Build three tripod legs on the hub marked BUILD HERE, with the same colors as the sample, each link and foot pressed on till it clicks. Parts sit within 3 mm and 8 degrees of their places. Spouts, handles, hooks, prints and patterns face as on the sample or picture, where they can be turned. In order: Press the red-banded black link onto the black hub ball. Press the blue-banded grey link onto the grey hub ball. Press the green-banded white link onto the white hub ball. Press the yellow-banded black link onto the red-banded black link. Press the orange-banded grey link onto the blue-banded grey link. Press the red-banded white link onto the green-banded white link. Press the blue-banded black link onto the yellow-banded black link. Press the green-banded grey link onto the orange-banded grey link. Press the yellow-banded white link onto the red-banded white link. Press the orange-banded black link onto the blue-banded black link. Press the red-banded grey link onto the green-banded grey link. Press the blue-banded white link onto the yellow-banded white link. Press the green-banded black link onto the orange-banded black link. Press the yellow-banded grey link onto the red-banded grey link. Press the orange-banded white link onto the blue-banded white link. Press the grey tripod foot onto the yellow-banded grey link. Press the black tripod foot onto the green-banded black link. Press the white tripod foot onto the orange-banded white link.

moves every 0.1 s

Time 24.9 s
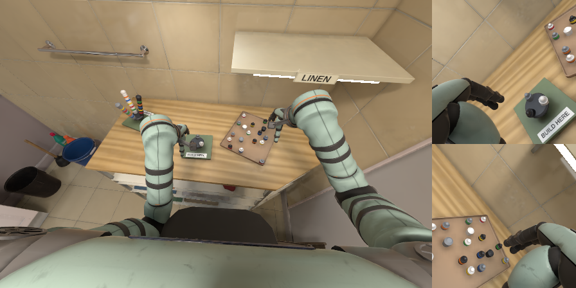C556 R552602334500600500506500600081t513490603i518589604m503590605e595603273 L469613327500600500495500400081t513510603i518411604m503411605e453623256 E503554

R499498499 L499499499
Le494501502
Le486501506
Le483501507
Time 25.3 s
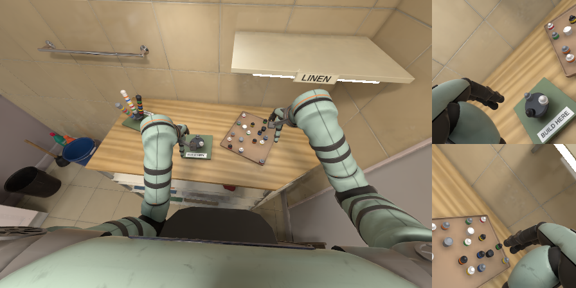C556 R552602334500600500506500600081t513490603i518589604m503590605e595603273 L469613327500600500495500400081t513510603i518411604m503411605e450623258 E503554

hold
hold
hold
hold
B500501506
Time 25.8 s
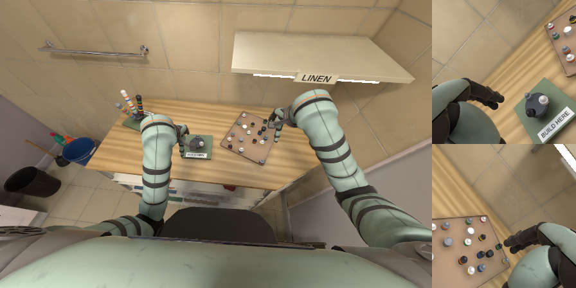C556 R552602334500600500506500600081t513490603i518589604m503590605e595603273 L469613327500600500494500400081t513510603i518411604m503411605e448623258 E503554

B501502519
B503504533
B503505546
B504506556
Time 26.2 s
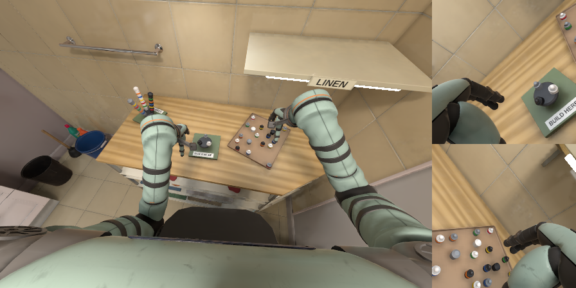C556 R552602334500600500506500600081t513490603i518589604m503590605e593603276 L469613327500600500494500400081t513510603i518411604m503411605e447623258 E503554

B504507564
B505508569
B505509572
B504509571
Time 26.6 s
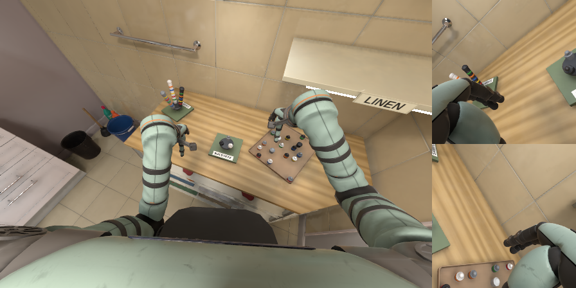C556 R552602334500600500506500600081t513490603i518589604m503590605e593603276 L469613327500600500494500400081t513510603i518411604m503411605e447623257 E503554

B504508567
B504507560
B503506551
B503504540
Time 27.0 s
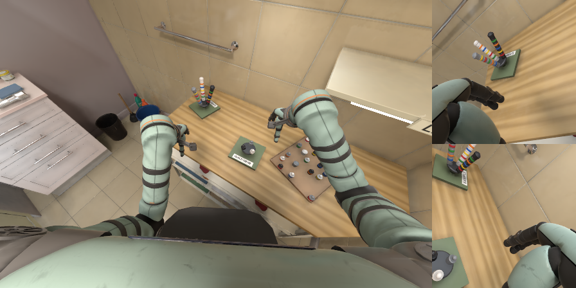C556 R552602334500600500506500600081t513490603i518589604m503590605e596603273 L469613327500600500494500400081t513510603i518411604m503411605e449623258 E503554

B502502526
B501501512
hold
hold
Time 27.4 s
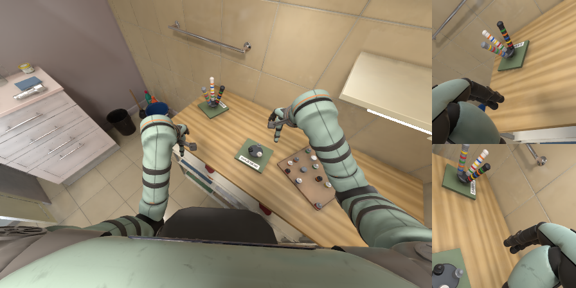C556 R552602334500600500506500600081t513490603i518589604m503590605e595603273 L469613327500600500494500400081t513510603i518411604m503411605e448623258 E503554

hold
hold
hold
R499499499e507495501 L499500499e493501503
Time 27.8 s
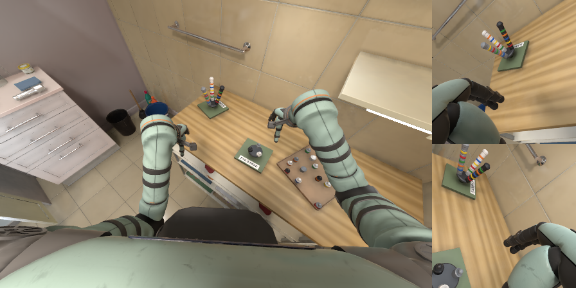C556 R552602334500600500506500600081t513490603i518589604m503590605e595603273 L469613327500600500494500400081t513510603i518411604m503411605e448623258 E503554

R499503499e524483505 L500504499e476504510
R499509499e536473508 L500508499e461507518
R500512499e537470509 L499512499e456507522
R500511500e531470509 L499512500e464506519
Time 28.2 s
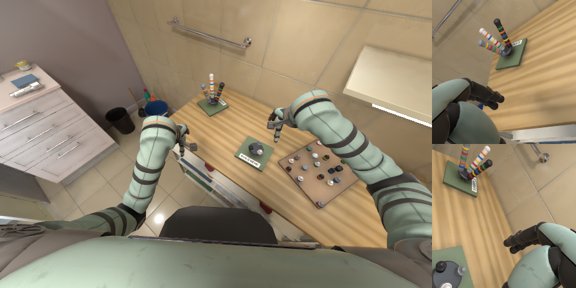C557 R552602333501600500506500600081t513490603i518589604m503590605e608589275 L469613326499600500495500400081t513510603i518411604m503411605e433621264 E503554

R500507499e524469508 L499508500e483506511
R500502498e517469506 L499503499e496504504
Re509478503 L499499498
hold
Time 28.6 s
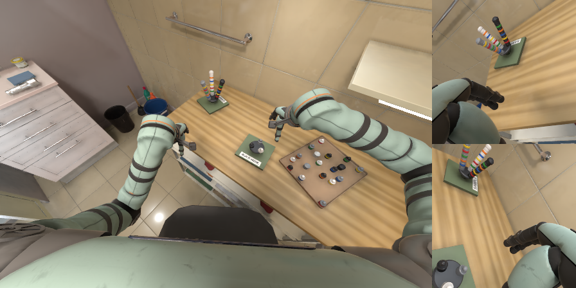C557 R552601332500600500506500600081t513490603i518589604m503590605e616574276 L469612325500600500495500400081t513510603i518411604m503411605e429620266 E503554

hold
hold
hold
L500499499 E488499
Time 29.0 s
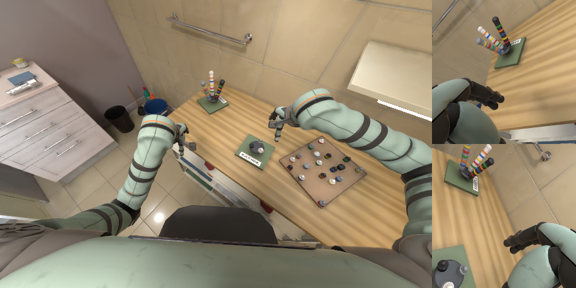C557 R552601332500600500506500600081t513490603i518589604m503590605e616574276 L469613325500600500495500400081t513510603i518411604m503411605e429620266 E503554

E462497
E429495
E399493
E380492
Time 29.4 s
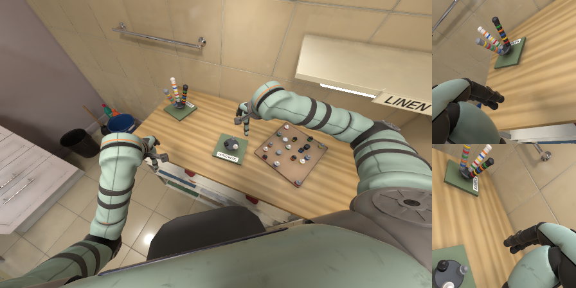C555 R517602343500600500474500597081t513490603i518589604m503590605e596575310 L441613311500600500526500403081t513510603i518411604m503411605e421620242 E485553

E379492
E395493
E426495
hold
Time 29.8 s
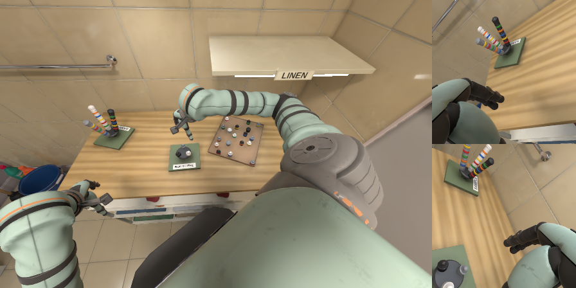C553 R469603340500600500436500577081t513490603i518589604m503590605e554575343 L413614279500600500564500423081t513510603i518411604m503411605e424621208 E460551

hold
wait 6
Ri501500500
Rm501500500
Ri502500500m502500500
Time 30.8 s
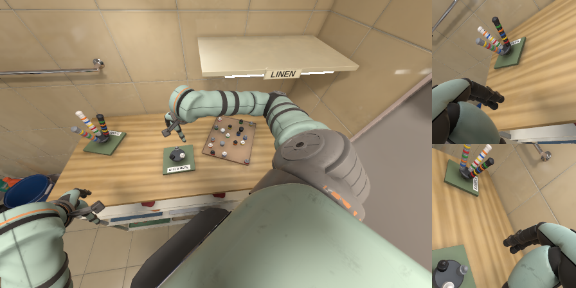C553 R465603339500600500434500575081t513490603i519589604m504590605e550575345 L411614276500600500567500425081t513510603i518411604m503411605e425621205 E458551

hold
hold
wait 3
R508506503t500505501i500492501m500494500
R517515507500499500500t500511501i500486501m500489500
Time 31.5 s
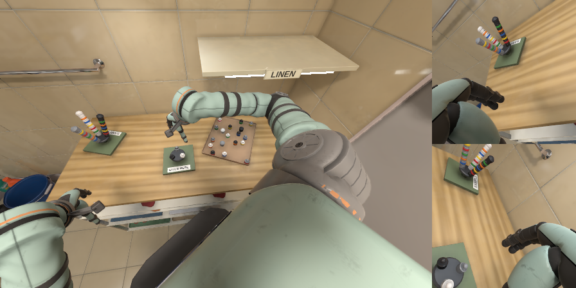C553 R467605340500600500433500575080t513493604i520584605m505586605e552576344 L412614276500600500567500425081t513510603i518411604m503411605e425621205 E458551

R525524512t500512501i500487500m500488500
R531530515500498500500t500512500i500489500m500488500
R534534516501497500500t500511500i500488500m500488500
R535535517501498500500t500512500i500488500m500488500
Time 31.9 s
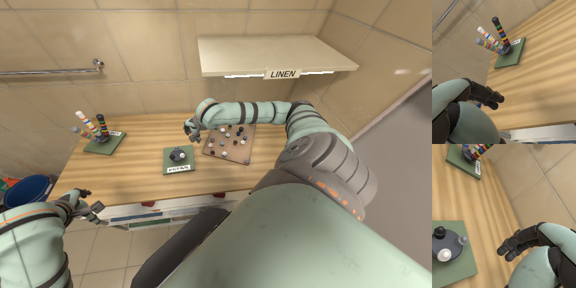C553 R479617346500600500431500572053t513506605i520570605m505573605e569578338 L411614276500600500567500425081t513510603i518411604m503411605e424621205 E458551

R534536517500498500500t500512500i500488500m500488500
R533537516500498500500t500511500i500495500m500488500
R530535515501498500500t500510500i500495500m500495500
R525532512500498500500t500503500i500496500m500495500
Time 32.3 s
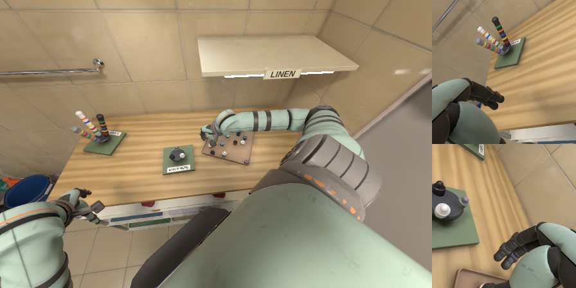C553 R493634354500600500429500570027t513519605i520559605m505559605e583577330 L411614276500600500567500425081t513510603i518411604m503411605e424621205 E458551

R517526507500498500500t500504500m500497500
R510519503t500507498i500496499m500495499
R504509501t500502500i500499500m500498500
R501501499
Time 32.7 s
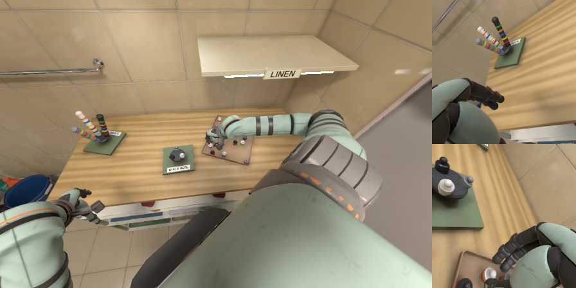C553 R498643357500600500428500569018t513524604i520555605m505555605e586579327 L411614276500600500567500425081t513510603i518411604m503411605e424621205 E458551

Rm500501500
hold
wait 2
R499497498
R499496498
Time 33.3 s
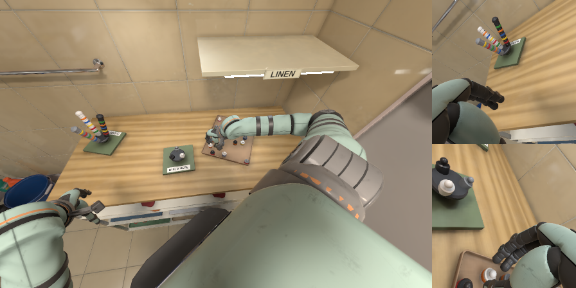C553 R498643356500600500428500569020t513523605i520556605m505556605e586579327 L411614276500600500567500425081t513510603i518411604m503411605e424621205 E458551

hold
hold
R500506499
R501514499
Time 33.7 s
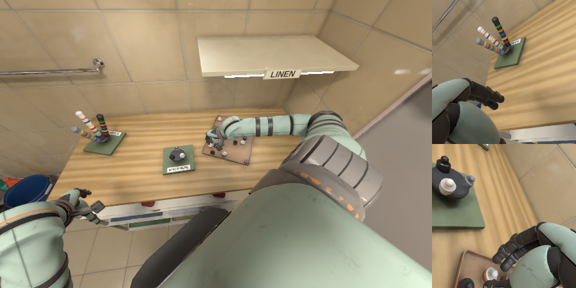C553 R498645356500600500428500569020t513523605i520556605m505556605e585580327 L411614276500600500567500425081t513510603i518411604m503411605e424621205 E458551

R501519499
R501521499
R501518499
R500513499
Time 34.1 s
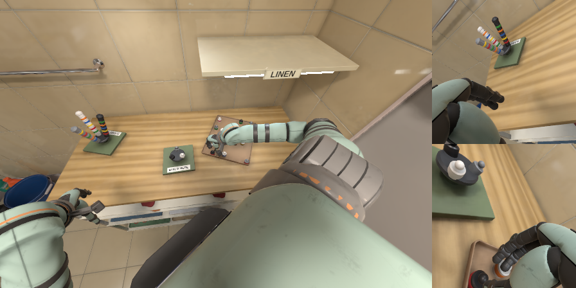C553 R499653357500600500428500569020t513523605i520556605m505556605e584585325 L411614276500600500567500425081t513510603i518411604m503411605e424621205 E458551

R500506499
R500500499
hold
hold
R500504499
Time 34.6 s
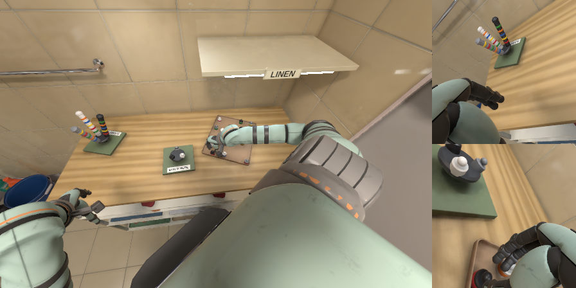C553 R499655357500600500428500569020t513523605i520556605m505556605e584587324 L411614276500600500567500425081t513510603i518411604m503411605e424621205 E458551

R500510499t500504500i500497500m500498500
R500510499t500506500i500495500m500495500
R500506499t500506500i500494500
R500503499t500506500i500494500m500495500
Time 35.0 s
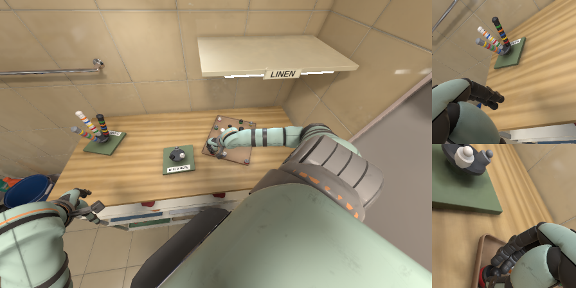C553 R499659357500600500428500569011t513528605i520550606m505552605e583589323 L411614276500600500567500425081t513510603i518411604m503411605e424621205 E458551

R500501499m500495500
R500501498t500505498i500498499m500498499
R500502498t501508497i499498498m500497498
hold
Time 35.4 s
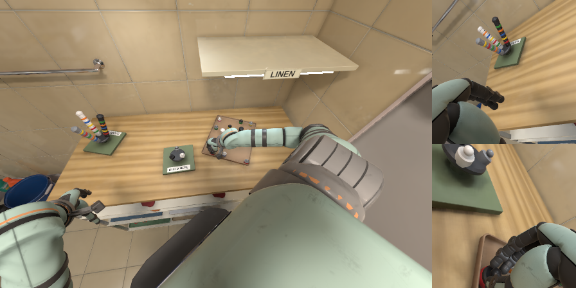C553 R499660357500600500428500569009t513528605i520548605m505552605e583590323 L411614276500600500567500425081t513510603i518411604m503411605e424621206 E458551

R500499499
R499492498500500500500
R495484497501499500500
R487476494502498498500t501507498i500496499
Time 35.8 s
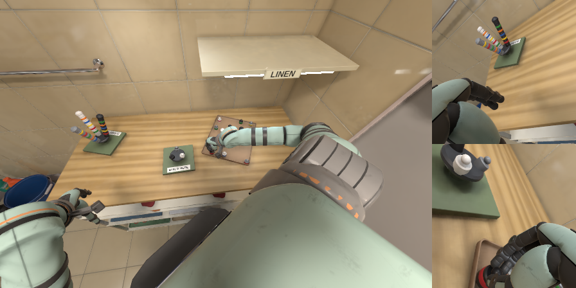C553 R497655356500600501427500568008t513530604i520549605m505551604e583589323 L411614276500600500567500425081t513510603i518411604m503411605e424621205 E458551

R478470490503497496500t501508498
R468470487503497495500m500497499
R460472485503497495500i499495499
R457475484503496495500
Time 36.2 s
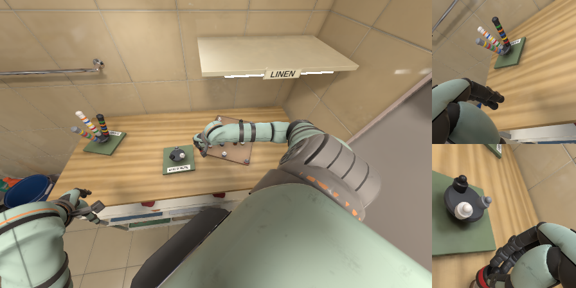C553 R482643351508600506424502565007t513530604i520549605m506551605e573591329 L411614276500600500567500425081t513510603i518411604m503411605e424621206 E458551

R456478483503496495500
R455480482503496496500t501509497i499494498m499496499
R455481482504496496500i499495498
R454484483504496495500m500496499e445506506
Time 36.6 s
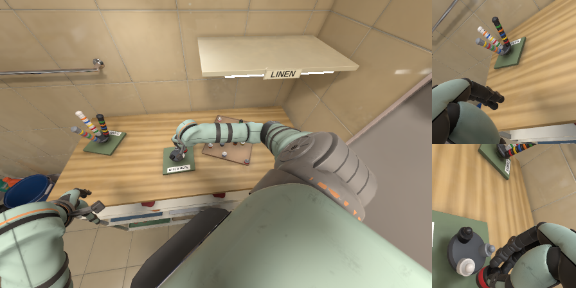C553 R462635344514598512420504560006t513530604i520548605m505550605e552597333 L411614276500600500567500425081t513510603i518411604m503411605e424621205 E458551

R454488484503497495500e445503503
R460498487503497496500
R468509490504496497500
R483515495503497498500t501510497i498494498m500495498
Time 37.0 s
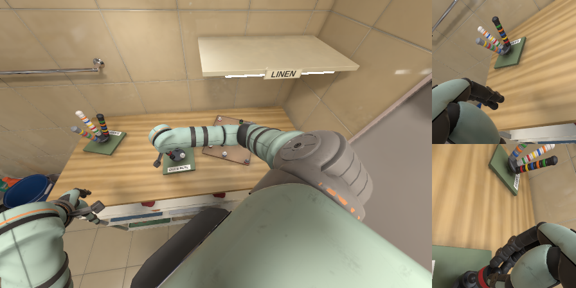C553 R447637340520596518418507556006t513530604i520548605m506550605e532598332 L412614276500600500567500425081t513510603i518411604m503411605e425621206 E458551

R496515499501499499500t501511496
R501509500t501512496i498493498
Rm499495498
hold
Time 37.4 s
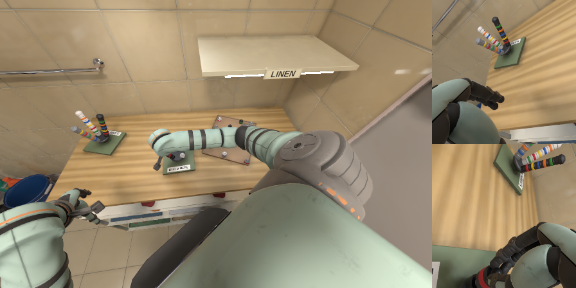C553 R446640340520596518417507556006t513530604i519548605m506550605e530599331 L412614276500600500567500425081t513510603i518411604m503411605e425621206 E458551

hold
Rt502508498i499495498m500496499
hold
R501499500
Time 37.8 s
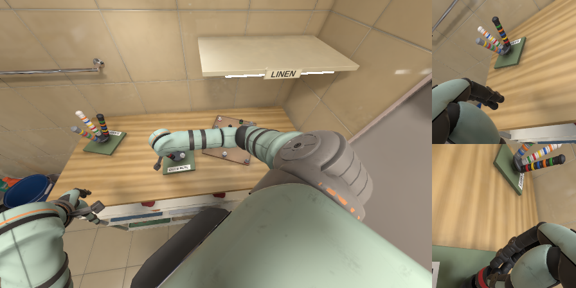C553 R446640340520596518417507556006t513530605i519548605m505550605e530599331 L412614276500600500567500425081t513510603i518411604m503411605e425621206 E458551

R502499500t501509497
hold
hold
hold
R501501501
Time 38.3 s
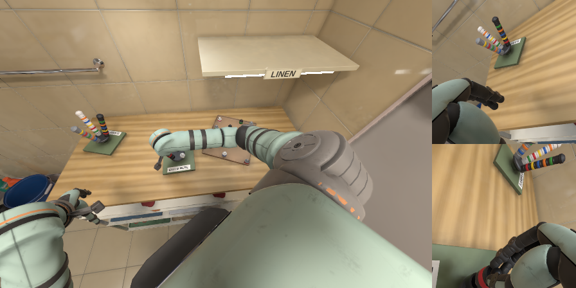C553 R446641340520596518417507556006t513530604i519548605m505550605e530599331 L412614276500600500567500425081t513510603i518411604m503411605e425621206 E458551

R501505503
R502507502
R503507500
R503508500
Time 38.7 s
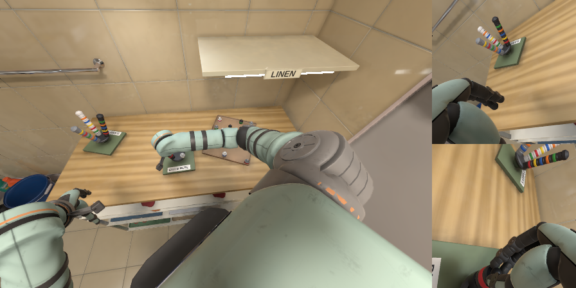C553 R447644341520596518417507556006t513530604i519548605m505550605e531600331 L412614276500600500567500425081t513510603i518411604m503411605e425621206 E458551

R503509501
R504510501t501511497i499494498
R505513501t501513495i500495498m500496498
Rt501515495
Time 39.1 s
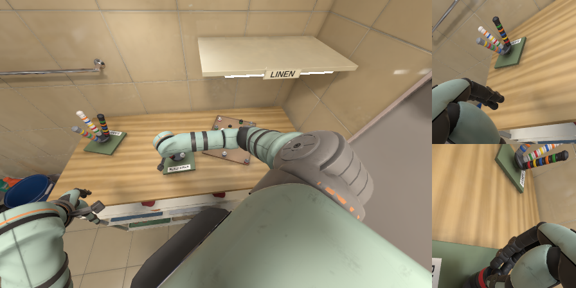C553 R447645343519596519417505556006t513529605i519547605m505548604e532600332 L411614276500600500567500425081t513510603i518411604m503411605e424621207 E458551

Ri499495498
R504508501
R503503500
R502499499
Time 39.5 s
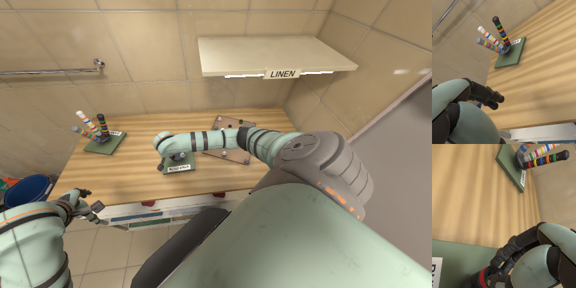C553 R447645342520596519417506556006t512530604i520549605m505549604e532600331 L411614276500600500567500425081t513510603i518411604m503411605e425621206 E458551

R501496499
R500495499
hold
hold
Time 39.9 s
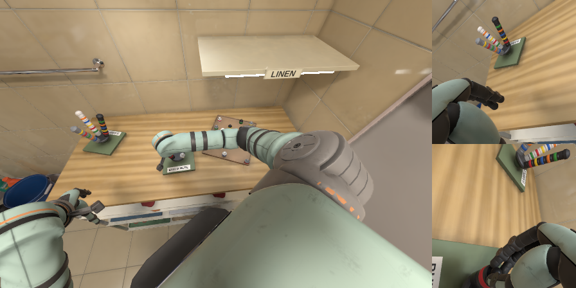C553 R447644341520596518417507556006t513531604i520549605m505550605e531600330 L412614276500600500567500425081t513510603i518411604m503411605e425621205 E458551

Rt501512496m500494498
R500497499t501509497i499495499m500495498
Rt500503499i500498499m500498499
R501498499t500499500i500501500m500501500
Ri500502500m500502500
Rt500499500i500503500m500502500
R500498499t500498500i500503500m500503500
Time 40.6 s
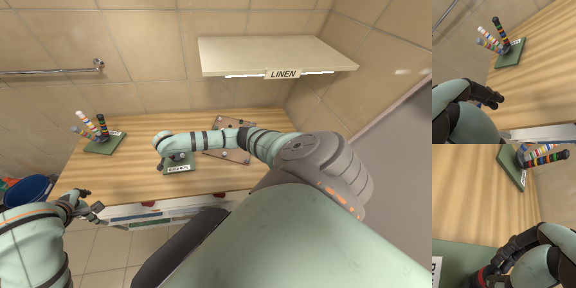C553 R447644341520596518417507556011t513528605i520551605m506552605e532600331 L412614276500600500567500425081t513510603i518411604m503411605e425621206 E458551

R501496499t500495500i500505500m500505500
R505489500m500504500
R512483503m500501500e511492508
R526485509498500502500t500498500
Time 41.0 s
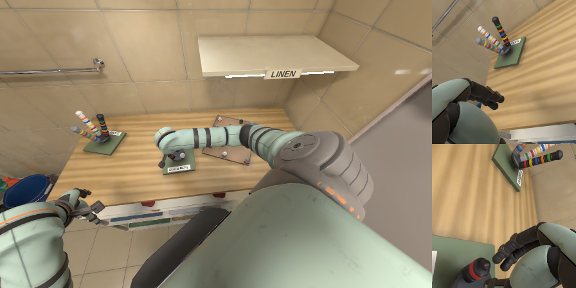C553 R451639342520596518417507556019t513524605i520555605m506556605e534599332 L412614276500600500567500425081t513510603i518411604m503411605e425621206 E458551

R540490515497500503500
R548497519498500503500
R550501521498500502500
R549504521497500502500
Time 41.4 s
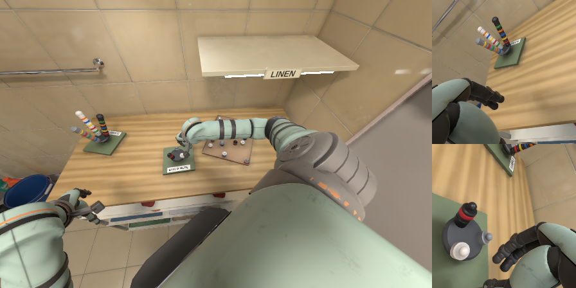C553 R471639351515598514417505555019t513523605i520555605m506555605e555593335 L411614276500600500567500425081t513510603i518411604m503411605e424621205 E458551

R548505521497500503500
R549505521498500503500
R549505521498500502500
R549505521497500502500
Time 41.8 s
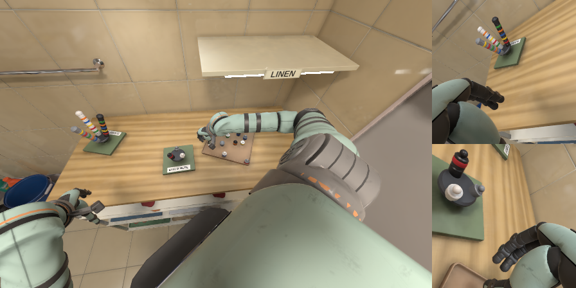C553 R490641359511599511417504555019t513523605i520555605m506555605e577582332 L411614276500600500566500425081t513510603i518411604m503411605e424621205 E458551

R549505521497500503500
R548505521498500503500
R548505521498501502500
R548505521497501502500
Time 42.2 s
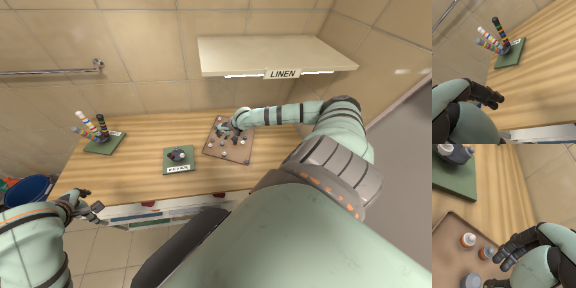C553 R514645370507600506417503555019t513523605i520555605m506555605e589568328 L411614276500600500567500425081t513510603i518411604m503411605e424621205 E458551

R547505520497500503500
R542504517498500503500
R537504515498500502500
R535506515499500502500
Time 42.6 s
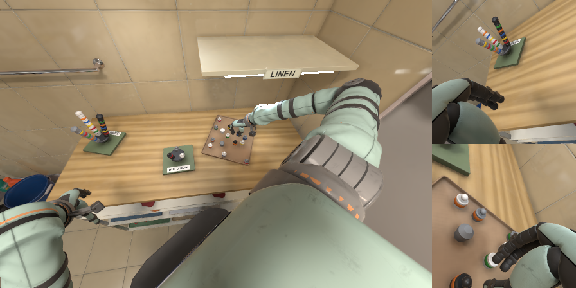C553 R533648378503600502417501555019t513523605i520555605m506555605e592556328 L411614276500600500567500425081t513510603i518411604m503411605e424621205 E458551

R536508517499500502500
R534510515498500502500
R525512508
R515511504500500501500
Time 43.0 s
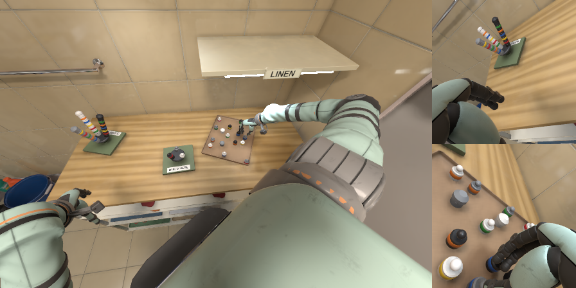C553 R545653384500600500417500555019t513523605i520555605m506555605e595563324 L411614276500600500567500425081t513510603i518411604m503411605e424621205 E458551

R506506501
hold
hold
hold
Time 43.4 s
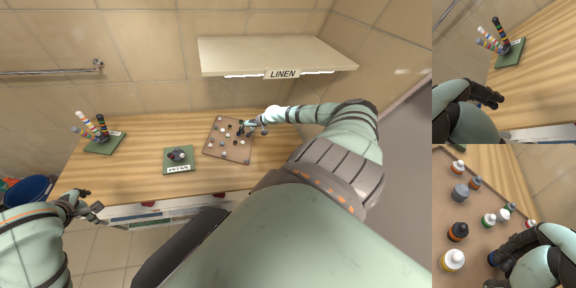C553 R546654384500600500417500555019t513523605i520555605m506555605e596566323 L411614276500600500567500425081t513510603i518411604m503411605e424621205 E458551

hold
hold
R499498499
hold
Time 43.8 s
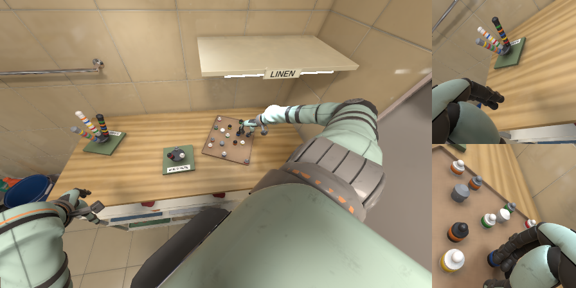C553 R546654384500600500417500555019t513523605i520555605m506555605e595566323 L411614276500600500567500425081t513510603i518411604m503411605e424621205 E458551

hold
R506496505
R512494511
R513497511
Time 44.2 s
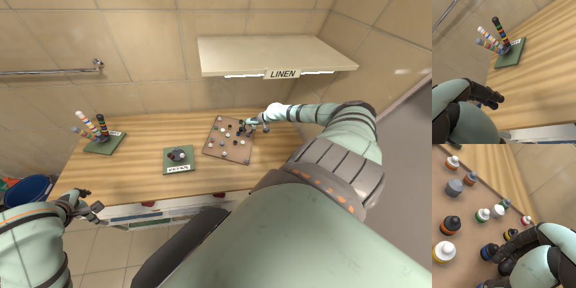C553 R549653388500600500417500555019t513523605i520555605m506555605e595567323 L411614276500600500567500425081t513510603i518411604m503411605e424621205 E458551

R511501509
R507501505
hold
hold
hold
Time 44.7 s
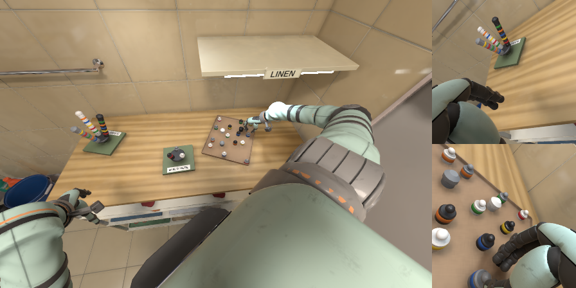C553 R552654390500600500417500555019t513523605i520555605m506555605e595570322 L411614276500600500567500425081t513510603i518411604m503411605e424621205 E458551

R500504499
R500510499t500503500i500498500m500498500
R500510499t500506500i500495500m500496500
R500507499m500496500
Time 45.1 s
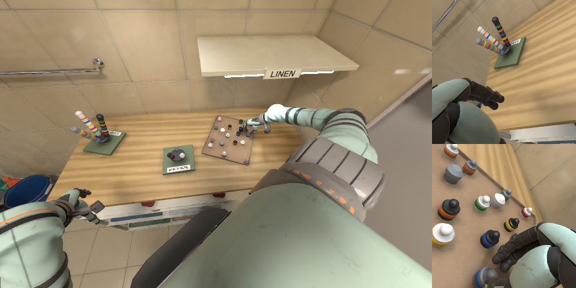C553 R552658390500600500417500555015t513526605i520553605m506553605e593574322 L411614276500600500567500425081t513510603i518411604m503411605e424621205 E458551

R500503498t500505500i500495500m500495500
R500501498t500504500i500496500m500495500
Rt500503499i500499500m499500500
Rt500509497i499498499m500499499
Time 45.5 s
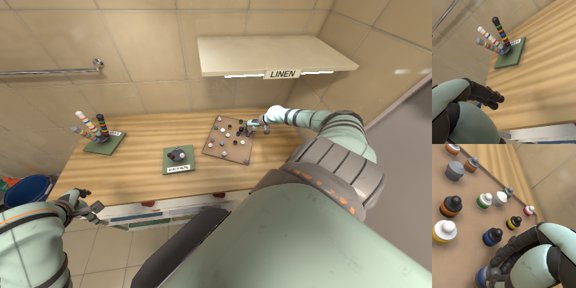C553 R552659390500600500417500555008t513528605i520549606m505550605e593575322 L411614276500600500567500425081t513510603i518411604m503411605e424621206 E458551

R500500499t501513495i499496498m500497498
R499498499t501513495i499495498m500495498
R497490498i499493498m500494498
R493482497499499500500
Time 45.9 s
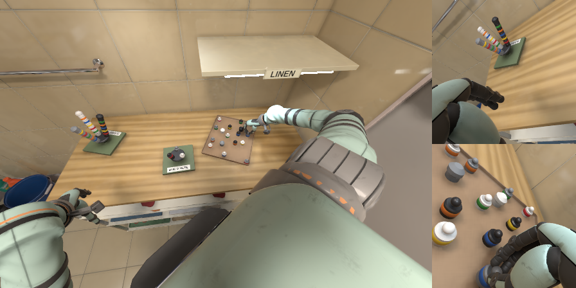C553 R551659390500600500417500555006t513531604i520550605m505551605e593574322 L411614276500600500567500425081t513510603i518411604m503411605e424621205 E458551

R482476494498500500500
R469473490497500499500m499493497
R459475487496500499500
R452480485496500500500
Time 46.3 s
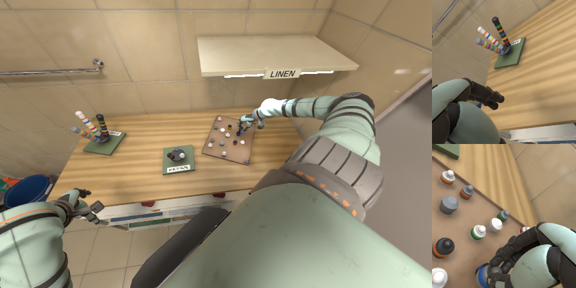C553 R539648386501600496417503555006t513531604i520549605m505550605e592562327 L411614276500600500567500425081t513510603i518411604m503411605e424621205 E458551

R449484484496500500500
R448487484496500499500
R448488484496500499500
R448488484496500500500
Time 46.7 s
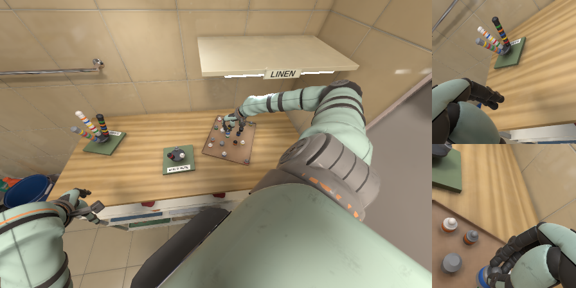C553 R516643379502600490417507555006t513531604i520549605m505550605e585559334 L411614276500600500567500425081t513510603i518411604m503411605e424621205 E458551

R448489484496500500500
R448489483496500500500
R448489483496500500500
R449489484496500500500
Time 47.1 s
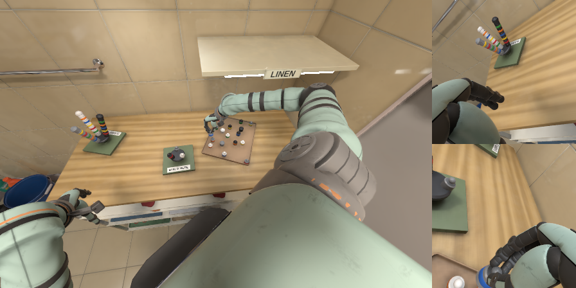C553 R493638373503599484416511554006t513531604i520549605m505550605e574566339 L411614276500600500567500425081t513510603i518411604m503411605e424621205 E458551

R448489484496500500500
R448489484496500500500
R448491483496500500500
R450494483497500499500
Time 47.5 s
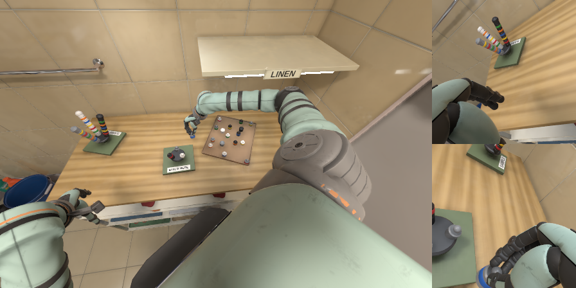C553 R473635367504598479417515553006t513531604i520549605m505550605e558571344 L411614276500600500567500425081t513510603i518411604m503411605e425621205 E458551

R454500482497500499500
R460507482497500500500
R474511486498500500500
R489513490499500500500
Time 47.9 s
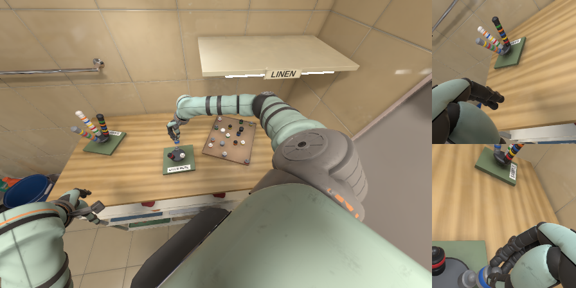C553 R454638359505596474417519552006t513531604i520549605m505550605e543577345 L412614276500600500567500425081t513510603i518411604m503411605e425621205 E458551

R497508494
hold
hold
hold
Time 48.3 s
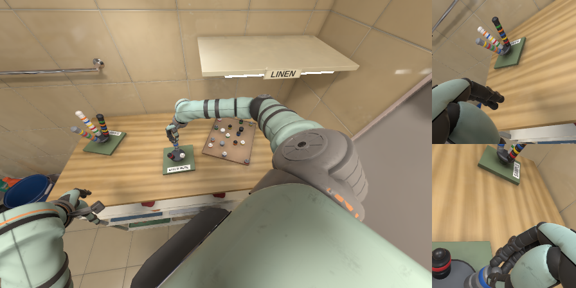C553 R453640358505596473417519552006t513531604i520549605m505550605e541578344 L412614276500600500567500425081t513510603i518411604m503411605e425621205 E458551

R500502499t500510497i498494497
R500506498
R501507497
R502507496
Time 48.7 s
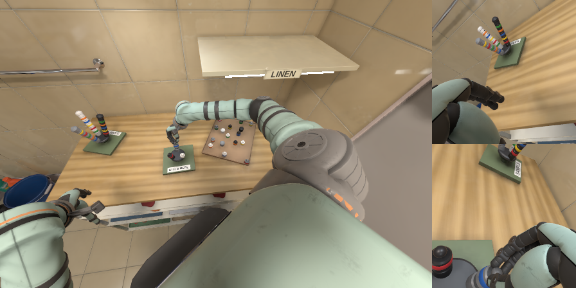C553 R453643358505596473417519552006t512530604i519548604m505549605e541580344 L412614276500600500567500425081t513510603i518411604m503411605e425621205 E458551

R502508495
R502508496
R502510495t501512496i500496499
R502513494t502514495m500496498
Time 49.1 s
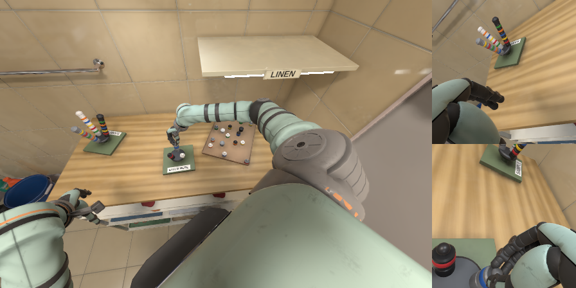C553 R453645358504596474417518553006t512529604i519547604m505549604e541581344 L411614276500600500567500425081t513510603i518411604m503411605e424621206 E458551

R502513494499500499500
R503512495 L499499500
R502508496
R502504497
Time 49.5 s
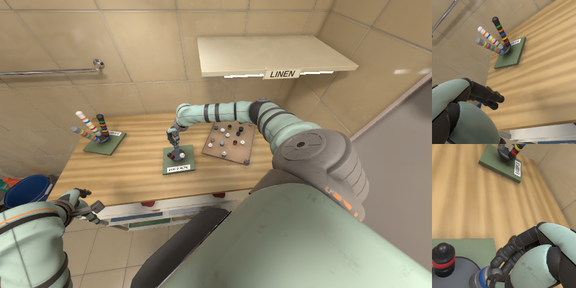C553 R452645358503596474417517553006t513529604i520547604m505549604e541581344 L411614276500600500567500425081t513510603i518411604m503411605e424621206 E458551

R502500498
R501496499
hold
R500496499t501510497m500496499
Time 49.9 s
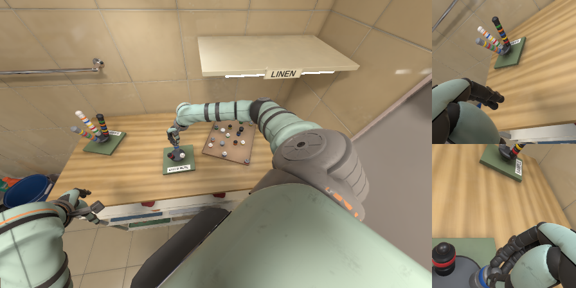C553 R453644357505596473417519552006t513530604i520548604m505549604e542581343 L411614276500600500567500425081t513510603i518411604m503411605e425621205 E458551

Rt501509497i499496499
hold
R500497499t501507498i499497499m500496498
R500498499t500502499i500499499m500499499
Rt500499500i500501500m500501500
Rt500499500
Rt500499500i500502500m500502500
Rt500498500i500503500m500503500
R502497500t500496500i500504500m500505500
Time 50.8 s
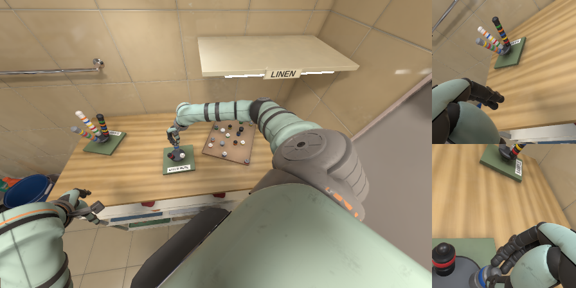C553 R453644357505596473417519552011t513528604i520551605m505553605e541580343 L411614276500600500567500425081t513510603i518411604m503411605e425621205 E458551

R509493504501500500500t500496500m500503500
R517490509502500500500i500503500
R529493513503500500500t500498500
R541497517504500501500
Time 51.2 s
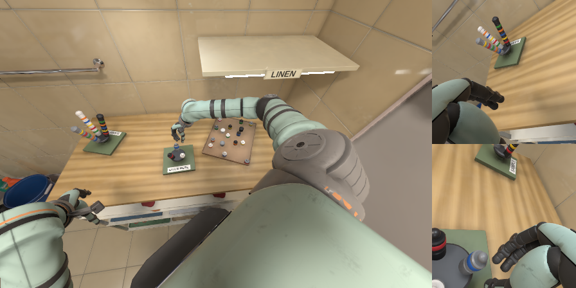C553 R461641361505597476417517553018t512524604i520555605m505556605e549578344 L412614276500600500567500425081t513510603i518411604m503411605e425621205 E458551

R547500519505500501500
R548503519506500501500e536487495
R549505519506500501500
R549505519505500501500
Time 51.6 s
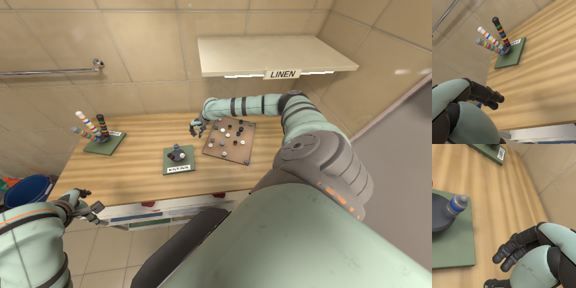C553 R481643371503599484417511554019t512524604i520555605m505556605e565572342 L411614276500600500567500425081t513510603i518411604m503411605e424621205 E458551

R548505519505500501500
R548506519506500501500
R548507519506500500500
R547507518505500500500
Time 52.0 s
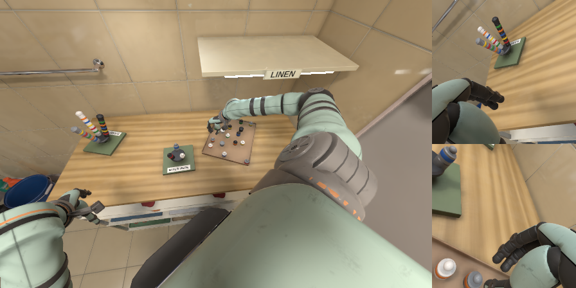C553 R503647380501600493416505555019t512524604i520555605m505556605e577567337 L411614276500600500567500425081t513510603i518411604m503411605e424621205 E458551

R544509516505500501500
R538512514505500501500
R527513510504500500500
R515512505503500500500
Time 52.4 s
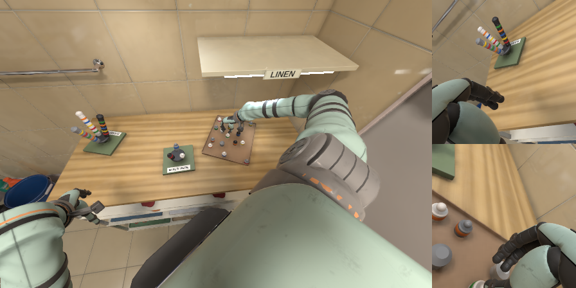C553 R519652387500600499416500555019t512524604i520555605m505556605e583567334 L411614276500600500567500425081t513510603i518411604m503411605e424621205 E458551

R507507502
hold
hold
hold
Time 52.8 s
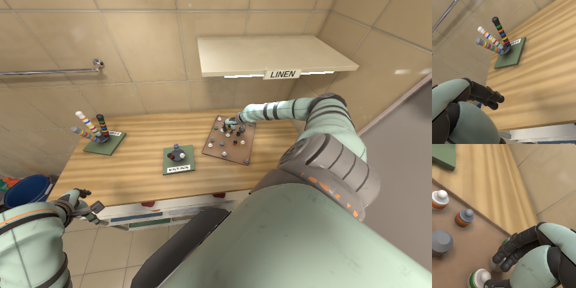C553 R521654387500600500416500555019t512524604i520555605m505556605e583569333 L411614276500600500567500425081t513510603i518411604m503411605e424621205 E458551

R499505498
R499511498t500503500i500499500m501498500
R500510499t500505500i500496500m501496500
R500506499t500505500m500496500
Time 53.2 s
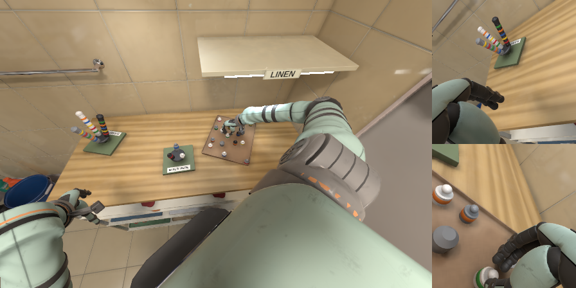C553 R521658387500600500416500555015t512526604i520554605m506554605e582572333 L411614276500600500567500425081t513510603i518411604m503411605e424621205 E458551

R500503498t500505500i500496500m500495500
R500501498t500504500i500496500m500495500
Rt500499500i500496500
R500501498t500504499i499500500m499500500
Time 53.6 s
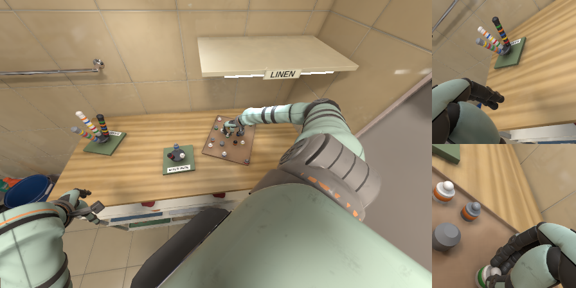C553 R521659388500600500416499555008t513528605i520549605m506549605e582573333 L411614276500600500567500425081t513510603i518411604m503411605e424621205 E458551

R500500499t501510497i499499499m500499499
R500498499t502516494i499497498m500497498
R499492498t501514495i499496498
R496484495500500501500i499494498m499494498
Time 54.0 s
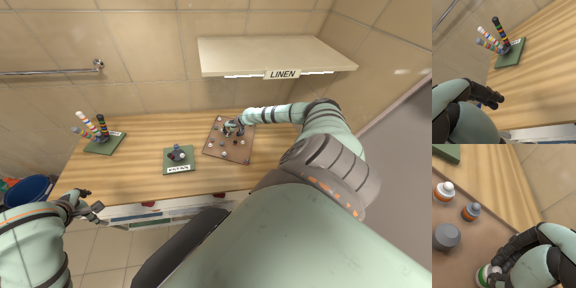C553 R521659387500600500416500555006t513531604i520550605m506550605e582572333 L411614276500600500567500425081t513510603i518411604m503411605e424621205 E458551

R489477489501500502500t500509497i499494498m499494498
R481474482501500504500t500507498i499495499m500495498
R473476476501500505500
R467479471502500505500t500509497m500495498
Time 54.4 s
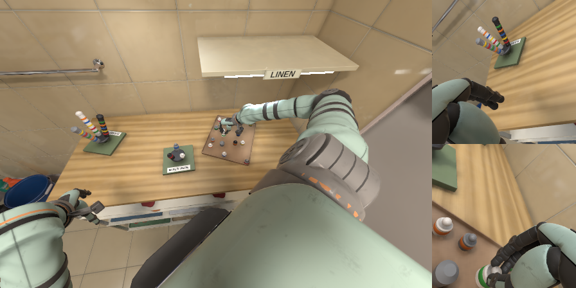C553 R515650382496600502417495555006t513531604i519550605m505550605e584565333 L411614276500600500567500425081t513510603i518411604m503411605e424621205 E458551

R464483468502500505500t500511496i499495498m500494498
R463486468501500505500t500512496i499494498
R464488469501500505500
R463488469502500505500m499494497
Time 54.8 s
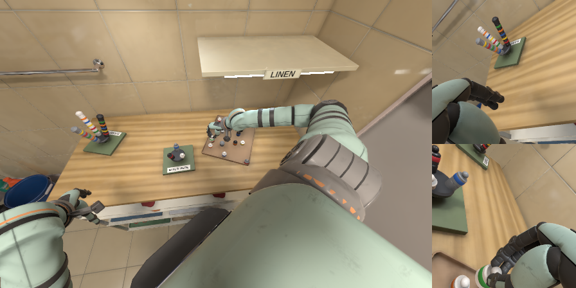C553 R498643369489599504417488555006t513531604i519549605m506550605e585574330 L411614276500600500567500425081t513510603i518411604m503411605e424621205 E458551

R463489468502500505500t500510496i500495498
R463489468502500505500t500508498i500497499m500496498
R463490468502500505500t500509497i500496499m500496498
R463492469502500505500t500508497i499497499
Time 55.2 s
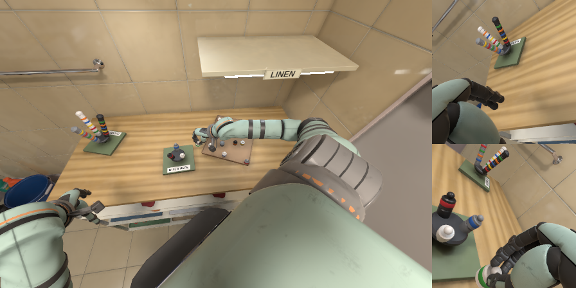C553 R482639356481598507418481554006t513530604i520549605m505550605e579588326 L411614276500600500567500425081t513510603i518411604m503411605e424621205 E458551

R465496472501500505500
R470500476501500505500
R478505484t500508498
R486507491501500502500
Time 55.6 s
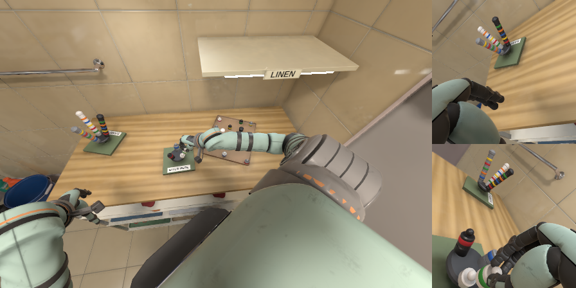C553 R467639345475596509420474554006t513530604i520549605m505550605e570601322 L411614276500600500567500425081t513510603i518411604m503411605e424621205 E458551

R494505495
R499501498
hold
hold
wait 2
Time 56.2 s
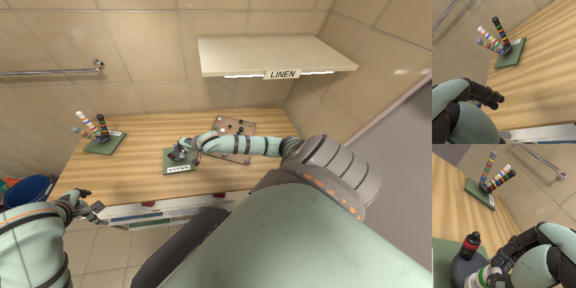C553 R465641344474596510421473554006t513530604i520549605m505550605e569603321 L411614276500600500567500425081t513510603i518411604m503411605e424621205 E458551

R499502499
R499505500
R498507500
R498507500
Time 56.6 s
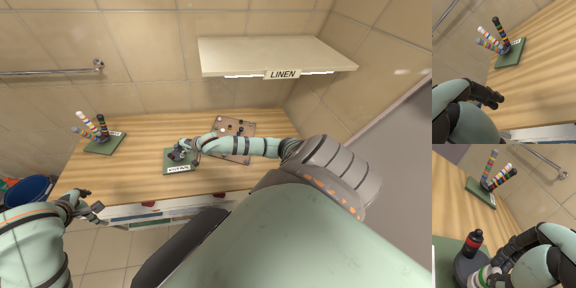C553 R464643344474596510420473554006t513530604i520549605m505550605e568604320 L411614276500600500567500425081t513510603i518411604m503411605e424621205 E458551

R498508500
R498509500
R498510499t500510497
R497512500t501512496i499496499m500496499
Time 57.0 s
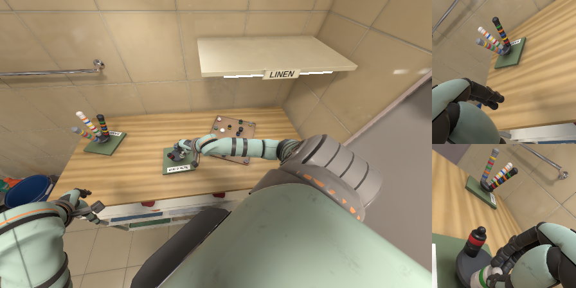C553 R463645345473596510421471554007t512530605i520549605m505549604e566605321 L411614276500600500567500425081t513510603i518411604m503411605e423621206 E458551

R497513500t502514495
R497512500
R498508500m500495499
R499504500
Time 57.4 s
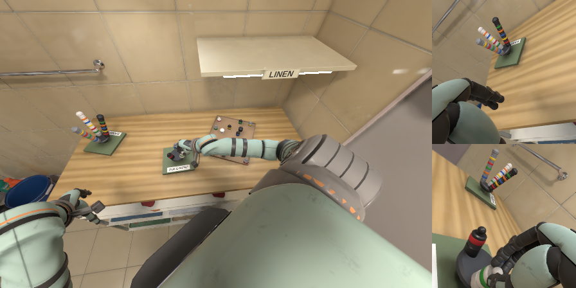C553 R463645345472596511421471554006t512530604i519550605m505549604e566605320 L411614276500600500567500425081t513510603i518411604m503411605e423621206 E458551

R500499499
R501496499
R500496499
hold
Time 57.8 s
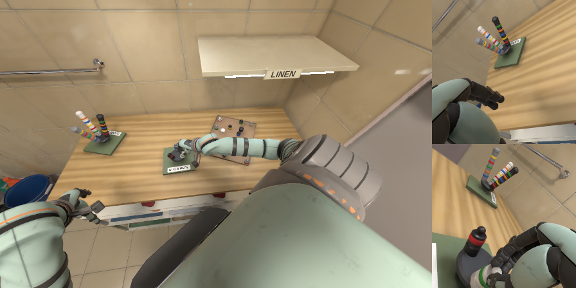C553 R464645344474596510420473554006t513530604i519549605m505549604e568604320 L411614276500600500567500425081t513510603i518411604m503411605e424621205 E458551

hold
Rt500507498i500498499m500497499
R500498499t500499500i500499500m500499500
Ri500501500m500501500
Rt500499500i500502500m500502500
Rt500499500i500503500m500503500
R502497499t500498500i500503500m500503500
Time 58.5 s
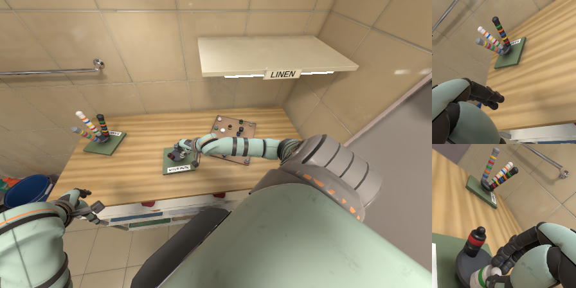C553 R464644344474596510421473554010t513528605i520551605m505551605e568604320 L411614276500600500567500425081t513510603i518411604m503411605e424621205 E458551

R508492504500500499500t500496500i500503500m500504500
R516489511500500498500t500496500i500503500m500502500
R525492521499500497500m500502500e518472516
R532496530498500496500t500498500
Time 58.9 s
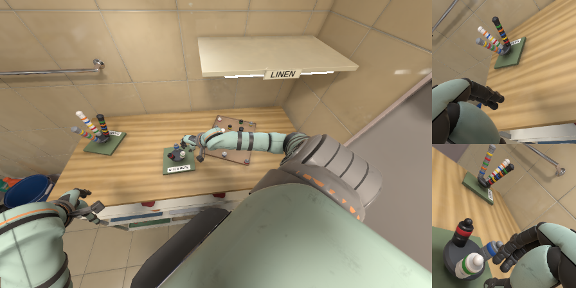C553 R471642350476597509420475554018t513524605i520555605m505555605e573597324 L411614276500600500567500425081t513510603i518411604m503411605e424621205 E458551

R535500535498500496500
R537502537499500495500
R537504537499500495500
R536504537498500495500
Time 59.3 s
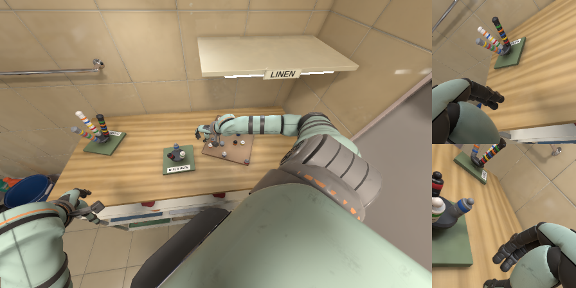C553 R485643364482598507418481555019t513523605i520555605m505555605e580581330 L411614276500600500567500425081t513510603i518411604m503411605e424621205 E458551

R536504537498500495500
R536504537498500495500
R536504537499500495500
R537503538499500495500
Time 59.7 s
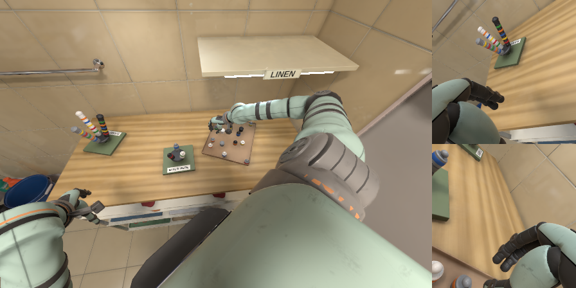C553 R501645380489599503417489555019t513523605i520555605m505555605e580567336 L411614276500600500567500425081t513510603i518411604m503411605e424621205 E458551

R537504538499500495500
R536506537499500495500
R532509532498500495500
R528511527499500496500
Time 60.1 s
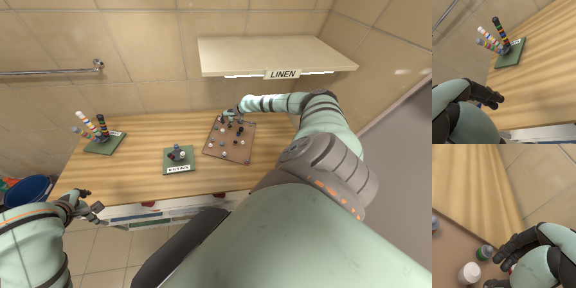C553 R519649399497600501417497555019t513523605i520555605m505555605e578569336 L411614276500600500567500425081t513510603i518411604m503411605e424621205 E458551

R519512518500500497500
R511512510500500498500
R504507504
R501501499500500499500
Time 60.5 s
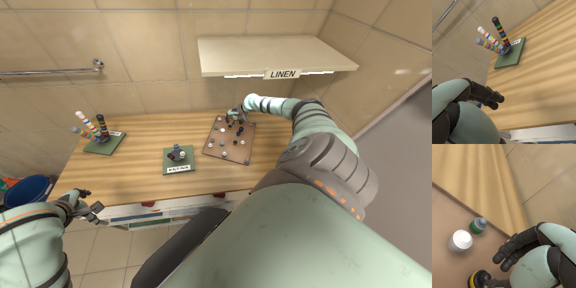C553 R525654405499600500417500555019t513523605i520555605m505555605e574576336 L411614276500600500567500425081t513510603i518411604m503411605e424621205 E458551

R500498498
hold
R499499498
R499505499
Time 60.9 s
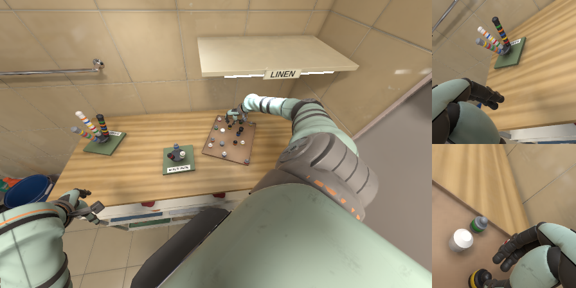C553 R525655405500600500417500555019t513523605i520555605m505555605e573576336 L411614276500600500567500425081t513510603i518411604m503411605e424621205 E458551

R500510499t500504500i500498500m500498500
R500509499t500506500i500496500m500496500
R500506498i500496500m500496500
R500503498t500505500i500496500m500496500
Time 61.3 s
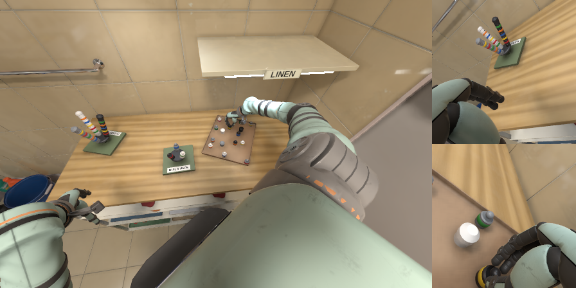C553 R525659405500600500417500555012t513528605i520552605m505552605e571580336 L411614276500600500567500425081t513510603i518411604m503411605e424621205 E458551

R500501498t500504500i500496500m500496500
R500500499t500501499i501500500m501500500
R501501499t501506497i500499499m500499499
Rt501511495i499497498m500497498
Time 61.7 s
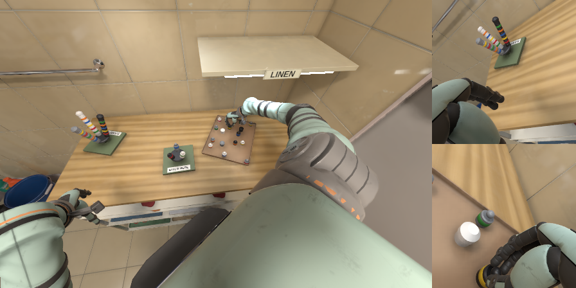C553 R525660406500600500417500555008t513530604i520550605m505551604e571580336 L411614276500600500567500425081t513510603i518411604m503411605e424621205 E458551

R500498498t501513495i499495498m499495498
R499490497t501512496
R496480496501500499500t500510497
R488471490502500498500i499494498
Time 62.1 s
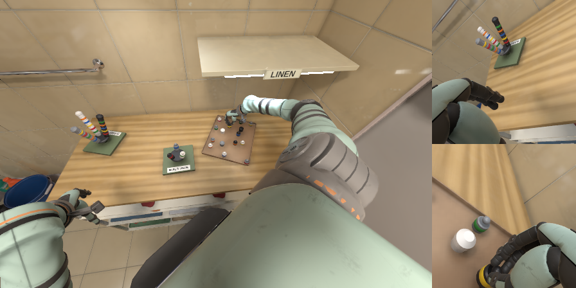C553 R525656405501600501417500555006t513532603i520550605m505551604e573577336 L411614276500600500567500425081t513510603i518411604m503411605e424621205 E458551

R479467481502500498500m500494498
R470470473502500498500
R463475467502500497500
R459482465502500497500
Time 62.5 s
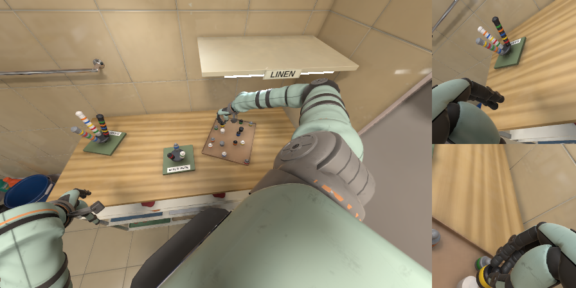C553 R510643393506600505417502555006t513532604i520549604m505550605e576561339 L411614276500600500567500425081t513510603i518411604m503411605e424621205 E458551

R457487464502500497500
R457489464502500497500
R457489464502500498500
R458490464502500498500
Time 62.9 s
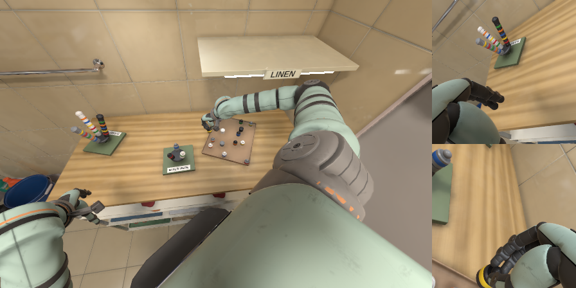C553 R491639378510599508417504555006t513531604i520549604m505550605e572563341 L411614276500600500567500425081t513510603i518411604m503411605e424621205 E458551

R458491464502500498500
R457490464502500497500
R457490464502500497500
R458491464503500497500
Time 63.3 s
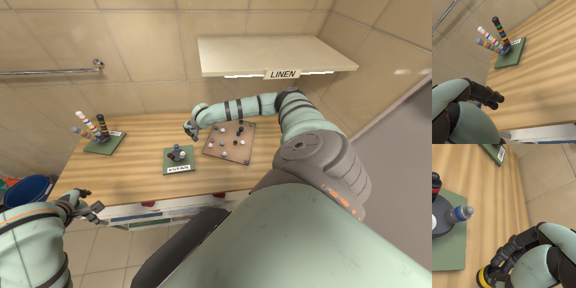C553 R475636364514598511417505555006t513531604i520549604m505550605e560571344 L411614276500600500567500425081t513510603i518411604m503411605e424621205 E458551

R458491464503500497500
R458491464502500497500
R459492464502500497500
R461496466503500497500e451511496
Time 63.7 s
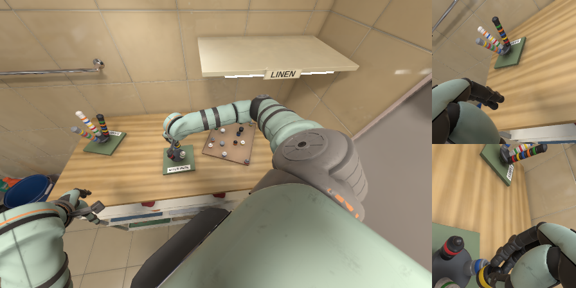C553 R454633347519597515417507556006t513531604i520549604m505550605e541579344 L411614276500600500567500425081t513510603i518411604m503411605e425621205 E458551

R465499470503500498500
R476504478502499498500
R487509487
R495506494
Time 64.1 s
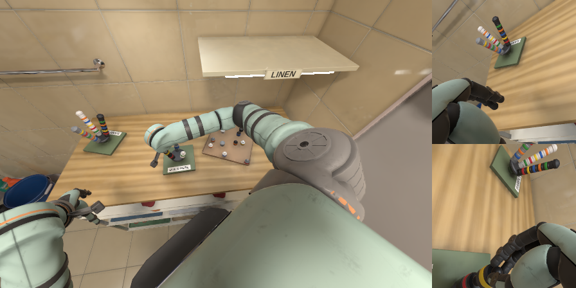C553 R445636339521596518417508556006t513531604i520549604m505550605e527583342 L412614276500600500567500425081t513510603i518411604m503411605e425621205 E458551

R500501498
hold
hold
hold
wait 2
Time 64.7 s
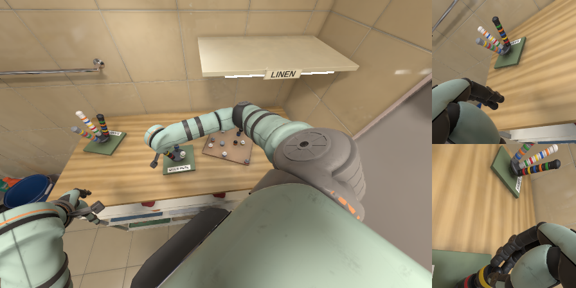C553 R445636339521596518417508555006t513531604i520549604m505550605e526583341 L411614276500600500567500425081t513510603i518411604m503411605e425621205 E458551

R501499500
Rt499509497i499495499m500494497
hold
hold
R501502499
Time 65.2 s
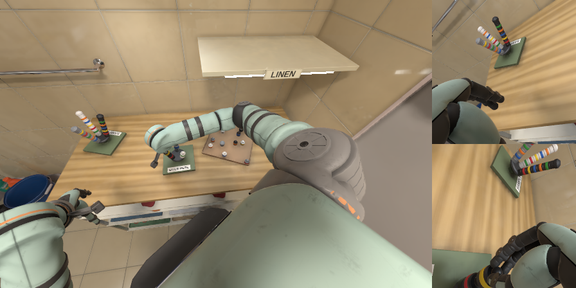C553 R445636340521596518417508555006t512531604i520549605m505550604e526583341 L411614276500600500567500425081t513510603i518411604m503411605e425621205 E458551

R502505500
R503507500
R504507500
R504508500
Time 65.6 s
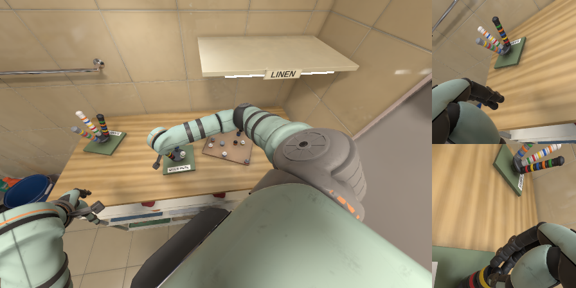C553 R446639340521596518417508555006t512531604i520549605m505550604e527585341 L411614276500600500567500425081t513510603i518411604m503411605e425621205 E458551

R504509501
R504510501
R505513501500501499500t502512496m500496499
hold
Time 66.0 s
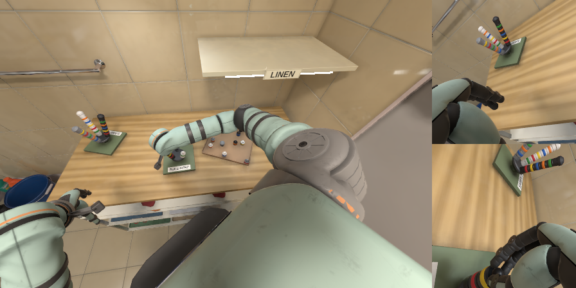C553 R446640341520596519417506556006t511530604i520549605m505549603e528586341 L411614276500600500567500425081t513510603i518411604m503411605e424621206 E458551

hold
R504508501
R503503500
R502499499
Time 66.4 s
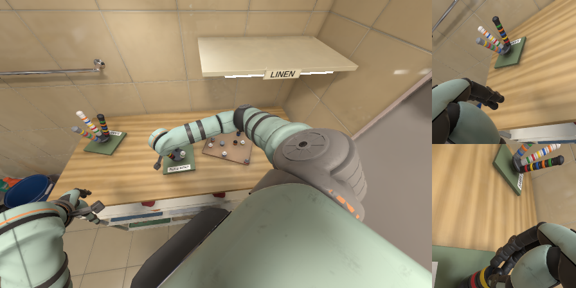C553 R446640341521596519417507556006t512530604i520549605m505550604e527585341 L411614276500600500567500425081t513510603i518411604m503411605e424621206 E458551

R501496498
R501496498
hold
hold
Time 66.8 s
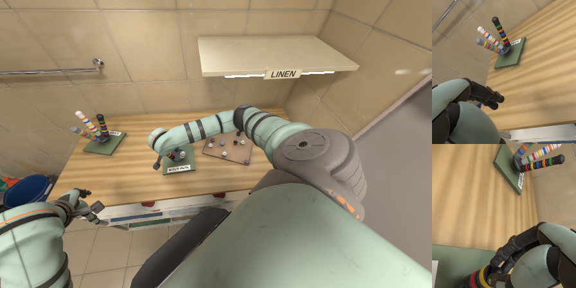C553 R446639340521596518418508556006t512531604i520549605m505551605e527585340 L411614276500600500567500425081t513510603i518411604m503411605e425621205 E458551

R501498499t501508497i499497498
R501499499t500503499i500499499m500498499
Rt500499500i500501500m500501500
Rt500499500
R500498499t500498500i500502500m500502500
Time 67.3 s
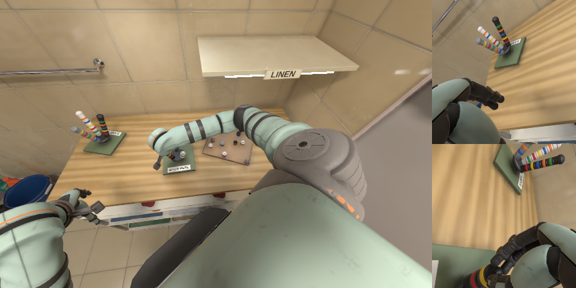C553 R446640340521596518418508556009t512530604i520550605m505552605e527585340 L411614276500600500567500425081t513510603i518411604m503411605e425621205 E458551

R501496499t500497500i500503500m500503500
R504490501t500496500i500504500m500504500
R509484506499500501500
R521488515498500503500t500497500m500501500e526487510
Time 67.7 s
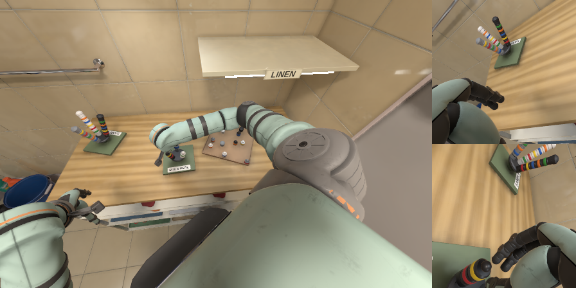C553 R449635342520597517417507556017t512526604i520554605m505556605e530583342 L412614276500600500567500425081t513510603i518411604m503411605e425621205 E458551

R533497523497500504500i500501500
R539504527496500504500t501498500
R541507529496500504500
R541510530496500504500
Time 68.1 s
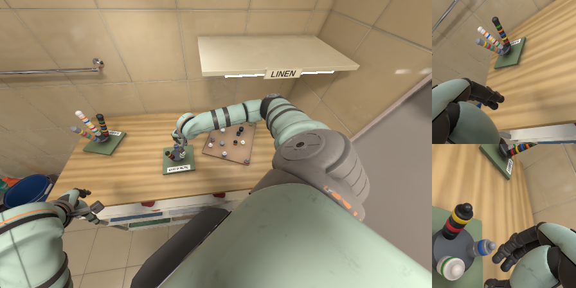C553 R464637352514598512417505555019t513524604i520555605m505556605e549577344 L411613276500600500566500425081t513510603i518411604m503411605e425621205 E458551

R540511529496500504500
R539511529497500504500t500499500
R539511529497500505500
R539513529497500505500
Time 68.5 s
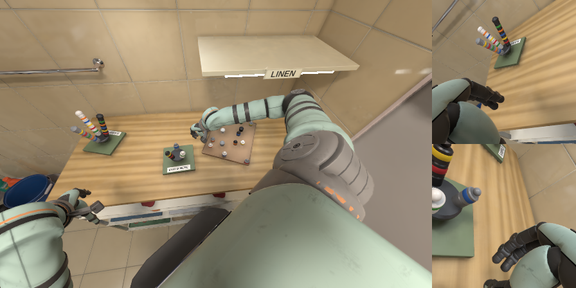C553 R483643367507600506417502555020t513523604i520555605m505556605e566572342 L411614276500600500567500425081t513510603i518411604m503411605e425621206 E458551

R538514527496500504500e520486495
R535515524496500504500e513488497
R528515521497501504500e508492498
R519515514498501503500
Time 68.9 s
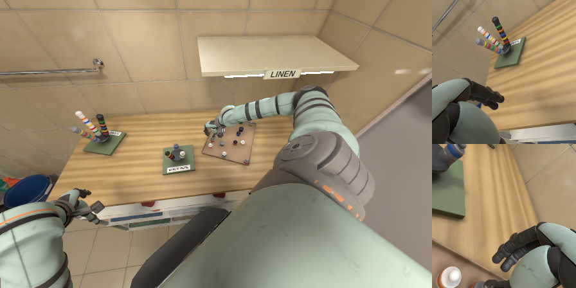C553 R496650377501600501417501555020t513523604i520555605m505556605e572567340 L411614276500600500567500425081t513510603i518411604m503411605e424621205 E458551

R511512508
R505506503
R501501499
hold
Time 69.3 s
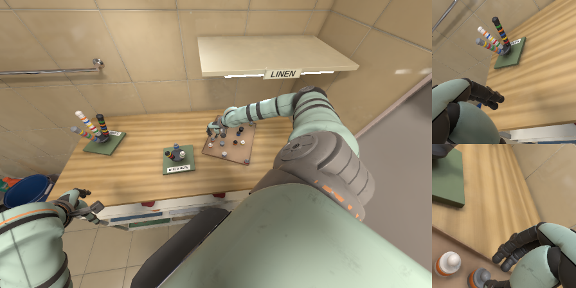C553 R499654379500600500417500555020t513523604i520555605m505556605e572568340 L411614276500600500567500425081t513510603i518411604m503411605e424621205 E458551

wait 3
R499498498
hold
R499498498
hold
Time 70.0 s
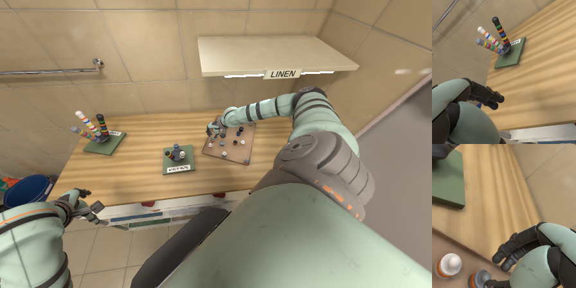C553 R499654379500600500417500555020t513523604i520555605m505556605e572568340 L411614276500600500567500425081t513510603i518411604m503411605e424621205 E458551

hold
hold
R500505499
R500511499t500502500i500498500m501498500
R501510499t500504500i500496500m501496500
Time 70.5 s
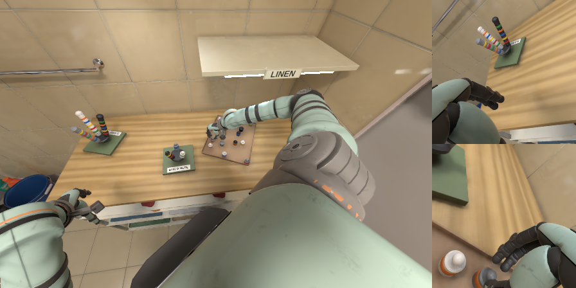C553 R499657379500600500417500555018t513524604i520554605m505555605e571570340 L411614276500600500567500425081t513510603i518411604m503411605e424621205 E458551

R500507498
R500504499t500503500i500496500m500496500
R500501499t500503500i500496500m500496500
Rt500503500i500496500m500496500
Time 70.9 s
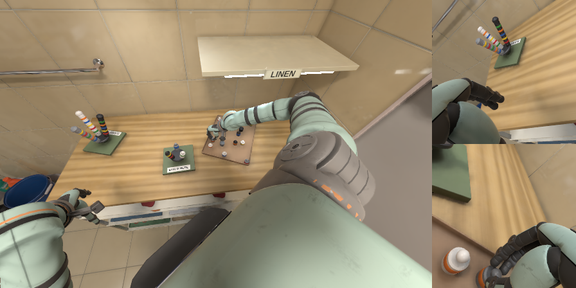C553 R499659379500600500417500555010t513527604i521549605m506550604e571572340 L411614276500600500567500425081t513510603i518411604m503411605e424621205 E458551

R501500498t500501500i499500500m500501501
Rt500506498i499499499m499499499
R500498498t501511496i499497498m499497498
R498491498499500500500t501511496i499496498m499495498
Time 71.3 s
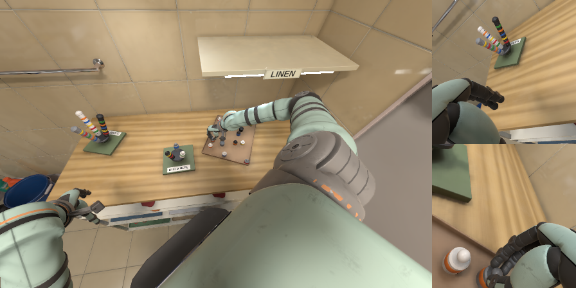C553 R499659379500600500417500555007t513529604i520548604m505550604e571572339 L411614276500600500567500425081t513510603i518411604m503411605e424621206 E458551

R495483497498501500500t501510497i499495499m500494498
R487475494497503499500
R477469490495504499500
R468469487494504498500t500510497i499495498m500493497
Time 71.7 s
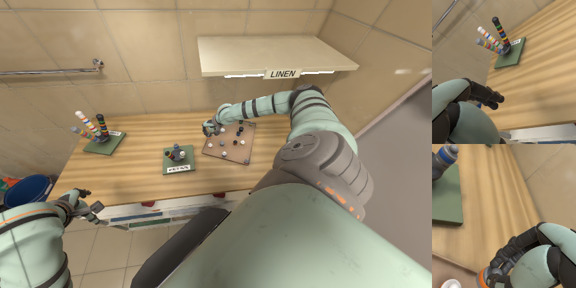C553 R491648376501600494419505559006t513530604i520547605m505550605e570567341 L411614276500600500567500425081t513510603i518411604m503411605e424621205 E458551

R460472485493505498500
R456475483493505498500
R455477482493505498500
R455480482494505498500
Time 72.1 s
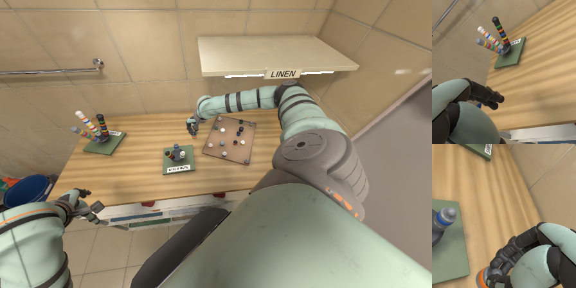C553 R475639370503599484424513564006t513530604i519547604m506549604e558567345 L411614276500600500567500425081t513510603i518411604m503411605e424621205 E458551

R456482482494505498500
R459486482494505499500
R464491483494504499500
R474499485496503499500
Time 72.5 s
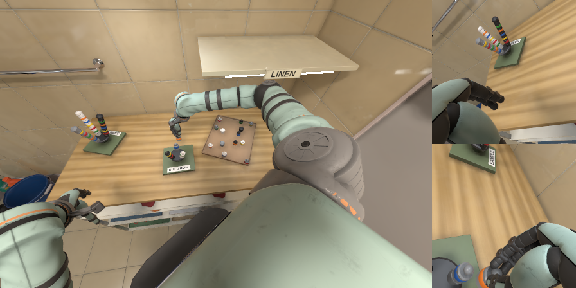C553 R457634362505597475429521567006t513530604i519547604m506549604e543568347 L411614276500600500567500425081t513510603i518411604m503411605e425621205 E458551

R485505489498502499500
R494504494
R499500497
hold
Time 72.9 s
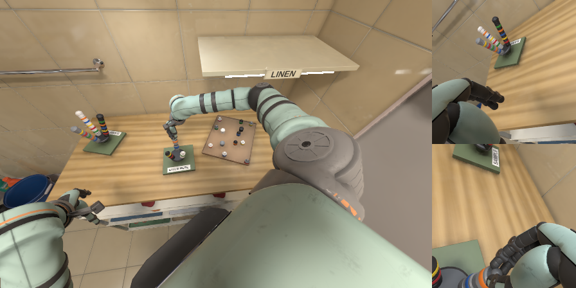C553 R452635359505596473430523568006t513530604i519547604m506549604e539570347 L412614276500600500567500425081t513510603i518411604m503411605e425621205 E458551

hold
hold
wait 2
R501499500
hold
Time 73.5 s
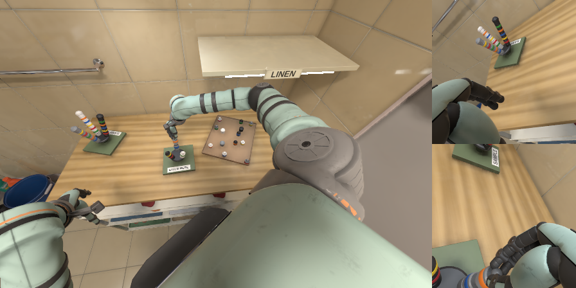C553 R453636360505596473430523568006t513530604i519547604m506549604e539570347 L411614276500600500567500425081t513510603i518411604m503411605e425621205 E458551

hold
hold
R500501498
R499505497
R499507497
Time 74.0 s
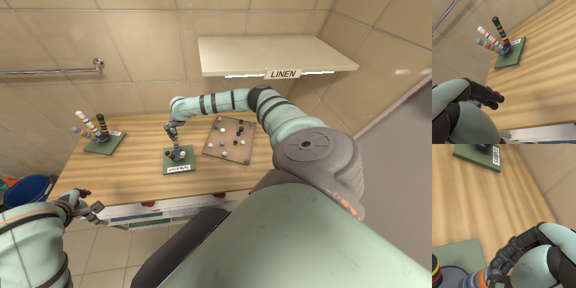C553 R452637359505596473430523568006t513530604i519547604m506549604e538571347 L411614276500600500567500425081t513510603i518411604m503411605e425621205 E458551

R500507496
R501507495
R502508495
R502510495
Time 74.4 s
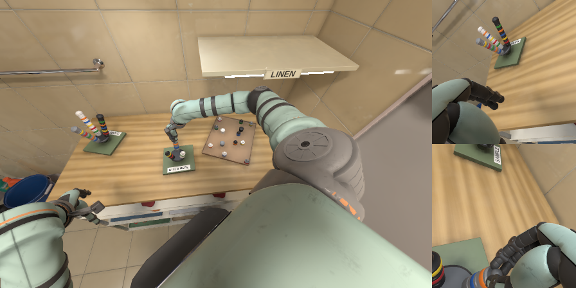C553 R452640359504596473430522568006t513529604i519546604m505549604e538573347 L411614276500600500567500425081t513510603i518411604m503411605e425621205 E458551

R502513494t501512496m499495499
hold
hold
R503508496
R503504497
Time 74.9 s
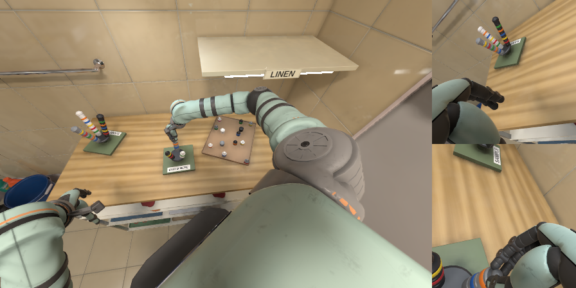C553 R452640359504596474430522568006t512528604i519546604m505548604e538573347 L411614276500600500567500425081t513510603i518411604m503411605e424621206 E458551

R502500498
R502496499
R501496499
hold
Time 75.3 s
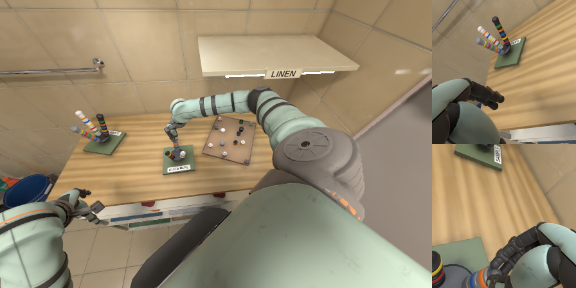C553 R453639359505596473430523568006t513530604i519547604m505549605e539572346 L412614276500600500567500425081t513510603i518411604m503411605e425621205 E458551

Ri499495498m500493497
hold
Rt501508498i499496499m500495498
R501498499t500503499i500499499m500498499
R501499499t500499500i500501500m500501500
Rt500499500i500501500m500502500
Rt500498500i500502500m500502500
R500498499t500498500i500503500m500503500
R501497500t500497500i500504500m500504500
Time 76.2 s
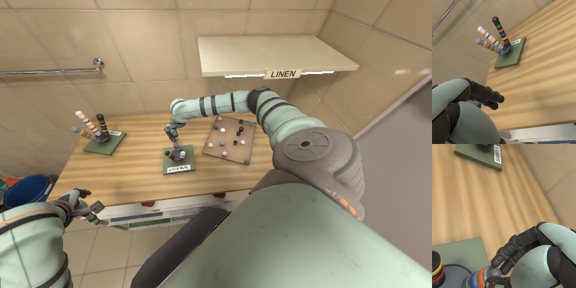C553 R453639359505596473430523568011t513527604i520550604m505552605e538572347 L411614276500600500567500425081t513510603i518411604m503411605e425621205 E458551

R506493507501501500500m500504500
R512490515501503500500t500498500i500503500
R521493524503506500500t500498500i500503500e515491502
R529499531504509500500i500503501e519492501
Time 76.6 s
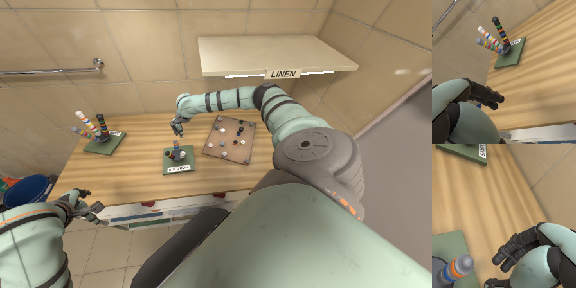C553 R458637365504597475434521572017t512524604i520554604m505555605e543569347 L412614276500600500567500425081t513510603i518411604m503411605e425621205 E458551

R534503535505510499500m501500500e519494500
R536505537505510499500
R535506537505510499500
R536507537505510499500
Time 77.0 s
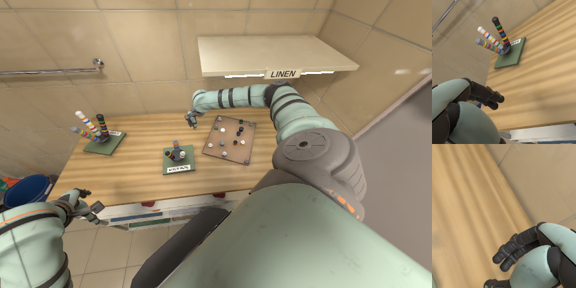C553 R475640384501598482448516584019t512523604i520556605m506555605e551568347 L411614276500600500567500425081t513510603i518411604m503411605e425621205 E458551

R536507536506510499500
R535507536506510499500
R536507536506510500500
R535507536506510500500
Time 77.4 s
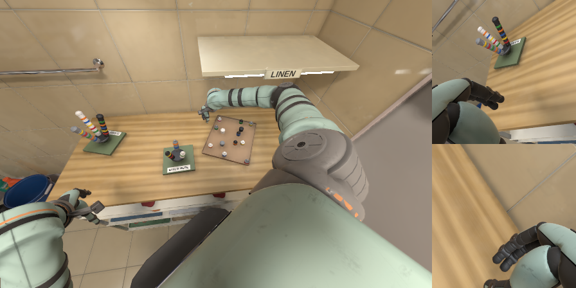C553 R491644401499599490461509592019t512523604i520556605m506555605e556568345 L411614276500600500567500425081t513510603i518411604m503411605e425621205 E458551

R535509535505509499500
R534510535505510499500
R531512532506510499500
R526513527505509499500
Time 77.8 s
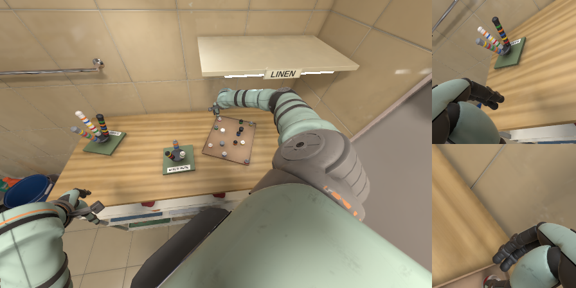C553 R505650417500600497475503597019t512523604i520556605m506555605e556572344 L411614276500600500567500425081t513510603i518411604m503411605e424621205 E458551

R518513518504506500500
R510512510503504500500
R504506503
R501501499
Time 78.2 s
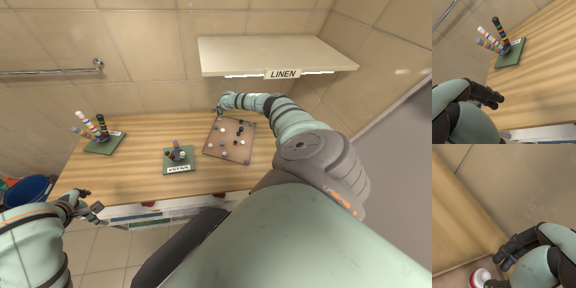C553 R510654421500600500480500598019t512523604i520556605m506555605e552576344 L411614276500600500567500425081t513510603i518411604m503411605e424621205 E458551

R500498499
hold
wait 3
R499498498
hold
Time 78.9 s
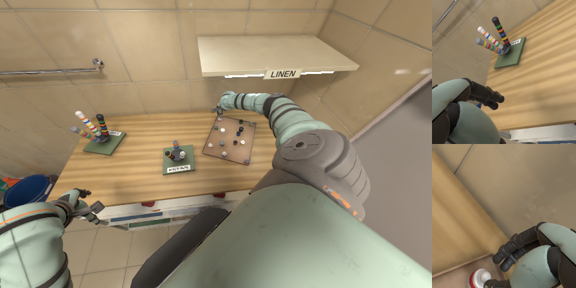C553 R510654421500600500480500598019t512523604i520556605m506555605e552577344 L411614276500600500567500425081t513510603i518411604m503411605e424621205 E458551

R499497498
hold
R500498498
hold
R500501499
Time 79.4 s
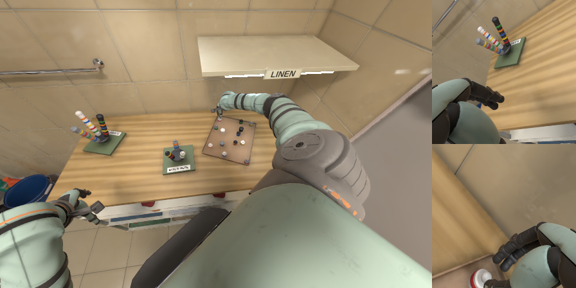C553 R509654421500600500480500598019t512523604i520556605m506555605e552577344 L411614276500600500567500425081t513510603i518411604m503411605e424621205 E458551

R500507499
R500510498t500505500i500494500m500495500
R501508498
R500505499i500494500m500495500
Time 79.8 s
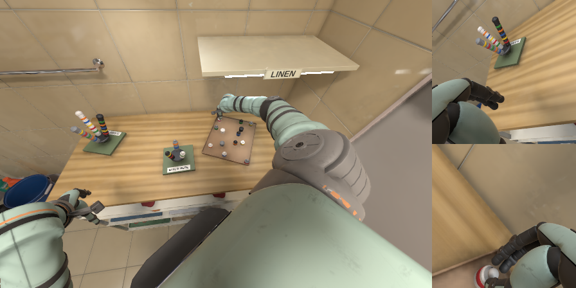C553 R510658421500600500480500598013t512527604i520552606m506552605e550579343 L411614276500600500567500425081t513510603i518411604m503411605e425621205 E458551

R500502499t500504500i500495500m500495500
Rt500501500i500498499m500499500
R500500498t501504499i500498499m500499500
Rt501510497i499496498m499497498
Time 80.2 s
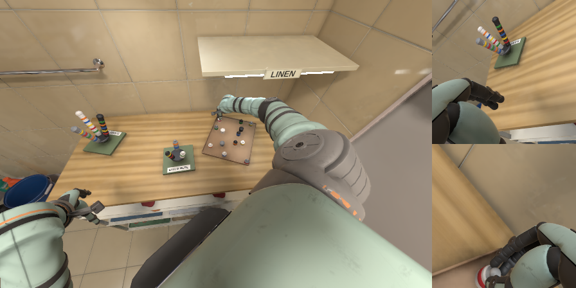C553 R510659421500600500480500598009t513528605i520549605m506549605e549580343 L411614276500600500567500425081t513510603i518411604m503411605e425621205 E458551

Rt501513496i499494498m499495498
R499494497t501512496
R499486495t501512496i499493498m500495498e510489503
R496478489501499501500m500494498e519483503
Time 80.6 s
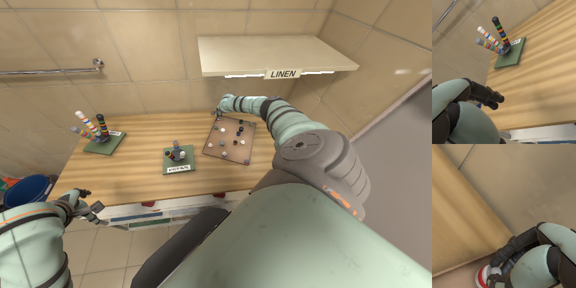C553 R509657421500600500480500598006t513530604i520548605m505549605e551578343 L411614276500600500567500425081t513510603i518411604m503411605e425621205 E458551

R490474478501498503500i498492497e527481501
R485473467501497504500
R480476459502497504500
R477480455502497504500
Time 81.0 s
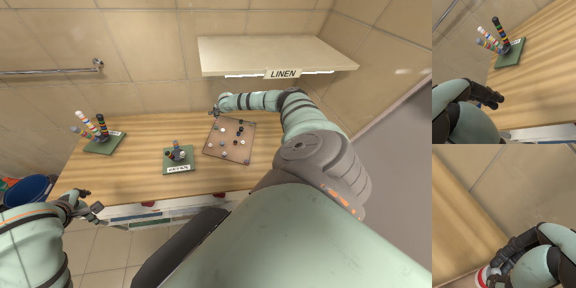C553 R503647408495600503477496597006t513529604i520548605m505548605e563570343 L411614276500600500566500425081t513510603i518411604m503411605e424621205 E458551

R476484453501497504500
R476486452501497504500
R476487453501497505500
R476488452501497505500e503503498
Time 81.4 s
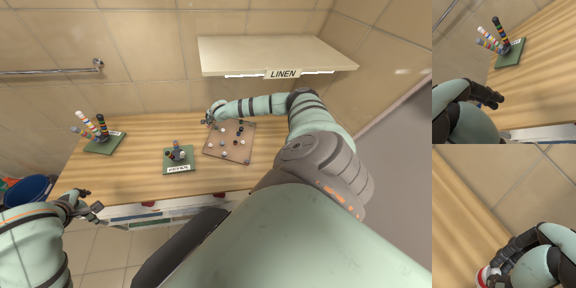C553 R492641388488599505473492596006t513529604i520548605m505548605e569570341 L411614276500600500567500425081t513510603i518411604m503411605e425621205 E458551

R476487452501498504500e499505499
R476487452502497504500e497509498
R476488453502497504500e494512498
R476489453501497504500e490515499
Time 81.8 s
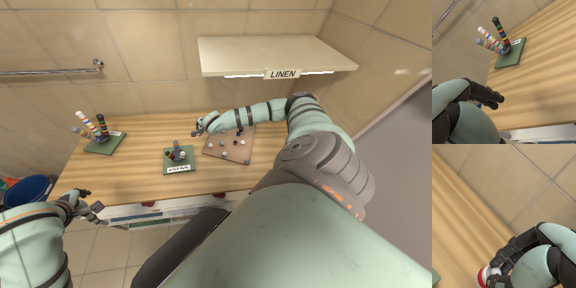C553 R481636368482598508470487594006t513529604i520548605m505548605e568574340 L411614276500600500567500425081t513510603i518411604m503411605e424621205 E458551

R476490453501497504500
R476492455501497504500
R477495459502497504500
R481501468502498503500
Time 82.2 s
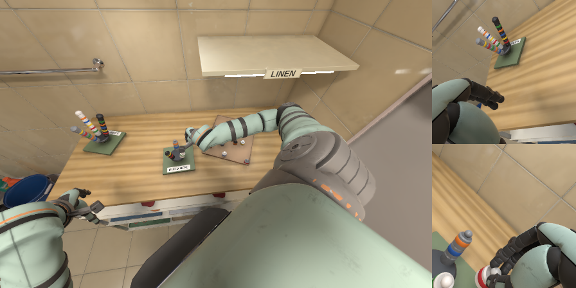C553 R472633351476597509467483593006t513529604i520548605m505548605e562583338 L411613276500600500567500425081t513510603i518411604m503411605e425621206 E458551

R486506479501499502500e486515496
R492507488500499501500e491508498
hold
R500500499
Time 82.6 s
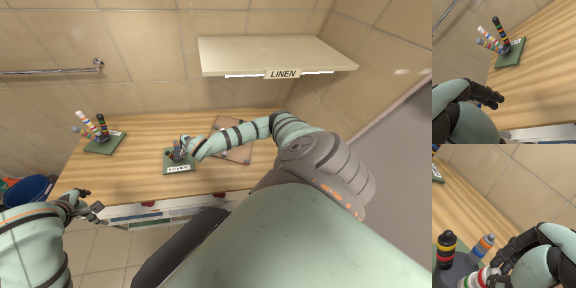C553 R466635343474596510466481592006t513529604i520548605m505548605e558588337 L411614276500600500567500425081t513510603i518411604m503411605e425621206 E458551

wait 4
R501499499
hold
hold
hold
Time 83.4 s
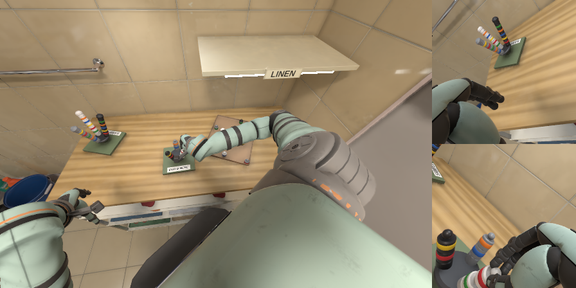C553 R467635343474596510466481592006t513529604i520548605m505548605e558588337 L411614276500600500567500425081t513510603i518411604m503411605e425621206 E458551

R499502501t500512496i499494498
R497505502
R497506500
R498507499
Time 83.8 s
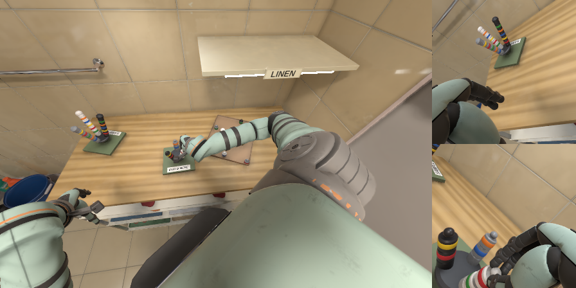C553 R466638344474596510466482592006t512530604i520548605m505548605e557589337 L411614276500600500567500425081t513510603i518411604m503411605e425621206 E458551

R498508500
R498508500
R498510499
R497513500t502513496i499494498
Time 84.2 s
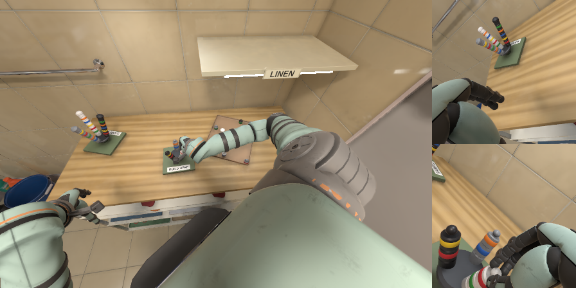C553 R464640345473596511466480592006t512529604i520548605m505548604e555591337 L411613276500600500567500425081t513510603i518411604m503411605e424621207 E458551

R497513500
hold
R499509500
R500504499
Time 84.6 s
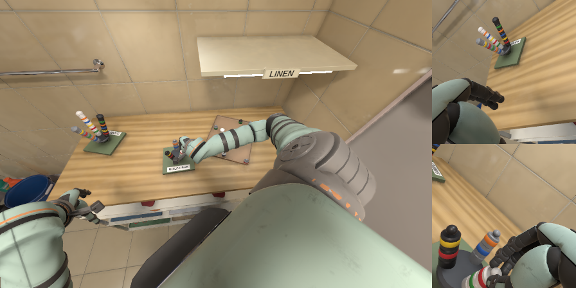C553 R464640345473596511466480592006t512529604i520548605m505548604e555591337 L411614276500600500567500425081t513510603i518411604m503411605e424621207 E458551

R500500499
R501496499
R501496498
hold
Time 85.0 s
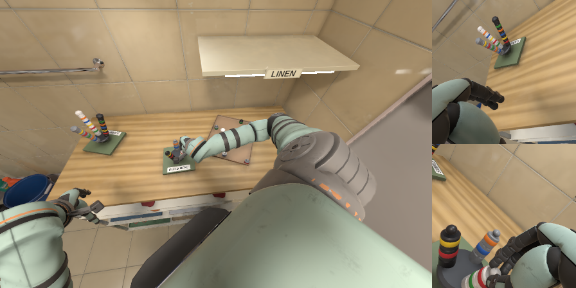C553 R465639344474596510466481592006t512529604i520547605m505548605e557590336 L411614276500600500567500425081t513510603i518411604m503411605e425621206 E458551

hold
R501498499t501506498i499497499m500497499
R500499499t500499500i500499500m500499500
Rt500499500i500501500m500501500e498497502
Rt500499500i500502500m500502500
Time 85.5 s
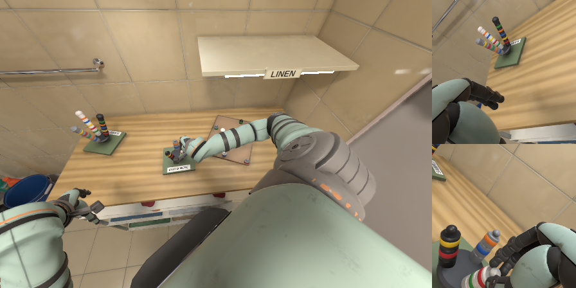C553 R465639344474596510466481592008t512527605i520548606m505549605e556590336 L411614276500600500567500425081t513510603i518411604m503411605e425621206 E458551

R501498499t500498500i500502500m500503500
R502497499t500497500i500503500m500503500
R509493503t500496500i500506500m500505500
R519490509500499499500
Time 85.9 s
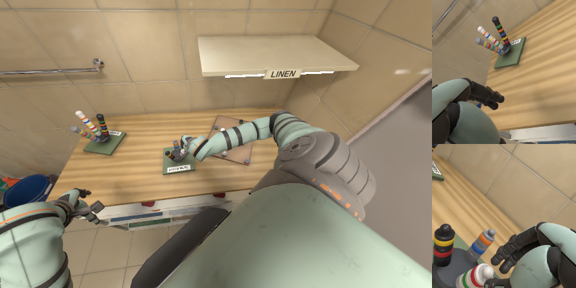C553 R468637345474596509466482592017t512524605i520553606m505554605e558588337 L411614276500600500567500425081t513510603i518411604m503411605e425621206 E458551

R530493516499498497500
R538499523499497495500
R542503527499497495500e531463502
R543505529499497495500
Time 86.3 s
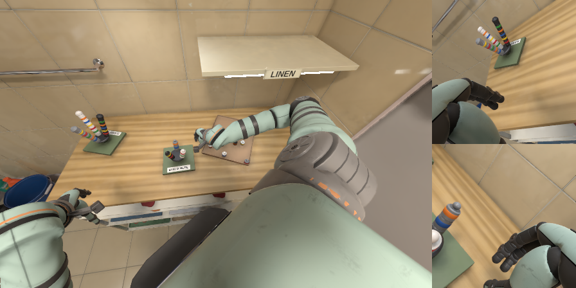C553 R485638356480598507460485591020t512523604i520556606m505555605e571575338 L411614276500600500567500425081t513510603i518411604m503411605e424621205 E458551

R544506530499497495500
R543507529499497495500
R543507529498498495500
R543507529499498495500
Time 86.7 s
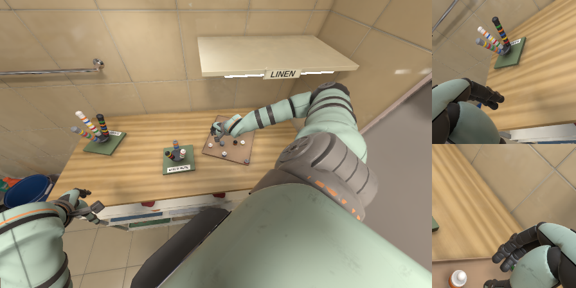C553 R504642369487599504456491589020t512523604i520556606m505555605e582562336 L411614276500600500567500425081t513510603i518411604m503411605e424621205 E458551

R543507528499497495500
R543507528499497495500
R543508529499497495500e503485499
R542510528499497496500
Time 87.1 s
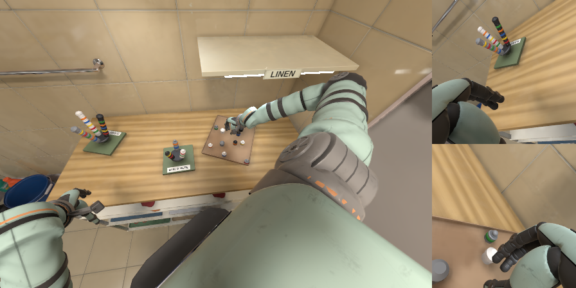C553 R524646383494600502451496587020t512523604i520556606m505555605e585554334 L411614276500600500567500425081t513510603i518411604m503411605e424621205 E458551

R538511526499497496500
R533513522499498495500
R523513515499499496500
R513512508500499498500
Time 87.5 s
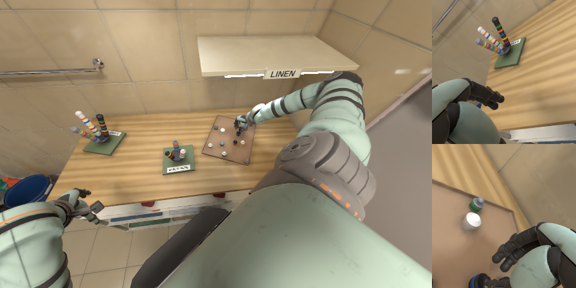C553 R537653391499600500448500585020t512523604i520556606m505555605e583554335 L411614276500600500567500425081t513510603i518411604m503411605e424621205 E458551

R505506503
hold
hold
R500499498
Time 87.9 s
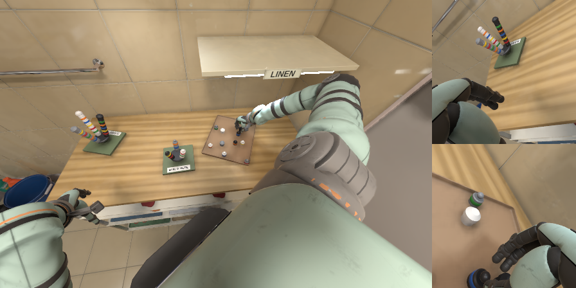C553 R538654392500600500448500585020t512523604i520556606m505555605e583556335 L411614276500600500567500425081t513510603i518411604m503411605e424621205 E458551

hold
R499502499
R499508499
R500510499t500506500i500494500m500495500
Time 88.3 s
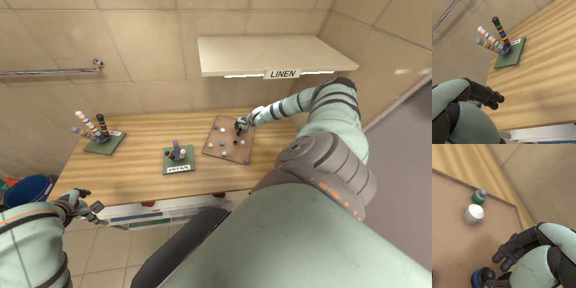C553 R537657392500600500448500585019t512523605i520555606m505555605e583558335 L411614276500600500567500425081t513510603i518411604m503411605e424621205 E458551

R500508498
R500504498t500506500i499494500m500495500
R500501499
R500501499t501504499i499497499m500498499
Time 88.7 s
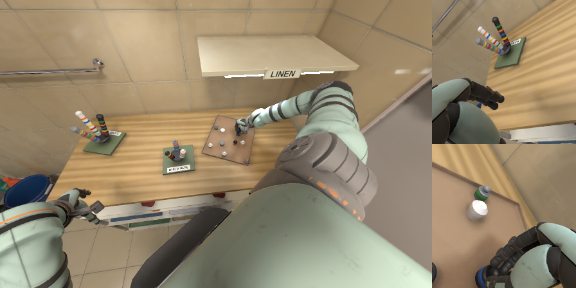C553 R537659392500600500448500585009t512528605i520549606m505550605e582561335 L411614276500600500567500425081t513510603i518411604m503411605e424621205 E458551

Rt501510497i499495498m500497499
Rt502514495i499494497m500495498
Rt501513495
R499495498t501513495i499493497
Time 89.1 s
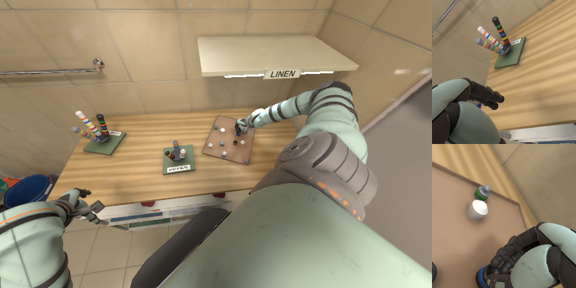C553 R537659392500600500448500585006t513530604i520549605m505549604e582561336 L411614276500600500567500425081t513510603i518411604m503411605e424621206 E458551

R497487497500500499500i499493498
R491479493501499499500m500494498
R481473487501498498500
R471472481502498497500
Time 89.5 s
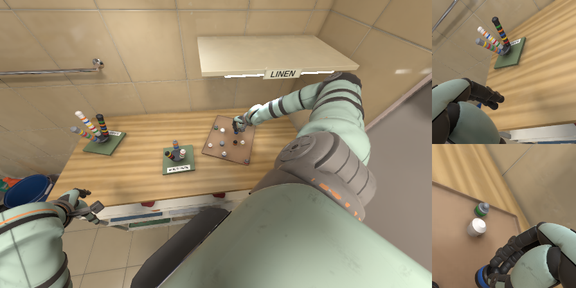C553 R531650388502600502446500584006t513531604i520549605m506549605e583555335 L411614276500600500567500425081t513510603i518411604m503411605e424621205 E458551

R463475477502498497500
R458479475502498497500
R456482474502498498500e488501508
R456485473501498498500
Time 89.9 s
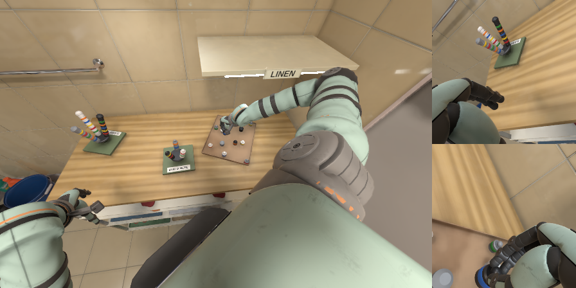C553 R513642378506600505444499583006t513531604i520549605m506549605e580553337 L411614276500600500567500425081t513510603i518411604m503411605e424621205 E458551

R456485473502497497500
R456486473502497497500
R456486473502498497500
R456485473502498497500
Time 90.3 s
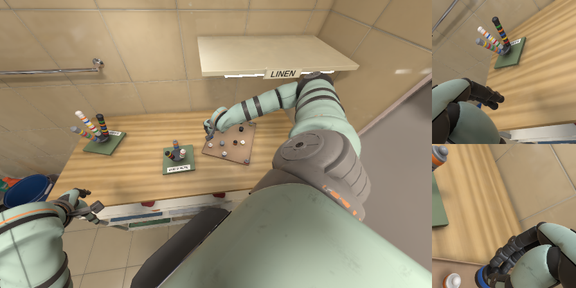C553 R494636366511599508441500581006t513531604i520549605m506549605e571558342 L411614276500600500567500425081t513510603i518411604m503411605e424621206 E458551

R455485473502498497500e465514512
R455486474502498497500e460513511
R456486473502497497500e457513509
R456486473502497497500e455512507
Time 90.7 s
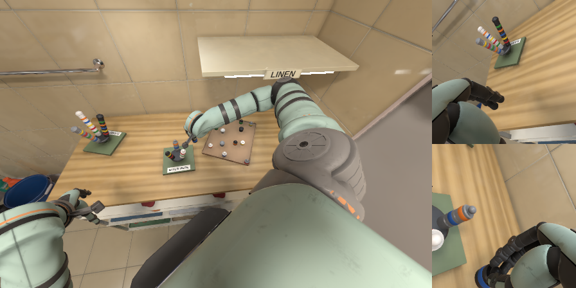C553 R474631355515598512438500578006t513531604i520549605m506549605e555565347 L411614276500600500567500425081t513510603i518411604m503411605e424621205 E458551

R456486473502498497500
R456486473502498498500
R456488473502498498500
R457493475503498497500
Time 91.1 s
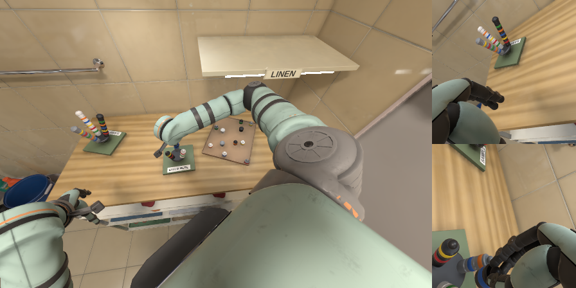C553 R455626344519597515436501577006t513531604i520549605m506549605e533569347 L411614276500600500567500425081t513510603i518411604m503411605e425621205 E458551

R461499477503498497500t500511497m499493497
R471506482502498498500
R486512491
R496511497
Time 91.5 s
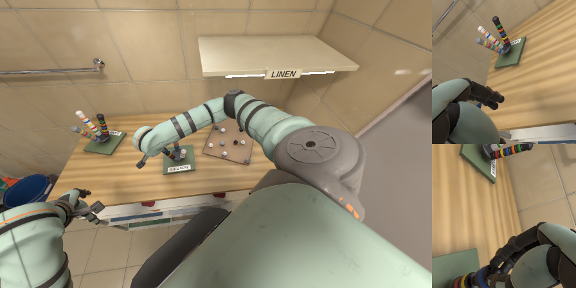C553 R444630339522596518434501575006t512530604i520548605m505549605e518573343 L412614276500600500567500425081t513510603i518411604m503411605e425621206 E458551

R501505500
hold
R501499499
hold
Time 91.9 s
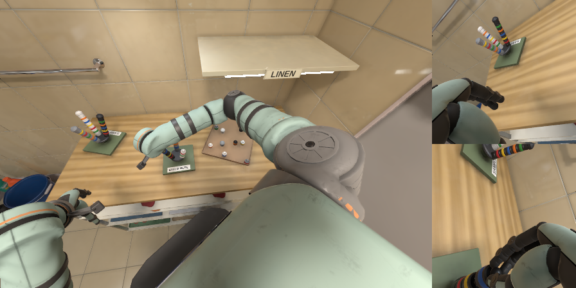C553 R444631339521596518434501575006t512530604i520548605m505549605e518574343 L411614276500600500567500425081t513510603i518411604m503411605e425621205 E458551

R500500500
R501503501
R503506501
R504507501e501501500
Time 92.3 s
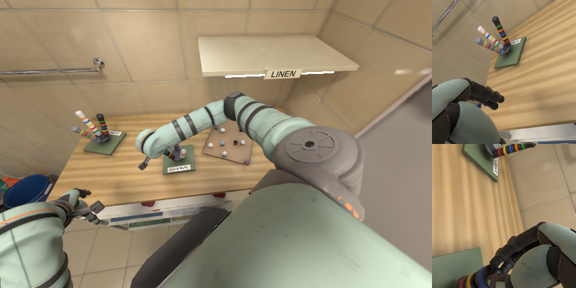C553 R445633339521596518434501575006t512530604i520548605m505549605e518575343 L412614276500600500567500425081t513510603i518411604m503411605e425621205 E458551

R503508501
R503509500t501512495
R504510500
R504512501
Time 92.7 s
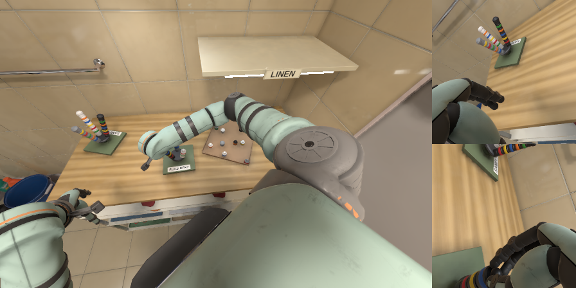C553 R445635340520596519434499575006t512529604i520548605m505548604e519576343 L411614276500600500567500425081t513510603i518411604m503411605e425621206 E458551

R505513502t502513495m500496498
R505513501
R505510501
R504506500
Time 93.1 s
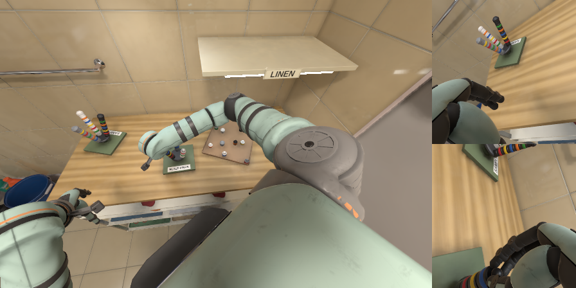C553 R445635341520596519434499575006t512529604i520548605m505548603e519576344 L411614276500600500567500425081t513510603i518411604m503411605e424621207 E458551

R503501500
R502498499
R501496498
R501496498500500499500
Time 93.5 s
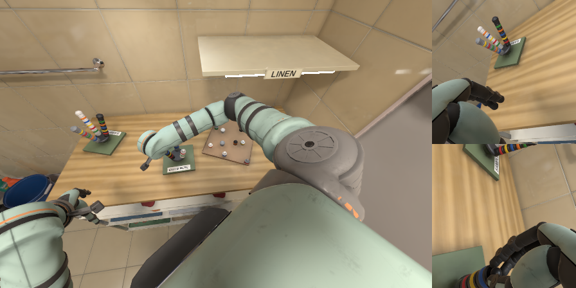C553 R445634339521596518434501575006t512530604i520548605m505549604e519576342 L411614276500600500566500425081t513510603i518411604m503411605e425621205 E458551

hold
hold
R500498499t501509497i499495498m500496498
R500499499t500503499i500498499m500498499
Rt500499500i500501500m500501500
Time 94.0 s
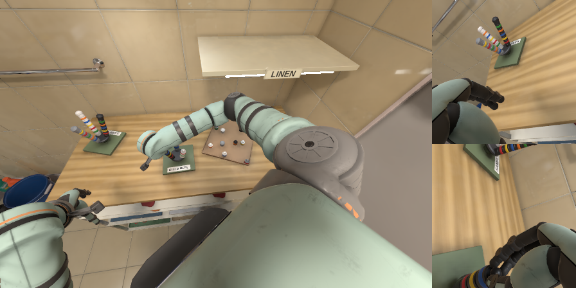C553 R445634339522596518434501575007t512529604i521548605m505549604e519576342 L412614276500600500567500425081t513510603i518411604m503411605e425621205 E458551

Rt500499500i500502500
R501498499t500498500i500503500m500502500
R501496499t500498500i500503500m500503500
R503489502t500497500i500504500m500504500
R507484508499500501500i500504500
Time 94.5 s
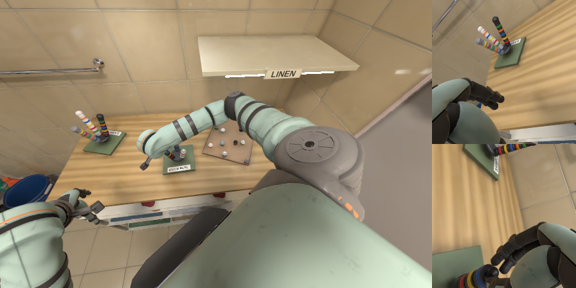C553 R446632340522596518434501575014t512526604i521552605m505553604e519575343 L412614276500600500567500425081t513510603i518411604m503411605e425621206 E458551

R518489519498500502500t500498500
R528496528498500503500t500498500
R533502534497500504500m500501501e543488509
R534507536497500503500
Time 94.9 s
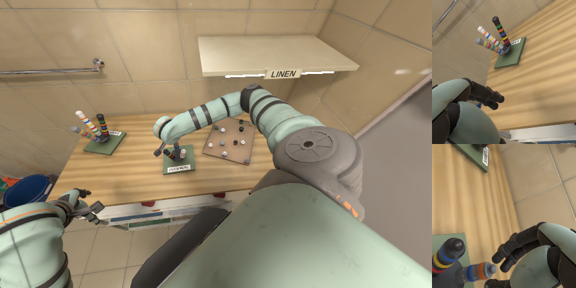C553 R456631351517597515434501575018t512524604i521555605m505555605e534570347 L412614276500600500567500425081t513510603i518411604m503411605e425621205 E458551

R534510536497500503500i499501500
R534511535497500503500
R534511535498500503500
R534511536498500504500
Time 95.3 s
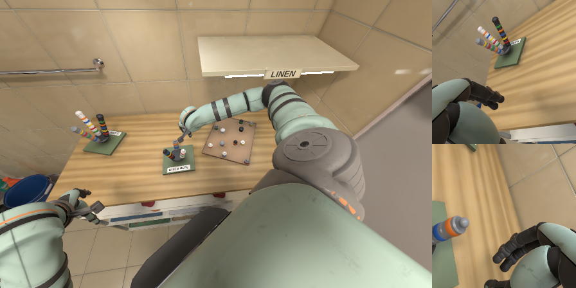C553 R469635365514599511434501575019t512524604i520556605m505555605e551567347 L411614276500600500567500425081t513510603i518411604m503411605e425621205 E458551

R534511535497500504500
R534510535497500503500e521491497
R533510535498500503500e516491497
R533511535498500504500
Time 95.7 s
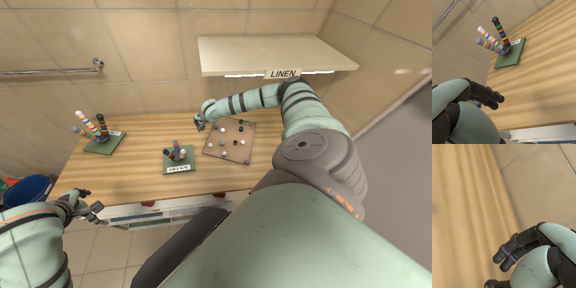C553 R483641381508599506433501575019t512524604i520556605m505555605e561563345 L411614276500600500566500425081t513510603i518411604m503411605e424621205 E458551

R533512534497500504500
R532514533497500503500
R529515530498500503500
R524515525498500503500
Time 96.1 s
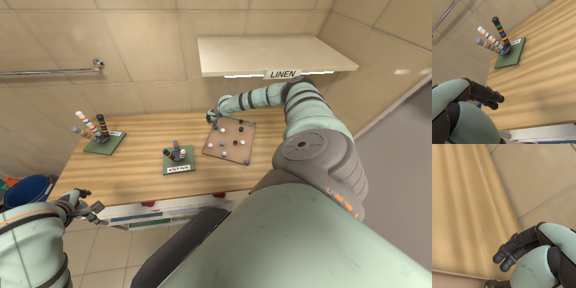C553 R498648397503600502433501575019t512524604i520556605m505555605e563563345 L411614276500600500567500425081t513510603i518411604m503411605e424621205 E458551

R516513517499500502500
R509511510500500501500
R504506503
R501500500
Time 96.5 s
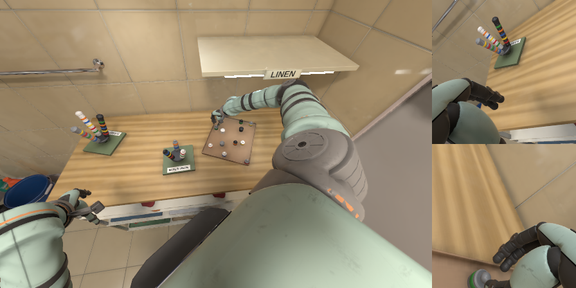C553 R504654404500600500433500575019t512524604i520556605m505555605e560565345 L411614276500600500567500425081t513510603i518411604m503411605e424621205 E458551

hold
hold
hold
hold
R499498498
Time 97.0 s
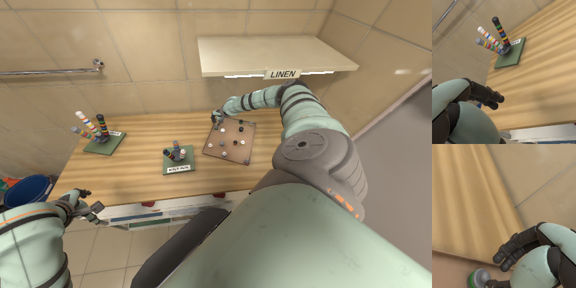C553 R504654404500600500433500575019t512524604i520556605m505555605e560565345 L411614276500600500567500425081t513510603i518411604m503411605e424621205 E458551

R499498497
hold
hold
hold
R500504498
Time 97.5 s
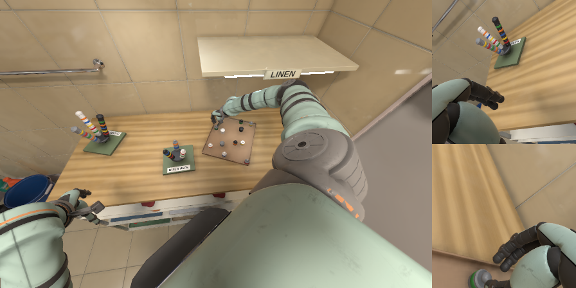C553 R504654403500600500433500575019t512524604i520556605m505555605e560565345 L411614276500600500567500425081t513510603i518411604m503411605e424621205 E458551

R500510498t501501501i500498501m500497500
R499510499t501504501i500496501m500495500
R500507499i500495500m500495500
R500504498t500505500i500493500m500495500
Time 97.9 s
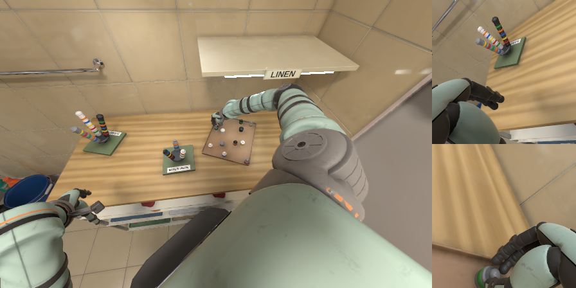C553 R504659403500600500433500575013t513526605i520553606m505551605e558569345 L411614276500600500567500425081t513510603i518411604m503411605e424621205 E458551

Rt500502499i500497499m500499499
R501501498t500506498i500497499m500498499
Rt501511496i499496498m500496498
Rt501513496i499495498m500494498
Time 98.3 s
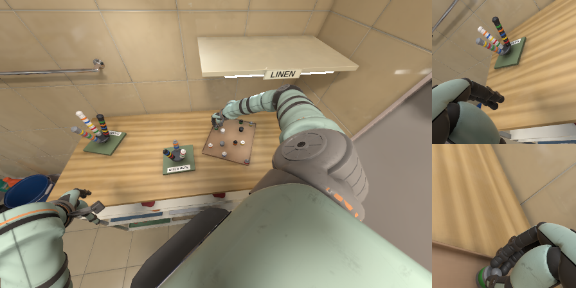C553 R504660404500600500433500575007t513529604i520548605m505549604e558569345 L411614276500600500567500425081t513510603i518411604m503411605e424621205 E458551

R500498498i499495498
R499491497500501500500
R497483494499502500500m499495498
R494476484497505499500
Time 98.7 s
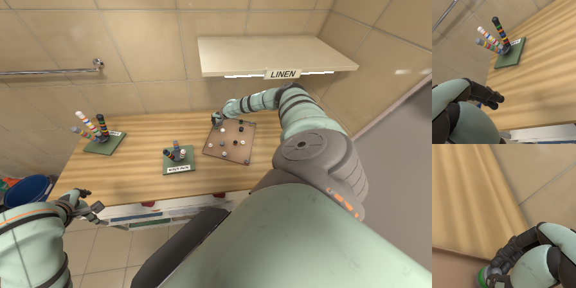C553 R503656402500600499435501576006t513530604i520548605m506549605e560567345 L411614276500600500567500425081t513510603i518411604m503411605e424621205 E458551

R491472474496508498500
R486471466496509498500
R482473460496509498500
R478476459495509498500e500488502
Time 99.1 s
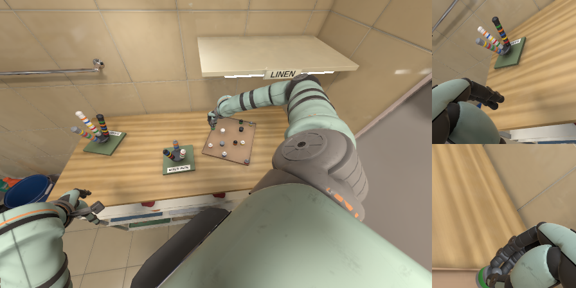C553 R498645389503600494445507583006t513530604i520548605m505549605e566560344 L411614276500600500567500425081t513510603i518411604m503411605e424621205 E458551

R474478460494509498500e490491505
R469480462494509497500
R465481466495509497500
R461482471495509498500
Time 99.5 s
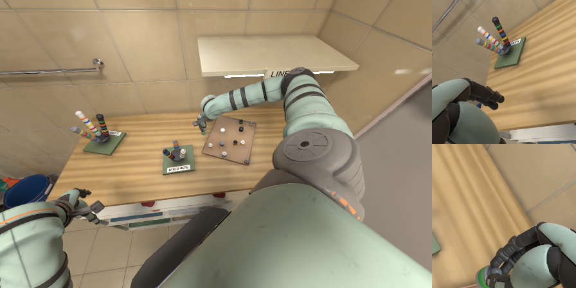C553 R487637375504599487456514589006t513530604i520548605m505549605e559558346 L411614276500600500567500425081t513510603i518411604m503411605e424621205 E458551

R457482476495509498500
R454483481495509498500
R453485485495509498500
R456489489496509498500t499510496i499495498
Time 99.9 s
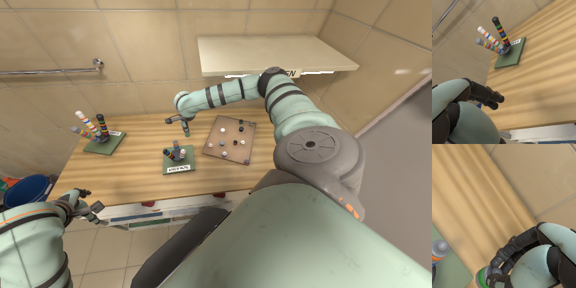C553 R465630365505597478471523593006t513530604i520548605m505549605e541559349 L411614276500600500567500425081t513510603i518411604m503411605e425621205 E458551

R461494492496508498500
R473500492497506499500
R486505491499503499500
R495504494500501500500
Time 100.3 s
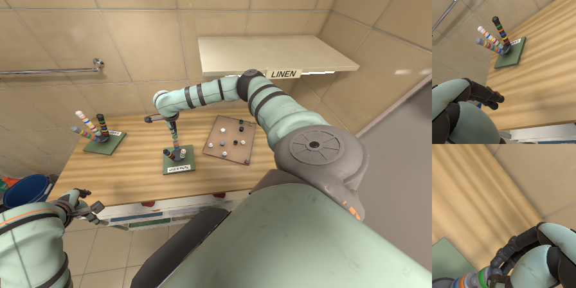C553 R453630361505596473480528594006t512530604i519548605m505549605e528561348 L412614276500600500567500425081t513510603i518411604m503411605e425621205 E458551

hold
hold
hold
hold
hold
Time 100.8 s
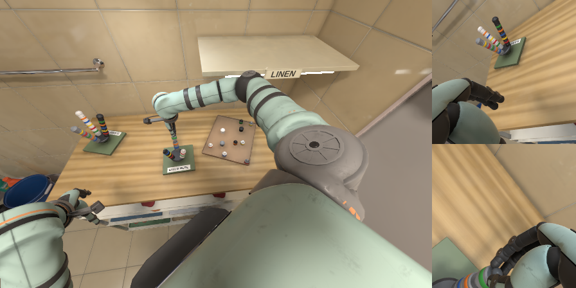C553 R452631361505596473481528594006t512530604i519548604m505549605e527562348 L412614276500600500567500425081t513510603i518411604m503411605e425621205 E458551

hold
R501498499
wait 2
R501502499
R500506498
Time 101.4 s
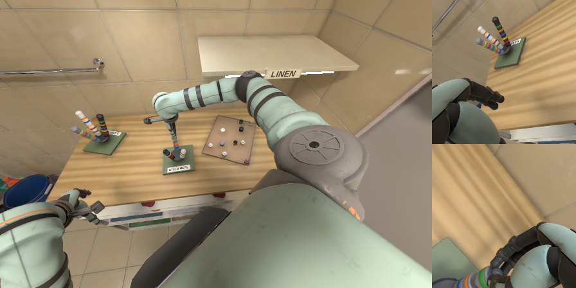C553 R452631361505596473480528594006t512530604i519548604m505549605e527562348 L412614276500600500567500425081t513510603i518411604m503411605e425621205 E458551

R500507497
R501507496
R501508495
R501508495
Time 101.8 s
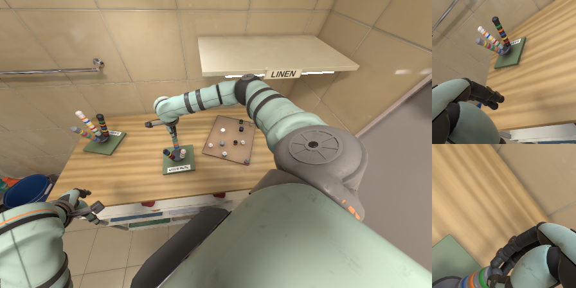C553 R452634360505596473480528594006t512530604i519548604m505549605e527564348 L412614276500600500567500425081t513510603i518411604m503411605e425621205 E458551

R501510494
R502512494t502512496
R502513494
R502512494
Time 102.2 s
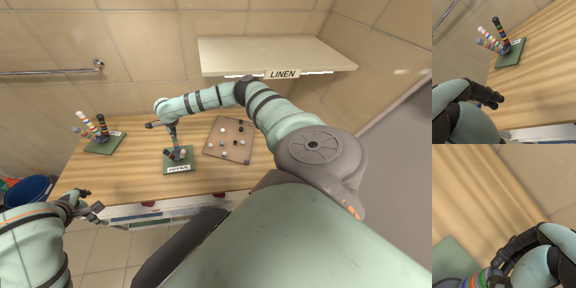C553 R452635361504597474480526595006t512529604i519547604m505548603e526565348 L411614276500600500567500425081t513510603i518411604m503411605e424621206 E458551

R502508495t501507498i500499500m500499500
R502503497t501506499m500499501
R501499498
R501496499
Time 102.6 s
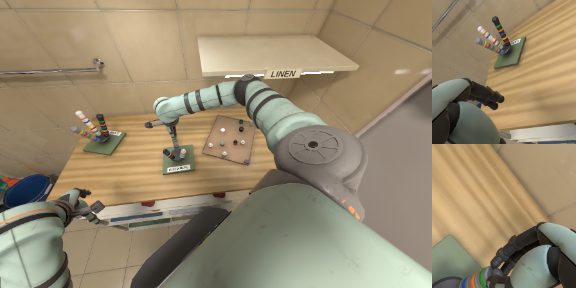C553 R452635360505596473480527594007t512529604i520548604m505549604e527564348 L411614276500600500567500425081t513510603i518411604m503411605e425621205 E458551

R501496499t501508498m500497500
Rt501509497i499497499m500496498
Rt501510497i499496499m500494498
R500497499t501511497m500493497
Rt501508497m500495498
R501498499t500503499i500499499m500498499
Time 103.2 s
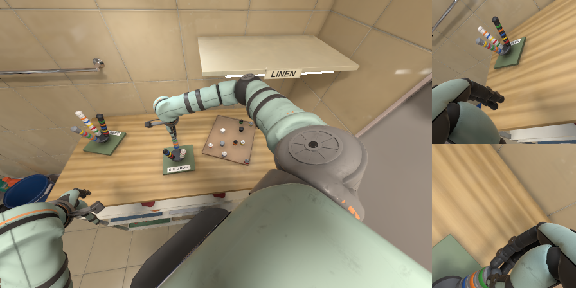C553 R452634360505596473480528594006t513530604i519548605m505549605e527564348 L412614276500600500567500425081t513510603i518411604m503411605e425621205 E458551

R501499499t500499500i500501500m500501500
Rt500499500i500502500m500502500
Rt500498500i500502500m500502500
R500498499t500498500i500503500m500503500
R501497500t500497500i500504500m500504500
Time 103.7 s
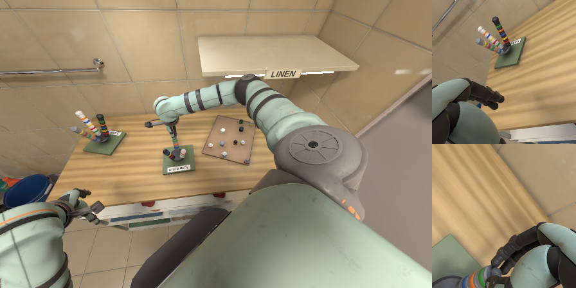C553 R452634360505596473480528594011t513527604i520550605m505552605e527564348 L412614276500600500567500425081t513510603i518411604m503411605e425621205 E458551

R509494502t500497500e506493502
R518491504501500500500t500497500i500503500
R530494506503500501500m500501500
R541500506504499501500i500502501
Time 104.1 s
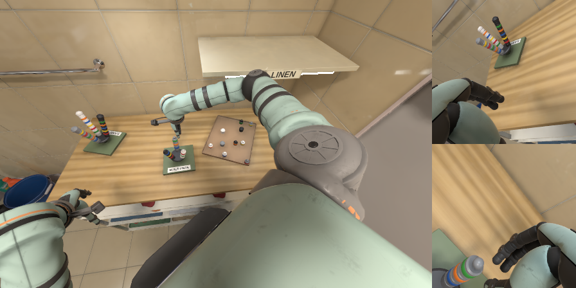C553 R458632362505596474480526594018t512524604i520554605m505555605e535561349 L412614276500600500567500425081t513510603i518411604m503411605e425621205 E458551

R547504507504498501500
R550507507504499501500
R550508506504499500500
R549509505504499500500
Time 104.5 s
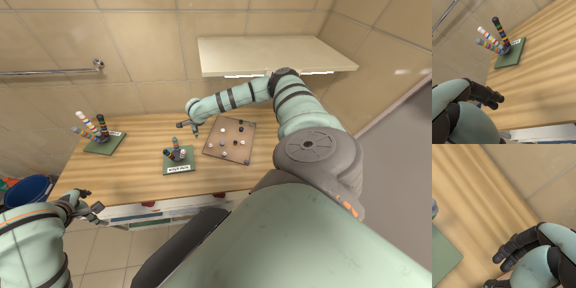C553 R481636366503598481478519596019t512523604i520556606m505555605e554559348 L411614276500600500567500425081t513510603i518411604m503411605e424621205 E458551

R548509505504499501500
R549509505504498501500
R549509505504498500500
R549509505504499500500
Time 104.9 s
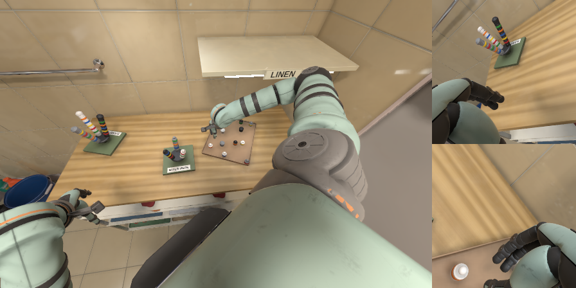C553 R500640368502599487476513596019t512523604i520556606m505555605e571555343 L411614276500600500567500425081t513510603i518411604m503411605e424621205 E458551

R549509505504499501500
R549509505504499501500
R548510506504499501500
R547512506504499501500
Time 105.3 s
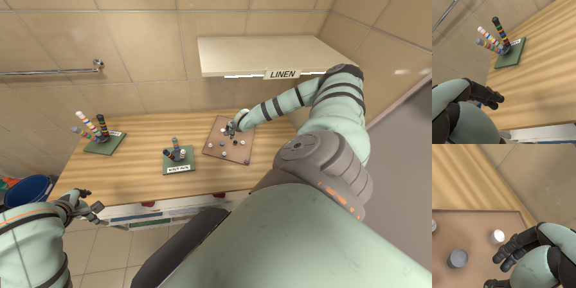C553 R524645372501600494473506596019t512523604i520556606m505555605e583550336 L411614276500600500567500425081t513510603i518411604m503411605e424621205 E458551

R543514504504499501500
R537514503504499500500
R525514502503499500500e504503497
R514512501502500500500
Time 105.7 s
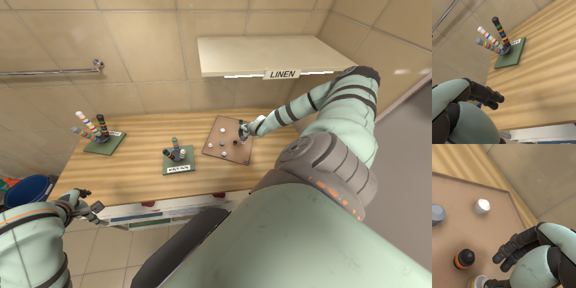C553 R540652374500600499472501596019t512523604i520556606m505555605e587550332 L411614276500600500567500425081t513510603i518411604m503411605e424621205 E458551

R505506500
R501501499
hold
hold
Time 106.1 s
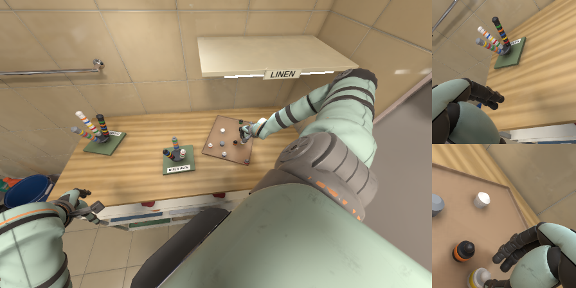C553 R542654374500600500472500596019t512523604i520556606m505555605e587551332 L411614276500600500567500425081t513510603i518411604m503411605e424621205 E458551

R500504499
R499510499t500503500i500496500m500498500
R499510499t500505500i500494500m500496500
R500507499i500494500m500496500
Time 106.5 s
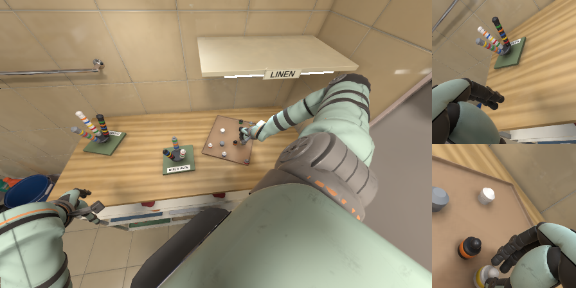C553 R541659374500600500472501596013t513527604i520551606m505553605e587554333 L411614276500600500567500425081t513510603i518411604m503411605e424621205 E458551

R500503499t500504500i500495499m500496500
R500501499t500504500m500496500
Rt501503499m500499499
R500500498t501508497i499496499m500497498
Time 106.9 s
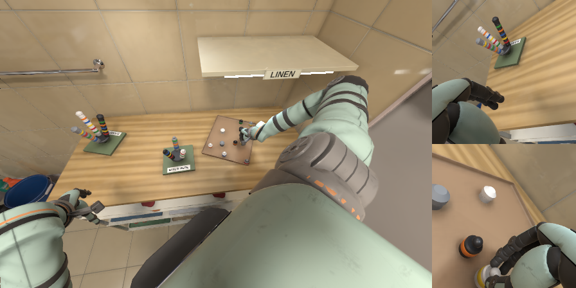C553 R541659375500600500472500596010t513527605i520549605m505551605e586555333 L411614276500600500567500425081t513510603i518411604m503411605e424621205 E458551

Rt501513495i499494498m500495497
R500498499m500494498
R500491498500500501500i499493498
R498482497t502510497i498492497
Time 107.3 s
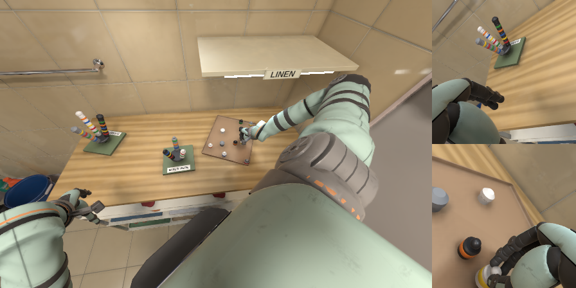C553 R541658374500600500472500596006t512530603i520549605m505549604e587554333 L411614276500600500567500425081t513510603i518411604m503411605e424621205 E458551

R492471495501500502500t502510497
R485465492502500503500
R476465488502500504500
R467468484501500504500
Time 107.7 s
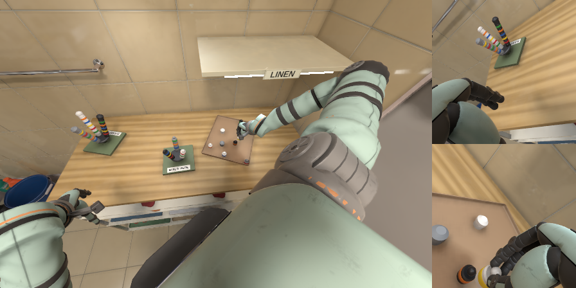C553 R533643371495600502472496596006t512530604i520548605m505549604e588546331 L411614276500600500567500425081t513510603i518411604m503411605e424621205 E458551

R460473481501499504500
R458479480501499505500
R456484479501500505500
R455487478502500504500e484518513
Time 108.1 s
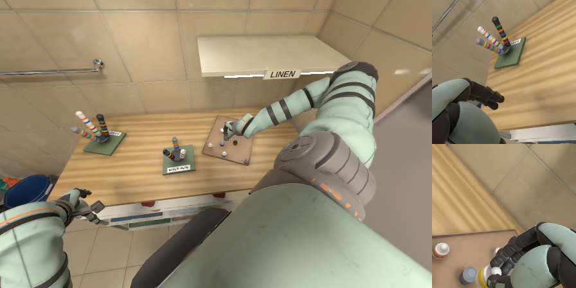C553 R514635362488599504472493596006t512530604i520548605m505549604e586548334 L411614276500600500567500425081t513510603i518411604m503411605e424621205 E458551

R454488478502500504500e480519515
R454488478501500505500
R455488478501500505500
R455489478502500504500
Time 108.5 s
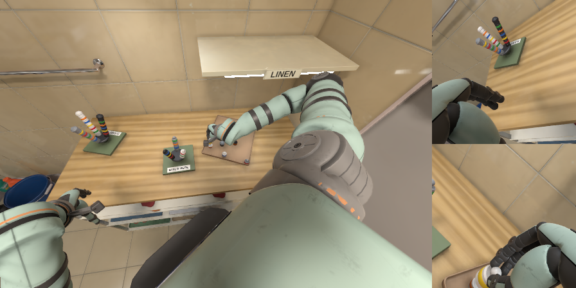C553 R493631353482598506473489596006t512530604i520548605m505549604e576557340 L411614276500600500567500425081t513510603i518411604m503411605e424621205 E458551

R454490478502499504500
R455491479502499505500e463528509
R458495481502500505500e463526507
R463499483501500504500
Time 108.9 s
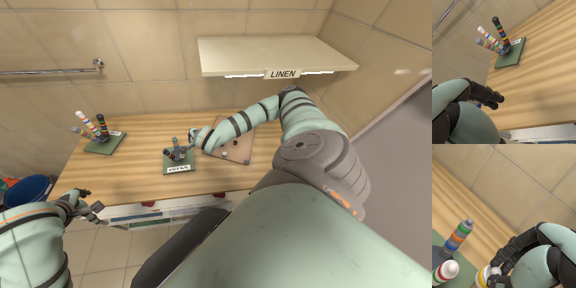C553 R474628345476597509473485595006t512530604i520548605m505549604e561570344 L411614276500600500567500425081t513510603i518411604m503411605e424621205 E458551

R473503488501500503500i499491497m500497499
R484507494
R493505497
hold
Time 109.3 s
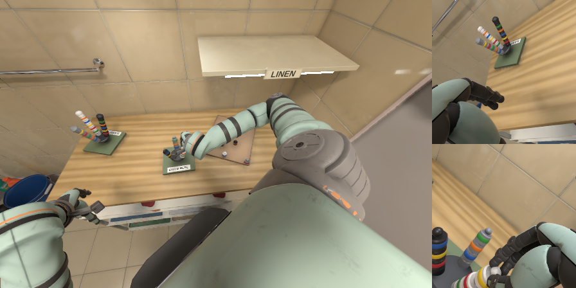C553 R468631343474596509474484595006t512530604i521548605m505549604e553577344 L411614276500600500567500425081t513510603i518411604m503411605e425621205 E458551

hold
hold
R499502500
R498505501
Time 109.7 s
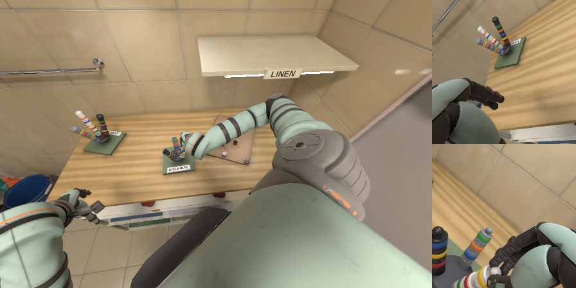C553 R467632343474596510474483595006t512530604i521548605m505549605e553577344 L411614276500600500567500425081t513510603i518411604m503411605e424621206 E458551

R499507501
R499507499
R498508499
R498509499
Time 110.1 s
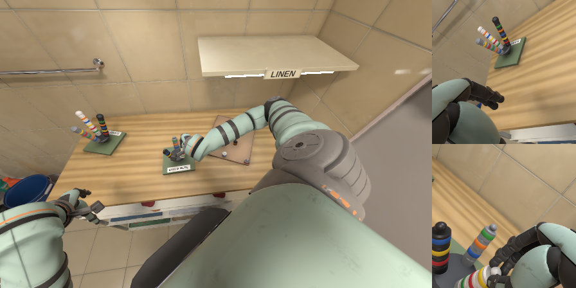C553 R466635344473596510474483595006t512529604i521548605m505548604e552579343 L411614276500600500567500425081t513510603i518411604m503411605e424621206 E458551

R498511499t503511497
R497513499t502510497i498495498m500498499
Rt501506498i499497499m500501500
hold
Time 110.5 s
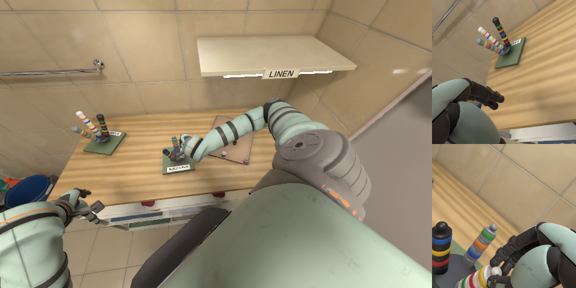C553 R465635345473595511474481595007t512529604i521549605m505548603e550580344 L411614276500600500567500425081t513510603i518411604m503411605e423621207 E458551

R499508500e498499501
R500503499
R501498499t502507498m500498501
R502495499t502508498i498494498
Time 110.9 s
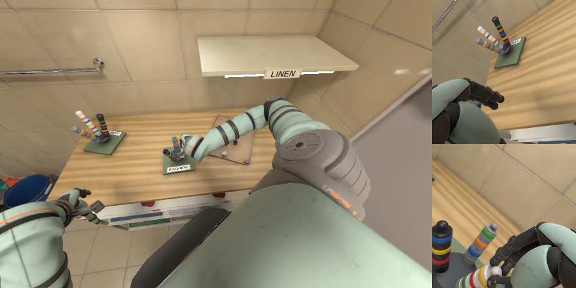C553 R467635343474596510474483595007t512529604i521550606m505549604e552579343 L411614276500600500567500425081t513510603i518411604m503411605e424621205 E458551

hold
R501496498t502510497i498494498m500497499
Rt502512496i499493498m500496498
hold
Rt501509497i499494498
R501498499t500503499i499498499m500499499
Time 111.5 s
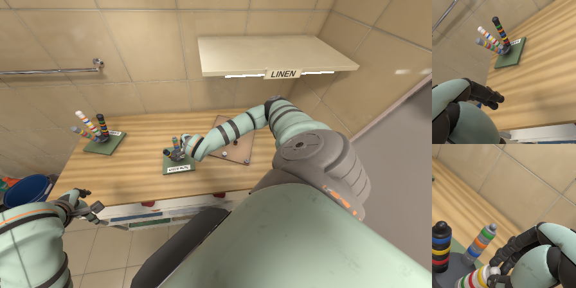C553 R467634343474596509474483595006t512530604i521549606m506549604e552579343 L411614276500600500567500425081t513510603i518411604m503411605e425621205 E458551

R500499499t500499500i499501500m500501500
Rt500499500i499502500m500502500
Rt500498500i500502500m500502500
R501497499t500498500i500503500m500503500
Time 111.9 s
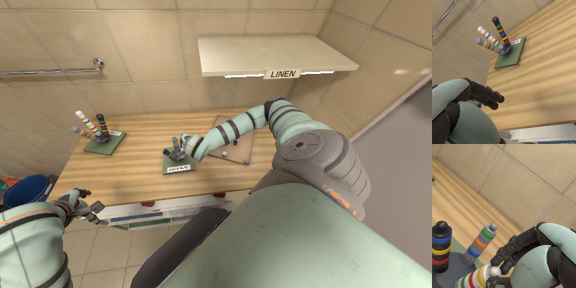C553 R467634343474596510474483595011t512527604i520551606m506551604e552579343 L411614276500600500567500425081t513510603i518411604m503411605e425621206 E458551

R502497499t500496500i500504500m500504500
R510494502500499499500t500497500i500505500
R520492506500498498500i500503500m500502501
R531497512499497497500t501499501m500501501
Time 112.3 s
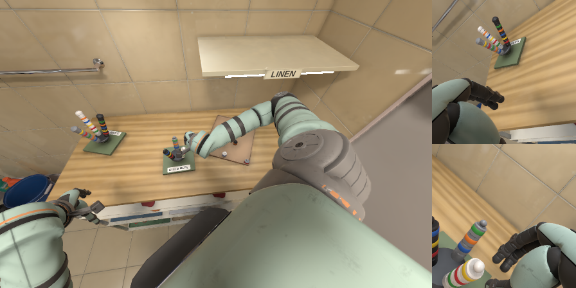C553 R473632345476597509471484595018t512524604i520556606m506555605e557575343 L411614276500600500567500425081t513510603i518411604m503411605e425621205 E458551

R539503518499496495500m500501501e533470499
R544507521499495495500t501499500e534469495
R545510522499495495500e533471492
R545511522499495494500
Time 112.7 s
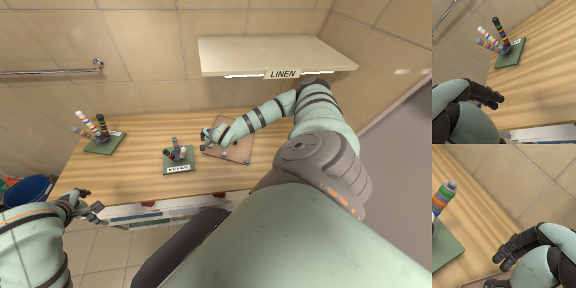C553 R490636354481598506464488593019t513524604i520556606m506555605e572562341 L411614276500600500567500425081t513510603i518411604m503411605e424621205 E458551

R545512522499495494500
R545512522499495494500
R545512522499495494500
R544514522499495494500
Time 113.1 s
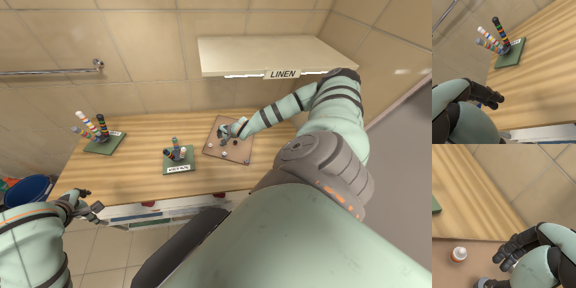C553 R513643365491600503455494589020t513523604i520556606m506555605e582553336 L411614276500600500567500425081t513510603i518411604m503411605e424621205 E458551

R543515521499495495500
R539516519499495495500
R533516516499496495500
R523515511499497496500
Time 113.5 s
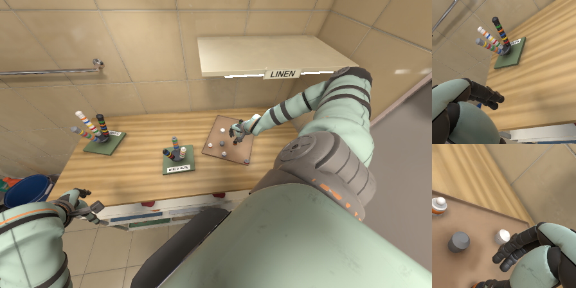C553 R529651373498600500449499586020t513523604i520556606m506555605e585551334 L411614276500600500567500425081t513510603i518411604m503411605e424621205 E458551

R514513505
R506507501500499499500
R501501499
hold
hold
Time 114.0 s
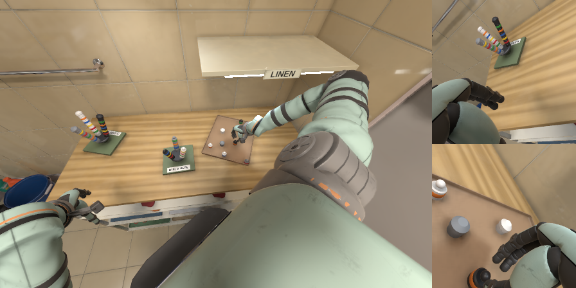C553 R531654374500600500447500585020t513523604i520556606m506555605e585553334 L411614276500600500567500425081t513510603i518411604m503411605e424621205 E458551

hold
hold
R499498499
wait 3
R499505499
R499511499t500502501i500496500m500497500e494509504
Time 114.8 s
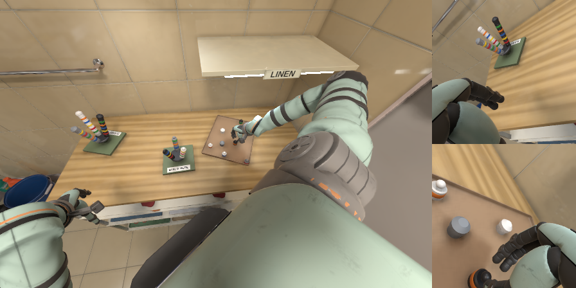C553 R531655375500600500447500585020t513523604i520556606m506555605e585554334 L411614276500600500567500425081t513510603i518411604m503411605e424621205 E458551

R500510498t500504501i500494500m500495500e495508503
R500506499t500505500i500493500m500494500
R500503499t500506500i500494500m500494500
R500501498t500505499i500497499m500498499
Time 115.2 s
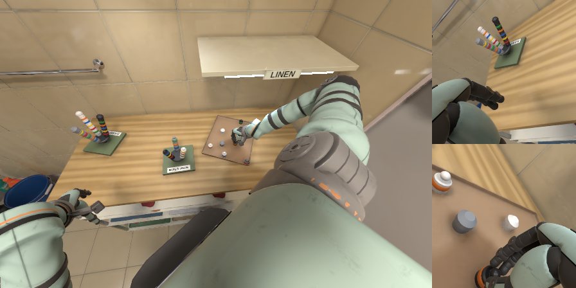C553 R531659375500600500447500585010t513527605i520550606m506550605e583557335 L411614276500600500567500425081t513510603i518411604m503411605e424621205 E458551

R500501498t501509497i499496498m500497498
Rt501514495i499495497m499496498
Rt501514495i499494498
R500498499m500495499
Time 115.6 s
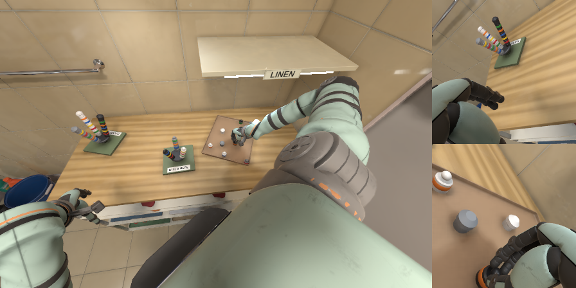C553 R531660375500600500447500585006t513529604i520548605m505548604e583557335 L411614276500600500567500425081t513510603i518411604m503411605e424621206 E458551

R499491498
R495483497501500499500t501512496m500495498
R486474493501499498500
R478469488502498497500
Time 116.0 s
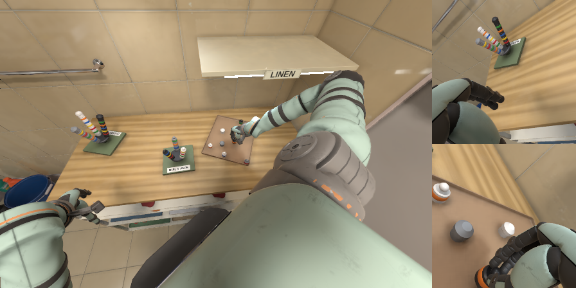C553 R529655374501600501447500585006t513530604i520548605m505549605e583552335 L411614276500600500567500425081t513510603i518411604m503411605e424621205 E458551

R469469484502498497500
R462471482502498497500
R458474480502498497500
R456477480502498498500
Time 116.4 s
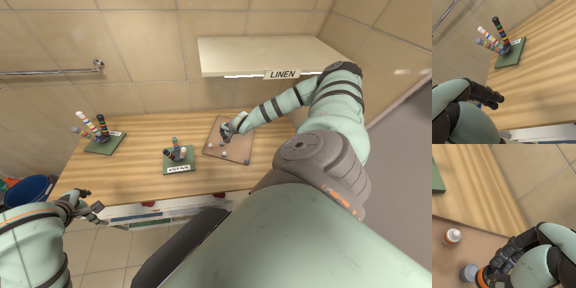C553 R512641366506600504445500583006t513530604i520548605m505549605e579550338 L411614276500600500567500425081t513510603i518411604m503411605e424621205 E458551

R456478480502498498500
R456478479502498497500e471507515
R455479479502497497500
R455479479502497497500
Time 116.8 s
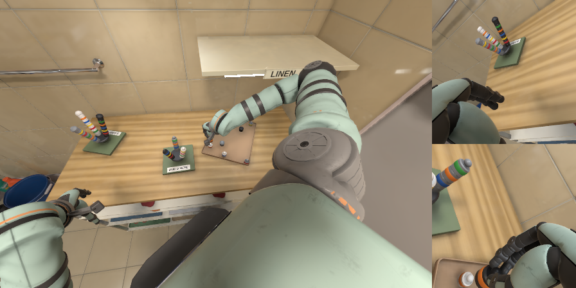C553 R493632358510599508442500581006t513530604i520548605m505549605e568553344 L411613276500600500566500425081t513510603i518411604m503411605e424621206 E458551

R456478480502498497500
R456479479502498497500
R456479479502498497500e453503509
R455479479502498498500e450500506
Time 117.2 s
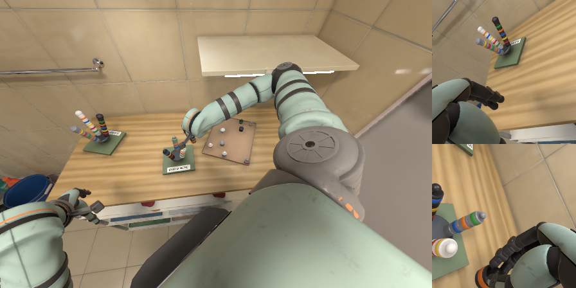C553 R474623349514598511439500579006t513530604i520548605m505549605e549556349 L411614276500600500567500425081t513510603i518411604m503411605e424621205 E458551

R455479479502497498500e450498503
R456481479502497497500
R455485480503498497500m500494497
R455492481503498498500
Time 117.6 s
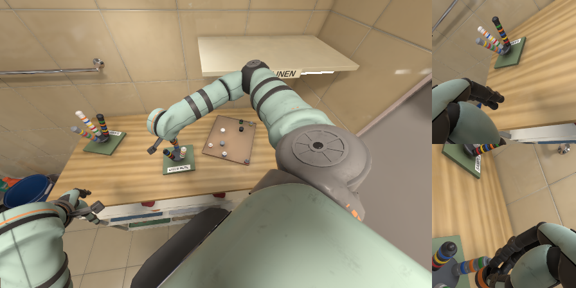C553 R454616341518597515436500577006t513530604i520548605m505549605e526555349 L411614276500600500567500425081t513510603i518411604m503411605e425621205 E458551

R465507485502498498500
R477521491502498498500
R491524498501498499500
R500520501
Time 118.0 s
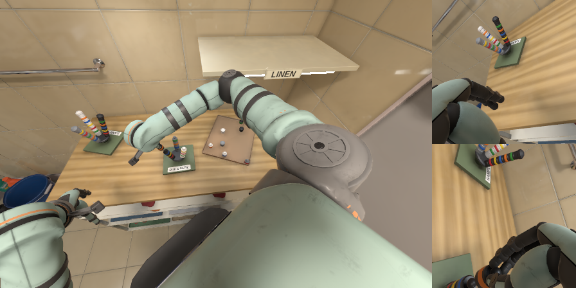C553 R443621337521596518434501575006t513530604i520548605m506549605e514561345 L412614276500600500567500425081t513510603i518411604m503411605e425621206 E458551

R503510501500500500500
hold
R501499500
hold
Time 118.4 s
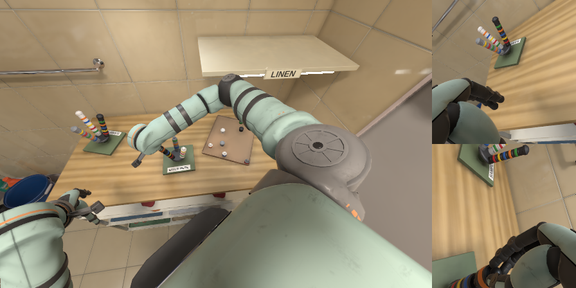C553 R443626338522596518434501575006t513530604i520548605m506549605e513563345 L412614276500600500567500425081t513510603i518411604m503411605e425621205 E458551

hold
hold
R502499499
R503499500
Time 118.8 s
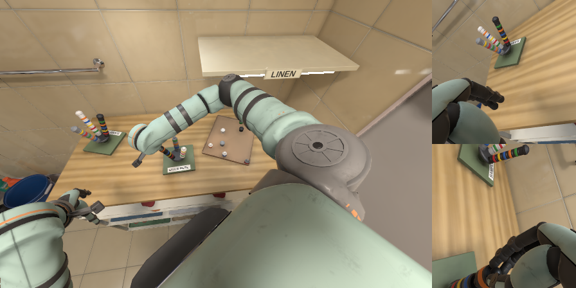C553 R443626338521596518434501575006t513530604i520548605m506549605e514563345 L412614276500600500567500425081t513510603i518411604m503411605e425621205 E458551

hold
hold
hold
R500502500
R501505501
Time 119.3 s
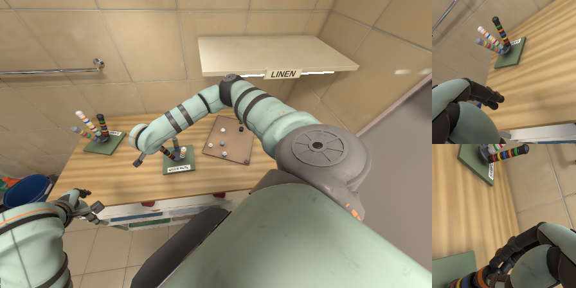C553 R443626338521596517434501575006t513530604i520548605m506549605e514563345 L412614276500600500567500425081t513510603i518411604m503411605e425621205 E458551

R502506501
R503507500
R504509500
R503509500
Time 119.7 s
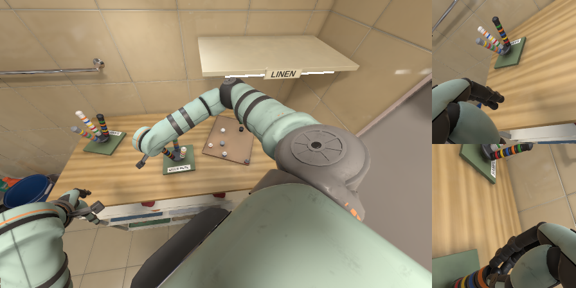C553 R444630339521596518434501575006t513530604i520548605m506548604e515565345 L412614276500600500567500425081t513510603i518411604m503411605e425621205 E458551

R504511501
R505513502
hold
R505512502499500499500
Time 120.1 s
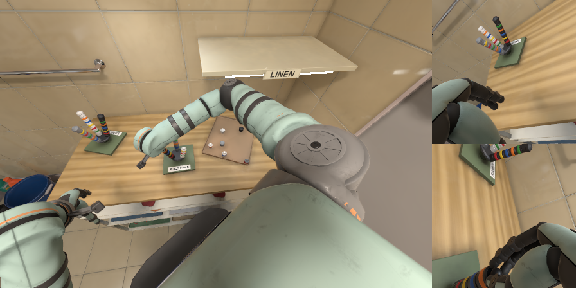C553 R443630340520596519434499575006t513529604i520548605m505548603e515566346 L411614276500600500567500425081t513510603i518411604m503411605e424621207 E458551

R505508502
R504503501
R502500500
R501496499
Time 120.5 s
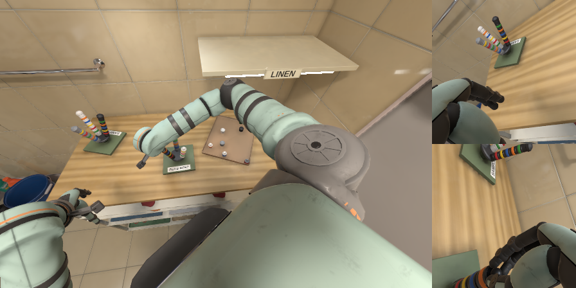C553 R444630339521596518434500575006t513529604i520548605m506548604e515565345 L411614276500600500567500425081t513510603i518411604m503411605e425621206 E458551

hold
hold
R501497498
hold
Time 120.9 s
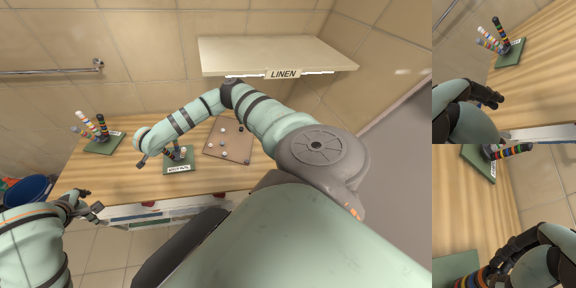C553 R444629338521596518434501575006t513530604i520548605m506549605e515565345 L412614276500600500567500425081t513510603i518411604m503411605e425621205 E458551

Rt501510497i499495498m499496498
R500498499t500503499i499498499m500498499
R500499499t500499500i500501500m500501500
Rt500499500i500502500
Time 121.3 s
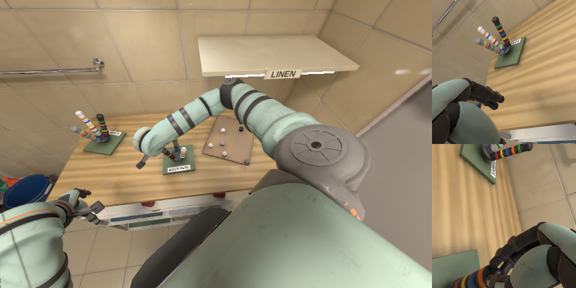C553 R444630338521596518434501575008t513528604i520548605m505549605e515565344 L412614276500600500567500425081t513510603i518411604m503411605e425621205 E458551

R501498499t500498500i500502500m500502500
Rt500498500i500503500m500503500
R501496499t500495500i500506500m500506500
R506490498500501500500t500496500m500504500
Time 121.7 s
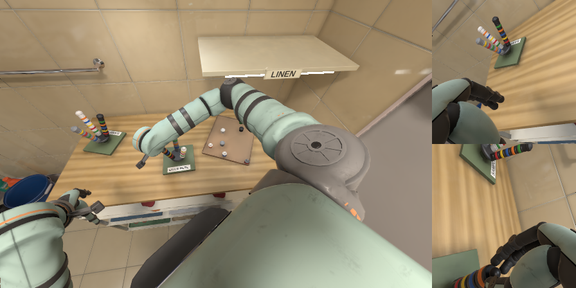C553 R444629338521596518434501575014t513526604i521552605m505553605e515565345 L412614276500600500567500425081t513510603i518411604m503411605e425621205 E458551

R513484497500502501500
R528488498499504502500
R541496500498506503500e532492509
R549503501498507503500m500501501
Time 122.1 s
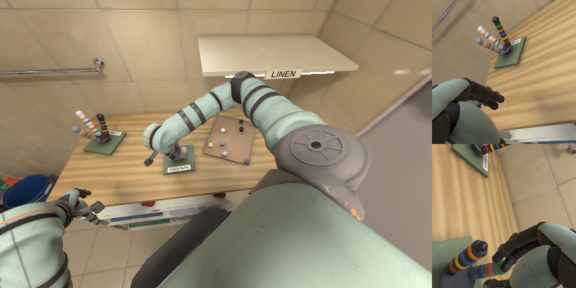C553 R455625338519597515438500579020t513523604i521556605m505555605e525561348 L412614276500600500567500425081t513510603i518411604m503411605e425621205 E458551

R552507503499508503500i499500500
R552510503498508503500
R552511503498507503500
R551511503498507503500
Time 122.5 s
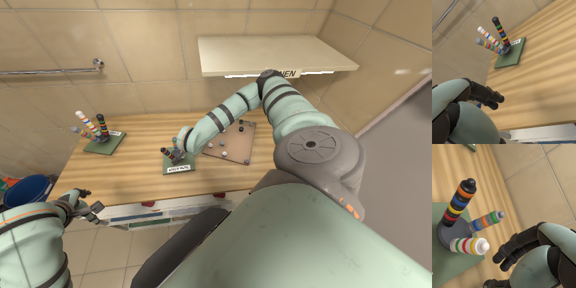C553 R478629339515598511447498585020t513523604i520556605m506556606e545561349 L411614276500600500567500425081t513510603i518411604m503411605e424621205 E458551

R551510503498507503500
R551511503499507503500
R551511503499508503500e542488488
R551511503498508503500
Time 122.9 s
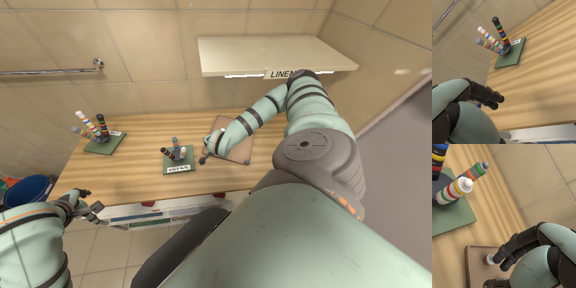C553 R497634341511599508456498590020t513523604i520556605m505556606e566557345 L411614276500600500567500425081t513510603i518411604m503411605e424621205 E458551

R550510503498507503500
R550511503499507503500
R550512503499507503500
R550514503498507503500
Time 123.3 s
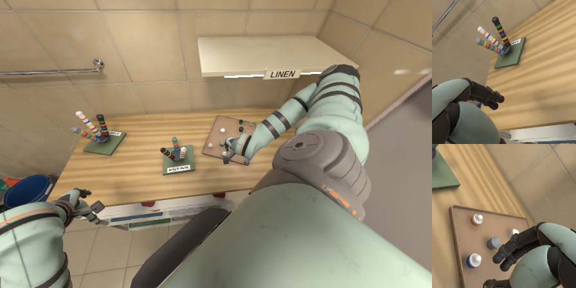C553 R522641343506600504468498595020t513523604i520556605m505556606e582550336 L411614276500600500567500425081t513510603i518411604m503411605e424621205 E458551

R548516502498507503500
R542519502498507503500
R533521501499507503500
R521520500499505502500
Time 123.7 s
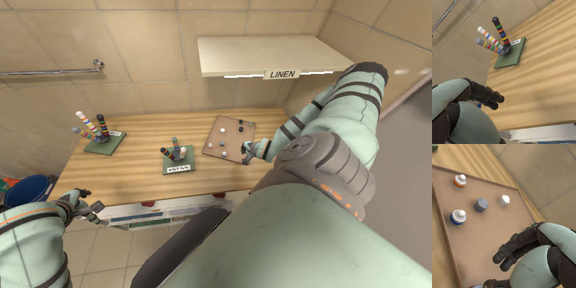C553 R539648344501600501477500597020t513523604i520556605m505556606e589547331 L411614276500600500567500425081t513510603i518411604m503411605e424621205 E458551

R510516500
R503508500500501500500
R500502499
hold
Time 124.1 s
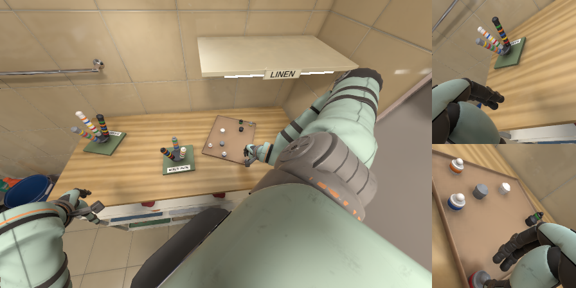C553 R543655344500600500480500598020t513523604i520556605m505556606e589550331 L411614276500600500567500425081t513510603i518411604m503411605e424621205 E458551

hold
hold
hold
R499498499
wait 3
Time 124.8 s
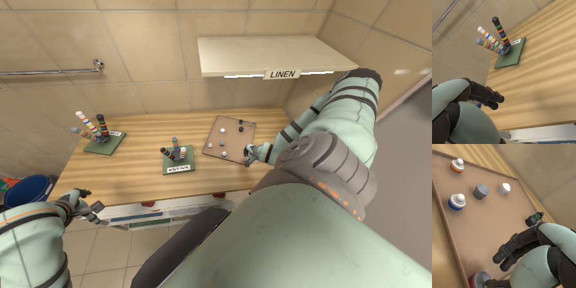C553 R543655344500600500480500598020t513523604i520556605m505556606e589550331 L411614276500600500567500425081t513510603i518411604m503411605e424621205 E458551

R500504498e496505503
R501510497t500503500i500497500m500496500e494511504
R500510498t500505500i500495500m500494500
R500507499i500495500m500494500
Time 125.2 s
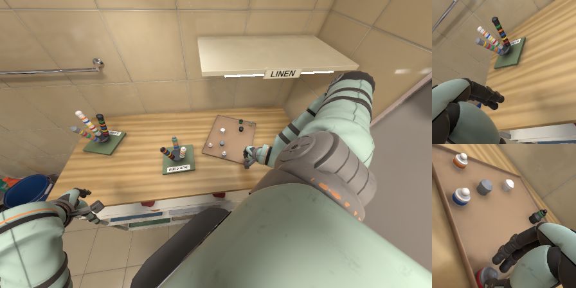C553 R543658344500600500480500598015t513525604i520553605m505553606e587553332 L411614276500600500566500425081t513510603i518411604m503411605e424621206 E458551

R500503499t500505500i500495500m500494500
R500501498t500501500m500499499
Rt500505498i500498499m500496498
R500501498t500507498
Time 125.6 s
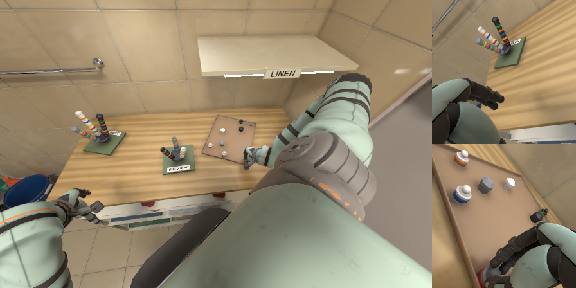C553 R543659344500600500480500598010t513527604i520549605m506552606e587554333 L411614276500600500567500425081t513510603i518411604m503411605e424621206 E458551

hold
R500498498
R498492498
R494484500t500506498i500499500m499494498
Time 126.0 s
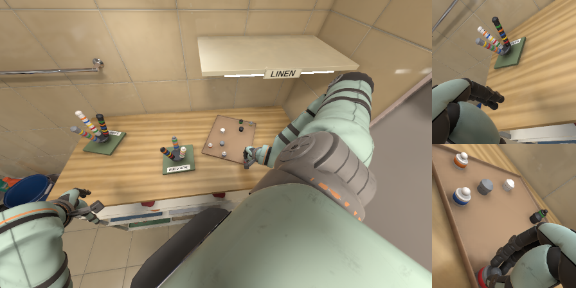C553 R543657344500600500480500598008t513529604i520549605m506550605e587553332 L411614276500600500567500425081t513510603i518411604m503411605e424621206 E458551

R485476502498501500500t501507498i499496499m499495498
R475471504497502499500t501508498i499495499
R466472507496503499500t501509497m500494498
R458475509496503499500t500510497
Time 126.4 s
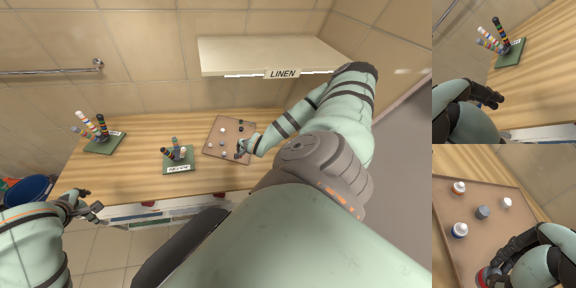C553 R530646347501600495484505599006t513530604i520548605m505549605e585548334 L411613276500600500567500425081t513510603i518411604m503411605e424621206 E458551

R454478509496502499500t500511496i499494498m500493497
R453481509496502499500t501512496e473506517
R453482510497502499500e469506518
R452482510497502499500e467507517
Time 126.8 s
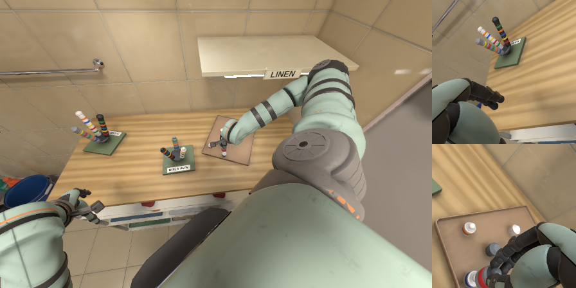C553 R510639351503599489487511599006t513530604i520548605m505549605e574550341 L411614276500600500567500425081t513510603i518411604m503411605e424621205 E458551

R452483509496503499500e465506516
R453483509496503499500e463502515
R453483509497502499500
R453484509497502500500
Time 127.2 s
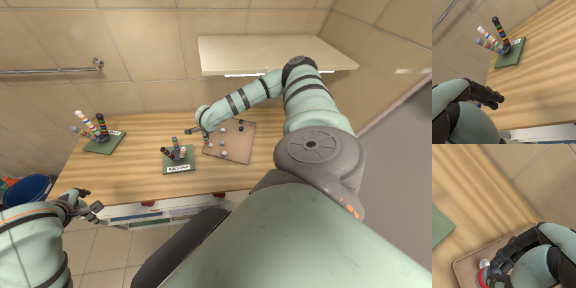C553 R489631356504599483491517598006t513530604i520548605m505549605e558551347 L411613276500600500566500425081t513510603i518411604m503411605e425621206 E458551

R453483510497503500500
R453483509497502499500
R453484509497502499500
R453486509497502500500
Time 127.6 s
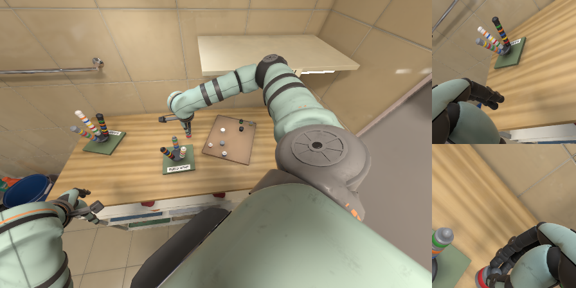C553 R468625360505597478495523597006t513530604i520548605m505549605e540552350 L412613276500600500567500425081t513510603i518411604m503411605e425621206 E458551

R456490507497502500500
R462494505497502499500
R473500502498502500500
R484505500
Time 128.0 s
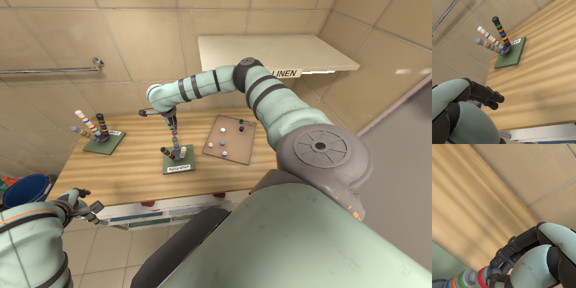C553 R453624362505596473498527596006t513530604i520548605m505549605e525553349 L412613275500600500567500425081t513510603i518411604m503411605e426621206 E458551

R493505499
R499501499500500500500
hold
hold
hold
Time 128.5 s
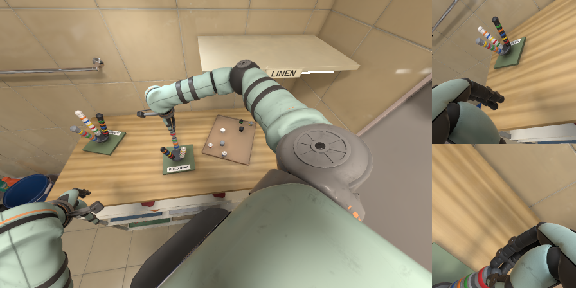C553 R452625362505596473498527596006t513530604i520548605m505549605e522555348 L412613275500600500567500425081t513510603i518411604m503411605e425621206 E458551

hold
R501502499
R501505498
R501507497
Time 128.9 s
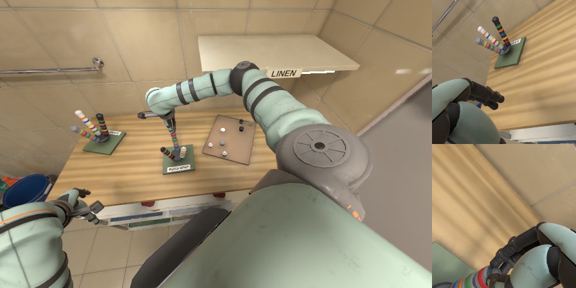C553 R452627362505596473498527596006t513530604i520548605m505549605e522556348 L412613275500600500567500425081t513510603i518411604m503411605e425621206 E458551

R501507496
R500508496t500512496i499494497m500494498
R500509495
R501510494
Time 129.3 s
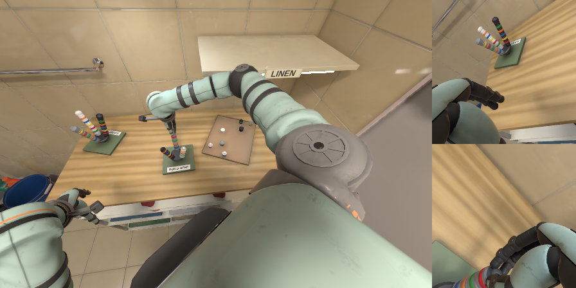C553 R452629362505596474498526596006t513529604i520547604m506548604e522557348 L411613276500600500567500425081t513510603i518411604m503411605e425621206 E458551

R501512494t501513495i499496499m499493498
R501513494
R501512494
R501508495
R501503496
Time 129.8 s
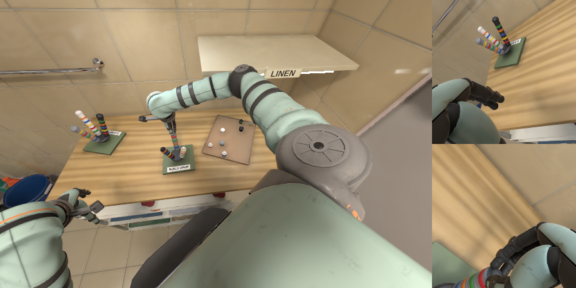C553 R452629362505597474498526597006t513528604i519546604m505547604e521558348 L411613276500600500567500425081t513510603i518411604m503411605e425621206 E458551

R501499497
R501496498
R500496498
R500496498
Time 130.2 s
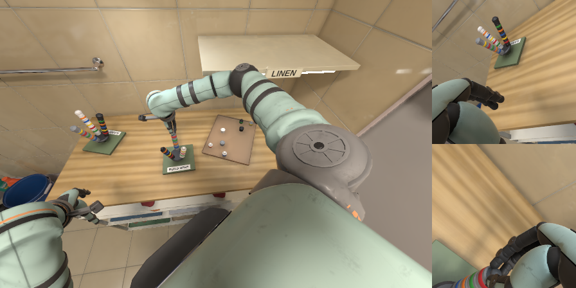C553 R452629361505596473498527596006t513529604i519547605m505548605e522557348 L412613275500600500567500425081t513510603i518411604m503411605e425621206 E458551

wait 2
R500498499t501509497m500494497
R500499499t500503499i500499499m500498499
Rt500499500i500501500m500501500
Rt500499500i500502500m500502500
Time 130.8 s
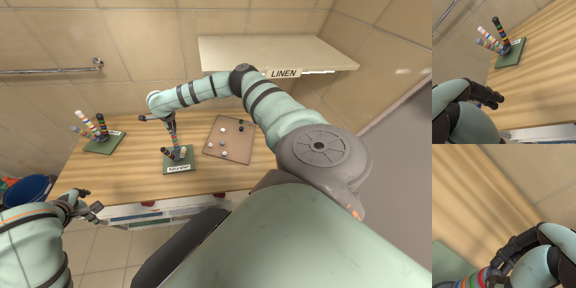C553 R452629362505596473498527596008t513528604i520548605m505549605e522557348 L412613275500600500567500425081t513510603i518411604m503411605e425621206 E458551

R500498499t500499500i500502500m500502500
R502497499t500498500i500502500m500503500
R509495499501499500500t500496500i500504500m500504500
R518494500501496501500t500497500
R530499498503491502500t500499500
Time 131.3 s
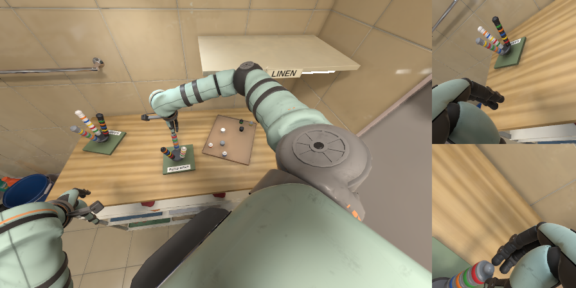C553 R455628362505596474496526596015t513525604i520552605m505553605e527556349 L412613275500600500567500425081t513510603i518411604m503411605e426621206 E458551

R540506495504486503500i500502500m500502500
R545511494504485503500t500499500
R546514494505485503500
R546516493505484503500i500501500
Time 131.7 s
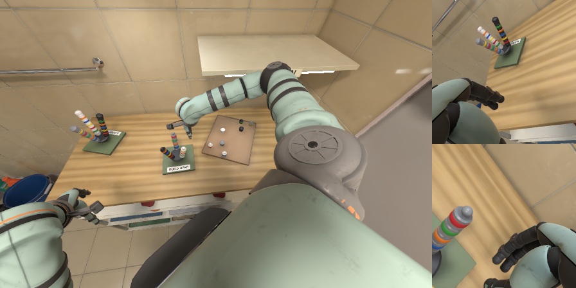C553 R474632360505598483473518595018t513524604i520554605m505555605e548556349 L412613275500600500567500425081t513510603i518411604m503411605e425621206 E458551

R546517492504484502500
R546517492504484502500
R546517493505484503500e541493486
R545517493505485503500
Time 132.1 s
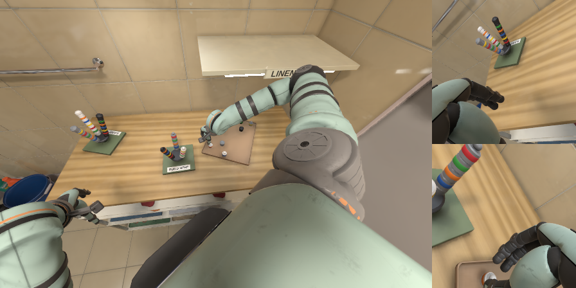C553 R492640358505599490452511587019t513524604i520555605m505555605e568555344 L411613276500600500567500425081t513510603i518411604m503411605e425621206 E458551

R544519493505485503500
R539520494505485503500
R532519494504486503500
R521517495503490502500
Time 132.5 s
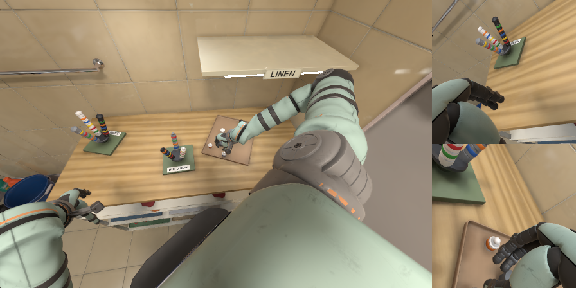C553 R511650355501600499431502573019t513524604i520555605m505555605e580554338 L411614276500600500567500425081t513510603i518411604m503411605e424621205 E458551

R512513497502494501500
R505507498
hold
hold
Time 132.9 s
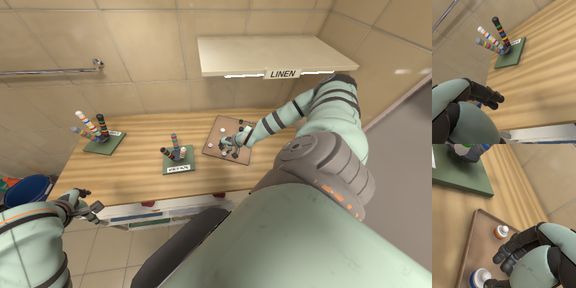C553 R515654355500600500427500569019t513524604i520555605m505555605e582556336 L411614276500600500567500425081t513510603i518411604m503411605e424621205 E458551

hold
R500504499
R499510499t500502500m500497500
R499510499t500504500i500497500m500495500
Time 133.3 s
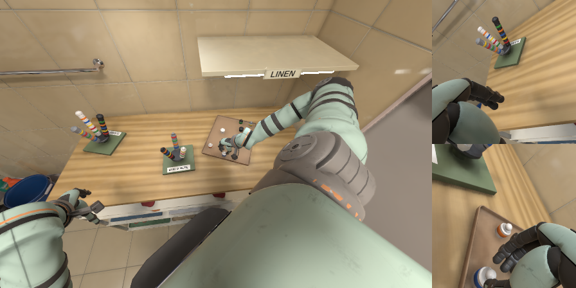C553 R514658355500600500427500569017t513524604i520555605m505554605e581558336 L411614276500600500567500425081t513510603i518411604m503411605e424621205 E458551

R500507498
R500503499t500503501i500497501m500495500
R500501499t500503501i500497501m500496500
Rt500499500i500496500
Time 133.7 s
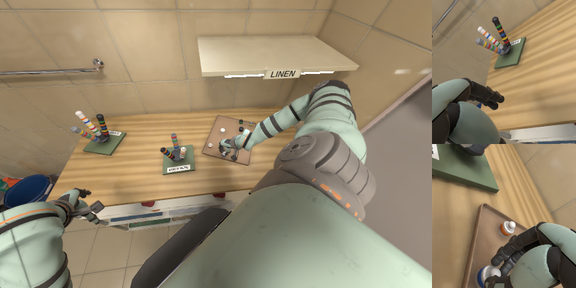C553 R514659355500600501428500569010t513527605i520551606m505549605e581560336 L411614276500600500567500425081t513510603i518411604m503411605e424621206 E458551

R500501498t500503499i500499499m501500500
Rt500509497i500498499m500498499
R500498498t501514495i499496498m500497498
R499491498500499501500t501514495m500496498
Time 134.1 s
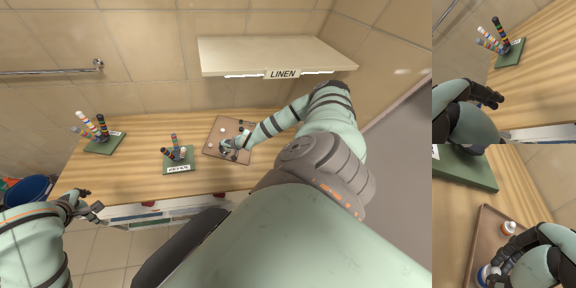C553 R514659355500600500428500569007t514529604i520549605m505548605e581560336 L411614276500600500567500425081t513510603i518411604m503411605e424621206 E458551

R496482497501497501500t500510497
R489472495502493503500t499506498i499496499m500496498
R480466492503490505500
R471464489504488505500t500507498
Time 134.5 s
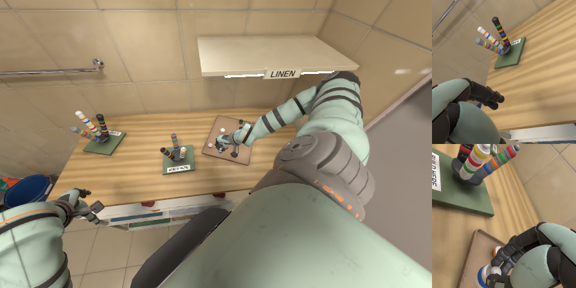C553 R509649353495600503421495562007t513530604i519549605m506548604e582554336 L411614276500600500567500425081t513510603i518411604m503411605e424621205 E458551

R464464488504487505500t500509497m499495498e492487506
R461466487504487506500t500508498e488490508
R459469487504488506500m500496499
R458471486503488506500
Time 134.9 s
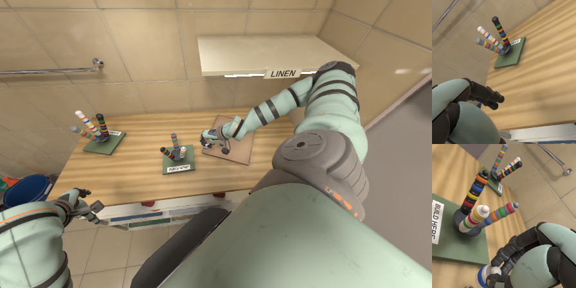C553 R490633348485599508411483543007t513530604i519549605m505548605e578550339 L411613276500600500567500425081t513510603i518411604m503411605e424621206 E458551

R458472486503487506500t500507498i500497499
R459477487504487506500
R463483489504489506500
R472493492503492504500
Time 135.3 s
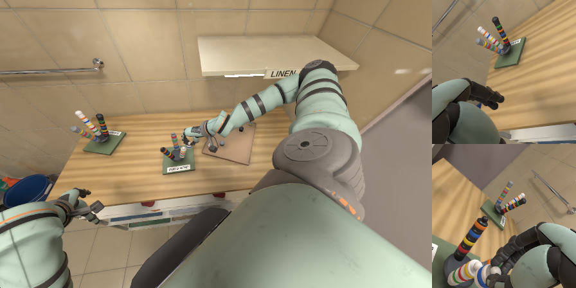C553 R474625343476597510407475527007t513530604i520549605m505548605e569551343 L411613276500600500567500425081t513510603i518411604m503411605e425621206 E458551

R481501495501495502500
R491502498
R498500499
hold
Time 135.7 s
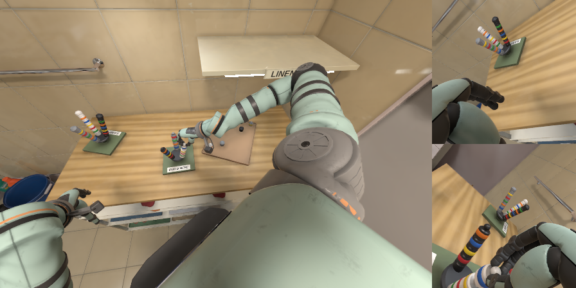C553 R469625342474596509406473522007t513530604i520549605m505548605e566554345 L411613276500600500567500425081t513510603i518411604m503411605e425621206 E458551

hold
hold
hold
R499502500
R498505501
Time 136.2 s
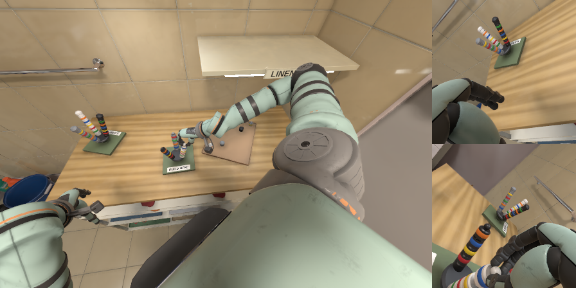C553 R469626343474596509406473522007t513530604i520549605m505548605e566554345 L411613276500600500567500425081t513510603i518411604m503411605e425621206 E458551

R498507500
R498507500
R498508500
R497508499
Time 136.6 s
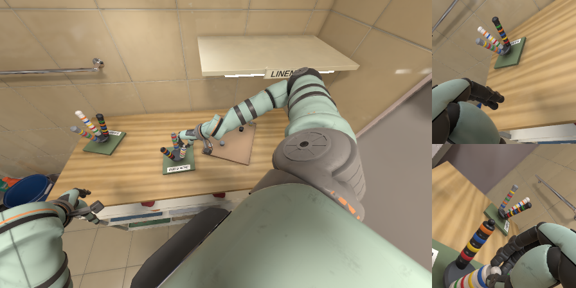C553 R468629343474596509406473522007t513529604i520549605m505548604e564557345 L411613276500600500567500425081t513510603i518411604m503411605e424621206 E458551

R498510499
R498513500500500500500t501511496i499497499
R498513501t501513496m500496499
R498512501i499496499
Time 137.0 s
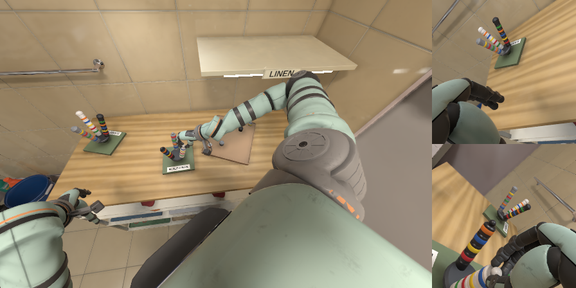C553 R467630344472596511407471522007t513529604i520550605m505547603e563559346 L411613276500600500567500425081t513510603i518411604m503411605e423621207 E458551

R498508501t501513496
R500503500
R500499500
R501495499e499492501
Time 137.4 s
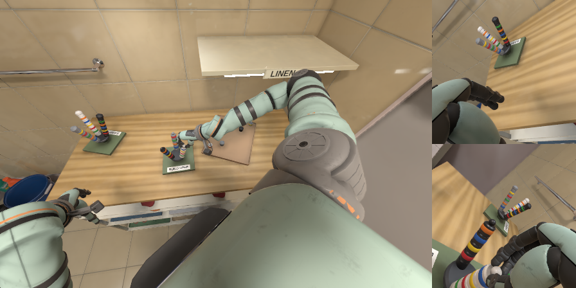C553 R468629343473596510407472522007t513530604i520550605m506548604e564558345 L411613276500600500567500425081t513510603i518411604m503411605e424621206 E458551

hold
Rt500509497i500496498
Rt500511496i500496498
Rt500512496i499495498m499494497
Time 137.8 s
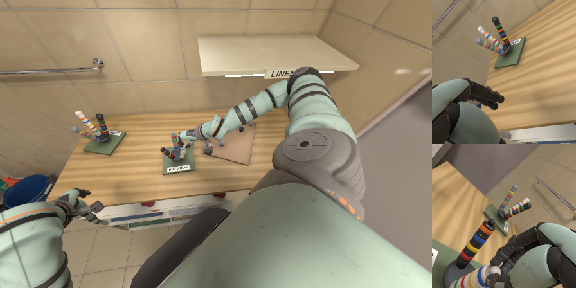C553 R468629343474596510407472522006t514530604i520550605m506548605e564557345 L411613276500600500567500425081t513510603i518411604m503411605e425621205 E458551

Rt500509497i499497499m499495498
Rt500503499i500499500m500498499
R500498498t500499500i500501500m501501500
Rt500499500i500501500m501502500
Rt500498500i500502500m500502500
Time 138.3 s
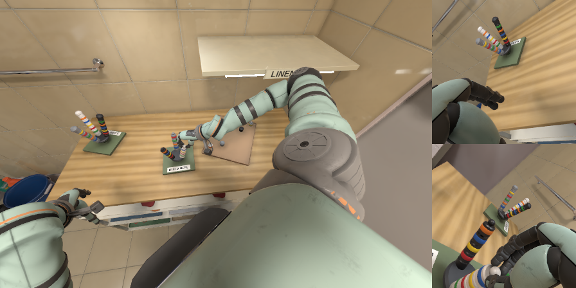C553 R468629343474596510407472522010t514528604i520551605m506550605e564557345 L411613276500600500567500425081t513510603i518411604m503411605e425621205 E458551

R500498499t500498500i500503500m500503500
R501497500t500497500i500503500m500504500
R508494504500502499500t500497500m500504500
R516491510499504499500
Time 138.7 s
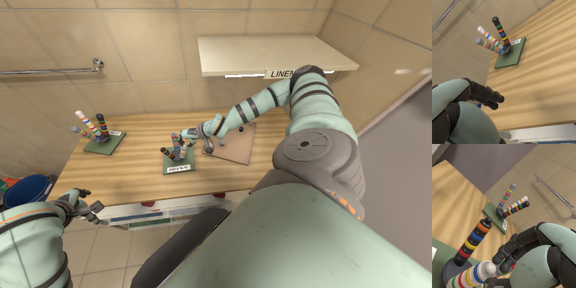C553 R471628345475596510407473524017t513525604i520554605m506554605e566555345 L411614276500600500567500425081t513510603i518411604m503411605e425621206 E458551

R525495520498508499500i500501500m500502500
R532501529498511498500
R535505533498512497500t499499500
R536508534497513497500i500501500
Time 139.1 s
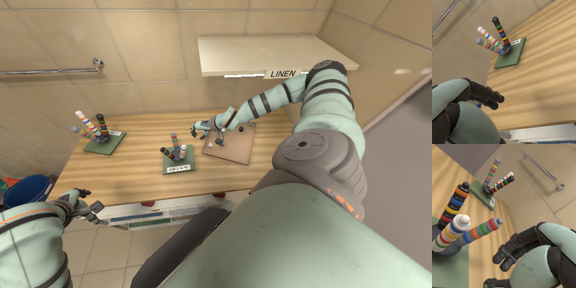C553 R482629356478597510410476538018t513524604i520555605m506555605e574551341 L411613276500600500567500425081t513510603i518411604m503411605e424621206 E458551

R536510535497514497500
R536510536498513497500
R536510536498513497500
R535510535497513497500
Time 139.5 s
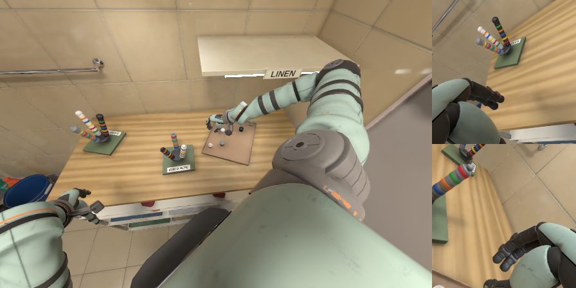C553 R501634374485598509420483558019t513523604i520556605m506555605e579549338 L411614276500600500567500425081t513510603i518411604m503411605e424621205 E458551

R535510535497513497500
R536510535498513497500e497497502
R536509535498513497500e495498503
R535509535498514497500
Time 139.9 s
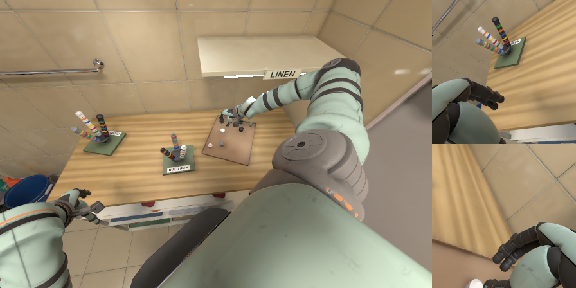C553 R517640390490599506433489573019t513523604i520556605m506555605e579548338 L411614276500600500567500425081t513510603i518411604m503411605e424621205 E458551

R535510535498514496500
R535510535498513496500
R535511535497513497500
R534513534497513497500
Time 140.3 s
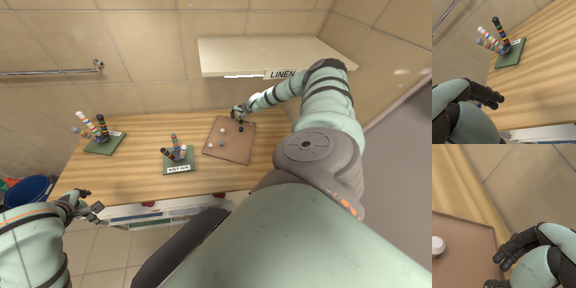C553 R533646406495600503449495586019t513523604i520556605m506555605e573549341 L411614276500600500567500425081t513510603i518411604m503411605e424621205 E458551

R531514531498513497500
R526514527499512497500
R518514519499509497500
R509512510500505498500
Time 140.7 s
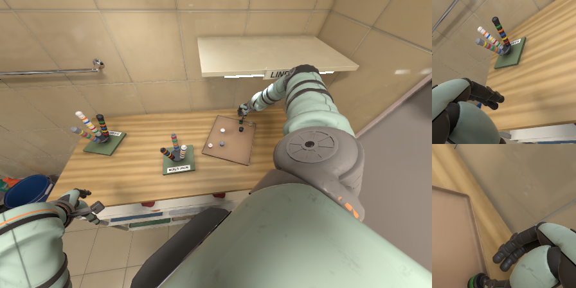C553 R543653417499600500462499593019t513523604i520556605m506555605e562555346 L411614276500600500567500425081t513510603i518411604m503411605e424621205 E458551

R504507503
hold
hold
R499498498
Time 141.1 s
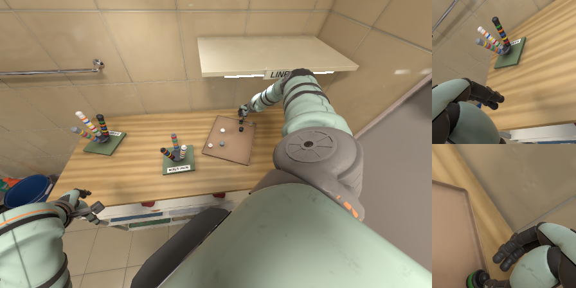C553 R544654417500600501463499593019t513523604i520556605m506555605e561558346 L411614276500600500567500425081t513510603i518411604m503411605e424621205 E458551

R499499498
R500505498
R500511498t500502500i500499500m500498500
R500510498500500500500t500505500i500497500m500496500
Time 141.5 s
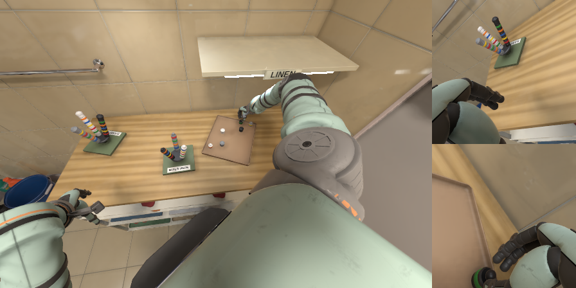C553 R544658417500600500463500593018t513524604i520555605m506554605e560561346 L411614276500600500567500425081t513510603i518411604m503411605e424621205 E458551

R500506498
R499503498t500504500i500496500m500496500
Rt500504500i500496500m500496500
R500500498t500499500
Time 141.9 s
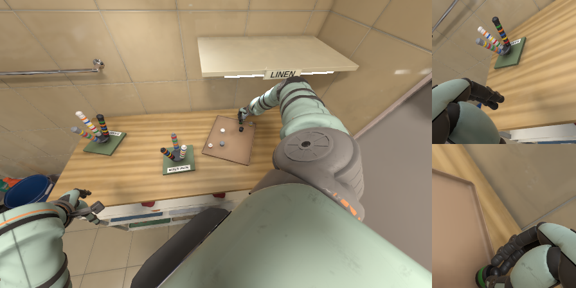C553 R544660417500600501463499593009t513528605i520550605m506550605e559563346 L411614276500600500567500425081t513510603i518411604m503411605e424621205 E458551

Ri500496501m500502501
Rt500505499i500499500m499500500
R499498498t501511497i499498499m499497499
R497493495501500498500t501515495i499496497m499495498
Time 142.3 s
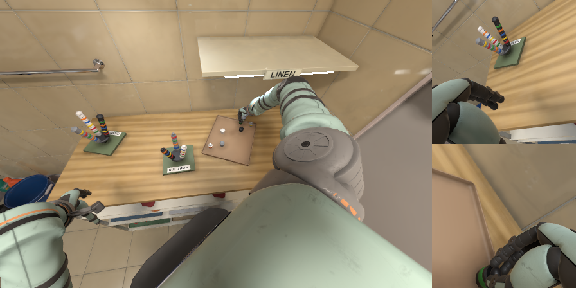C553 R544659417500600501463499593007t513530604i520549605m505550605e560563346 L411614276500600500567500425081t513510603i518411604m503411605e424621205 E458551

R492487491503500496500t501513496
R483482482506499492500i499494498m500493497
R475479474509497489500t500509497i499495498
R468477469510497488500t500510496i499494498e515486495
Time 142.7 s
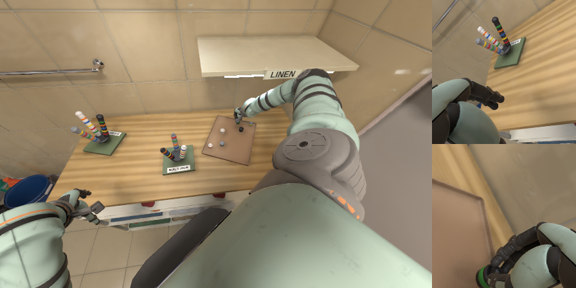C553 R536652409514598511461495592006t513531604i520549605m505550605e569556343 L411614276500600500567500425081t513510603i518411604m503411605e424621205 E458551

R464478466509497489500e502486500
R462480465505497493500
R463482466501497497500
R464484466499497499500
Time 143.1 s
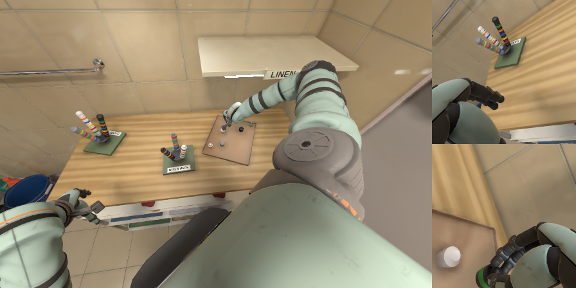C553 R521645396521596519457492590006t513530604i520549605m505549604e569552343 L411614276500600500567500425081t513510603i518411604m503411605e424621205 E458551

R464483466499497500500
R463483466499498500500
R462482466499498499500e482497507
R462482467499497499500
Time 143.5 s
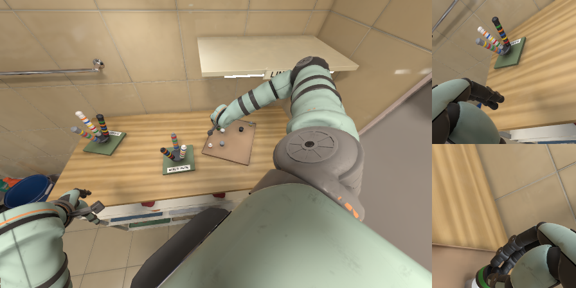C553 R503636380521596518453494588006t513530604i520549604m505549604e564550345 L411614276500600500567500425081t513510603i518411604m503411605e424621205 E458551

R461483467499497500500
R461483468499497500500t500509497i499497499
R462483469499498499500t500508498m500494498
R461482469499498499500t500507498m500495498e467500507
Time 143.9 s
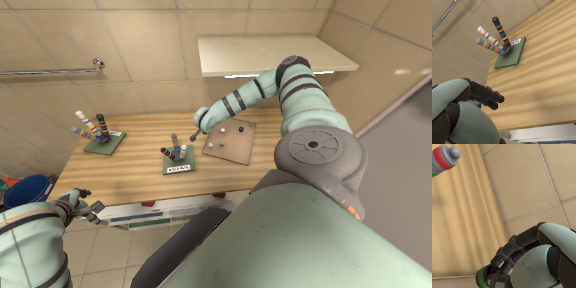C553 R486630367521596518449495586007t513530604i520549605m505549605e554551348 L411614276500600500567500425081t513510603i518411604m503411605e424621205 E458551

R460482469499497500500t500508498m500494498e465498506
R460483470499497500500e464499504
R460483470499497499500t500509497m500494497
R459482470t500510497
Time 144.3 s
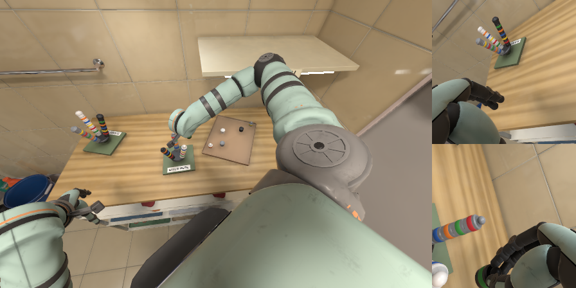C553 R470623355521596518446497584007t513530604i520549605m506549605e538551350 L411614276500600500567500425081t513510603i518411604m503411605e424621205 E458551

R459483471500498500500t500512496i499496499m499493497
R459484471499497500500
R459486471499497500500
R462492474500497500500m500492496
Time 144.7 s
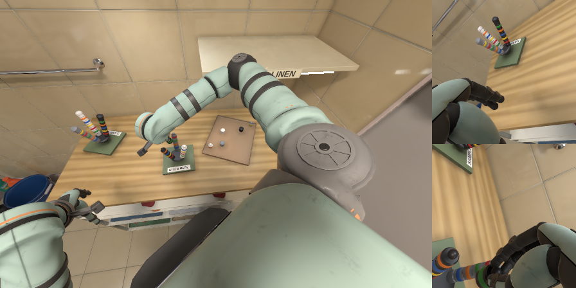C553 R450617342521596518442498582006t513530604i519549605m505549605e519550348 L411614276500600500567500425081t513510603i518411604m503411605e425621205 E458551

R467499478500497500500
R480507486
R492512494
R499508498
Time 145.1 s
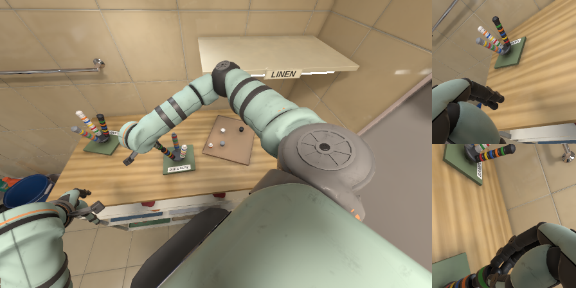C553 R442620337521596518441498581006t513530604i520549605m506549605e509554344 L412614276500600500567500425081t513510603i518411604m503411605e425621205 E458551

R502502499500499500500
hold
hold
hold
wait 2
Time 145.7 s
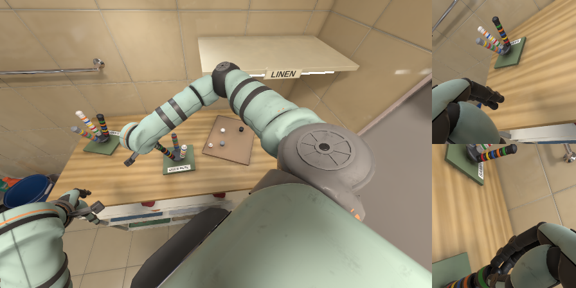C553 R442621337521596518440498580006t513530604i520549605m506549605e509554344 L412614276500600500567500425081t513510603i518411604m503411605e425621205 E458551

R501499500
hold
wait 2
R502502500
R502505501
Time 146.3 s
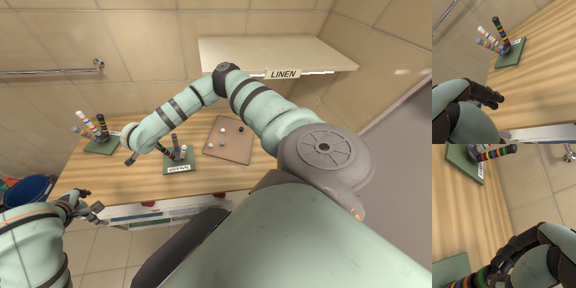C553 R442621337521596518440498580006t513530604i520549605m506549605e509555344 L412614276500600500567500425081t513510603i518411604m503411605e425621205 E458551

R503507501
R503507500
R503508500e500503500
R503509500i500497499
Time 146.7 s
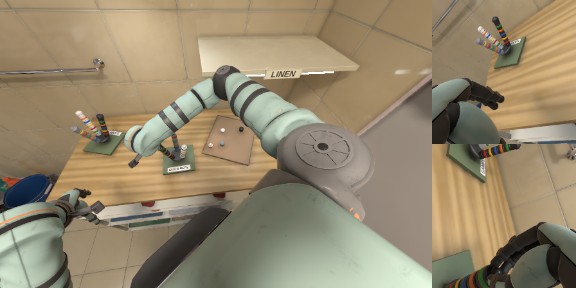C553 R443625338521596518440498580006t513530604i520549605m506549604e509556344 L412614276500600500567500425081t513510603i518411604m503411605e425621205 E458551

R504510501
R505512502t502513496i499495499m499496499
R505512502
hold
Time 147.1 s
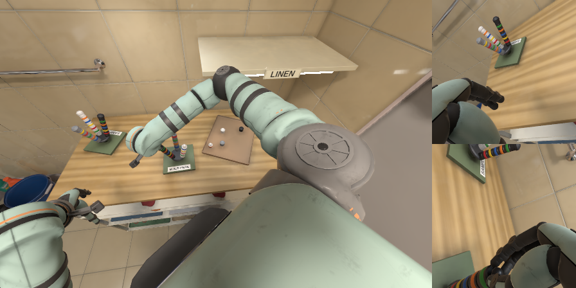C553 R443625339521596519440497580007t512530604i520550605m505548603e509557346 L411614276500600500567500425081t513510603i518411604m503411605e424621207 E458551

R504507502
R503502501
R502499500
R501496499
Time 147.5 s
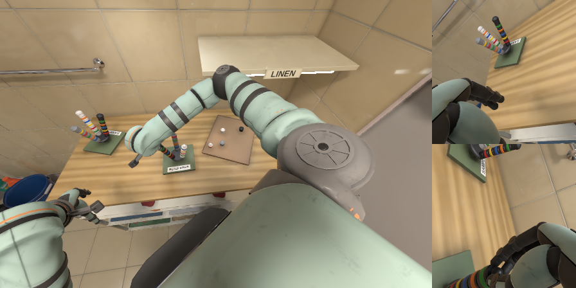C553 R443625338521596518440498580006t512530604i520550606m505549604e509556344 L411614276500600500567500425081t513510603i518411604m503411605e425621206 E458551

R501495498
Rt501512496m500494498
hold
R500497499
Rt500509497i499496498m500495497
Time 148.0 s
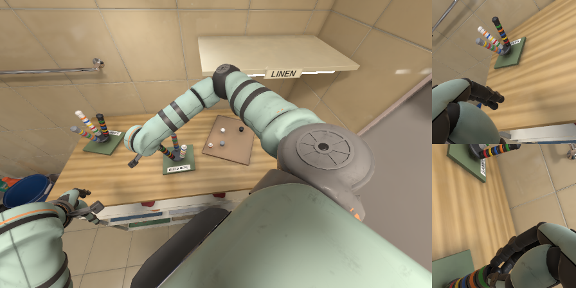C553 R443624337521596518440498580006t513531604i520549605m505550605e510556344 L412613276500600500567500425081t513510603i518411604m503411605e425621205 E458551

R500498499t500503499i500499499m500498499
Rt500499500i500501500m500501500
R501498499t500499500i500502500m500502500
Rt500499500i500502500m500502500
R500498499t500498500i500503500m500502500
R501496499t500495500i500505500m500505500
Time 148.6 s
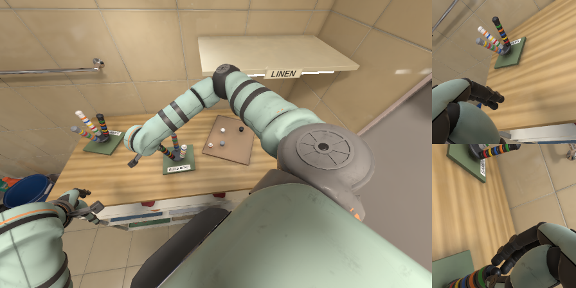C553 R443624337521596518440498580012t513528605i520553605m505553605e509556344 L412614276500600500567500425081t513510603i518411604m503411605e425621206 E458551

R503487499500501501500t500495500m500504500
R509480499
R525485504499502501500m501500500
R541495510498503502500
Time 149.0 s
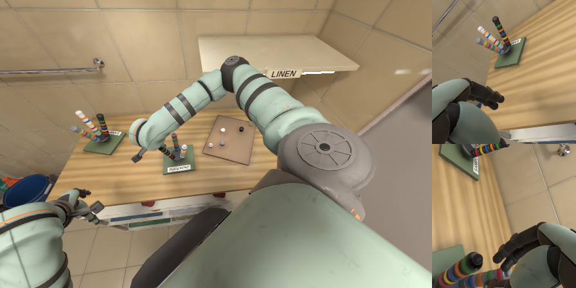C553 R450618339520597517442498581020t512524605i520556605m505556605e515552347 L412614276500600500567500425081t513510603i518411604m503411605e425621206 E458551

R549505514498504502500
R551513516498504502500i500499500
R550517517499504502500
R549518518499504502500e549501501
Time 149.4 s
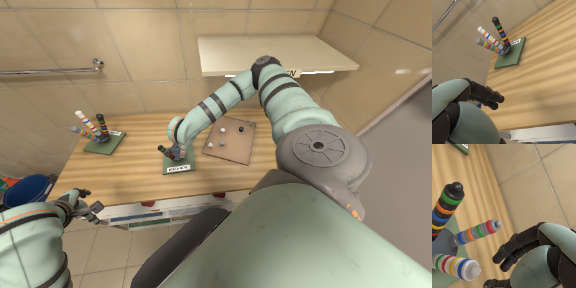C553 R472625346517598513447497585019t512523605i520555605m506555605e536552350 L411613276500600500567500425081t513510603i518411604m503411605e424621205 E458551

R548518519499504502500e548497498
R547517520499504502500
R546518521498504502500
R546518522498504503500
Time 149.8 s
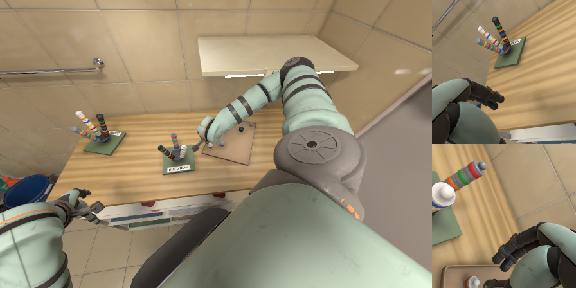C553 R490632354514598510452498587019t512523605i520555605m506555605e557552348 L411614276500600500567500425081t513510603i518411604m503411605e424621205 E458551

R545517524499503503500
R544516526499503502500
R544515527499504502500
R543513528499504502500e522492489
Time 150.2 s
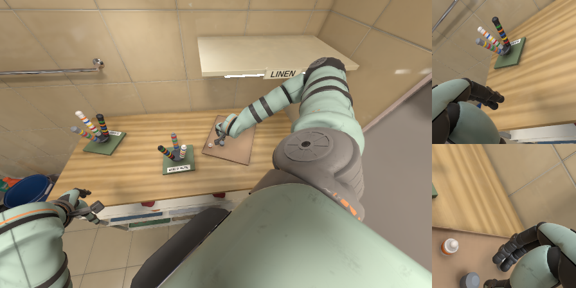C553 R512641367510599507457498590019t512523605i520555605m506555605e572549342 L411614276500600500567500425081t513510603i518411604m503411605e424621205 E458551

R543511531499504502500e516490491
R542509533499504503500
R541507534499504503500
R540505535499503502500
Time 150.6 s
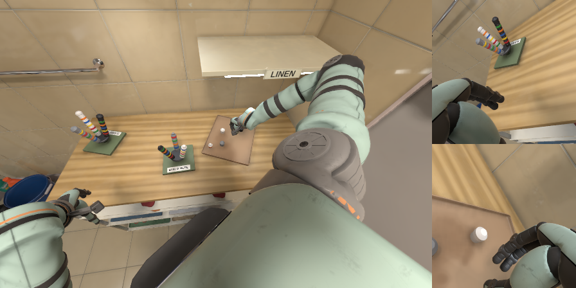C553 R531646382507600505462498593019t512523605i520555605m506555605e579546338 L411614276500600500567500425081t513510603i518411604m503411605e424621205 E458551

R539504536499503502500
R538502537499504503500
R537502538499504503500
R536504538499504502500
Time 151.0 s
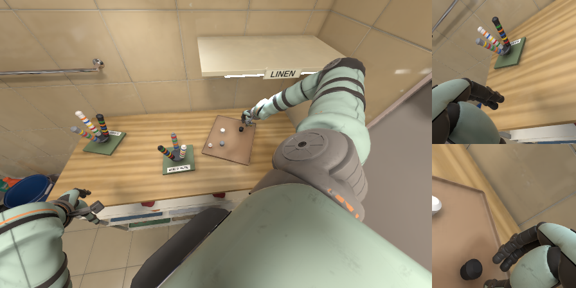C553 R548648400503600502467499594019t512523605i520555605m506555605e580547337 L411614276500600500567500425081t513510603i518411604m503411605e424621205 E458551

R532506536499504502500
R528508533499503502500
R519510523500502502500
R511510512500502501500
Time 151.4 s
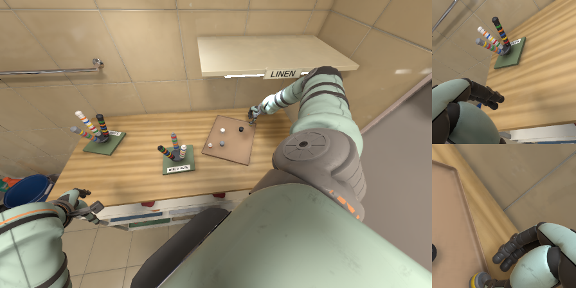C553 R558652411500600500471500596019t512523605i520555605m506555605e573554341 L411614276500600500567500425081t513510603i518411604m503411605e424621205 E458551

R505506503
hold
hold
hold
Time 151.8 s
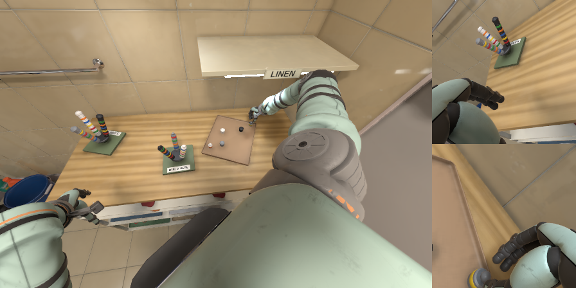C553 R559654413500600500472500596019t512523605i520555605m506555605e572556342 L411614276500600500567500425081t513510603i518411604m503411605e424621205 E458551

hold
hold
R499498499
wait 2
R500504499
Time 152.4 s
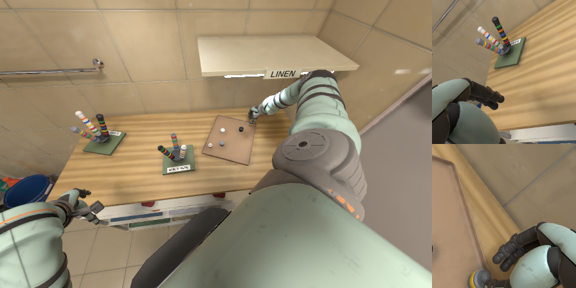C553 R559655413500600500472500596019t512523605i520555605m506555605e572556342 L411614276500600500567500425081t513510603i518411604m503411605e424621205 E458551

R500510499t500503500i500498500m500498500
R500510498t500505500i500495500m500496500
R500506499t500505500m500496500
R500503499t500505500i500495500m500495500
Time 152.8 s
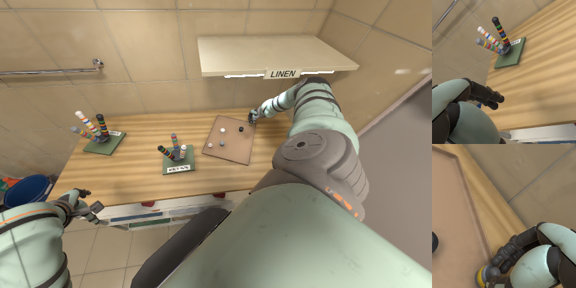C553 R559659413500600500472500596011t513528605i520551605m506552605e571561341 L411614276500600500567500425081t513510603i518411604m503411605e424621205 E458551

R499501498t500504500i500496500m500495500
Rt500503499i500499500m499500500
R500501499t501508497i500498499m500499499
R500500499t501513495i499496498m500497498
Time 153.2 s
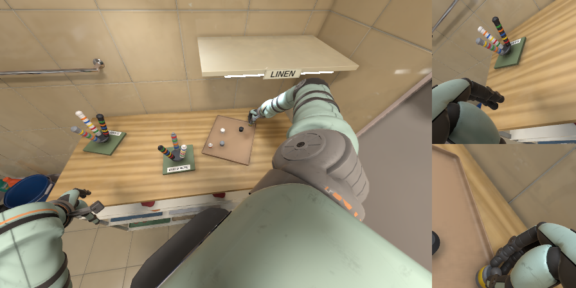C553 R559659413500600500472500596008t513529604i520549605m505549604e571562342 L411614276500600500567500425081t513510603i518411604m503411605e424621206 E458551

R500498499i499495498
R499490498t501512496i499493498m500495499
R497481496
R490472487499502499500m499494498
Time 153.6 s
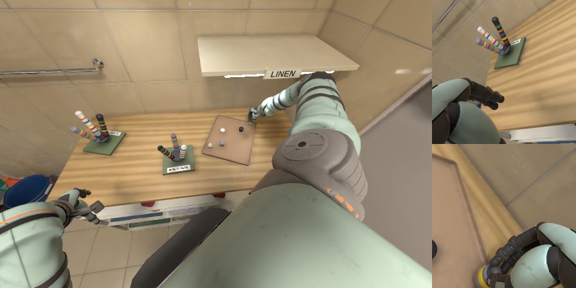C553 R558654411500600500472500596006t513530604i520549605m506550605e572558341 L411614276500600500567500425081t513510603i518411604m503411605e424621205 E458551

R483468477497503499500
R475473468496503499500
R469481461496503499500e503471496
R465488459496503499500e501480497
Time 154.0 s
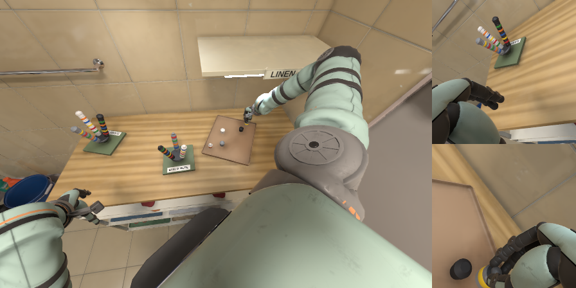C553 R546644398502600495477505597006t513530604i520548605m505549605e575542340 L411614276500600500567500425081t513510603i518411604m503411605e424621205 E458551

R463492460497503499500e498486499
R461493461497503499500
R459492463496503500500
R457490465496502499500
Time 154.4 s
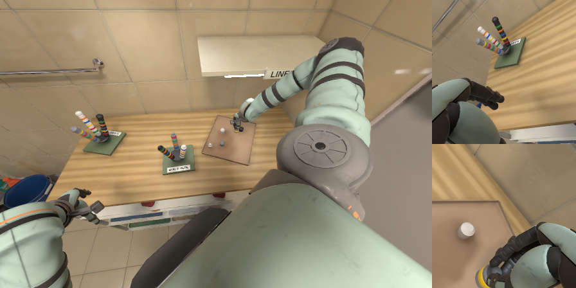C553 R529642382503600491482510598006t513530604i520548605m505549605e573538340 L411614276500600500567500425081t513510603i518411604m503411605e424621205 E458551

R455487469496502499500
R454486472496503499500e474495511
R453484476497503499500 Le501500501
R452482481497503499500
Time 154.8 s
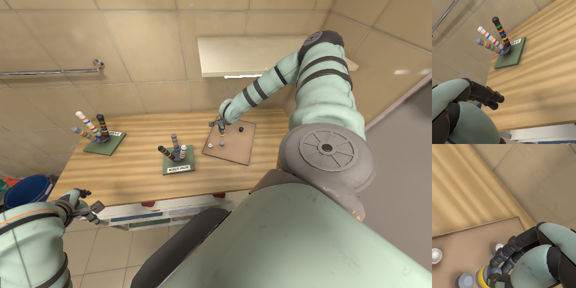C553 R511637372504599486485514598006t513530604i520548605m505549605e563536345 L411614276500600500567500425081t513510603i518411604m503411605e424621205 E458551

R451481484496503499500
R450479487497503500500
R450480490497503500500e459492506
R449480493497503499500e455492504
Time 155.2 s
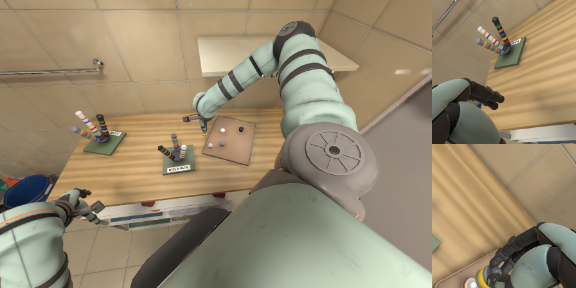C553 R486628366504598480491520598006t513530604i520548605m505549605e547533348 L411614276500600500567500425081t513510603i518411604m503411605e424621205 E458551

R449480495497503499500e455492501 Le500500501
R448481497497502499500
R449483499497502499500
R452485500498503500500
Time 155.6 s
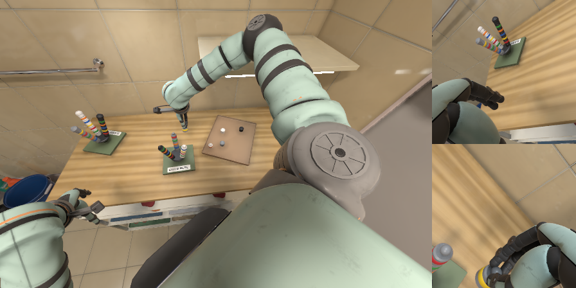C553 R464620365505597475495525597006t513530604i520548605m505549605e528531348 L412614276500600500567500425081t513510603i518411604m503411605e425621205 E458551

R458491500498503500500
R470498498498502500500t500511496i498494497
R482505494
R493504495
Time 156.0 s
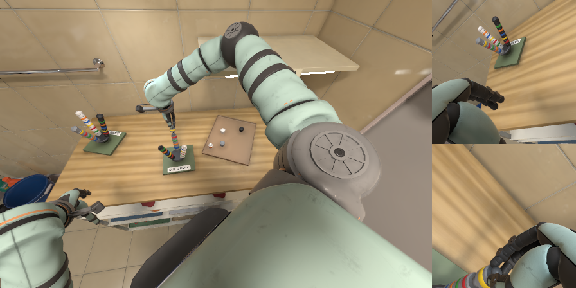C553 R452621364505596473498527596006t513530604i520549605m505549605e515534345 L412614276500600500567500425081t513510603i518411604m503411605e425621205 E458551

R499500498
hold
hold
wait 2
R501499499
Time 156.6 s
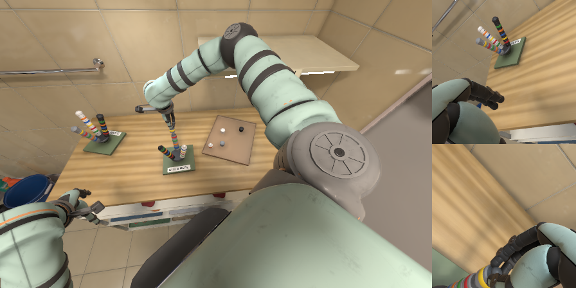C553 R451621364505596473498527596006t513530604i520549605m505549605e515534345 L412614276500600500567500425081t513510603i518411604m503411605e425621205 E458551

R502499499
hold
hold
Rt499510497m500494497
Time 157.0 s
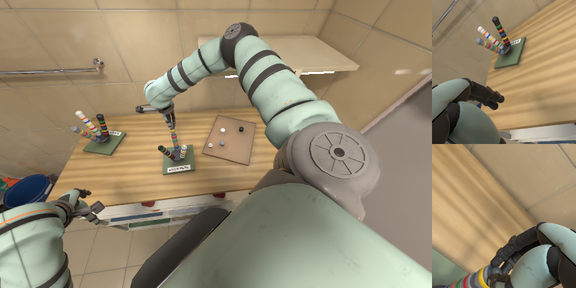C553 R452621364505596473498527596006t513530604i520549605m505549605e515534345 L412614276500600500567500425081t513510603i518411604m503411605e425621205 E458551

hold
R500500498
R500503498
R501506497
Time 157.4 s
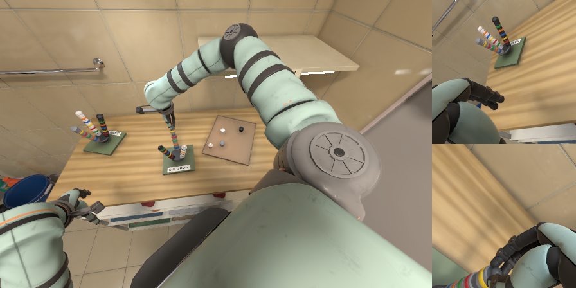C553 R452622364505596473498527596006t512530604i520548604m505549604e515535345 L412614276500600500567500425081t513510603i518411604m503411605e425621205 E458551

R501506496
R501507496
R501509495
R501509495
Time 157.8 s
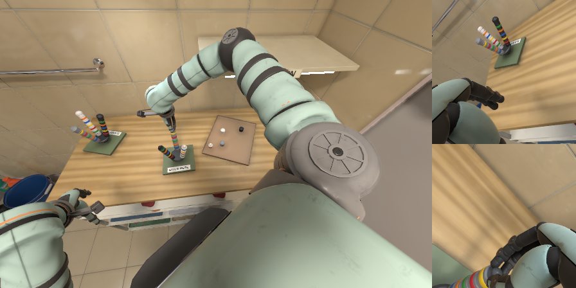C553 R452625363504596474498526596006t512529604i520548604m505548604e514536345 L412614276500600500567500425081t513510603i518411604m503411605e425621205 E458551

R502511494t501512496i499495499m500496498
R502512494t502513495m500497499
R502513494
R502510495
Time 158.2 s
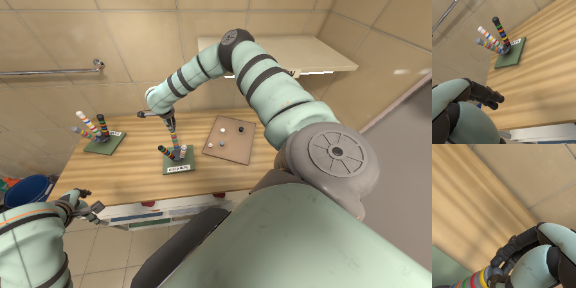C553 R451625364504597475498525597006t512530604i520549605m505549603e513537346 L411614276500600500567500425081t513510603i518411604m503411605e424621206 E458551

R502505496
R501501497
R501497498
R501495499
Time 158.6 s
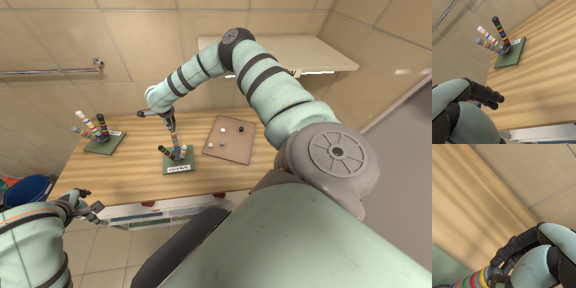C553 R452625363505596474498526596006t512530604i520549605m505549604e514536345 L411614276500600500567500425081t513510603i518411604m503411605e425621205 E458551

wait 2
R501497499t501509497i499496498
R501498499t500503499i500499499m500498499
Rt500499500i500501500m500501500
Rt500499500i500501500
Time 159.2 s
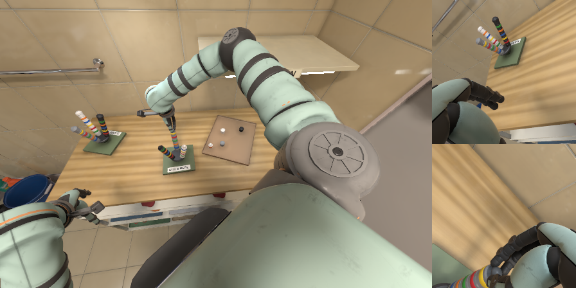C553 R452624363505596473498527596009t512529604i520550605m505551605e514536345 L412614276500600500567500425081t513510603i518411604m503411605e425621205 E458551

Rt500498500i500502500m500502500
R502497499t500498500i500503500m500503500
R509497502501498500500t500497500i500504500m500504500
R517499504501494501500t500497500i500504500m500502500
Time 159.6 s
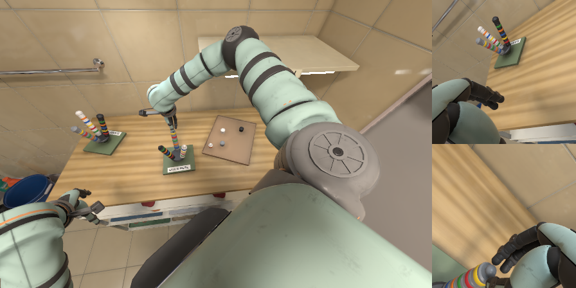C553 R454624363505596474497526596014t512527604i520553605m505553605e516535346 L412614276500600500567500425081t513510603i518411604m503411605e425621205 E458551

R524504504503489502500t500497500m500501500
R529510503504485503500m500501500
R531515503504484503500t501498500
R532518502504484503500
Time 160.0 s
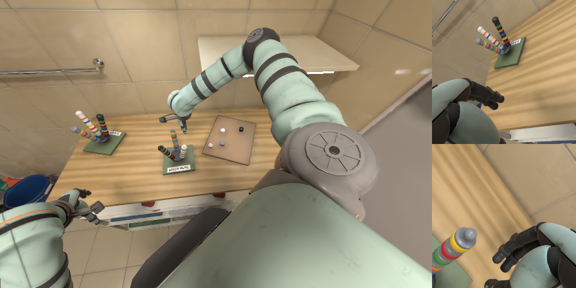C553 R467630366506598481473520594019t512524604i520556605m505555605e529537349 L411614276500600500567500425081t513510603i518411604m503411605e425621205 E458551

R532518501505483503500e531508503
R531518501505483503500
R531519501504483503500
R531520501504483504500
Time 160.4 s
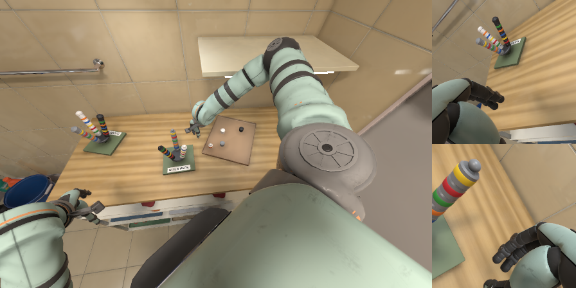C553 R481639367505599489448512585020t513523604i520556605m505555605e543541350 L411614276500600500567500425081t513510603i518411604m503411605e425621205 E458551

R530521502505484504500
R529521501505484503500
R525520501505483503500
R521520501504484503500
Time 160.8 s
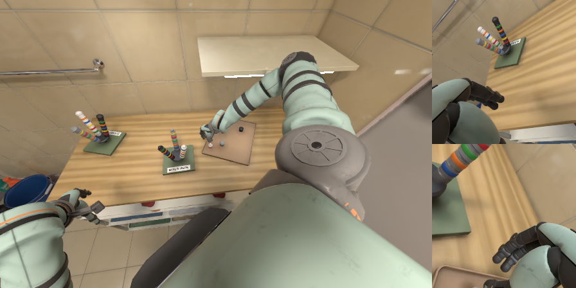C553 R491647368502600497430504572020t513523604i520556605m505555605e556548348 L411614276500600500567500425081t513510603i518411604m503411605e424621205 E458551

R516518500503488502500
R510515499502493502500
R505508499501497501500
hold
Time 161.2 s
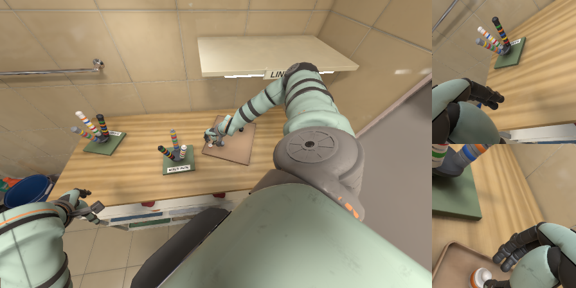C553 R496655368500600500422500562020t513523604i520556605m505555605e561554346 L411614276500600500567500425081t513510603i518411604m503411605e424621205 E458551

hold
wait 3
R499498499
hold
R499498499
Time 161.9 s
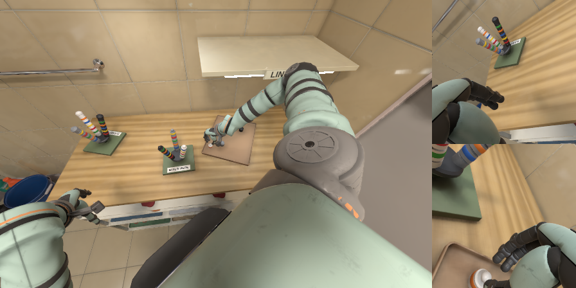C553 R496654368500600500422500563020t513523604i520556605m505555605e561554346 L411614276500600500567500425081t513510603i518411604m503411605e424621205 E458551

hold
hold
R500505499
R500511499t500502500i500498500m501498500
R500509498t500504500i500496500m501496500
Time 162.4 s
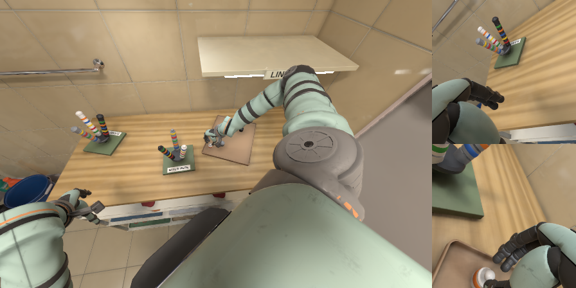C553 R496656369500600500422500563020t513523604i520556605m505555605e560556347 L411614276500600500567500425081t513510603i518411604m503411605e424621205 E458551

R501506498i500496500
R500503499t500503500i500496500m500496500
R499501499t500503500i500496500m500496500
R500500498i500496500m500496500
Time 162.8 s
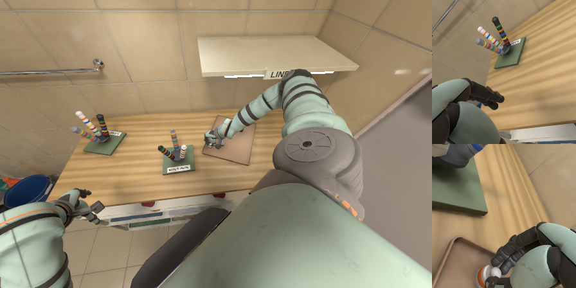C553 R496659368500600500422500563010t513527604i520550605m506550605e560559346 L411614276500600500567500425081t513510603i518411604m503411605e424621205 E458551

R500500498t500501500i500499500m500501500
Rt500506498i499498499m499500500
R500498499t501511496i499497498m499498499
R499491498501499500500t501512496i499496498m500497499
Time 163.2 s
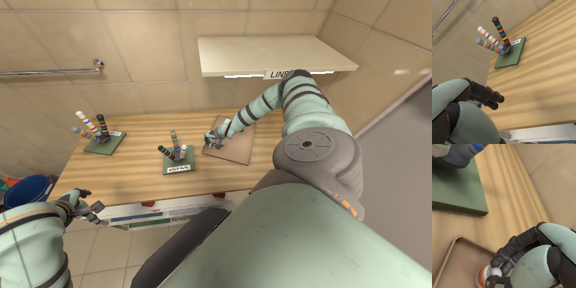C553 R496659368500600500422500563007t513529604i520549605m505549604e560559346 L411614276500600500567500425081t513510603i518411604m503411605e424621205 E458551

R498483497501497501500i499494498m500495498
R495474492502493503500m500494498e508483499
R491466487503490505500e510480498
R487462482504488505500e510480497
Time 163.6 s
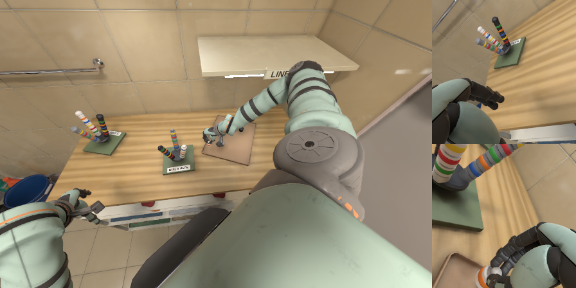C553 R493649365496600503416495555006t513530603i520548605m505549605e564552346 L411614276500600500567500425081t513510603i518411604m503411605e424621205 E458551

R483461478504487506500e508481497
R480462475504487506500e507484497
R478463473504487506500e504485499
R476465472503487506500e500487499
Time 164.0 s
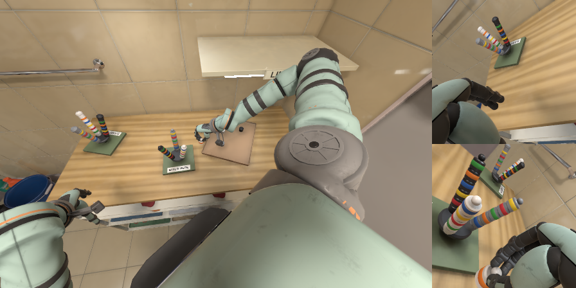C553 R485635357487599507409486539006t513530603i520548605m505549605e566544345 L411614276500600500567500425081t513510603i518411604m503411605e424621205 E458551

R476467472503487506500e497489500
R477471473504488506500e495492501
R479478476504489505500e494496502
R483489483502491504500e493504503
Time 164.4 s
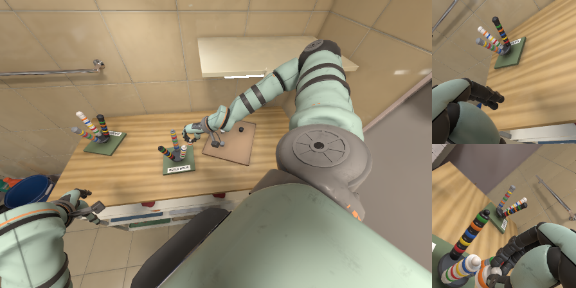C553 R474621344477597510405475518006t513530603i520548605m505549605e565540345 L411614276500600500567500425081t513510603i518411604m503411605e424621205 E458551

R487499490501495502500
R493501495
hold
hold
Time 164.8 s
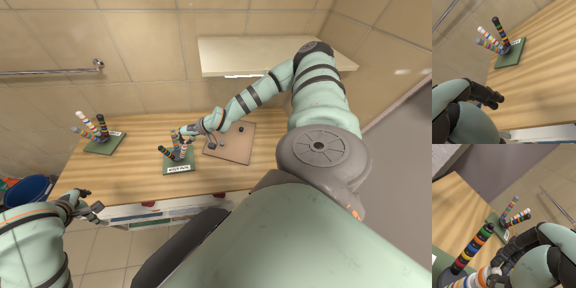C553 R470621342475596510405473514006t513530603i520548605m505549605e562542346 L411614276500600500567500425081t513510603i518411604m503411605e424621205 E458551

hold
hold
hold
R500499499
Rt500509497i499495498m500494497
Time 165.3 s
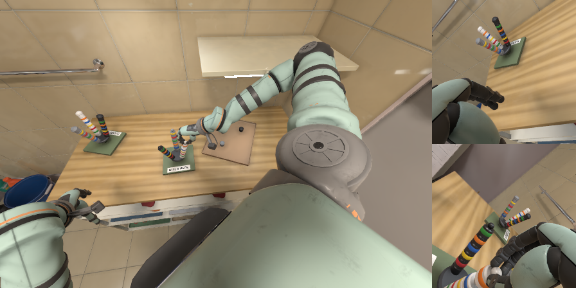C553 R470621342474596510405473514006t513530603i520548605m505549605e562542346 L411614276500600500567500425081t513510603i518411604m503411605e424621205 E458551

hold
hold
R499502499
R498505500
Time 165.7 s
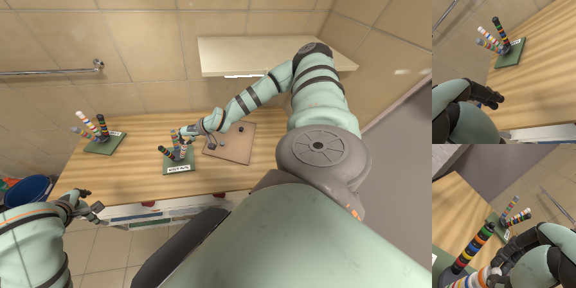C553 R470622342474596510405473514006t513529603i520548605m506549604e562543346 L411614276500600500567500425081t513510603i518411604m503411605e424621205 E458551

R498507500
R498507499
R498508499
R498509500
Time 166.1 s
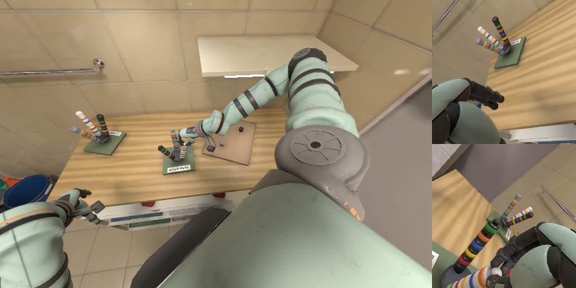C553 R469625342474596510405473514007t513529604i520548604m506548604e561546347 L411614276500600500567500425081t513510603i518411604m503411605e424621205 E458551

R499511500500500500500
R498513500t501512496m499497499
R498513501
R498512502
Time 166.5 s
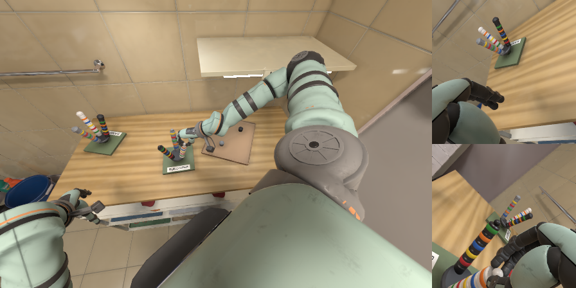C553 R468626343473596511405472513007t512528604i519549604m505547603e560548348 L411614276500600500567500425081t513510603i518411604m503411605e423621207 E458551

R499508502
R500503501
R501499500
R502496499
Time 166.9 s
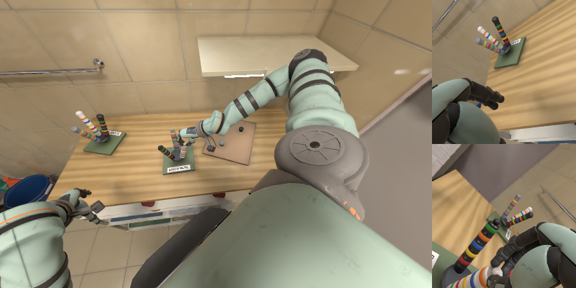C553 R469625342474596510405473514007t513529603i520549605m505548604e561546346 L411614276500600500567500425081t513510603i518411604m503411605e424621205 E458551

R502496499
R501496498t501510497m500495498
hold
hold
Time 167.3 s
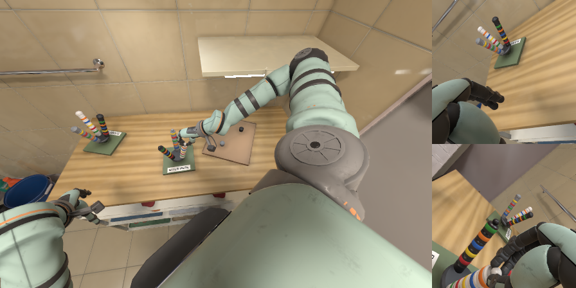C553 R470625342474596510405473514006t513530604i520548605m505549604e562546346 L411614276500600500567500425081t513510603i518411604m503411605e425621205 E458551

R500498499t501508498i499496499m500495498
R500499499t500503499i500499499m500498499
Rt500499500i500501500m500501500
Ri500502500m500502500
R500498499t500499500i500503500m500502500
R501496499t500501500i499500500m500499500
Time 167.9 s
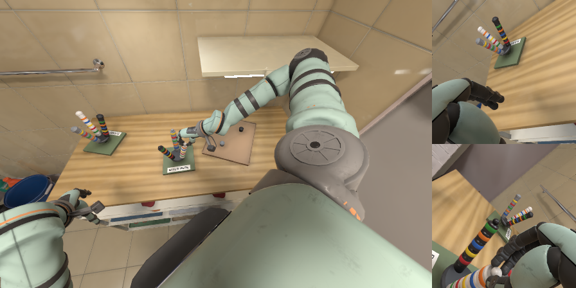C553 R469625342474596510405473514010t513528604i520550605m505551604e561546346 L411614276500600500567500425081t513510603i518411604m503411605e424621205 E458551

R506489499499502500500t500498500i500503500m500503500
R512483500499505499500t500491500i500509500m500509500
R519488507498510498500t500487501i501513501m500514501
R526497513497514497500t500488501i501511501
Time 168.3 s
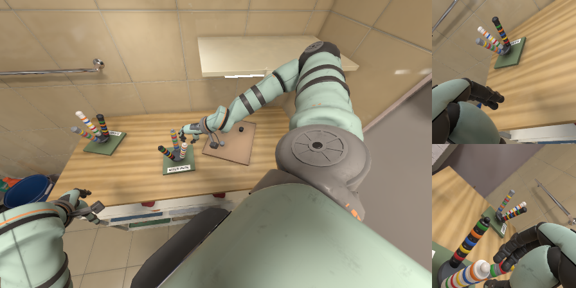C553 R475620344476597510406475522025t513521604i520559605m505559605e566541344 L411614276500600500567500425081t513510603i518411604m503411605e424621205 E458551

R528507517496516496500t500493500m501506500e512494494
R528514519496517496500
R527518520497516496500i500501500
R526521519497516496500t500499500
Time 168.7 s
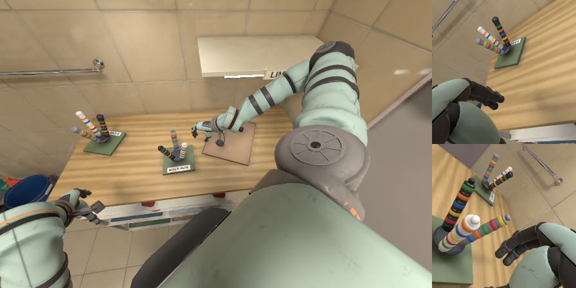C553 R487626353484598509413482546038t512514604i520565606m506565605e572541342 L411614276500600500567500425081t513510603i518411604m503411605e424621205 E458551

R525522519497517497500
R525522519497516497500
R524522518497516496500
R524522518497516496500
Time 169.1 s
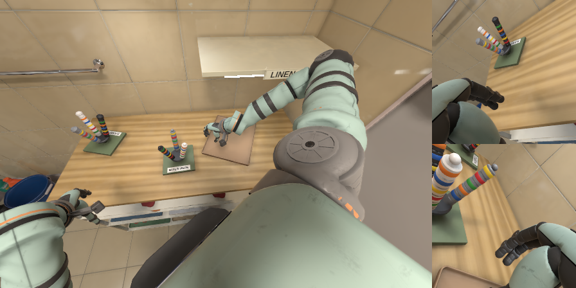C553 R498637361491599506427489567039t512514604i520565606m506565605e573545341 L411614276500600500567500425081t513510603i518411604m503411605e424621205 E458551

R524523518497516496500e495509503
R522524517496517496500
R519523515497517496500
R516521512497515497500
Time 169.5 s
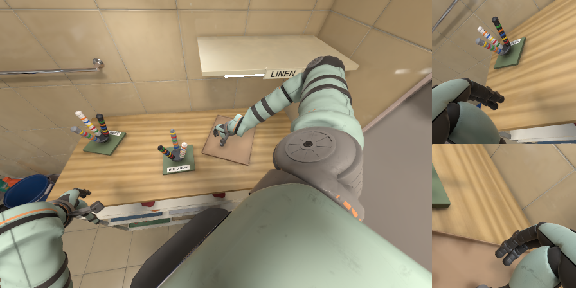C553 R509648369497600502446497584039t512513604i520565606m506565605e571549343 L411614276500600500566500425081t513510603i518411604m503411605e424621205 E458551

R512518509498511498500
R507514505499506498500
R503507501
R501501499
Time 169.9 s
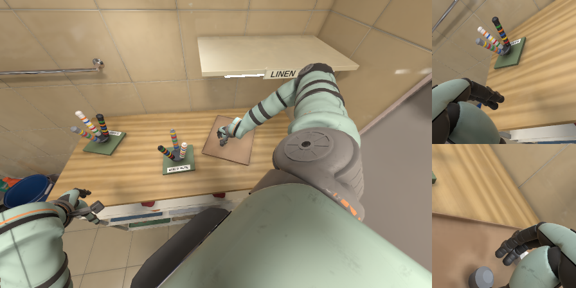C553 R512655372500600499455500589039t512513604i520565606m506565605e569553343 L411614276500600500567500425081t513510603i518411604m503411605e424621205 E458551

hold
hold
R500506499
R499513499t500501500i500499500
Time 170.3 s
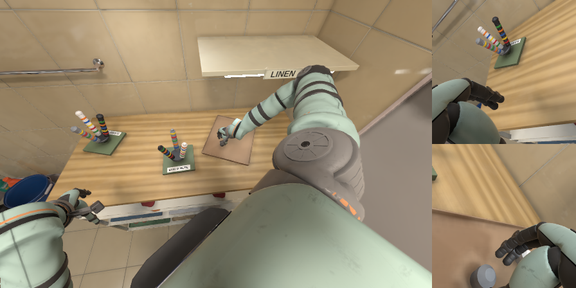C553 R512656372500600500455500589039t512513604i520565606m506565605e569554344 L411614276500600500567500425081t513510603i518411604m503411605e424621205 E458551

R499514498t501505500i500497500m500498500
R500510499t500502500
R500505498t500507500i500494500m500493500
R500501498t500505500i500494500m500490500
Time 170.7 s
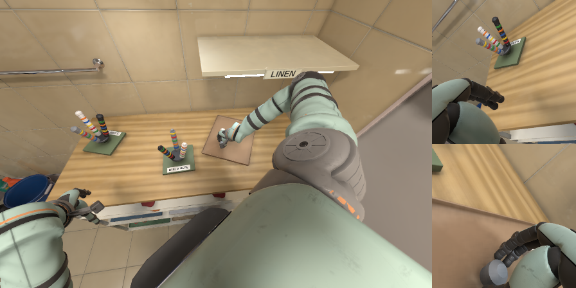C553 R512661372500600500455500589029t513518605i520560606m506560605e567559344 L411614276500600500567500425081t513510603i518411604m503411605e424621205 E458551

Ri500494500m500496500
R500499499t500504500i500494500m500495500
Rt500503500i500499500m500499500
R500497499500501500500t500507498i499498499m500497499
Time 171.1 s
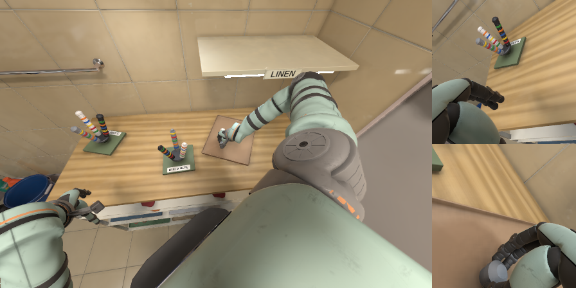C553 R512662372500600500455500589023t513520605i520556606m506556605e567559344 L411614276500600500567500425081t513510603i518411604m503411605e424621205 E458551

R499491499t501510497i499497498m499497498e497493502
R496483499499502500500i499496498m499496498
R488475498498506499500t501510498i499494499m500494499
R480469497497509498500m500494499
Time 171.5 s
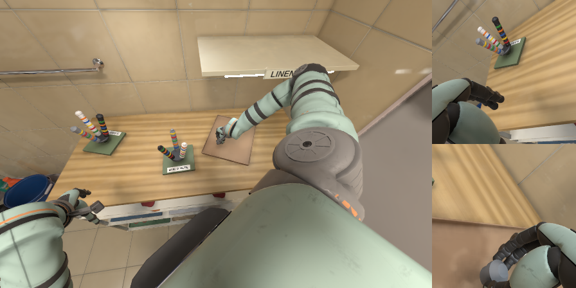C553 R509654372501600498461503592021t513522604i520556605m505556605e566554345 L411614276500600500567500425081t513510603i518411604m503411605e424621205 E458551

R473466496496510497500i499493499
R466465496495510497500t501511498m500494498
R462467496495510497500t501512497
R460469495496511498500t501513497e466486508
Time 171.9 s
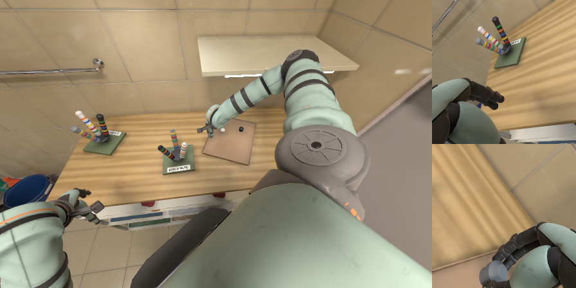C553 R496641371504600491474510596021t513521605i520555605m505555605e557547348 L411614276500600500567500425081t513510603i518411604m503411605e424621206 E458551

R458470495496511498500e462487507
R458471495495511497500
R459472495495511497500
R458472495496511498500t501513496m500494497
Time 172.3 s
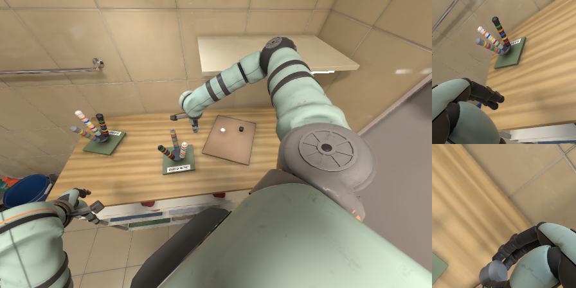C553 R475627369505598483494518598021t513522604i520555605m505555605e541541350 L412613276500600500567500425081t513510603i518411604m503411605e425621206 E458551

R458473494496511498500t501514496i499493498m500493497
R459474494495511498500
R461478494496510498500
R466484493496509498500
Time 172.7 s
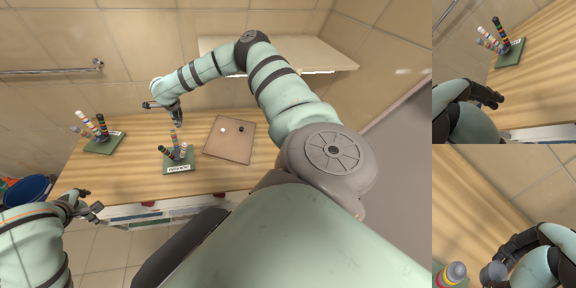C553 R460618367505597476508524597021t513522604i520555605m506555605e523538348 L412613276500600500567500425081t513510603i518411604m503411605e425621206 E458551

R475493493497507498500
R485501494499504499500
R494502496
hold
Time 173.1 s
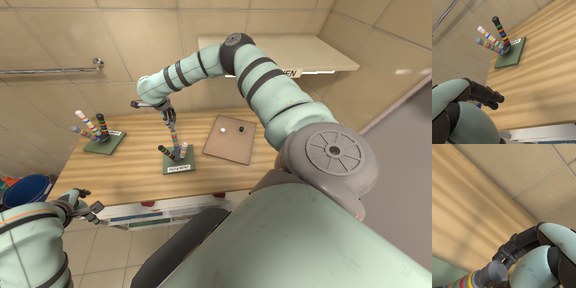C553 R452618365505596473516526595021t513522604i520555605m506555605e515539346 L412613276500600500567500425081t513510603i518411604m503411605e426621206 E458551

hold
hold
hold
hold
R500502499
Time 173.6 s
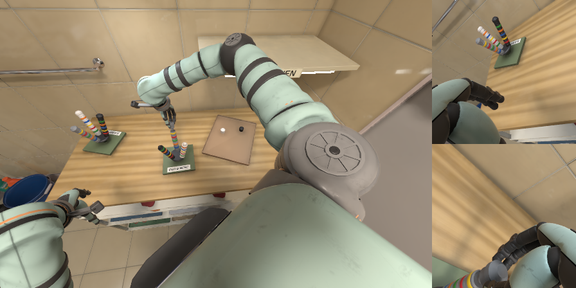C553 R452618365505596473515526595021t513522604i520555605m506555605e515539346 L412613276500600500567500425081t513510603i518411604m503411605e425621206 E458551

R501506498
R501506498
R501505497
R501503497
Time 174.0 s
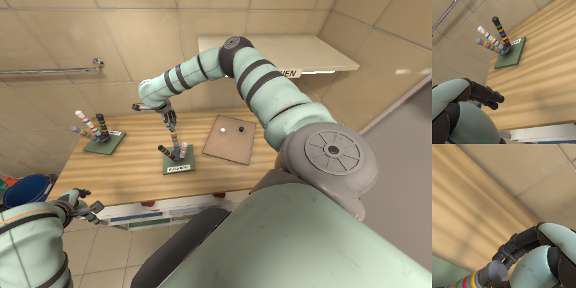C553 R452620364505596473515526595021t513522604i520555605m506555605e514541346 L412613276500600500567500425081t513510603i518411604m503411605e425621206 E458551

R500502498t500510498i500495499m499495499
Rt500503499i500498499m500498499
Rt500499500i500501500m500501500
Rt500499500i499502500
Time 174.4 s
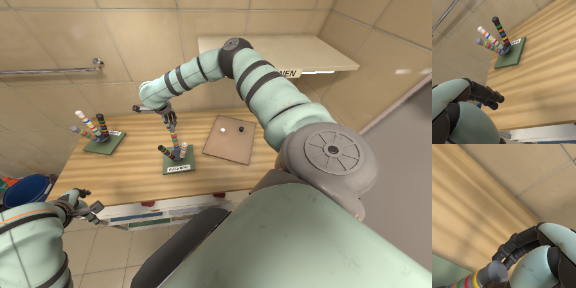C553 R452622364505596473515526595023t512520604i520556605m505556605e514541346 L412613276500600500567500425081t513510603i518411604m503411605e425621206 E458551

Rt500499500i500502500m500502500
Rt500498500i500503500m500503500
Rt500496500i500503500m500504500
R501498499t500497500i500503500
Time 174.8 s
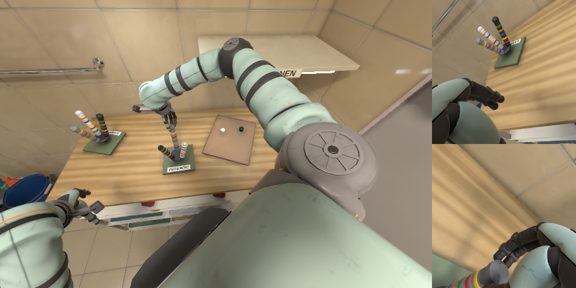C553 R452622364505596473515526595029t512518604i520559605m505560605e514541346 L412613276500600500567500425081t513510603i518411604m503411605e425621206 E458551

Rt500499500i500502500
hold
hold
R500493500
R500487502t500503500i500497500m500497500
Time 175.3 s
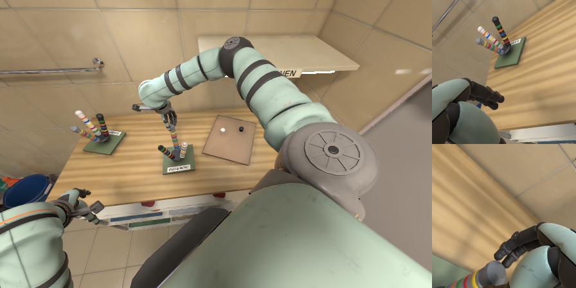C553 R452620364505596473515526595031t512517604i520561605m505561605e514541346 L412613276500600500567500425081t513510603i518411604m503411605e425621206 E458551

R501487503t500506500i500495500m500495500
R501490503i500495500
R501493502t500505500i500494500m500495500
R501495501t500504500i500494500m500495500
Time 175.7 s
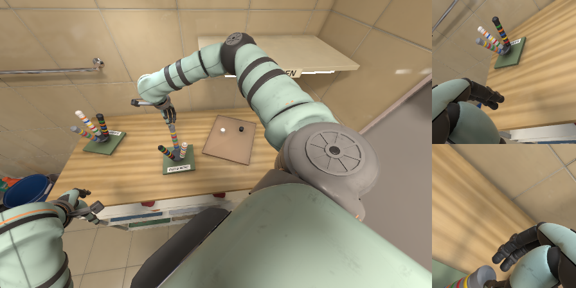C553 R452617366505596473515526595018t512523604i520554606m505555605e515539346 L412613276500600500567500425081t513510603i518411604m503411605e425621206 E458551

Rt500504500i500494500m500495500
R500498499t500504500i500494500m500495500
Rt500504500i500494500m500495500
R500499498t500504500i500494500m500495500
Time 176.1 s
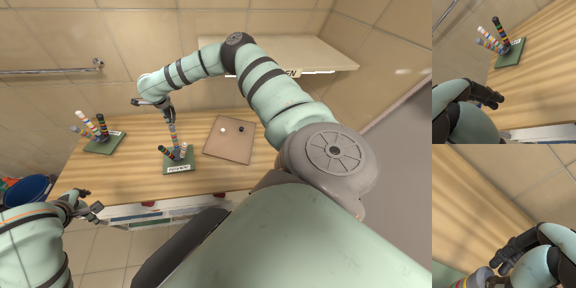C553 R452616366505596473515526595007t513528604i520547606m505549605e515539346 L412613276500600500567500425081t513510603i518411604m503411605e425621206 E458551

R501500498t500505500i500494500m500495500
R501502498t500505500m500495500
R501504497t500505500m500495500
R501507497t500505500
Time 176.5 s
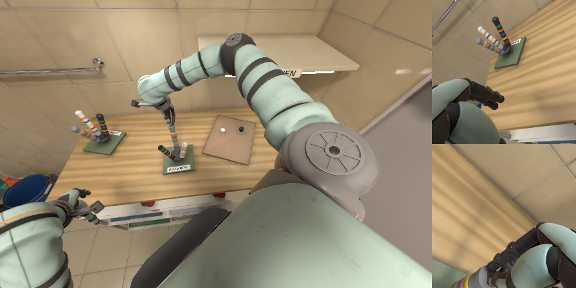C553 R452618365505596473515526595000t512532605i520542606m505541604e515539346 L412613276500600500567500425081t513510603i518411604m503411605e425621206 E458551

R501511496t501503499i499497499m500500499
R502514495t501507497i499495498m500500499
R502514496
R502512497i498495498
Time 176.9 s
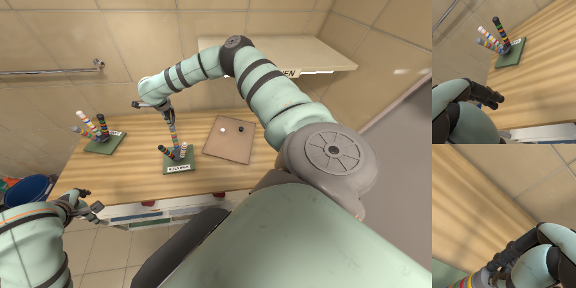C553 R451618366504596473515526595000t511532604i521542606m505541603e514540347 L411613276500600500567500425081t513510603i518411604m503411605e424621207 E458551

R502506499m500500501
R502500500t502506498
R501497499t502501500i500501500m500505502
R501495498t502491501i501511501m501514502
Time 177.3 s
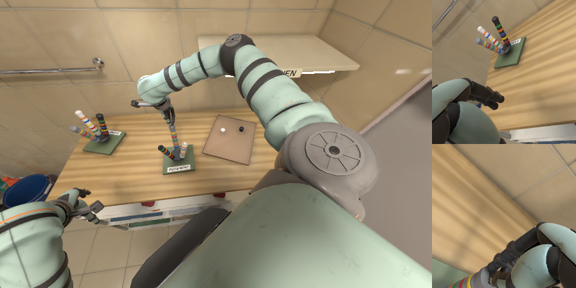C553 R452618365505596473515526595000t512533604i520541605m505542604e515539346 L412614276500600500566500425081t513510603i518411604m503411605e425621206 E458551

Rt501484501i501517501m501515501
R501499497t500485500i500516500m500516500
R501503497i499512499
R501506497m499506500
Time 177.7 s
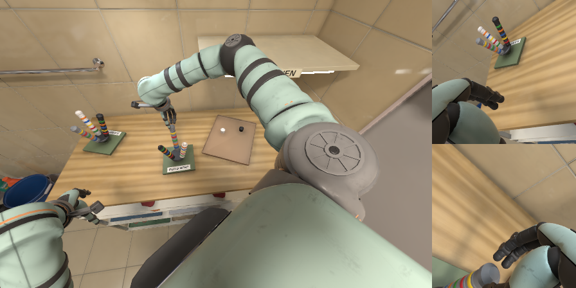C553 R452618365505596473515526595028t512518604i521559606m506560605e515540346 L412613276500600500567500425081t513510603i518411604m503411605e425621206 E458551

R501507497
R501506497t500506500i500496500m500498500
R501503498m500496500
R501501498t500505500i500495500
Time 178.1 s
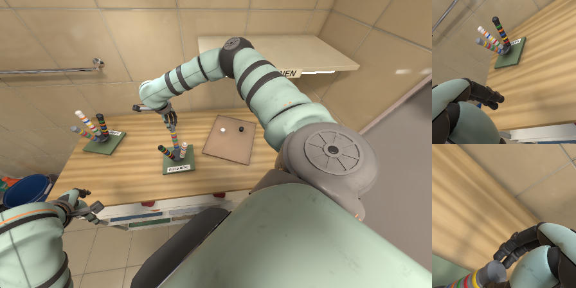C553 R452621364505596473515526595025t512521604i520558605m505559605e514541346 L412613275500600500567500425081t513510603i518411604m503411605e425621206 E458551

R500500498t500499500i500495500m500496500
Ri499500500m500496500
Ri500501500m500496500
Rt501503500i500498500m500501500
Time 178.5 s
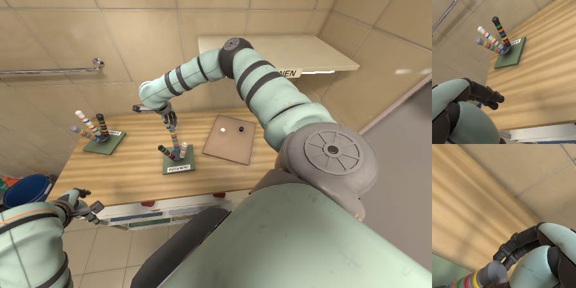C553 R452621364505596473515526595024t512520604i520557605m505556605e514541346 L412613276500600500567500425081t513510603i518411604m503411605e425621206 E458551

R501498499t501508498i500495499m500499499
R501496499t501509498
Ri499495499m500497499
Rt501509498i499494499m500496499
Rt501510498m500495499
Rt501512497i499493498m500495498
Rt501509498i499495499m500496499
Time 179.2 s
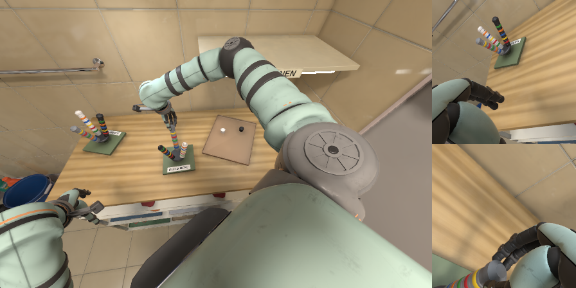C553 R452621364505596473515526595022t513522604i520556606m505556605e514541346 L412613275500600500567500425081t513510603i518411604m503411605e425621206 E458551

R500498499t500503499i500498499m500499499
R500499499t500499500i500501500m500501500
Rt500498500i500501500m500502500
Rt500498500i500502500m500502500
Rt500498500i500503500m500503500
R502498500
R510496502t500494500i500507500m500506500
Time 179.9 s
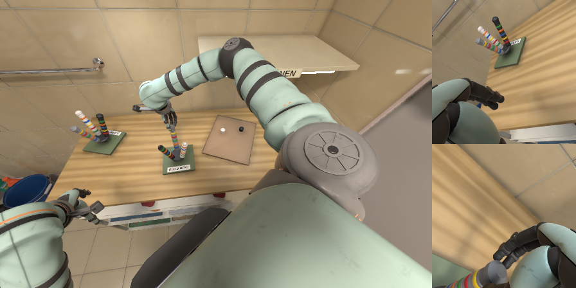C553 R452621364505596473515526595028t512519604i521559606m505560605e514541346 L412613276500600500567500425081t513510603i518411604m503411605e425621206 E458551

R519496504501499501500
R531502503502496501500
R542510499503495501500
R547515499503494501500
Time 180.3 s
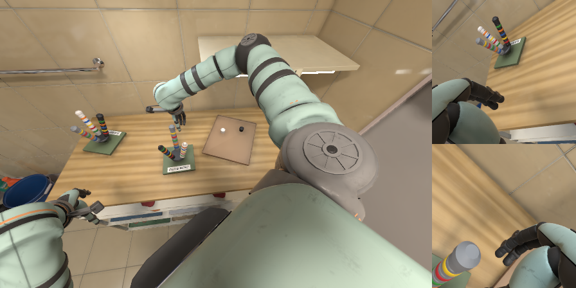C553 R465623365505597476510523597038t512514604i521565606m505565605e527540349 L412613275500600500567500425081t513510603i518411604m503411605e425621206 E458551

R547518501503494501500
R547520503504494501500e538503501
R547521504504494501500
R546521506503494502500
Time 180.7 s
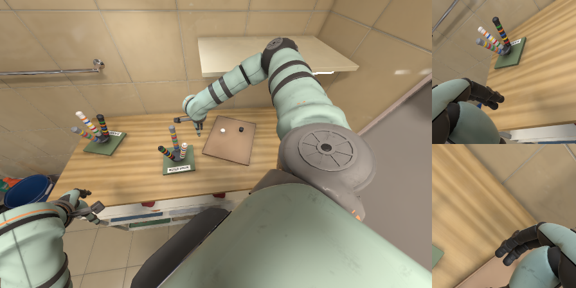C553 R485633367505598482501518598039t512514604i521565606m505565605e544542350 L411614276500600500567500425081t513510603i518411604m503411605e424621205 E458551

R546521509503495502500
R545518513504495501500
R545517516504494501500
R545515519504494501500
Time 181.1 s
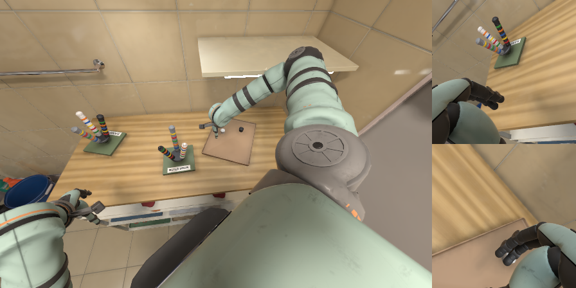C553 R505642373504599488492513599039t512514604i521565606m505565605e560545347 L411614276500600500567500425081t513510603i518411604m503411605e424621205 E458551

R544513522504494501500
R542510524504494502500
R541507527504494502500e517499493
R541505530504494501500
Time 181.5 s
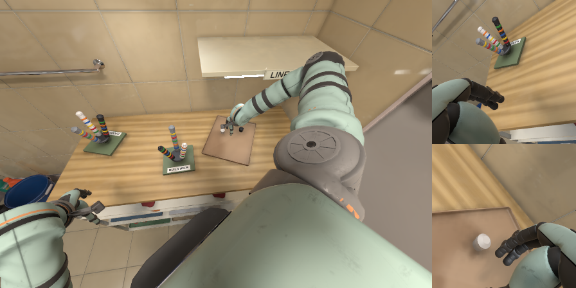C553 R524648385502600493482507598039t512514604i521565606m505565605e570546343 L411614276500600500567500425081t513510603i518411604m503411605e424621205 E458551

R539505531504495501500
R534506530504495502500
R528508526503495502500
R519511516502496501500
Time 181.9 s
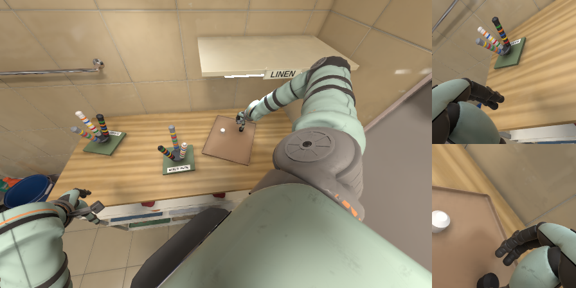C553 R538651397501600498475502597039t512514604i521565606m505565605e574549341 L411614276500600500566500425081t513510603i518411604m503411605e424621205 E458551

R511511507502498500500
R505506502
hold
hold
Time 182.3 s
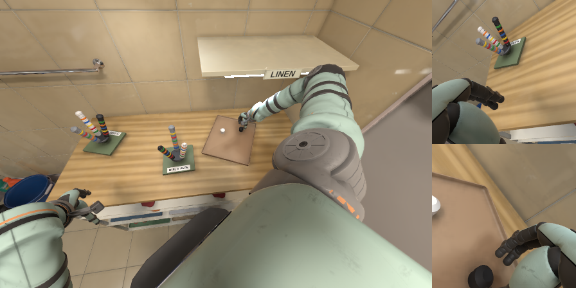C553 R543655400500600500472500596039t512514604i521565606m505565605e574553341 L411614276500600500567500425081t513510603i518411604m503411605e424621205 E458551

hold
hold
hold
R499498499
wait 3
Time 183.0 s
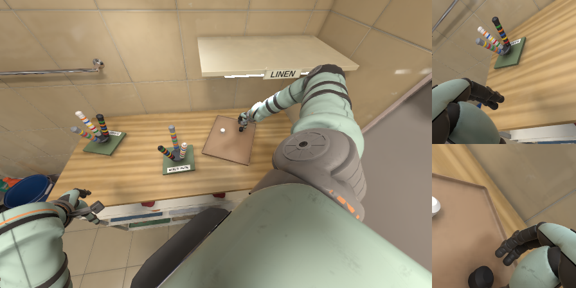C553 R543655400500600500472500596039t512514604i521565606m505565605e574553341 L411614276500600500567500425081t513510603i518411604m503411605e424621205 E458551

R500506499
R500513499t500501500i499499499
R499513499t501505500i499497499m500498500
R500510499t500502500i500497500
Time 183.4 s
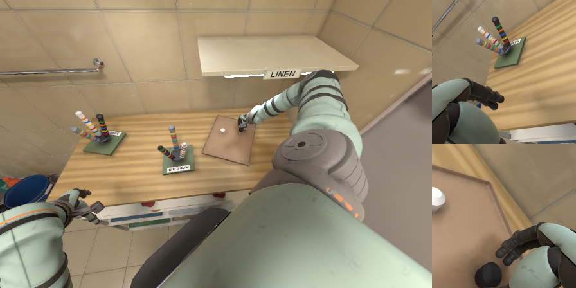C553 R542660401500600500472500596037t513515604i520564605m505565605e573557341 L411614276500600500567500425081t513510603i518411604m503411605e424621205 E458551

R500506499t500507500i500493500m500493500
Rt500507500i500492500m500492500
Rt500504500i500499500m500499500
Rt500499500i500499500m500499500
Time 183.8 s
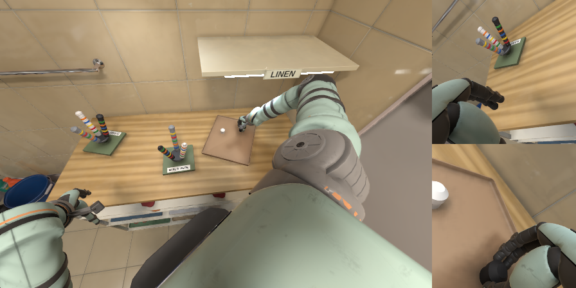C553 R542662401500600500472500596024t513521604i520558605m505558605e573559341 L411614276500600500567500425081t513510603i518411604m503411605e424621205 E458551

Ri500501500m500495500
Rm500495500
R498490497m500496500
R494481495501499500500t500505499i500498499m500500499
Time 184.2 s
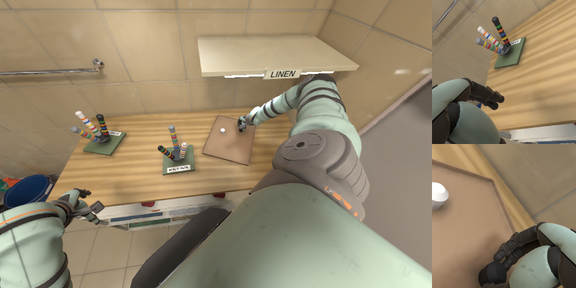C553 R542660400500600500472500596026t513519604i520559605m505555605e573558341 L411614276500600500567500425081t513510603i518411604m503411605e424621205 E458551

R486474490501497499500t501508498i500497499
R477470483501496498500t501507499m500500499e500473501
R468470477501496497500i500498500m500497499e497475502
R461473474502496497500t500506499i499497500m500496499e495482503
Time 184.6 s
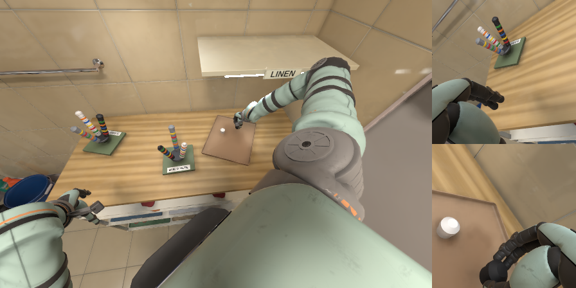C553 R533648394503600502467499594023t513522604i520557605m505557605e574547341 L411614276500600500567500425081t513510603i518411604m503411605e424621205 E458551

R458476472502496497500t500507499i499496500m500495499
R457479471501496497500t500509498i499496499
R457480471501496497500t500510498i499495499m500495498
R457480471501496498500t500511497m500494498
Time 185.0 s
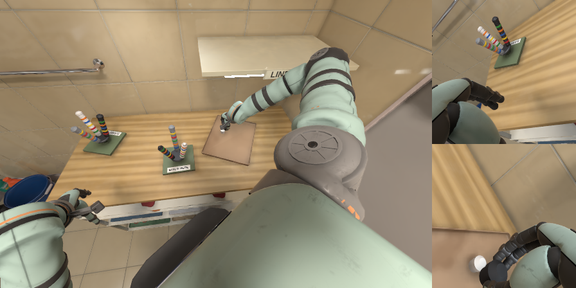C553 R516640384507600505462498593022t513522604i520556605m505556605e570544343 L411614276500600500567500425081t513510603i518411604m503411605e424621205 E458551

R456481471501496498500
R456481471501496497500t501512497i500494499m499493498e473498511
R457481471502496497500e470498510
R457481471502496497500e468500509
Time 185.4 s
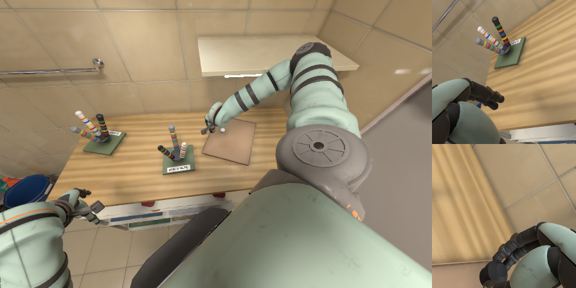C553 R497632372511599507457498590021t513522604i520556605m505556605e560543347 L411614276500600500567500425081t513510603i518411604m503411605e424621205 E458551

R457481471501496498500t501510498m500494498e463499508
R457481471501496498500t501512497
R457481471502496497500i499494498
R457480471502496497500t500511497i499495498
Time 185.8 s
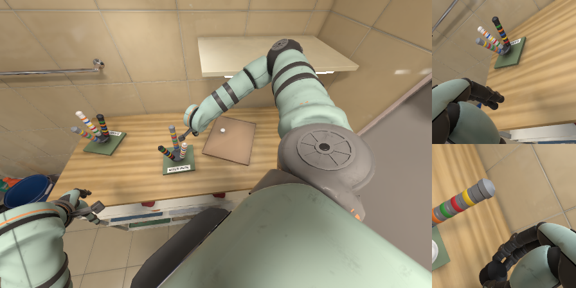C553 R476624358515598511451498587021t513522604i520556605m505556605e543542350 L411614276500600500567500425081t513510603i518411604m503411605e424621205 E458551

R456480471501496497500t501513497e453494499
R457481471501496497500i499494499e450492495
R457482471502496498500t500508498i499496499m500496498
R457484471502496498500
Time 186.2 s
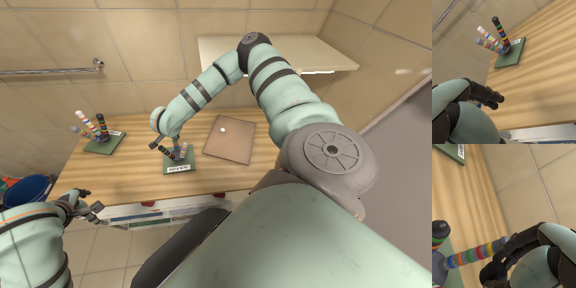C553 R457616346518597515445498584021t513522604i520556605m505556605e522539348 L412613276500600500566500425081t513510603i518411604m503411605e425621206 E458551

R460490473501496498500t500509498m500495498
R465497476501496498500t501511498i499495499
R477506485501497499500t501512497m500494498
R490512493501498499500t501513496i499494498
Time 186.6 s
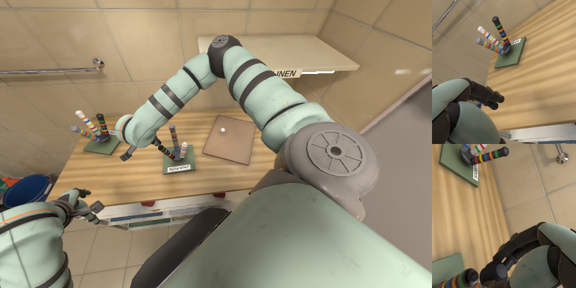C553 R442615337521596517441498581021t512522604i520556605m505556605e506540343 L412613276500600500567500425081t513510603i518411604m503411605e425621206 E458551

R499509498t501510498i500495499m500495499
Rt500508498i500496499m500496499
hold
hold
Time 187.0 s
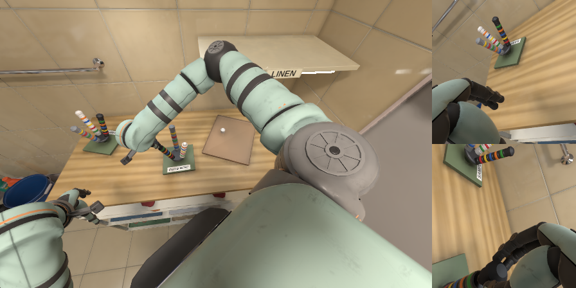C553 R441618336521596518440498580021t512522604i520556605m505556605e505542342 L412613276500600500567500425081t513510603i518411604m503411605e425621206 E458551

hold
hold
hold
R501499500
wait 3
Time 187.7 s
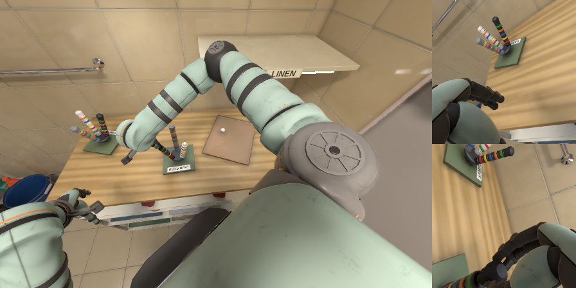C553 R441618336521596518440498580021t512522604i520556605m505556605e505542342 L412613276500600500567500425081t513510603i518411604m503411605e425621206 E458551

R501502500
R502506501
R502507501
R502505500
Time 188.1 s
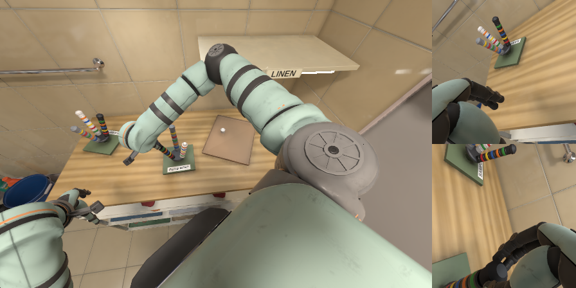C553 R442620337521596518440498580021t512522604i520556605m505556605e505544343 L412613276500600500567500425081t513510603i518411604m503411605e425621206 E458551

R502503500
R502502500t501506499i499497499m500496499
Rt500502500i500499500m500499500
Rt500499500i500501500m500501500
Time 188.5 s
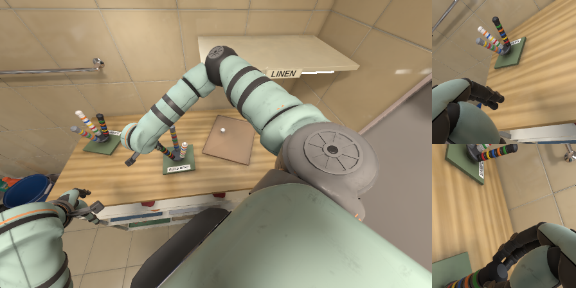C553 R442621337521596518440498580022t512521604i520556605m505556605e505545343 L412613276500600500567500425081t513510603i518411604m503411605e425621206 E458551

Rt500499500i500502500m500502500
Rt500498500i500502500m500502500
Rt500498500i500503500m500503500
Rt500497500
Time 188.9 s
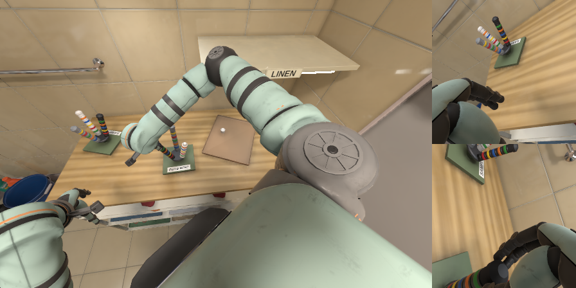C553 R442622337521596518440498580027t512519605i520559605m505559605e505545343 L412613276500600500567500425081t513510603i518411604m503411605e425621206 E458551

Ri500502500m500502500
hold
Rt501500500m500501500
R501497499t501500500
R500493498
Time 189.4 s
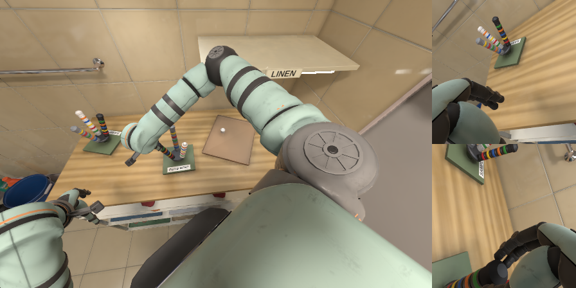C553 R442621337521596518440498580031t513518604i520560605m505561605e505544343 L412613276500600500567500425081t513510603i518411604m503411605e425621206 E458551

R499488497t500503500i500498500m500497500
R498487497t500505500i500496500m500495500
R497489498t500505500i500496500m500495500
R498493499t500505500i500496500m500495500
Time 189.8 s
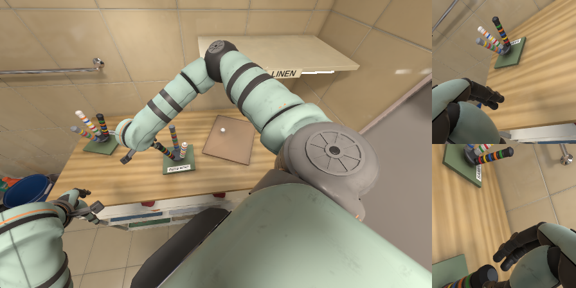C553 R441617336521596518440498580022t513522605i520557605m505556605e505542342 L412613276500600500567500425081t513510603i518411604m503411605e425621206 E458551

R500495499t500504500i500496500m500495500
Rt500504500i500496500m500495500
Rt500504500i500496500m500495500
Rt500504500i500496500m500495500
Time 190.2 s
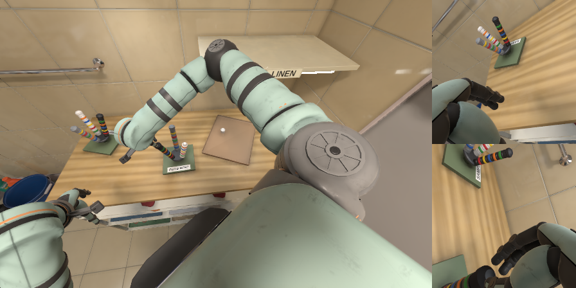C553 R441616336521596518440498580011t513527605i520552605m505550606e505541342 L412613276500600500567500425081t513510603i518411604m503411605e425621206 E458551

R501499500t500505500i500495500m500495500
R501500500t500505500i500495500m500494500
R501502500t500505500i500495500m500494500
R502505500t500505500i500495500
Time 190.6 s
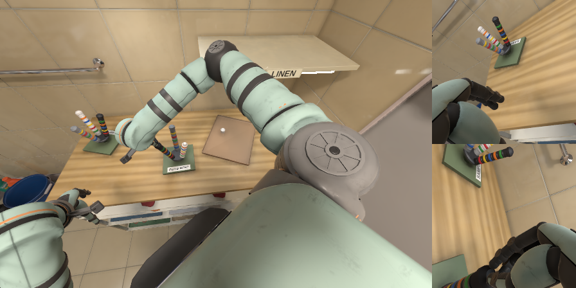C553 R441617337521596518440498580001t513532605i520547605m505544606e505542342 L412613276500600500567500425081t513510603i518411604m503411605e425621206 E458551

R503507501t500505500i500495500
R504511501t500504498i499499499m500500499
R505514502t501507497i499499498m500499499
R504513504
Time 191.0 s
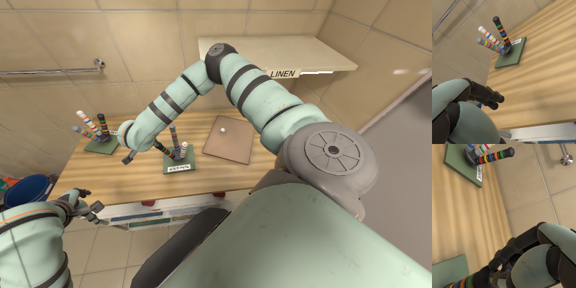C553 R441618338521596519440498580000t511533604i520545605m505540603e505543344 L411613276500600500567500425081t513510603i518411604m503411605e425621207 E458551

R504511505t502506498i499498499
R503505504
R502499502m500500501
R501496500t502500499i500502500m500505501
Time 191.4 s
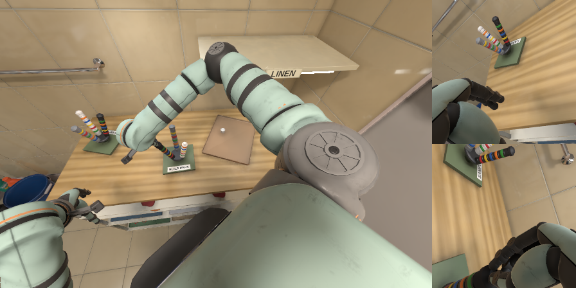C553 R441618337522596518440499580000t512534604i520545605m505541604e505543343 L411614276500600500567500425081t513510603i518411604m503411605e425621206 E458551

R501495498t501490501i500510501m501514502
R502496497t500484501i500516501m500520502
R502499497t500485501i500514501m500516501
R502503499i500508500
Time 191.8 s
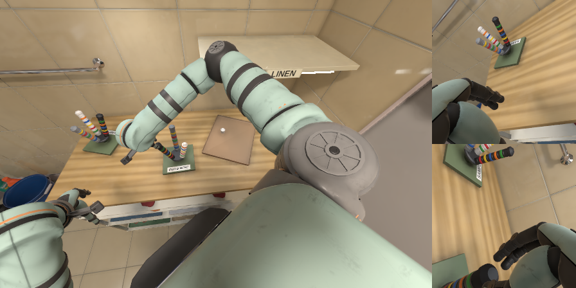C553 R442617336521596518440498580025t513521605i520559606m505559606e505542342 L412613276500600500567500425081t513510603i518411604m503411605e425621206 E458551

R502506501
R502507501
R503507501t500507500i500496500m500497500
R502504500i500494500m500495500
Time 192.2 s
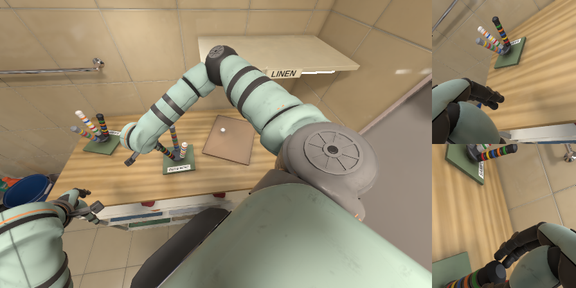C553 R442621337521596518440498580027t513520605i520560606m505560605e505544343 L412613276500600500567500425081t513510603i518411604m503411605e425621206 E458551

R502502500i500494500m500495500
Rt500501500i500495500m500495500
Rt500505499i500497499m500499499
Rt501510497i499496498m500497498
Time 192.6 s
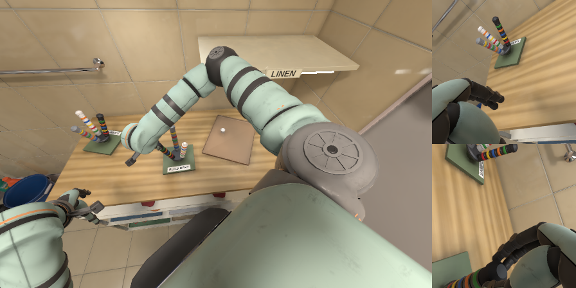C553 R442621337521596518440498580022t513522605i520556606m505557605e505545343 L412613276500600500567500425081t513510603i518411604m503411605e425621206 E458551

Rt501516495i499494498m500495498
R500498499i499493498m500494498
R500497499t501513496
R500497499
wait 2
R501498499t501507498i499496499m500497499
R501499499t500501500i500501500m500500501
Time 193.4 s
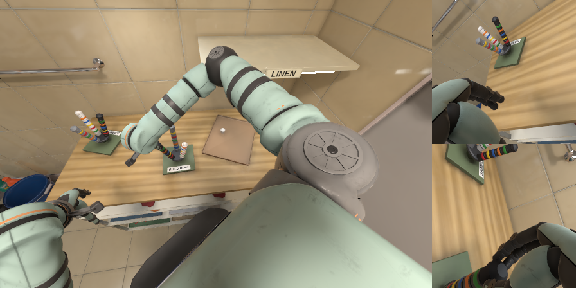C553 R442621337521596518440498580021t513523604i520557605m505558605e505545343 L412613276500600500567500425081t513510603i518411604m503411605e425621206 E458551

Rt500499500m500501500
Rt500499500i500502500m500502500
R501498499t500498500i500502500m500502500
R501496499t500501500i500499500m500500499
R500486498500501501500t500495500i500504500m500505500
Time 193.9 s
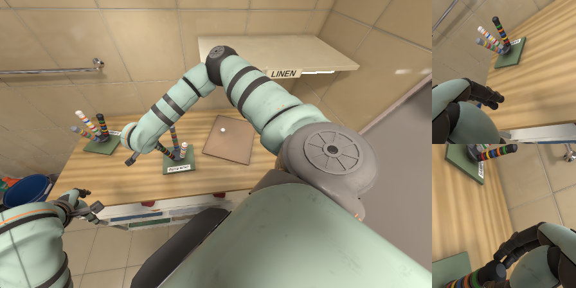C553 R442620337521596518440498580025t513521605i520559605m505560605e505544343 L412613276500600500567500425081t513510603i518411604m503411605e425621206 E458551

R502477497t500493500i500506500m500506500e503481500
R516475505499502502500t500493500m500505500e518480506
R531480514498503503500m500502500
R541495521498504503500
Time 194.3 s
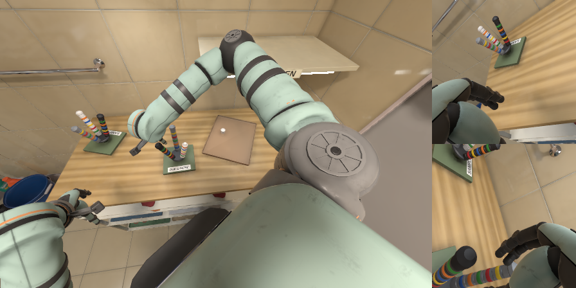C553 R451612341518597515443497582038t512515605i520565605m505565605e514537346 L412614276500600500567500425081t513510603i518411604m503411605e425621206 E458551

R545508526498504503500
R545516528498504503500t500499500
R543519527498504503500
R541519527498503503500
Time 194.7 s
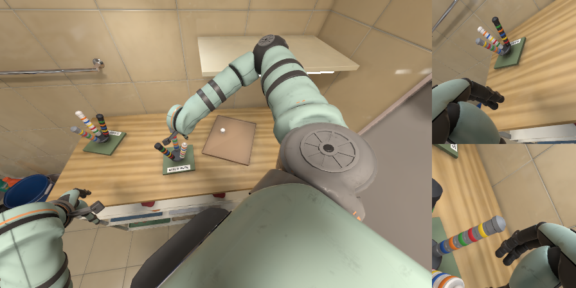C553 R470620352514598511448498586039t512514604i520565605m505565605e535540350 L411614276500600500567500425081t513510603i518411604m503411605e424621205 E458551

R540519529498503503500
R540519531498504503500e538504496
R539519532498504503500e534501495
R537519532498503503500
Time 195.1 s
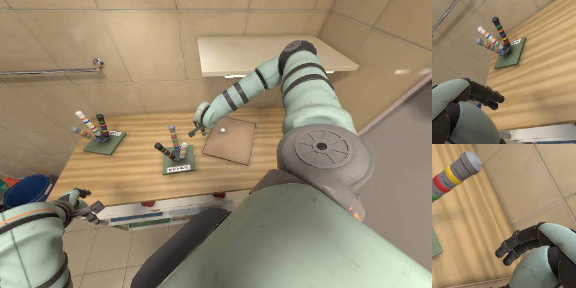C553 R487629367509599507453498588039t512514605i520565605m505565605e553542348 L411613276500600500566500425081t513510603i518411604m503411605e425621205 E458551

R536519534498504503500
R535518536499504503500
R534519535499503503500
R532521535498503503500
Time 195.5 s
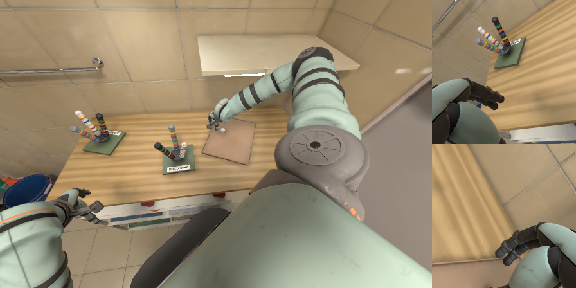C553 R503638383505600503458499591039t512514605i520565605m505565605e564545345 L411613276500600500566500425081t513510603i518411604m503411605e425621206 E458551

R530523535498504503500e503509499
R526525531499504504500e498515501
R520526525499503503500e494518502
R512524515499502502500
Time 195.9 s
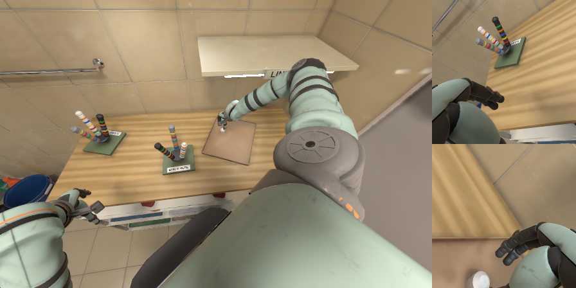C553 R513651396501600500462500593039t512514605i520565605m505565605e563551346 L411614276500600500567500425081t513510603i518411604m503411605e424621205 E458551

R506518506500502501500
R503509501
R500501499
hold
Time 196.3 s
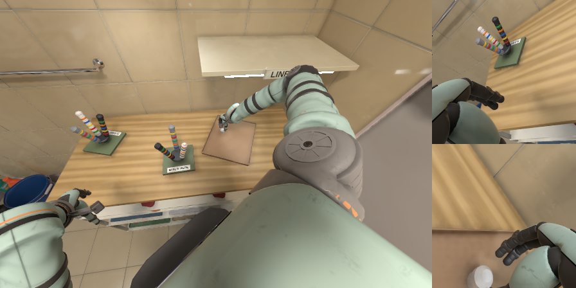C553 R514655397500600500463500593039t512514605i520565605m505565605e562556346 L411614276500600500567500425081t513510603i518411604m503411605e424621205 E458551

hold
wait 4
R499498498
hold
hold
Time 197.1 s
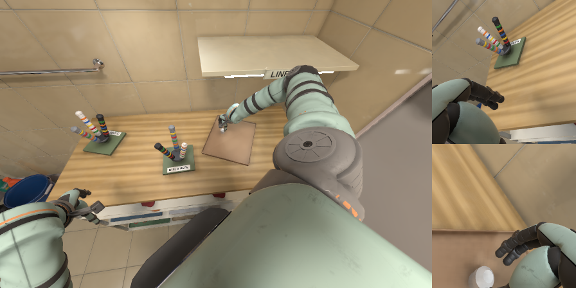C553 R514655396500600500463500593039t512514605i520565605m505565605e562556346 L411614276500600500567500425081t513510603i518411604m503411605e424621205 E458551

R500498499
R500502499
R500509499
R500513499t500503500i499498500m500499500
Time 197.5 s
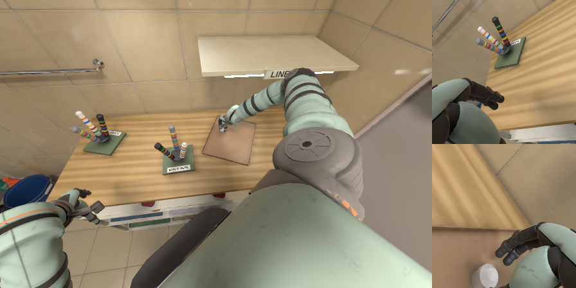C553 R514658397500600500463500593039t512514605i520565605m505565605e562558346 L411614276500600500567500425081t513510603i518411604m503411605e424621205 E458551

R500512499t501507499i499496499m500497499
R500508499t500505500i500495500m500495500
R499503498t500508500i500491500m500491500
R500500498t500503500i500496500m500491500
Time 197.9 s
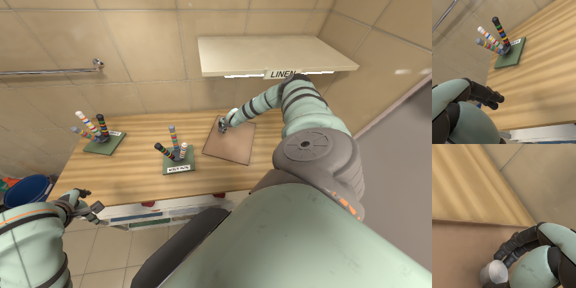C553 R514662396500600500463500593025t513521604i520558605m505558605e560561346 L411614276500600500567500425081t513510603i518411604m503411605e424621205 E458551

Rt500503500i500495500m500495500
Ri500499500m500500499
Rt500508498i500497499m500499499
R500494499500499501500t501513497i499495499m500496499
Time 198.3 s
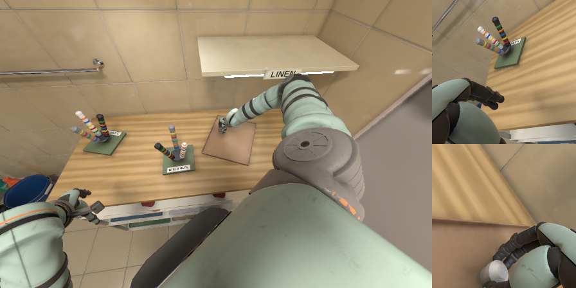C553 R514662396500600500463500593022t513522604i520556605m505557605e560562346 L411614276500600500567500425081t513510603i518411604m503411605e424621205 E458551

R498485497501497501500t501513496i499494498m500495498
R494476491502493501500t501510498i499494499
R489469483503487502500t501507499i499495499m500495499
R484465475503484503500t501508498m500495499
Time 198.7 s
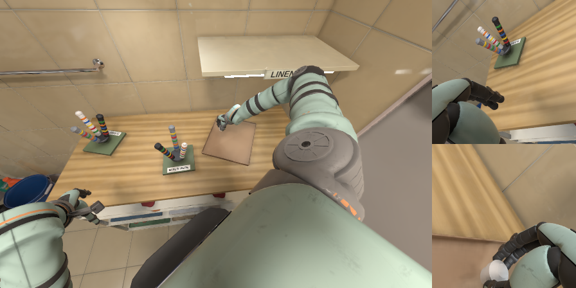C553 R510651392497600503451496587021t513522604i520556605m505557605e566555345 L411614276500600500567500425081t513510603i518411604m503411605e424621205 E458551

R479465468503482504500t501511497i499494498e515478495
R476467464504481504500t501512496m500494498e512481495
R474470463504482504500t501513497
R473471462503482503500i499493499
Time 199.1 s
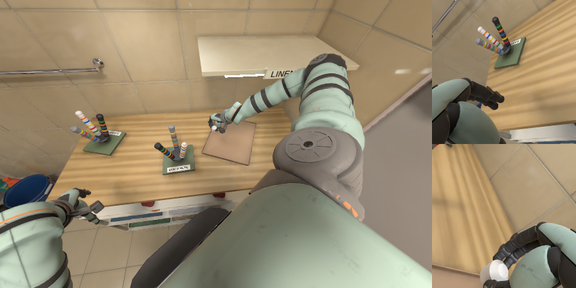C553 R499637377491599508429488570021t513523604i520556605m505557605e572547342 L411614276500600500567500425081t513510603i518411604m503411605e424621206 E458551

R473473461503481503500t501512497
R473473461504481504500
R473473461504481504500
R473473461503482503500
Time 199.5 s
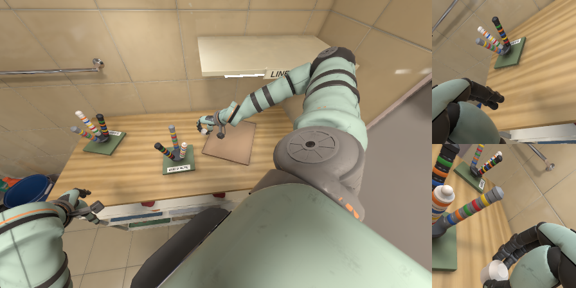C553 R489627363484598510415481549021t513523604i520556606m505557605e573543341 L411614276500600500567500425081t513510603i518411604m503411605e424621205 E458551

R472474461503482503500
R473477462503481504500e489492504
R474481465503482504500e487495505
R477488472503485503500
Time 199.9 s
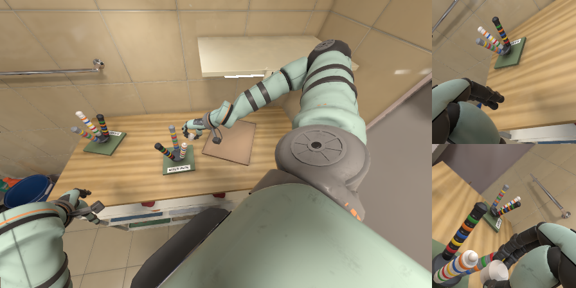C553 R475617345476596510406474521021t513523604i520556606m505557605e569540343 L411614276500600500567500425081t513510603i518411604m503411605e424621205 E458551

R482499480502490502500t500510497i500494498m500495498
R489502489501495501500t500509498i500495499
R496501495t500508498m500496499
Ri499496499
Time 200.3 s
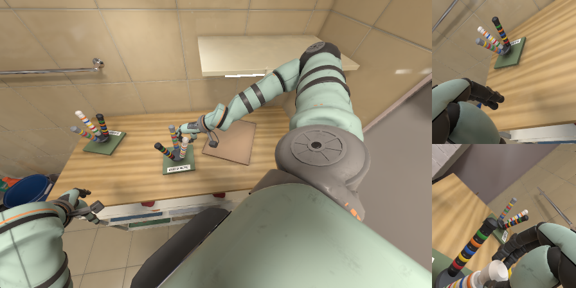C553 R471618341474596510405473514021t512522604i521556606m506557605e566542344 L411614276500600500567500425081t513510603i518411604m503411605e425621206 E458551

Rt501509498
hold
hold
R498502500
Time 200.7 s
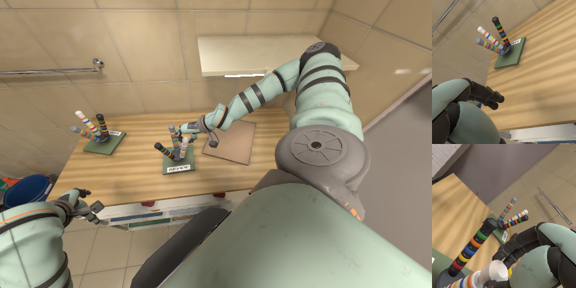C553 R471618342474596510405473514021t512522604i520556606m506557605e566542345 L411613276500600500567500425081t513510603i518411604m503411605e424621206 E458551

R497505500
R498506500
R499505500
R499503499
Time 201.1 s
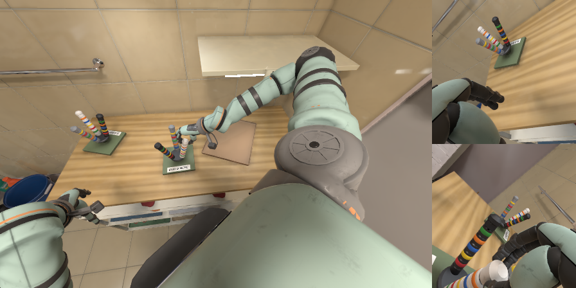C553 R470621342474596510405473514021t512522604i520556606m506557605e565544345 L411614276500600500567500425081t513510603i518411604m503411605e425621206 E458551

R499501499t501506499i499497499m500497499
R499500499t500502500i500499500m500499500
Rt500499500i500501500m500501500
Rt500499500m500502500
Rt500498500i500502500m500502500
Rt500498500i500503500m500503500
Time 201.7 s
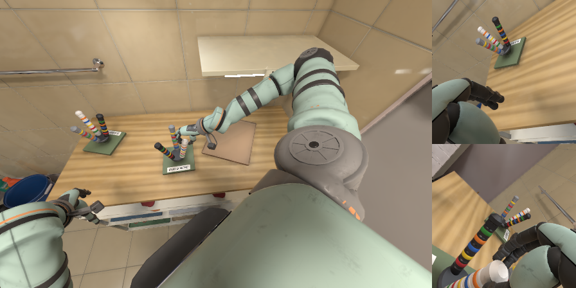C553 R470622342474596510405473514025t512520605i520557606m506559605e564545346 L411614276500600500567500425081t513510603i518411604m503411605e424621206 E458551

Rt500497500i500504500m500503500
Ri500504500m500502500
Ri500502500
hold
R501498498
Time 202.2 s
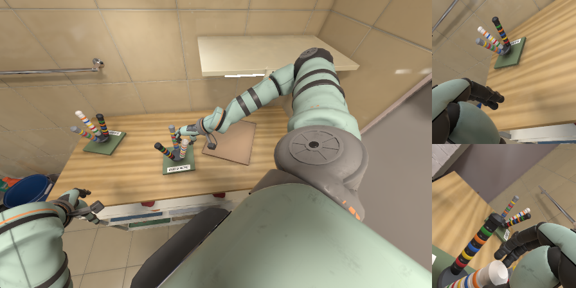C553 R470622342474596510405473514031t512518605i520562606m506561605e564545345 L411613276500600500567500425081t513510603i518411604m503411605e425621206 E458551

R502493497
R503488497t500504500i500496500m500497500
R502487498t500506500i500494500m500495500
R501489498i500494500m500495500
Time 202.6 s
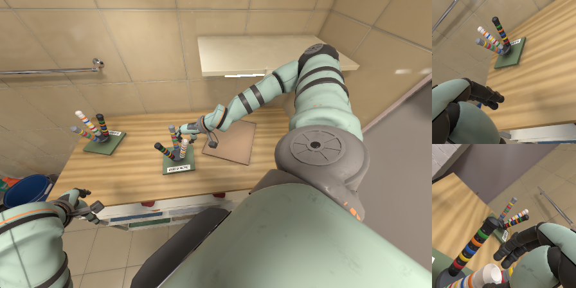C553 R471618342474596510405473514026t512520605i520558606m506559605e566542345 L411613276500600500567500425081t513510603i518411604m503411605e425621206 E458551

R500492498t500505500i500493500m500494500
R500495499t500504500i500493500m500494500
R501497499t500504500i500493500m500494500
Rt500505500i500493500m500494500
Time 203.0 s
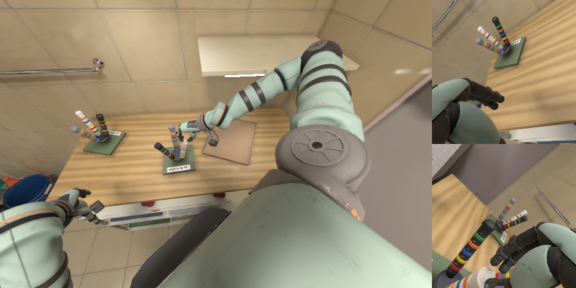C553 R471616342474596510405473514013t512526605i520550606m506552606e566541344 L411614276500600500567500425081t513510603i518411604m503411605e425621206 E458551

Rt500505500i500493500m500494500
R499499499t500505500i499493499m500494500
R499500499t500505500m500494500
R499502499t500505500
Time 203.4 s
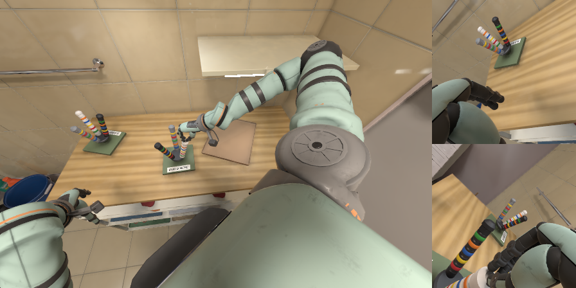C553 R471616342474596510405473514000t513531605i520542605m506545606e566541344 L411613276500600500567500425081t513510603i518411604m503411605e424621206 E458551

R499505499t500505500i500499500
R498507499t500504499i500498500m500497499
R497511500t501508497i499496498m499497498
R496514501
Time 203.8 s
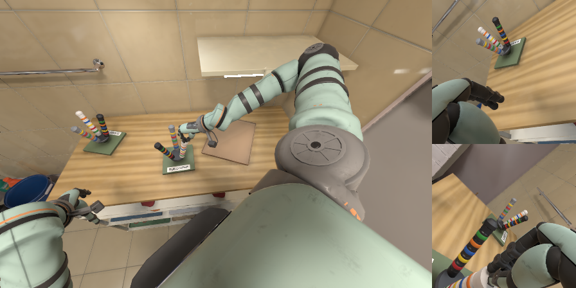C553 R470618342474596510405472514000t511532605i520541605m505540604e564543346 L411613276500600500567500425081t513510603i518411604m503411605e423621207 E458551

R495513502t502508497i499497499m500499500
R495511503
R497505503
R499499502
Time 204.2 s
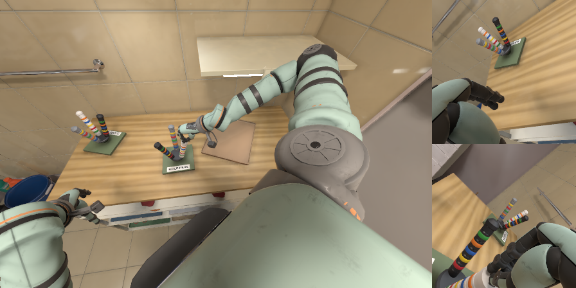C553 R470618343474596510405472514000t511533604i520541605m505540603e564543347 L411613276500600500567500425081t513510603i518411604m503411605e423621207 E458551

R500497500t502501499i500503500m500505501
R502496499t501491500i502512501m501514502
Rt501484500i501519500m500516501
R501499497t500484501i500515501m500517501
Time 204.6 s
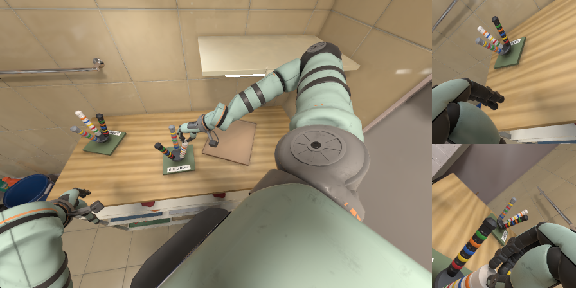C553 R471617342474596510405473514012t513527604i521551606m506551605e566542344 L411613276500600500567500425081t513510603i518411604m503411605e425621205 E458551

R499503498i499512499
R498505499i499506500
R498507500
R498507500t500508500i500496500m500496500
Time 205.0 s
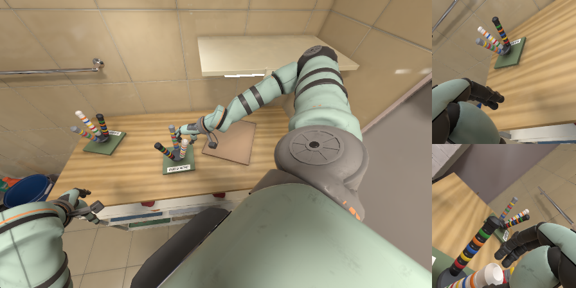C553 R471620342474596510405473514033t512517605i520562606m506562606e565544345 L411613276500600500567500425081t513510603i518411604m503411605e424621206 E458551

R498504499i500494500m500494500
R499501499i500494500
Rt500501500i500495500m500499500
Rt501506498i500498499m500497499
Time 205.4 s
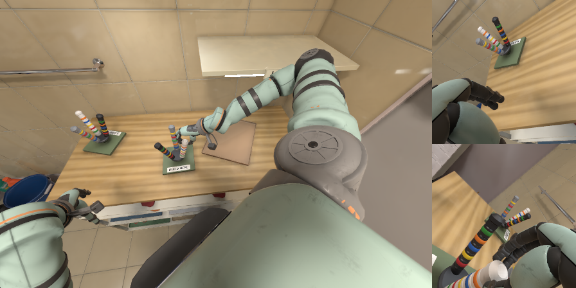C553 R470622342474596510405473514023t512522605i520557606m506558606e565546345 L411613276500600500567500425081t513510603i518411604m503411605e424621206 E458551

Rt501512497i499497499m500495498
hold
R500498498i499495499m500495498
R501496498
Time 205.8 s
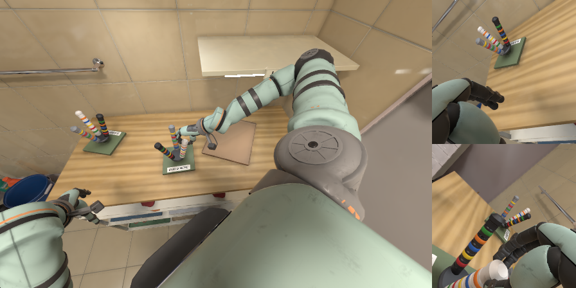C553 R470622342474596510405473514021t513523605i520557605m506558605e565546345 L411613276500600500567500425081t513510603i518411604m503411605e424621206 E458551

hold
Rt501511497m499494498
Rt501513496i499494498
Rt501514496m500493498
Rt501511497i499495499m500494498
R500498498t500503499i500498500m500498499
R500499498t500499500i500501500m500501500
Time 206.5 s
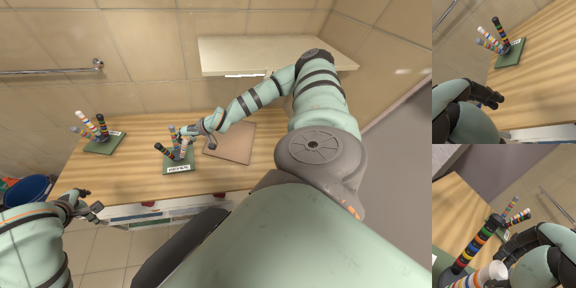C553 R470621342474596510405473514022t512523605i520557606m505558605e565546345 L411613276500600500567500425081t513510603i518411604m503411605e425621205 E458551

Rt500499500i500501500
R500498499t500498500i500502500m500502500
Rt500498500i500503500m500503500
R501497499t500498500
R506491498500500499500t500492500i500507500m500507500
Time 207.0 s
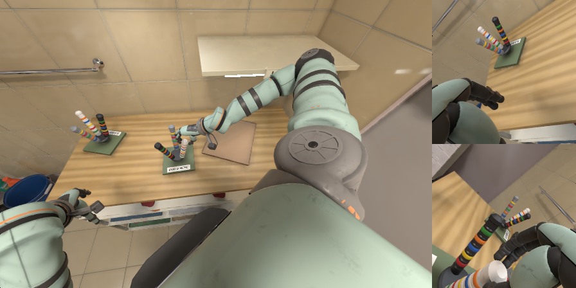C553 R470621342474596510405473514027t512520605i520560606m505561606e565545345 L411613276500600500567500425081t513510603i518411604m503411605e425621206 E458551

R512484497499500498500t501487500i500511500m500511500e507480495
R523482496498500494500t501483500i500515500m500515500e510468492
R532483496497500491500t500482500i500517500m500517500e515465487 Le499499499
R539485497496500490500t500482499i500515500m500518500
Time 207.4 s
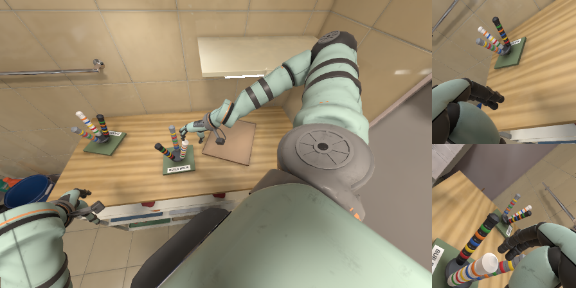C553 R480615341481598507403481514061t513503605i520577606m505577606e570534341 L411614276500600500567500425081t513510603i518411604m503411605e424621205 E458551

R543489497496500489500t500486498i500510499
R540491498496500489500i500507498e524479479
R533493498496500490500t500497499i500504499m500502499e524492481
R525494497497499493500
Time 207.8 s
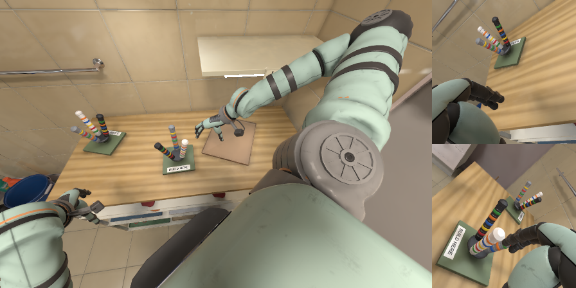C553 R497611340496600502401496516081t513490603i520589604m505589606e581525332 L411614276500600500566500425081t513510603i518411604m503411605e424621206 E458551

R518496497499499496500
R510497498
hold
R500498498500500499500
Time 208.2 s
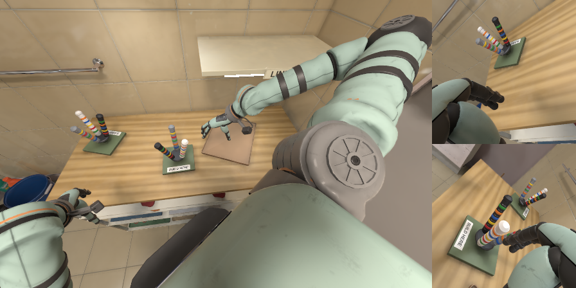C553 R502610340499600501401499515081t513490603i520589604m505590605e586526328 L411613276500600500567500425081t513510603i518411604m503411605e424621206 E458551

hold
hold
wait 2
R500499499
hold
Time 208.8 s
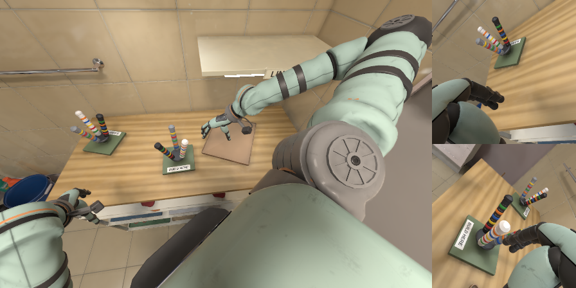C553 R502610340500600500401500515081t513490603i520589604m505590605e586526328 L411613276500600500567500425081t513510603i518411604m503411605e424621206 E458551

hold
hold
hold
hold
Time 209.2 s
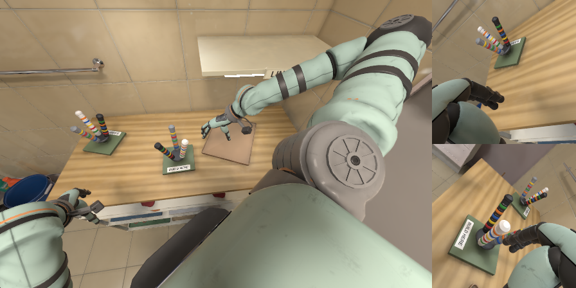C553 R502610340500600500401500515081t513490603i520589604m505590605e586526328 L411613276500600500567500425081t513510603i518411604m503411605e424621206 E458551

hold
hold
hold
hold
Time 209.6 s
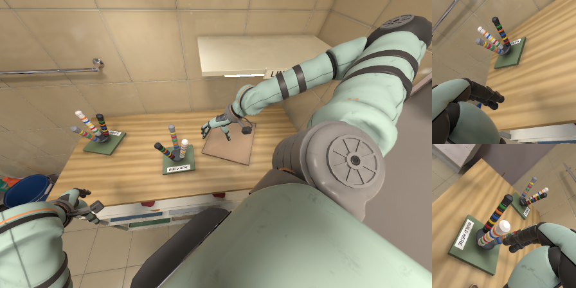C553 R502610340500600500401500515081t513490603i520589604m505590605e586526328 L411613276500600500567500425081t513510603i518411604m503411605e424621206 E458551

done
